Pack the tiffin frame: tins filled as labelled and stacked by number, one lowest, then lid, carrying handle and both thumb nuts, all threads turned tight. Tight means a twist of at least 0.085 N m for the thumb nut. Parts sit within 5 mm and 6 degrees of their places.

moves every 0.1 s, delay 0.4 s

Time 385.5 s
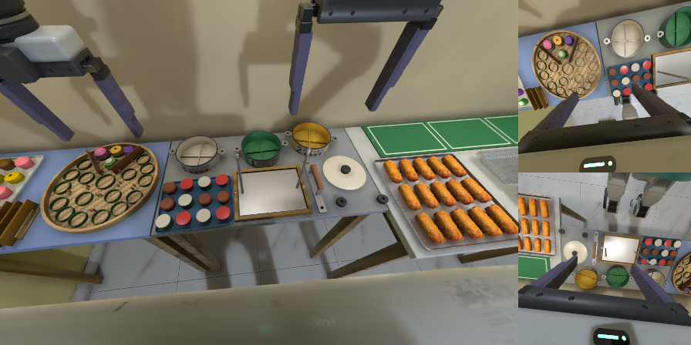C554 R531551320500600500400500492128e598496288 L420567320500600500600500508128e381498256

hold
B500500505
B500500517
B500500532
R498500500 L499500499 B500500547
L498500499 B500500558
B500500565
B500500567
B500500565
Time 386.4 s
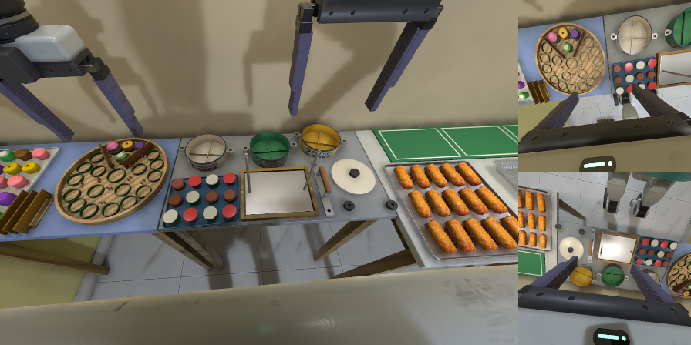C554 R531551320500600500400500492128e598496288 L420567320500600500600500508128e381498256

B500500559
B500500549
B500500535
L501500500 B500500520
R501500500 L502500501
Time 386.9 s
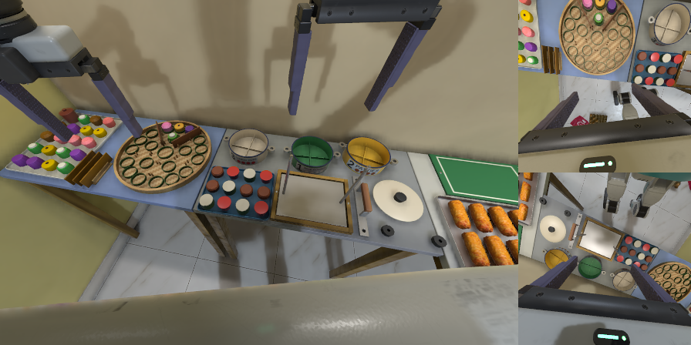C554 R531551320500600500400500492128e599496286 L420567320500600500600500508128e381498259

R502500500
hold
hold
hold
R495505500500502500460
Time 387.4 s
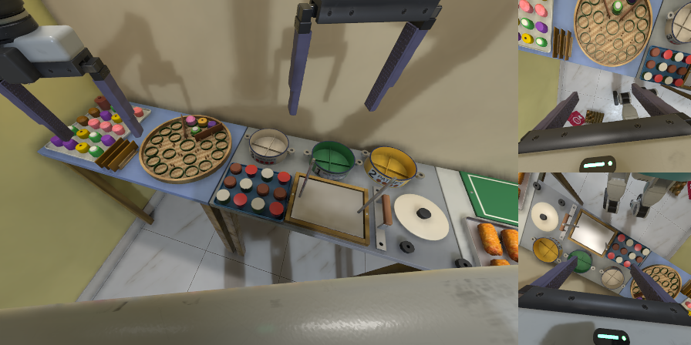C554 R531551320500600500400500492128e598496288 L420567320500600500600500508128e381498256

R490511499500505500460
R481520498500510500460
R473528498500514500500
R469533498500516500460
R467535498500517500460e475503514
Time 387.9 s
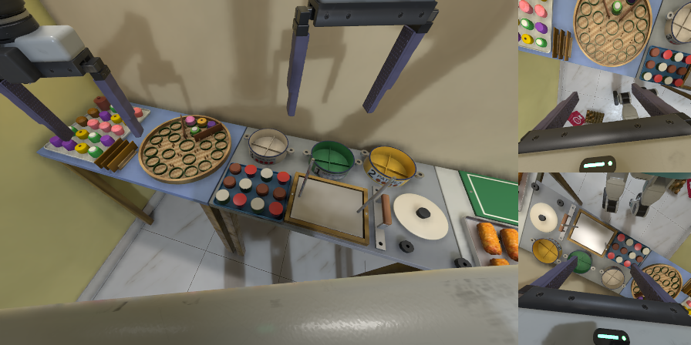C554 R529554320500600500400500495128e597496289 L420567320500600500600500508128e381498256

R466535497500517501476e472502513
R466535498500517501500
R467534498501517501500
R467535497501517501500
R466535497500517501500
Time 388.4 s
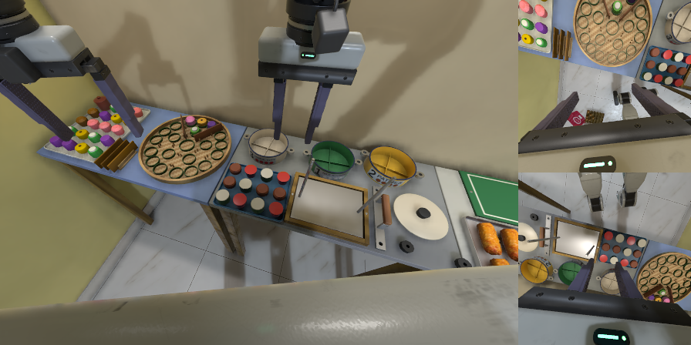C554 R512571319501600499403501526047e583498296 L420567320500600500600500508128e381498256

R466535498500517501500
R467534498501517500500
R467534497500517500500e463513505
R466535497500517501500e463515503
R467535498501517501500
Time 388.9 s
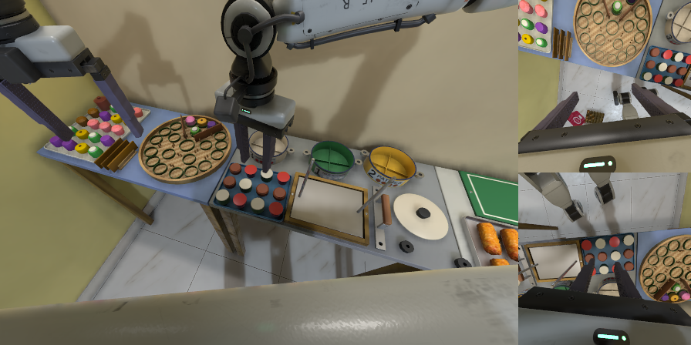C554 R496589317500600499415501553047e569502302 L420567320500600500600500508128e381498256

R471535498501516501500
R476533499501514501500
R486526499500511501500
R495518500500507501500
R499509500
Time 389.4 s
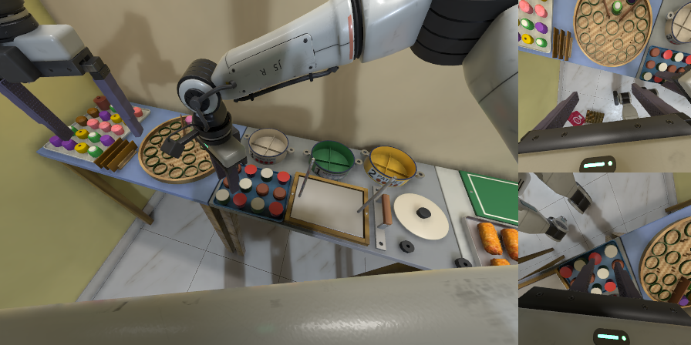C554 R477608316501600500437501578047e547511305 L420567320500600500600500508128e381497256

hold
hold
hold
hold
hold
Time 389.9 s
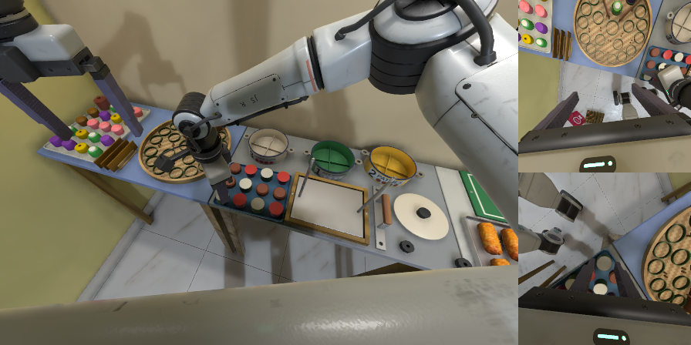C554 R472619315500600500449500586047e539519305 L420567320500600500600500508128e381497256

R501504500
R501508500
R500511500
R500512500
R500510500
R500507501
R500504500
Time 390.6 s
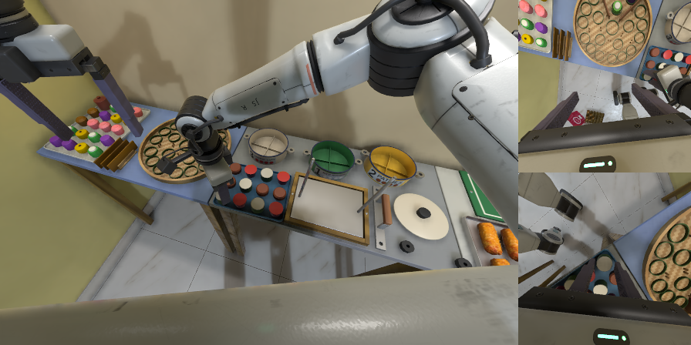C554 R472622315500600500448500586047e539521305 L420567320500600500600500508128e381497256

hold
hold
R500500500500500499497
hold
hold
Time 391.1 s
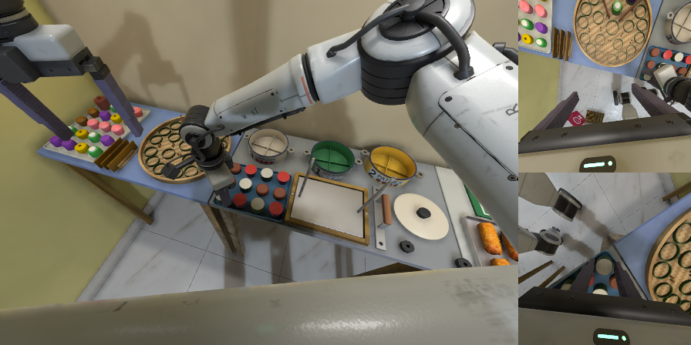C554 R472625315500600500448500586047e538523305 L420567320500600500600500508128e381497256

hold
hold
R500500500500500500497
hold
R500500500500500500497
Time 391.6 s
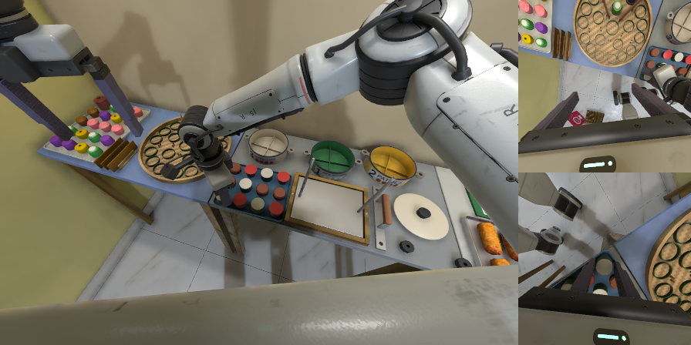C554 R472625315501600500449500586044e538523305 L420567320500600500600500508128e381497256

hold
hold
hold
hold
R500493500
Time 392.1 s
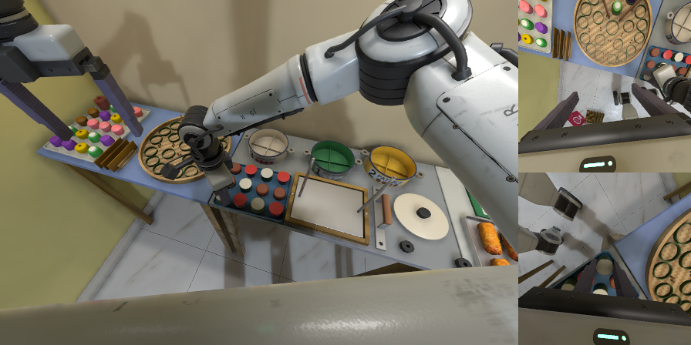C554 R472625315501600500449500586038e538523305 L420567320500600500600500508128e381497256

R500484500
R501473501
R504466502
R515472505
R527483509e526483501
R538491514
R545496517
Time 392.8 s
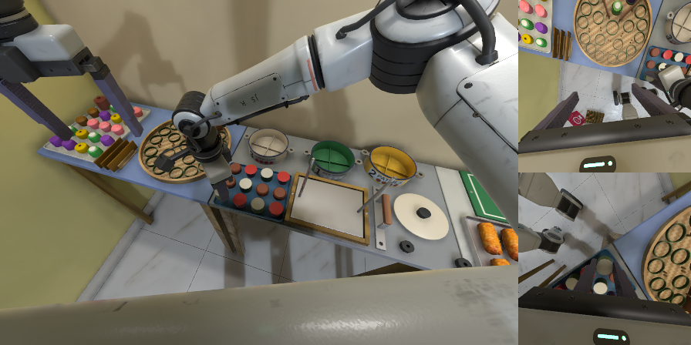C554 R473617316500600500448500586038e539519305 L420567320500600500600500508128e381498256

R549498518
R549498519
R549498519
R548498518e538497494
R549498518e537498492
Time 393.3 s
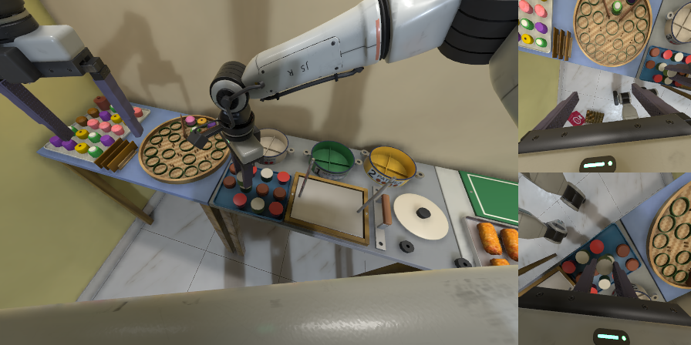C554 R494609324500600500448500586038e560511306 L420567320500600500600500508128e381498256

R549498518e536499490
R549498518
R548497518
R548498518
R547499518
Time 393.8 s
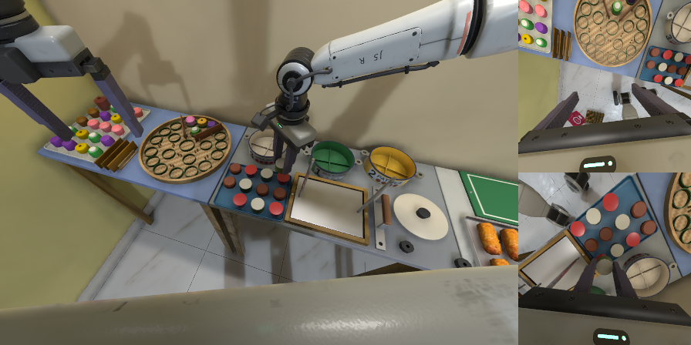C554 R521608334500600500448500586038e582510302 L420567320500600500600500508128e381498256

R540502515e524511490
R531507512e518515494
R519511507e510511497
R508512503e502505500
R502508501
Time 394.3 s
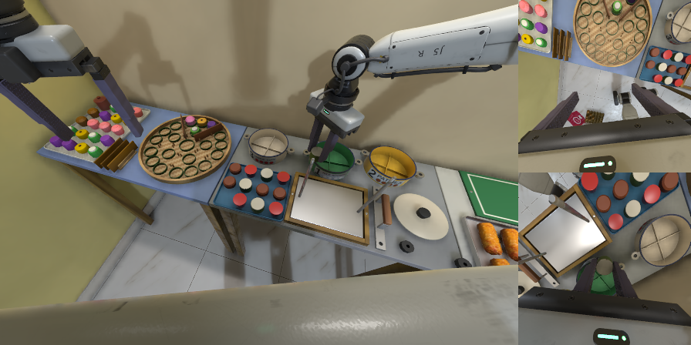C554 R545607343500600500448500586038e596513297 L420567320500600500600500508128e381498256

hold
hold
hold
R500504500
R500510500
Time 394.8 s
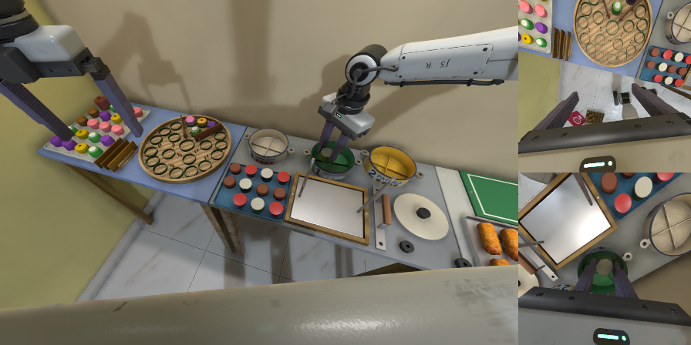C554 R552612346500600500448500586038e601518296 L420567320500600500600500508128e381498256

R500517500
R500520501
R500521500
R500518500
R500513500
R500508500501500500509
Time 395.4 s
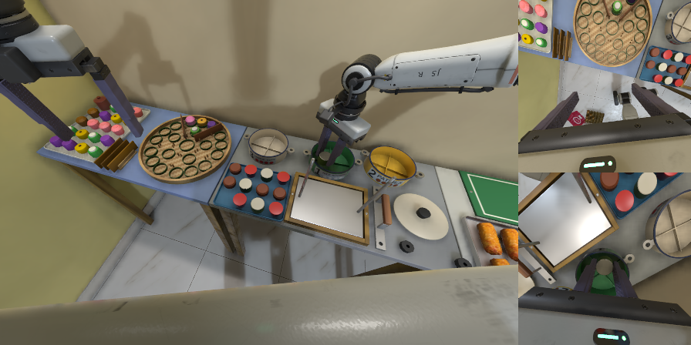C554 R552618346500600500448501586038e600520297 L420567320500600500600500508128e381498256

hold
R500500500
hold
hold
hold
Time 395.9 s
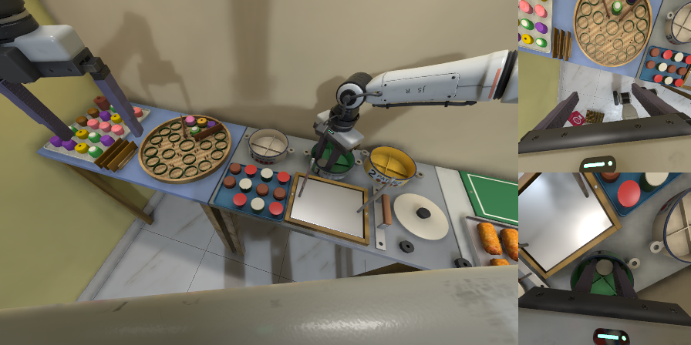C554 R552625346501600500449500586038e599524298 L420567320500600500600500508128e381498256

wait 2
R500493500
R500484500
R499472500
R498465500
R490469498
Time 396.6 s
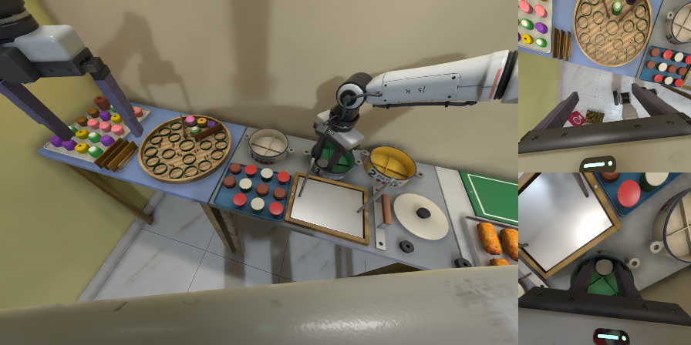C554 R552625346501600500449500586047e599524298 L420567320500600500600500508128e381498256

R480480495e490487503
R467493493499500500500e480490509
R456502491
R451506490
R449506489
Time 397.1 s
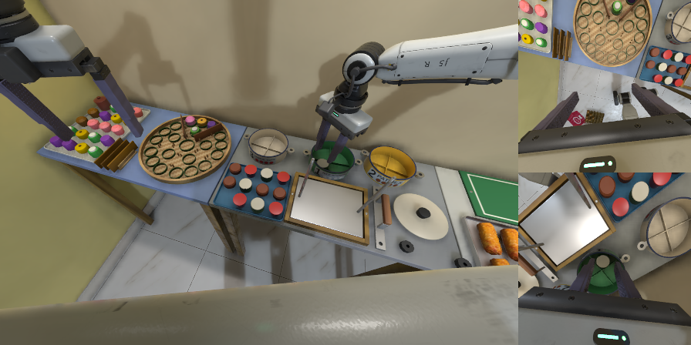C554 R547609345500600501449500586047e599516297 L420567320500600500600500508128e381498256

R449506489
R451507489
R457510490
R466512493e471504506
R479514496e481506504
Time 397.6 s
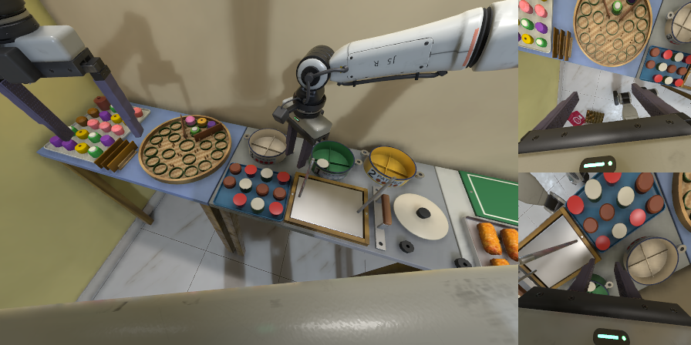C554 R521611339501600500449501586047e581516304 L420567320500600500600500508128e381498256

R492514499e493507502
R498509500
hold
hold
R500504500
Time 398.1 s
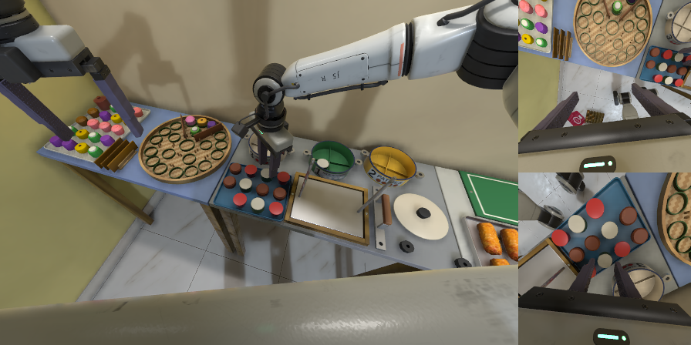C554 R506617335501600500449501586047e568519308 L420567320500600500600500508128e381498256

R500508500
R500511500
R500513500
R500511500
R500507500
R500503500
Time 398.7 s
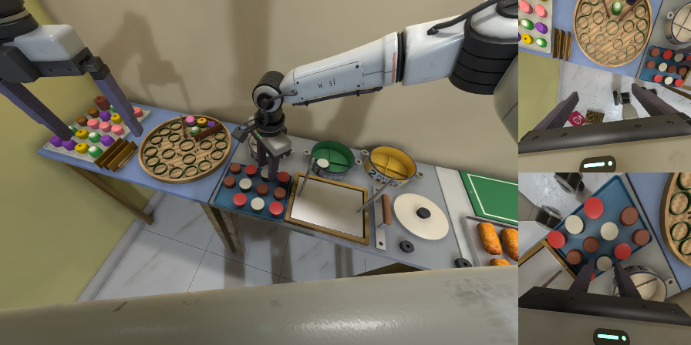C554 R505621335500600500449500586047e567521308 L420567320500600500600500508128e381498256

hold
hold
R500500500500500500497
R500500500500500500496
hold
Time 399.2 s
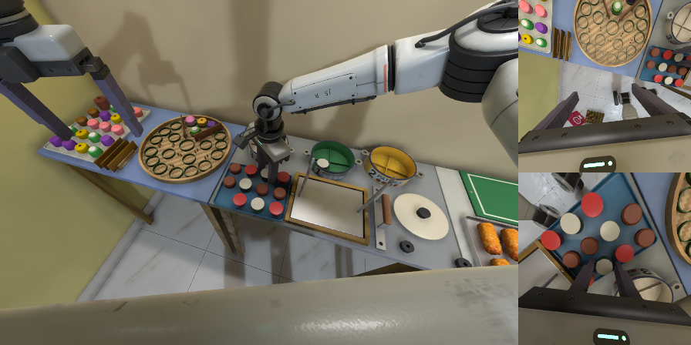C554 R505625335500600500449500586047e566524309 L420567320500600500600500508128e381498256

hold
R500500500500500500497
hold
R500500500500500500497
hold
hold
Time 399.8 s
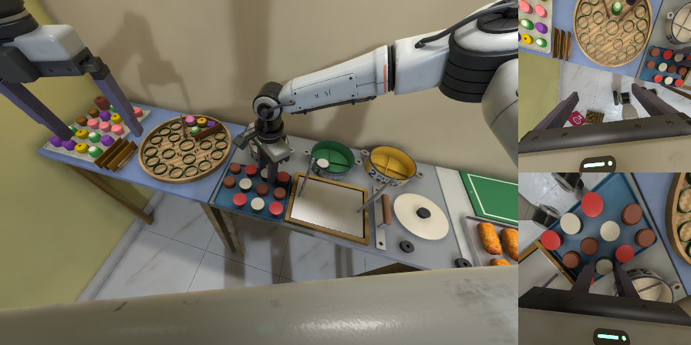C554 R505625335500600500449500586040e566524309 L420567320500600500600500508128e381498256

hold
R500492500
R501483500
R502472501
R506466502
R518472506
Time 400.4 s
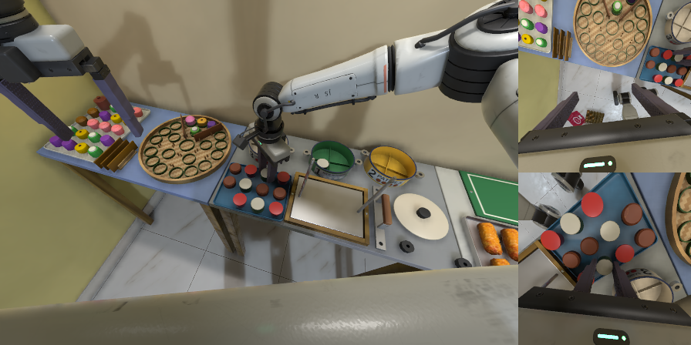C554 R505625335500600500449500586038e566524309 L420567320500600500600500508128e381497256

R531483509
R542492513
R549496516500500500500e534497490
R552497516e534498488
R552497516e532501488
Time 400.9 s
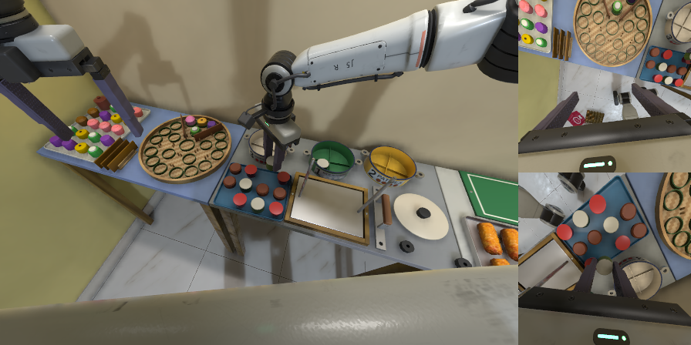C554 R511611337500600500449500586038e572517307 L420567320500600500600500508128e381498256

R552497516e529503488
R552498517e526502487
R551497517
R550497516
R544501513
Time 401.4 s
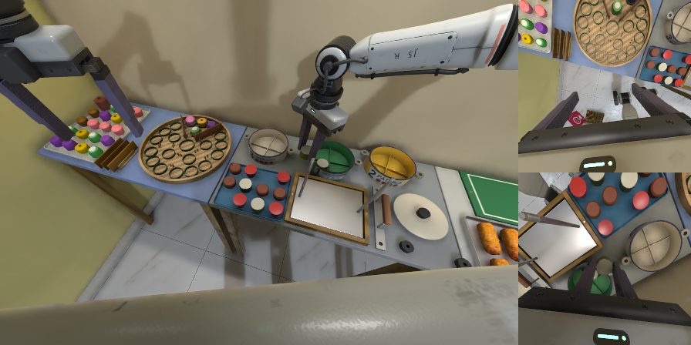C554 R538608346500600500449500586038e591516301 L420567320500600500600500508128e381498256

R535506511
R521511507
R509513503
R503509501
hold
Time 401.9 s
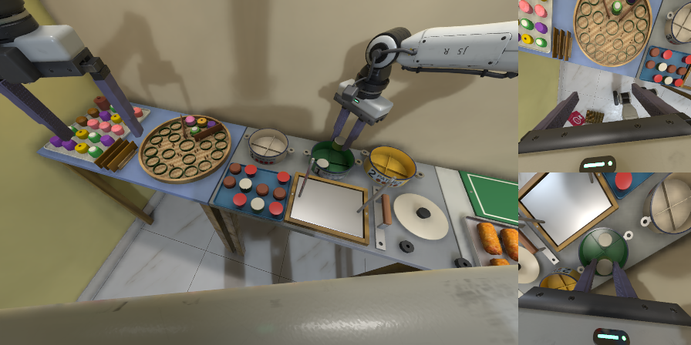C554 R564608354499600500449500586038e603519294 L420567320500600500600500508128e381498256

R499500500
hold
hold
R500504500
R500509500
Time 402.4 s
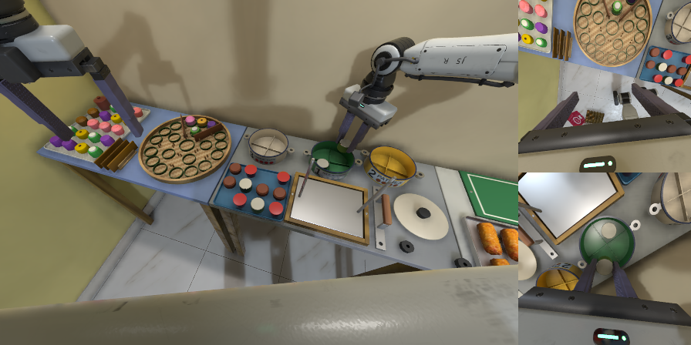C554 R569612356500600500449500586038e605521294 L420567320500600500600500508128e381498256

R500516500
R500521500
R500521500
R500518500
R500513500
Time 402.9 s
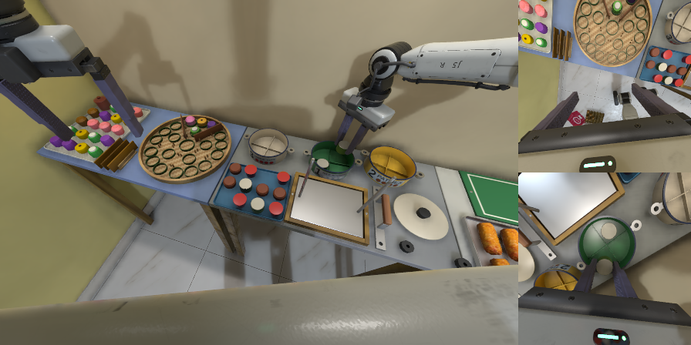C554 R568615356500600500449500586038e605522294 L420567320500600500600500508128e381498256

R500508500500500500509
hold
R499501500
hold
hold
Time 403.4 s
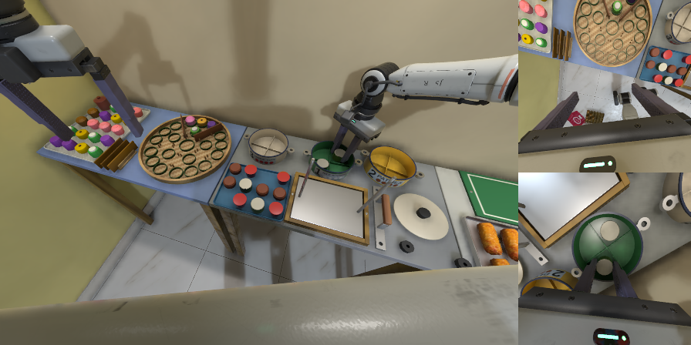C554 R569625356500600500449500586038e603528296 L420567320500600500600500508128e381498256

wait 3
R500492500e500493499
R500483500500501500500
R500471500500508500500
R498464499500514500500
R489469496500516500500
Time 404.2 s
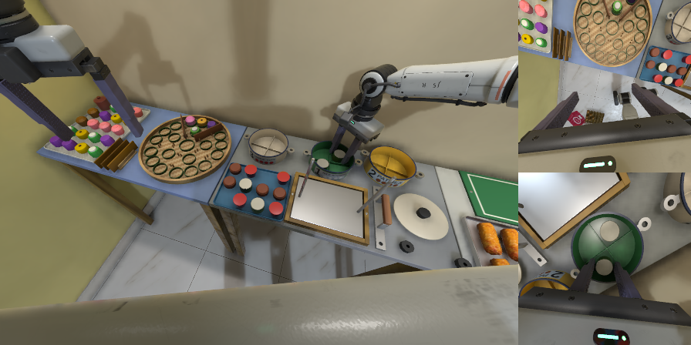C554 R568625356500600500449500586047e603528296 L420567320500600500600500508128e381498256

R479480491500516500500
R466492487500519500500
R455500484500522500500e482489509
R450503482499524500500e477489511
R450503481499525500500e475492512
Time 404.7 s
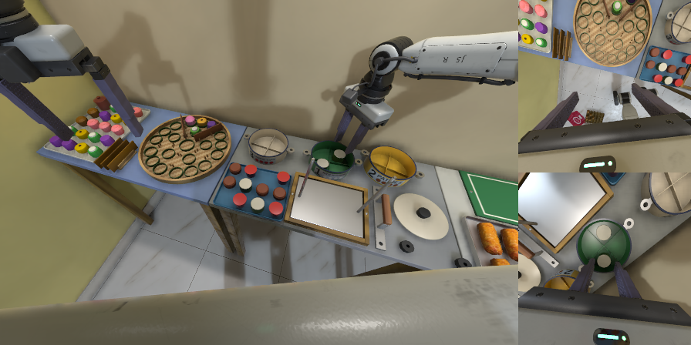C554 R566610355500600500464500593047e604520294 L420567320500600500600500508128e381498256

R451504481500525501500e475494511
R450504481500524501500e471494511
R450503482500524501500e467494511
R450503482500525501500
R451504481500525500500
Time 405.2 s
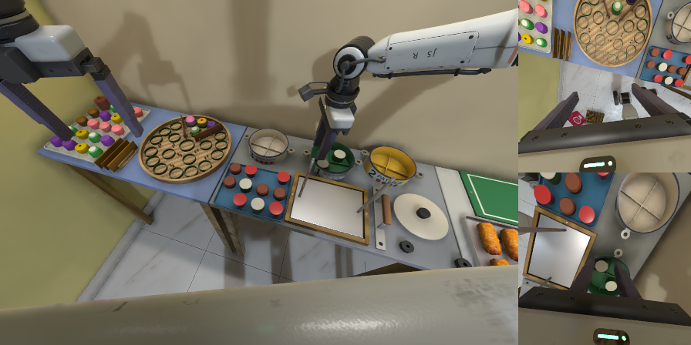C554 R540610345501600500510500599047e591514300 L420567320500600500600500508128e381498256

R450504481500524500500
R450503482500524501500
R452504482500524501500
R458507484500522501500
R465510488500519501500e467503500
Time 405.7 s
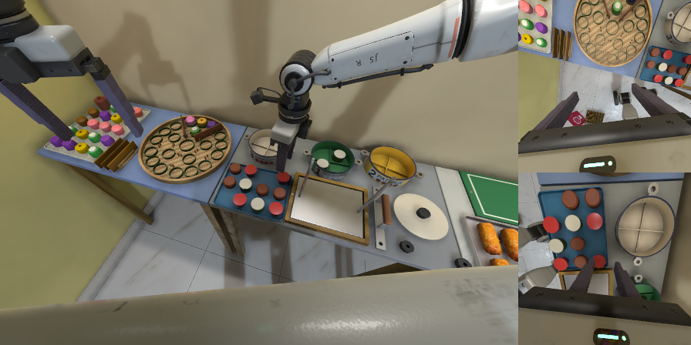C554 R512612334501600500554500584047e570511305 L420567320500600500600500508128e381498256

R479513493500514500500
R492514497500509500500
R498509499
hold
hold
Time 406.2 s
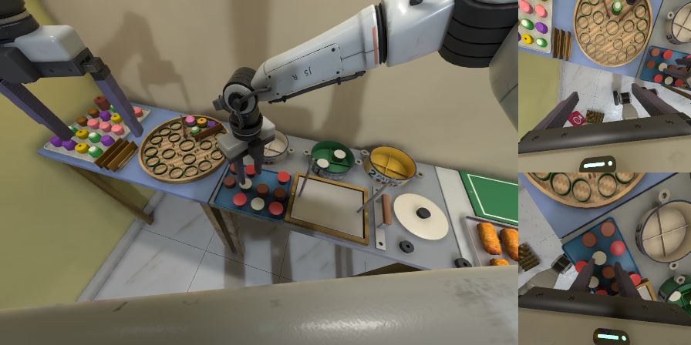C554 R491615326500600500581500558047e554512306 L420567320500600500600500508128e381498256

hold
R501503501
R501508501
R500512501
R500513500
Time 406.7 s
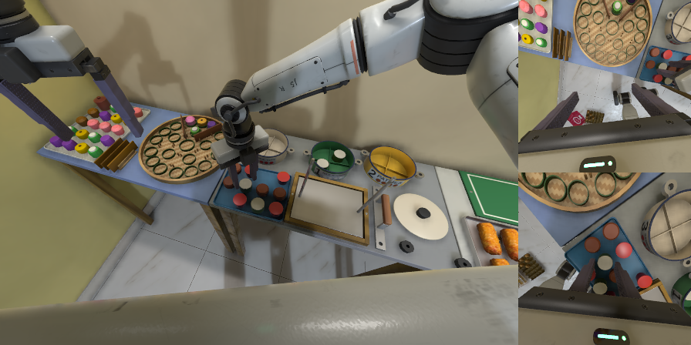C554 R489619325500600500586500552047e551514306 L420567320500600500600500508128e381498256

R500511500
R500507501
hold
hold
R500500499500501500497
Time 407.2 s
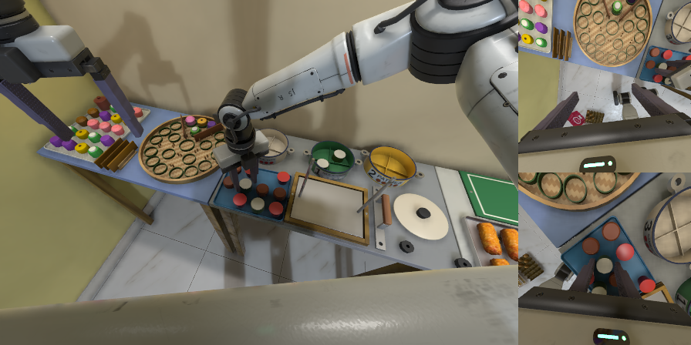C554 R489624326500600500586500552047e550518307 L420567320500600500600500508128e381498256

hold
R500500500
hold
hold
R500500500500500500497
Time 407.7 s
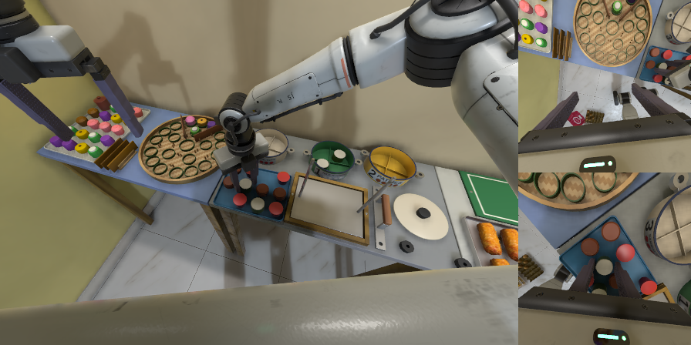C554 R489625326500600500586500551047e550518307 L420567320500600500600500508128e381498256

hold
R500500500500500500497
hold
hold
hold
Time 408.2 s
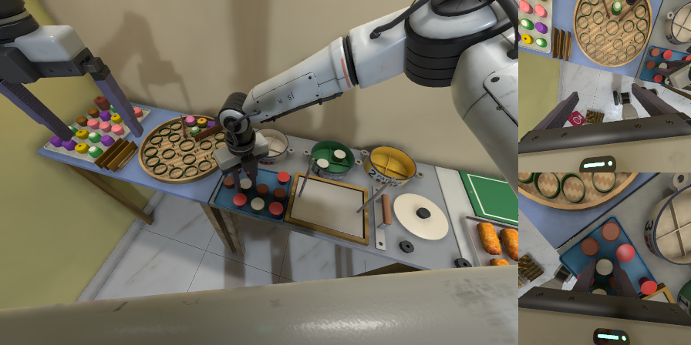C554 R489625326500600500586500551041e550518307 L420567320500600500600500508128e381498256

hold
R500493500
R500484500
R501473501
R505466502
R515472507
R526483513
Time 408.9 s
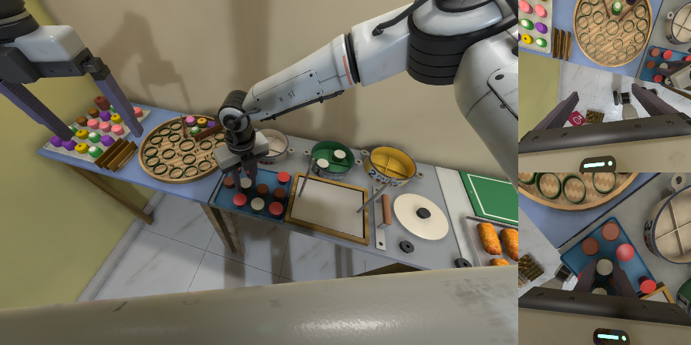C554 R489622326500600500586500551038e551516307 L420567320500600500600500508128e381498256

R537491519
R544496522
R547497523e534498496
R547498524e532499495
R546498524e531503495
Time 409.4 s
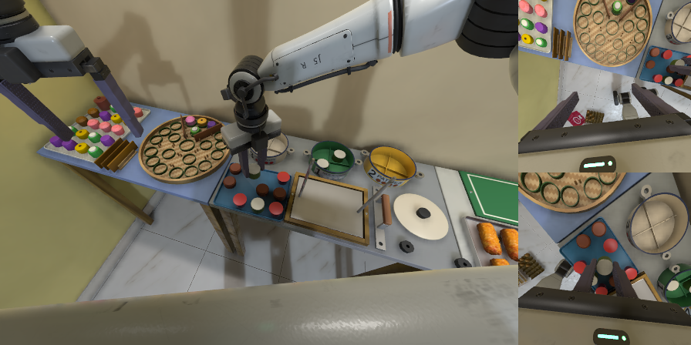C554 R500610331500600500586500551038e562509305 L420567320500600500600500508128e381498256

R547498523e532509495
R547497524e532512494
R547497523
R546498523
R545499523
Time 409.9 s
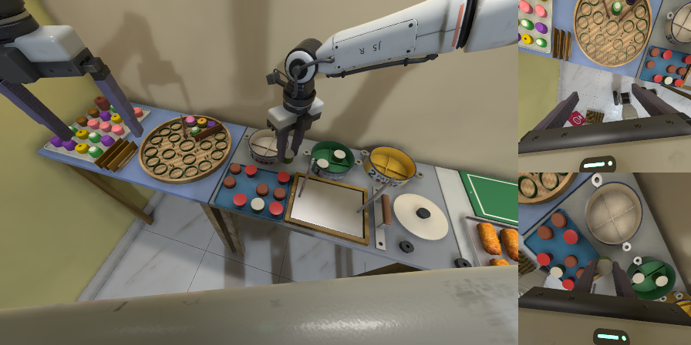C554 R523608343500600500586500551038e577510304 L420567320500600500600500508128e381498256

R539502520
R530506515
R518510509
R508512504
R502509501
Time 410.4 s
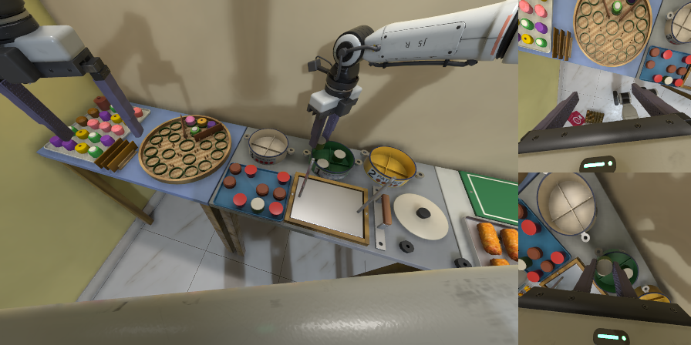C554 R548607356500600500586500551038e592515300 L420567320500600500600500508128e381498256

hold
hold
hold
R499504501
R499509501
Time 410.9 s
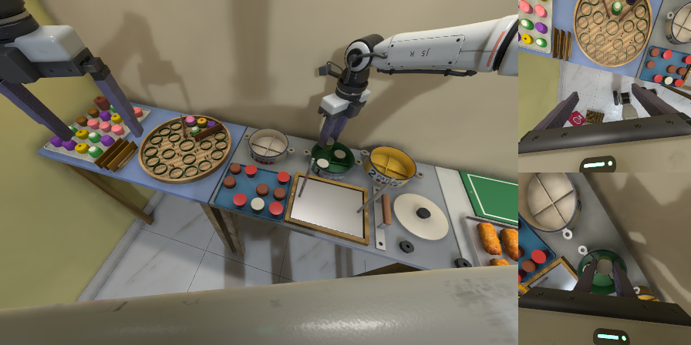C554 R555612359500600500586500551038e594519300 L420567320500600500600500508128e381498256

R500516500
R500521500
R500521500e501517502
R500519500
R501513500
R500507500501500500509
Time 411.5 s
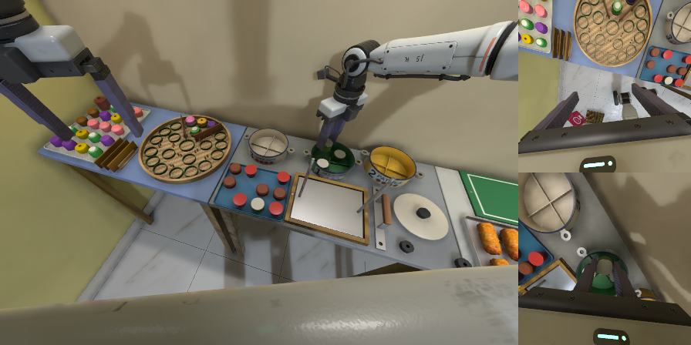C554 R555616360500600500586500551038e593522301 L420567320500600500600500508128e381498256

R500503500
R500501500
hold
hold
hold
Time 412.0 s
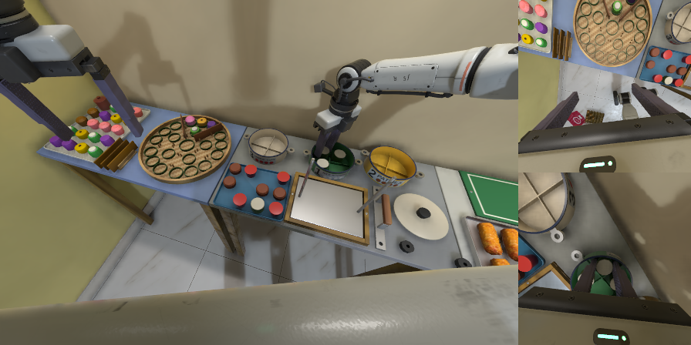C554 R555625360500600500586500551038e593527302 L420567320500600500600500508128e381498256

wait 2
R500494500
R500485500
R500472500
R499464499
R495465496
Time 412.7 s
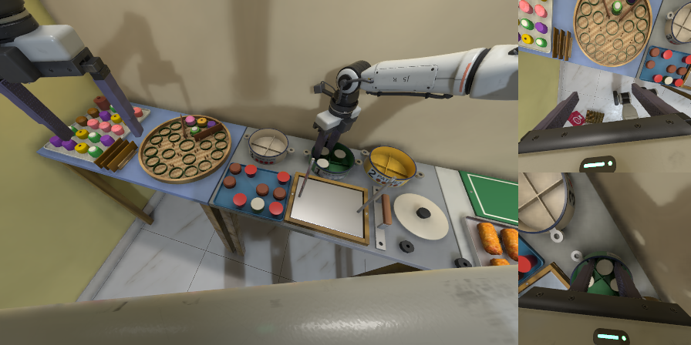C554 R555625360500600500586500551047e593527302 L420567320500600500600500508128e381498256

R490473491
R480486482
R471497474
R466503469e493490501
R463505468
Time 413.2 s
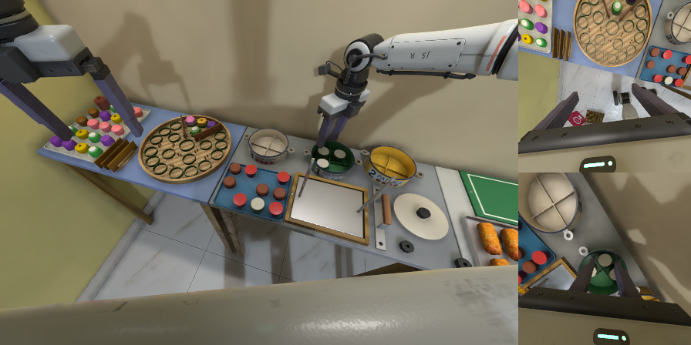C554 R553609358500600501586499551047e596519299 L420567320500600500600500508128e381498256

R462506467
R462505467
R462505467
R462505467
R462505466499499501500
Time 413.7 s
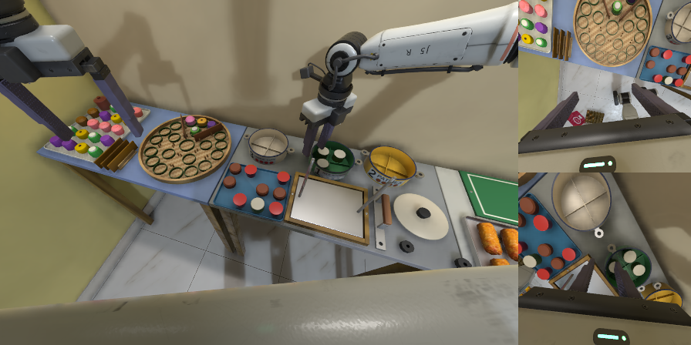C554 R536608343501600501586499551047e591514300 L420567320500600500600500508128e381498256

R463505466e473495507
R463505467
R464506468
R469509472
R475512479
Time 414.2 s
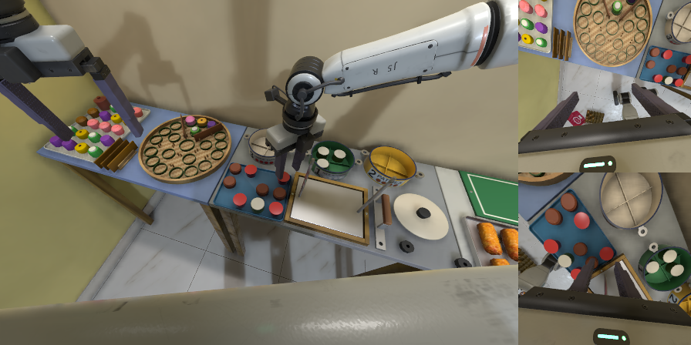C554 R518610326500600501586499551047e582513303 L420567320500600500600500508128e381498256

R485513487
R494513495
R499508499
R500503500
hold
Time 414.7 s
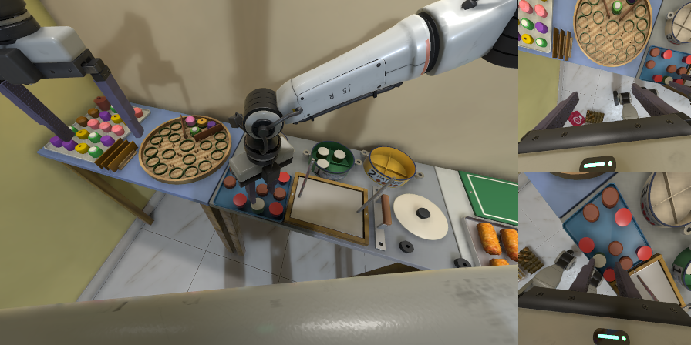C554 R500615310500600500586500551047e566513306 L420567320500600500600500508128e381498256

hold
R500504500
R500508500
R500511500
R500513501
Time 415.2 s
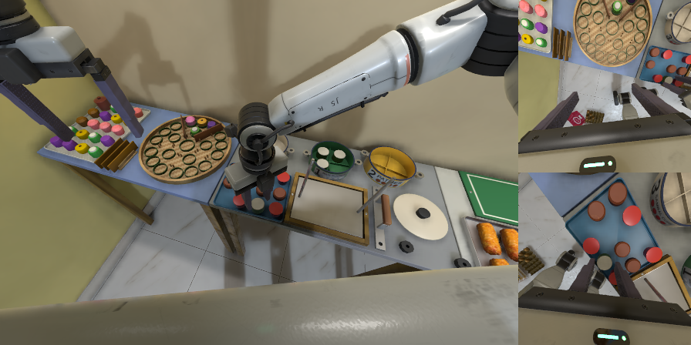C554 R498619309500600500586500552047e564515307 L420567320500600500600500508128e381498256

R500511501
R500507500
hold
hold
R500500500500500500497
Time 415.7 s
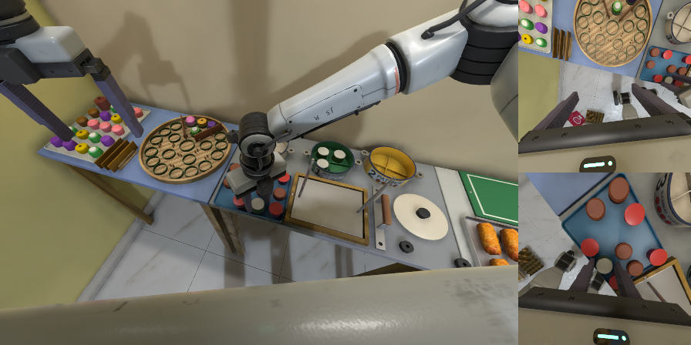C554 R498624309500600500586500552047e563518308 L420567320500600500600500508128e381498256

R500500500500500500496
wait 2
R500500500500500500497
hold
R500500500500500500497
hold
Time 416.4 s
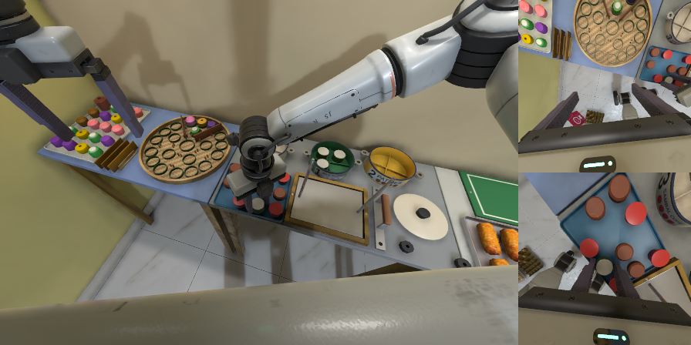C554 R498626309500600500586500552043e562519308 L420567320500600500600500508128e381498256

hold
hold
R500493500
R501484500
R501472501
R504466503
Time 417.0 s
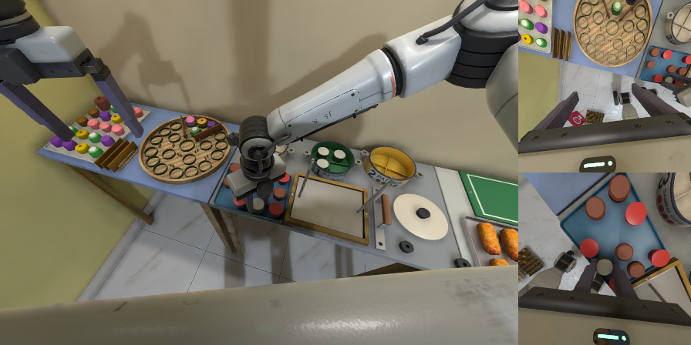C554 R498626309500600500586500552038e562519308 L420567320500600500600500508128e381498256

R513472511e517483493
R524483520
R533491527
R540496532
R542498533
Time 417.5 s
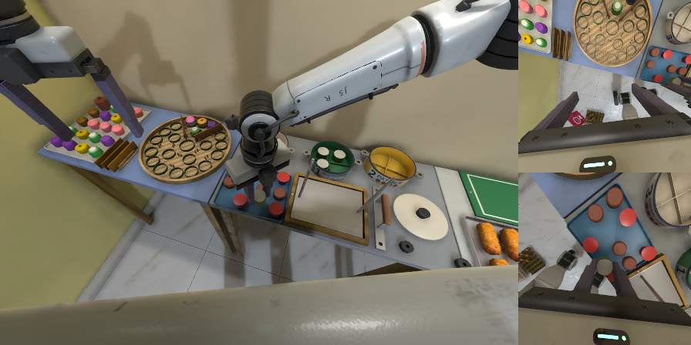C554 R500613310500600500586500552038e566513306 L420567320500600500600500508128e381498256

R543498531
R545498527
R547498524
R549497521e528501486
R550497518e528500484
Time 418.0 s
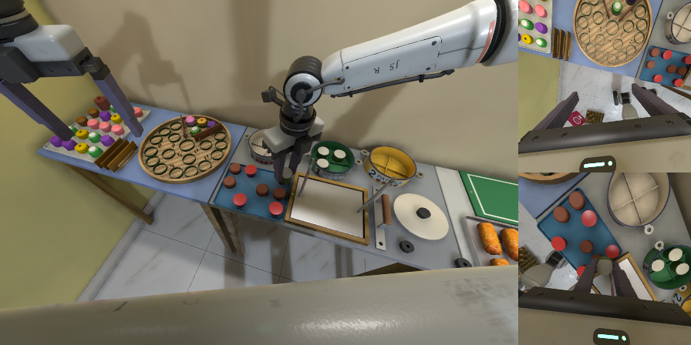C554 R520609326499600500586501552038e583511302 L420567320500600500600500508128e381498256

R551497515
R550499512
R544502510
R534506508e516512490
R521511505e510514495
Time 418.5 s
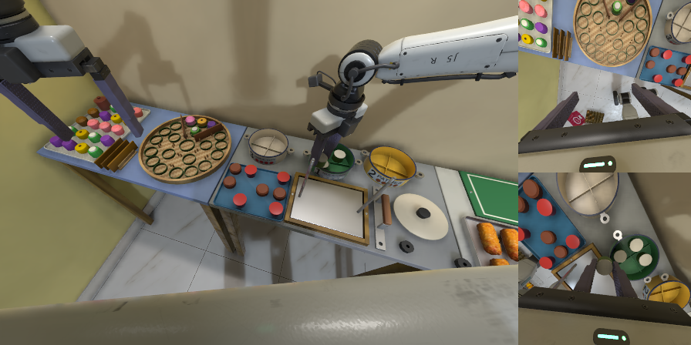C554 R549607339499600500586501552038e604514293 L420567320500600500600500508128e381498256

R509513503
R502508501
hold
hold
R499504500
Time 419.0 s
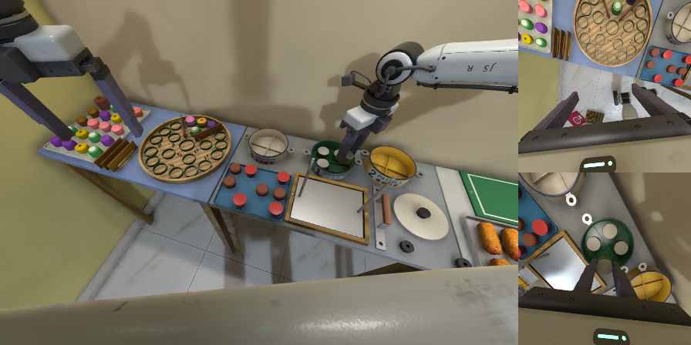C554 R565611343499600500586501552038e611519288 L420567320500600500600500508128e381498256

R498510500
R499517499
R500520500
R500521500
R500518500
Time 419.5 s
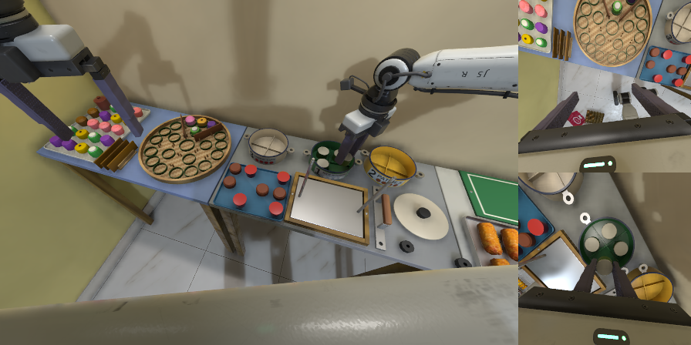C554 R565613343500600500586500552038e611520289 L420567320500600500600500508128e381498256

R500513500
R500508500500501500510
R500504500
hold
hold
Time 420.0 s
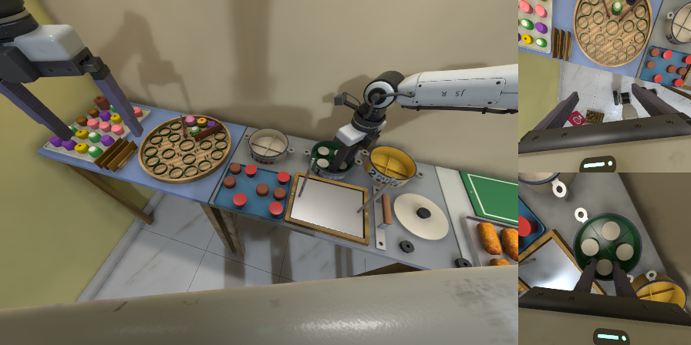C554 R565623342500600500586500552038e610525291 L420567320500600500600500508128e381497256

hold
hold
R500493500
R500484500
R500472500502499501500
R498464500503499501500
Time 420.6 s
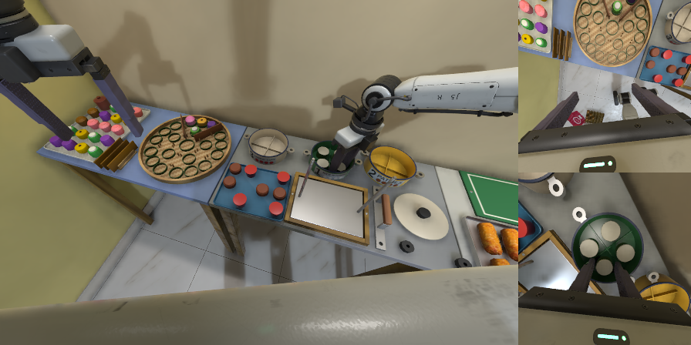C554 R565625343500600500586500551048e610526291 L420567320500600500600500508128e381498256

R490467497503500501500
R480477494502500502500e499488498
R467488491503500502500e493489504
R456495487504499502500e488492509
R451498485504499503500e485494511
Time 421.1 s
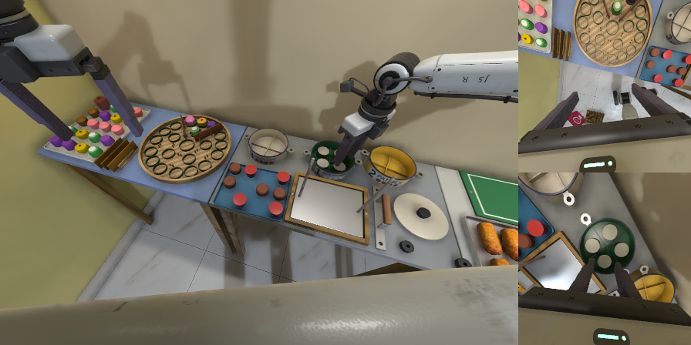C554 R564612343499600503586499552048e612521288 L420567320500600500600500508128e381498256

R451499485504500503500e482494513
R451499485504500503500e479494514
R450498484504499504500e475494515
R450498485504499504500
R451499485505499503500
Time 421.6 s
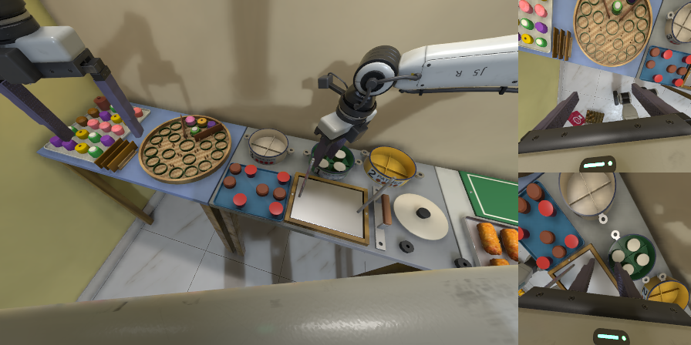C554 R543607336494599510585499552048e608516290 L420567320500600500600500508128e381498256

R452502485504499503500
R455506486504500503500
R465517489504500503500
R476526493503499503500e477511510
R488525496502499502500
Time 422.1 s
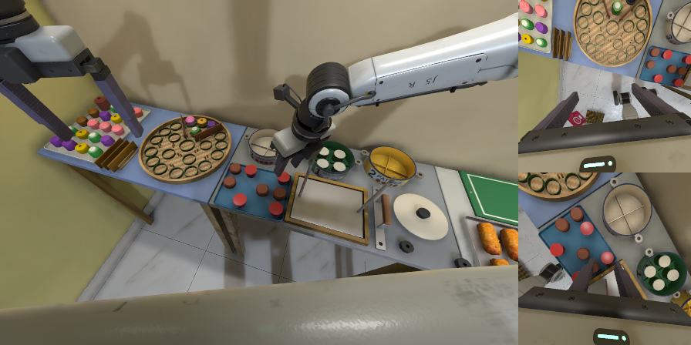C554 R513607326488597519584500554048e589513301 L420567320500600500600500508128e381498256

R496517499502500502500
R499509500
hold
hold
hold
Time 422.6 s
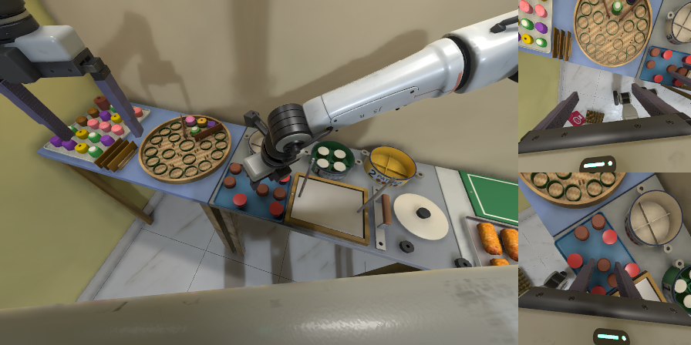C554 R501617323485596524584500554048e579517305 L420567320500600500600500508128e381498256

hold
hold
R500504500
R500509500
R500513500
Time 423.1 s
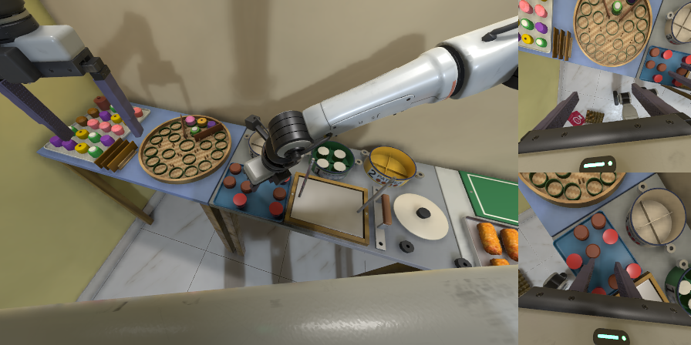C554 R501618323484596525584500554048e578519306 L420567320500600500600500508128e381498256

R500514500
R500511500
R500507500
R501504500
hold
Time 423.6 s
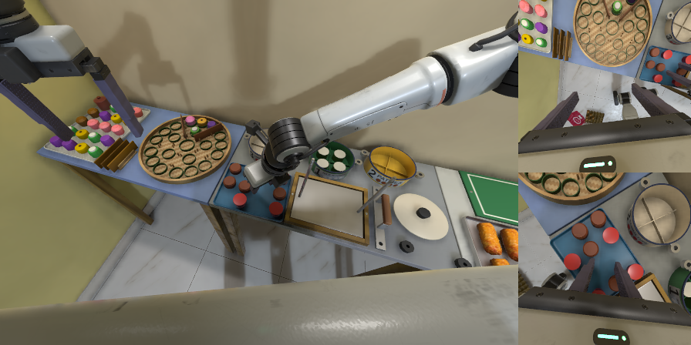C554 R501623323484596524584500554048e578522307 L420567320500600500600500508128e381498256

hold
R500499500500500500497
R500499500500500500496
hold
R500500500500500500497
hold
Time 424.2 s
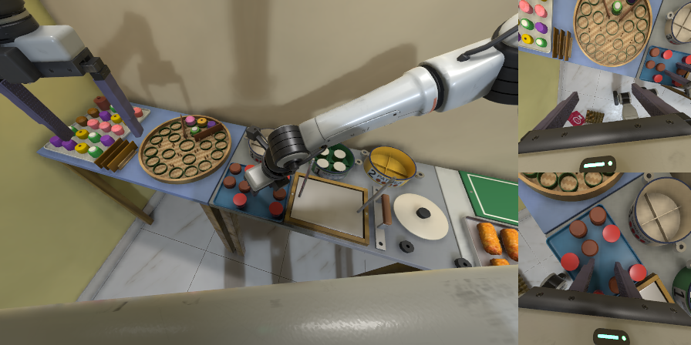C554 R501625323484596525584500554048e577523307 L420567320500600500600500508128e381498256

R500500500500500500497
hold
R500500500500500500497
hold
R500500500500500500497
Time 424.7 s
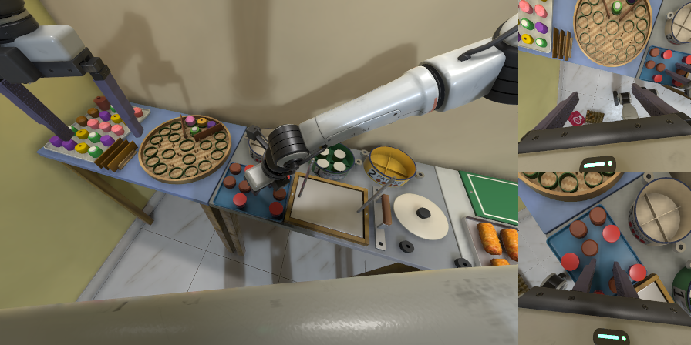C554 R501625323484596525584500554038e578523307 L420567320500600500600500508128e381498256

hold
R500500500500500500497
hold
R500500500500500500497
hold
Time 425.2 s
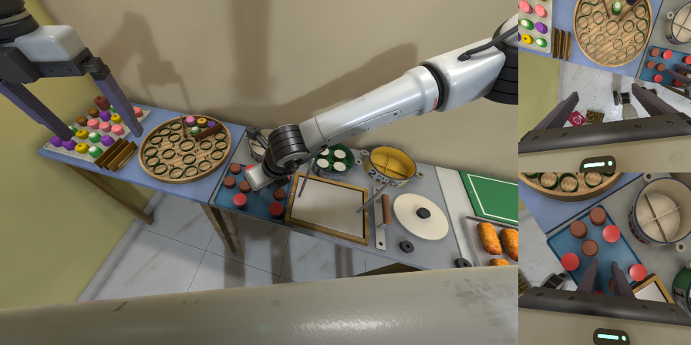C554 R501625323484596525584500554032e578523307 L420567320500600500600500508128e381498256

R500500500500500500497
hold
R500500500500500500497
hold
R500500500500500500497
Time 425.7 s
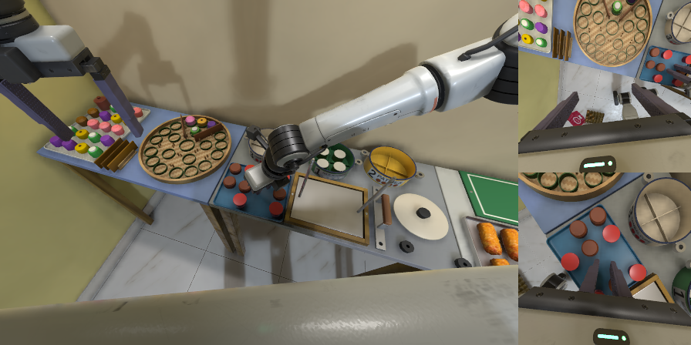C554 R501625323484596525584500554026e578523307 L420567320500600500600500508128e381498256

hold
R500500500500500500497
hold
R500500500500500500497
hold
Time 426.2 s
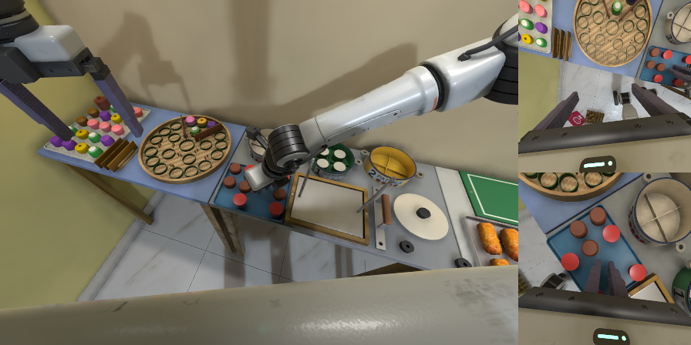C554 R501625323484596525584500554017e578523307 L420567320500600500600500508128e381498256

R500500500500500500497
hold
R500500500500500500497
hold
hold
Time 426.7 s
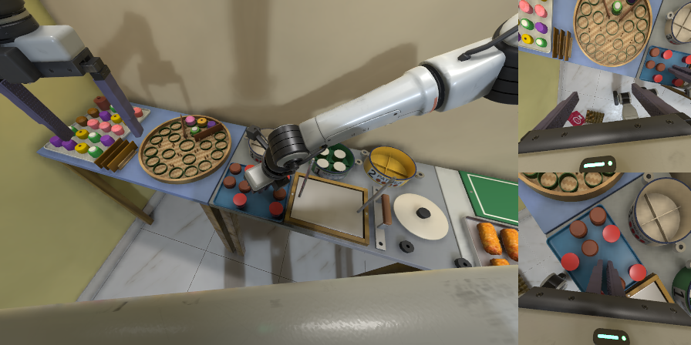C554 R501625323484596525584500554005e578523307 L420567320500600500600500508128e381498256

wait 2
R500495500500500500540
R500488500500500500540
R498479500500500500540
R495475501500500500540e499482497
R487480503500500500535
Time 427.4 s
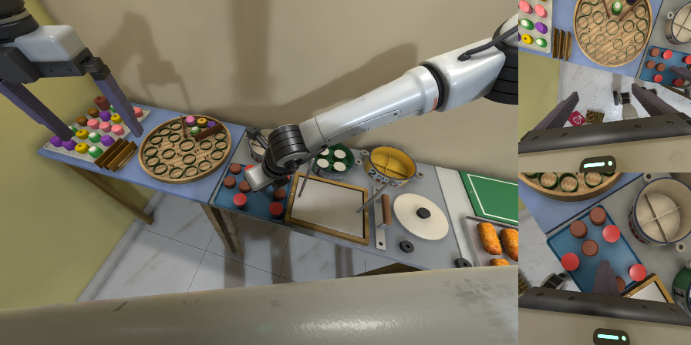C554 R501625323484596525584500554000e578523307 L420567320500600500600500508128e381498256

R478490505
R473499506
R474505505
R483509503
R492510502
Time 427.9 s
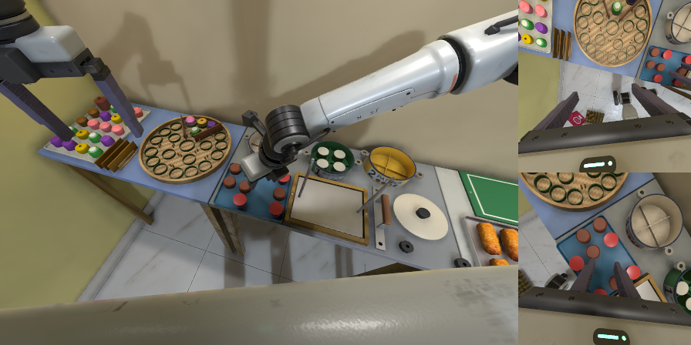C554 R498615324484596525584500554048e577517306 L420567320500600500600500508128e381498256

R498507501
hold
hold
R500504500
R500508500
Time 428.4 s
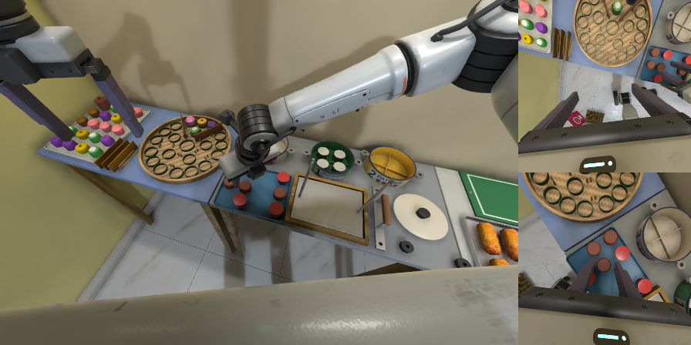C554 R488618326484596524584500554048e566521308 L420567320500600500600500508128e381498256

R500513500
R500514500
R500511500
R500507500
R500504500
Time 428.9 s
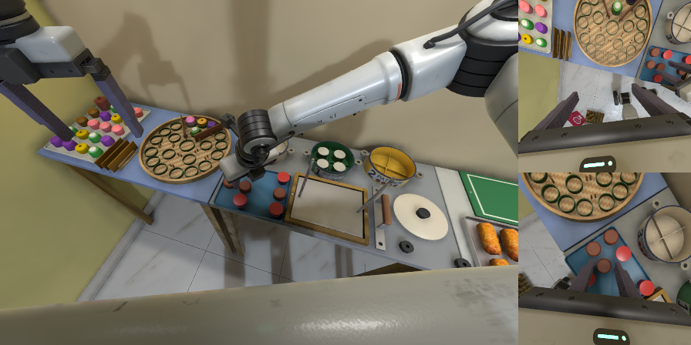C554 R488620326484596525584500554048e566522308 L420567320500600500600500508128e381498256

hold
hold
R500500500500500500497
R500500500500500500496
hold
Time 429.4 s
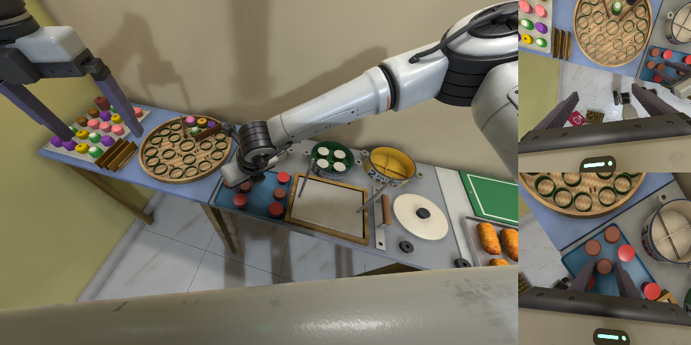C554 R488625326484596525584500554048e565526309 L420567320500600500600500508128e381498256

hold
R500499500500500500497
hold
R500500500500500500497
hold
hold
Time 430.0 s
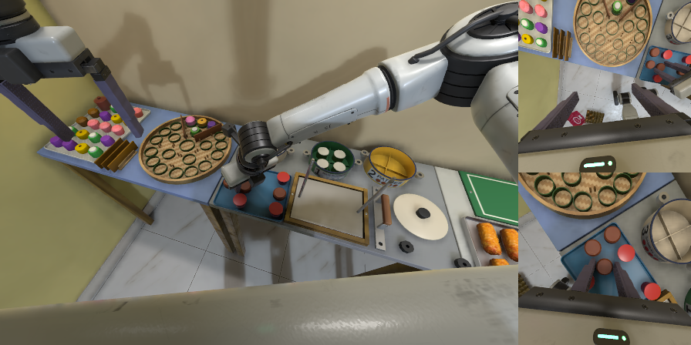C554 R488625326484596525584500554041e565526309 L420567320500600500600500508128e381498256

hold
R500493500e499492499
R500485500
R501473501500501500500
R505465502500502500500
R515471506500503499500
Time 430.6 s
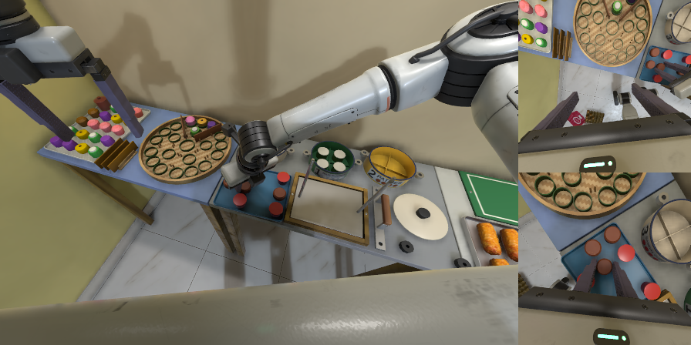C554 R488624326484596525584500554038e565524309 L420567320500600500600500508128e381498256

R526482510500503499500
R537492515500503500500
R546497519500504500500e539496489
R549499519500504500500e539499487
R548498520500504500500e539500485
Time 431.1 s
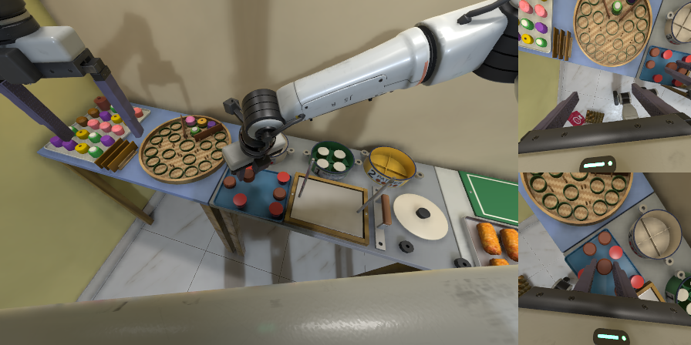C554 R492611328485596525586500551038e570517307 L420567320500600500600500508128e381498256

R549499519500504500500e536502484
R550499518500504499500e535502482
R550498517500504499500e533503481
R550498516500504500500e530504480
R551499514500504500500
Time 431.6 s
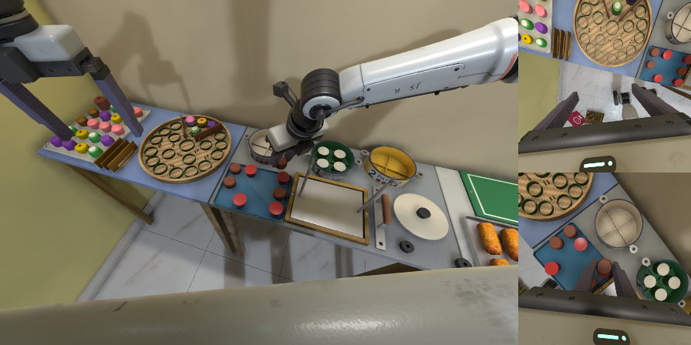C554 R517608338487595527590500545038e591515301 L420567320500600500600500508128e381498256

R551499513500504499500
R552498512500504499500
R551498510500504500500
R552498508500504500500
R552499507500504499500
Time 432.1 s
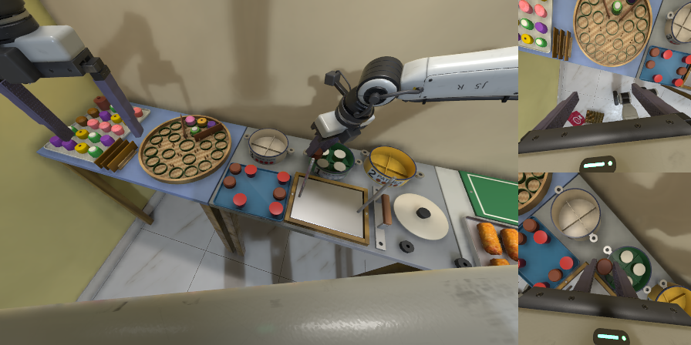C554 R546608347489596527593500538038e610517289 L420567320500600500600500508128e381498256

R552499506500504499500
R552498506500504499500
R553498505500505500500
R551499504500505500500
R544503504500503499500
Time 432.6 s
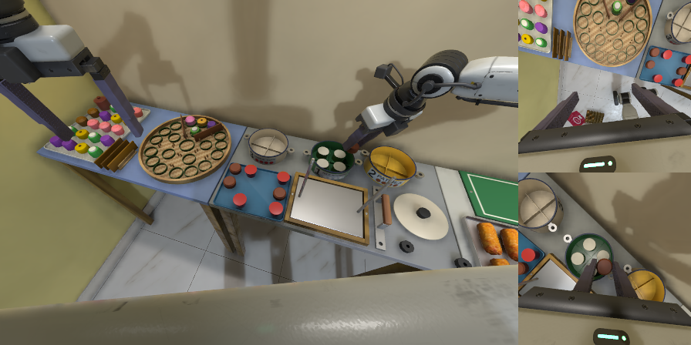C554 R574607352491596528595500531038e623522276 L420567320500600500600500508128e381498256

R534507504500503499500
R521511502
R509513501
R502509500500501500500
hold
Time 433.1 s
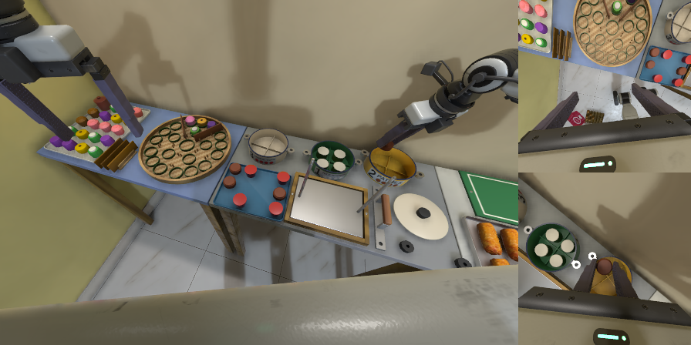C554 R601607355493596528597500524038e629527266 L420567320500600500600500508128e381498256

hold
hold
R500504501
R500510501
R500516500
R500520499
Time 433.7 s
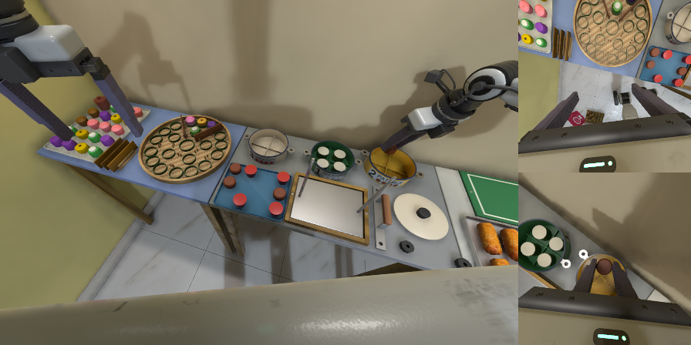C554 R605611355493596528598500522038e630528266 L420567320500600500600500508128e381498256

R500521500
R500519500
R500513500
R500507500501500500509
R500503500
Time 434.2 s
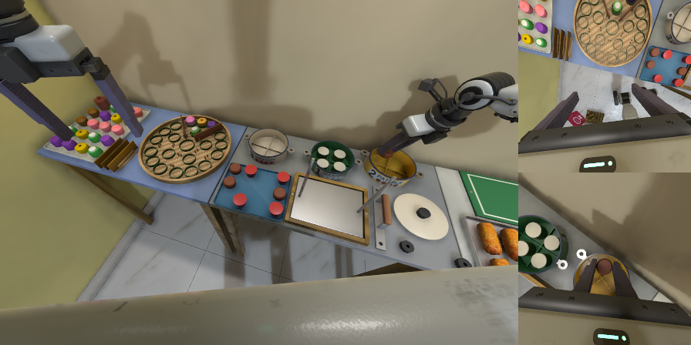C554 R605619355493596528598500522038e629530268 L420567320500600500600500508128e381498256

R500501500
hold
hold
hold
hold
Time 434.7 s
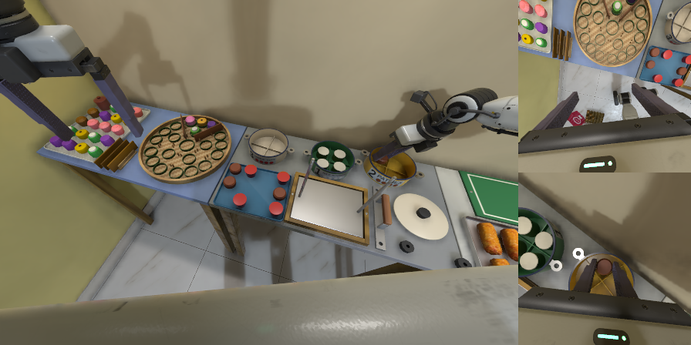C554 R605624355493596529598500522038e629531269 L420567320500600500600500508128e381498256

hold
R500493500
R500483500
R500470500e502490495
R498461500
R491464498499500499500
R482475496
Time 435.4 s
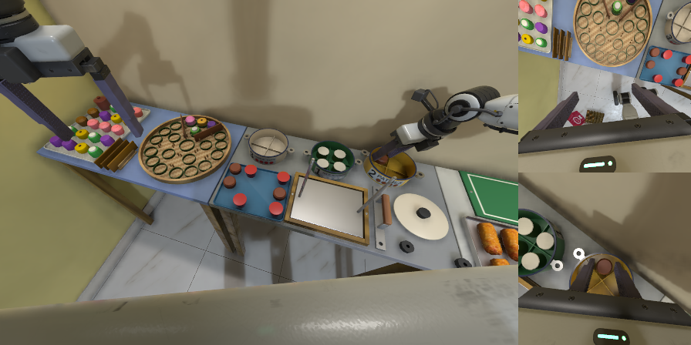C554 R605622355493595529598500522047e629531268 L420567320500600500600500508128e381498256

R468488494498500500500
R456499492496500500500
R449504490496500499500
R447504490497500499500e484490524
R447504490496500500500e481489526
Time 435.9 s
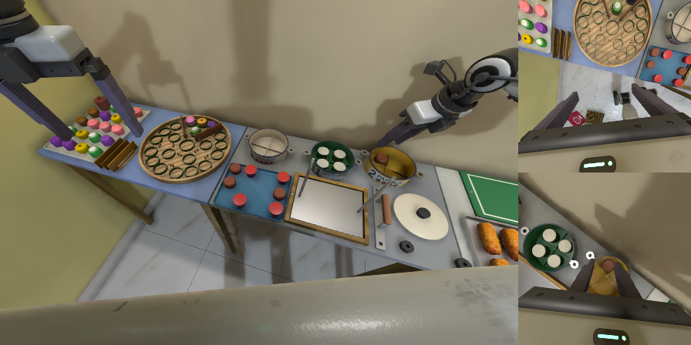C554 R599606354494596528598499522047e630527266 L420567320500600500600500508128e381498256

R448503490496500500500e479490526
R448504489497500500500
R447503489497499500500
R447503490496499500500
R448504490496500499500
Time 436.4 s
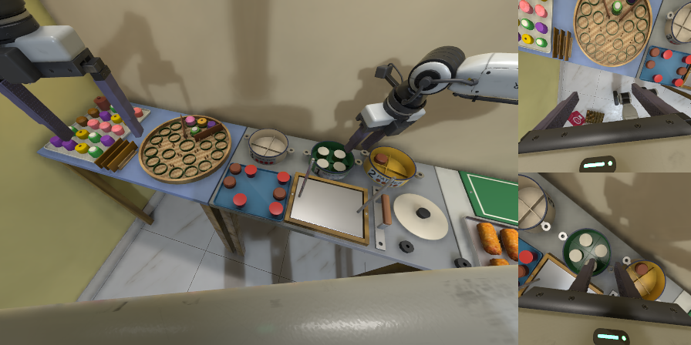C554 R571607348496598521598500522047e622522277 L420567320500600500600500508128e381498256

R448504490496500500500e464495526
R448503490497500500500
R448503490497500500500
R448503489497500500500
R448503489496500500500
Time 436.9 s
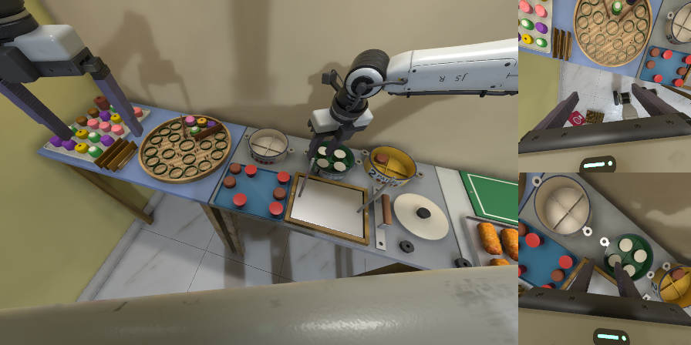C554 R542609342497599515598499522047e606519293 L420567320500600500600500508128e381497256

R448503490497500500500
R448503490497500499500e451504512
R448504490497500499500e451503508
R447503490497500500500
R449503490497500500500
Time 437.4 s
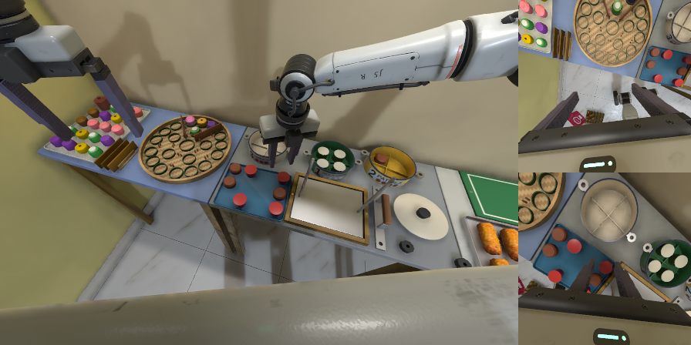C554 R510611336499600508598500522047e578520306 L420567320500600500600500508128e381498256

R456507491497499500500
R464510493498499500500
R478513496
R491514499
R498509500
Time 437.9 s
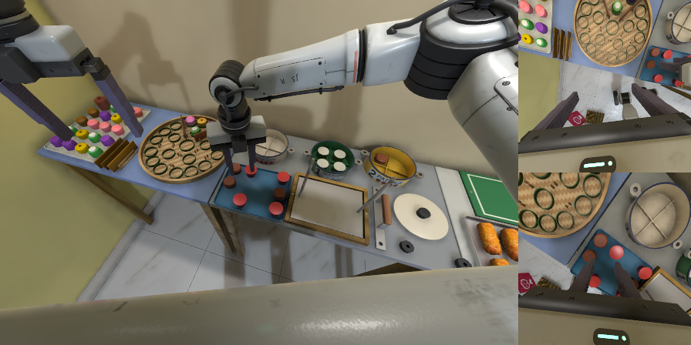C554 R484613330501600502598499522047e555523309 L420567320500600500600500508128e381498256

R500503500
hold
hold
R500504500
R500509500
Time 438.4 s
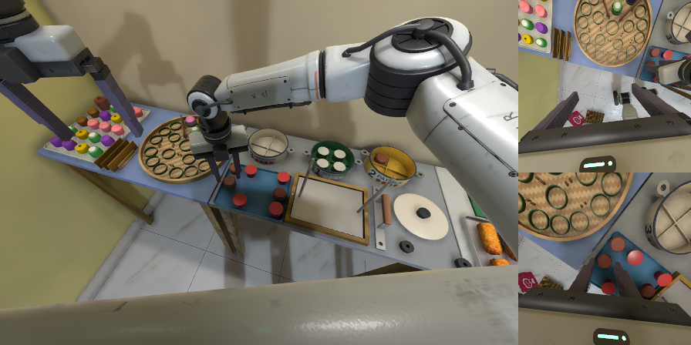C554 R476619329501600500597499522047e544529308 L420567320500600500600500508128e381498256

R500513500
R500514501
R500511500
R500507500
R500503500
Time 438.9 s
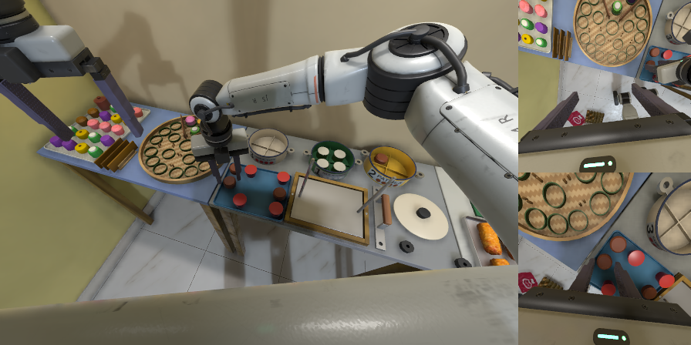C554 R476622329500600500597500522047e544531308 L420567320500600500600500508128e381498256

hold
R500500500500501500497
R500500500500501500496
hold
R500500500500500500497
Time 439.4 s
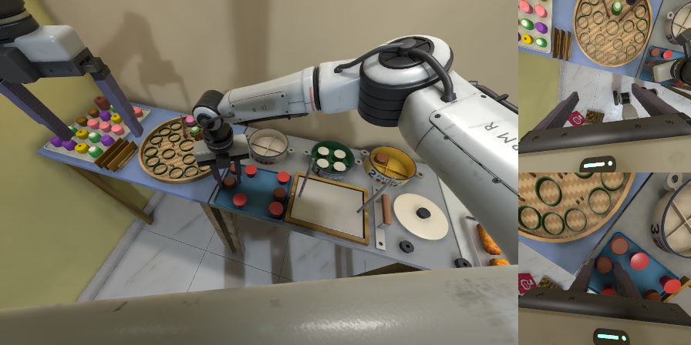C554 R476626329500600500597500522047e543533308 L420567320500600500600500508128e381498256

hold
R500500500500500500497
hold
hold
hold
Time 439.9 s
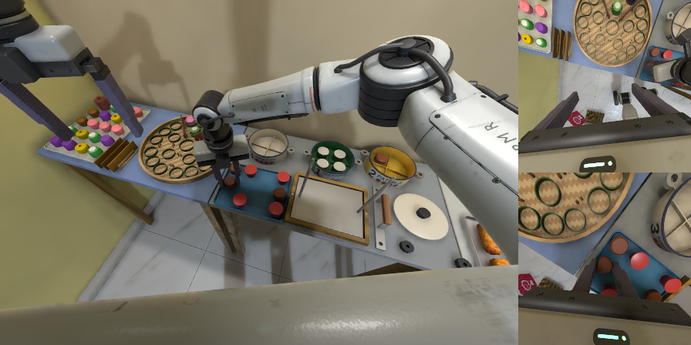C554 R476626329500600500598500522040e543533308 L420567320500600500600500508128e381498256

hold
R500493500
R500484500
R501473500
R505467500
R517472501
R530483501
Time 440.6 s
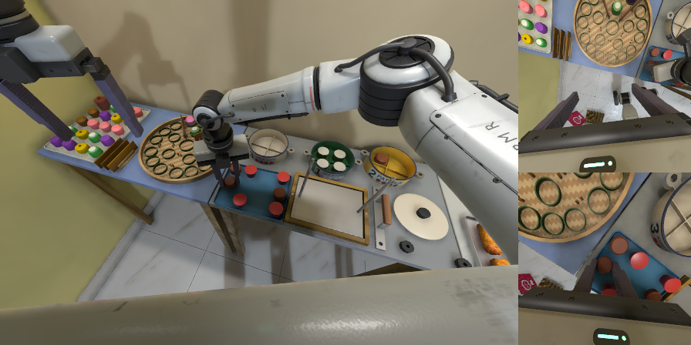C554 R476625329500600500598500522038e543532308 L420567320500600500600500508128e381498256

R542492502
R549497502
R552498502
R553499502e547493493
R552499503e545493490
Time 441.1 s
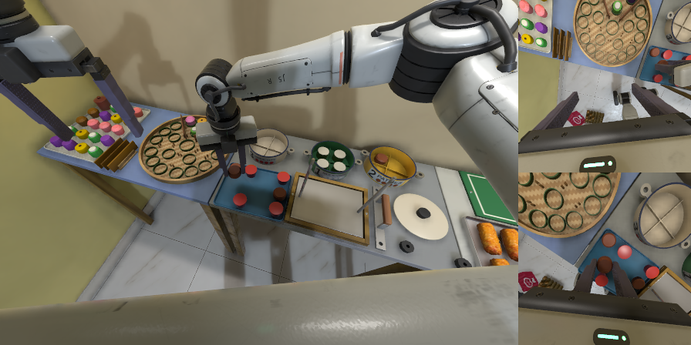C554 R483611329500600501598500522038e553523308 L420567320500600500600500508128e381498256

R552498503e545496487
R552498502e543498485
R553499502e542499482
R553499502e539500480
R552499502e539501477
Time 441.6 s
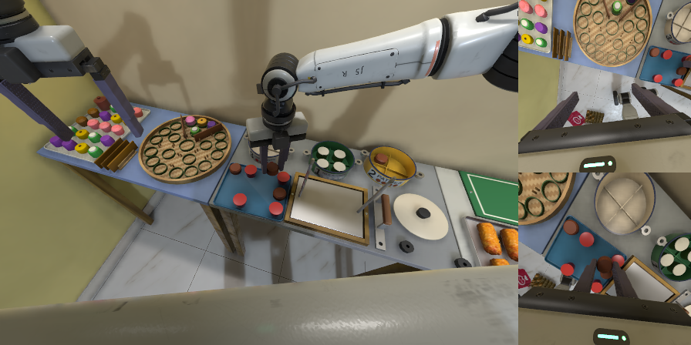C554 R512610331500600501598500522038e579519306 L420567320500600500600500508128e381498256

R552498502e536502476
R553498502e533504475
R553499502e531504473
R552499503e528505473
R552498502e525505473
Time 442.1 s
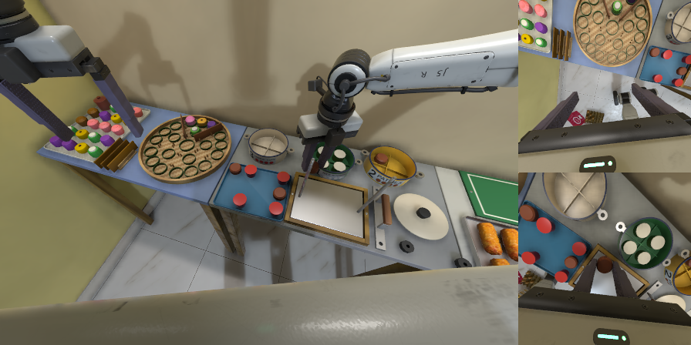C554 R541609332500600501598500522038e603519295 L420567320500600500600500508128e381498256

R553498502e522507474
R552498503e519507475
R552499502e516507477
R552499502e514506478
R552499502e511505481
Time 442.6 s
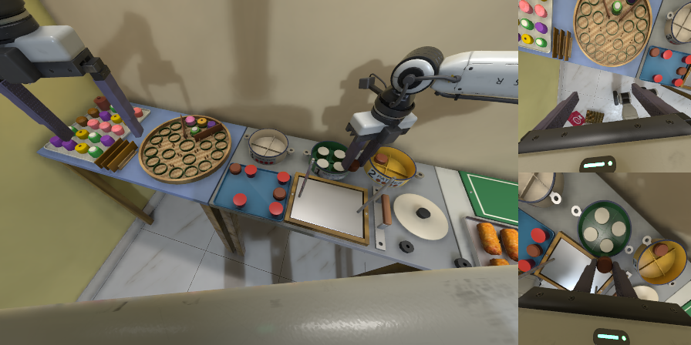C554 R573608333500600500598500522038e622523277 L420567320500600500600500508128e381498256

R545502502
R534507502
R520511501
R509513501
R503508501
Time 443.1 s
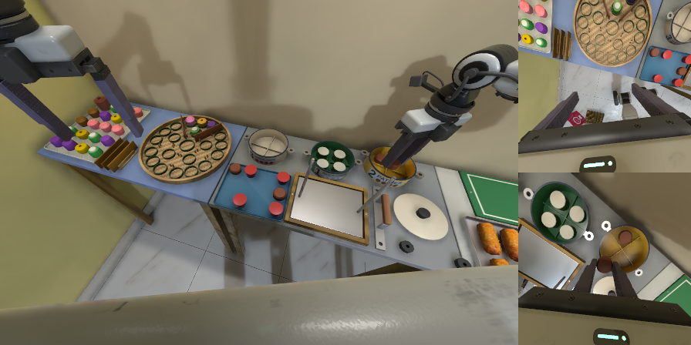C554 R602607335500600500598500522038e630526265 L420567320500600500600500508128e381498256

R500503500
hold
hold
R499504500
R499509500
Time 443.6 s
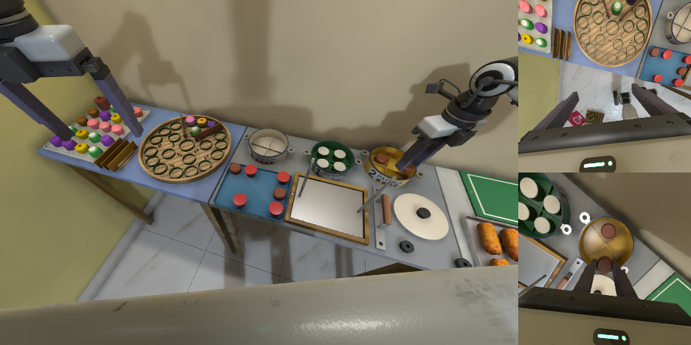C554 R610612335500600500598500522038e630528265 L420567320500600500600500508128e381498256

R499516500
R500521500
R500521500
R500518500
R500513500
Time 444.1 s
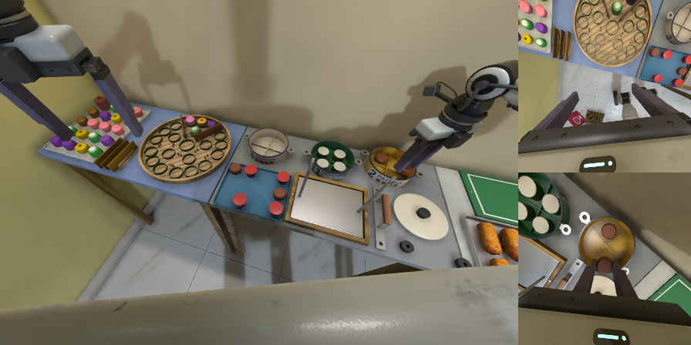C554 R609614335500600500598500522038e630528265 L420567320500600500600500508128e381498256

R500508500500499500510
R500504500
R500501500500500500500
hold
hold
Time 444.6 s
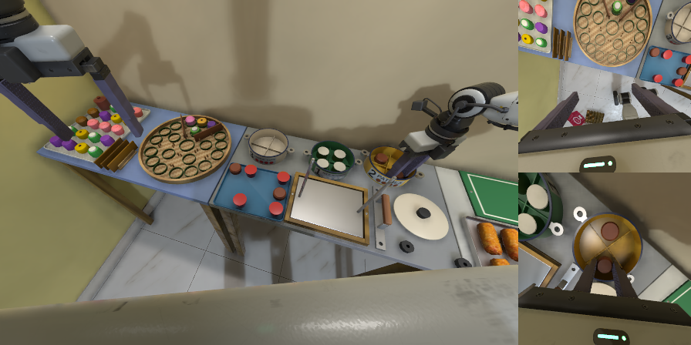C554 R609624335500600500598500521038e629530267 L420567320500600500600500508128e381498256

hold
R500493500
R500484500
R499473500500499500500
R496467500500498500500
R486472501500497500500
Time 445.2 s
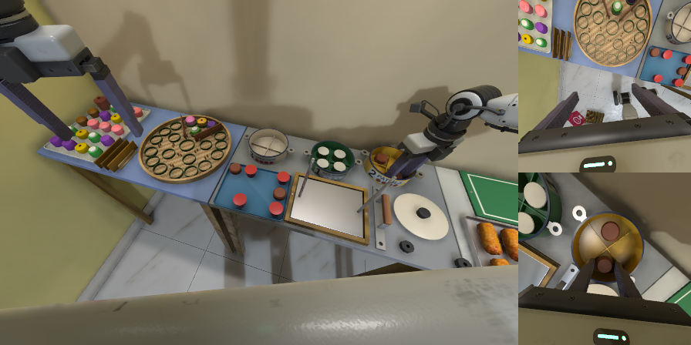C554 R609625335500600500598500522048e629531268 L420567320500600500600500508128e381498256

R474483501499497500500
R462493503499497500500
R453500503500497500500
R448502503500497500500e484492525
R448501503500496501500e482492526
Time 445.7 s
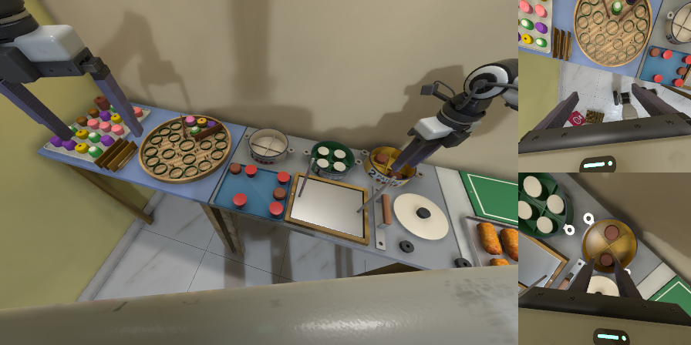C554 R606612335500600500597500525048e630528265 L420567320500600500600500508128e381498256

R448501503500496501500e480493526
R449502503500497500500
R449501503500496500500
R448501503500496501500
R448501503500497501500
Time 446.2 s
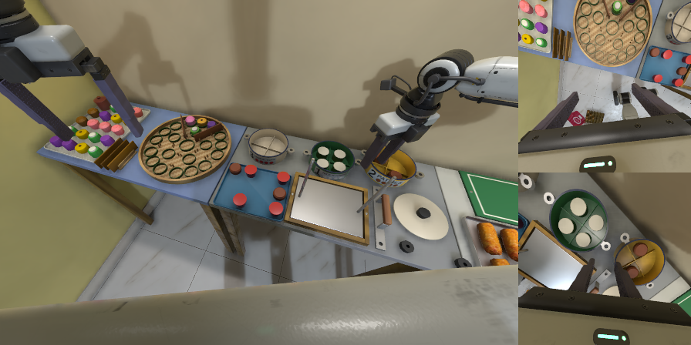C554 R581610337500600500595500531048e623525277 L420567320500600500600500508128e381498256

R449502503500497501500
R449502504500496501500e464497524
R448501504500496500500
R448500503501496500500
R449501503501496501500
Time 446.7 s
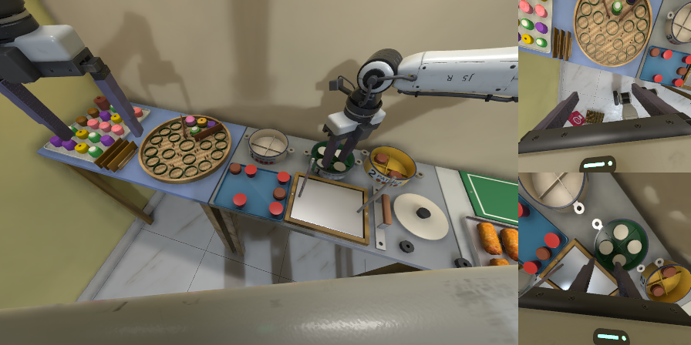C554 R552611338501600500593500537048e607523292 L420567320500600500600500508128e381498256

R449501504500497501500
R449502503500497501500
R449502503501496500500
R449501503501496500500
R448501503500496501500
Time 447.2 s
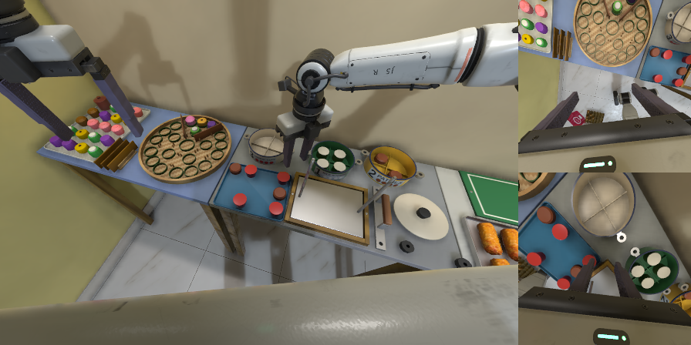C554 R524612340501600500590500544048e586523304 L420567320500600500600500508128e381497256

R450502504500497501500
R457505503501497500500
R467509502501497500500
R480513501
R492513501501499501500
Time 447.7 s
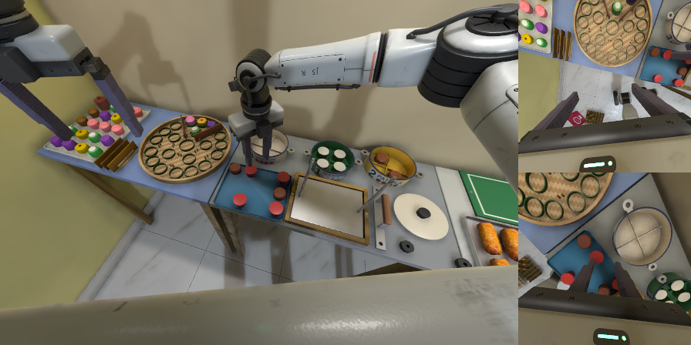C554 R492613341500600499586500551048e554528309 L420567320500600500600500508128e381497256

R498508501
R500503501
hold
hold
hold
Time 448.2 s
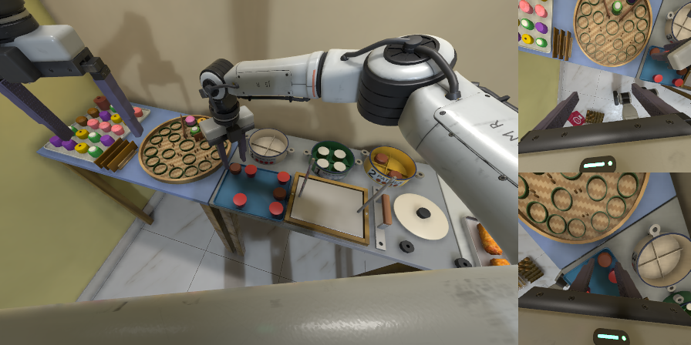C554 R480618342501600500584500554048e544533308 L420567320500600500600500508128e381497256

hold
R500504500
R500508500
R500513500
R500514500
R500511500
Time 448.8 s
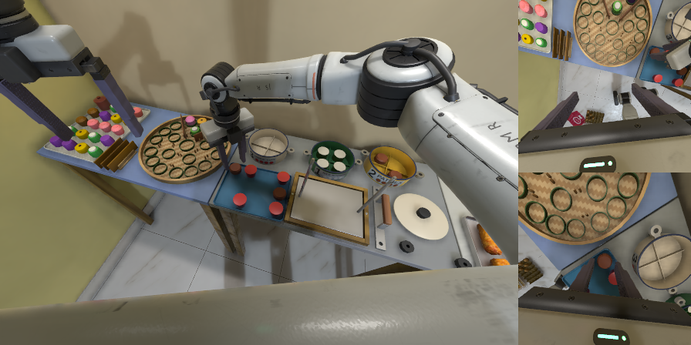C554 R479619342500600500584500554048e544533308 L420567320500600500600500508128e381498256

R500507500
R500504500
hold
hold
R500499500500500500497
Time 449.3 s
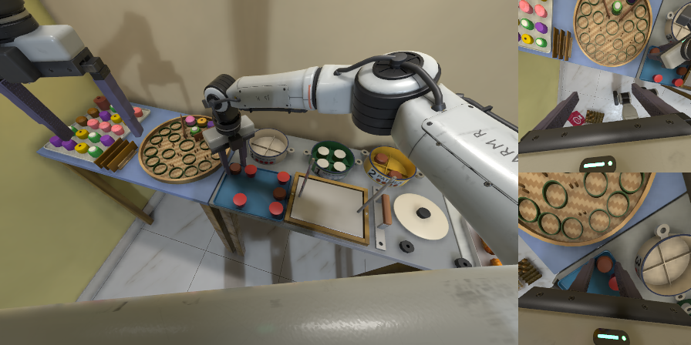C554 R479625342500600500584500554048e543537308 L420567320500600500600500508128e381498256

R500499500500500500496
hold
R500500500500500500497
hold
R500500500500500500497
hold
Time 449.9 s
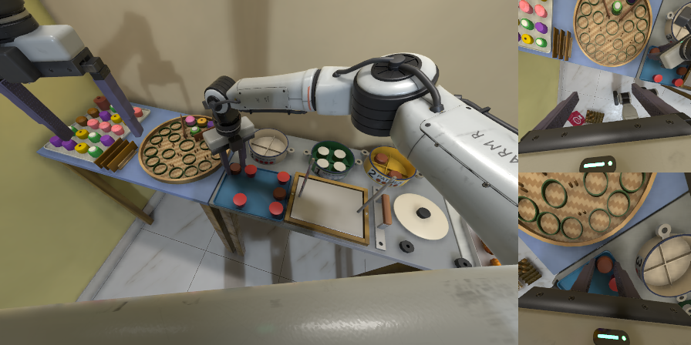C554 R479626342500600500584500554044e543537308 L420567320500600500600500508128e381498256

hold
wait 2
R500494500500499500500
R500485500500498500500
R502473500500495500500
R505467500499492500500
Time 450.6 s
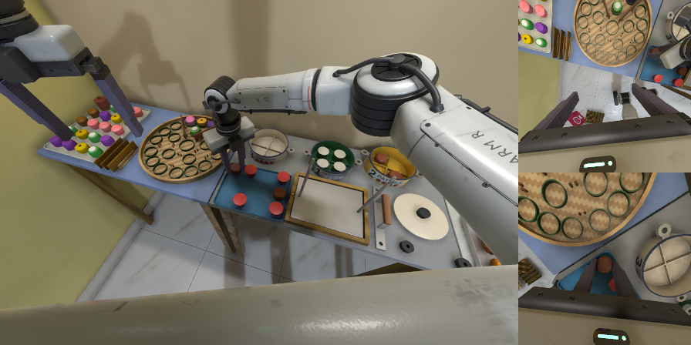C554 R479626342500600500584500554039e543537308 L420567320500600500600500508128e381498256

R515472500499490500500e517480502
R527482500500490500500
R539491500500489500500
R548497500500487500500
R551498500499486500500
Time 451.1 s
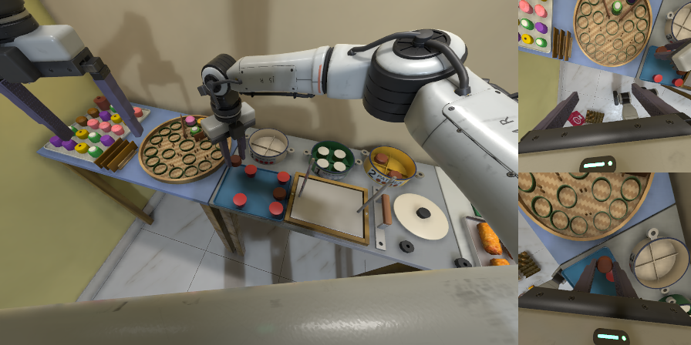C554 R481614342500600500579500562039e545531308 L420567320500600500600500508128e381498256

R552498500499486499500
R551499500500486499500
R551499499500487500500
R552498499499487500500
R552498500499486499500e539497484
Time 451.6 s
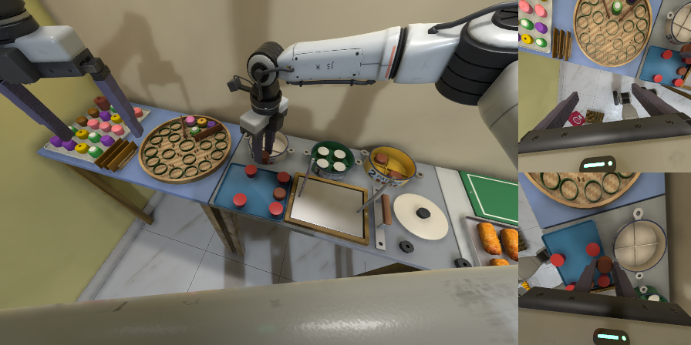C554 R508610342500600500560500580039e573525308 L420567320500600500600500508128e381498256

R551499500500486499500e535496483
R551498500500487499500
R551498500499487499500
R551498500499486499500
R551498500500486500500
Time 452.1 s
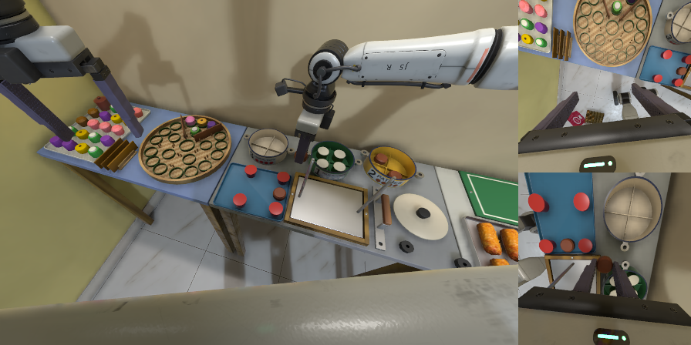C554 R534609342500600500539500592039e592524302 L420567320500600500600500508128e381498256

R551498500500486500500
R551498500500486499500
R551498500500487499500
R551498500500487500500e519500477
R550499500500486500500
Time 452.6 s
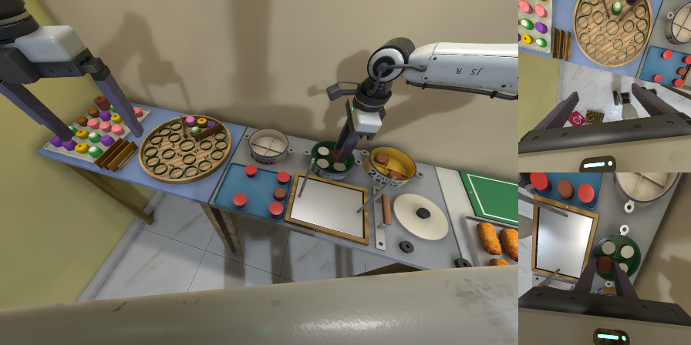C554 R565608342499600500511500599039e614525287 L420567320500600500600500508128e381498256

R543503500500488499500
R533508499500490499500
R520511500500493499500
R508512500500496499500
R502509500
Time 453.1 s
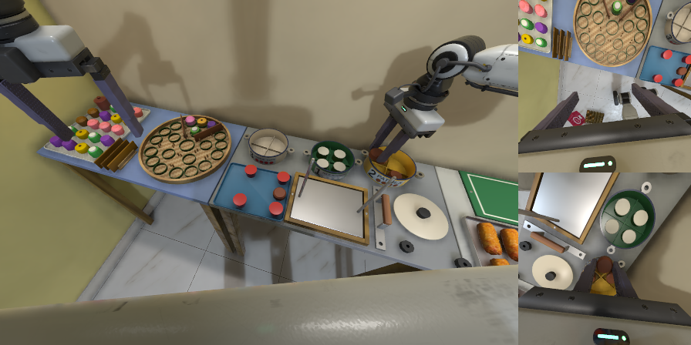C554 R592608343499600500486500599039e624527275 L420567320500600500600500508128e381498256

R500503501500499500500
hold
hold
R500504499
R500510499
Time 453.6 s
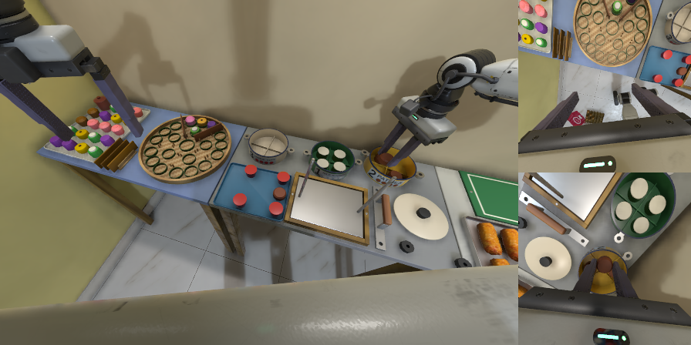C554 R598612342500600500478500598039e625529274 L420567320500600500600500508128e381498256

R500516499
R500521500
R500521500
R500518500
R500513500
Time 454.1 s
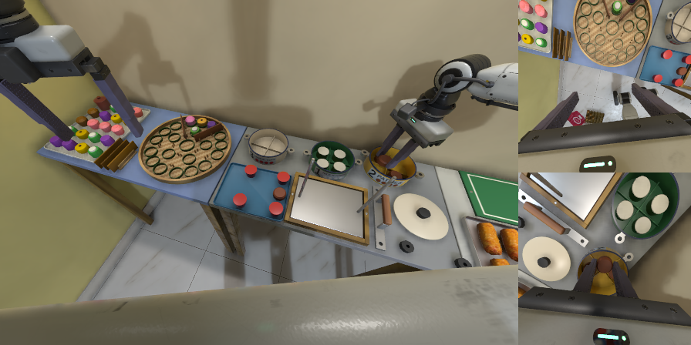C554 R598615342500600500478500598039e625530274 L420567320500600500600500508128e381498256

R500508500500500500509
hold
hold
hold
R500500500
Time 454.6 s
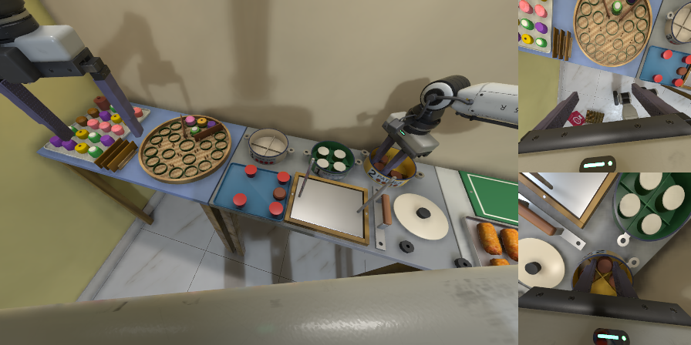C554 R598625342500600500478500598039e624533276 L420567320500600500600500508128e381498256

hold
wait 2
R500493500
R500485500
R499474500
R497467500e501486497
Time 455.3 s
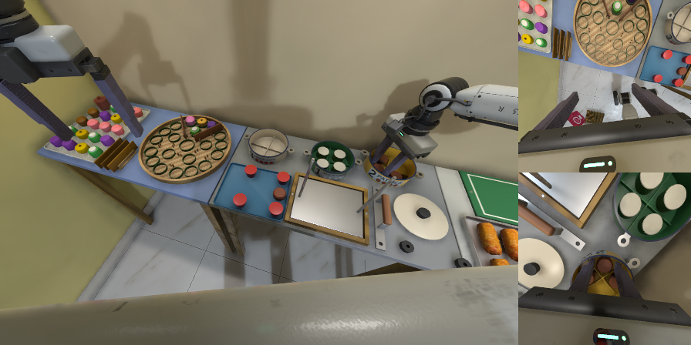C554 R598625342500600500478500598048e624533276 L420567320500600500600500508128e381498256

R487472500500499500500e498488502
R475482499
R462493499
R453500499
R449502499500499500500
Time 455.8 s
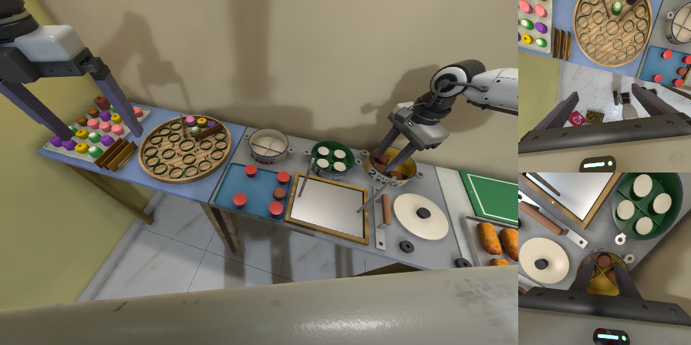C554 R597615342500600500478500598048e625529275 L420567320500600500600500508128e381498256

R449501499
R449502498500499500500e477496524
R449502498e474494524
R449502498500499501500
R449502499500499501500
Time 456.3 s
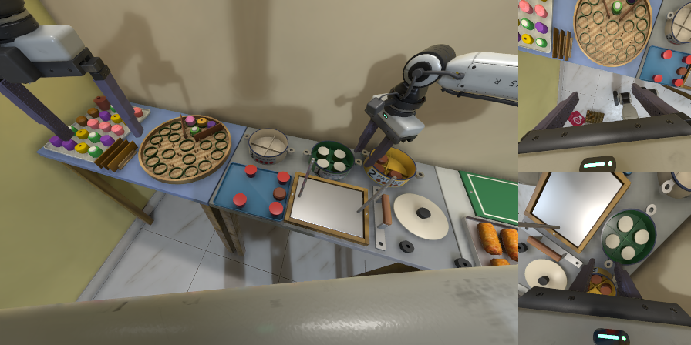C554 R573610342500600500476500597048e617527285 L420567320500600500600500508128e381498256

R449501499
R449502498500499500500
R449502499
R449502499500499501500
R449501499500499501500e461501515
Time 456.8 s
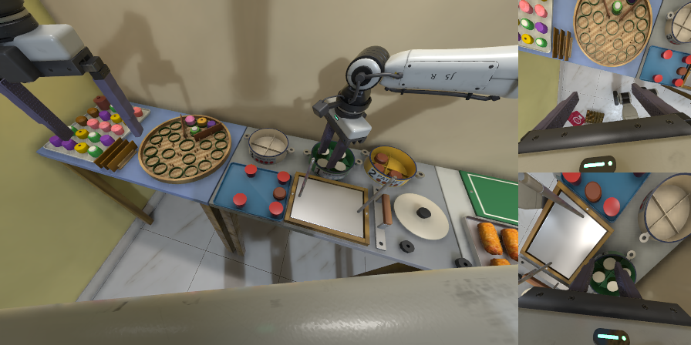C554 R547611341500600500475500597048e604525295 L420567320500600500600500508128e381497256

R449501499e458500513
R449502498500499501500e458501510
R451503498
R458505499501499500500
R467509499501499500500
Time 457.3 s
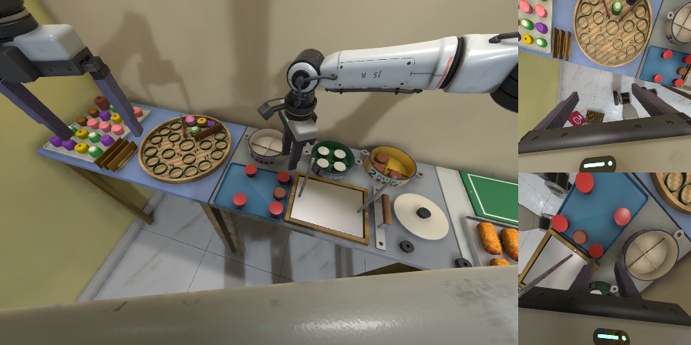C554 R516612340501600500473500596048e578527307 L420567320500600500600500508128e381498256

R481512500
R492513500
R498508501
R500503500
hold
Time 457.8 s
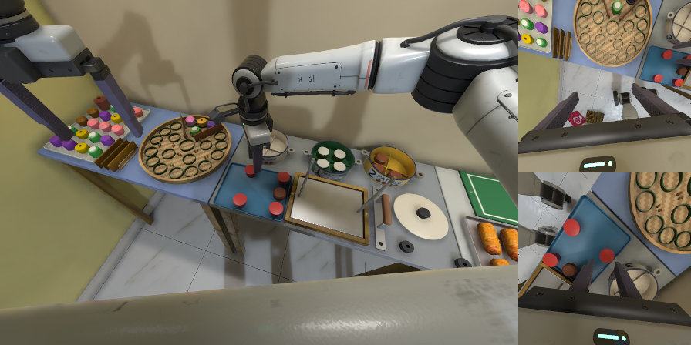C554 R495615339501600500472500596048e561529309 L420567320500600500600500508128e381498256

hold
R500504500
R500508500
R500512500
R500513500
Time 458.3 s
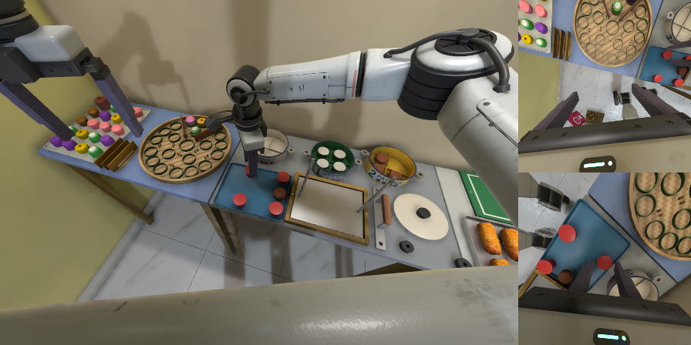C554 R493619339500600500472500596048e559531309 L420567320500600500600500508128e381498256

R500511500
R500507500
hold
hold
R500500500500500500497
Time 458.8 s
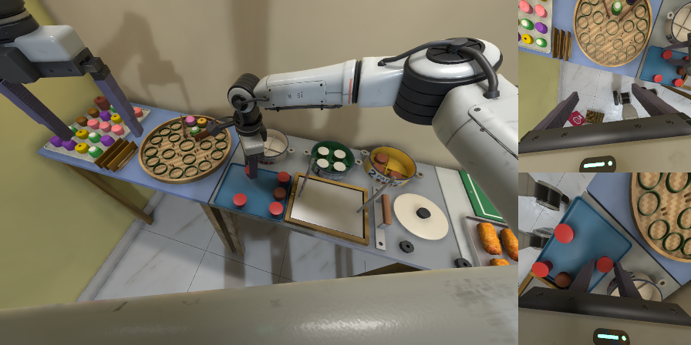C554 R493623339500600500472500596048e558534310 L420567320500600500600500508128e381498256

R500500501500500500496
hold
hold
R500500499500500500497
hold
R500500500500500500497
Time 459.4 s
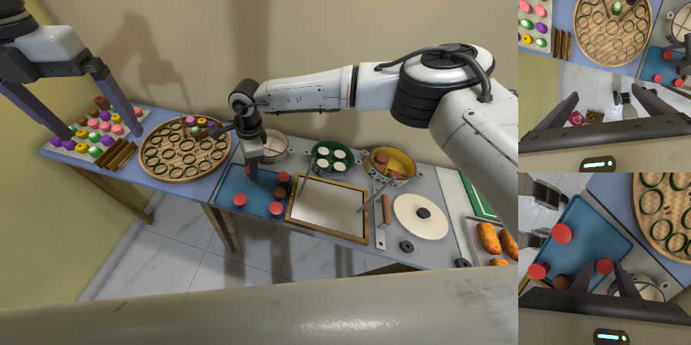C554 R492625339500600500472500596044e558535309 L420567320500600500600500508128e381498256

hold
hold
hold
R500494500
R500486501
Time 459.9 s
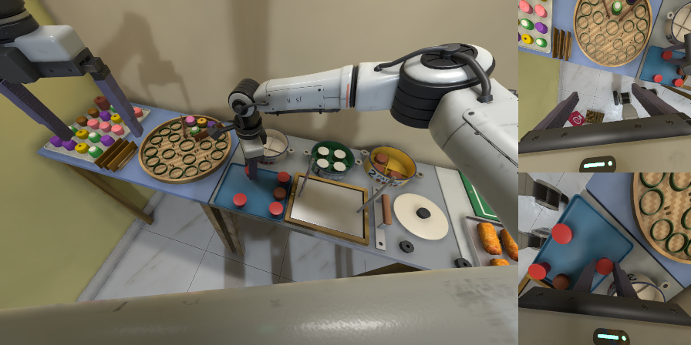C554 R492625339500600500472500596039e558535310 L420567320500600500600500508128e381498256

R500474502500499500500
R501467503500497500500
R503471511500497500500
R506480522500498500500
R508489535499497500500
R510495542500497500500
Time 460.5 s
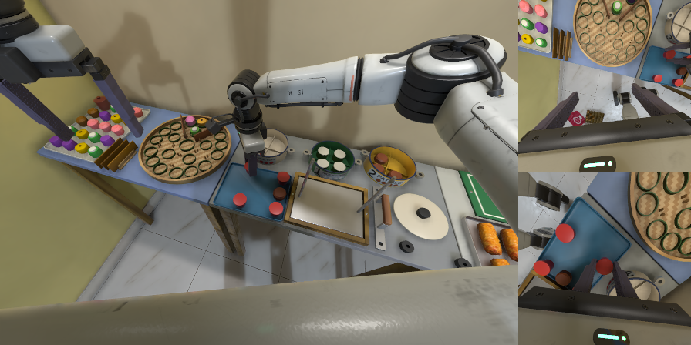C554 R492619339500600500471500596039e559532309 L420567320500600500600500508128e381498256

R510499539500497500500
R508502532
R504507519501499500500
R501510509501499500500
R501507503
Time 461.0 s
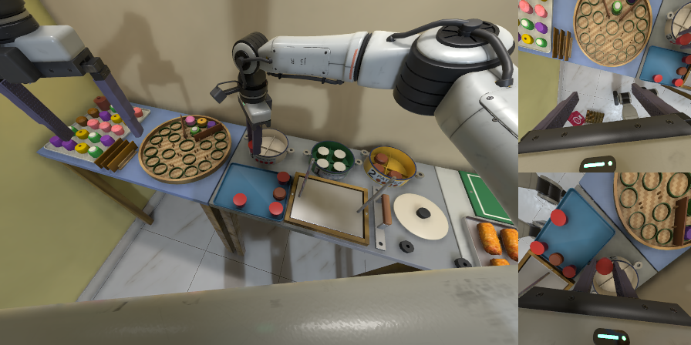C554 R497609356500600500465500594039e553531309 L420567320500600500600500508128e381498256

hold
R500500501
hold
hold
R500504499
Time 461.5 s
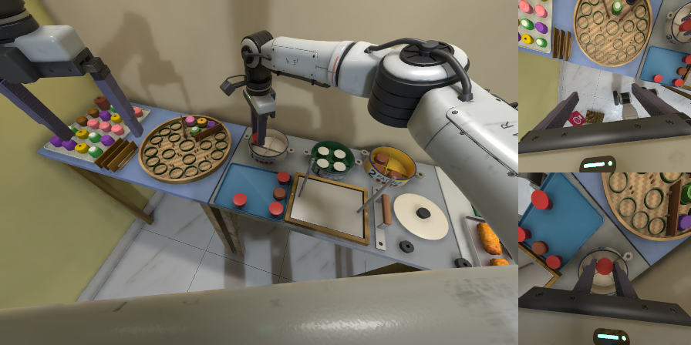C554 R498612363500600499463500593039e549534309 L420567320500600500600500508128e381498256

R500510499
R500517500
R500521500
R500521500
R500518500
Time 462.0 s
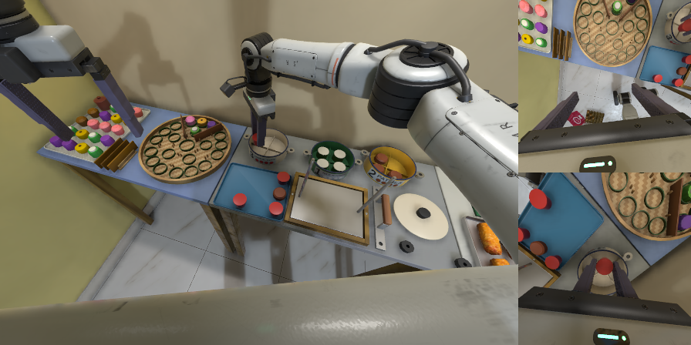C554 R498614363500600500464500593039e549535309 L420567320500600500600500508128e381498256

R500513500
R501508500500500500509
R500504500
hold
hold
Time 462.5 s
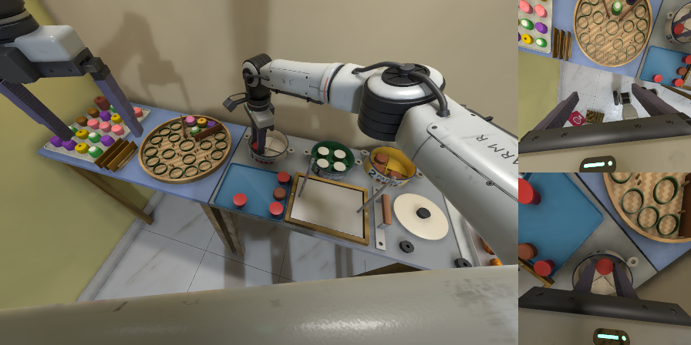C554 R498624363500600500464500593039e547540308 L420567320500600500600500508128e381498256

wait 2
R500492500
R500482500
R500470500
R500463497
R497469487
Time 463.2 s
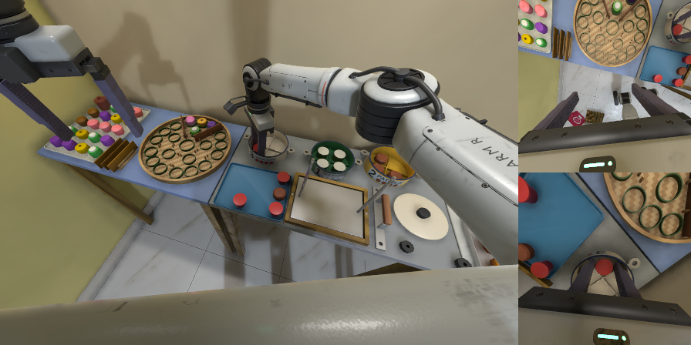C554 R498625363500600500463500593048e547541308 L420567320500600500600500508128e381498256

R493482475
R490495462
R488503452500500500500e519488500
R487506447
R486506447
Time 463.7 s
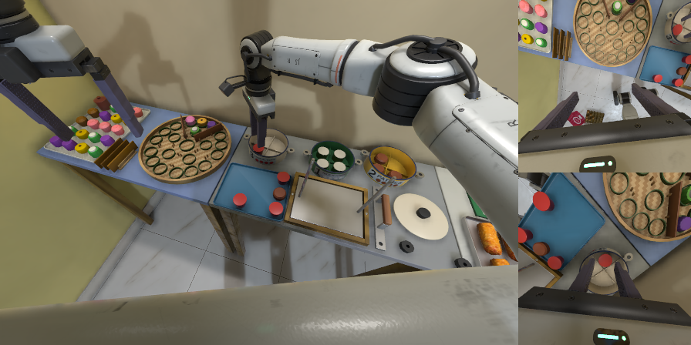C554 R498610361500600500463500593048e552533309 L420567320500600500600500508128e381498256

R486506447
R487507448
R488509453
R490512461
R494515476
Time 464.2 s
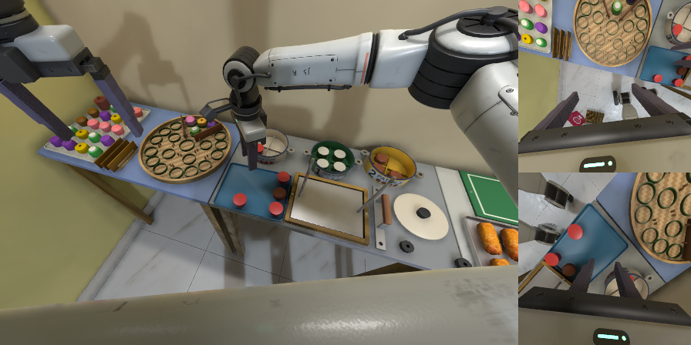C554 R491611335500600501463499593048e560527309 L420567320500600500600500508128e381498256

R497515490
R499509498
R500503500
hold
hold
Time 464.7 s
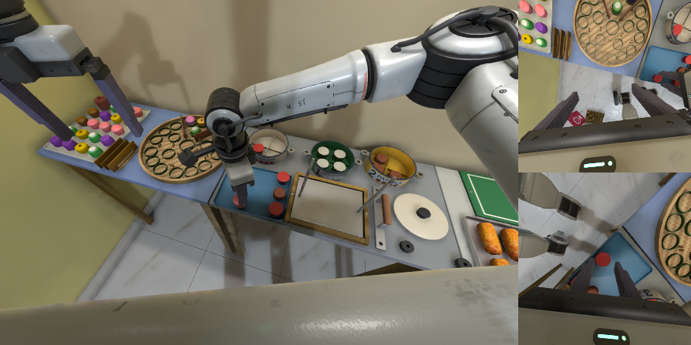C554 R486616313500600501463499593048e558527309 L420567320500600500600500508128e381498256

R500504500
R500508500
R500512500
R500513500
R499510500
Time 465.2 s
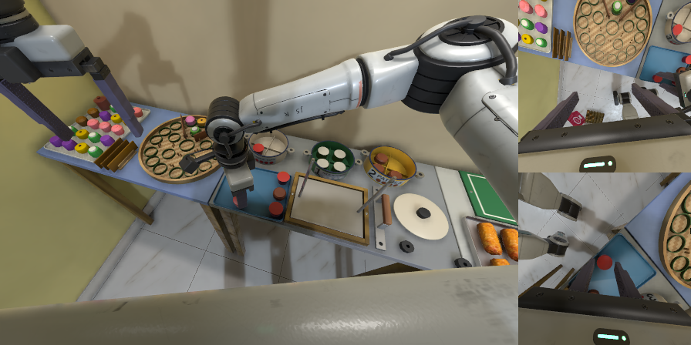C554 R485619312500600500463500593048e557529309 L420567320500600500600500508128e381498256

R499507500
hold
hold
R500500500500500500497
R500500500500500500496
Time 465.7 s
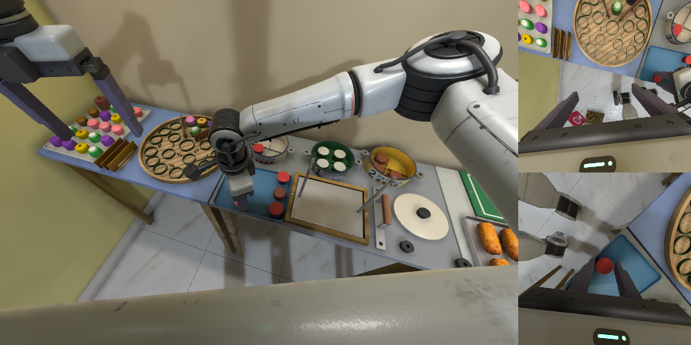C554 R485625312500600500463500593048e556532309 L420567320500600500600500508128e381498256

hold
hold
R500500500500500500497
hold
R500500500500500500497
hold
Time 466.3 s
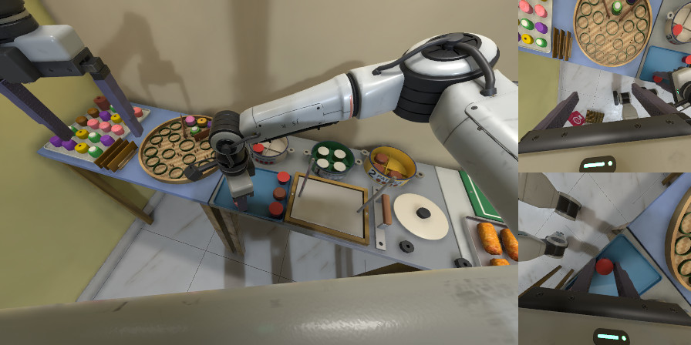C554 R485625312500600500463500593044e556532309 L420567320500600500600500508128e381498256

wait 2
R501492500
R501483500e502486499
R501472501
R502466505
R508472517
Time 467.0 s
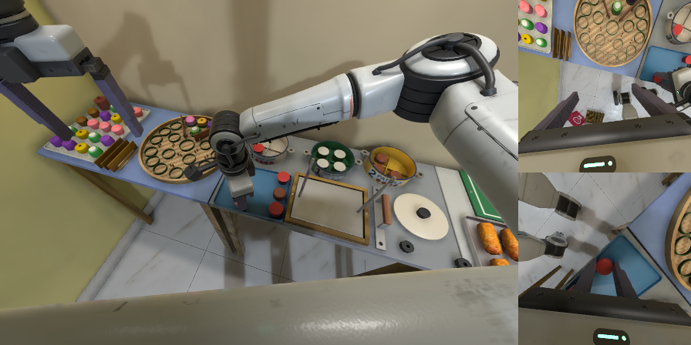C554 R485625312500600500463500593039e556532309 L420567320500600500600500508128e381498256

R516483529
R521492539
R524496545
R526498547
R526498547
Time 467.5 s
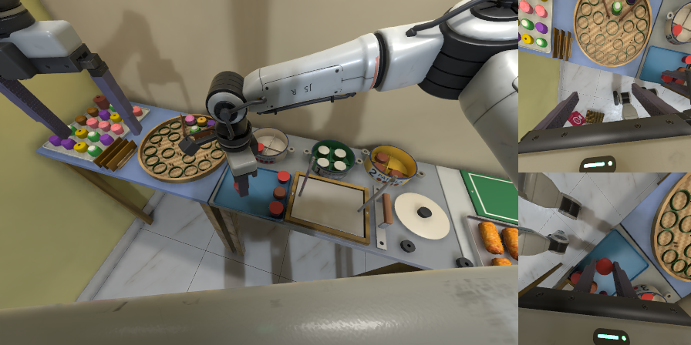C554 R489609319500600500463500593039e562523309 L420566320500600500600500508128e381497256

R525497547
R525496548
R525497548
R525498546
R522501540
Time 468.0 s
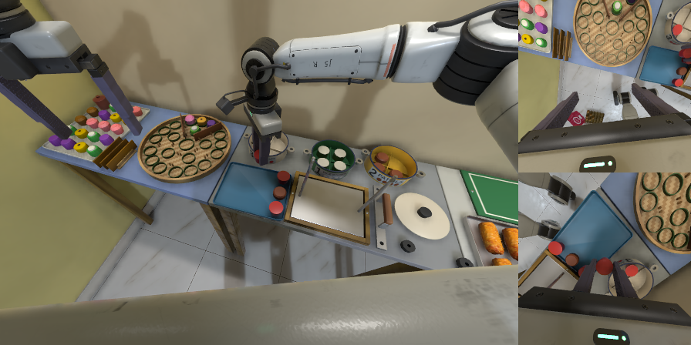C554 R503607345500600499463500593039e567526309 L420566320500600500600500508128e381497256

R517506532
R510511520
R504513509
R500509503
R500503501501500499500
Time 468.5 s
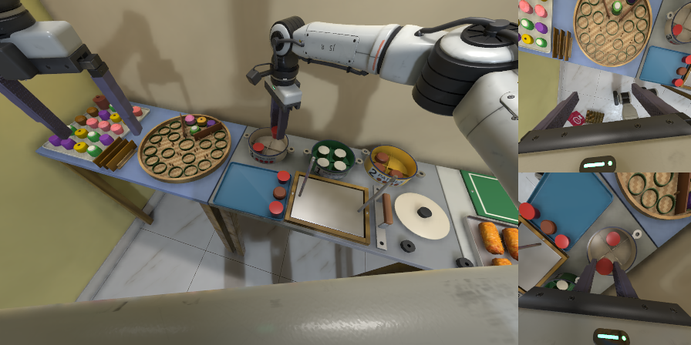C554 R515607368499600499463501593039e562531309 L420566320500600500600500508128e381497256

hold
hold
R499505500
R500510500
R500516499
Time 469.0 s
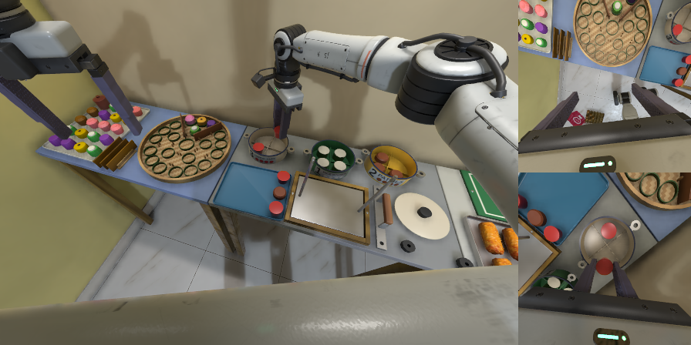C554 R516611370500600500463500593039e559533310 L420566320500600500600500508128e381497256

R500520500
R499522500
R499519500
R500513500
R501507501500500500509
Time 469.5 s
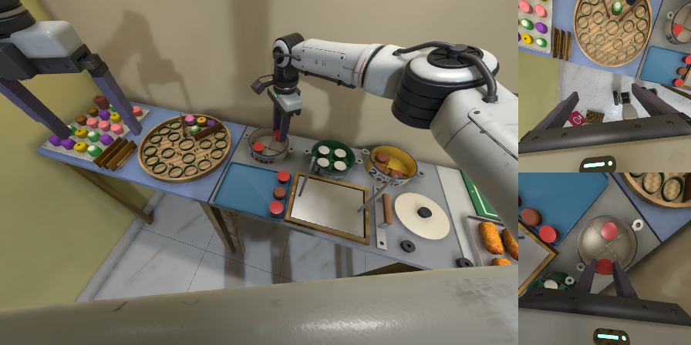C554 R516616370500600500463500593039e559535310 L420566320500600500600500508128e381497256

R500503500
hold
R500500500
hold
hold
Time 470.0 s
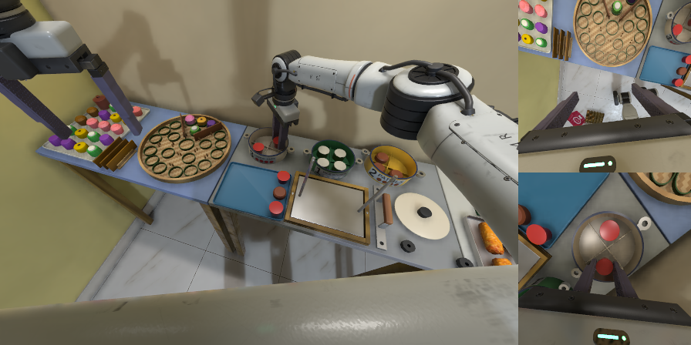C554 R516624370500600500463500593047e557541309 L420566320500600500600500508128e381497256

hold
R500493500
R500485500500502500500
R500474500500510500500
R500466498500518500500
R500469491500522500500
R501478483500523500500
R502491473500525500500
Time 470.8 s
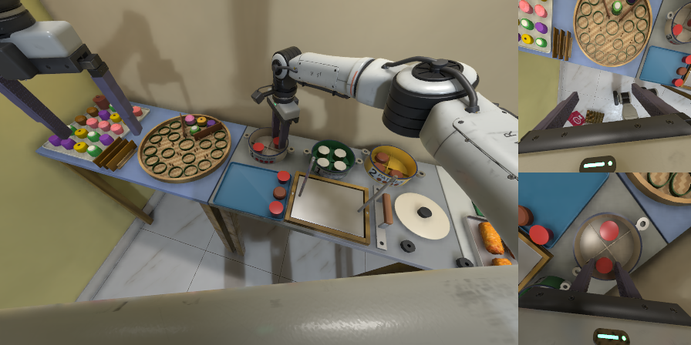C554 R516620370500600500466500594048e558537309 L420566320500600500600500508128e381497256

R502501465500527501500
R502505461499529501500
R502506460499530500500
R501506460499530500500e520490494
R501507460499529500500
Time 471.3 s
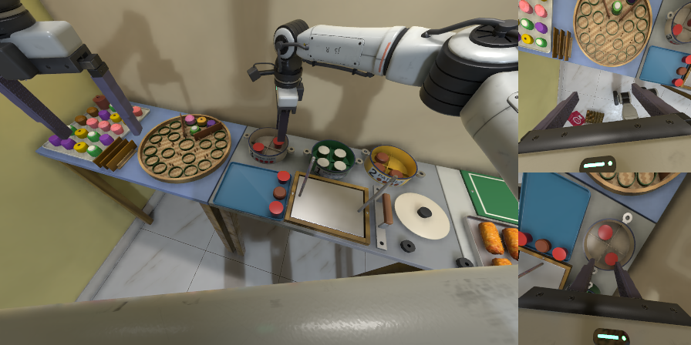C554 R517608361501600501510499599048e572528308 L420566320500600500600500508128e381497256

R502510463499528500500
R502513469499526501500
R501515481499520500500
R500514492499513500500
R500509498500507500500
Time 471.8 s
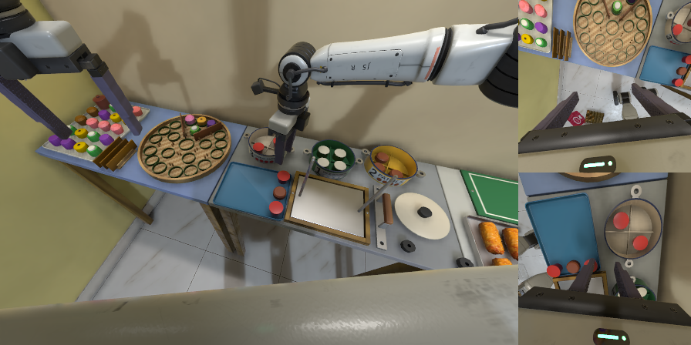C554 R518611341500600501557499582048e581524306 L420566320500600500600500508128e381497256

R500503500
hold
hold
R500503500
R500508500
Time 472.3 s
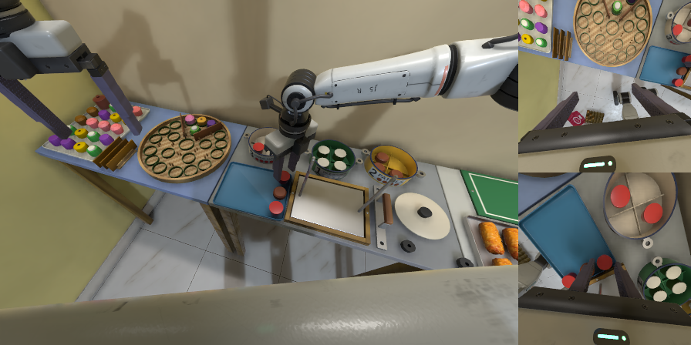C554 R518618332500600500580500560048e584526305 L420566320500600500600500508128e381497256

R500512500
R500513500
R500510500
R500507500
hold
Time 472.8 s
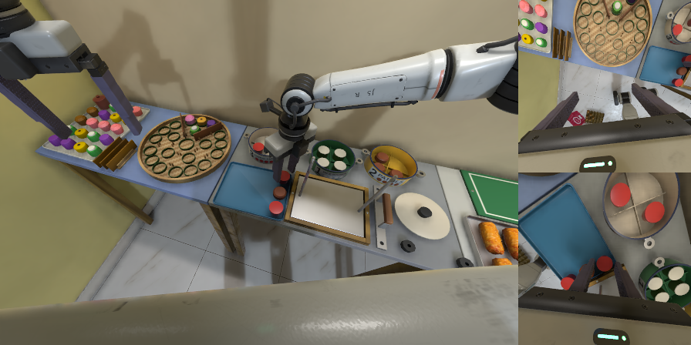C554 R518621332500600500580500559048e584527306 L420566320500600500600500508128e381497256

hold
R500500500500500500497
R500500500500500500496
hold
R500500500499500500497
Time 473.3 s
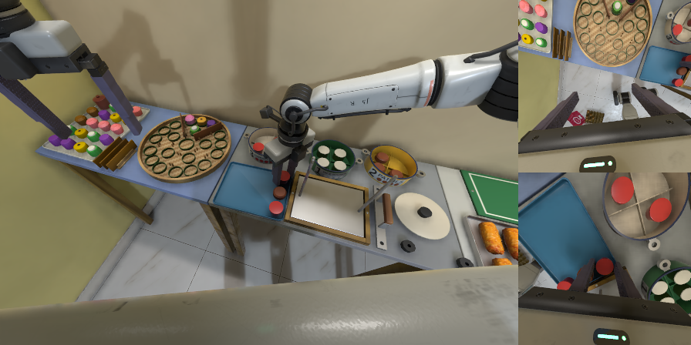C554 R518624332500600500580500559048e583529306 L420566320500600500600500508128e381497256

hold
R500500500500500500497
hold
hold
hold
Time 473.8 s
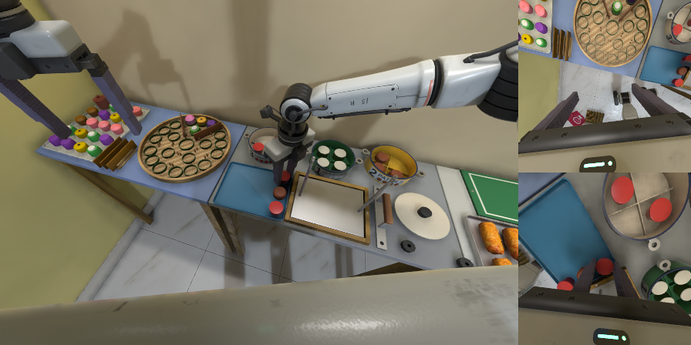C554 R518624332500600500580500559041e583529306 L420566320500600500600500508128e381497256

hold
R500494500
R500485500500501500500
R500474501500504500500
R499466505500506500500
R496471514500507500500
R492481525500507500500
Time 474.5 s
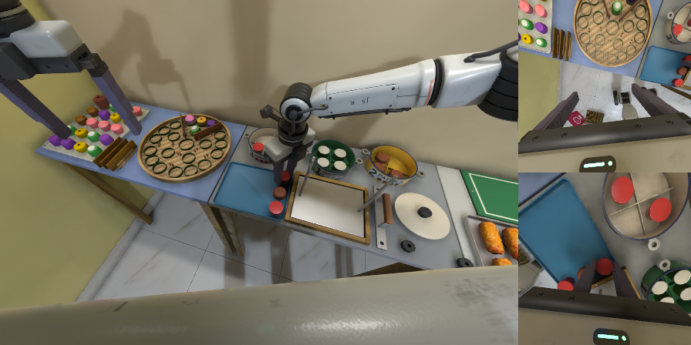C554 R518623332500600500580500559038e584529306 L420566320500600500600500508128e381497256

R489490536500508500500e475498507
R487495543500509500500
R488498541500508500500
R490502533500506500500
R495507520501505500500
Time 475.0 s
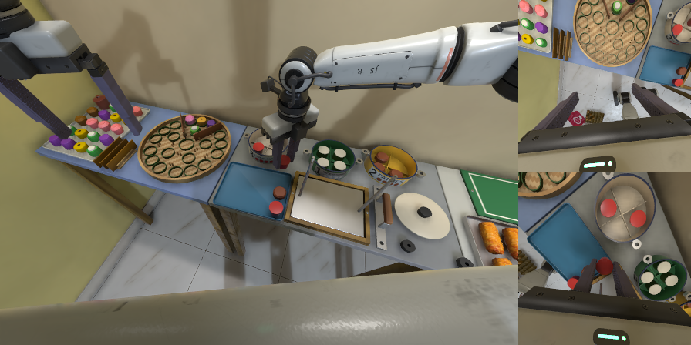C554 R516608340500600500587500549038e579523306 L420566320500600500600500508128e381497256

R498510509
R500508503501501500500
R499503501501501500500
hold
hold
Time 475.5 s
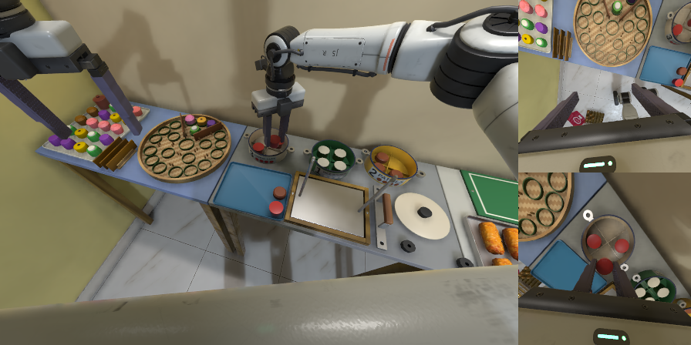C554 R511609357500600499592500538038e567527309 L420566320500600500600500508128e381497256

R501504500
R501509500
R500516500
R499521500
R500521500
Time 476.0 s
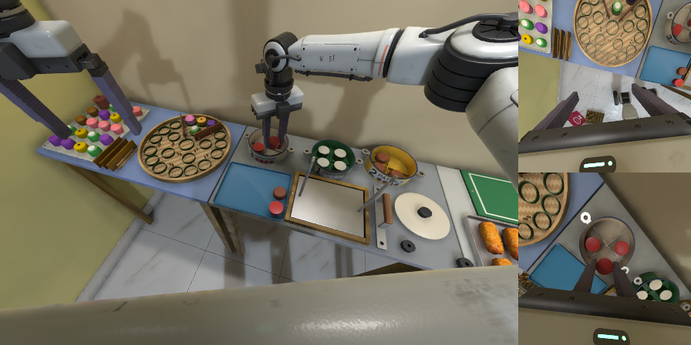C554 R511611358500600500593500537038e566528309 L420566320500600500600500508128e381497256

R500519500
R500513501
R501508500500500500509
R500503500
R500501500
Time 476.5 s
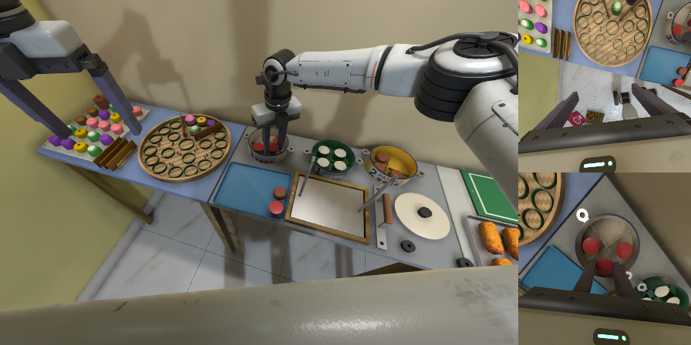C554 R511621357500600500593500537038e565534309 L420566320500600500600500508128e381497256

hold
hold
hold
hold
hold
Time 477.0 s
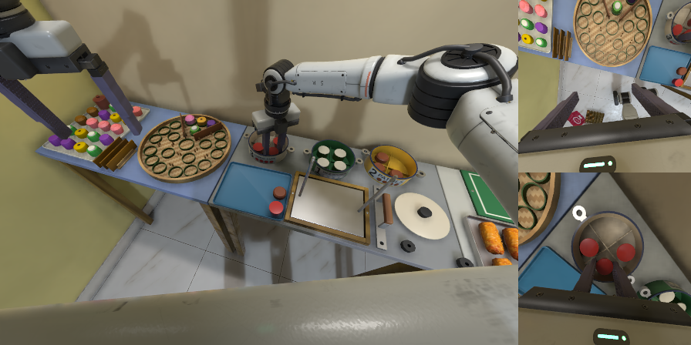C554 R511624358500600500593500537046e565535309 L420566320500600500600500508128e381497256

R500493500
R500483500500499500500
R500471499498497499500
R501464496496495498500
R501469488495495498500
R502481477495495498500
R504495463495493497500
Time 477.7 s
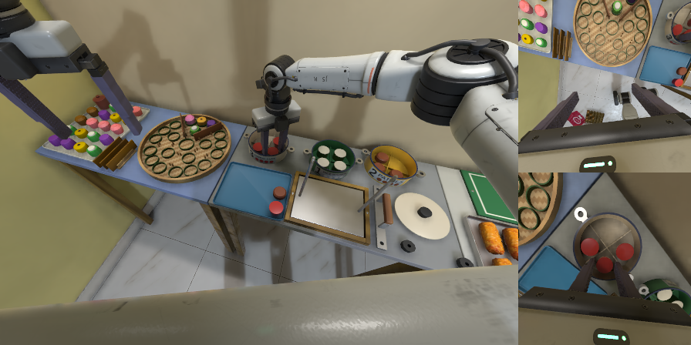C554 R511619357500600500593500538047e565531309 L420566320500600500600500508128e381497256

R504503452494492497500
R505507447493492496500e514494497
R505508447493492496500
R505510453494493496500
R504513462494494497500
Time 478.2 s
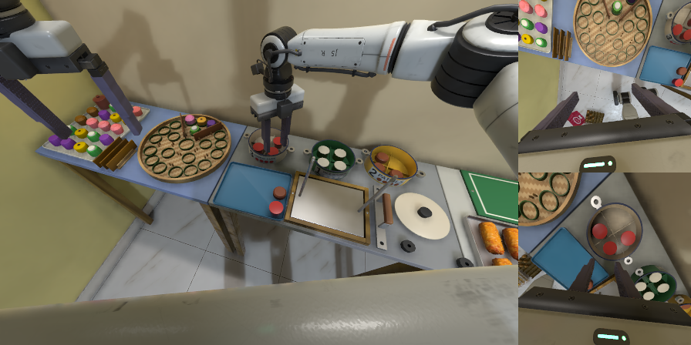C554 R512608347504600492588500547047e568526309 L420566320500600500600500508128e381497256

R502516476495495498500
R501515489497497498500
R500509497
R500503500
hold
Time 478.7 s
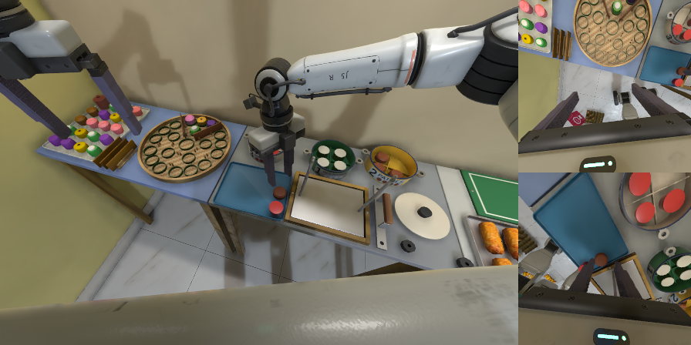C554 R515612321513598483581500559047e573525308 L420566320500600500600500508128e381497256

hold
R500504500
R500509500
R500513500
R500514500
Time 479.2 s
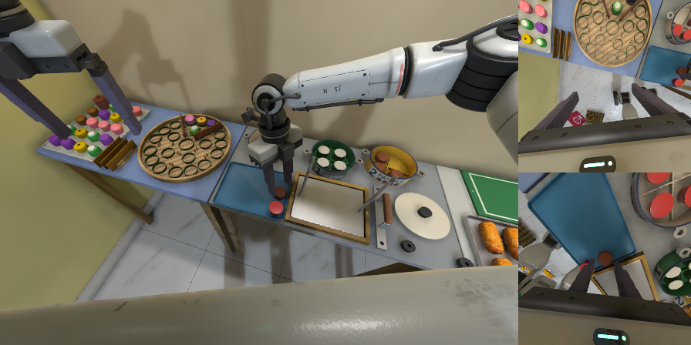C554 R515617319515597481579500561047e572527308 L420566320500600500600500508128e381497256

R500511500
R500507500
R500504500
hold
hold
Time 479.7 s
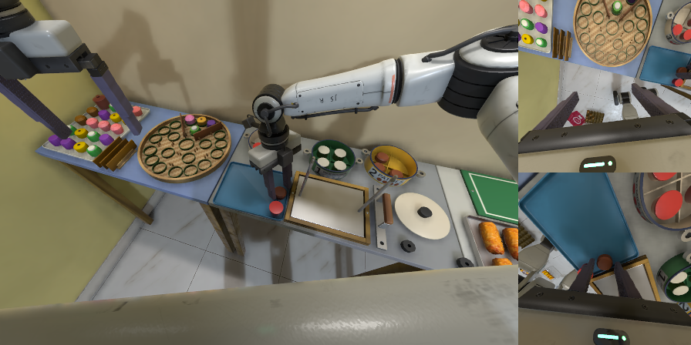C554 R515622318515597481579500561047e572530309 L420566320500600500600500508128e381497256

R500499500500500500497
hold
R500500500
R500500500500500500497
hold
R500500500500500500497
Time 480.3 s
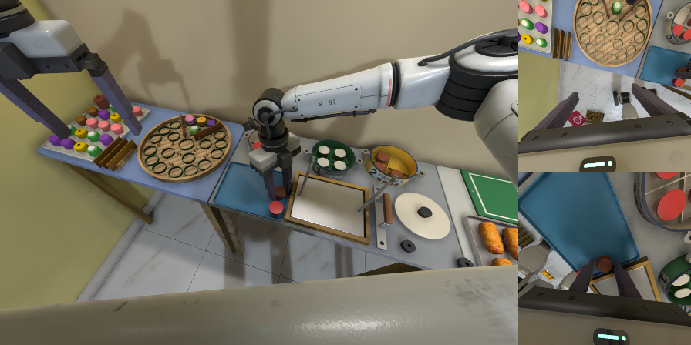C554 R515624319515597481579500561047e571531309 L420566320500600500600500508128e381497256

hold
hold
hold
hold
R500493500
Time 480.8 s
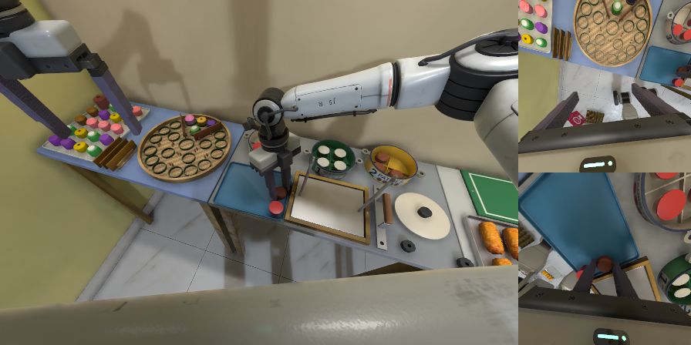C554 R515624319515597481579500561039e571531309 L420566320500600500600500508128e381497256

R500484500500499500500
R501472501500495500500
R503464503500491500500
R510469510500490500500
R520480518500490500500
R529490527499489500500
R536496534499487500500e515497496
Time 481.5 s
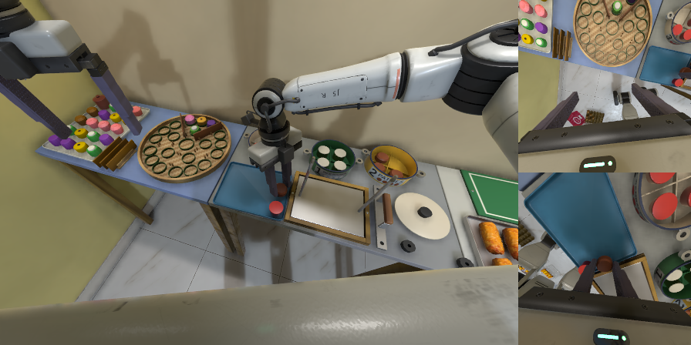C554 R515617319515597481577500564039e572527308 L420566320500600500600500508128e381497256

R541499534500486499500
R543499532501486499500
R546500526500486500500
R549499521500486500500
R551499514501486499500
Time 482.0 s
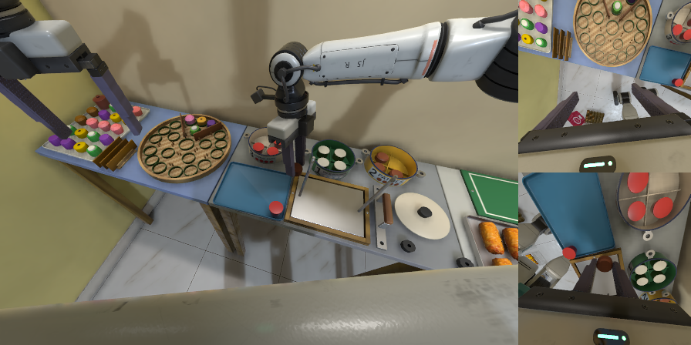C554 R530607332519597485559501580039e581522306 L420566320500600500600500508128e381497256

R552499508501486499500
R552499504500485500500
R553498503500485500500e533498479
R553498502500486499500e531497477
R552499501500486499500e529499476
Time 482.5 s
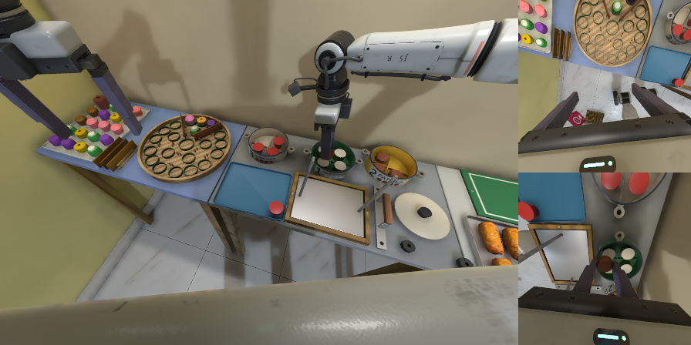C554 R556606344523597491536500593039e597523299 L420566320500600500600500508128e381497256

R552499501500486500500
R553499501500486500500
R553498502500486499500
R551499502500487499500
R544503501500488499500
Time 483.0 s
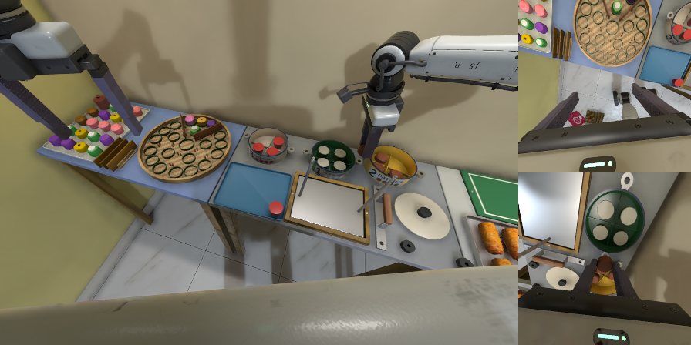C554 R583606346524597498512500599039e611522289 L420566320500600500600500508128e381497256

R535507501500490500500
R521511501499493500500
R509513501500495499500
R502508500500497499500
R500503500
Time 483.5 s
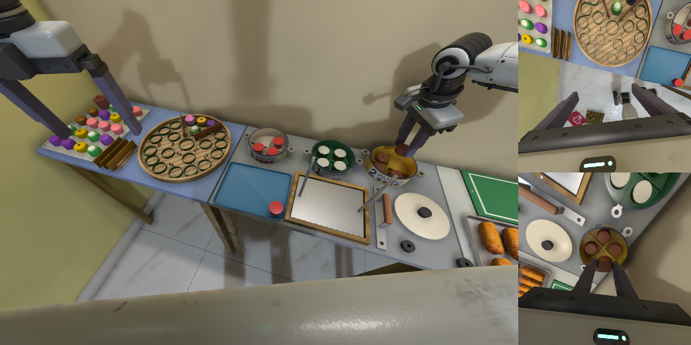C554 R610606346524597504486500599039e623525276 L420566320500600500600500508128e381497256

hold
hold
R500504500
R499509499
R500516499e498500503
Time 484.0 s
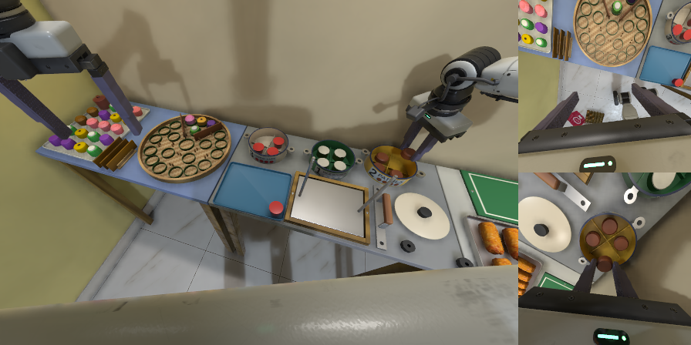C554 R616610347524597505478500597039e625527274 L420566320500600500600500508128e381497256

R500521500e498503503
R500521501e498505503
R500518500
R500512500
R500508500500500500509
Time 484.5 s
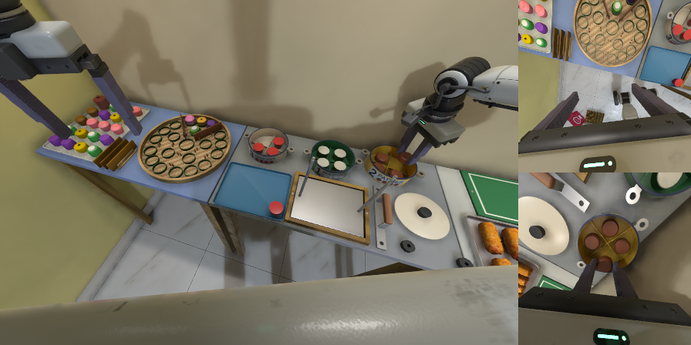C554 R616616347524597505478500598039e624528275 L420566320500600500600500508128e381497256

R500504500
hold
hold
hold
hold
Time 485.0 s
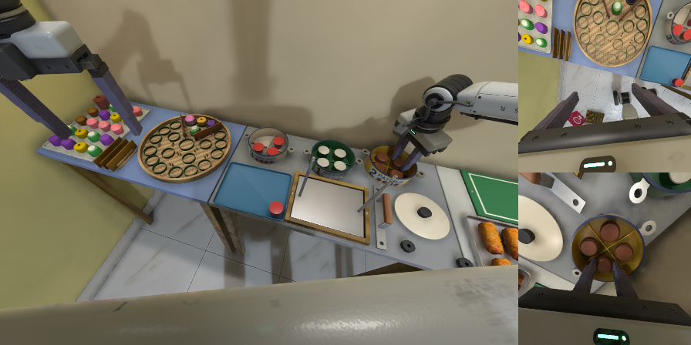C554 R616623347524597505478500598039e623530277 L420566320500600500600500508128e381497256

R500492500
R499483500
R498472500
R494464500
R481468499500504502500
R468479498499508503500
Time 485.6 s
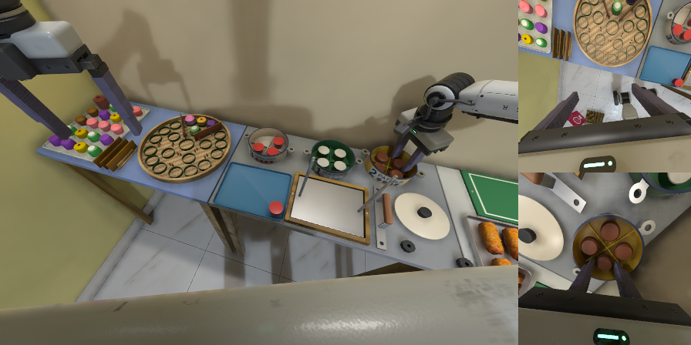C554 R616621347524597505478500598048e623530277 L420566320500600500600500508128e381497256

R455486498499509504500
R448490498499511505500e487491515
R446491497500512505500e484491518
R445491497500512505500e484493517
R445491498500511506500e483494517
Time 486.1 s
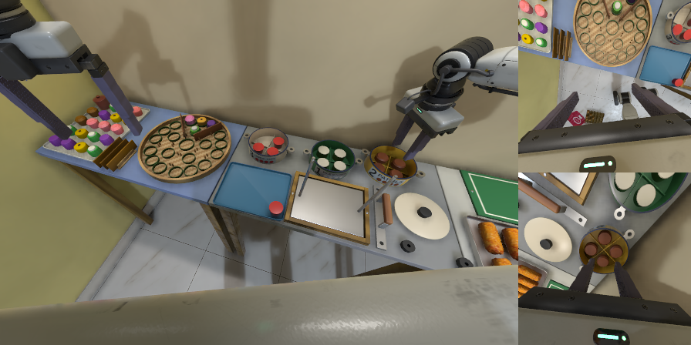C554 R606606346521598503485500599048e623526276 L420566320500600500600500508128e381497256

R446491498500512506500e482494517
R445491498500512506500e482495516
R445491497501512506500e480494516
R446491497501512506500
R446490495501511506500
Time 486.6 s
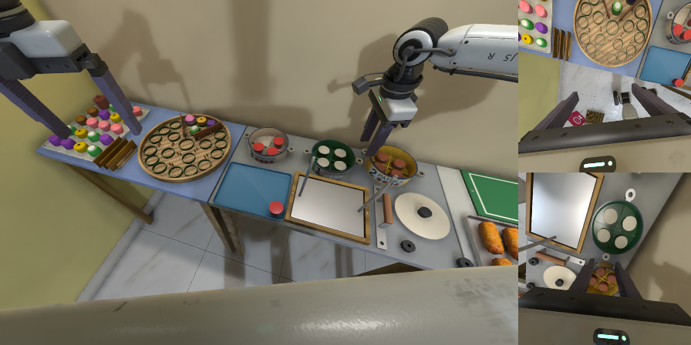C554 R572600344511599499510500599048e612521288 L420566320500600500600500508128e381497256

R447490489502511506500
R450491483502512505500
R454490475502512506500
R458490468502512506500e494490501
R464491462502512505500e496487499
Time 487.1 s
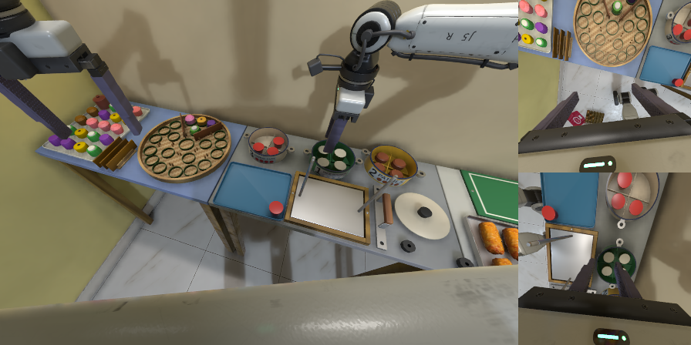C554 R542595341500600500532500595048e602518295 L420566320500600500600500508128e381497256

R469494457502512505500e497488498
R473501456503512505500
R476511458503511505500
R480526466501507503500
R486539475
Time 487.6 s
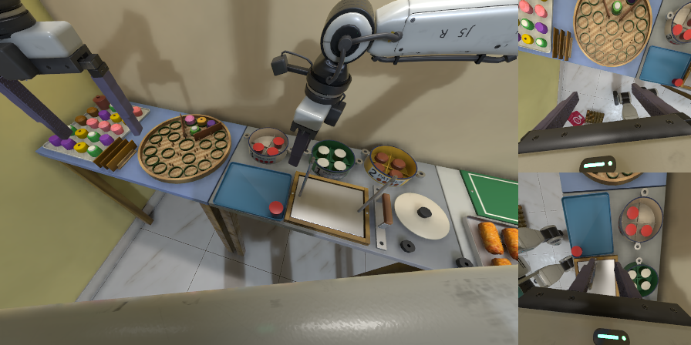C554 R522591325492600505551499586048e598513297 L420566320500600500600500508128e381497256

R492546486499501501500
R497546494e490523510
R500535498e494516506
R500521500
R500509501
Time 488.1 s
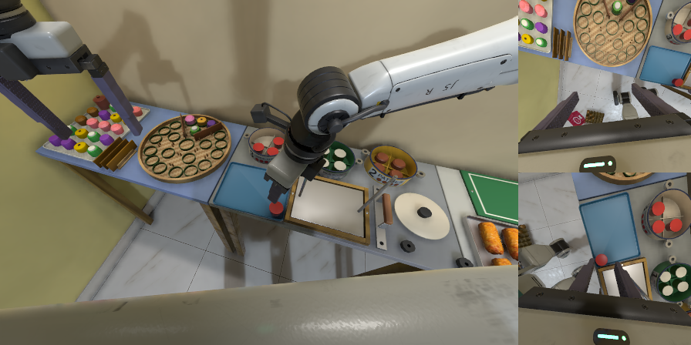C554 R511606306488599510562500579048e591517301 L420566320500600500600500508128e381497256

hold
R501500500
hold
R500501500
R500504500
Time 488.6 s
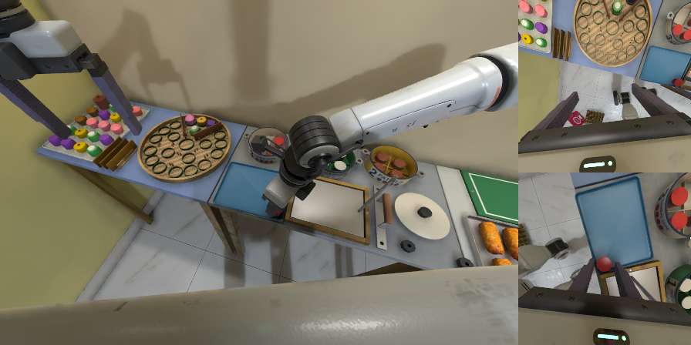C554 R511617305488599509562500578048e589522303 L420566320500600500600500508128e381497256

R500508500
R500511500
R500513500
R500510500
R500507500
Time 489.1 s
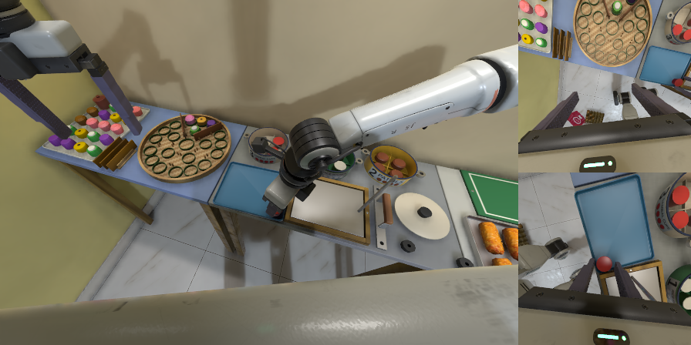C554 R511618305488599510562500578048e589522303 L420566320500600500600500508128e381497256

hold
hold
R500500500500500500497
R500500500500500500496
hold
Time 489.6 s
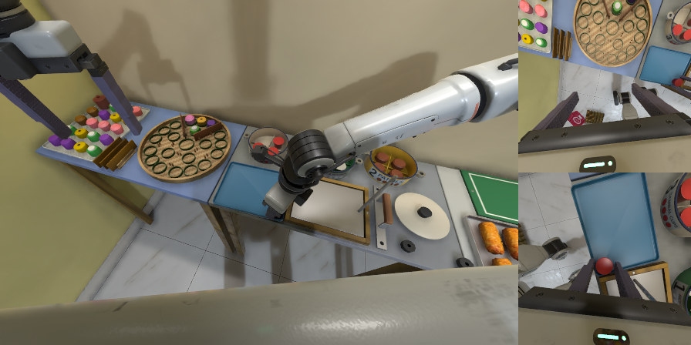C554 R511624305488599509562500578048e588526304 L420566320500600500600500508128e381497256

hold
hold
R500500500500500500497
hold
R500500500500500500497
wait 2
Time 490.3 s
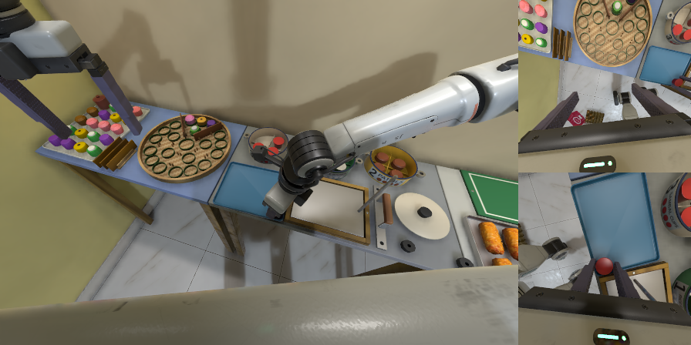C554 R511624305488599509562500578041e588526304 L420566320500600500600500508128e381497256

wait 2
R500493500
R500484500500501500500
R500472500500504500500
R500463503500507500500e504476494
R499465511500507500500
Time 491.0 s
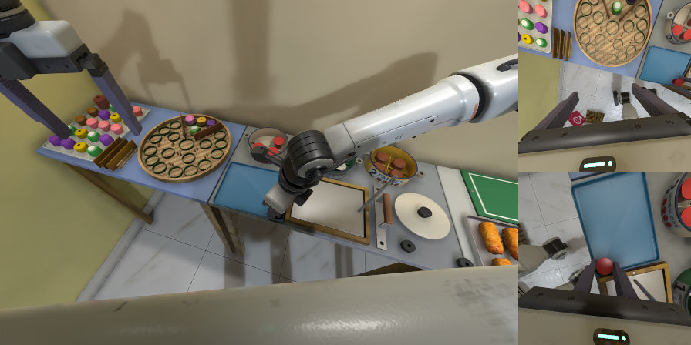C554 R511622305488599509562500578039e588526304 L420566320500600500600500508128e381497256

R497474522500507500500
R496486536500507500500
R495495546500508499500
R495500550500509499500
R495501552500509500500
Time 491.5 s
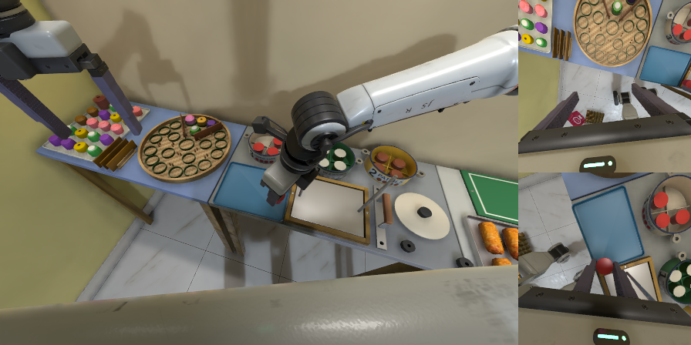C554 R511607309488599511569500572039e590517302 L420566320500600500600500508128e381497256

R495500552501509501500
R495500551501509500500e480505507
R495500552501508500500e475506508
R495500552501508500500e472509508
R495500552501509500500
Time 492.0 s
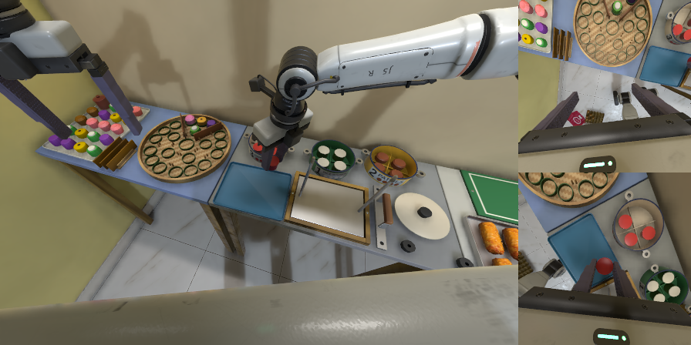C554 R508605338491599512581500558039e582520305 L420566320500600500600500508128e381497256

R495501550501509500500
R495504543501508500500
R497508534502506500500
R498512521502504500500
R499514509501503500500
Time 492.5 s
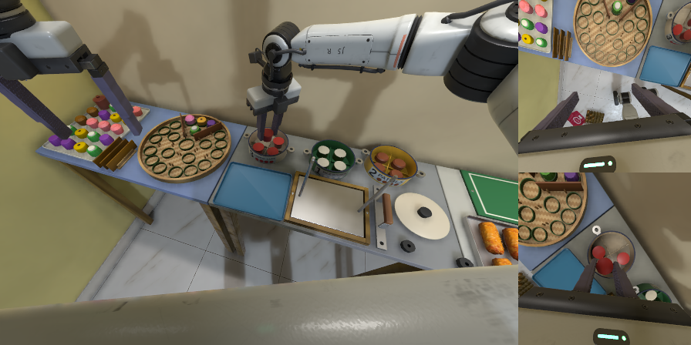C554 R505605366493599513590501544039e565526309 L420566320500600500600500508128e381497256

R500509503501502500500
hold
hold
hold
R500504500
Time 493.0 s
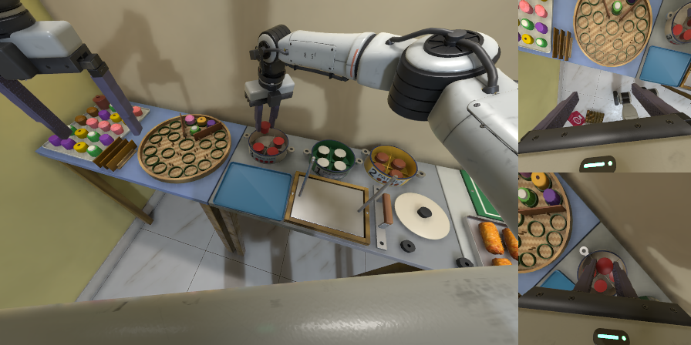C554 R504610376494599513593501537039e555532309 L420566320500600500600500508128e381497256

R500510500
R499517500
R499521500
R500521500
R501518500
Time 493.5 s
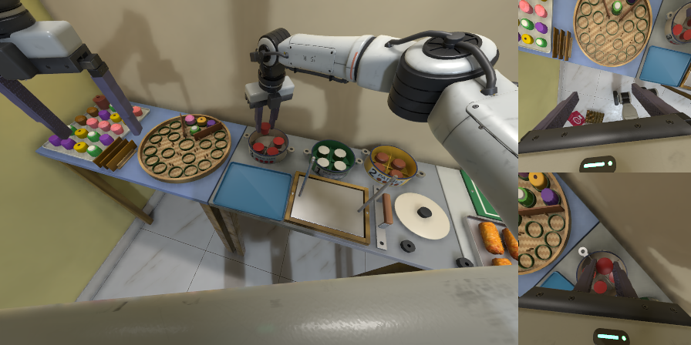C554 R504612376494599514593500537039e556532309 L420566320500600500600500508128e381497256

R500513500
R500508500500500500509
R500504500
hold
hold
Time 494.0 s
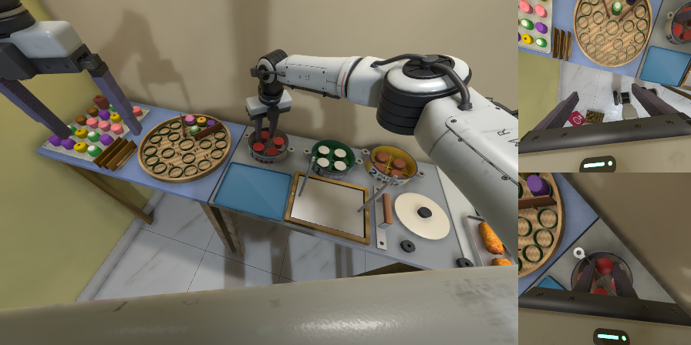C554 R504623376494599514593500537039e554539309 L420566320500600500600500508128e381497256

hold
hold
R500493500
R500485500500499500500
R500473500500495499500
R501465498499491499472
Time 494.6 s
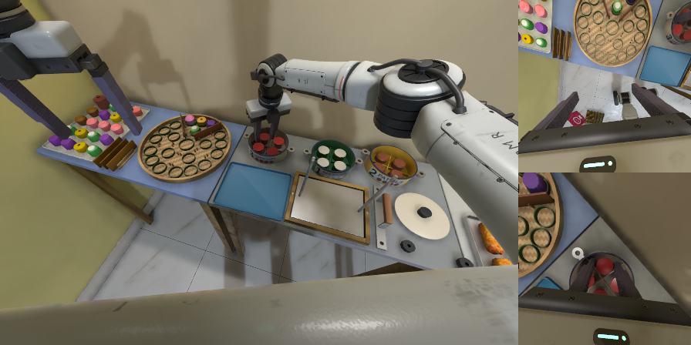C554 R504624376494599514593500537048e553539309 L420566320500600500600500508128e381497256

R507467494498489499500
R515477488498488499500
R524489480498487499500
R533497473497485499500
R538501469497484498500
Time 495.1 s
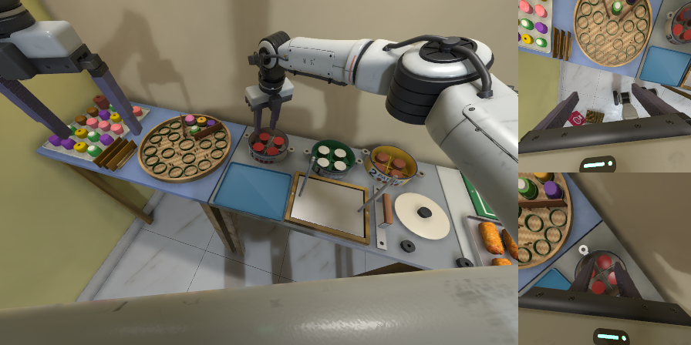C554 R504611375494599513589500545048e556533309 L420566320500600500600500508128e381497256

R539502468497483498500
R539503469497483498500e541492487
R539503469497484498500e539495485
R539502469497484497500e537497483
R539502469497483497500
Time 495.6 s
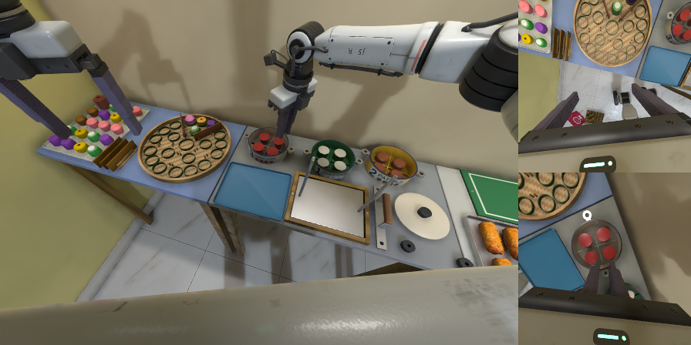C554 R522606360494600508571499571020e582526306 L420566320500600500600500508128e381497256

R539502469498483497500
R538503470498484497500
R533506474498486498500
R526510480498488498500
R515513488499491498500
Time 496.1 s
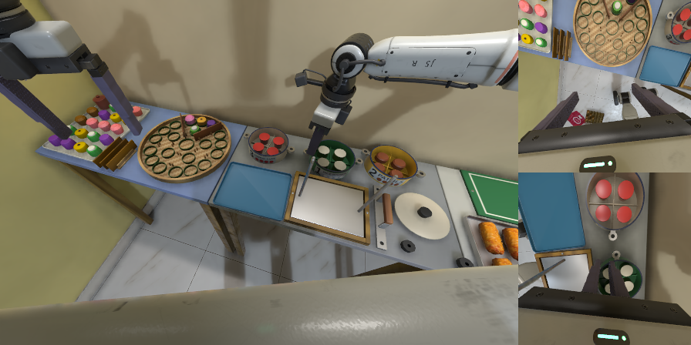C554 R542607345496600503547499588020e599524298 L420566320500600500600500508128e381497256

R506513495499494498500
R502508499499497499500
R500503500
hold
hold
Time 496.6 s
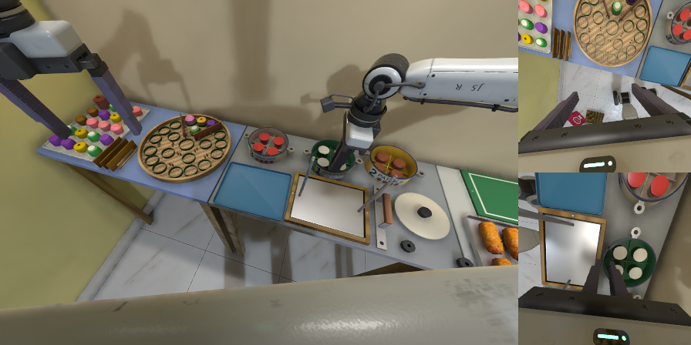C554 R556613334500600500525500597020e613526288 L420566320500600500600500508128e381497256

R500506500
R500512500
R500517501
R500519501
R500515500
R500510500
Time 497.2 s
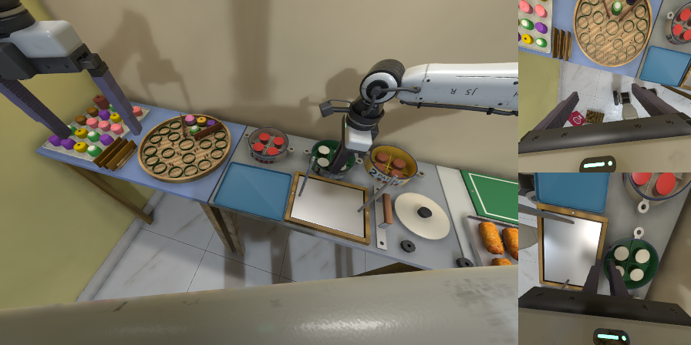C554 R556615334500600500524500597020e612528289 L420566320500600500600500508128e381497256

hold
R500501500
R500500500500500500480
hold
hold
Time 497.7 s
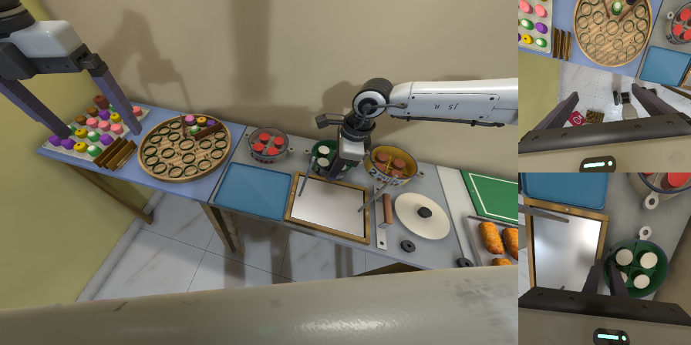C554 R556623334500600500524500597020e611531290 L420566320500600500600500508128e381497256

hold
hold
hold
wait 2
R500493500e502493498
R500484499
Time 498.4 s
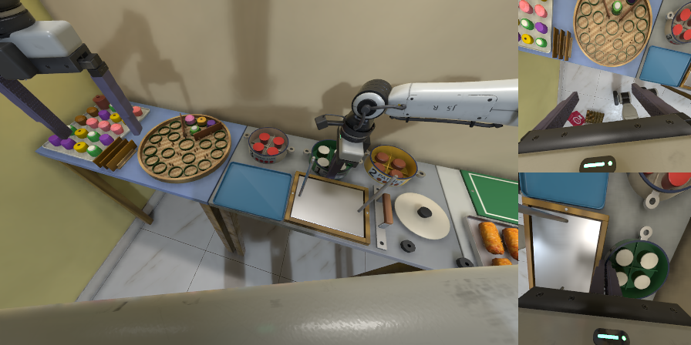C554 R556623334500600500524500597003e611531290 L420566320500600500600500508128e381497256

R499469499501500500500
R498458495
R496456485501501500500
R492461472
R490464465500501499500
R489466462500501499500e507484488
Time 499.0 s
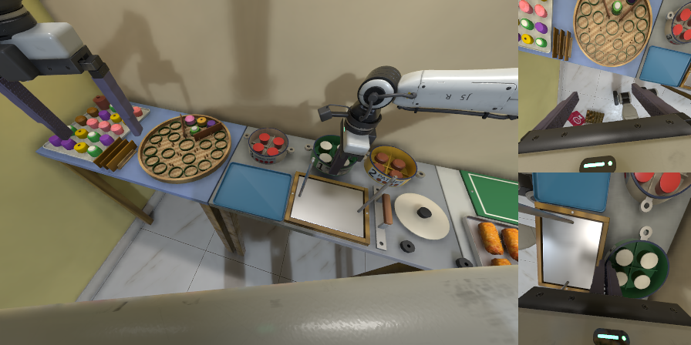C554 R556611333500600500525500597003e613526288 L420566320500600500600500508128e381497256

R489466461500501500500e506484488
R489466460e505485489
R489467461500501500500e503485491
R489469462e501485492
R491476468499501500500e501488494
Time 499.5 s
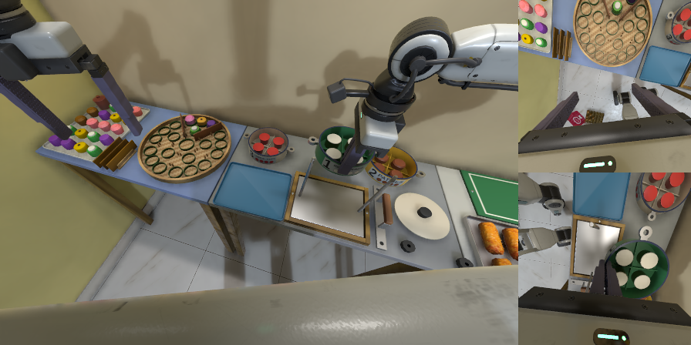C554 R551591314500600501527499596003e618517281 L420566320500600500600500508128e381497256

R493486475499501500500e499492497
R495499486e499497500
R497508494e501501501
R499507498
R500502500
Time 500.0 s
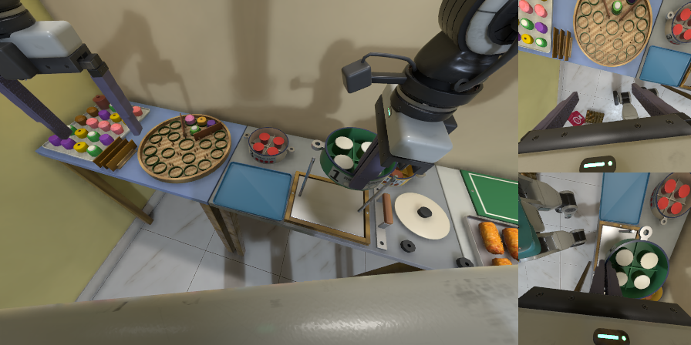C554 R546578297500600500528500596003e619511277 L420566320500600500600500508128e381497256

hold
hold
R500503500501501500500
R500506500
R500508500
R500510500
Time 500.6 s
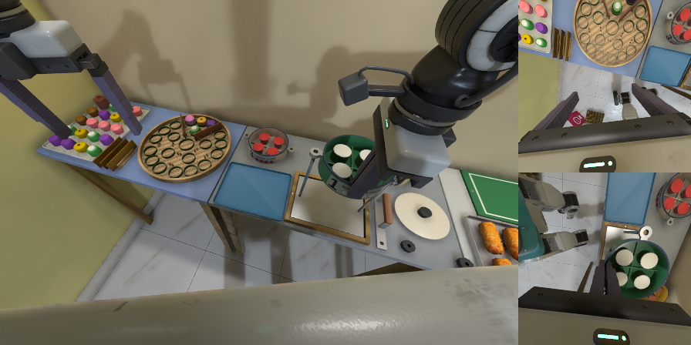C554 R545580294500600499528500596003e618511278 L420566320500600500600500508128e381497256

R500515500
R500521500
R500527500
R500531500
R500533500e498510506
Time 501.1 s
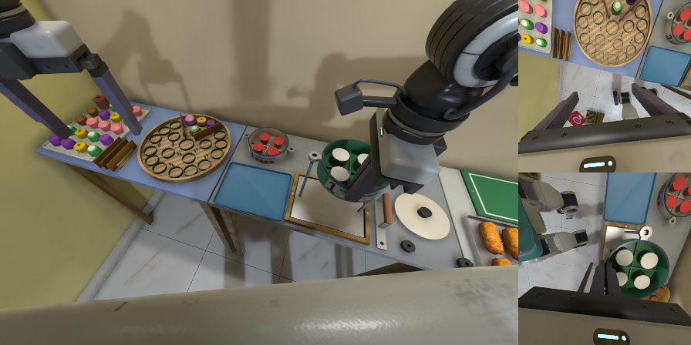C554 R545585294500600500529500596003e619514279 L420566320500600500600500508128e381497256

R500533501
R500533500
R500533500
R500530500
R500525500
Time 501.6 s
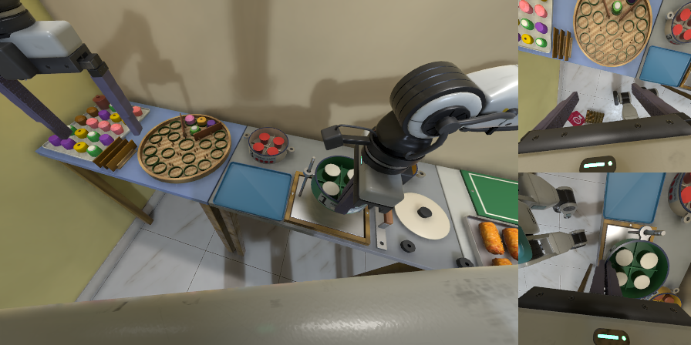C554 R545600294500600500529500596003e618519281 L420566320500600500600500508128e381497256

R500516500
R500509501501500500516
R500504501
hold
hold
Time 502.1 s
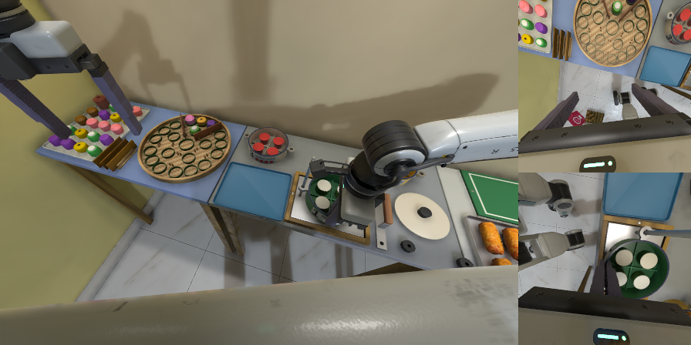C554 R545618294500600500529500596003e616528285 L420566320500600500600500508128e381497256

hold
R500500499
hold
hold
hold
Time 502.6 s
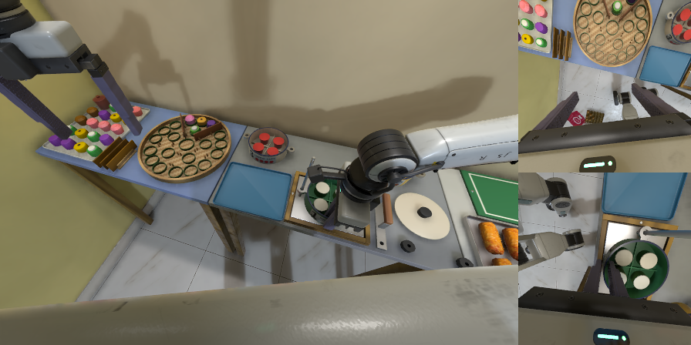C554 R545620294500600500529500596019e616528286 L420566320500600500600500508128e381497256

R500493500
R500484500500501500500e502488497
R501473501500502500500
R504466504500503500500
R512474513500504500500
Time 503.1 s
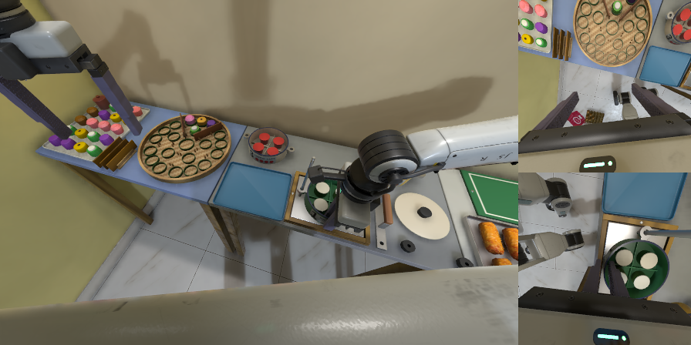C554 R545620294500600500529500596019e616528286 L420566320500600500600500508128e381497256

R520487523499504500500
R528496533499504499500
R534501538500505499500
R538503537500505500500
R542504534500505500500
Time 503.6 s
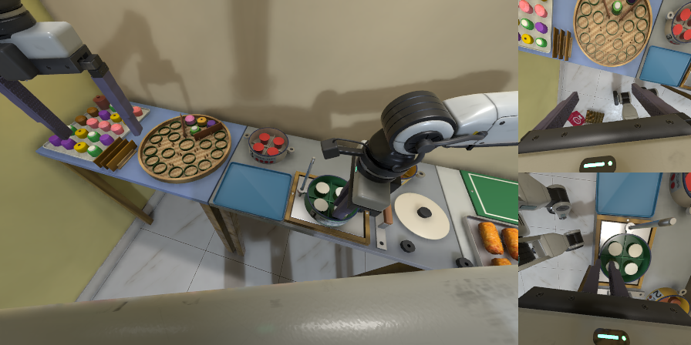C554 R549606298499600501534500594019e620523281 L420566320500600500600500508128e381497256

R544503531501505499500
R546503527501506499500e508502486
R549503522501506499500
R549503519501505499500
R544506515500504500500
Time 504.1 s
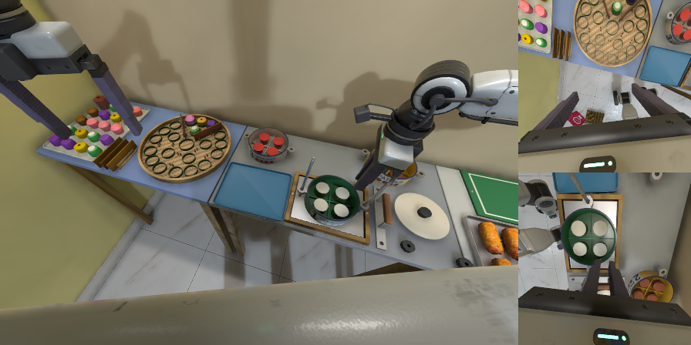C554 R571607319500600500544501590019e627527270 L420566320500600500600500508128e381497256

R535509512500504500500
R521513508501503499500
R509514503501502499500
R503509501
hold
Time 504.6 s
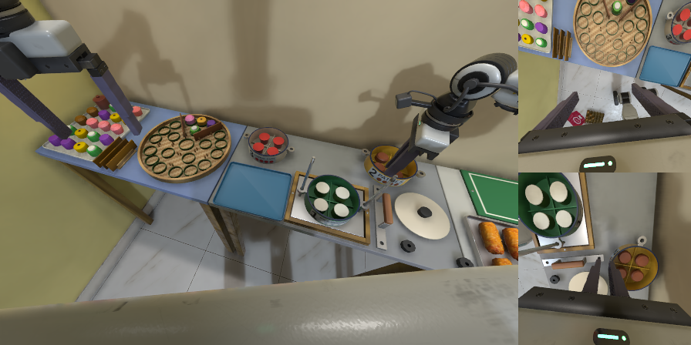C554 R594609329499600499551501586019e630528265 L420566320500600500600500508128e381497256

hold
hold
R499506500
R500512499
R500517499
R500519500
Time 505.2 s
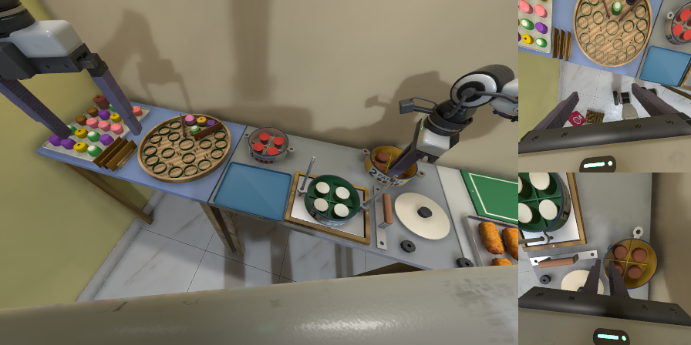C554 R598614330500600500553500585019e631530264 L420566320500600500600500508128e381497256

R500516500
R500510500
hold
hold
R500500501500500500481
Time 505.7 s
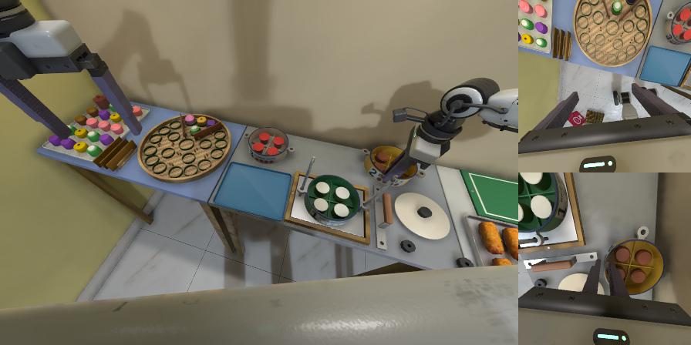C554 R598621330500600500553500585019e630532266 L420566320500600500600500508128e381497256

hold
hold
hold
hold
hold
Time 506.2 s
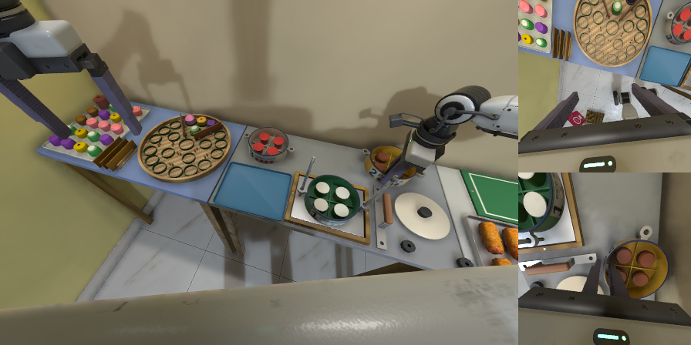C554 R598623330500600500553500585017e630532266 L420566320500600500600500508128e381497256

R500492500e500495499
R500483500500499500500
R498470500500498500500
R493461498500497500500
R480461496501496499500
R467468493501496499500
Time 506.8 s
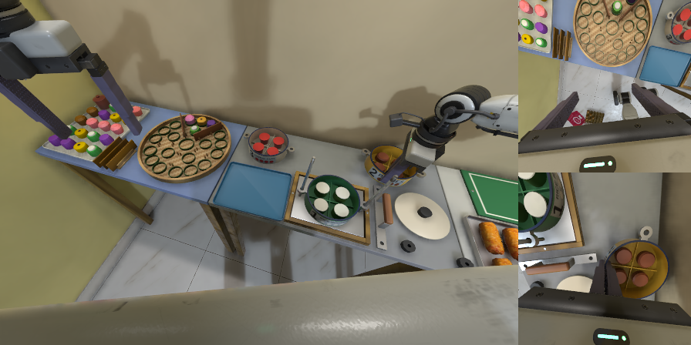C554 R598622330500600500553500585003e630531266 L420566320500600500600500508128e381497256

R458473491500495500500
R454475490500495500500e490486516
R453476490500496500500e487483519
R452476489500496501500
R453476488500495501500
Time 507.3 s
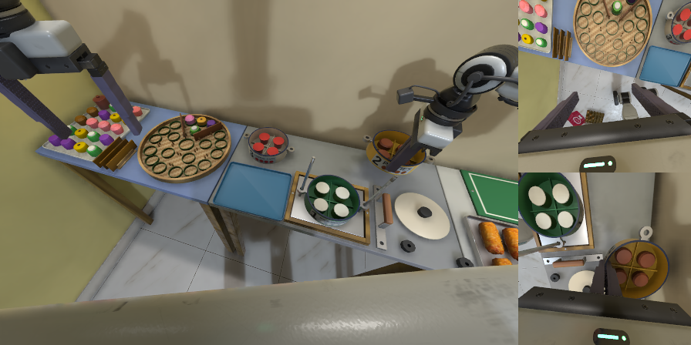C554 R587603328500600500548499588003e629526267 L420566320500600500600500508128e381497256

R455475485500495500500
R460475477500496500500
R466476469500496501500e490484506
R476477461500495501500e496484498
R483480456500495500500e500487494
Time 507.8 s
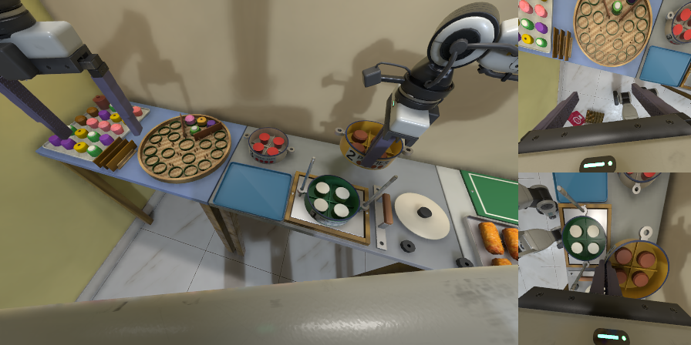C554 R564591322500600500540500592003e623519275 L420566320500600500600500508128e381497256

R489487460500496500500e501491494
R492494469
R495503482500498501500
R498511492
R500509497
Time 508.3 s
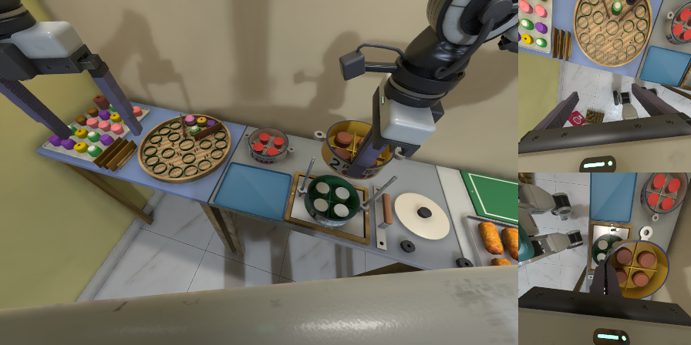C554 R547578303500600500532500595003e618511278 L420566320500600500600500508128e381497256

hold
hold
R500503501
R500507501
R500509500
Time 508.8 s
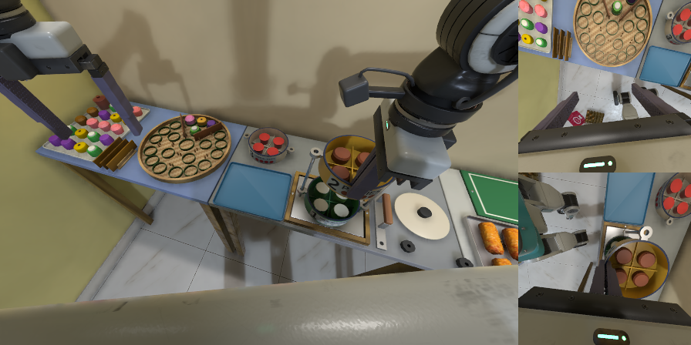C554 R545580294500600500529500596003e618511277 L420566320500600500600500508128e381497256

R500511500
R501519500
R500528500
R500533500e498510506
R500535500
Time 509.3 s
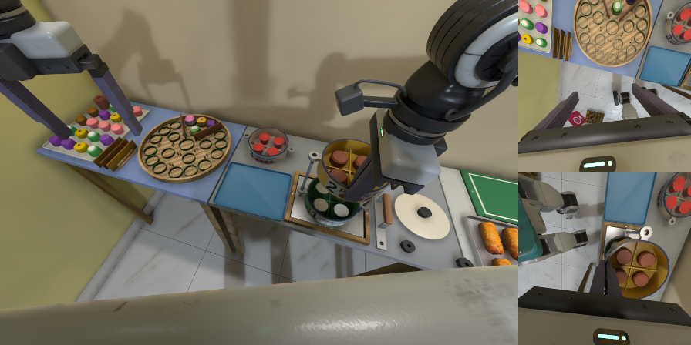C554 R545584294500600500529500596003e619512278 L420566320500600500600500508128e381497256

R500533500
R500529500
R500520500
R500512500500500499516
hold
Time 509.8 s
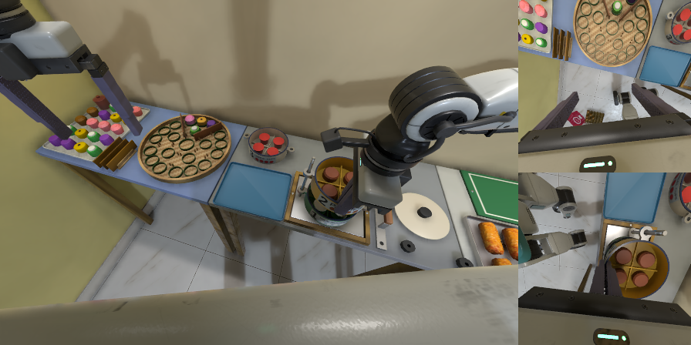C554 R545601294500600500529500596003e618518281 L420566320500600500600500508128e381497256

hold
hold
R500500500
hold
hold
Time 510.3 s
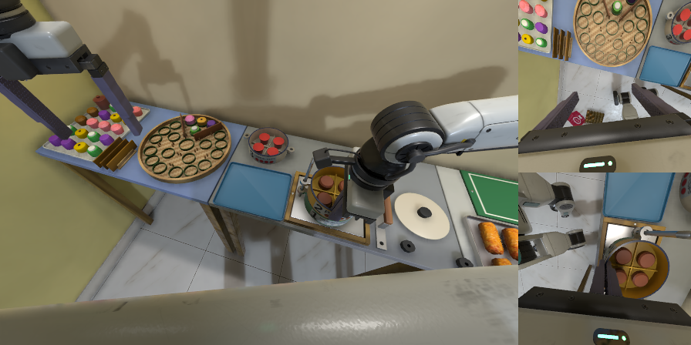C554 R545609294500600500529500596019e617522283 L420566320500600500600500508128e381497256

hold
R500493500
R500483500
R499473501
R495468502500501500500e499483497
R484477508e487481509
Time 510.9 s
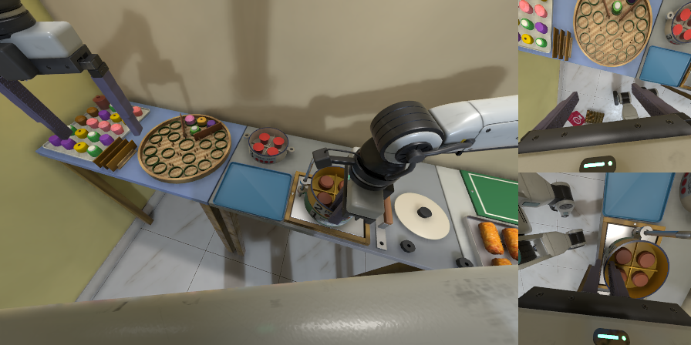C554 R545609294501600500529500596019e617522284 L420566320500600500600500508128e381497256

R473490514500502500500
R462502519
R455508522500502500500
R453510526
R455510530500502501500
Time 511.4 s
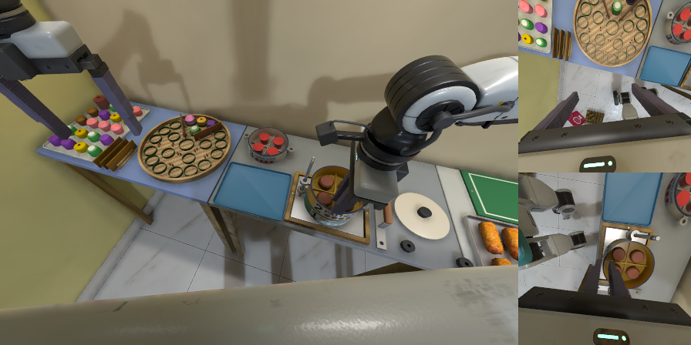C554 R542596296500600500530500595019e615515284 L420566320500600500600500508128e381497256

R460511535500502501500
R466511541501502501500e462508516
R473511546501502501500e468508512
R479511550501502501500
R485511552501502501500
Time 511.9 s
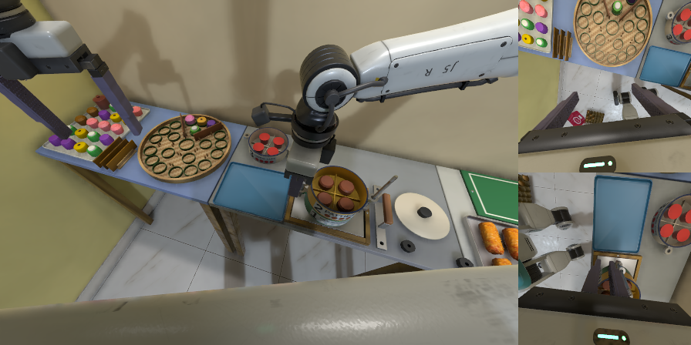C554 R518599309501600499534500594019e591515301 L420566320500600500600500508128e381497256

R489511553501502500500
R491512548502502500500
R493514539
R497516525501501500500
R500517512501501500500
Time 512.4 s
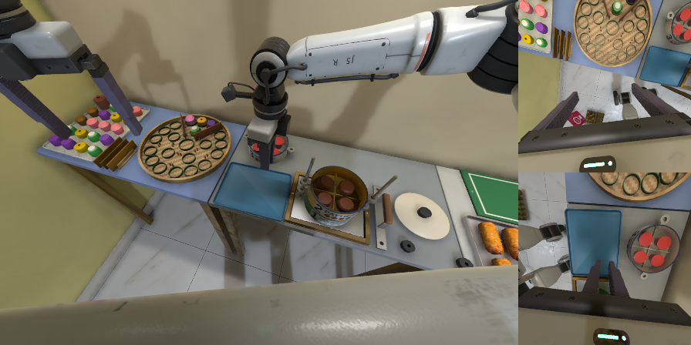C554 R504605334500600499537501593019e572521307 L420566320500600500600500508128e381497256

R501511504
hold
hold
hold
hold
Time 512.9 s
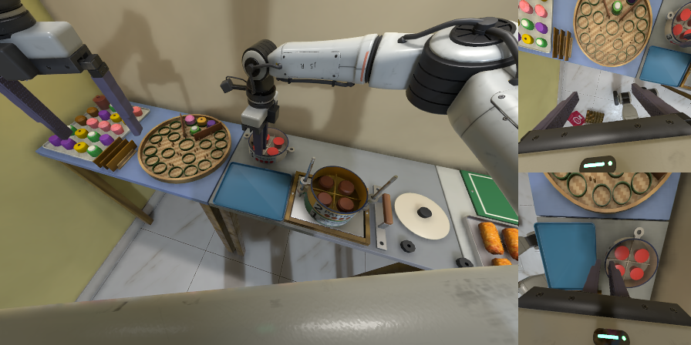C554 R500614351500600499540501592019e560530309 L420566320500600500600500508128e381497256

hold
R500506501
R500512501
R500517500
R500519499
R500516500
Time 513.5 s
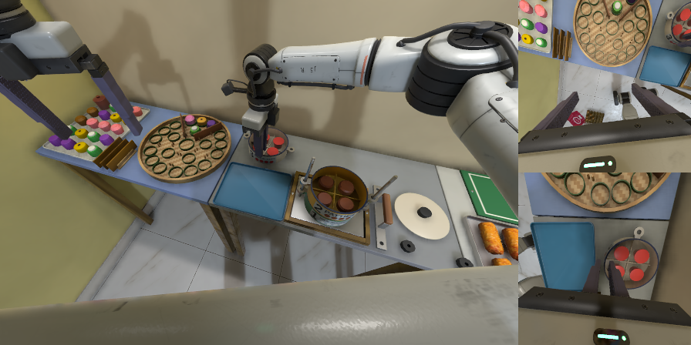C554 R500614351500600500540500592019e561530309 L420566320500600500600500508128e381497256

R500510500
R500504500
R500501500
R500500500500500500481
hold
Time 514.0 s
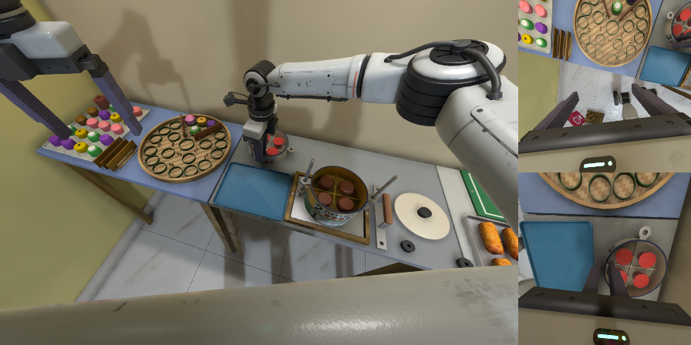C554 R500622351500600500540500592019e560534310 L420566320500600500600500508128e381497256

hold
hold
hold
hold
R500492500
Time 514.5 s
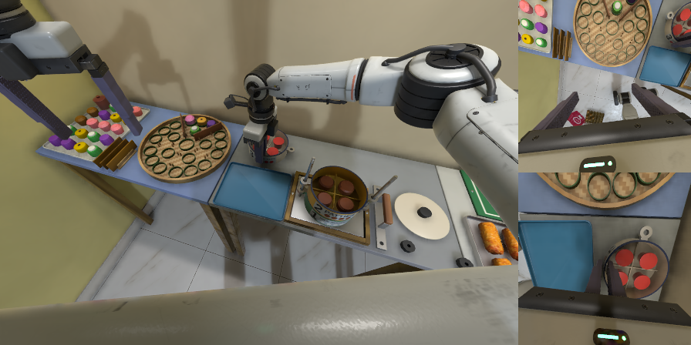C554 R500623351500600500540500592004e559535310 L420566320500600500600500508128e381497256

R501483500
R503469500501499500500
R507460498
R519462492500498500500
R533470486500498500500
R542476482e546478489
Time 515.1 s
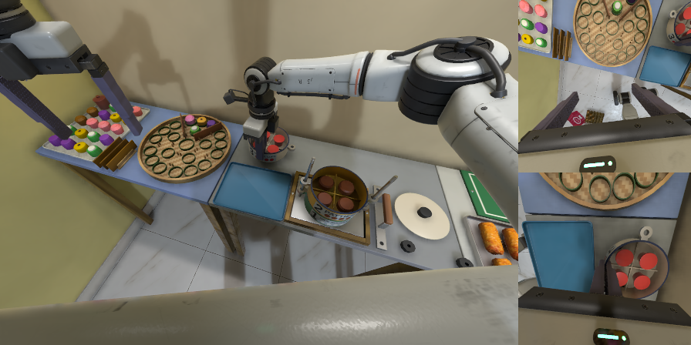C554 R501616351500600500539500592003e561531309 L420566320500600500600500508128e381497256

R546478480500498499500
R547479479
R547479479499498500500
R547478479
R546478478500498499500
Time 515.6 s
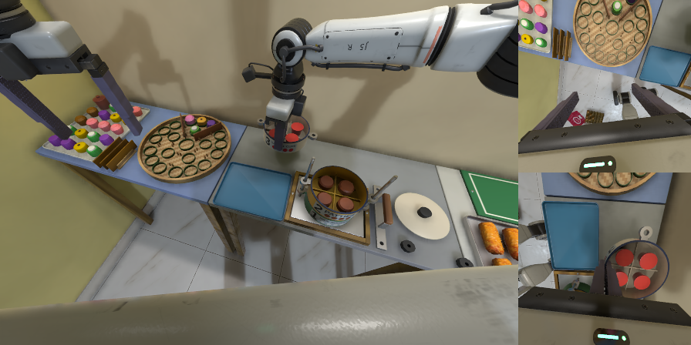C554 R519600343500600501536499593003e583519305 L420566320500600500600500508128e381497256

R541478472
R534477465500498499500
R522478458e528493471
R509479452499498499500e520492476
R497482449e512492483
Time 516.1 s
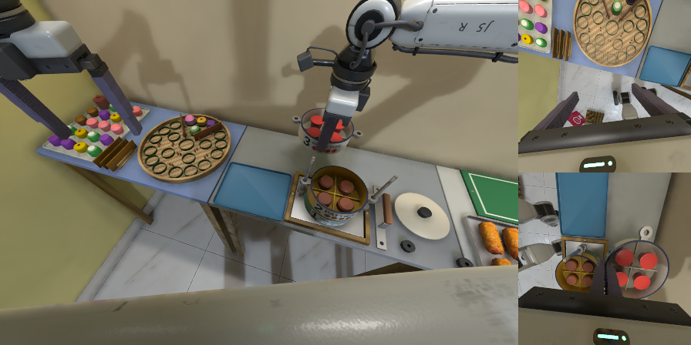C554 R542589332500600500534500594003e603516294 L420566320500600500600500508128e381497256

R491484450500498500500e506492488
R490490456e503493492
R491496465499499500500e501494496
R494505479
R497511491
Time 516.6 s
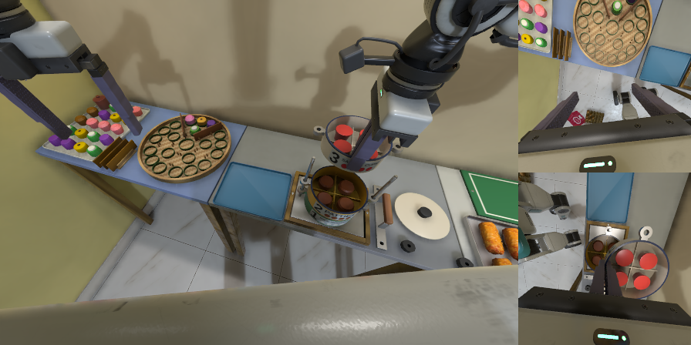C554 R548577305500600501530499595003e618511278 L420566320500600500600500508128e381497256

R499509497500499500500
hold
hold
hold
R500503500
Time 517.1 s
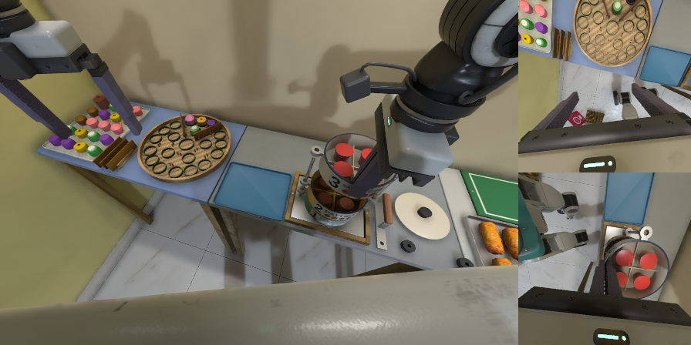C554 R545580294500600500529500596003e618511277 L420566320500600500600500508128e381497256

R500506500
R500508500
R499510500
R499516500
R500522500
R500525500
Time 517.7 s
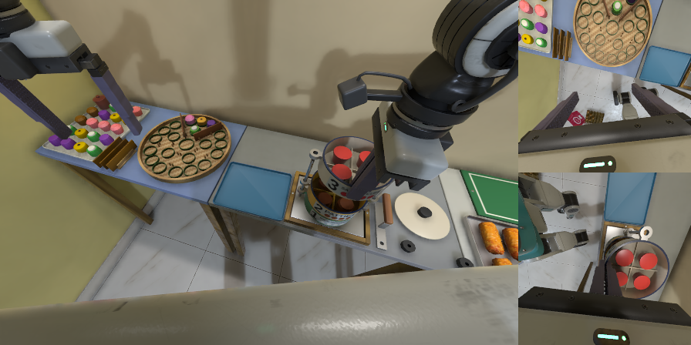C554 R545581294500600500528500596003e619512278 L420566320500600500600500508128e381497256

R501524500
R500517500
R500510500501500500516e498502502
R500505500e500498500
hold
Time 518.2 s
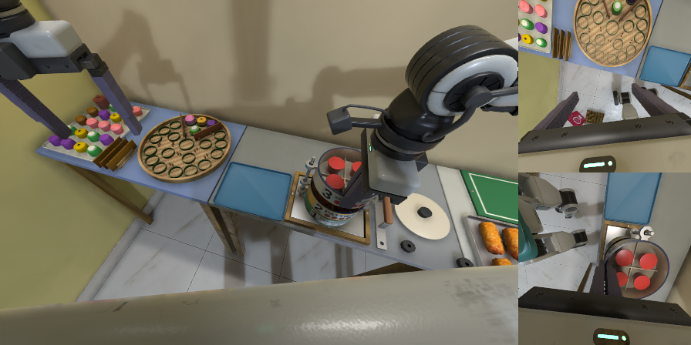C554 R545592294500600500528500596003e618516280 L420566320500600500600500508128e381497256

hold
hold
hold
hold
hold
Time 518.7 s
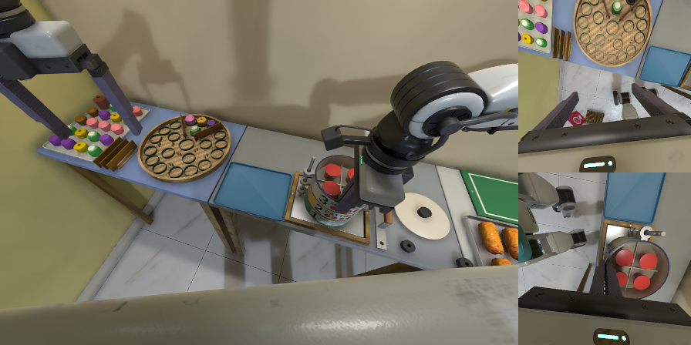C554 R545597294500600500528500596003e618518281 L420566320500600500600500508128e381497256

R500494500
R500486500
R500475500
R500465500
R500461500
R500463500
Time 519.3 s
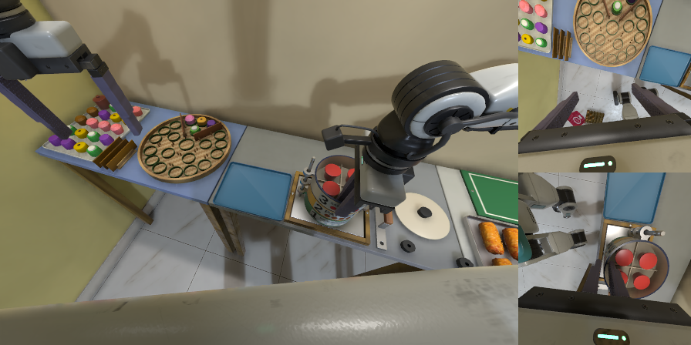C554 R545596294500600500528500596019e618517280 L420566320500600500600500508128e381497256

R500472500e498487496
R500483499e498490497
R500493500
hold
R500500500
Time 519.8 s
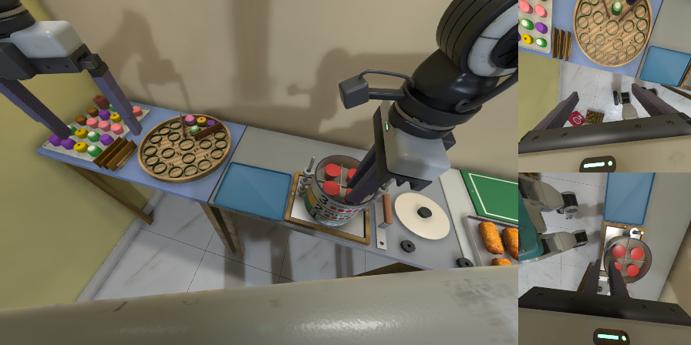C554 R545577294500600501528499596019e619510277 L420566320500600500600500508128e381497256

hold
B500500499
B500500492
B500500478
L501500500 B500500462
R502501499 L502500501 B500500449
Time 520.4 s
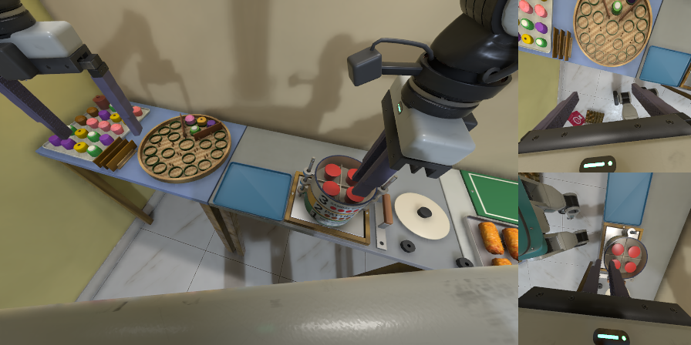C554 R545574294500600500528500596019e618509277 L420566320500600500600500508128e381497256

R502500499500501500500 B500500440
R501500500 B500500434
B500500431
B500500432
B500500438
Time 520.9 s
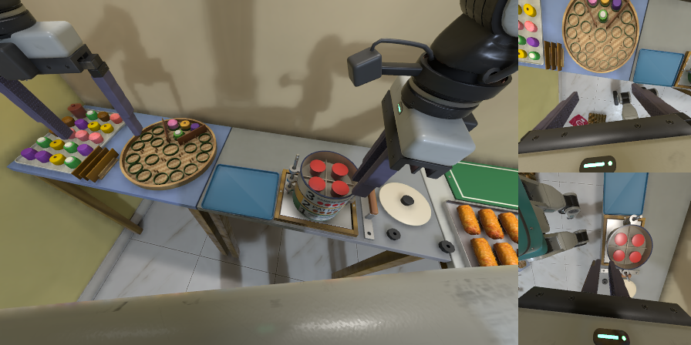C554 R545574294500600500529500596019e620509273 L421566320500600500600500508128e382497260

B500500447
B500500458
R499500500 B500500472
B500500487
L498500499
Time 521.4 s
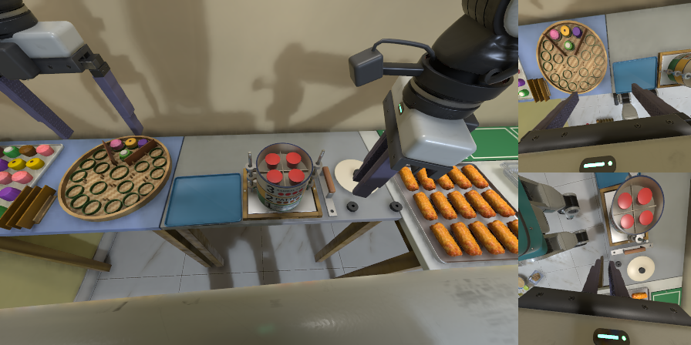C554 R545574294500600501529500596019e618509276 L421566320500600500600500508128e381497257

R499500500
hold
hold
R502504505500497500525
R505510512500494500500
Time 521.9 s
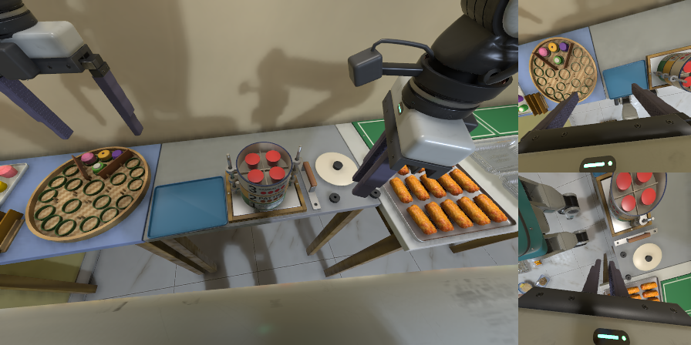C554 R545574294500600501529499596019e618509276 L420566320500600500600500508128e381497256

R509517522500490500500
R512523531500486500500
R514527535500484500500
R515529537501483500500
R515529538501482500500e500512505
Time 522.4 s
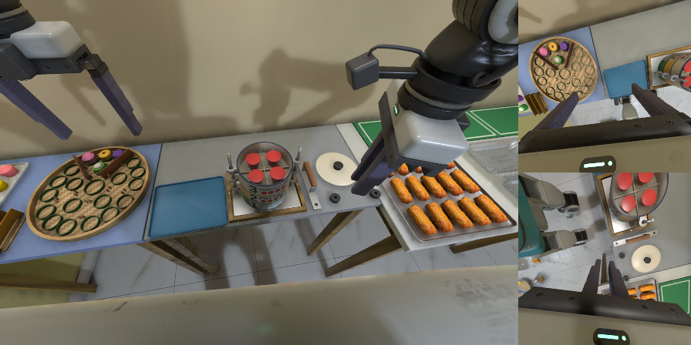C554 R547577298500600500523500597019e619512277 L420566320500600500600500508128e381497256

R515528538501482500500e497511507
R515528538501482500500e496511508
R515529538501482500500e494512510
R515529538501482500500e492509511
R514529536501482500500e491511512
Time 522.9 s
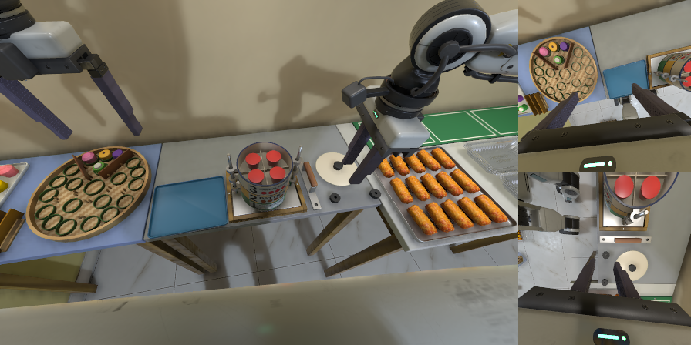C554 R554591315500600500495500600044e619519280 L420566320500600500600500508128e381497256

R513529534501483500500e490514513
R511529529501484500500e489513513
R506525518501488500500
R502518507501493500500
R500509502501496500500
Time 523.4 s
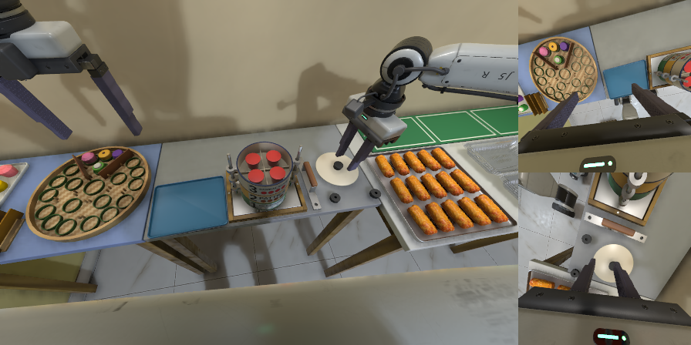C554 R562607336500600499461501592044e616525285 L420566320500600500600500508128e381497256

hold
hold
hold
R500506500
R500512500
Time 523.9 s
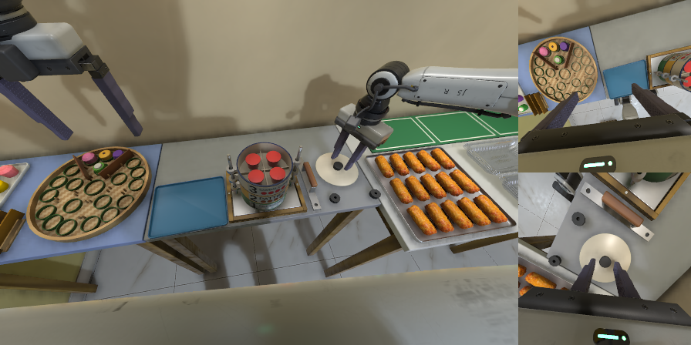C554 R565619344500600499444500583044e612531289 L420566320500600500600500508128e381497256

R499513500
R499509500
R500505500
hold
hold
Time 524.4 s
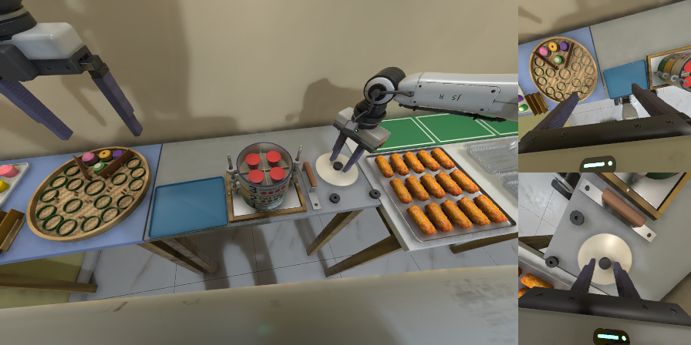C554 R565622344500600500444500583044e612532290 L420566320500600500600500508128e381497256

R500500500500501500460
R500500500500501500460
R500500500500500500460
hold
R500500500500500500470
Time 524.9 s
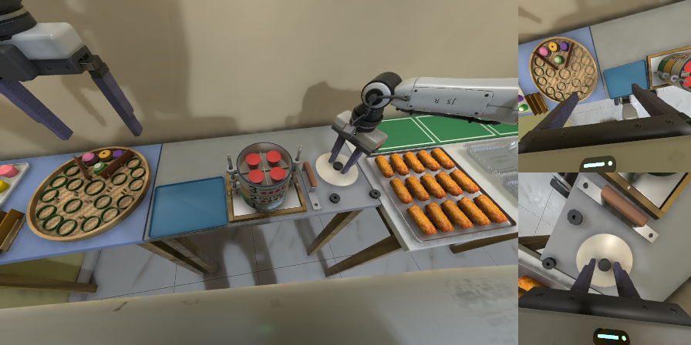C554 R565624344500600500444500583044e611533290 L420566320500600500600500508128e381497256

hold
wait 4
R500493500
R500484500500499500500
R500470500500497500500
R500458500500495500500
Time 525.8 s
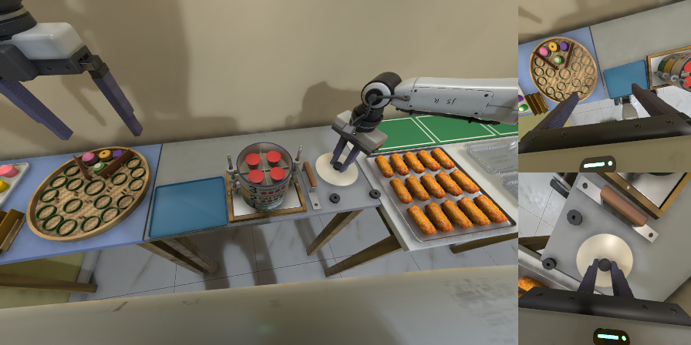C554 R565624344500600500444500583029e611533290 L420566320500600500600500508128e381497256

R499451500500494500500
R499449500500494500500e501480496
R500448500500494500500e500477495
R499448499500494500500
R494449496500494500500
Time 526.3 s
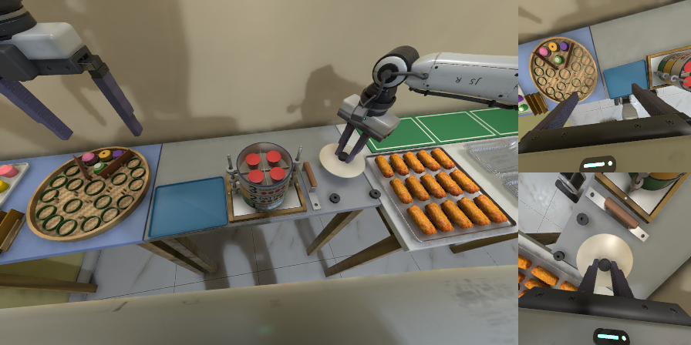C554 R565609344500600500440500580029e613529288 L420566320500600500600500508128e381497256

R487452493500494500500
R477459488499494500500
R468467482499494499500
R462478478500494499500
R458487476500494500500e485487507
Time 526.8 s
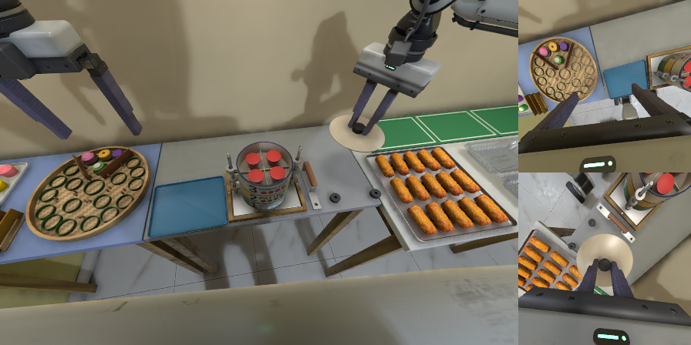C554 R563580343499600501431499572029e613517286 L420566320500600500600500508128e381497256

R456495475500494501500e483488509
R454498475500494501500e480490511
R453499477499493501500e475491513
R452499481499493501500
R451499488500494500500
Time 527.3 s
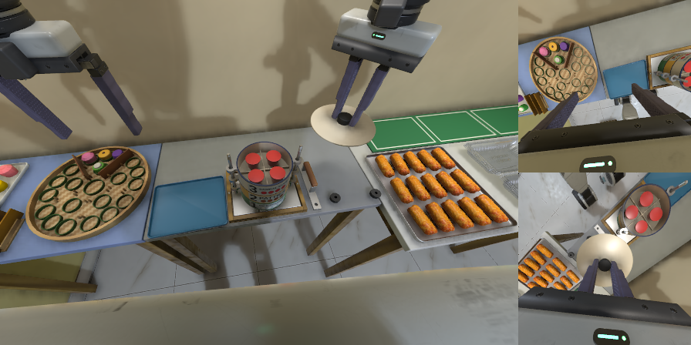C554 R544567332501600500423500564029e606509289 L420566320500600500600500508128e381497256

R450500495500494500500
R455508500500494501500
R463517502500495501500
R478529502500495501500e481510509
R490536502501495501500
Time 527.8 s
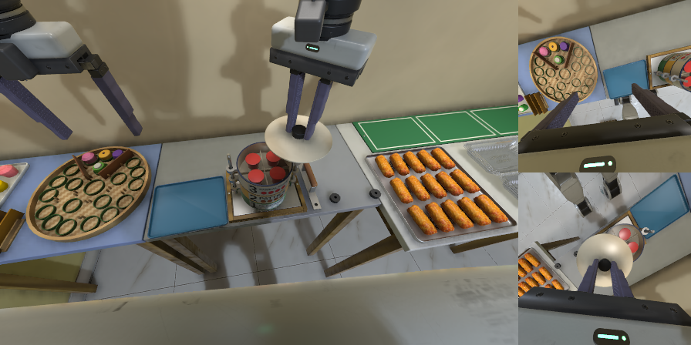C554 R514567322501600500415501553029e585504299 L420566320500600500600500508128e381497256

R497530501500496501500
R500519500500498500500
R500509500
hold
hold
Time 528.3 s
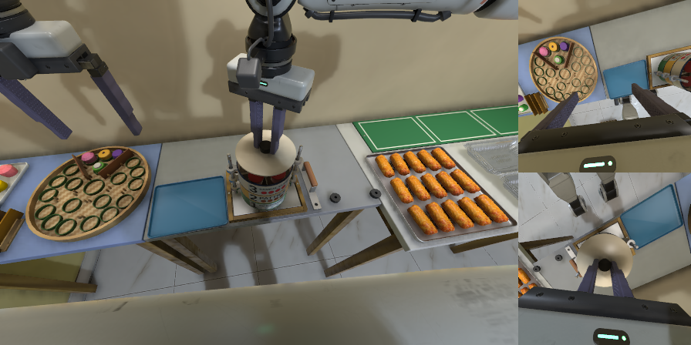C554 R503580322500600500411500545029e576508303 L420566320500600500600500508128e381497256

hold
R501502500
R501506501
R500508500
R500508500
R500507500
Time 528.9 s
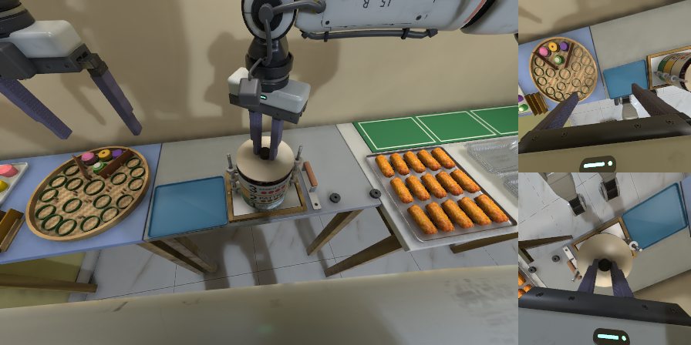C554 R503584322500600500410500544029e576511304 L420566320500600500600500508128e381497256

R500505500
R500503500
hold
hold
R500502500500500500513
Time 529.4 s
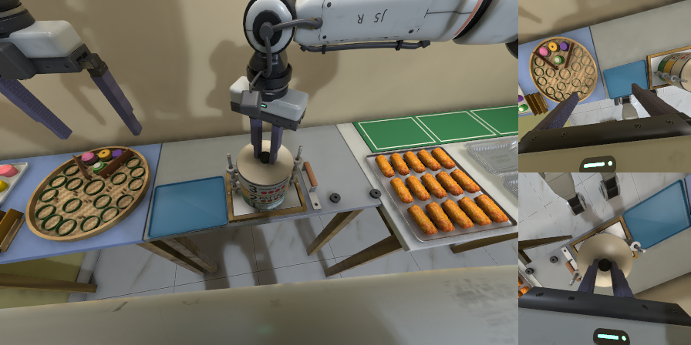C554 R503588323500600500410500544029e576513305 L420566320500600500600500508128e381497256

hold
hold
hold
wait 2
R500493500
R500483500500499500500
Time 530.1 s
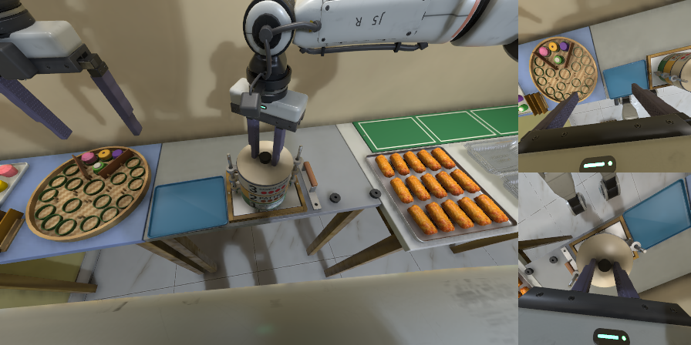C554 R503589323500600500410500544042e576513305 L420566320500600500600500508128e381497256

R501471500500496500500
R504464501500492500491
R513470506500491500500
R524483511500492500500e519494493
R537493516500491500500e527500492
R546500519500489500500e533507491
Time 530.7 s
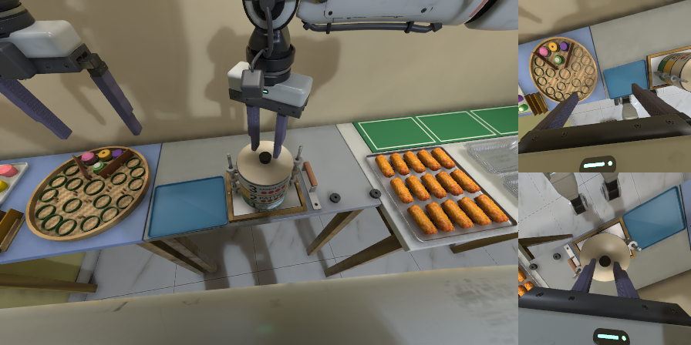C554 R503579323500600500408500540042e576510304 L420566320500600500600500508128e381497256

R548508520499488500500e534512490
R546515520500488500500
R538527517500488499500
R528539512500488499500
R516548507501488499500
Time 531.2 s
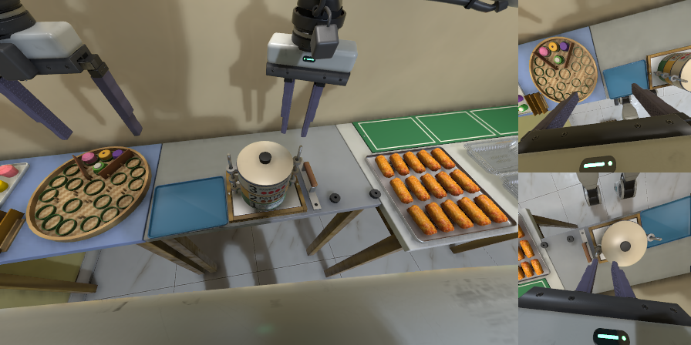C554 R524574332499600500402499520033e592510299 L420566320500600500600500508128e381497256

R506552503501488499500
R501550501500489500500e500521504
R500546500500490500500e499516503
R500534500501492500500
R500521500501495500500
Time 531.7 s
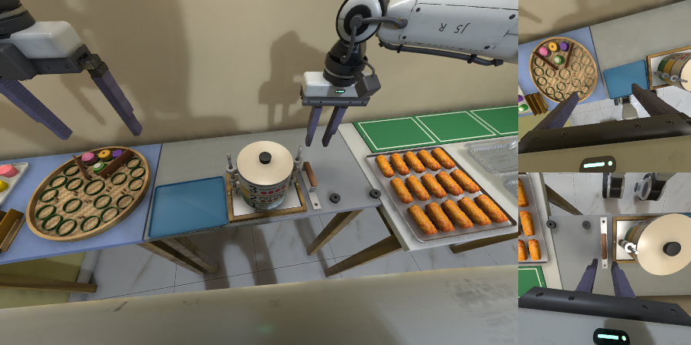C554 R537596338500600500400500496033e600523297 L420566320500600500600500508128e381497256

R500510500
hold
hold
hold
R500504500
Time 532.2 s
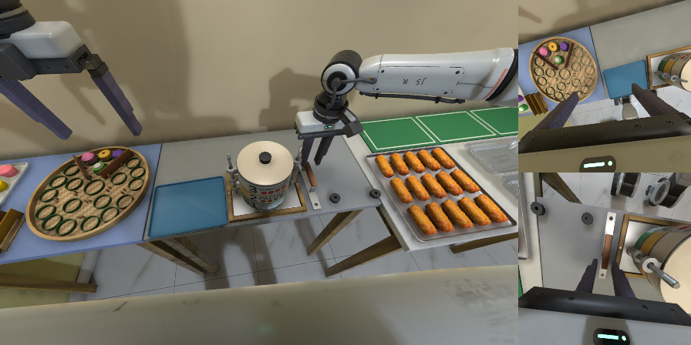C554 R537612337500600500401500484033e600528298 L420566320500600500600500508128e381497256

R500509500
R500513500
R500515500
R500512500
R500508500
hold
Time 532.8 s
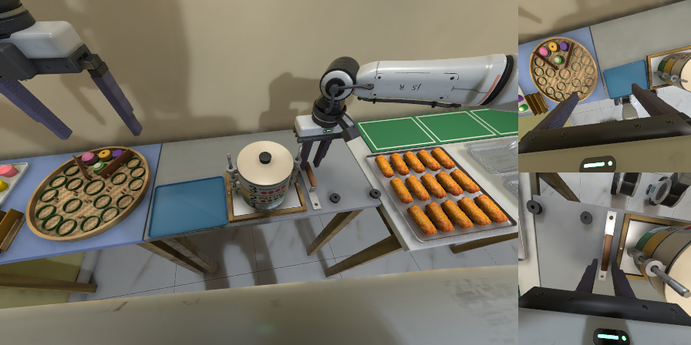C554 R537615337500600500401500484033e600530299 L420566320500600500600500508128e381497256

R500501500
R500500500500500500467
hold
hold
hold
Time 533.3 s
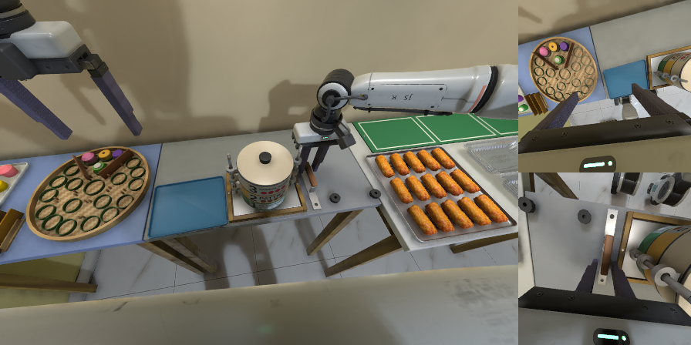C554 R537620337500600500401500484033e599532299 L420566320500600500600500508128e381497256

hold
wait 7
R500492500
R500482500
R500467501
R500454500
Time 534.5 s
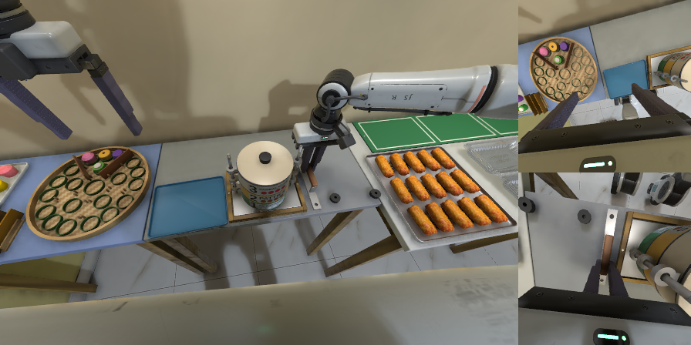C554 R537620337500600500401500484017e599532299 L420566320500600500600500508128e381497256

R500446500
R499445499
R500445500e498475496
R499446500e496474496
R495448498e494477497
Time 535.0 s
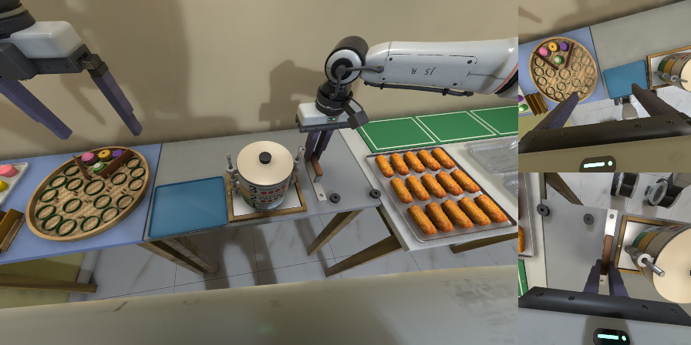C554 R537603338500600500401500484017e600527298 L420566320500600500600500508128e381497256

R492453496500501500500e491479499
R489466494500508500500
R486479493499515500500
R485487493499523500500
R484491493500529500500
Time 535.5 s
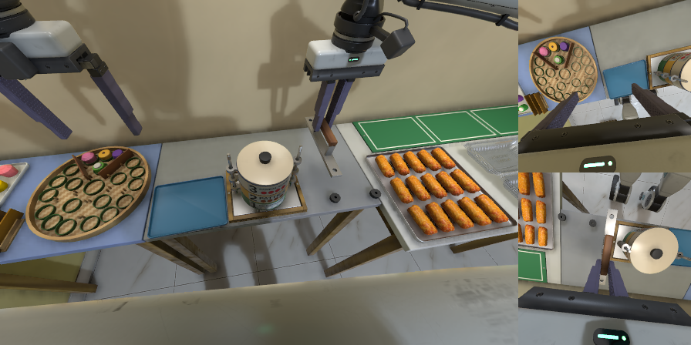C554 R536574337500600500401500484017e599514296 L420566320500600500600500508128e381497256

R484495492500531500500
R483496492500531501500e490489500
R483498491500532501500
R483499491500532500500
R482499491500531500500
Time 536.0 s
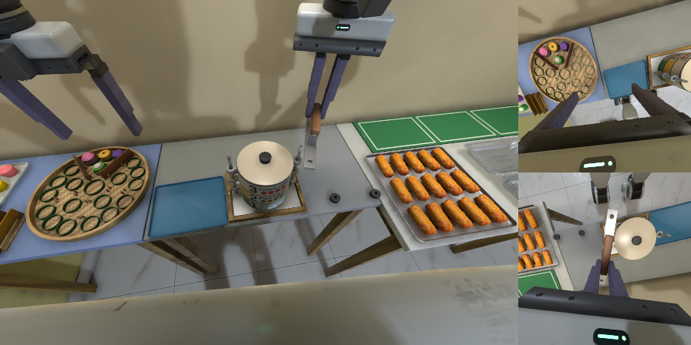C554 R528564333500600500403500524017e594507296 L420566320500600500600500508128e381497256

R483500492499531500500
R483500492499532501500
R483500491500532501500e488488498
R484503491500530500500
R485506492500526500500
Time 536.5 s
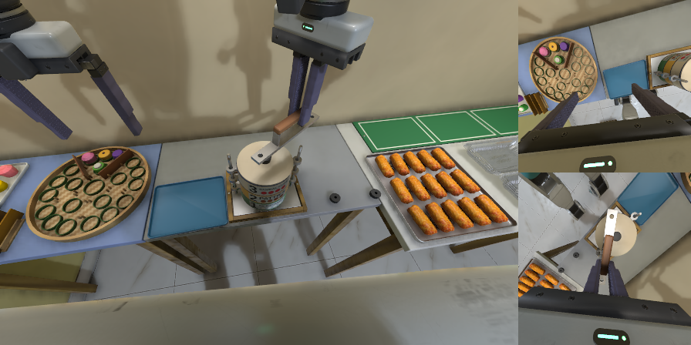C554 R518564328500600500438500579017e586501297 L420566320500600500600500508128e381497256

R490511495500515501500
R494513498500505501500
R498509499
hold
hold
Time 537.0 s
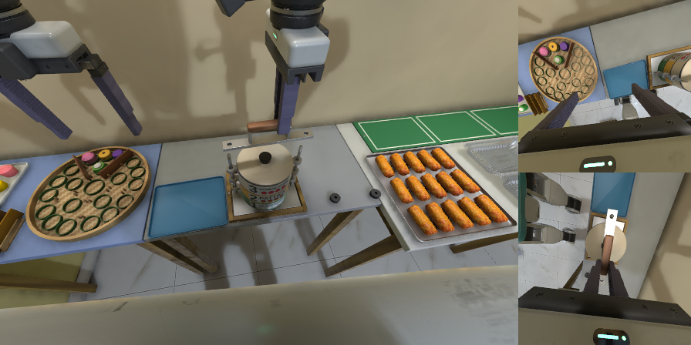C554 R510566324500600500482500598017e581497297 L420566320500600500600500508128e381497256

hold
R500502500
R500505500
R500506500
R500506500
R500506500
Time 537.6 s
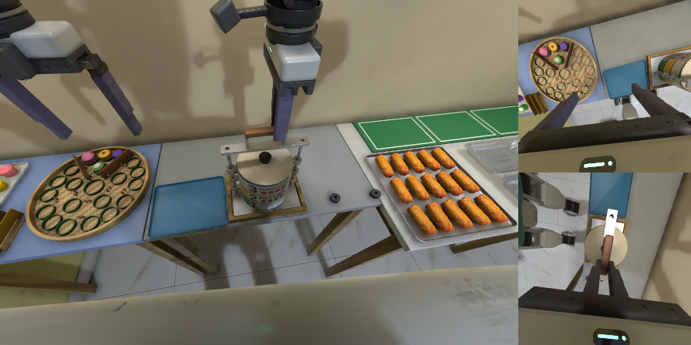C554 R509569323500600500484500599017e580498298 L420566320500600500600500508128e381497256

R500505500
hold
R500500500
hold
hold
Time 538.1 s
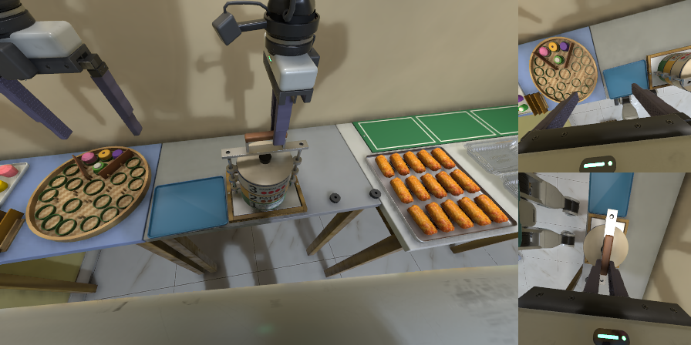C554 R509573323500600500484500599017e580500298 L420566320500600500600500508128e381497256

R500503500
R500507500
R500508500
R500507500500500500516
R500504500
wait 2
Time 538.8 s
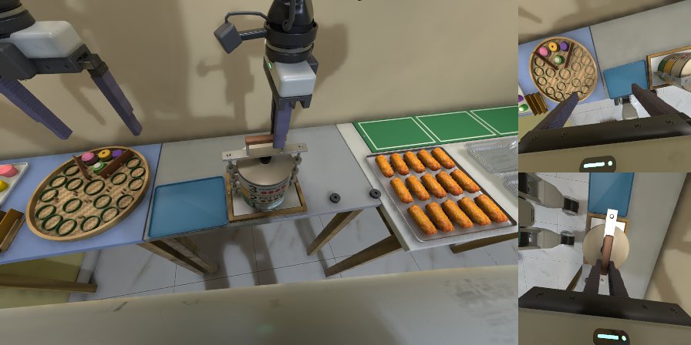C554 R509575323500600500484500599017e580501299 L420566320500600500600500508128e381497256

hold
hold
R500493500500499500500
R500484500500497500500
R501473499500492500500
R504469499500488500509
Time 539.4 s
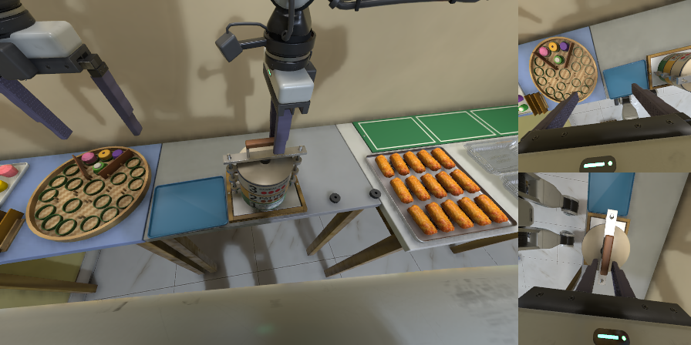C554 R509577323500600500484500599033e580502299 L420566320500600500600500508128e381497256

R514480498500487499500e511492492
R525495496500488499500
R535508494500486500500
R541516493500483500500
R543519493500482500500
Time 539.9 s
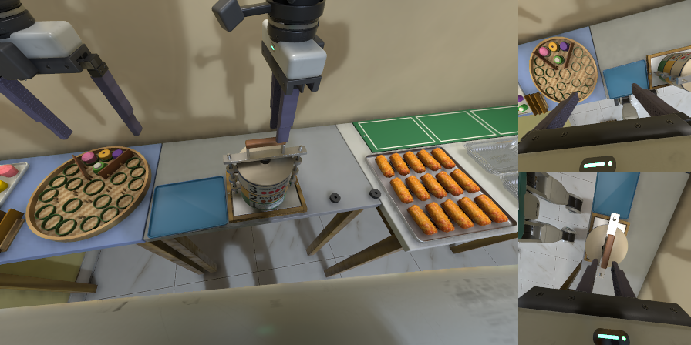C554 R511566323499600500470500595033e583498297 L420566320500600500600500508128e381497256

R543519492499482499500
R541522492499482499500e535517482
R539526493500482499500e532518481
R536529494500482499500e529520482
R532534495500482499500e524522484
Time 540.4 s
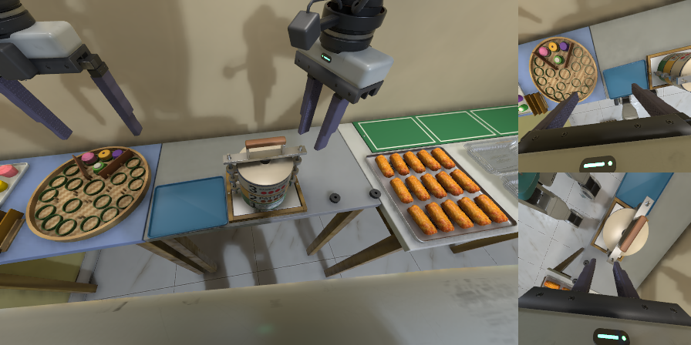C554 R531572320499600501443499582042e603506290 L420566320500600500600500508128e381497256

R526539496500482500500e519521486
R520542497500482500500
R513544498500482499500
R508546499500482499500
R503546500500483500500
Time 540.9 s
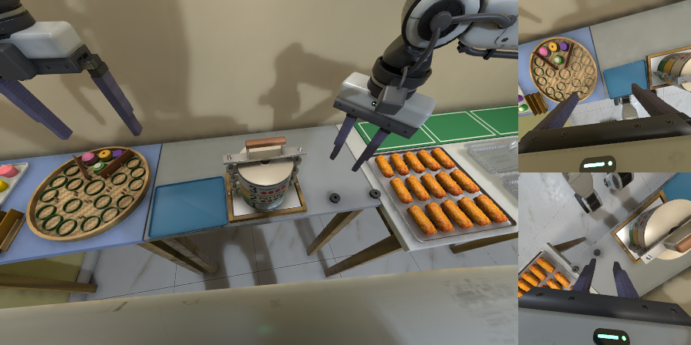C554 R551588316500600500418500557042e619517280 L420566320500600500600500508128e381497256

R501543500500484500500
R500533500500487500500e495509507
R500521500501492500500
R500509500501497500500
hold
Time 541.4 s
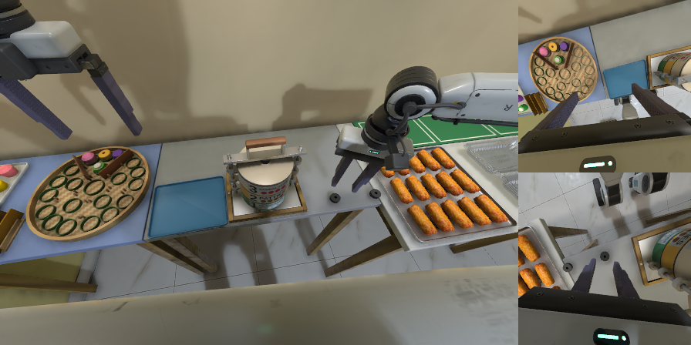C554 R556613315500600500404500527042e620528281 L420566320500600500600500508128e381497256

R500500500500500500500
hold
R500501500
R499506500
R499512500
R500513500
R501511501
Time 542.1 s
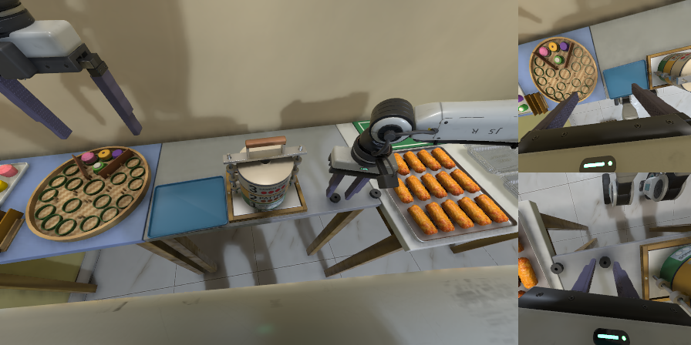C554 R557621315500600500401500516042e619529282 L420566320500600500600500508128e381497256

hold
hold
R500500500
R500500500500500500497
hold
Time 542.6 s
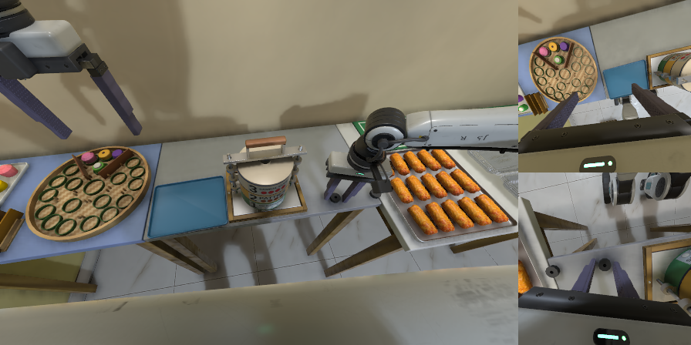C554 R556627315500600500401500516042e618531283 L420566320500600500600500508128e381497256

hold
R500500500500500500497
hold
R500500500500500500497
hold
R500500500500500500497
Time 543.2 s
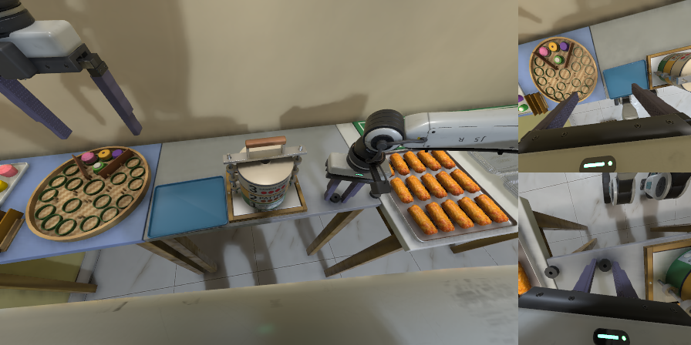C554 R556627315500600500401500516036e618531283 L420566320500600500600500508128e381497256

hold
R500500500500500500497
hold
R500500500500500500497
hold
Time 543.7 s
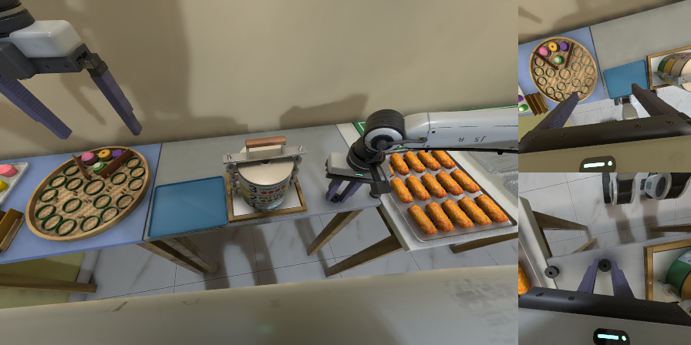C554 R556627315500600500401500516030e618531283 L420566320500600500600500508128e381497256

hold
R500500500500500500497
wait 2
R500492500500499500500
R500483500500497500500
R499469499500493500500
R496458499500488500500
R485456496500485500500e496481502
R473459492500484500500e487479511
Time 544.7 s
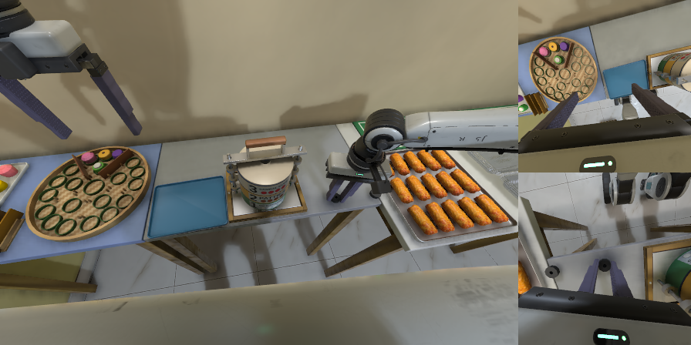C554 R556624315500600500401500515027e619530282 L420566320500600500600500508128e381497256

R463465490500483500500e479479518
R458470489499483500500
R456472488499483500500
R456472488500483500500
R456472488500483500500
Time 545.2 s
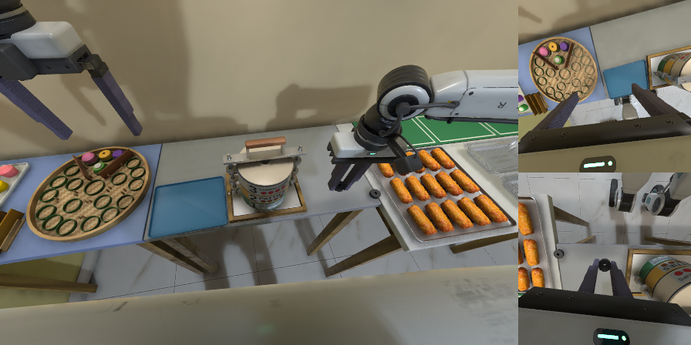C554 R550605314500600501400500493027e617523283 L420566320500600500600500508128e381497256

R456472488500484500500
R456472489500484501500e461482514
R456472492499483501500e460482511
R456471499499483500500e459485510
R456471507500484500500e458489508
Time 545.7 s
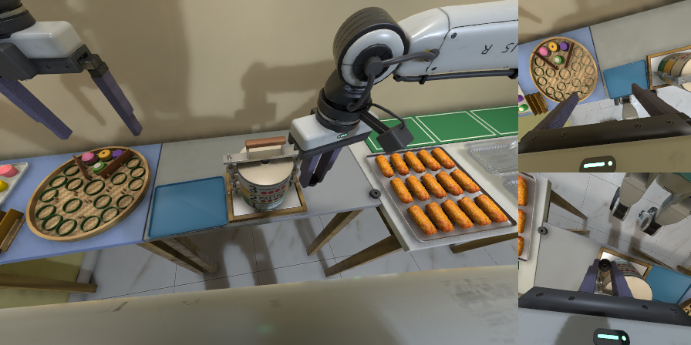C554 R526589307500600500408500461027e600512295 L420566320500600500600500508128e381497256

R458473516500484501500e460492506
R461476523500484501500
R465484527501485501500
R469496526501486501500
R478513521501487500500
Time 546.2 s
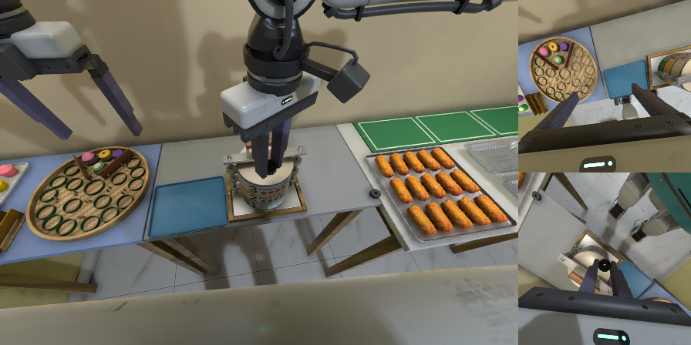C554 R499571306501600500427500432027e572503302 L420566320500600500600500508128e381497256

R486527514501488500500
R494528507501491501500
R499520502500494501500
R500510500500497500500
hold
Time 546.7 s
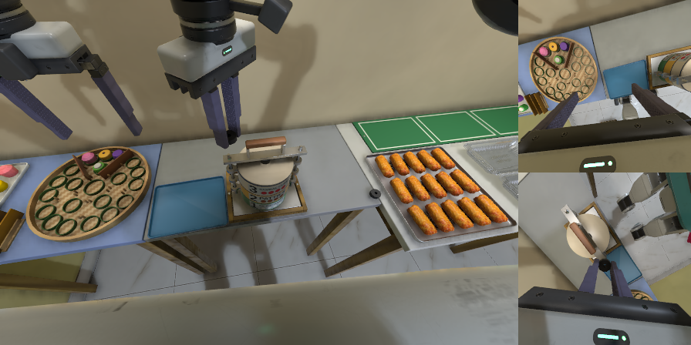C554 R483569318501600500449500414027e556508305 L420566320500600500600500508128e381497256

hold
hold
R501504501
R501508501
R501510500
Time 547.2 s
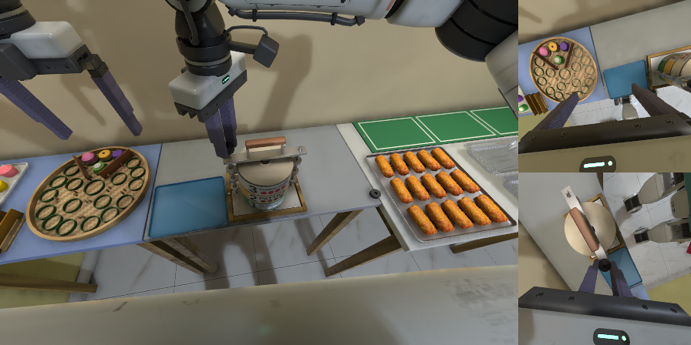C554 R482577319500600500456500410027e556511306 L420566320500600500600500508128e381497256

R500508500
R500506500
hold
R500506500500500500500
hold
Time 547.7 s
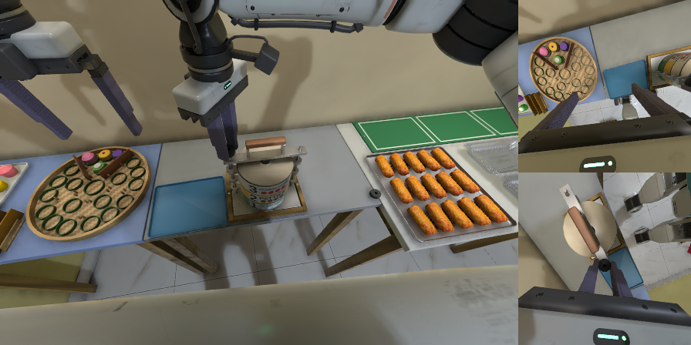C554 R482579319500600500456500410027e556512306 L420566320500600500600500508128e381497256

R500505500
R500503500
R500500500
R500498500
R499497501
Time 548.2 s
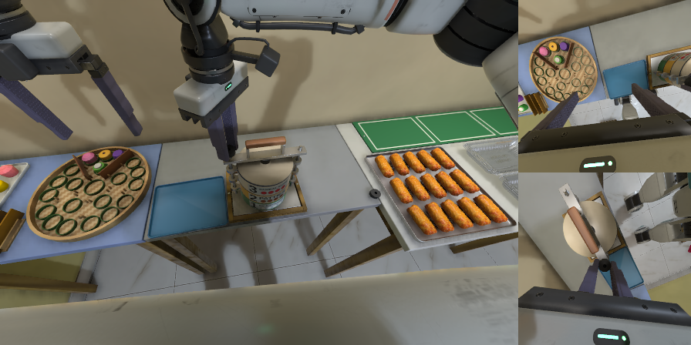C554 R482579319500600500455500411027e556512306 L420566320500600500600500508128e381497256

R499499501
R500502501
R500505501
R500506500
hold
R500506500
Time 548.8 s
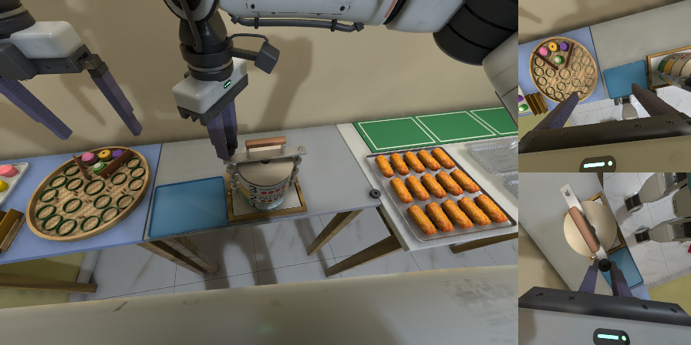C554 R482579319500600500455500410027e556512306 L420566320500600500600500508128e381497256

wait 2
R500502500
R500498500
R500497499
R500497498e501494498
R501499498
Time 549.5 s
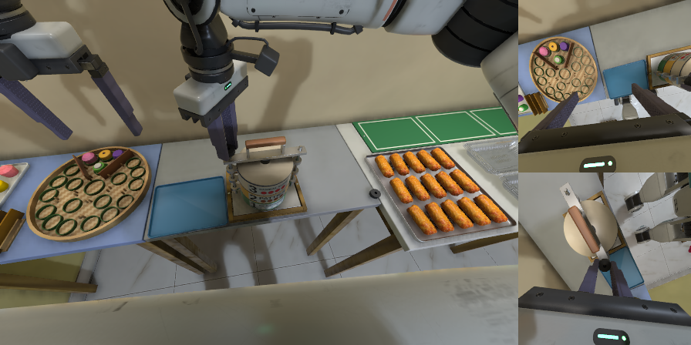C554 R482579320500600500455500410027e556512306 L420566320500600500600500508128e381497256

R500502498
R500505499
R500507500
R500506500
hold
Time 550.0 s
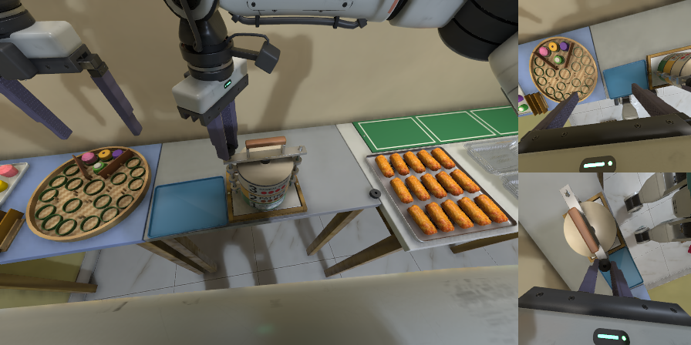C554 R482579319500600500455500410027e556511306 L420566320500600500600500508128e381497256

hold
R500502500500500500497
R500499500
R500497500
R499496501
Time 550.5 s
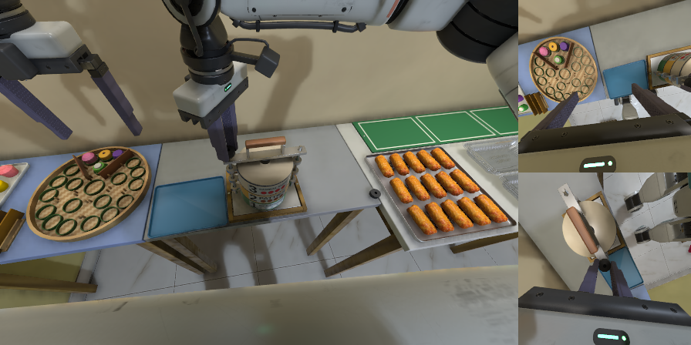C554 R482579319500600500456500410027e556511306 L420566320500600500600500508128e381497256

R499499501
R499503501
R500506500
R500506500
R500504500
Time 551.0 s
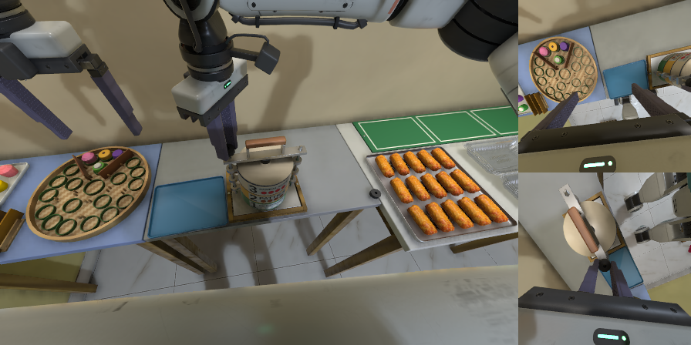C554 R482578319500600500455500410027e556511306 L420566320500600500600500508128e381497256

hold
hold
hold
R500501500500507500500
R500502500500515500500
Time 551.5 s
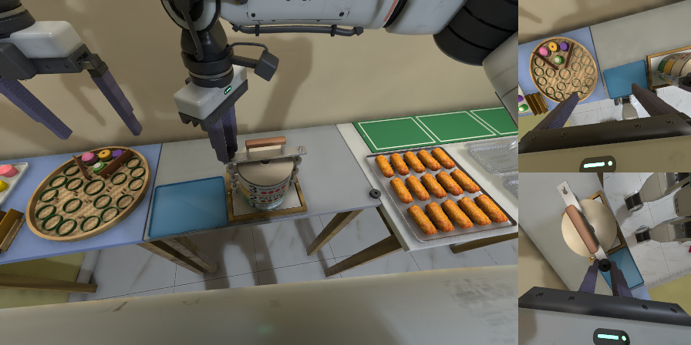C554 R482581319500600500456500410027e556512306 L420566320500600500600500508128e381497256

R500503500500518500500
R500502500500521500500
R500501500499533500500
R500500500499547500500e498491497
R500500500500553500500
R500500500500554500500
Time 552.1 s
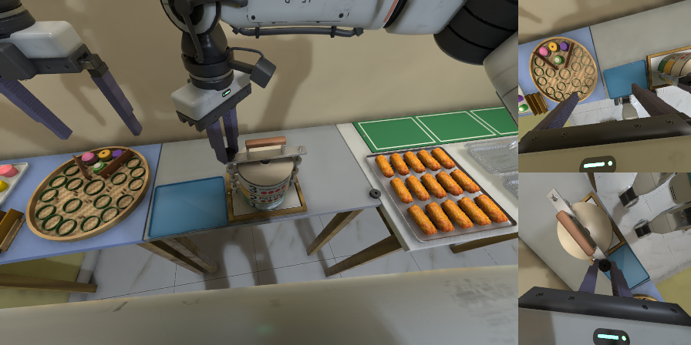C554 R482582319500600500440500420027e556512306 L420566320500600500600500508128e381497256

R499500500500554501500
R499500500500554501500e497489496
R499500500500554500500
R499500500500554500500
R498500500500554501500e497488494
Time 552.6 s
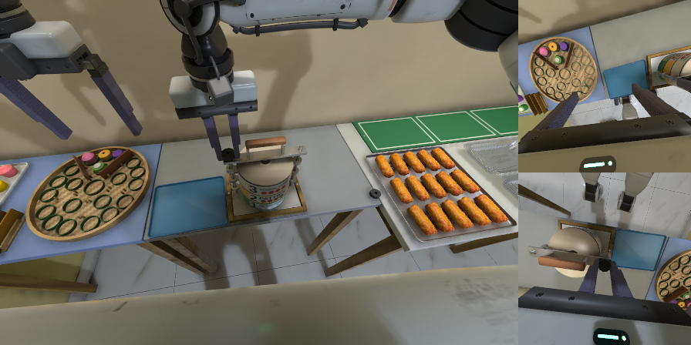C554 R482582319500600500400500492027e555508305 L420566320500600500600500508128e381497256

R498500500500553501500
R499500500500553500500
R499500500500554500500
R499500500500554501500e495486492
R499500500500554501500
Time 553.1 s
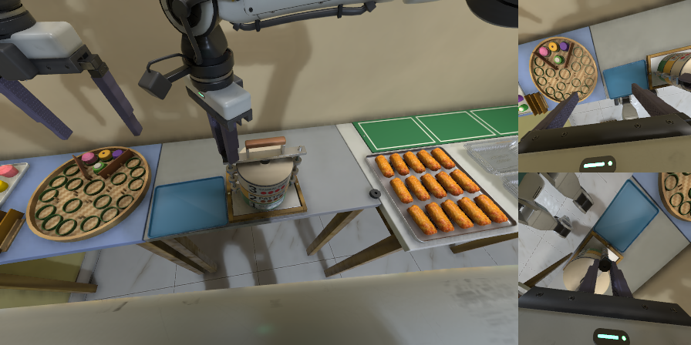C554 R482582319500600500443500582027e554501302 L420566320500600500600500508128e381497256

R499500501500554500500
R499500501500554500500
R499500501500554500500e491485489
R499500501500554500500
R500500501501554500500
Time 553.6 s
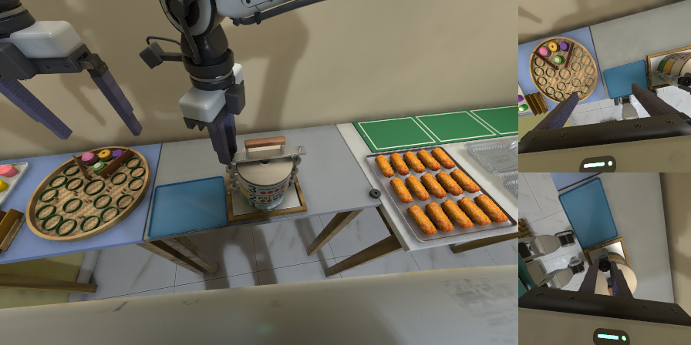C554 R482582319500600500540500591027e551494298 L420566320500600500600500508128e381497256

R500500501501554500500
R500500501500554500500
R500500501500554500500e492492491
R501500501500554500500e496496495
R501500501500554500500e498498497
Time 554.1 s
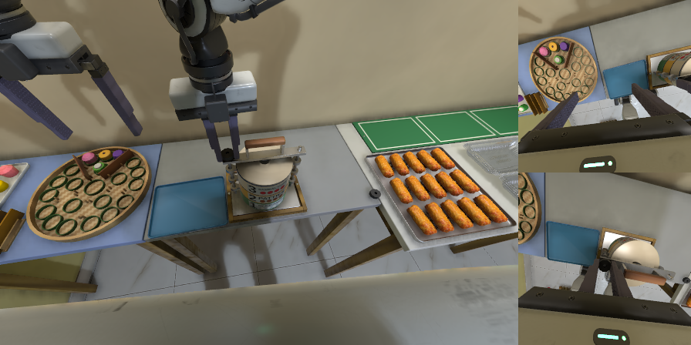C554 R482582319500600500599500512027e546487292 L420566320500600500600500508128e381497256

R501500501500554499500e498499498
R501500500500550499500
R501500500500531500500
hold
hold
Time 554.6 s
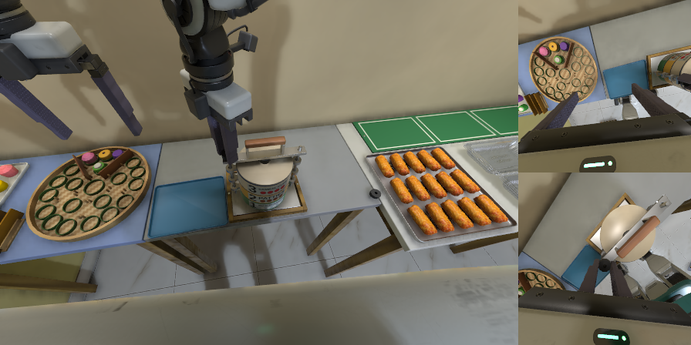C554 R481582319499600500552500415027e543484288 L420566320500600500600500508128e381497256

hold
R502500500500500499506
hold
hold
hold
hold
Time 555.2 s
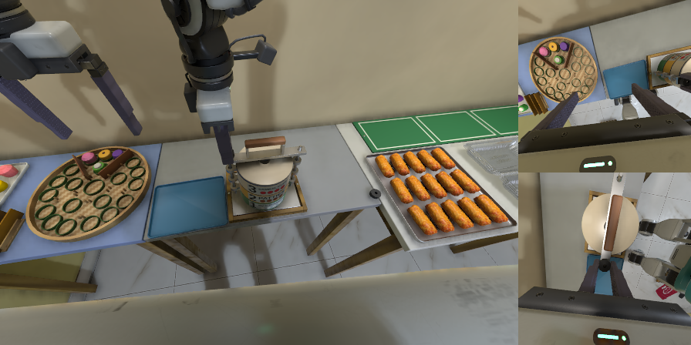C554 R481582319499600500517500401027e541482286 L420566320500600500600500508128e381497256

hold
R499500500500488500500
R500500500500467500500
R500501500500453500500
R500501500500450500500
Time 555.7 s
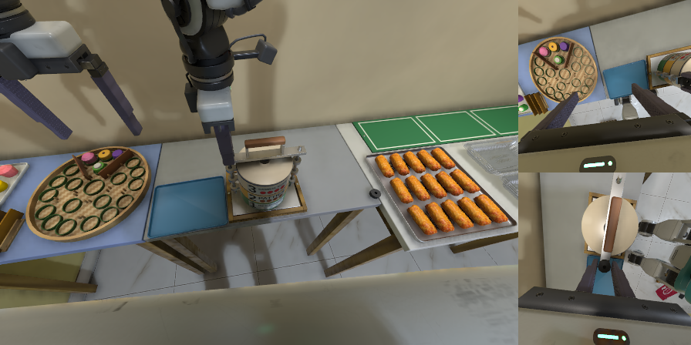C554 R482582319500600500517500401033e541482286 L420566320500600500600500508128e381497256

R500500500500449500500
R500499500500449500500
R500500500500449500500
R500500500500449500500
R500500500500449500500
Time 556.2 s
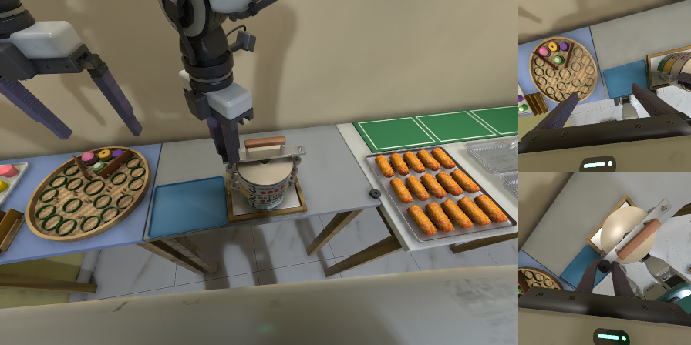C554 R482582319500600500578500437033e545486291 L420566320500600500600500508128e381497256

R500500500500449500500
R500500499500449500500
R500500500500449500500e505510506
R500500500500449500500
R499500500500449500500
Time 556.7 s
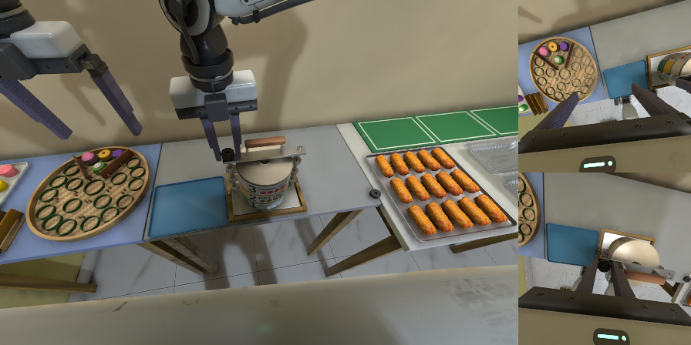C554 R482582319500600500596500530033e550494297 L420566320500600500600500508128e381497256

R500501500500449500500
R500500500500449500500
R500500500500449500500e503508504
R500500500500449500500
R500500500500449500500
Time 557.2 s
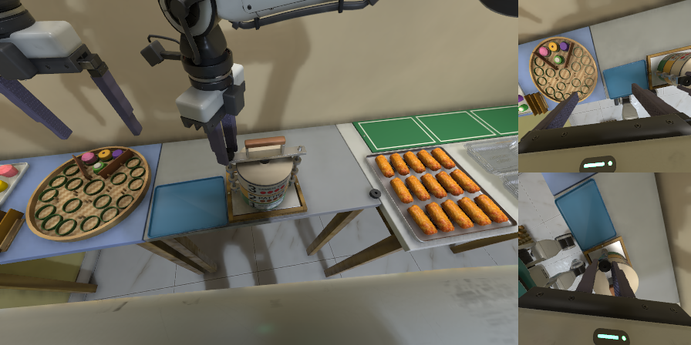C554 R482582319500600500529500596033e553500301 L420566320500600500600500508128e381497256

R500500500500449500500
R500500500500449500500
R500500500500449499500
R500500500500448499500e500506502
R500500500500448500500
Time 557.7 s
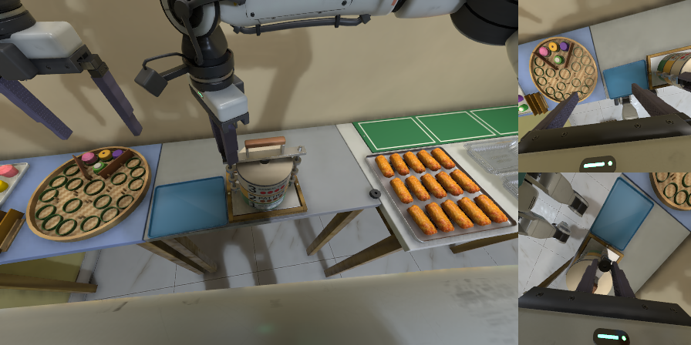C554 R482582319500600500436500577033e555506304 L420566320500600500600500508128e381497256

R500500500500449500500
R500500500500449500500
R500500500500449500500
R500500499500449500500
R500500500500461500500
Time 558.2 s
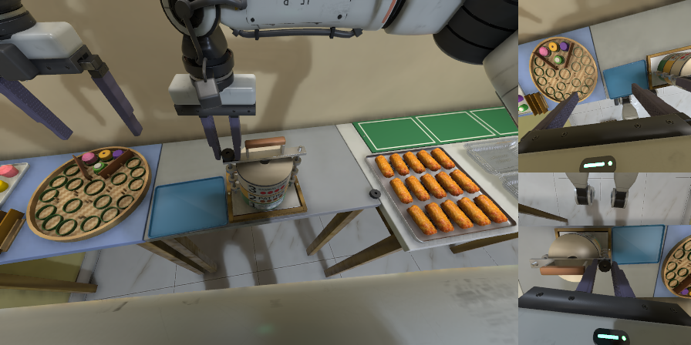C554 R482582319500600500401500490033e556511306 L420566320500600500600500508128e381497256

R500500500500481500500
hold
hold
R500500500500501500497
hold
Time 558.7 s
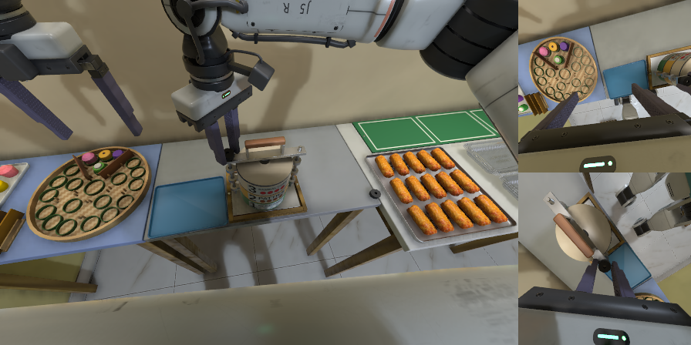C554 R482582319500600499441499419033e556516307 L420566320500600500600500508128e381497256

hold
R500500500500500500497
hold
R500500500501500500497
hold
R500500500500500500500
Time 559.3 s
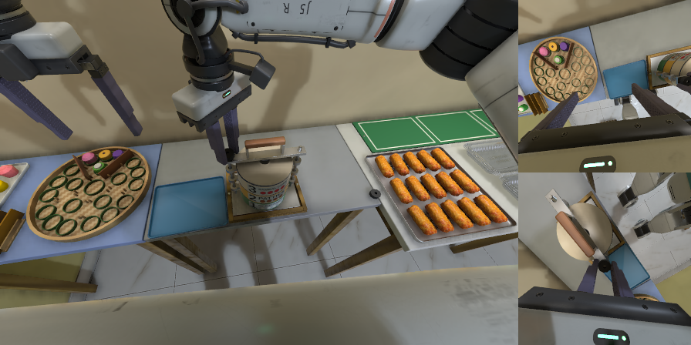C554 R482582319500600500442499419027e556516307 L420566320500600500600500508128e381497256

R500500500500512500500e499496499
R500500500500534500500
R500500500500549500500
R500500500500553500500e499490497
R500500500500554500500
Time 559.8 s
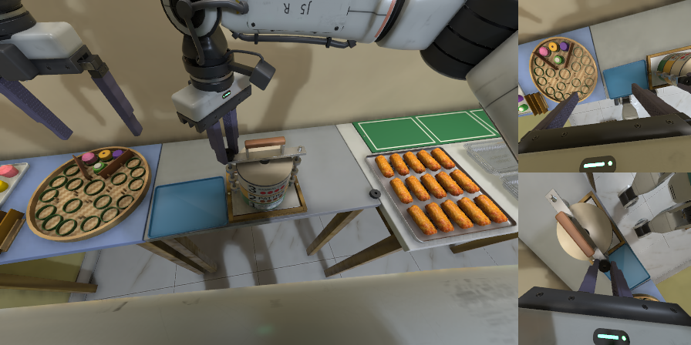C554 R482582319500600500442500418027e556516307 L420566320500600500600500508128e381497256

R500500500499554500500
R500500500499554500500
R501500500500554500500e499489496
R501500500500554500500
R501500500500554500500
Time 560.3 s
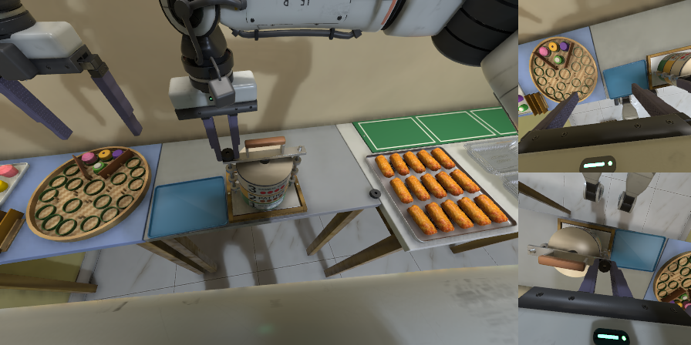C554 R482582319500600500400500490027e556512306 L420566320500600500600500508128e381497256

R501500500500553500500
R501500500500553500500
R501500500500554500500e497487495
R501500500500554500500
R501500500500554500500
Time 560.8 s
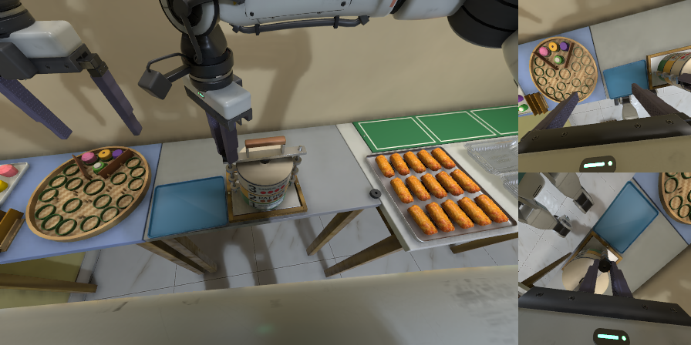C554 R482582319500600500441500580027e555507304 L420566320500600500600500508128e381497256

R501500500500554500500
R501500499500554500500e495486492
R501500499500554500500
R501500499500553500500
R500500499500553501500
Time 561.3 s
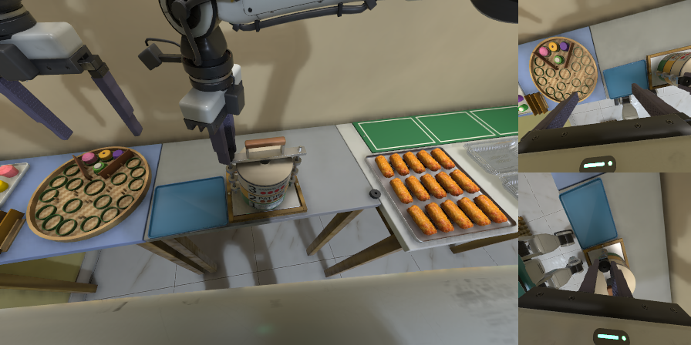C554 R482582319500600500538500592027e553501302 L420566320500600500600500508128e381497256

R500500499500554501500e493486490
R500500499499554500500
R500500499500554500500
R500500499500554500500
R500500499500553500500
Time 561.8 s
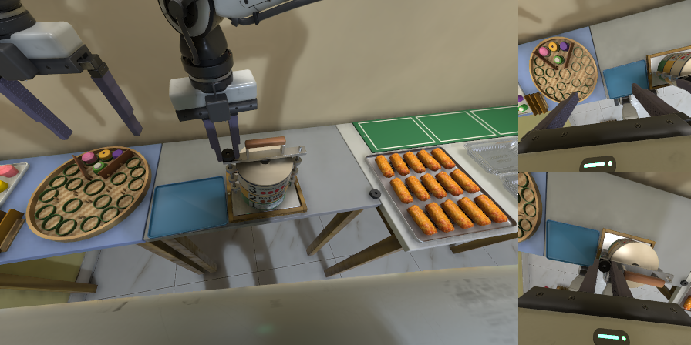C554 R482582319500600500599500515027e551494297 L420566320500600500600500508128e381497256

R500500500500553500500e488486486
R500500500500554500500
R499500500500554500500
R499500500500541500500
R499500500500519500500
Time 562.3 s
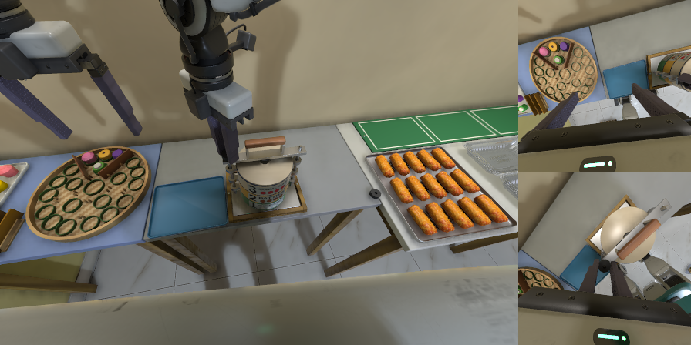C554 R482582319500600500564500423027e546487291 L420566320500600500600500508128e381497256

hold
hold
R499500500500500500506
hold
hold
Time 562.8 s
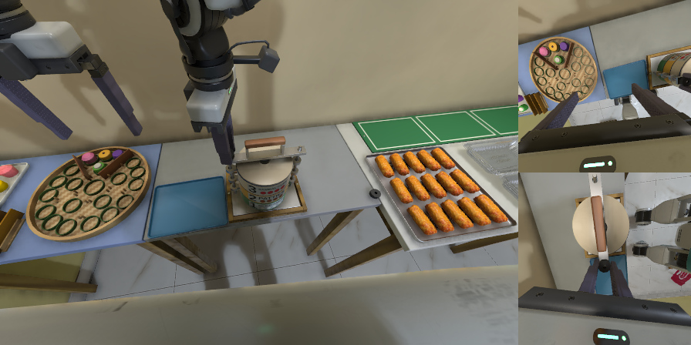C554 R482582319500600500489500401027e540482285 L420566320500600500600500508128e381497256

hold
hold
R501500500
R501500500500496500500
R500500500500478500500
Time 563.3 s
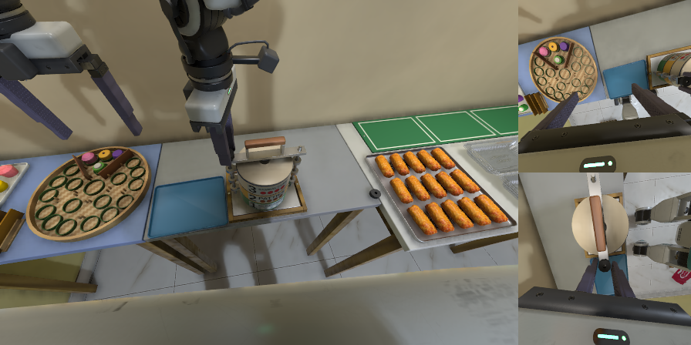C554 R482582319500600500489500401033e540482285 L420566320500600500600500508128e381497256

R500500500500458500500
R500500501500450500500
R501500500500449500500
R500500500500449500500
R500500500500449500500
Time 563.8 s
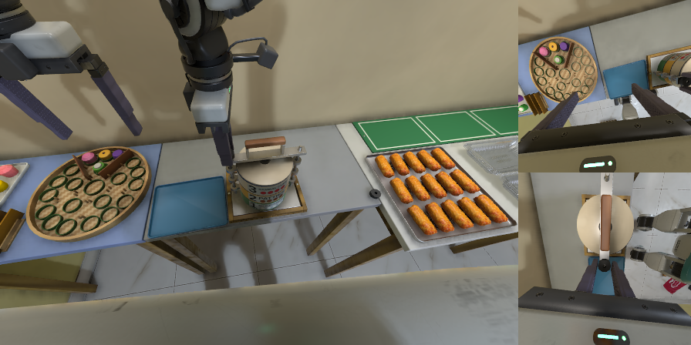C554 R482582319500600500513500401033e541482286 L420566320500600500600500508128e381497256

R500500501500449500500
R500500500500449500500
R500500500500449500500e507510508
R500500500500449500500
R500501500500449500500
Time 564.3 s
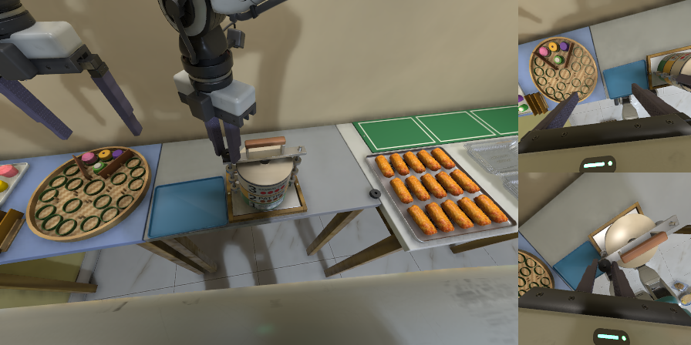C554 R482582319500600500594500465033e548491295 L420566320500600500600500508128e381497256

R500501500500449500500
R500500500500449500500
R500500500500449500500
R500500500500449500500e504510505
R500500500500449500500
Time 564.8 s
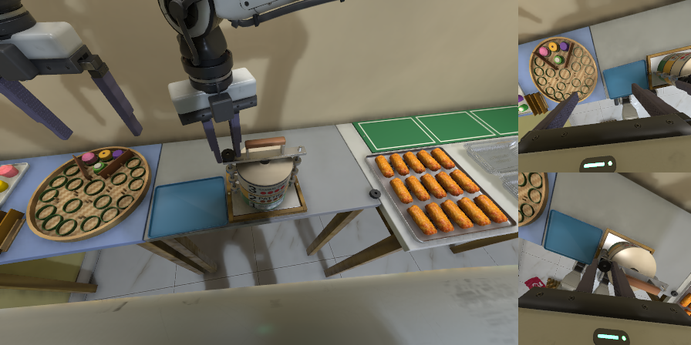C554 R482582319501600500587500550033e551496299 L420566320500600500600500508128e381497256

R500500500500449500500
R501501500500449500500
R500500500500449500500
R500500500500449500500e501507503
R500500500500449500500
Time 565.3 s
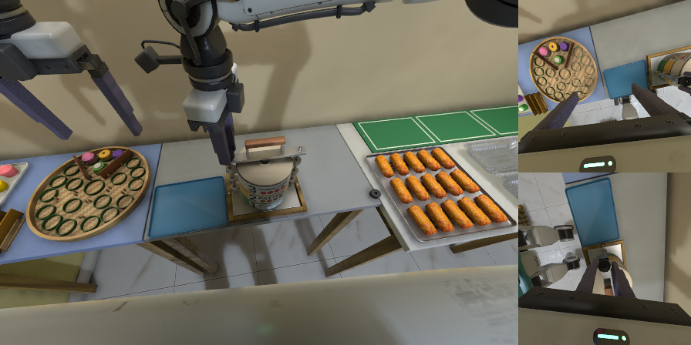C554 R482582319500600500507500600033e554502302 L420566320500600500600500508128e381497256

R500500500500449500500
R500500500500449500500
R500500500500449499500
R500500500500449500500
R500501500500449500500e500506502
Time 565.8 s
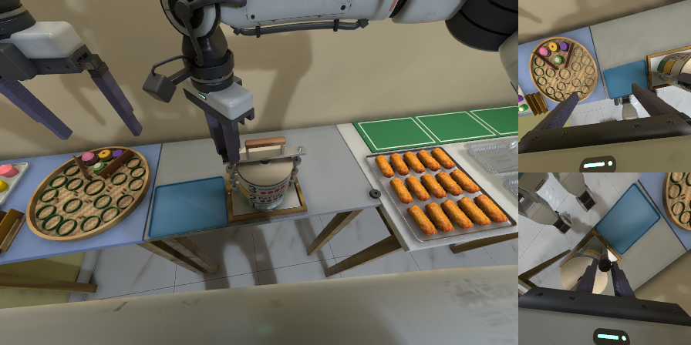C554 R482582319500600500421500561033e555508305 L420566320500600500600500508128e381497256

R500500500500449500500
R500500499500452500500
R500500500500470500500
hold
hold
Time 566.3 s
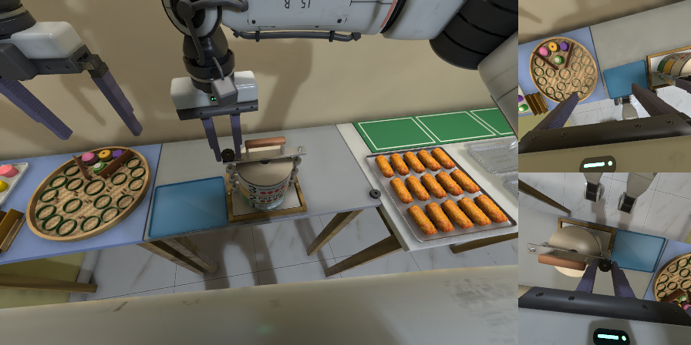C554 R482582319500600500405500469033e556513306 L420566320500600500600500508128e381497256

R500500500501500500497
R500500500
R500500500500500500500
R500500500499500500497
hold
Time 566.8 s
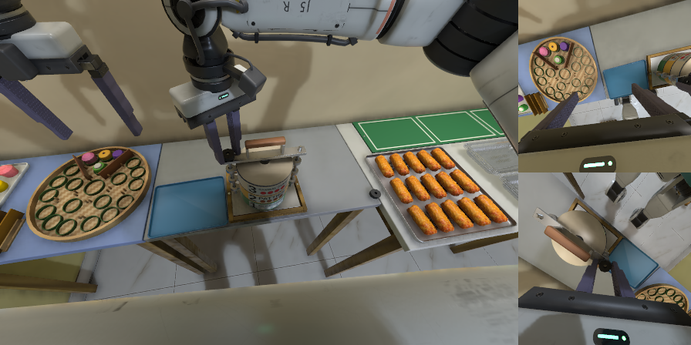C554 R482582319500600500422500437033e556515307 L420566320500600500600500508128e381497256

R500500500500500500497
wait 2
R500500500500504500500
R500500500500523500500
R500500500500543500500
R500500500500552500500e499490497
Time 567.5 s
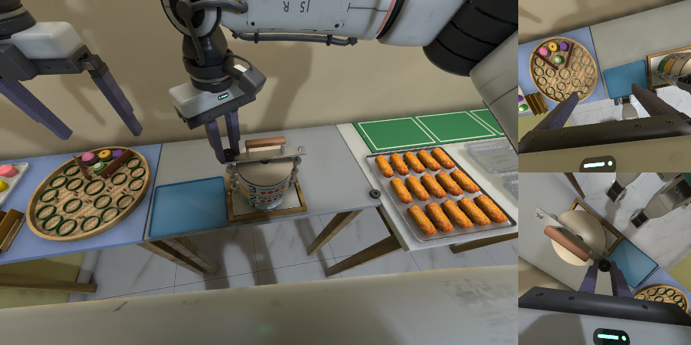C554 R482582319500600500423500437027e556515307 L420566320500600500600500508128e381497256

R500500500500553500500
R500500500500553500500
R500500500500554500500
R500500500500554500500
R500500500500554500500e498489496
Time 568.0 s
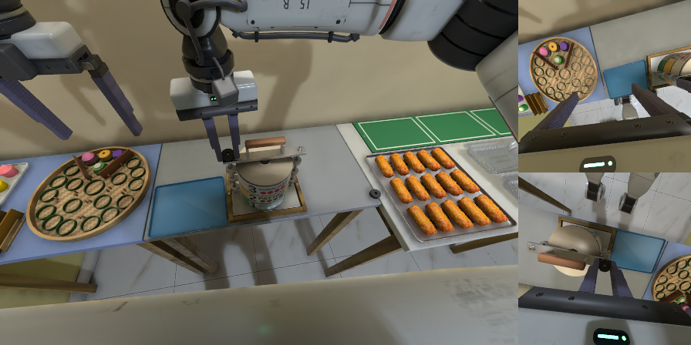C554 R482582319500600500400500496027e556511306 L420566320500600500600500508128e381497256

R500500500500554500500
R500500500500553500500
R500500500500553500500e498488495
R500500500500554500500
R500500500500554500500
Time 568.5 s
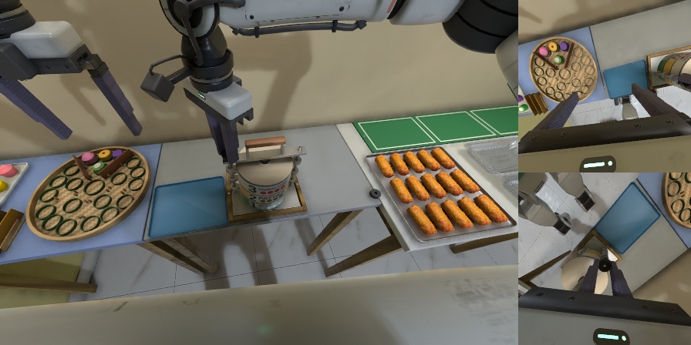C554 R482582319500600500437500578027e555508305 L420566320500600500600500508128e381497256

R500500500500553500500
R500500500500553500500e496487493
R500500500500553501500
R500500500500553500500
R500500500500554500500
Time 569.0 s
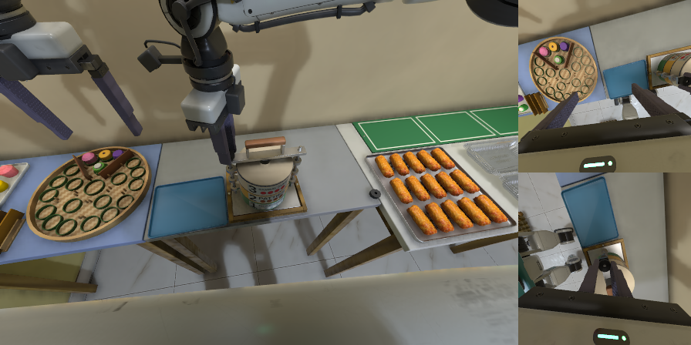C554 R482582319500600500534500594027e554502302 L420566320500600500600500508128e381497256

R500500500500554500500e493486490
R500500500500553500500
R500500500500553500500
R500500500500553500500
R500500500500554500500
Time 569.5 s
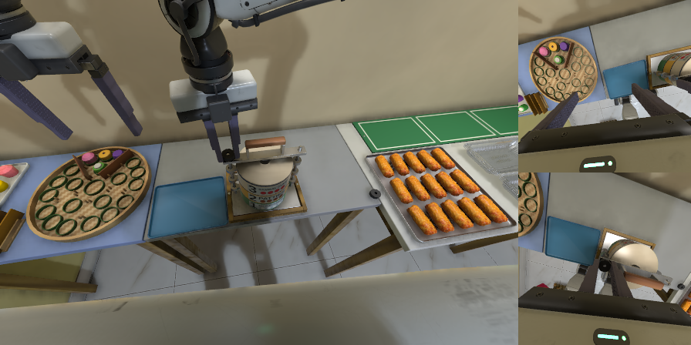C554 R482582319500600500598500520027e551495298 L420566320500600500600500508128e381497256

R500500500500554500500
R500500500500553500500
R500500500500549500500e487487486
R500500500500531500500
hold
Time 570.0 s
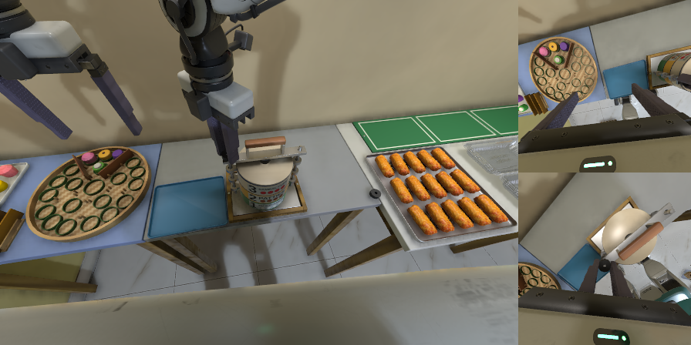C554 R482582319500600500568500427027e546488292 L420566320500600500600500508128e381497256

hold
hold
R500500500500500500506
hold
hold
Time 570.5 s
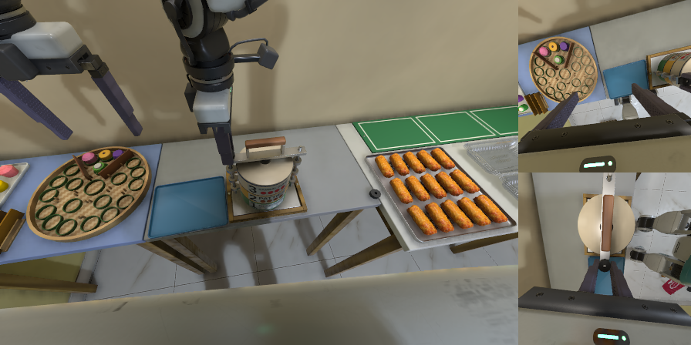C554 R482583319500600500506500400027e542483287 L420566320500600500600500508128e381497256

hold
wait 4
R500500500500488500500
R500500500500467500500
R500500500500453500500
R500500500500450500500
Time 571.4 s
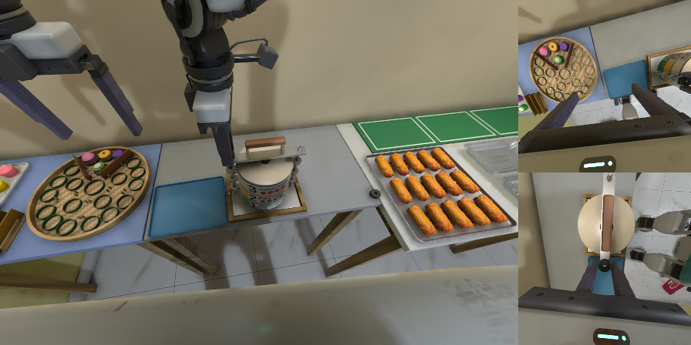C554 R482583319500600500506500400033e542483287 L420566320500600500600500508128e381497256

R500500500500449500500
R500500500500449500500
R500500500500449500500
R500500500500449500500
R500501500500449500500
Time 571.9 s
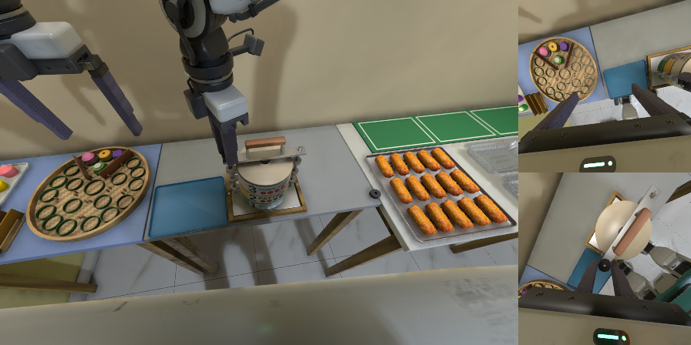C554 R482582319500600500570500429033e547489293 L420566320500600500600500508128e381497256

R500501501500449500500
R500500500500449500500e506510506
R501500500500449500500
R500500500500449500500
R500500500500449500500
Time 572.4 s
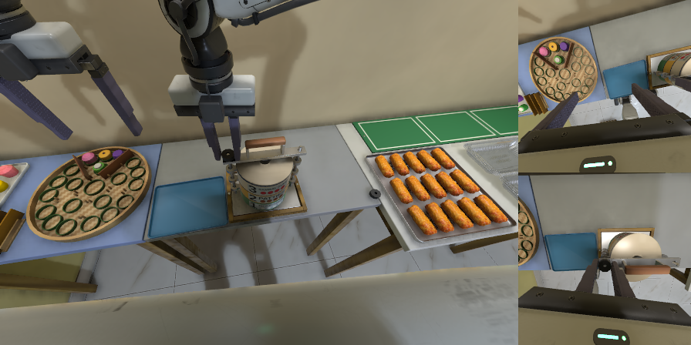C554 R482583319500600500600500510033e551495298 L420566320500600500600500508128e381497256

R500500500500449501500
R500500500500449500500e504509504
R500500500500449500500
R499500500500449500500
R500501500500449500500
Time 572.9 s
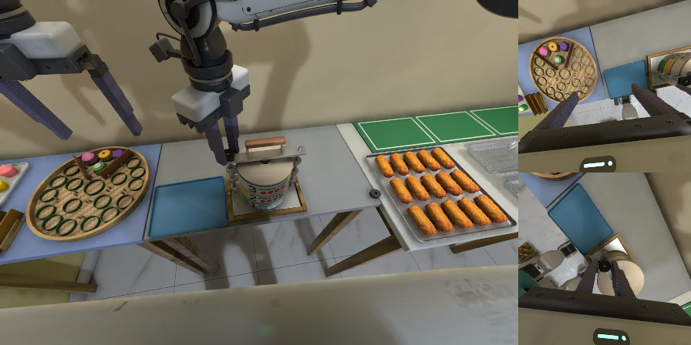C554 R482582319501600500547500588033e553501302 L420566320500600500600500508128e381497256

R500500500500449500500
R500500500500449500500e501507503
R500500500500449500500
R501501500500448500500
R500500500500448500500
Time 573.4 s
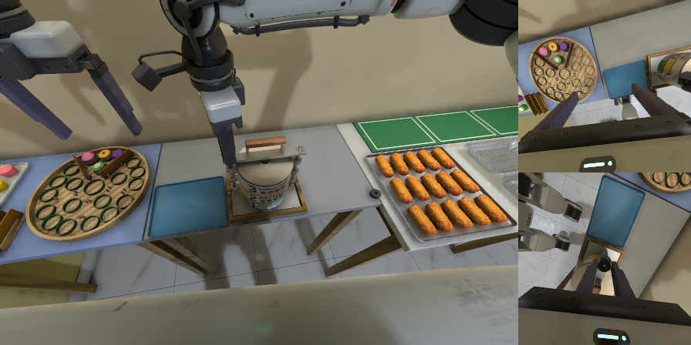C554 R482582319500600500445500583033e555508305 L420566320500600500600500508128e381497256

R500500500501449500500
R500500500501449500500
R500500500500449499500e499505501
R500500500500449499500
R499500499500460500500
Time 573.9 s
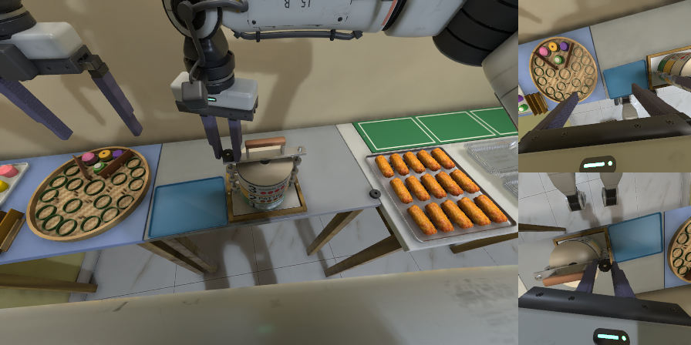C554 R482582319499600500400499500033e556513307 L420566320500600500600500508128e381497256

R500500500500481500500
hold
R500500500
R500500500500501500497
R500500500
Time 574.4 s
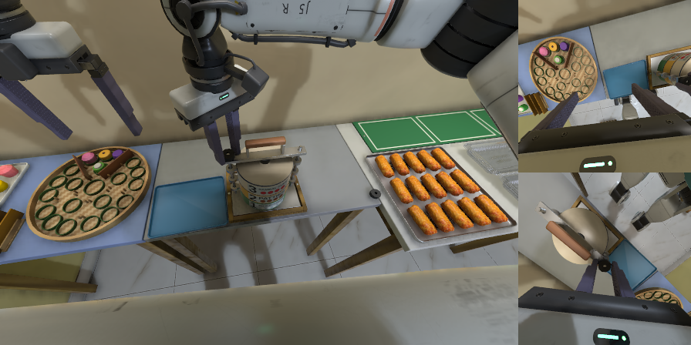C554 R482582319500600500431500427033e556516307 L420566320500600500600500508128e381497256

R500500500500500500500
hold
hold
hold
hold
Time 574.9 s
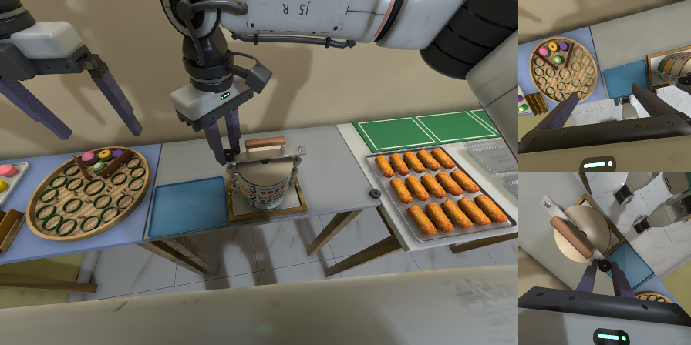C554 R482582319500600500434500425033e556516307 L420566320500600500600500508128e381497256

R500500500500500500497
hold
R500500500500500500497
hold
hold
R500500500500512500500
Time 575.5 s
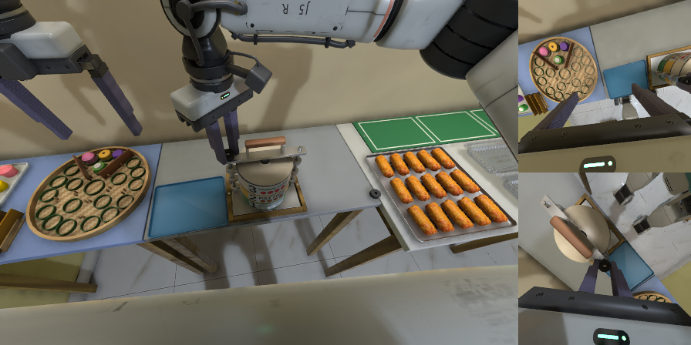C554 R482582319500600500434500425027e556516307 L420566320500600500600500508128e381497256

R500500500500533500500
R500500500500546500500
R500500500500550500500e500490497
R500500500500551500500
R500500500500552500500
R500500500500552500500
R500500500500551500500
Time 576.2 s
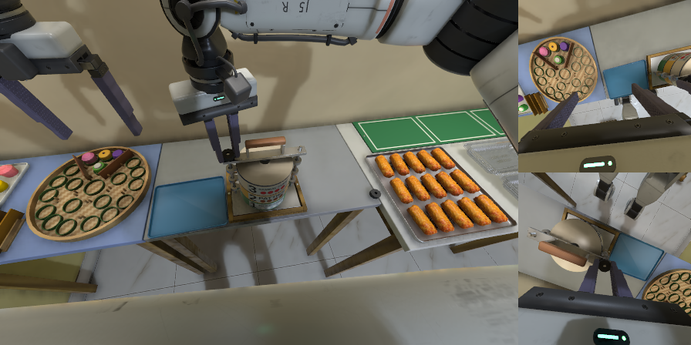C554 R482582319500600500405500467027e556515307 L420566320500600500600500508128e381497256

R500500500500551500500e499491497
R500500500500551500500
R500500500500540500500
R500500500500519500500
R500500500500506500507
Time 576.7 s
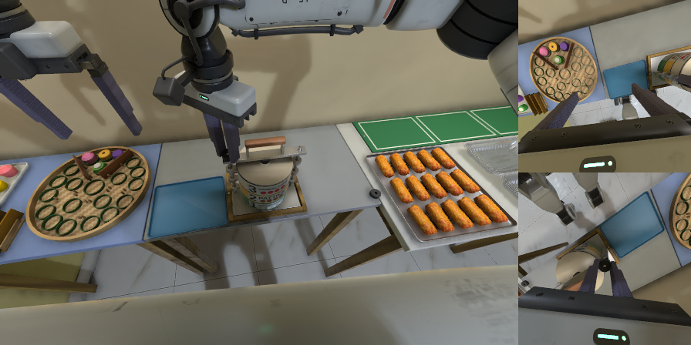C554 R482582319500600500421500561027e555510305 L420566320500600500600500508128e381497256

hold
hold
hold
hold
hold
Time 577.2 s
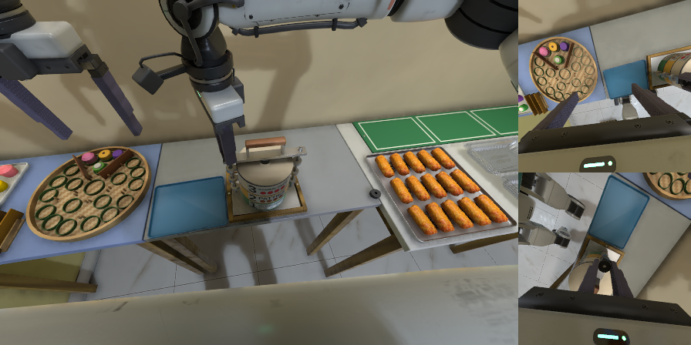C554 R482582319500600500455500589028e555507305 L420566320500600500600500508128e381497256

R501500500500501500510
R501500500500501500507
R500500500
hold
hold
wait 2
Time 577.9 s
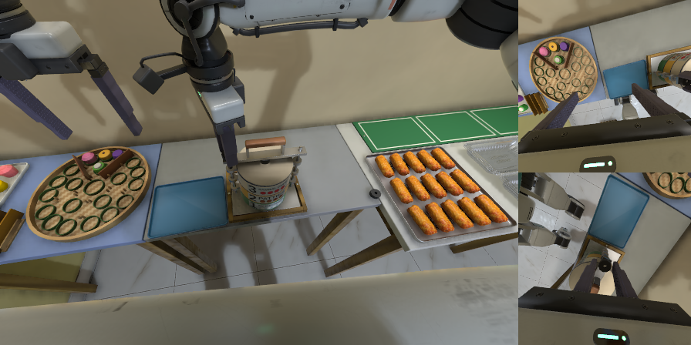C554 R482583319500600500456500590038e555507305 L420566320500600500600500508128e381497256

hold
R500493500
R500484500
R500471500500498500500
R501462499500497500507e501481492
R506466495500497500500
R512478489500497500500
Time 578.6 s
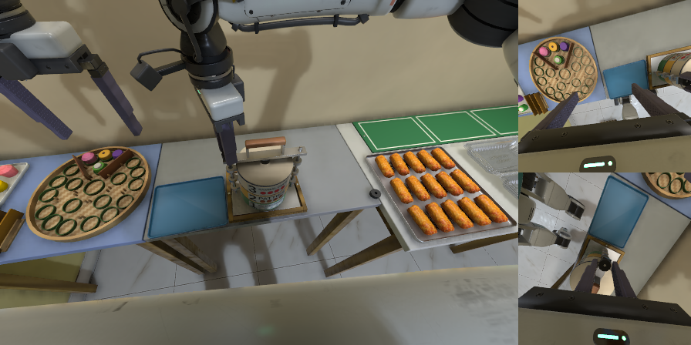C554 R482580319500600500456500590035e555507304 L420566320500600500600500508128e381497256

R522495481500496500500
R530509474500496500500
R535516470500496500500
R538518469499495500500
R540520472499495500500
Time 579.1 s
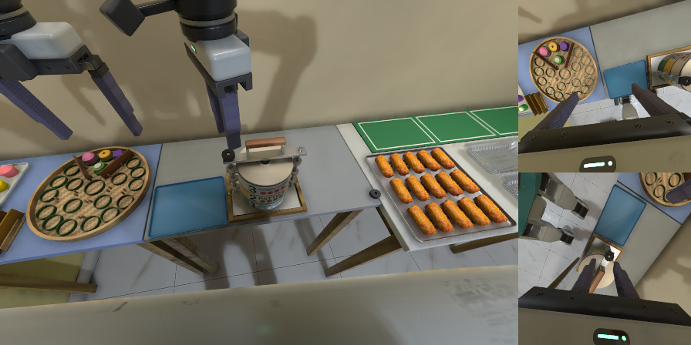C554 R486565316500600500451500587042e558499301 L420566320500600500600500508128e381497256

R541521477499495499500e539507492
R544522484499495499500e540510489
R546523491499495499500e544515487
R546524498499496500500e544519485
R546524505500496500500
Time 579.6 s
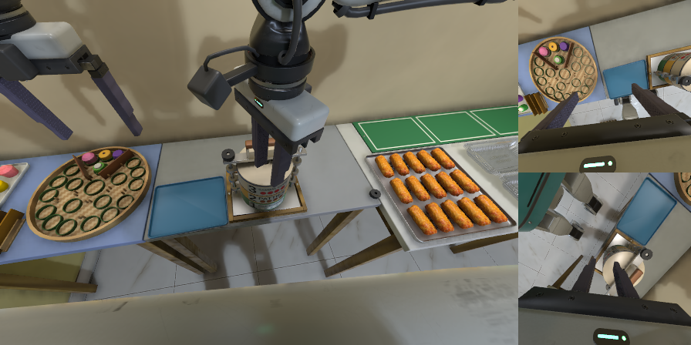C554 R509576299500600501442499582042e584501298 L420566320500600500600500508128e381497256

R546523511500495499500
R545522515500495499500
R545522516500495499500
R545523516500495499500
R545522517500496499500e525516473
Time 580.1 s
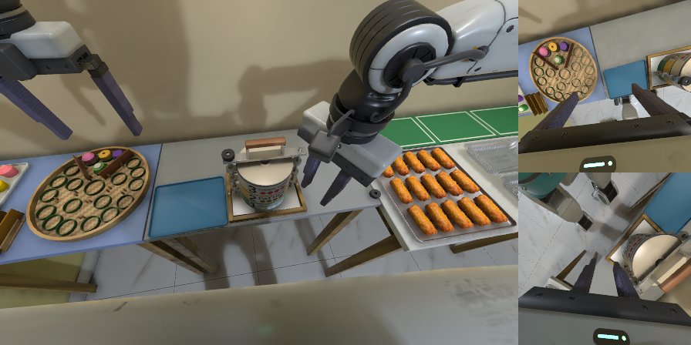C554 R532588298499600500436499577042e604510291 L420566320500600500600500508128e381497256

R545522517500496499500
R544522517501495499500
R544522516501495499500
R545522516500495499500
R544522516500495499500
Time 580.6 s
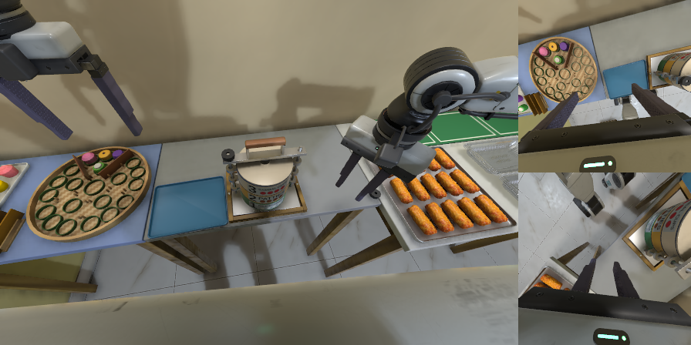C554 R559601308499600499429500570042e625524273 L420566320500600500600500508128e381497256

R539524514501495499500
R532525512501496500500
R519521508500497500500
R508516504
R502509501
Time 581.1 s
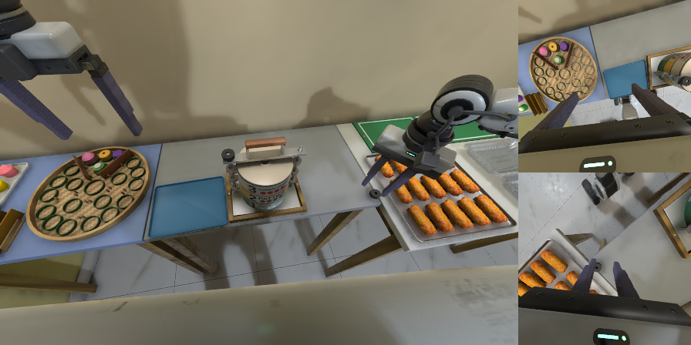C554 R583614317500600500422500563042e632531262 L420566320500600500600500508128e381497256

hold
hold
hold
hold
R499506500
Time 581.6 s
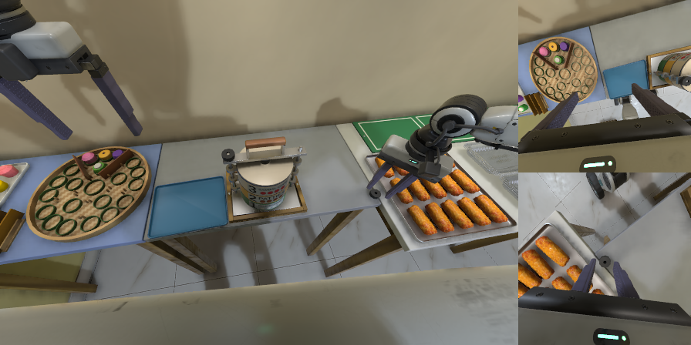C554 R588622319500600500420500561042e632533262 L420566320500600500600500508128e381497256

R499513499e498499504
R500514499
R500510501
hold
R500502500
R500500500501499500497
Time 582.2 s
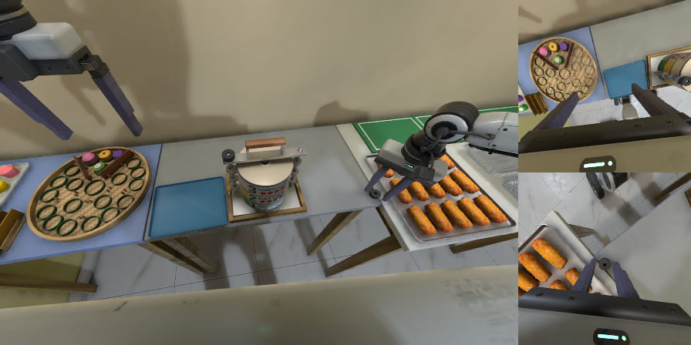C554 R588626319500600500420500561042e631533263 L420566320500600500600500508128e381498256

hold
R499500500500500500500
R500500500
R500500500500500500497
hold
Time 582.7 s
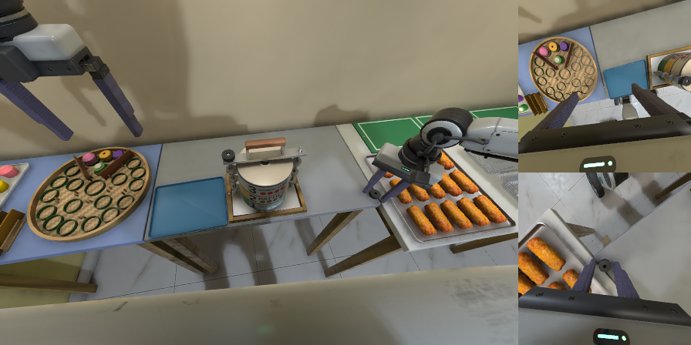C554 R588628319500600500420500560042e631533263 L420567320500600500600500508128e381497256

R500500500500500500497
hold
R500500500500500500497
hold
R500500500500500500497
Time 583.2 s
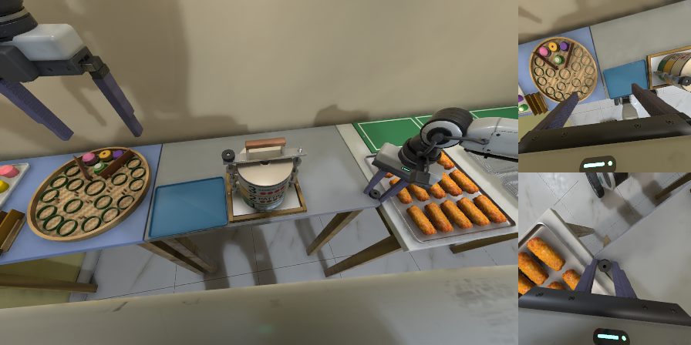C554 R588628319500600500420500560033e631533263 L420567320500600500600500508128e381497256

hold
R500500500500500500497
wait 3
R500493500500499500500
R500484500500497500500
R498471500500489500500
R494462501500481500500
R482461502500477500500
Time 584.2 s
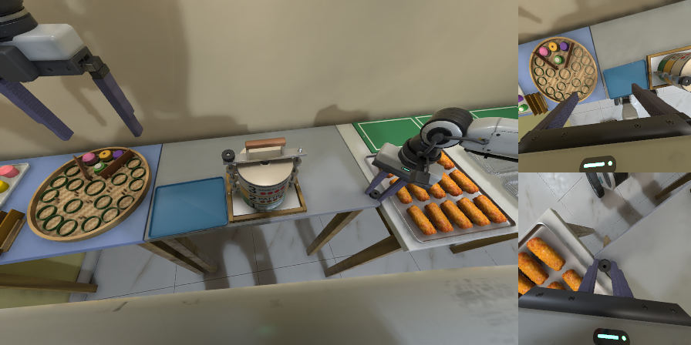C554 R588628319500600500420500560028e631533263 L420567320500600500600500508128e381497256

R470466503499476500500
R461470504499475499500e486482526
R457471504500474499500
R456471504500474500500
R456472505499474501500
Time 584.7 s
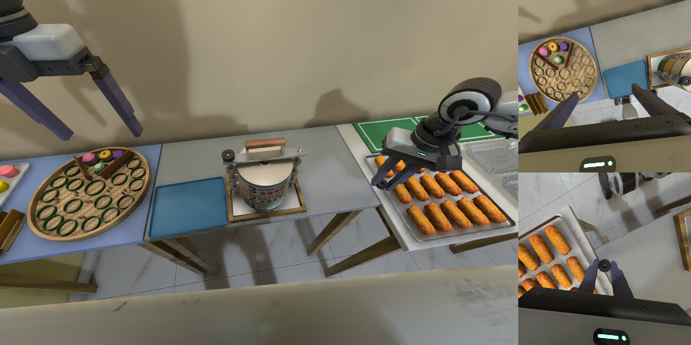C554 R584612320499600501407499538028e632531262 L420567320500600500600500508128e381497256

R456473505500474501500
R456473504500474500500
R456472505500474500500
R456472505500474500500e468481524
R456473505500475501500e466482522
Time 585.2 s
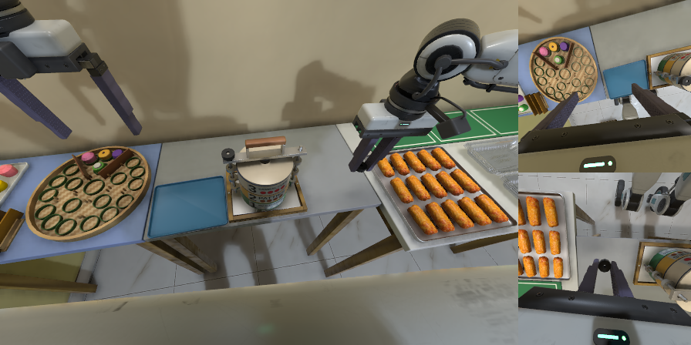C554 R558593322500600500401500484028e619519281 L420566320500600500600500508128e381497256

R458474504500476501500e466485519
R465482503500480500500
R473491503500485500500
R484502502500489501500
R494509501500492501500
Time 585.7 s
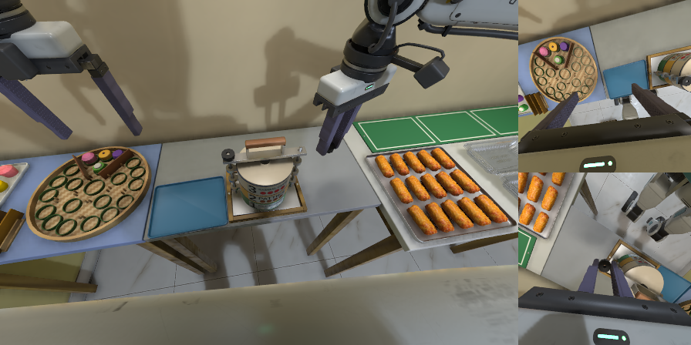C554 R536579324500600500418500442028e604511292 L420566320500600500600500508128e381497256

R499508501
R500503500501499500500
hold
hold
R500504501
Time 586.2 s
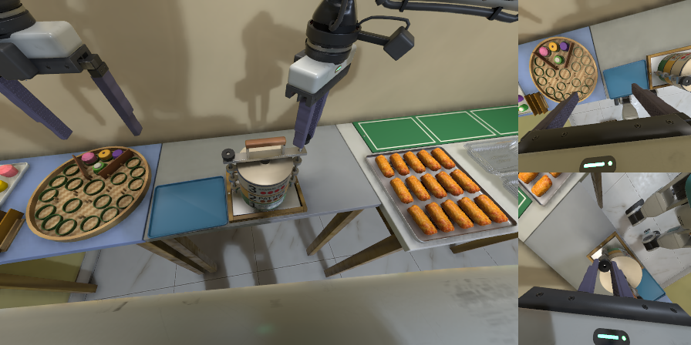C554 R524576325500600499437499422028e594510297 L420566320500600500600500508128e381497256

R500508501
R500510500
R500508500
R500505501
hold
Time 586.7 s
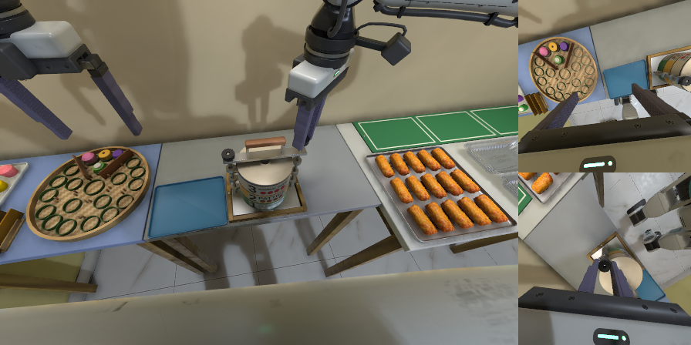C554 R524577326500600500438500421028e594510298 L420566320500600500600500508128e381497256

hold
hold
R500501501500508500500
R500502501500515500500
R500503501500518500500
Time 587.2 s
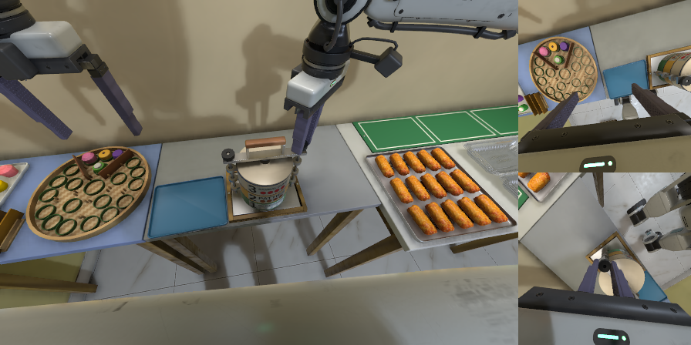C554 R524581325500600500438500421028e594512298 L420566320500600500600500508128e381497256

R500503501500521500500e501495498
R500501500500533500500
R500501500500547500500
R500501500500553500500
R500501500500554500500e498490497
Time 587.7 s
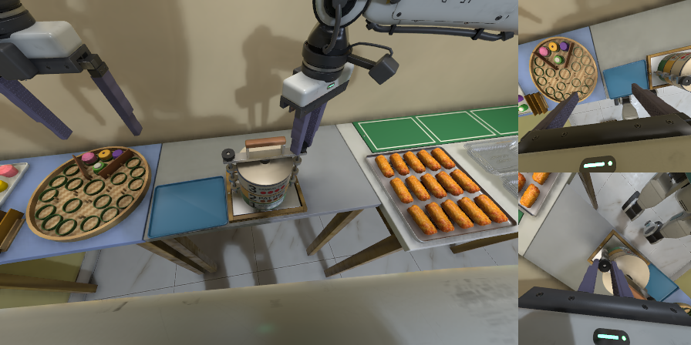C554 R524582325500600500419500441028e594511298 L420566320500600500600500508128e381497256

R500501500500554500500
R500501500500554500500
R500501500500554500500e497490497
R500501500500554500500
R500501500500554500500
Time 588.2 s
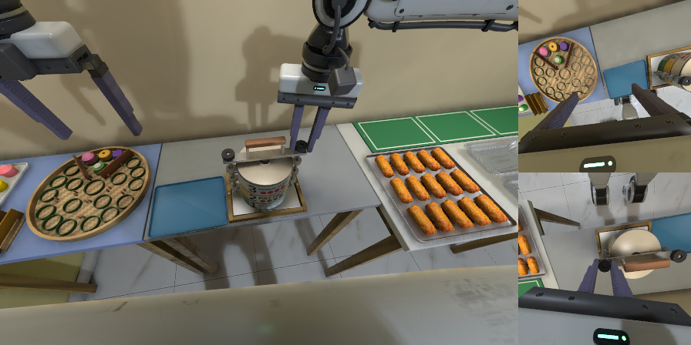C554 R524582326500600500406500533028e593507297 L420566320500600500600500508128e381497256

R500501500500554500500e496490497
R500501500500554500500
R500501501500554500500
R500501501500554500500e495488496
R500501501500554500500
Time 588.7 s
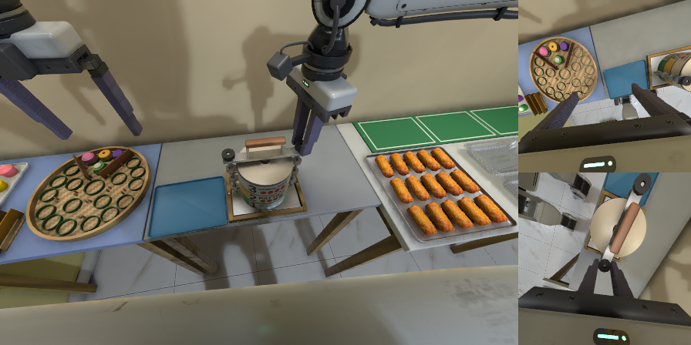C554 R524582325500600500470500595028e592503295 L420566320500600500600500508128e381497256

R500501500500554500500
R500501501500554500500e493487494
R499501501500554500500
R499501501500554500500
R500501501500553500500e496492497
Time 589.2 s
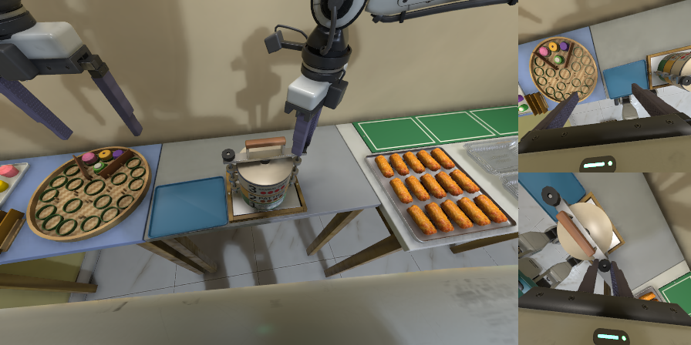C554 R524582326500600500567500574028e589497294 L420566320500600500600500508128e381497256

R500501501501554500500e497495498
R500501501500554500500e499498499
R500501501500554500500e499499499
R500501501500554500500e501502501
R500501501500554500500
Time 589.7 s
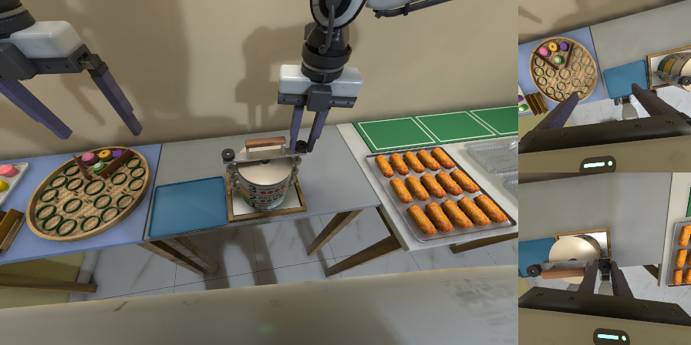C554 R524582325500600500598500481028e586491291 L420566320500600500600500508128e381497256

R500501500500554500500
R500501500500550500500
R500501500500531500500
hold
hold
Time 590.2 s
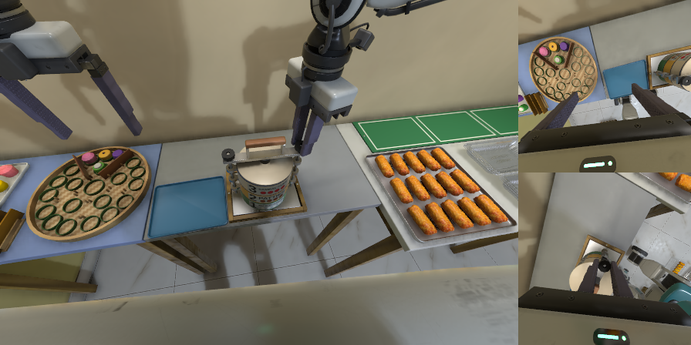C554 R524582325500600500524500403028e584488289 L420566320500600500600500508128e381497256

hold
R500501500500499500504
hold
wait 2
R499500500500488500500
R499499500500468500500
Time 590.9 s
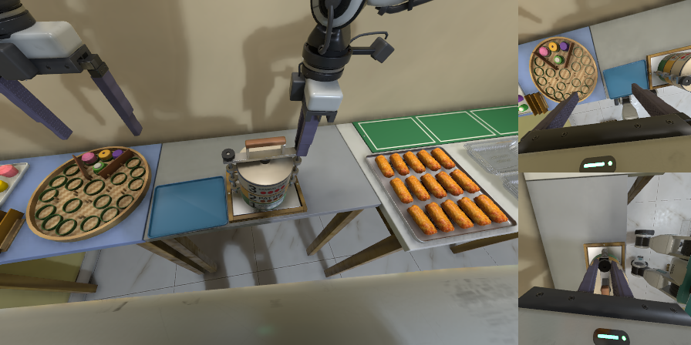C554 R524582325500600500496500400028e583486288 L420566320500600500600500508128e381497256

R500500501500454500500
R501500501500449500500
R501500500500448500500
R500500500501449500500
R500500500501449500500
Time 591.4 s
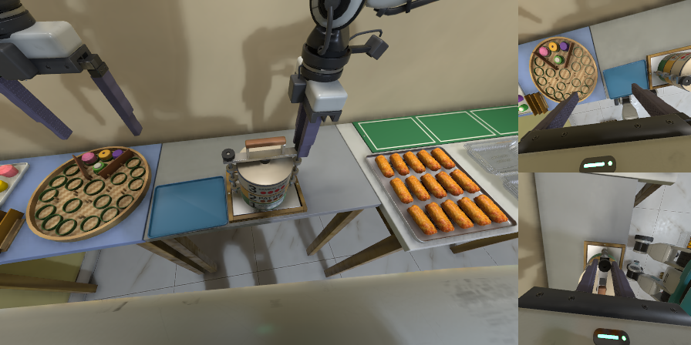C554 R524582325500600500519500402032e584488289 L420566320500600500600500508128e381497256

R500500500500449500500e505510504
R500500500500449500500
R500500500500449500500
R500500499500449500500
R500500500500449500500e503508503
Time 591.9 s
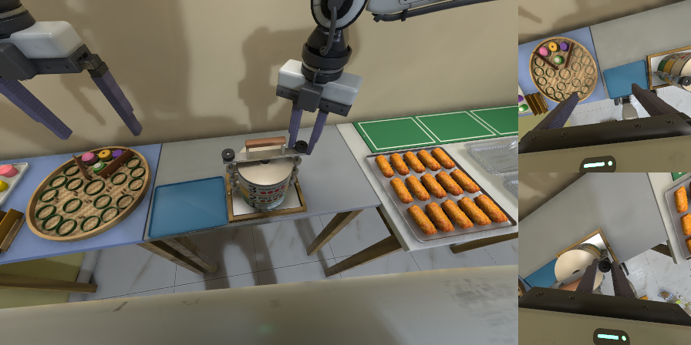C554 R524582326500600500592500461032e589496293 L420566320500600500600500508128e381497256

R500500500500449500500
R500500500500449500500
R500500500500448500500
R500500500500448500500e501508503
R500500500500449500500
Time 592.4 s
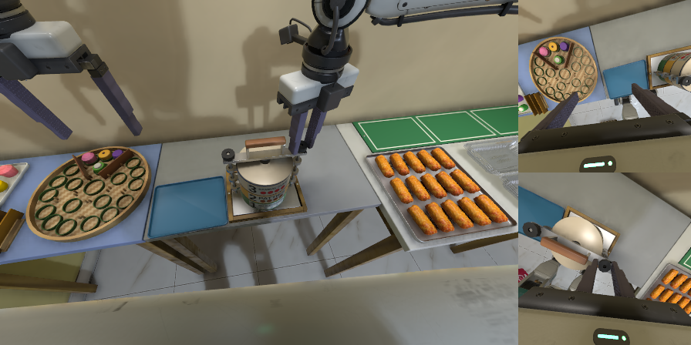C554 R524582325500600500584500555032e591501295 L420566320500600500600500508128e381497256

R500500500500449500500
R500500500500449500500
R500500500500449500500e500505502
R500500500500449500500
R500500500500449500500
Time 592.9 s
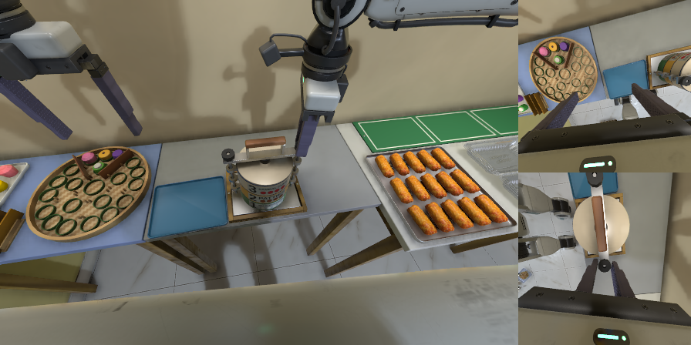C554 R524582326500600500500500600032e593506297 L420566320500600500600500508128e381497256

R500500500500449500500
R500500500500449500500e499505502
R500500500500449500500
R500500500500449500500
R500500500500448500500
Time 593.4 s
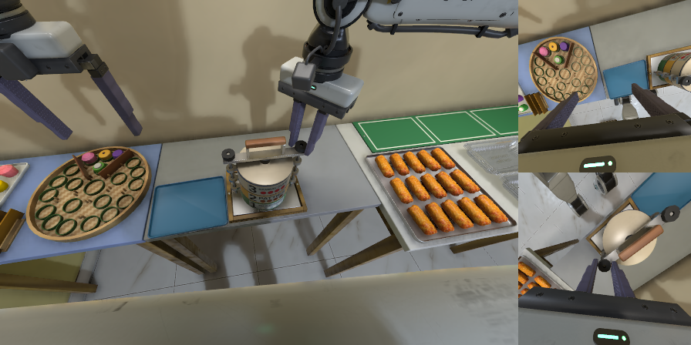C554 R524582325500600500417500556032e594511298 L420566320500600500600500508128e381497256

R500500500501448500500e500504501
R500500500501461500500
R500500500500482500500
hold
hold
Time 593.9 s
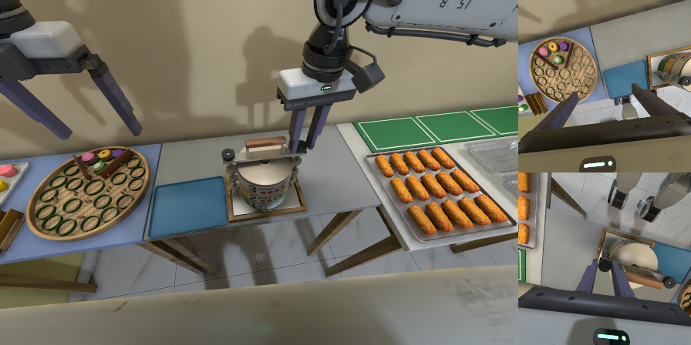C554 R524582326500600500407499462032e594515299 L420566320500600500600500508128e381497256

R500500500500500500497
hold
hold
R500500500500500499497
hold
R500500500500500500497
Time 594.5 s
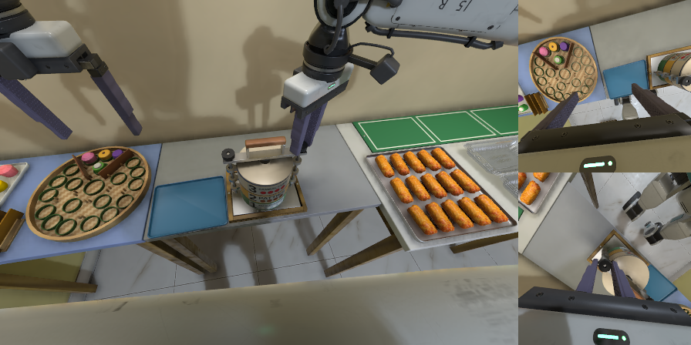C554 R524582326500600500427500432032e594516299 L420566320500600500600500508128e381497256

R500500500500512500500
R500500500500533500500
R500500500500548500500
R500500500500552500500e501491497
R500500500500552500500
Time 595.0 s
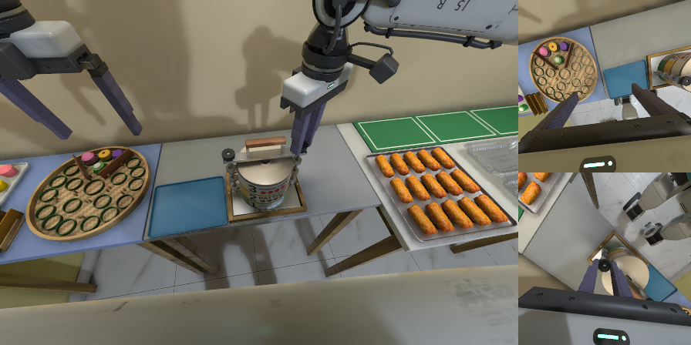C554 R524582326500600500425500434028e594515299 L420566320500600500600500508128e381497256

R500500500500552500500
R500500500500552500500
R500500500500552500500e499490497
R499500500500553500500
R499500500500553500500
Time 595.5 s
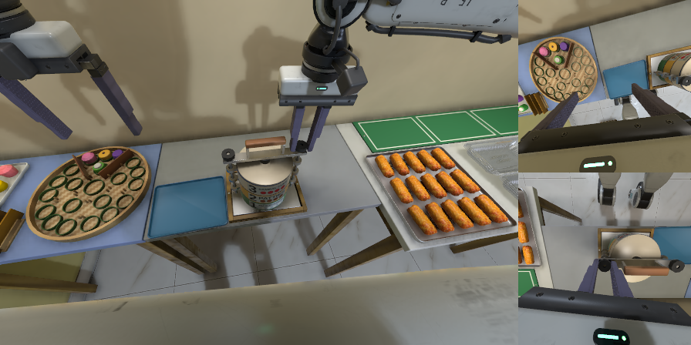C554 R524582326500600500402500518028e594512298 L420566320500600500600500508128e381497256

R499500500500552500500
R499500500500552500500
R499500500500552500500e498490497
R499500500500552500500
R499500500500552500500
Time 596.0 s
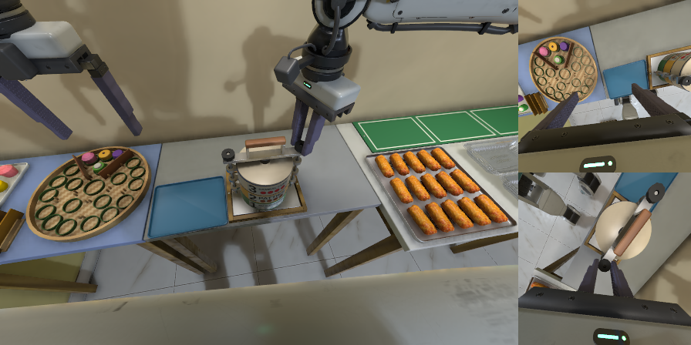C554 R524582326500600500453500589028e593509297 L420566320500600500600500508128e381497256

R499500500500552501500e498490496
R499500501500552501500
R499500501500552500500
R499500501500553500500
R499500501500553500500e496488495
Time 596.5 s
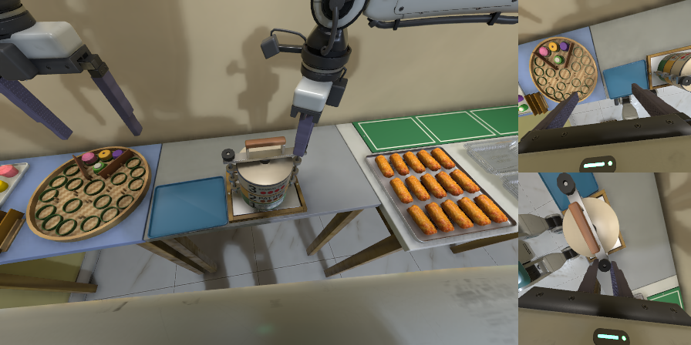C554 R524582325500600500557500582028e592503295 L420566320500600500600500508128e381497256

R500500500500552500500
R500500501500552500500
R500500501500552500500
R500500500500552500500e493486494
R500500500500552500500
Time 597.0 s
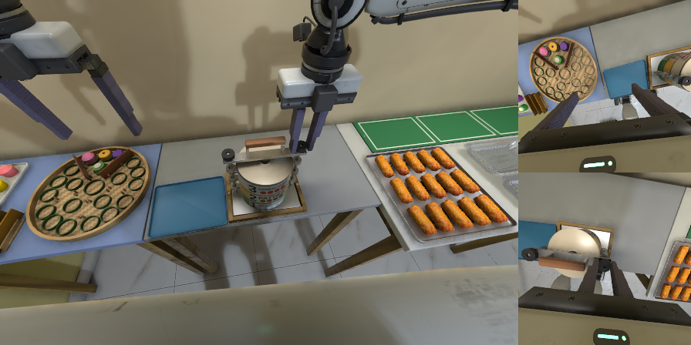C554 R524582325500600499600500505028e590498294 L420566320500600500600500508128e381497256

R500500500500552500500
R500500500500552500500
R500500500500552500500
R500500500500540500500
R500500500500519500500
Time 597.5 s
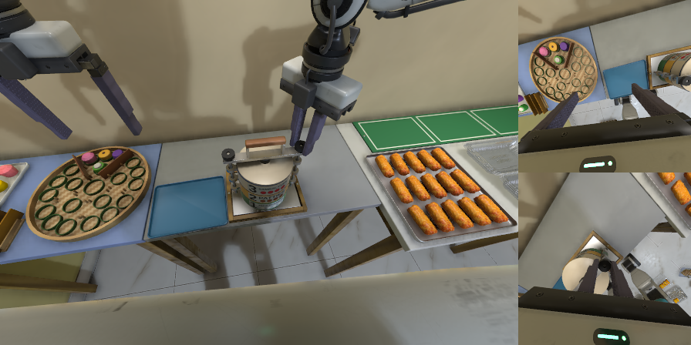C554 R524582325500600500559500419028e587491291 L420566320500600500600500508128e381497256

R500500500500505500500
hold
hold
R500500500500500500504
hold
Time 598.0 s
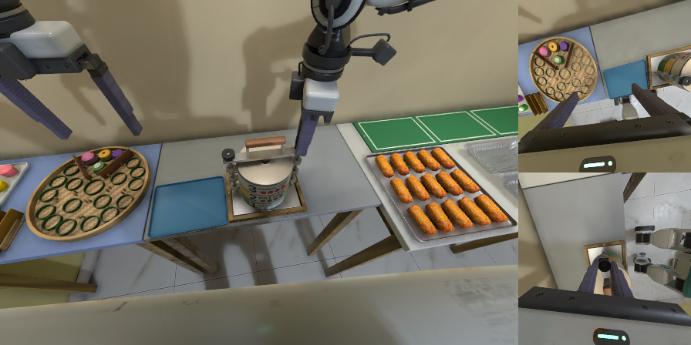C554 R524582326500600500486500401028e583486288 L420566320500600500600500508128e381497256

hold
hold
R500500500500488500500
R500500500500467500500
R500500500500453500500
R501500500500449500500e507510505
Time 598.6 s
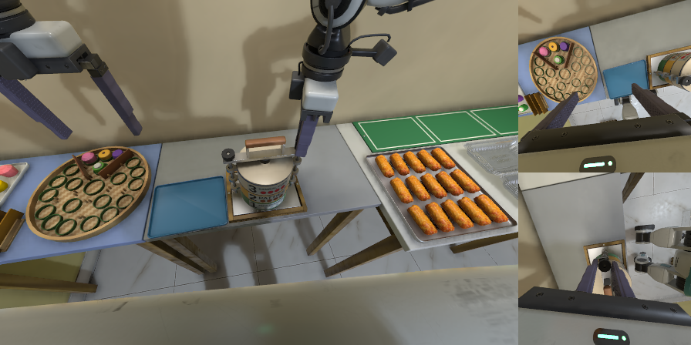C554 R524582326500600500485500401032e583486288 L420566320500600500600500508128e381497256

R500500500500449500500
R500500500501449500500
R500500500501449500500
R500500500500449500500
R500500500500449500500
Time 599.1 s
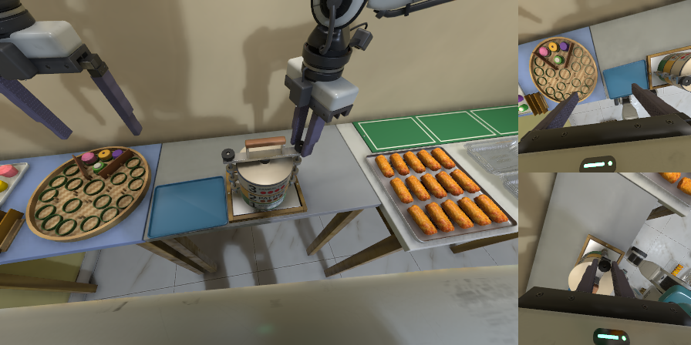C554 R524582326500600499563500422032e587492291 L420566320500600500600500508128e381497256

R500500500500449500500
R500500500500449500500e503508503
R500500500500449500500
R500500500500449500500
R500501500500449500500
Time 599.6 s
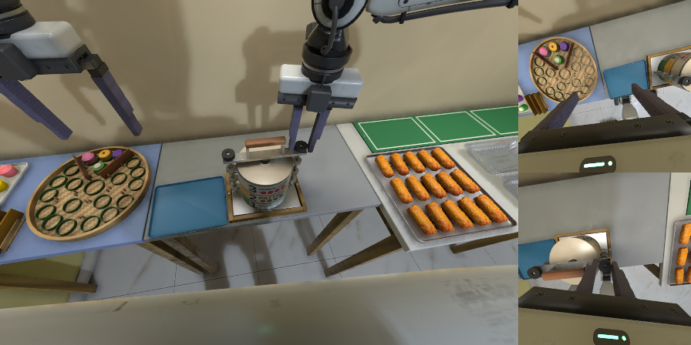C554 R524582325500600500600500508032e590499294 L420566320500600500600500508128e381497256

R500500500500449500500e503509503
R500500500501448500500
R500500500500448500500
R500500500500449500500e501507502
R500500500500449500500
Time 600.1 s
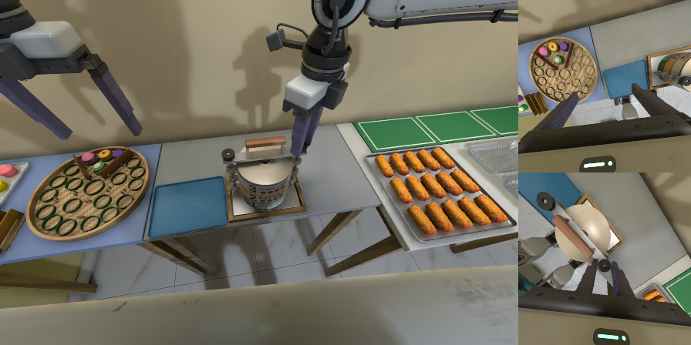C554 R524582325500600500557500582032e592504296 L420566320500600500600500508128e381497256

R500500500500449500500
R500500500500449500500e501506502
R500501500500449500500
R500500500500449500500
R500500500500449500500
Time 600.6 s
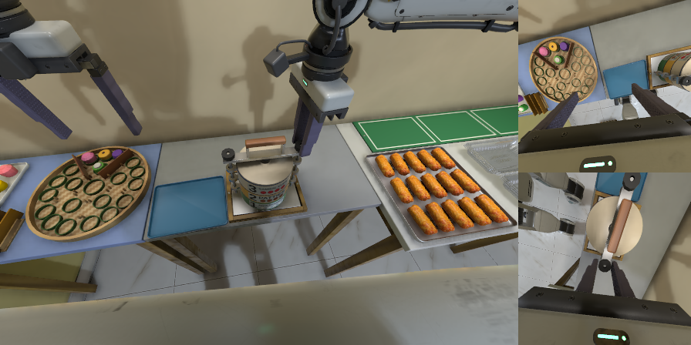C554 R524582325500600500463500593032e593508297 L420566320500600500600500508128e381497256

R500500500500449500500e500505502
R500500500500449500500
R500500500501449500500
R500501500501449499500
R500500500500460499500
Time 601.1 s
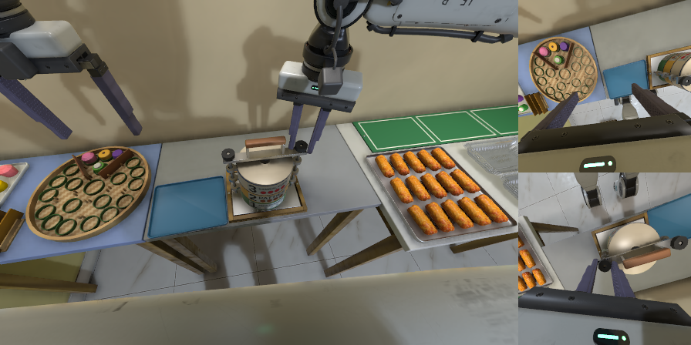C554 R524582325499600500401500511032e594513298 L420566320500600500600500508128e381497256

R500500500500481500500e499499500
R500500500
R500500500500500500500
R500500500500500500497
R500500500
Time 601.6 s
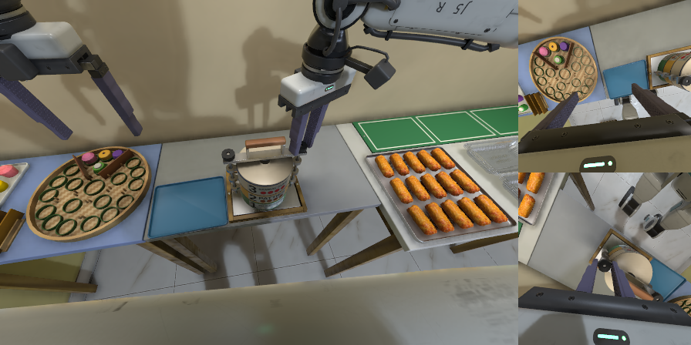C554 R524582325500600500419500441032e594516299 L420566320500600500600500508128e381497256

hold
R500500500500500500497
hold
R500500500500500500497
R500500500500512500500
R500500500500533500500
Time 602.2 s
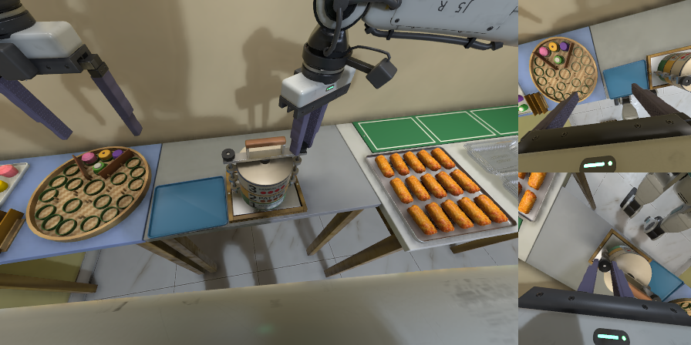C554 R524582326500600500420500440029e594515299 L420566320500600500600500508128e381497256

R500500500500547500500
R500500500500551500500e499492498
R500500500500551500500
R500500500500551500500
R500500500500551501500e499493498
R500500500500551501500
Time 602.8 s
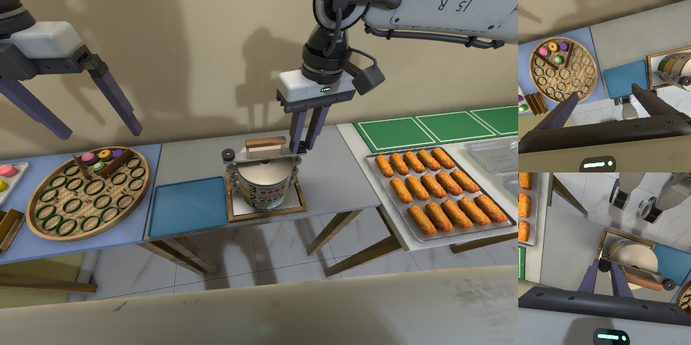C554 R524582325500600500402500478028e594515299 L420566320500600500600500508128e381497256

R500500500500551500500
R500500500500551500500e498492498
R500500500500551501500
R500500500500551501500
R500500500500552500500e497490497
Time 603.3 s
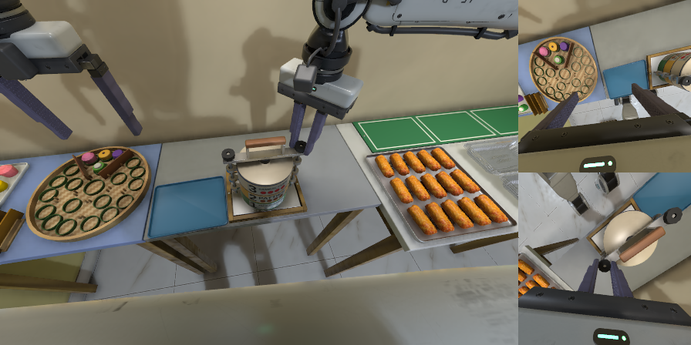C554 R524582325500600500435500576028e593510298 L420566320500600500600500508128e381497256

R500500500500552500500
R500500500500551500500
R500500500500551500500
R500500500500551500500e496489497
R500500500500551500500
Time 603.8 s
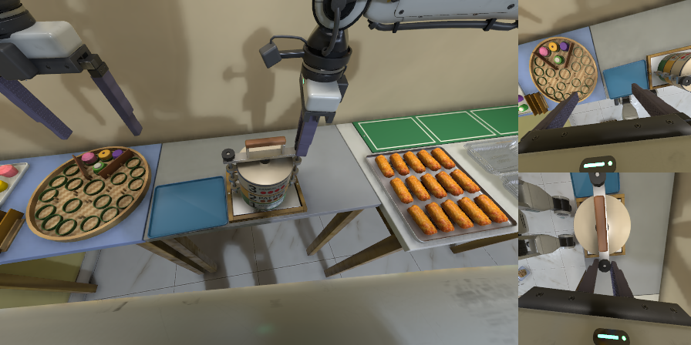C554 R524582326500600500517500599028e592506296 L420566320500600500600500508128e381497256

R500500500500551500500
R500500500500551500500e495489496
R500500500500551500500
R500500500500551500500
R500500500500551500500
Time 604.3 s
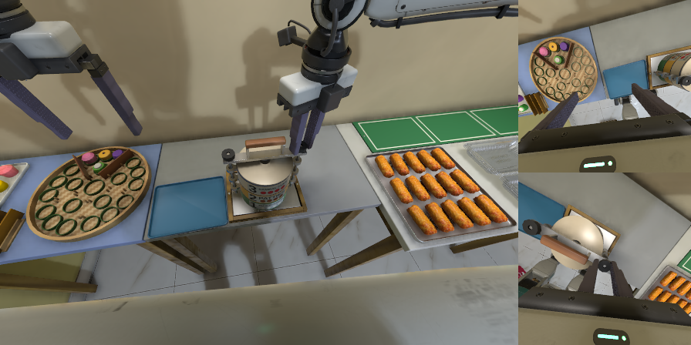C554 R524583326500600500591500541028e591501295 L420566320500600500600500508128e381497256

R500500500500551500500e493486494
R499500500500551500500
R499500500500551500500
R499500500500551501500
R499500500500551501500
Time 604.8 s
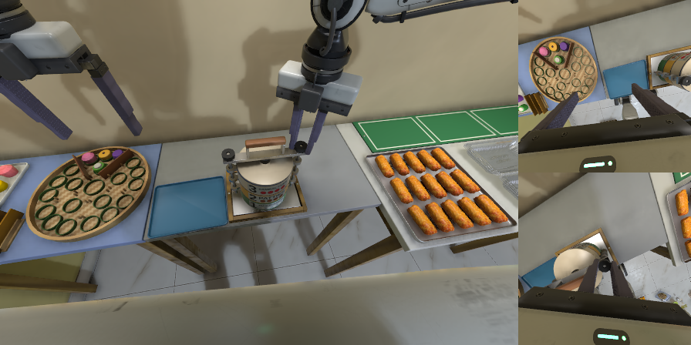C554 R524582326500600500585500447028e588495293 L420566320500600500600500508128e381497256

R500500500500540500500
R500500500500519500500
hold
hold
R499500500500500500504
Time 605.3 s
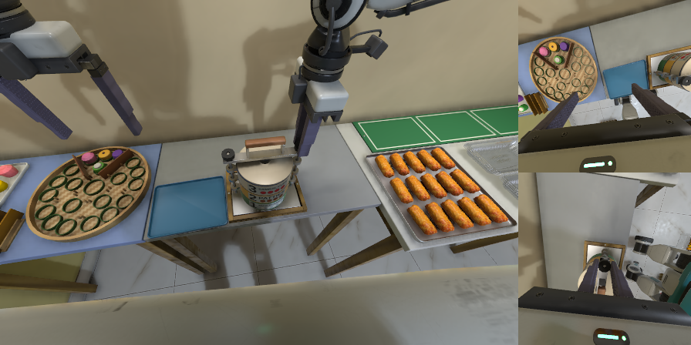C554 R524582326500600500503500400028e584488290 L420566320500600500600500508128e381497256

hold
hold
hold
R500500500500496500500
R501500500500478500500
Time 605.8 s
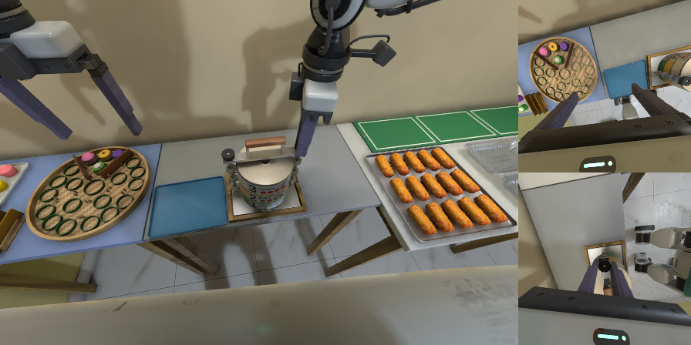C554 R524582326500600500486500401028e583487289 L420566320500600500600500508128e381497256

R501500500500459500500
R501500500500450500500e507510505
R500500500500449500500
R499500500501449500500
R500500500500449500500
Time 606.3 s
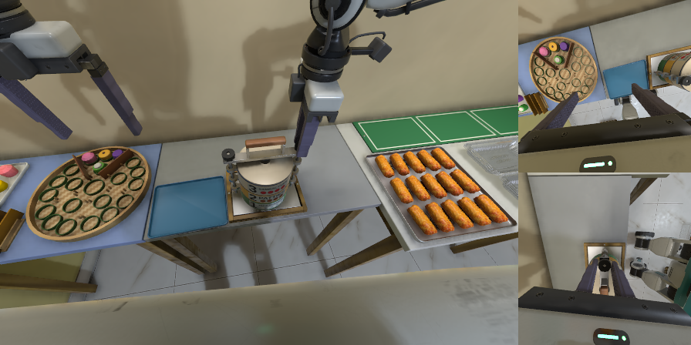C554 R524582325500600500509500400032e584488290 L420566320500600500600500508128e381497256

R500500500500449500500
R500500500500449500500
R500500500500449500500e504509503
R500500500500449500500
R500500500501448500500
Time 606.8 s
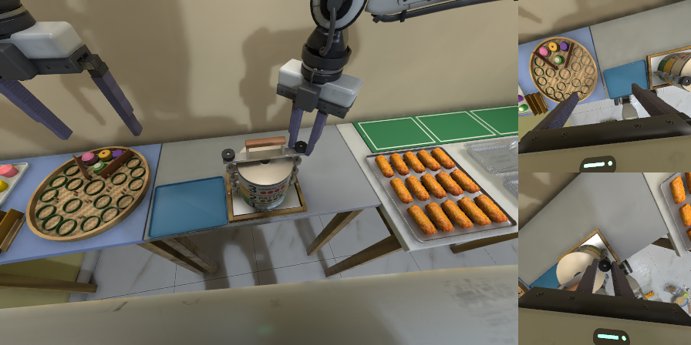C554 R524582326500600500592500461032e589497293 L420566320500600500600500508128e381497256

R500500500500452500500
R500500500500471500500
R500500500500490500500
hold
R500501500500500500497
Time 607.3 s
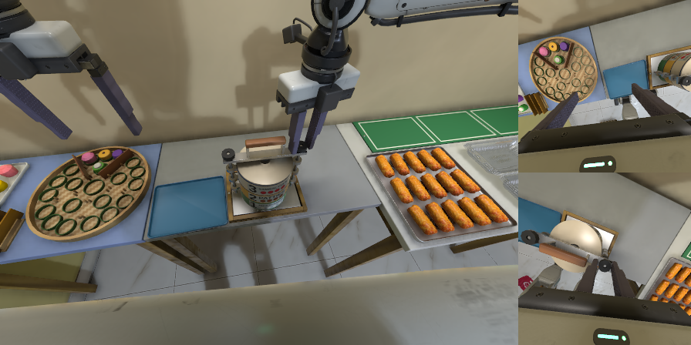C554 R524582325500600500589500546032e591501295 L420566320500600500600500508128e381497256

hold
R500500500
hold
R500500500500501500497
R500500500500501500497
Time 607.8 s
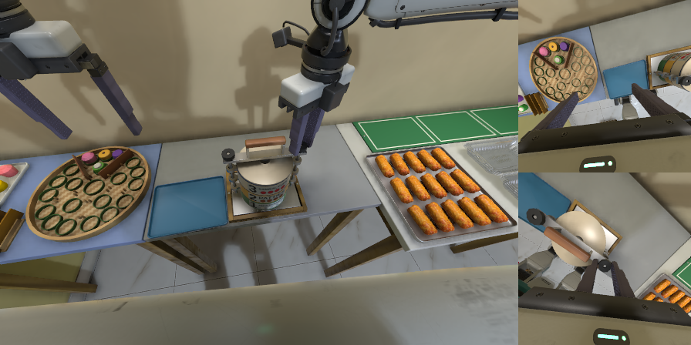C554 R524582325500600500579500561032e592503296 L420566320500600500600500508128e381497256

R500500500500500500500
R500500500500500500497
R500500500500503500500
R500500500500522500500e498493498
R500500500500541500500
R500500500500549500500
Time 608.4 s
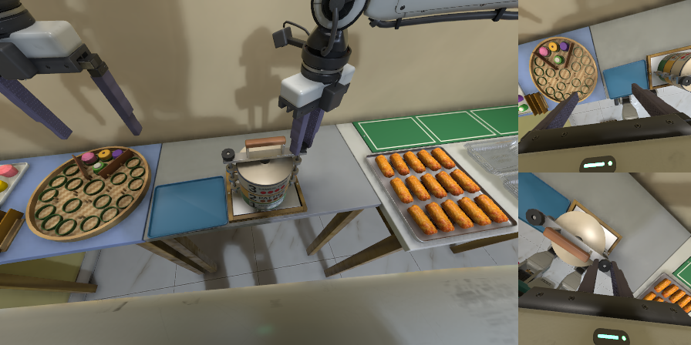C554 R524582326500600500580500560028e592503296 L420566320500600500600500508128e381497256

R500500500500551500500
R500500500500552500500e494487495
R500500500500552500500
R500500500500551500500
R500500500500551500500
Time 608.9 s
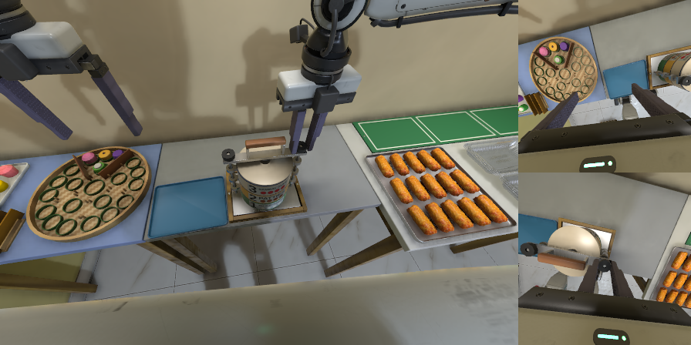C554 R524583326500600500599500513028e591500295 L420566320500600500600500508128e381497256

R500500500500551500500
R500500500500548500500e492486494
R500500500500530500500
hold
R500500500500502500500
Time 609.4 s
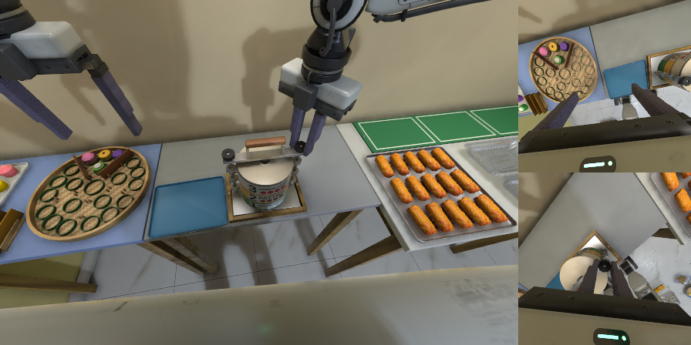C554 R524583326500600500558500418028e587492292 L420566320500600500600500508128e381497256

hold
hold
R500500500500520500500
R500500500500536500500
R500500500500526500500
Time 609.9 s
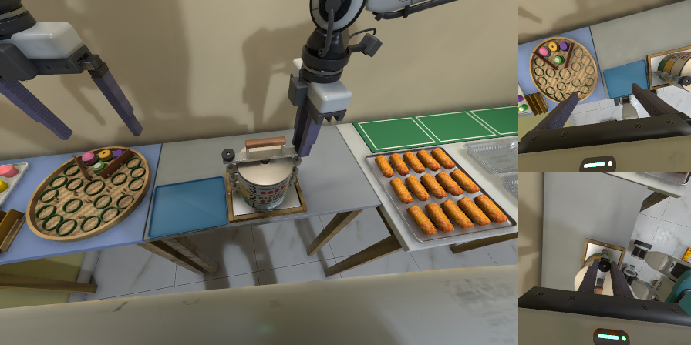C554 R524583325500600500525500403028e585490290 L420566320500600500600500508128e381497256

R500500500500509500497
hold
R500500500500501500500
hold
hold
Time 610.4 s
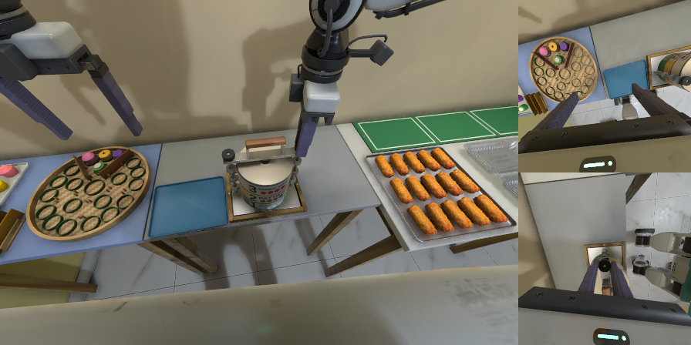C554 R524583326500600500491500400028e584488289 L420566320500600500600500508128e381497256

hold
R500500500500501500507
hold
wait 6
R500493500
R500484500
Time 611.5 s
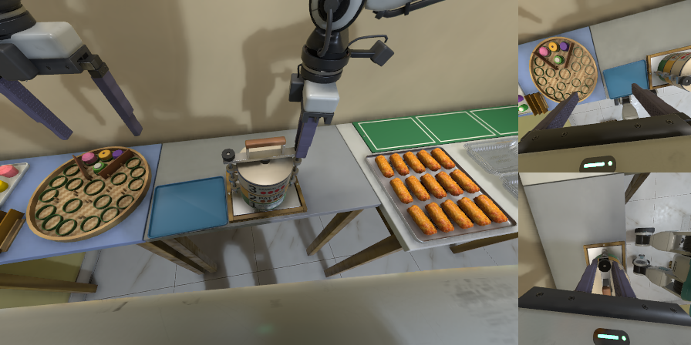C554 R524583325500600500490500400034e583488289 L420566320500600500600500508128e381497256

R502471499
R505462497500500500536
R515460492
R526465487
R534475483
R536484482
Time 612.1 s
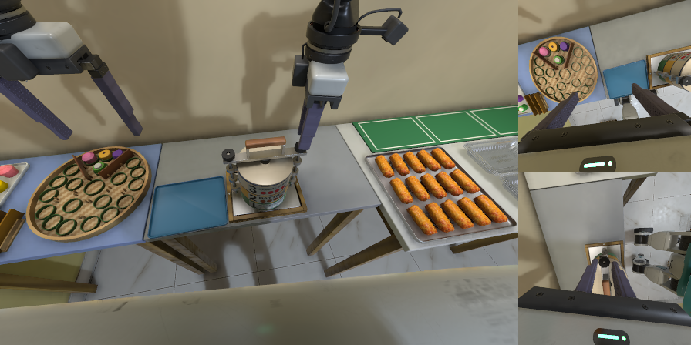C554 R525571325500600500490500400034e586484285 L420566320500600500600500508128e381497256

R528491486
R517496491
R508498496
hold
hold
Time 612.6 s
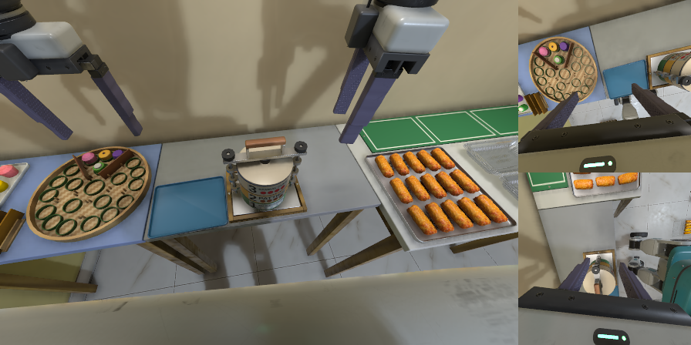C554 R541558317499600501490500400070e601483273 L420566320500600500600500508128e381497256

hold
hold
hold
hold
hold
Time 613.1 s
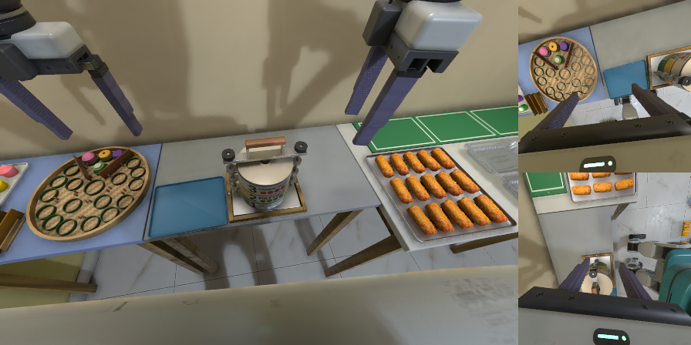C554 R543558316500600500490500400070e603483271 L420566320500600500600500508128e381497256

hold
hold
hold
hold
hold
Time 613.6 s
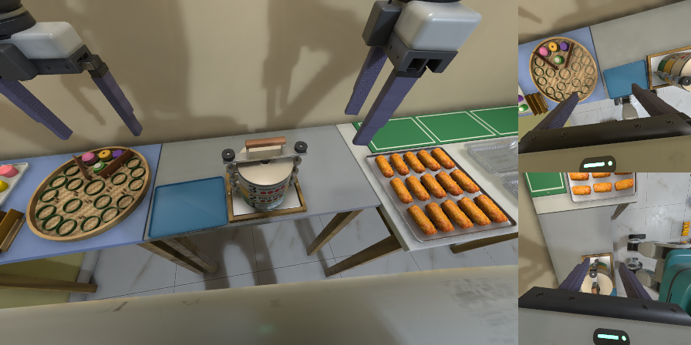C554 R543558316500600500490500400070e603483271 L420566320500600500600500508128e381497256

done
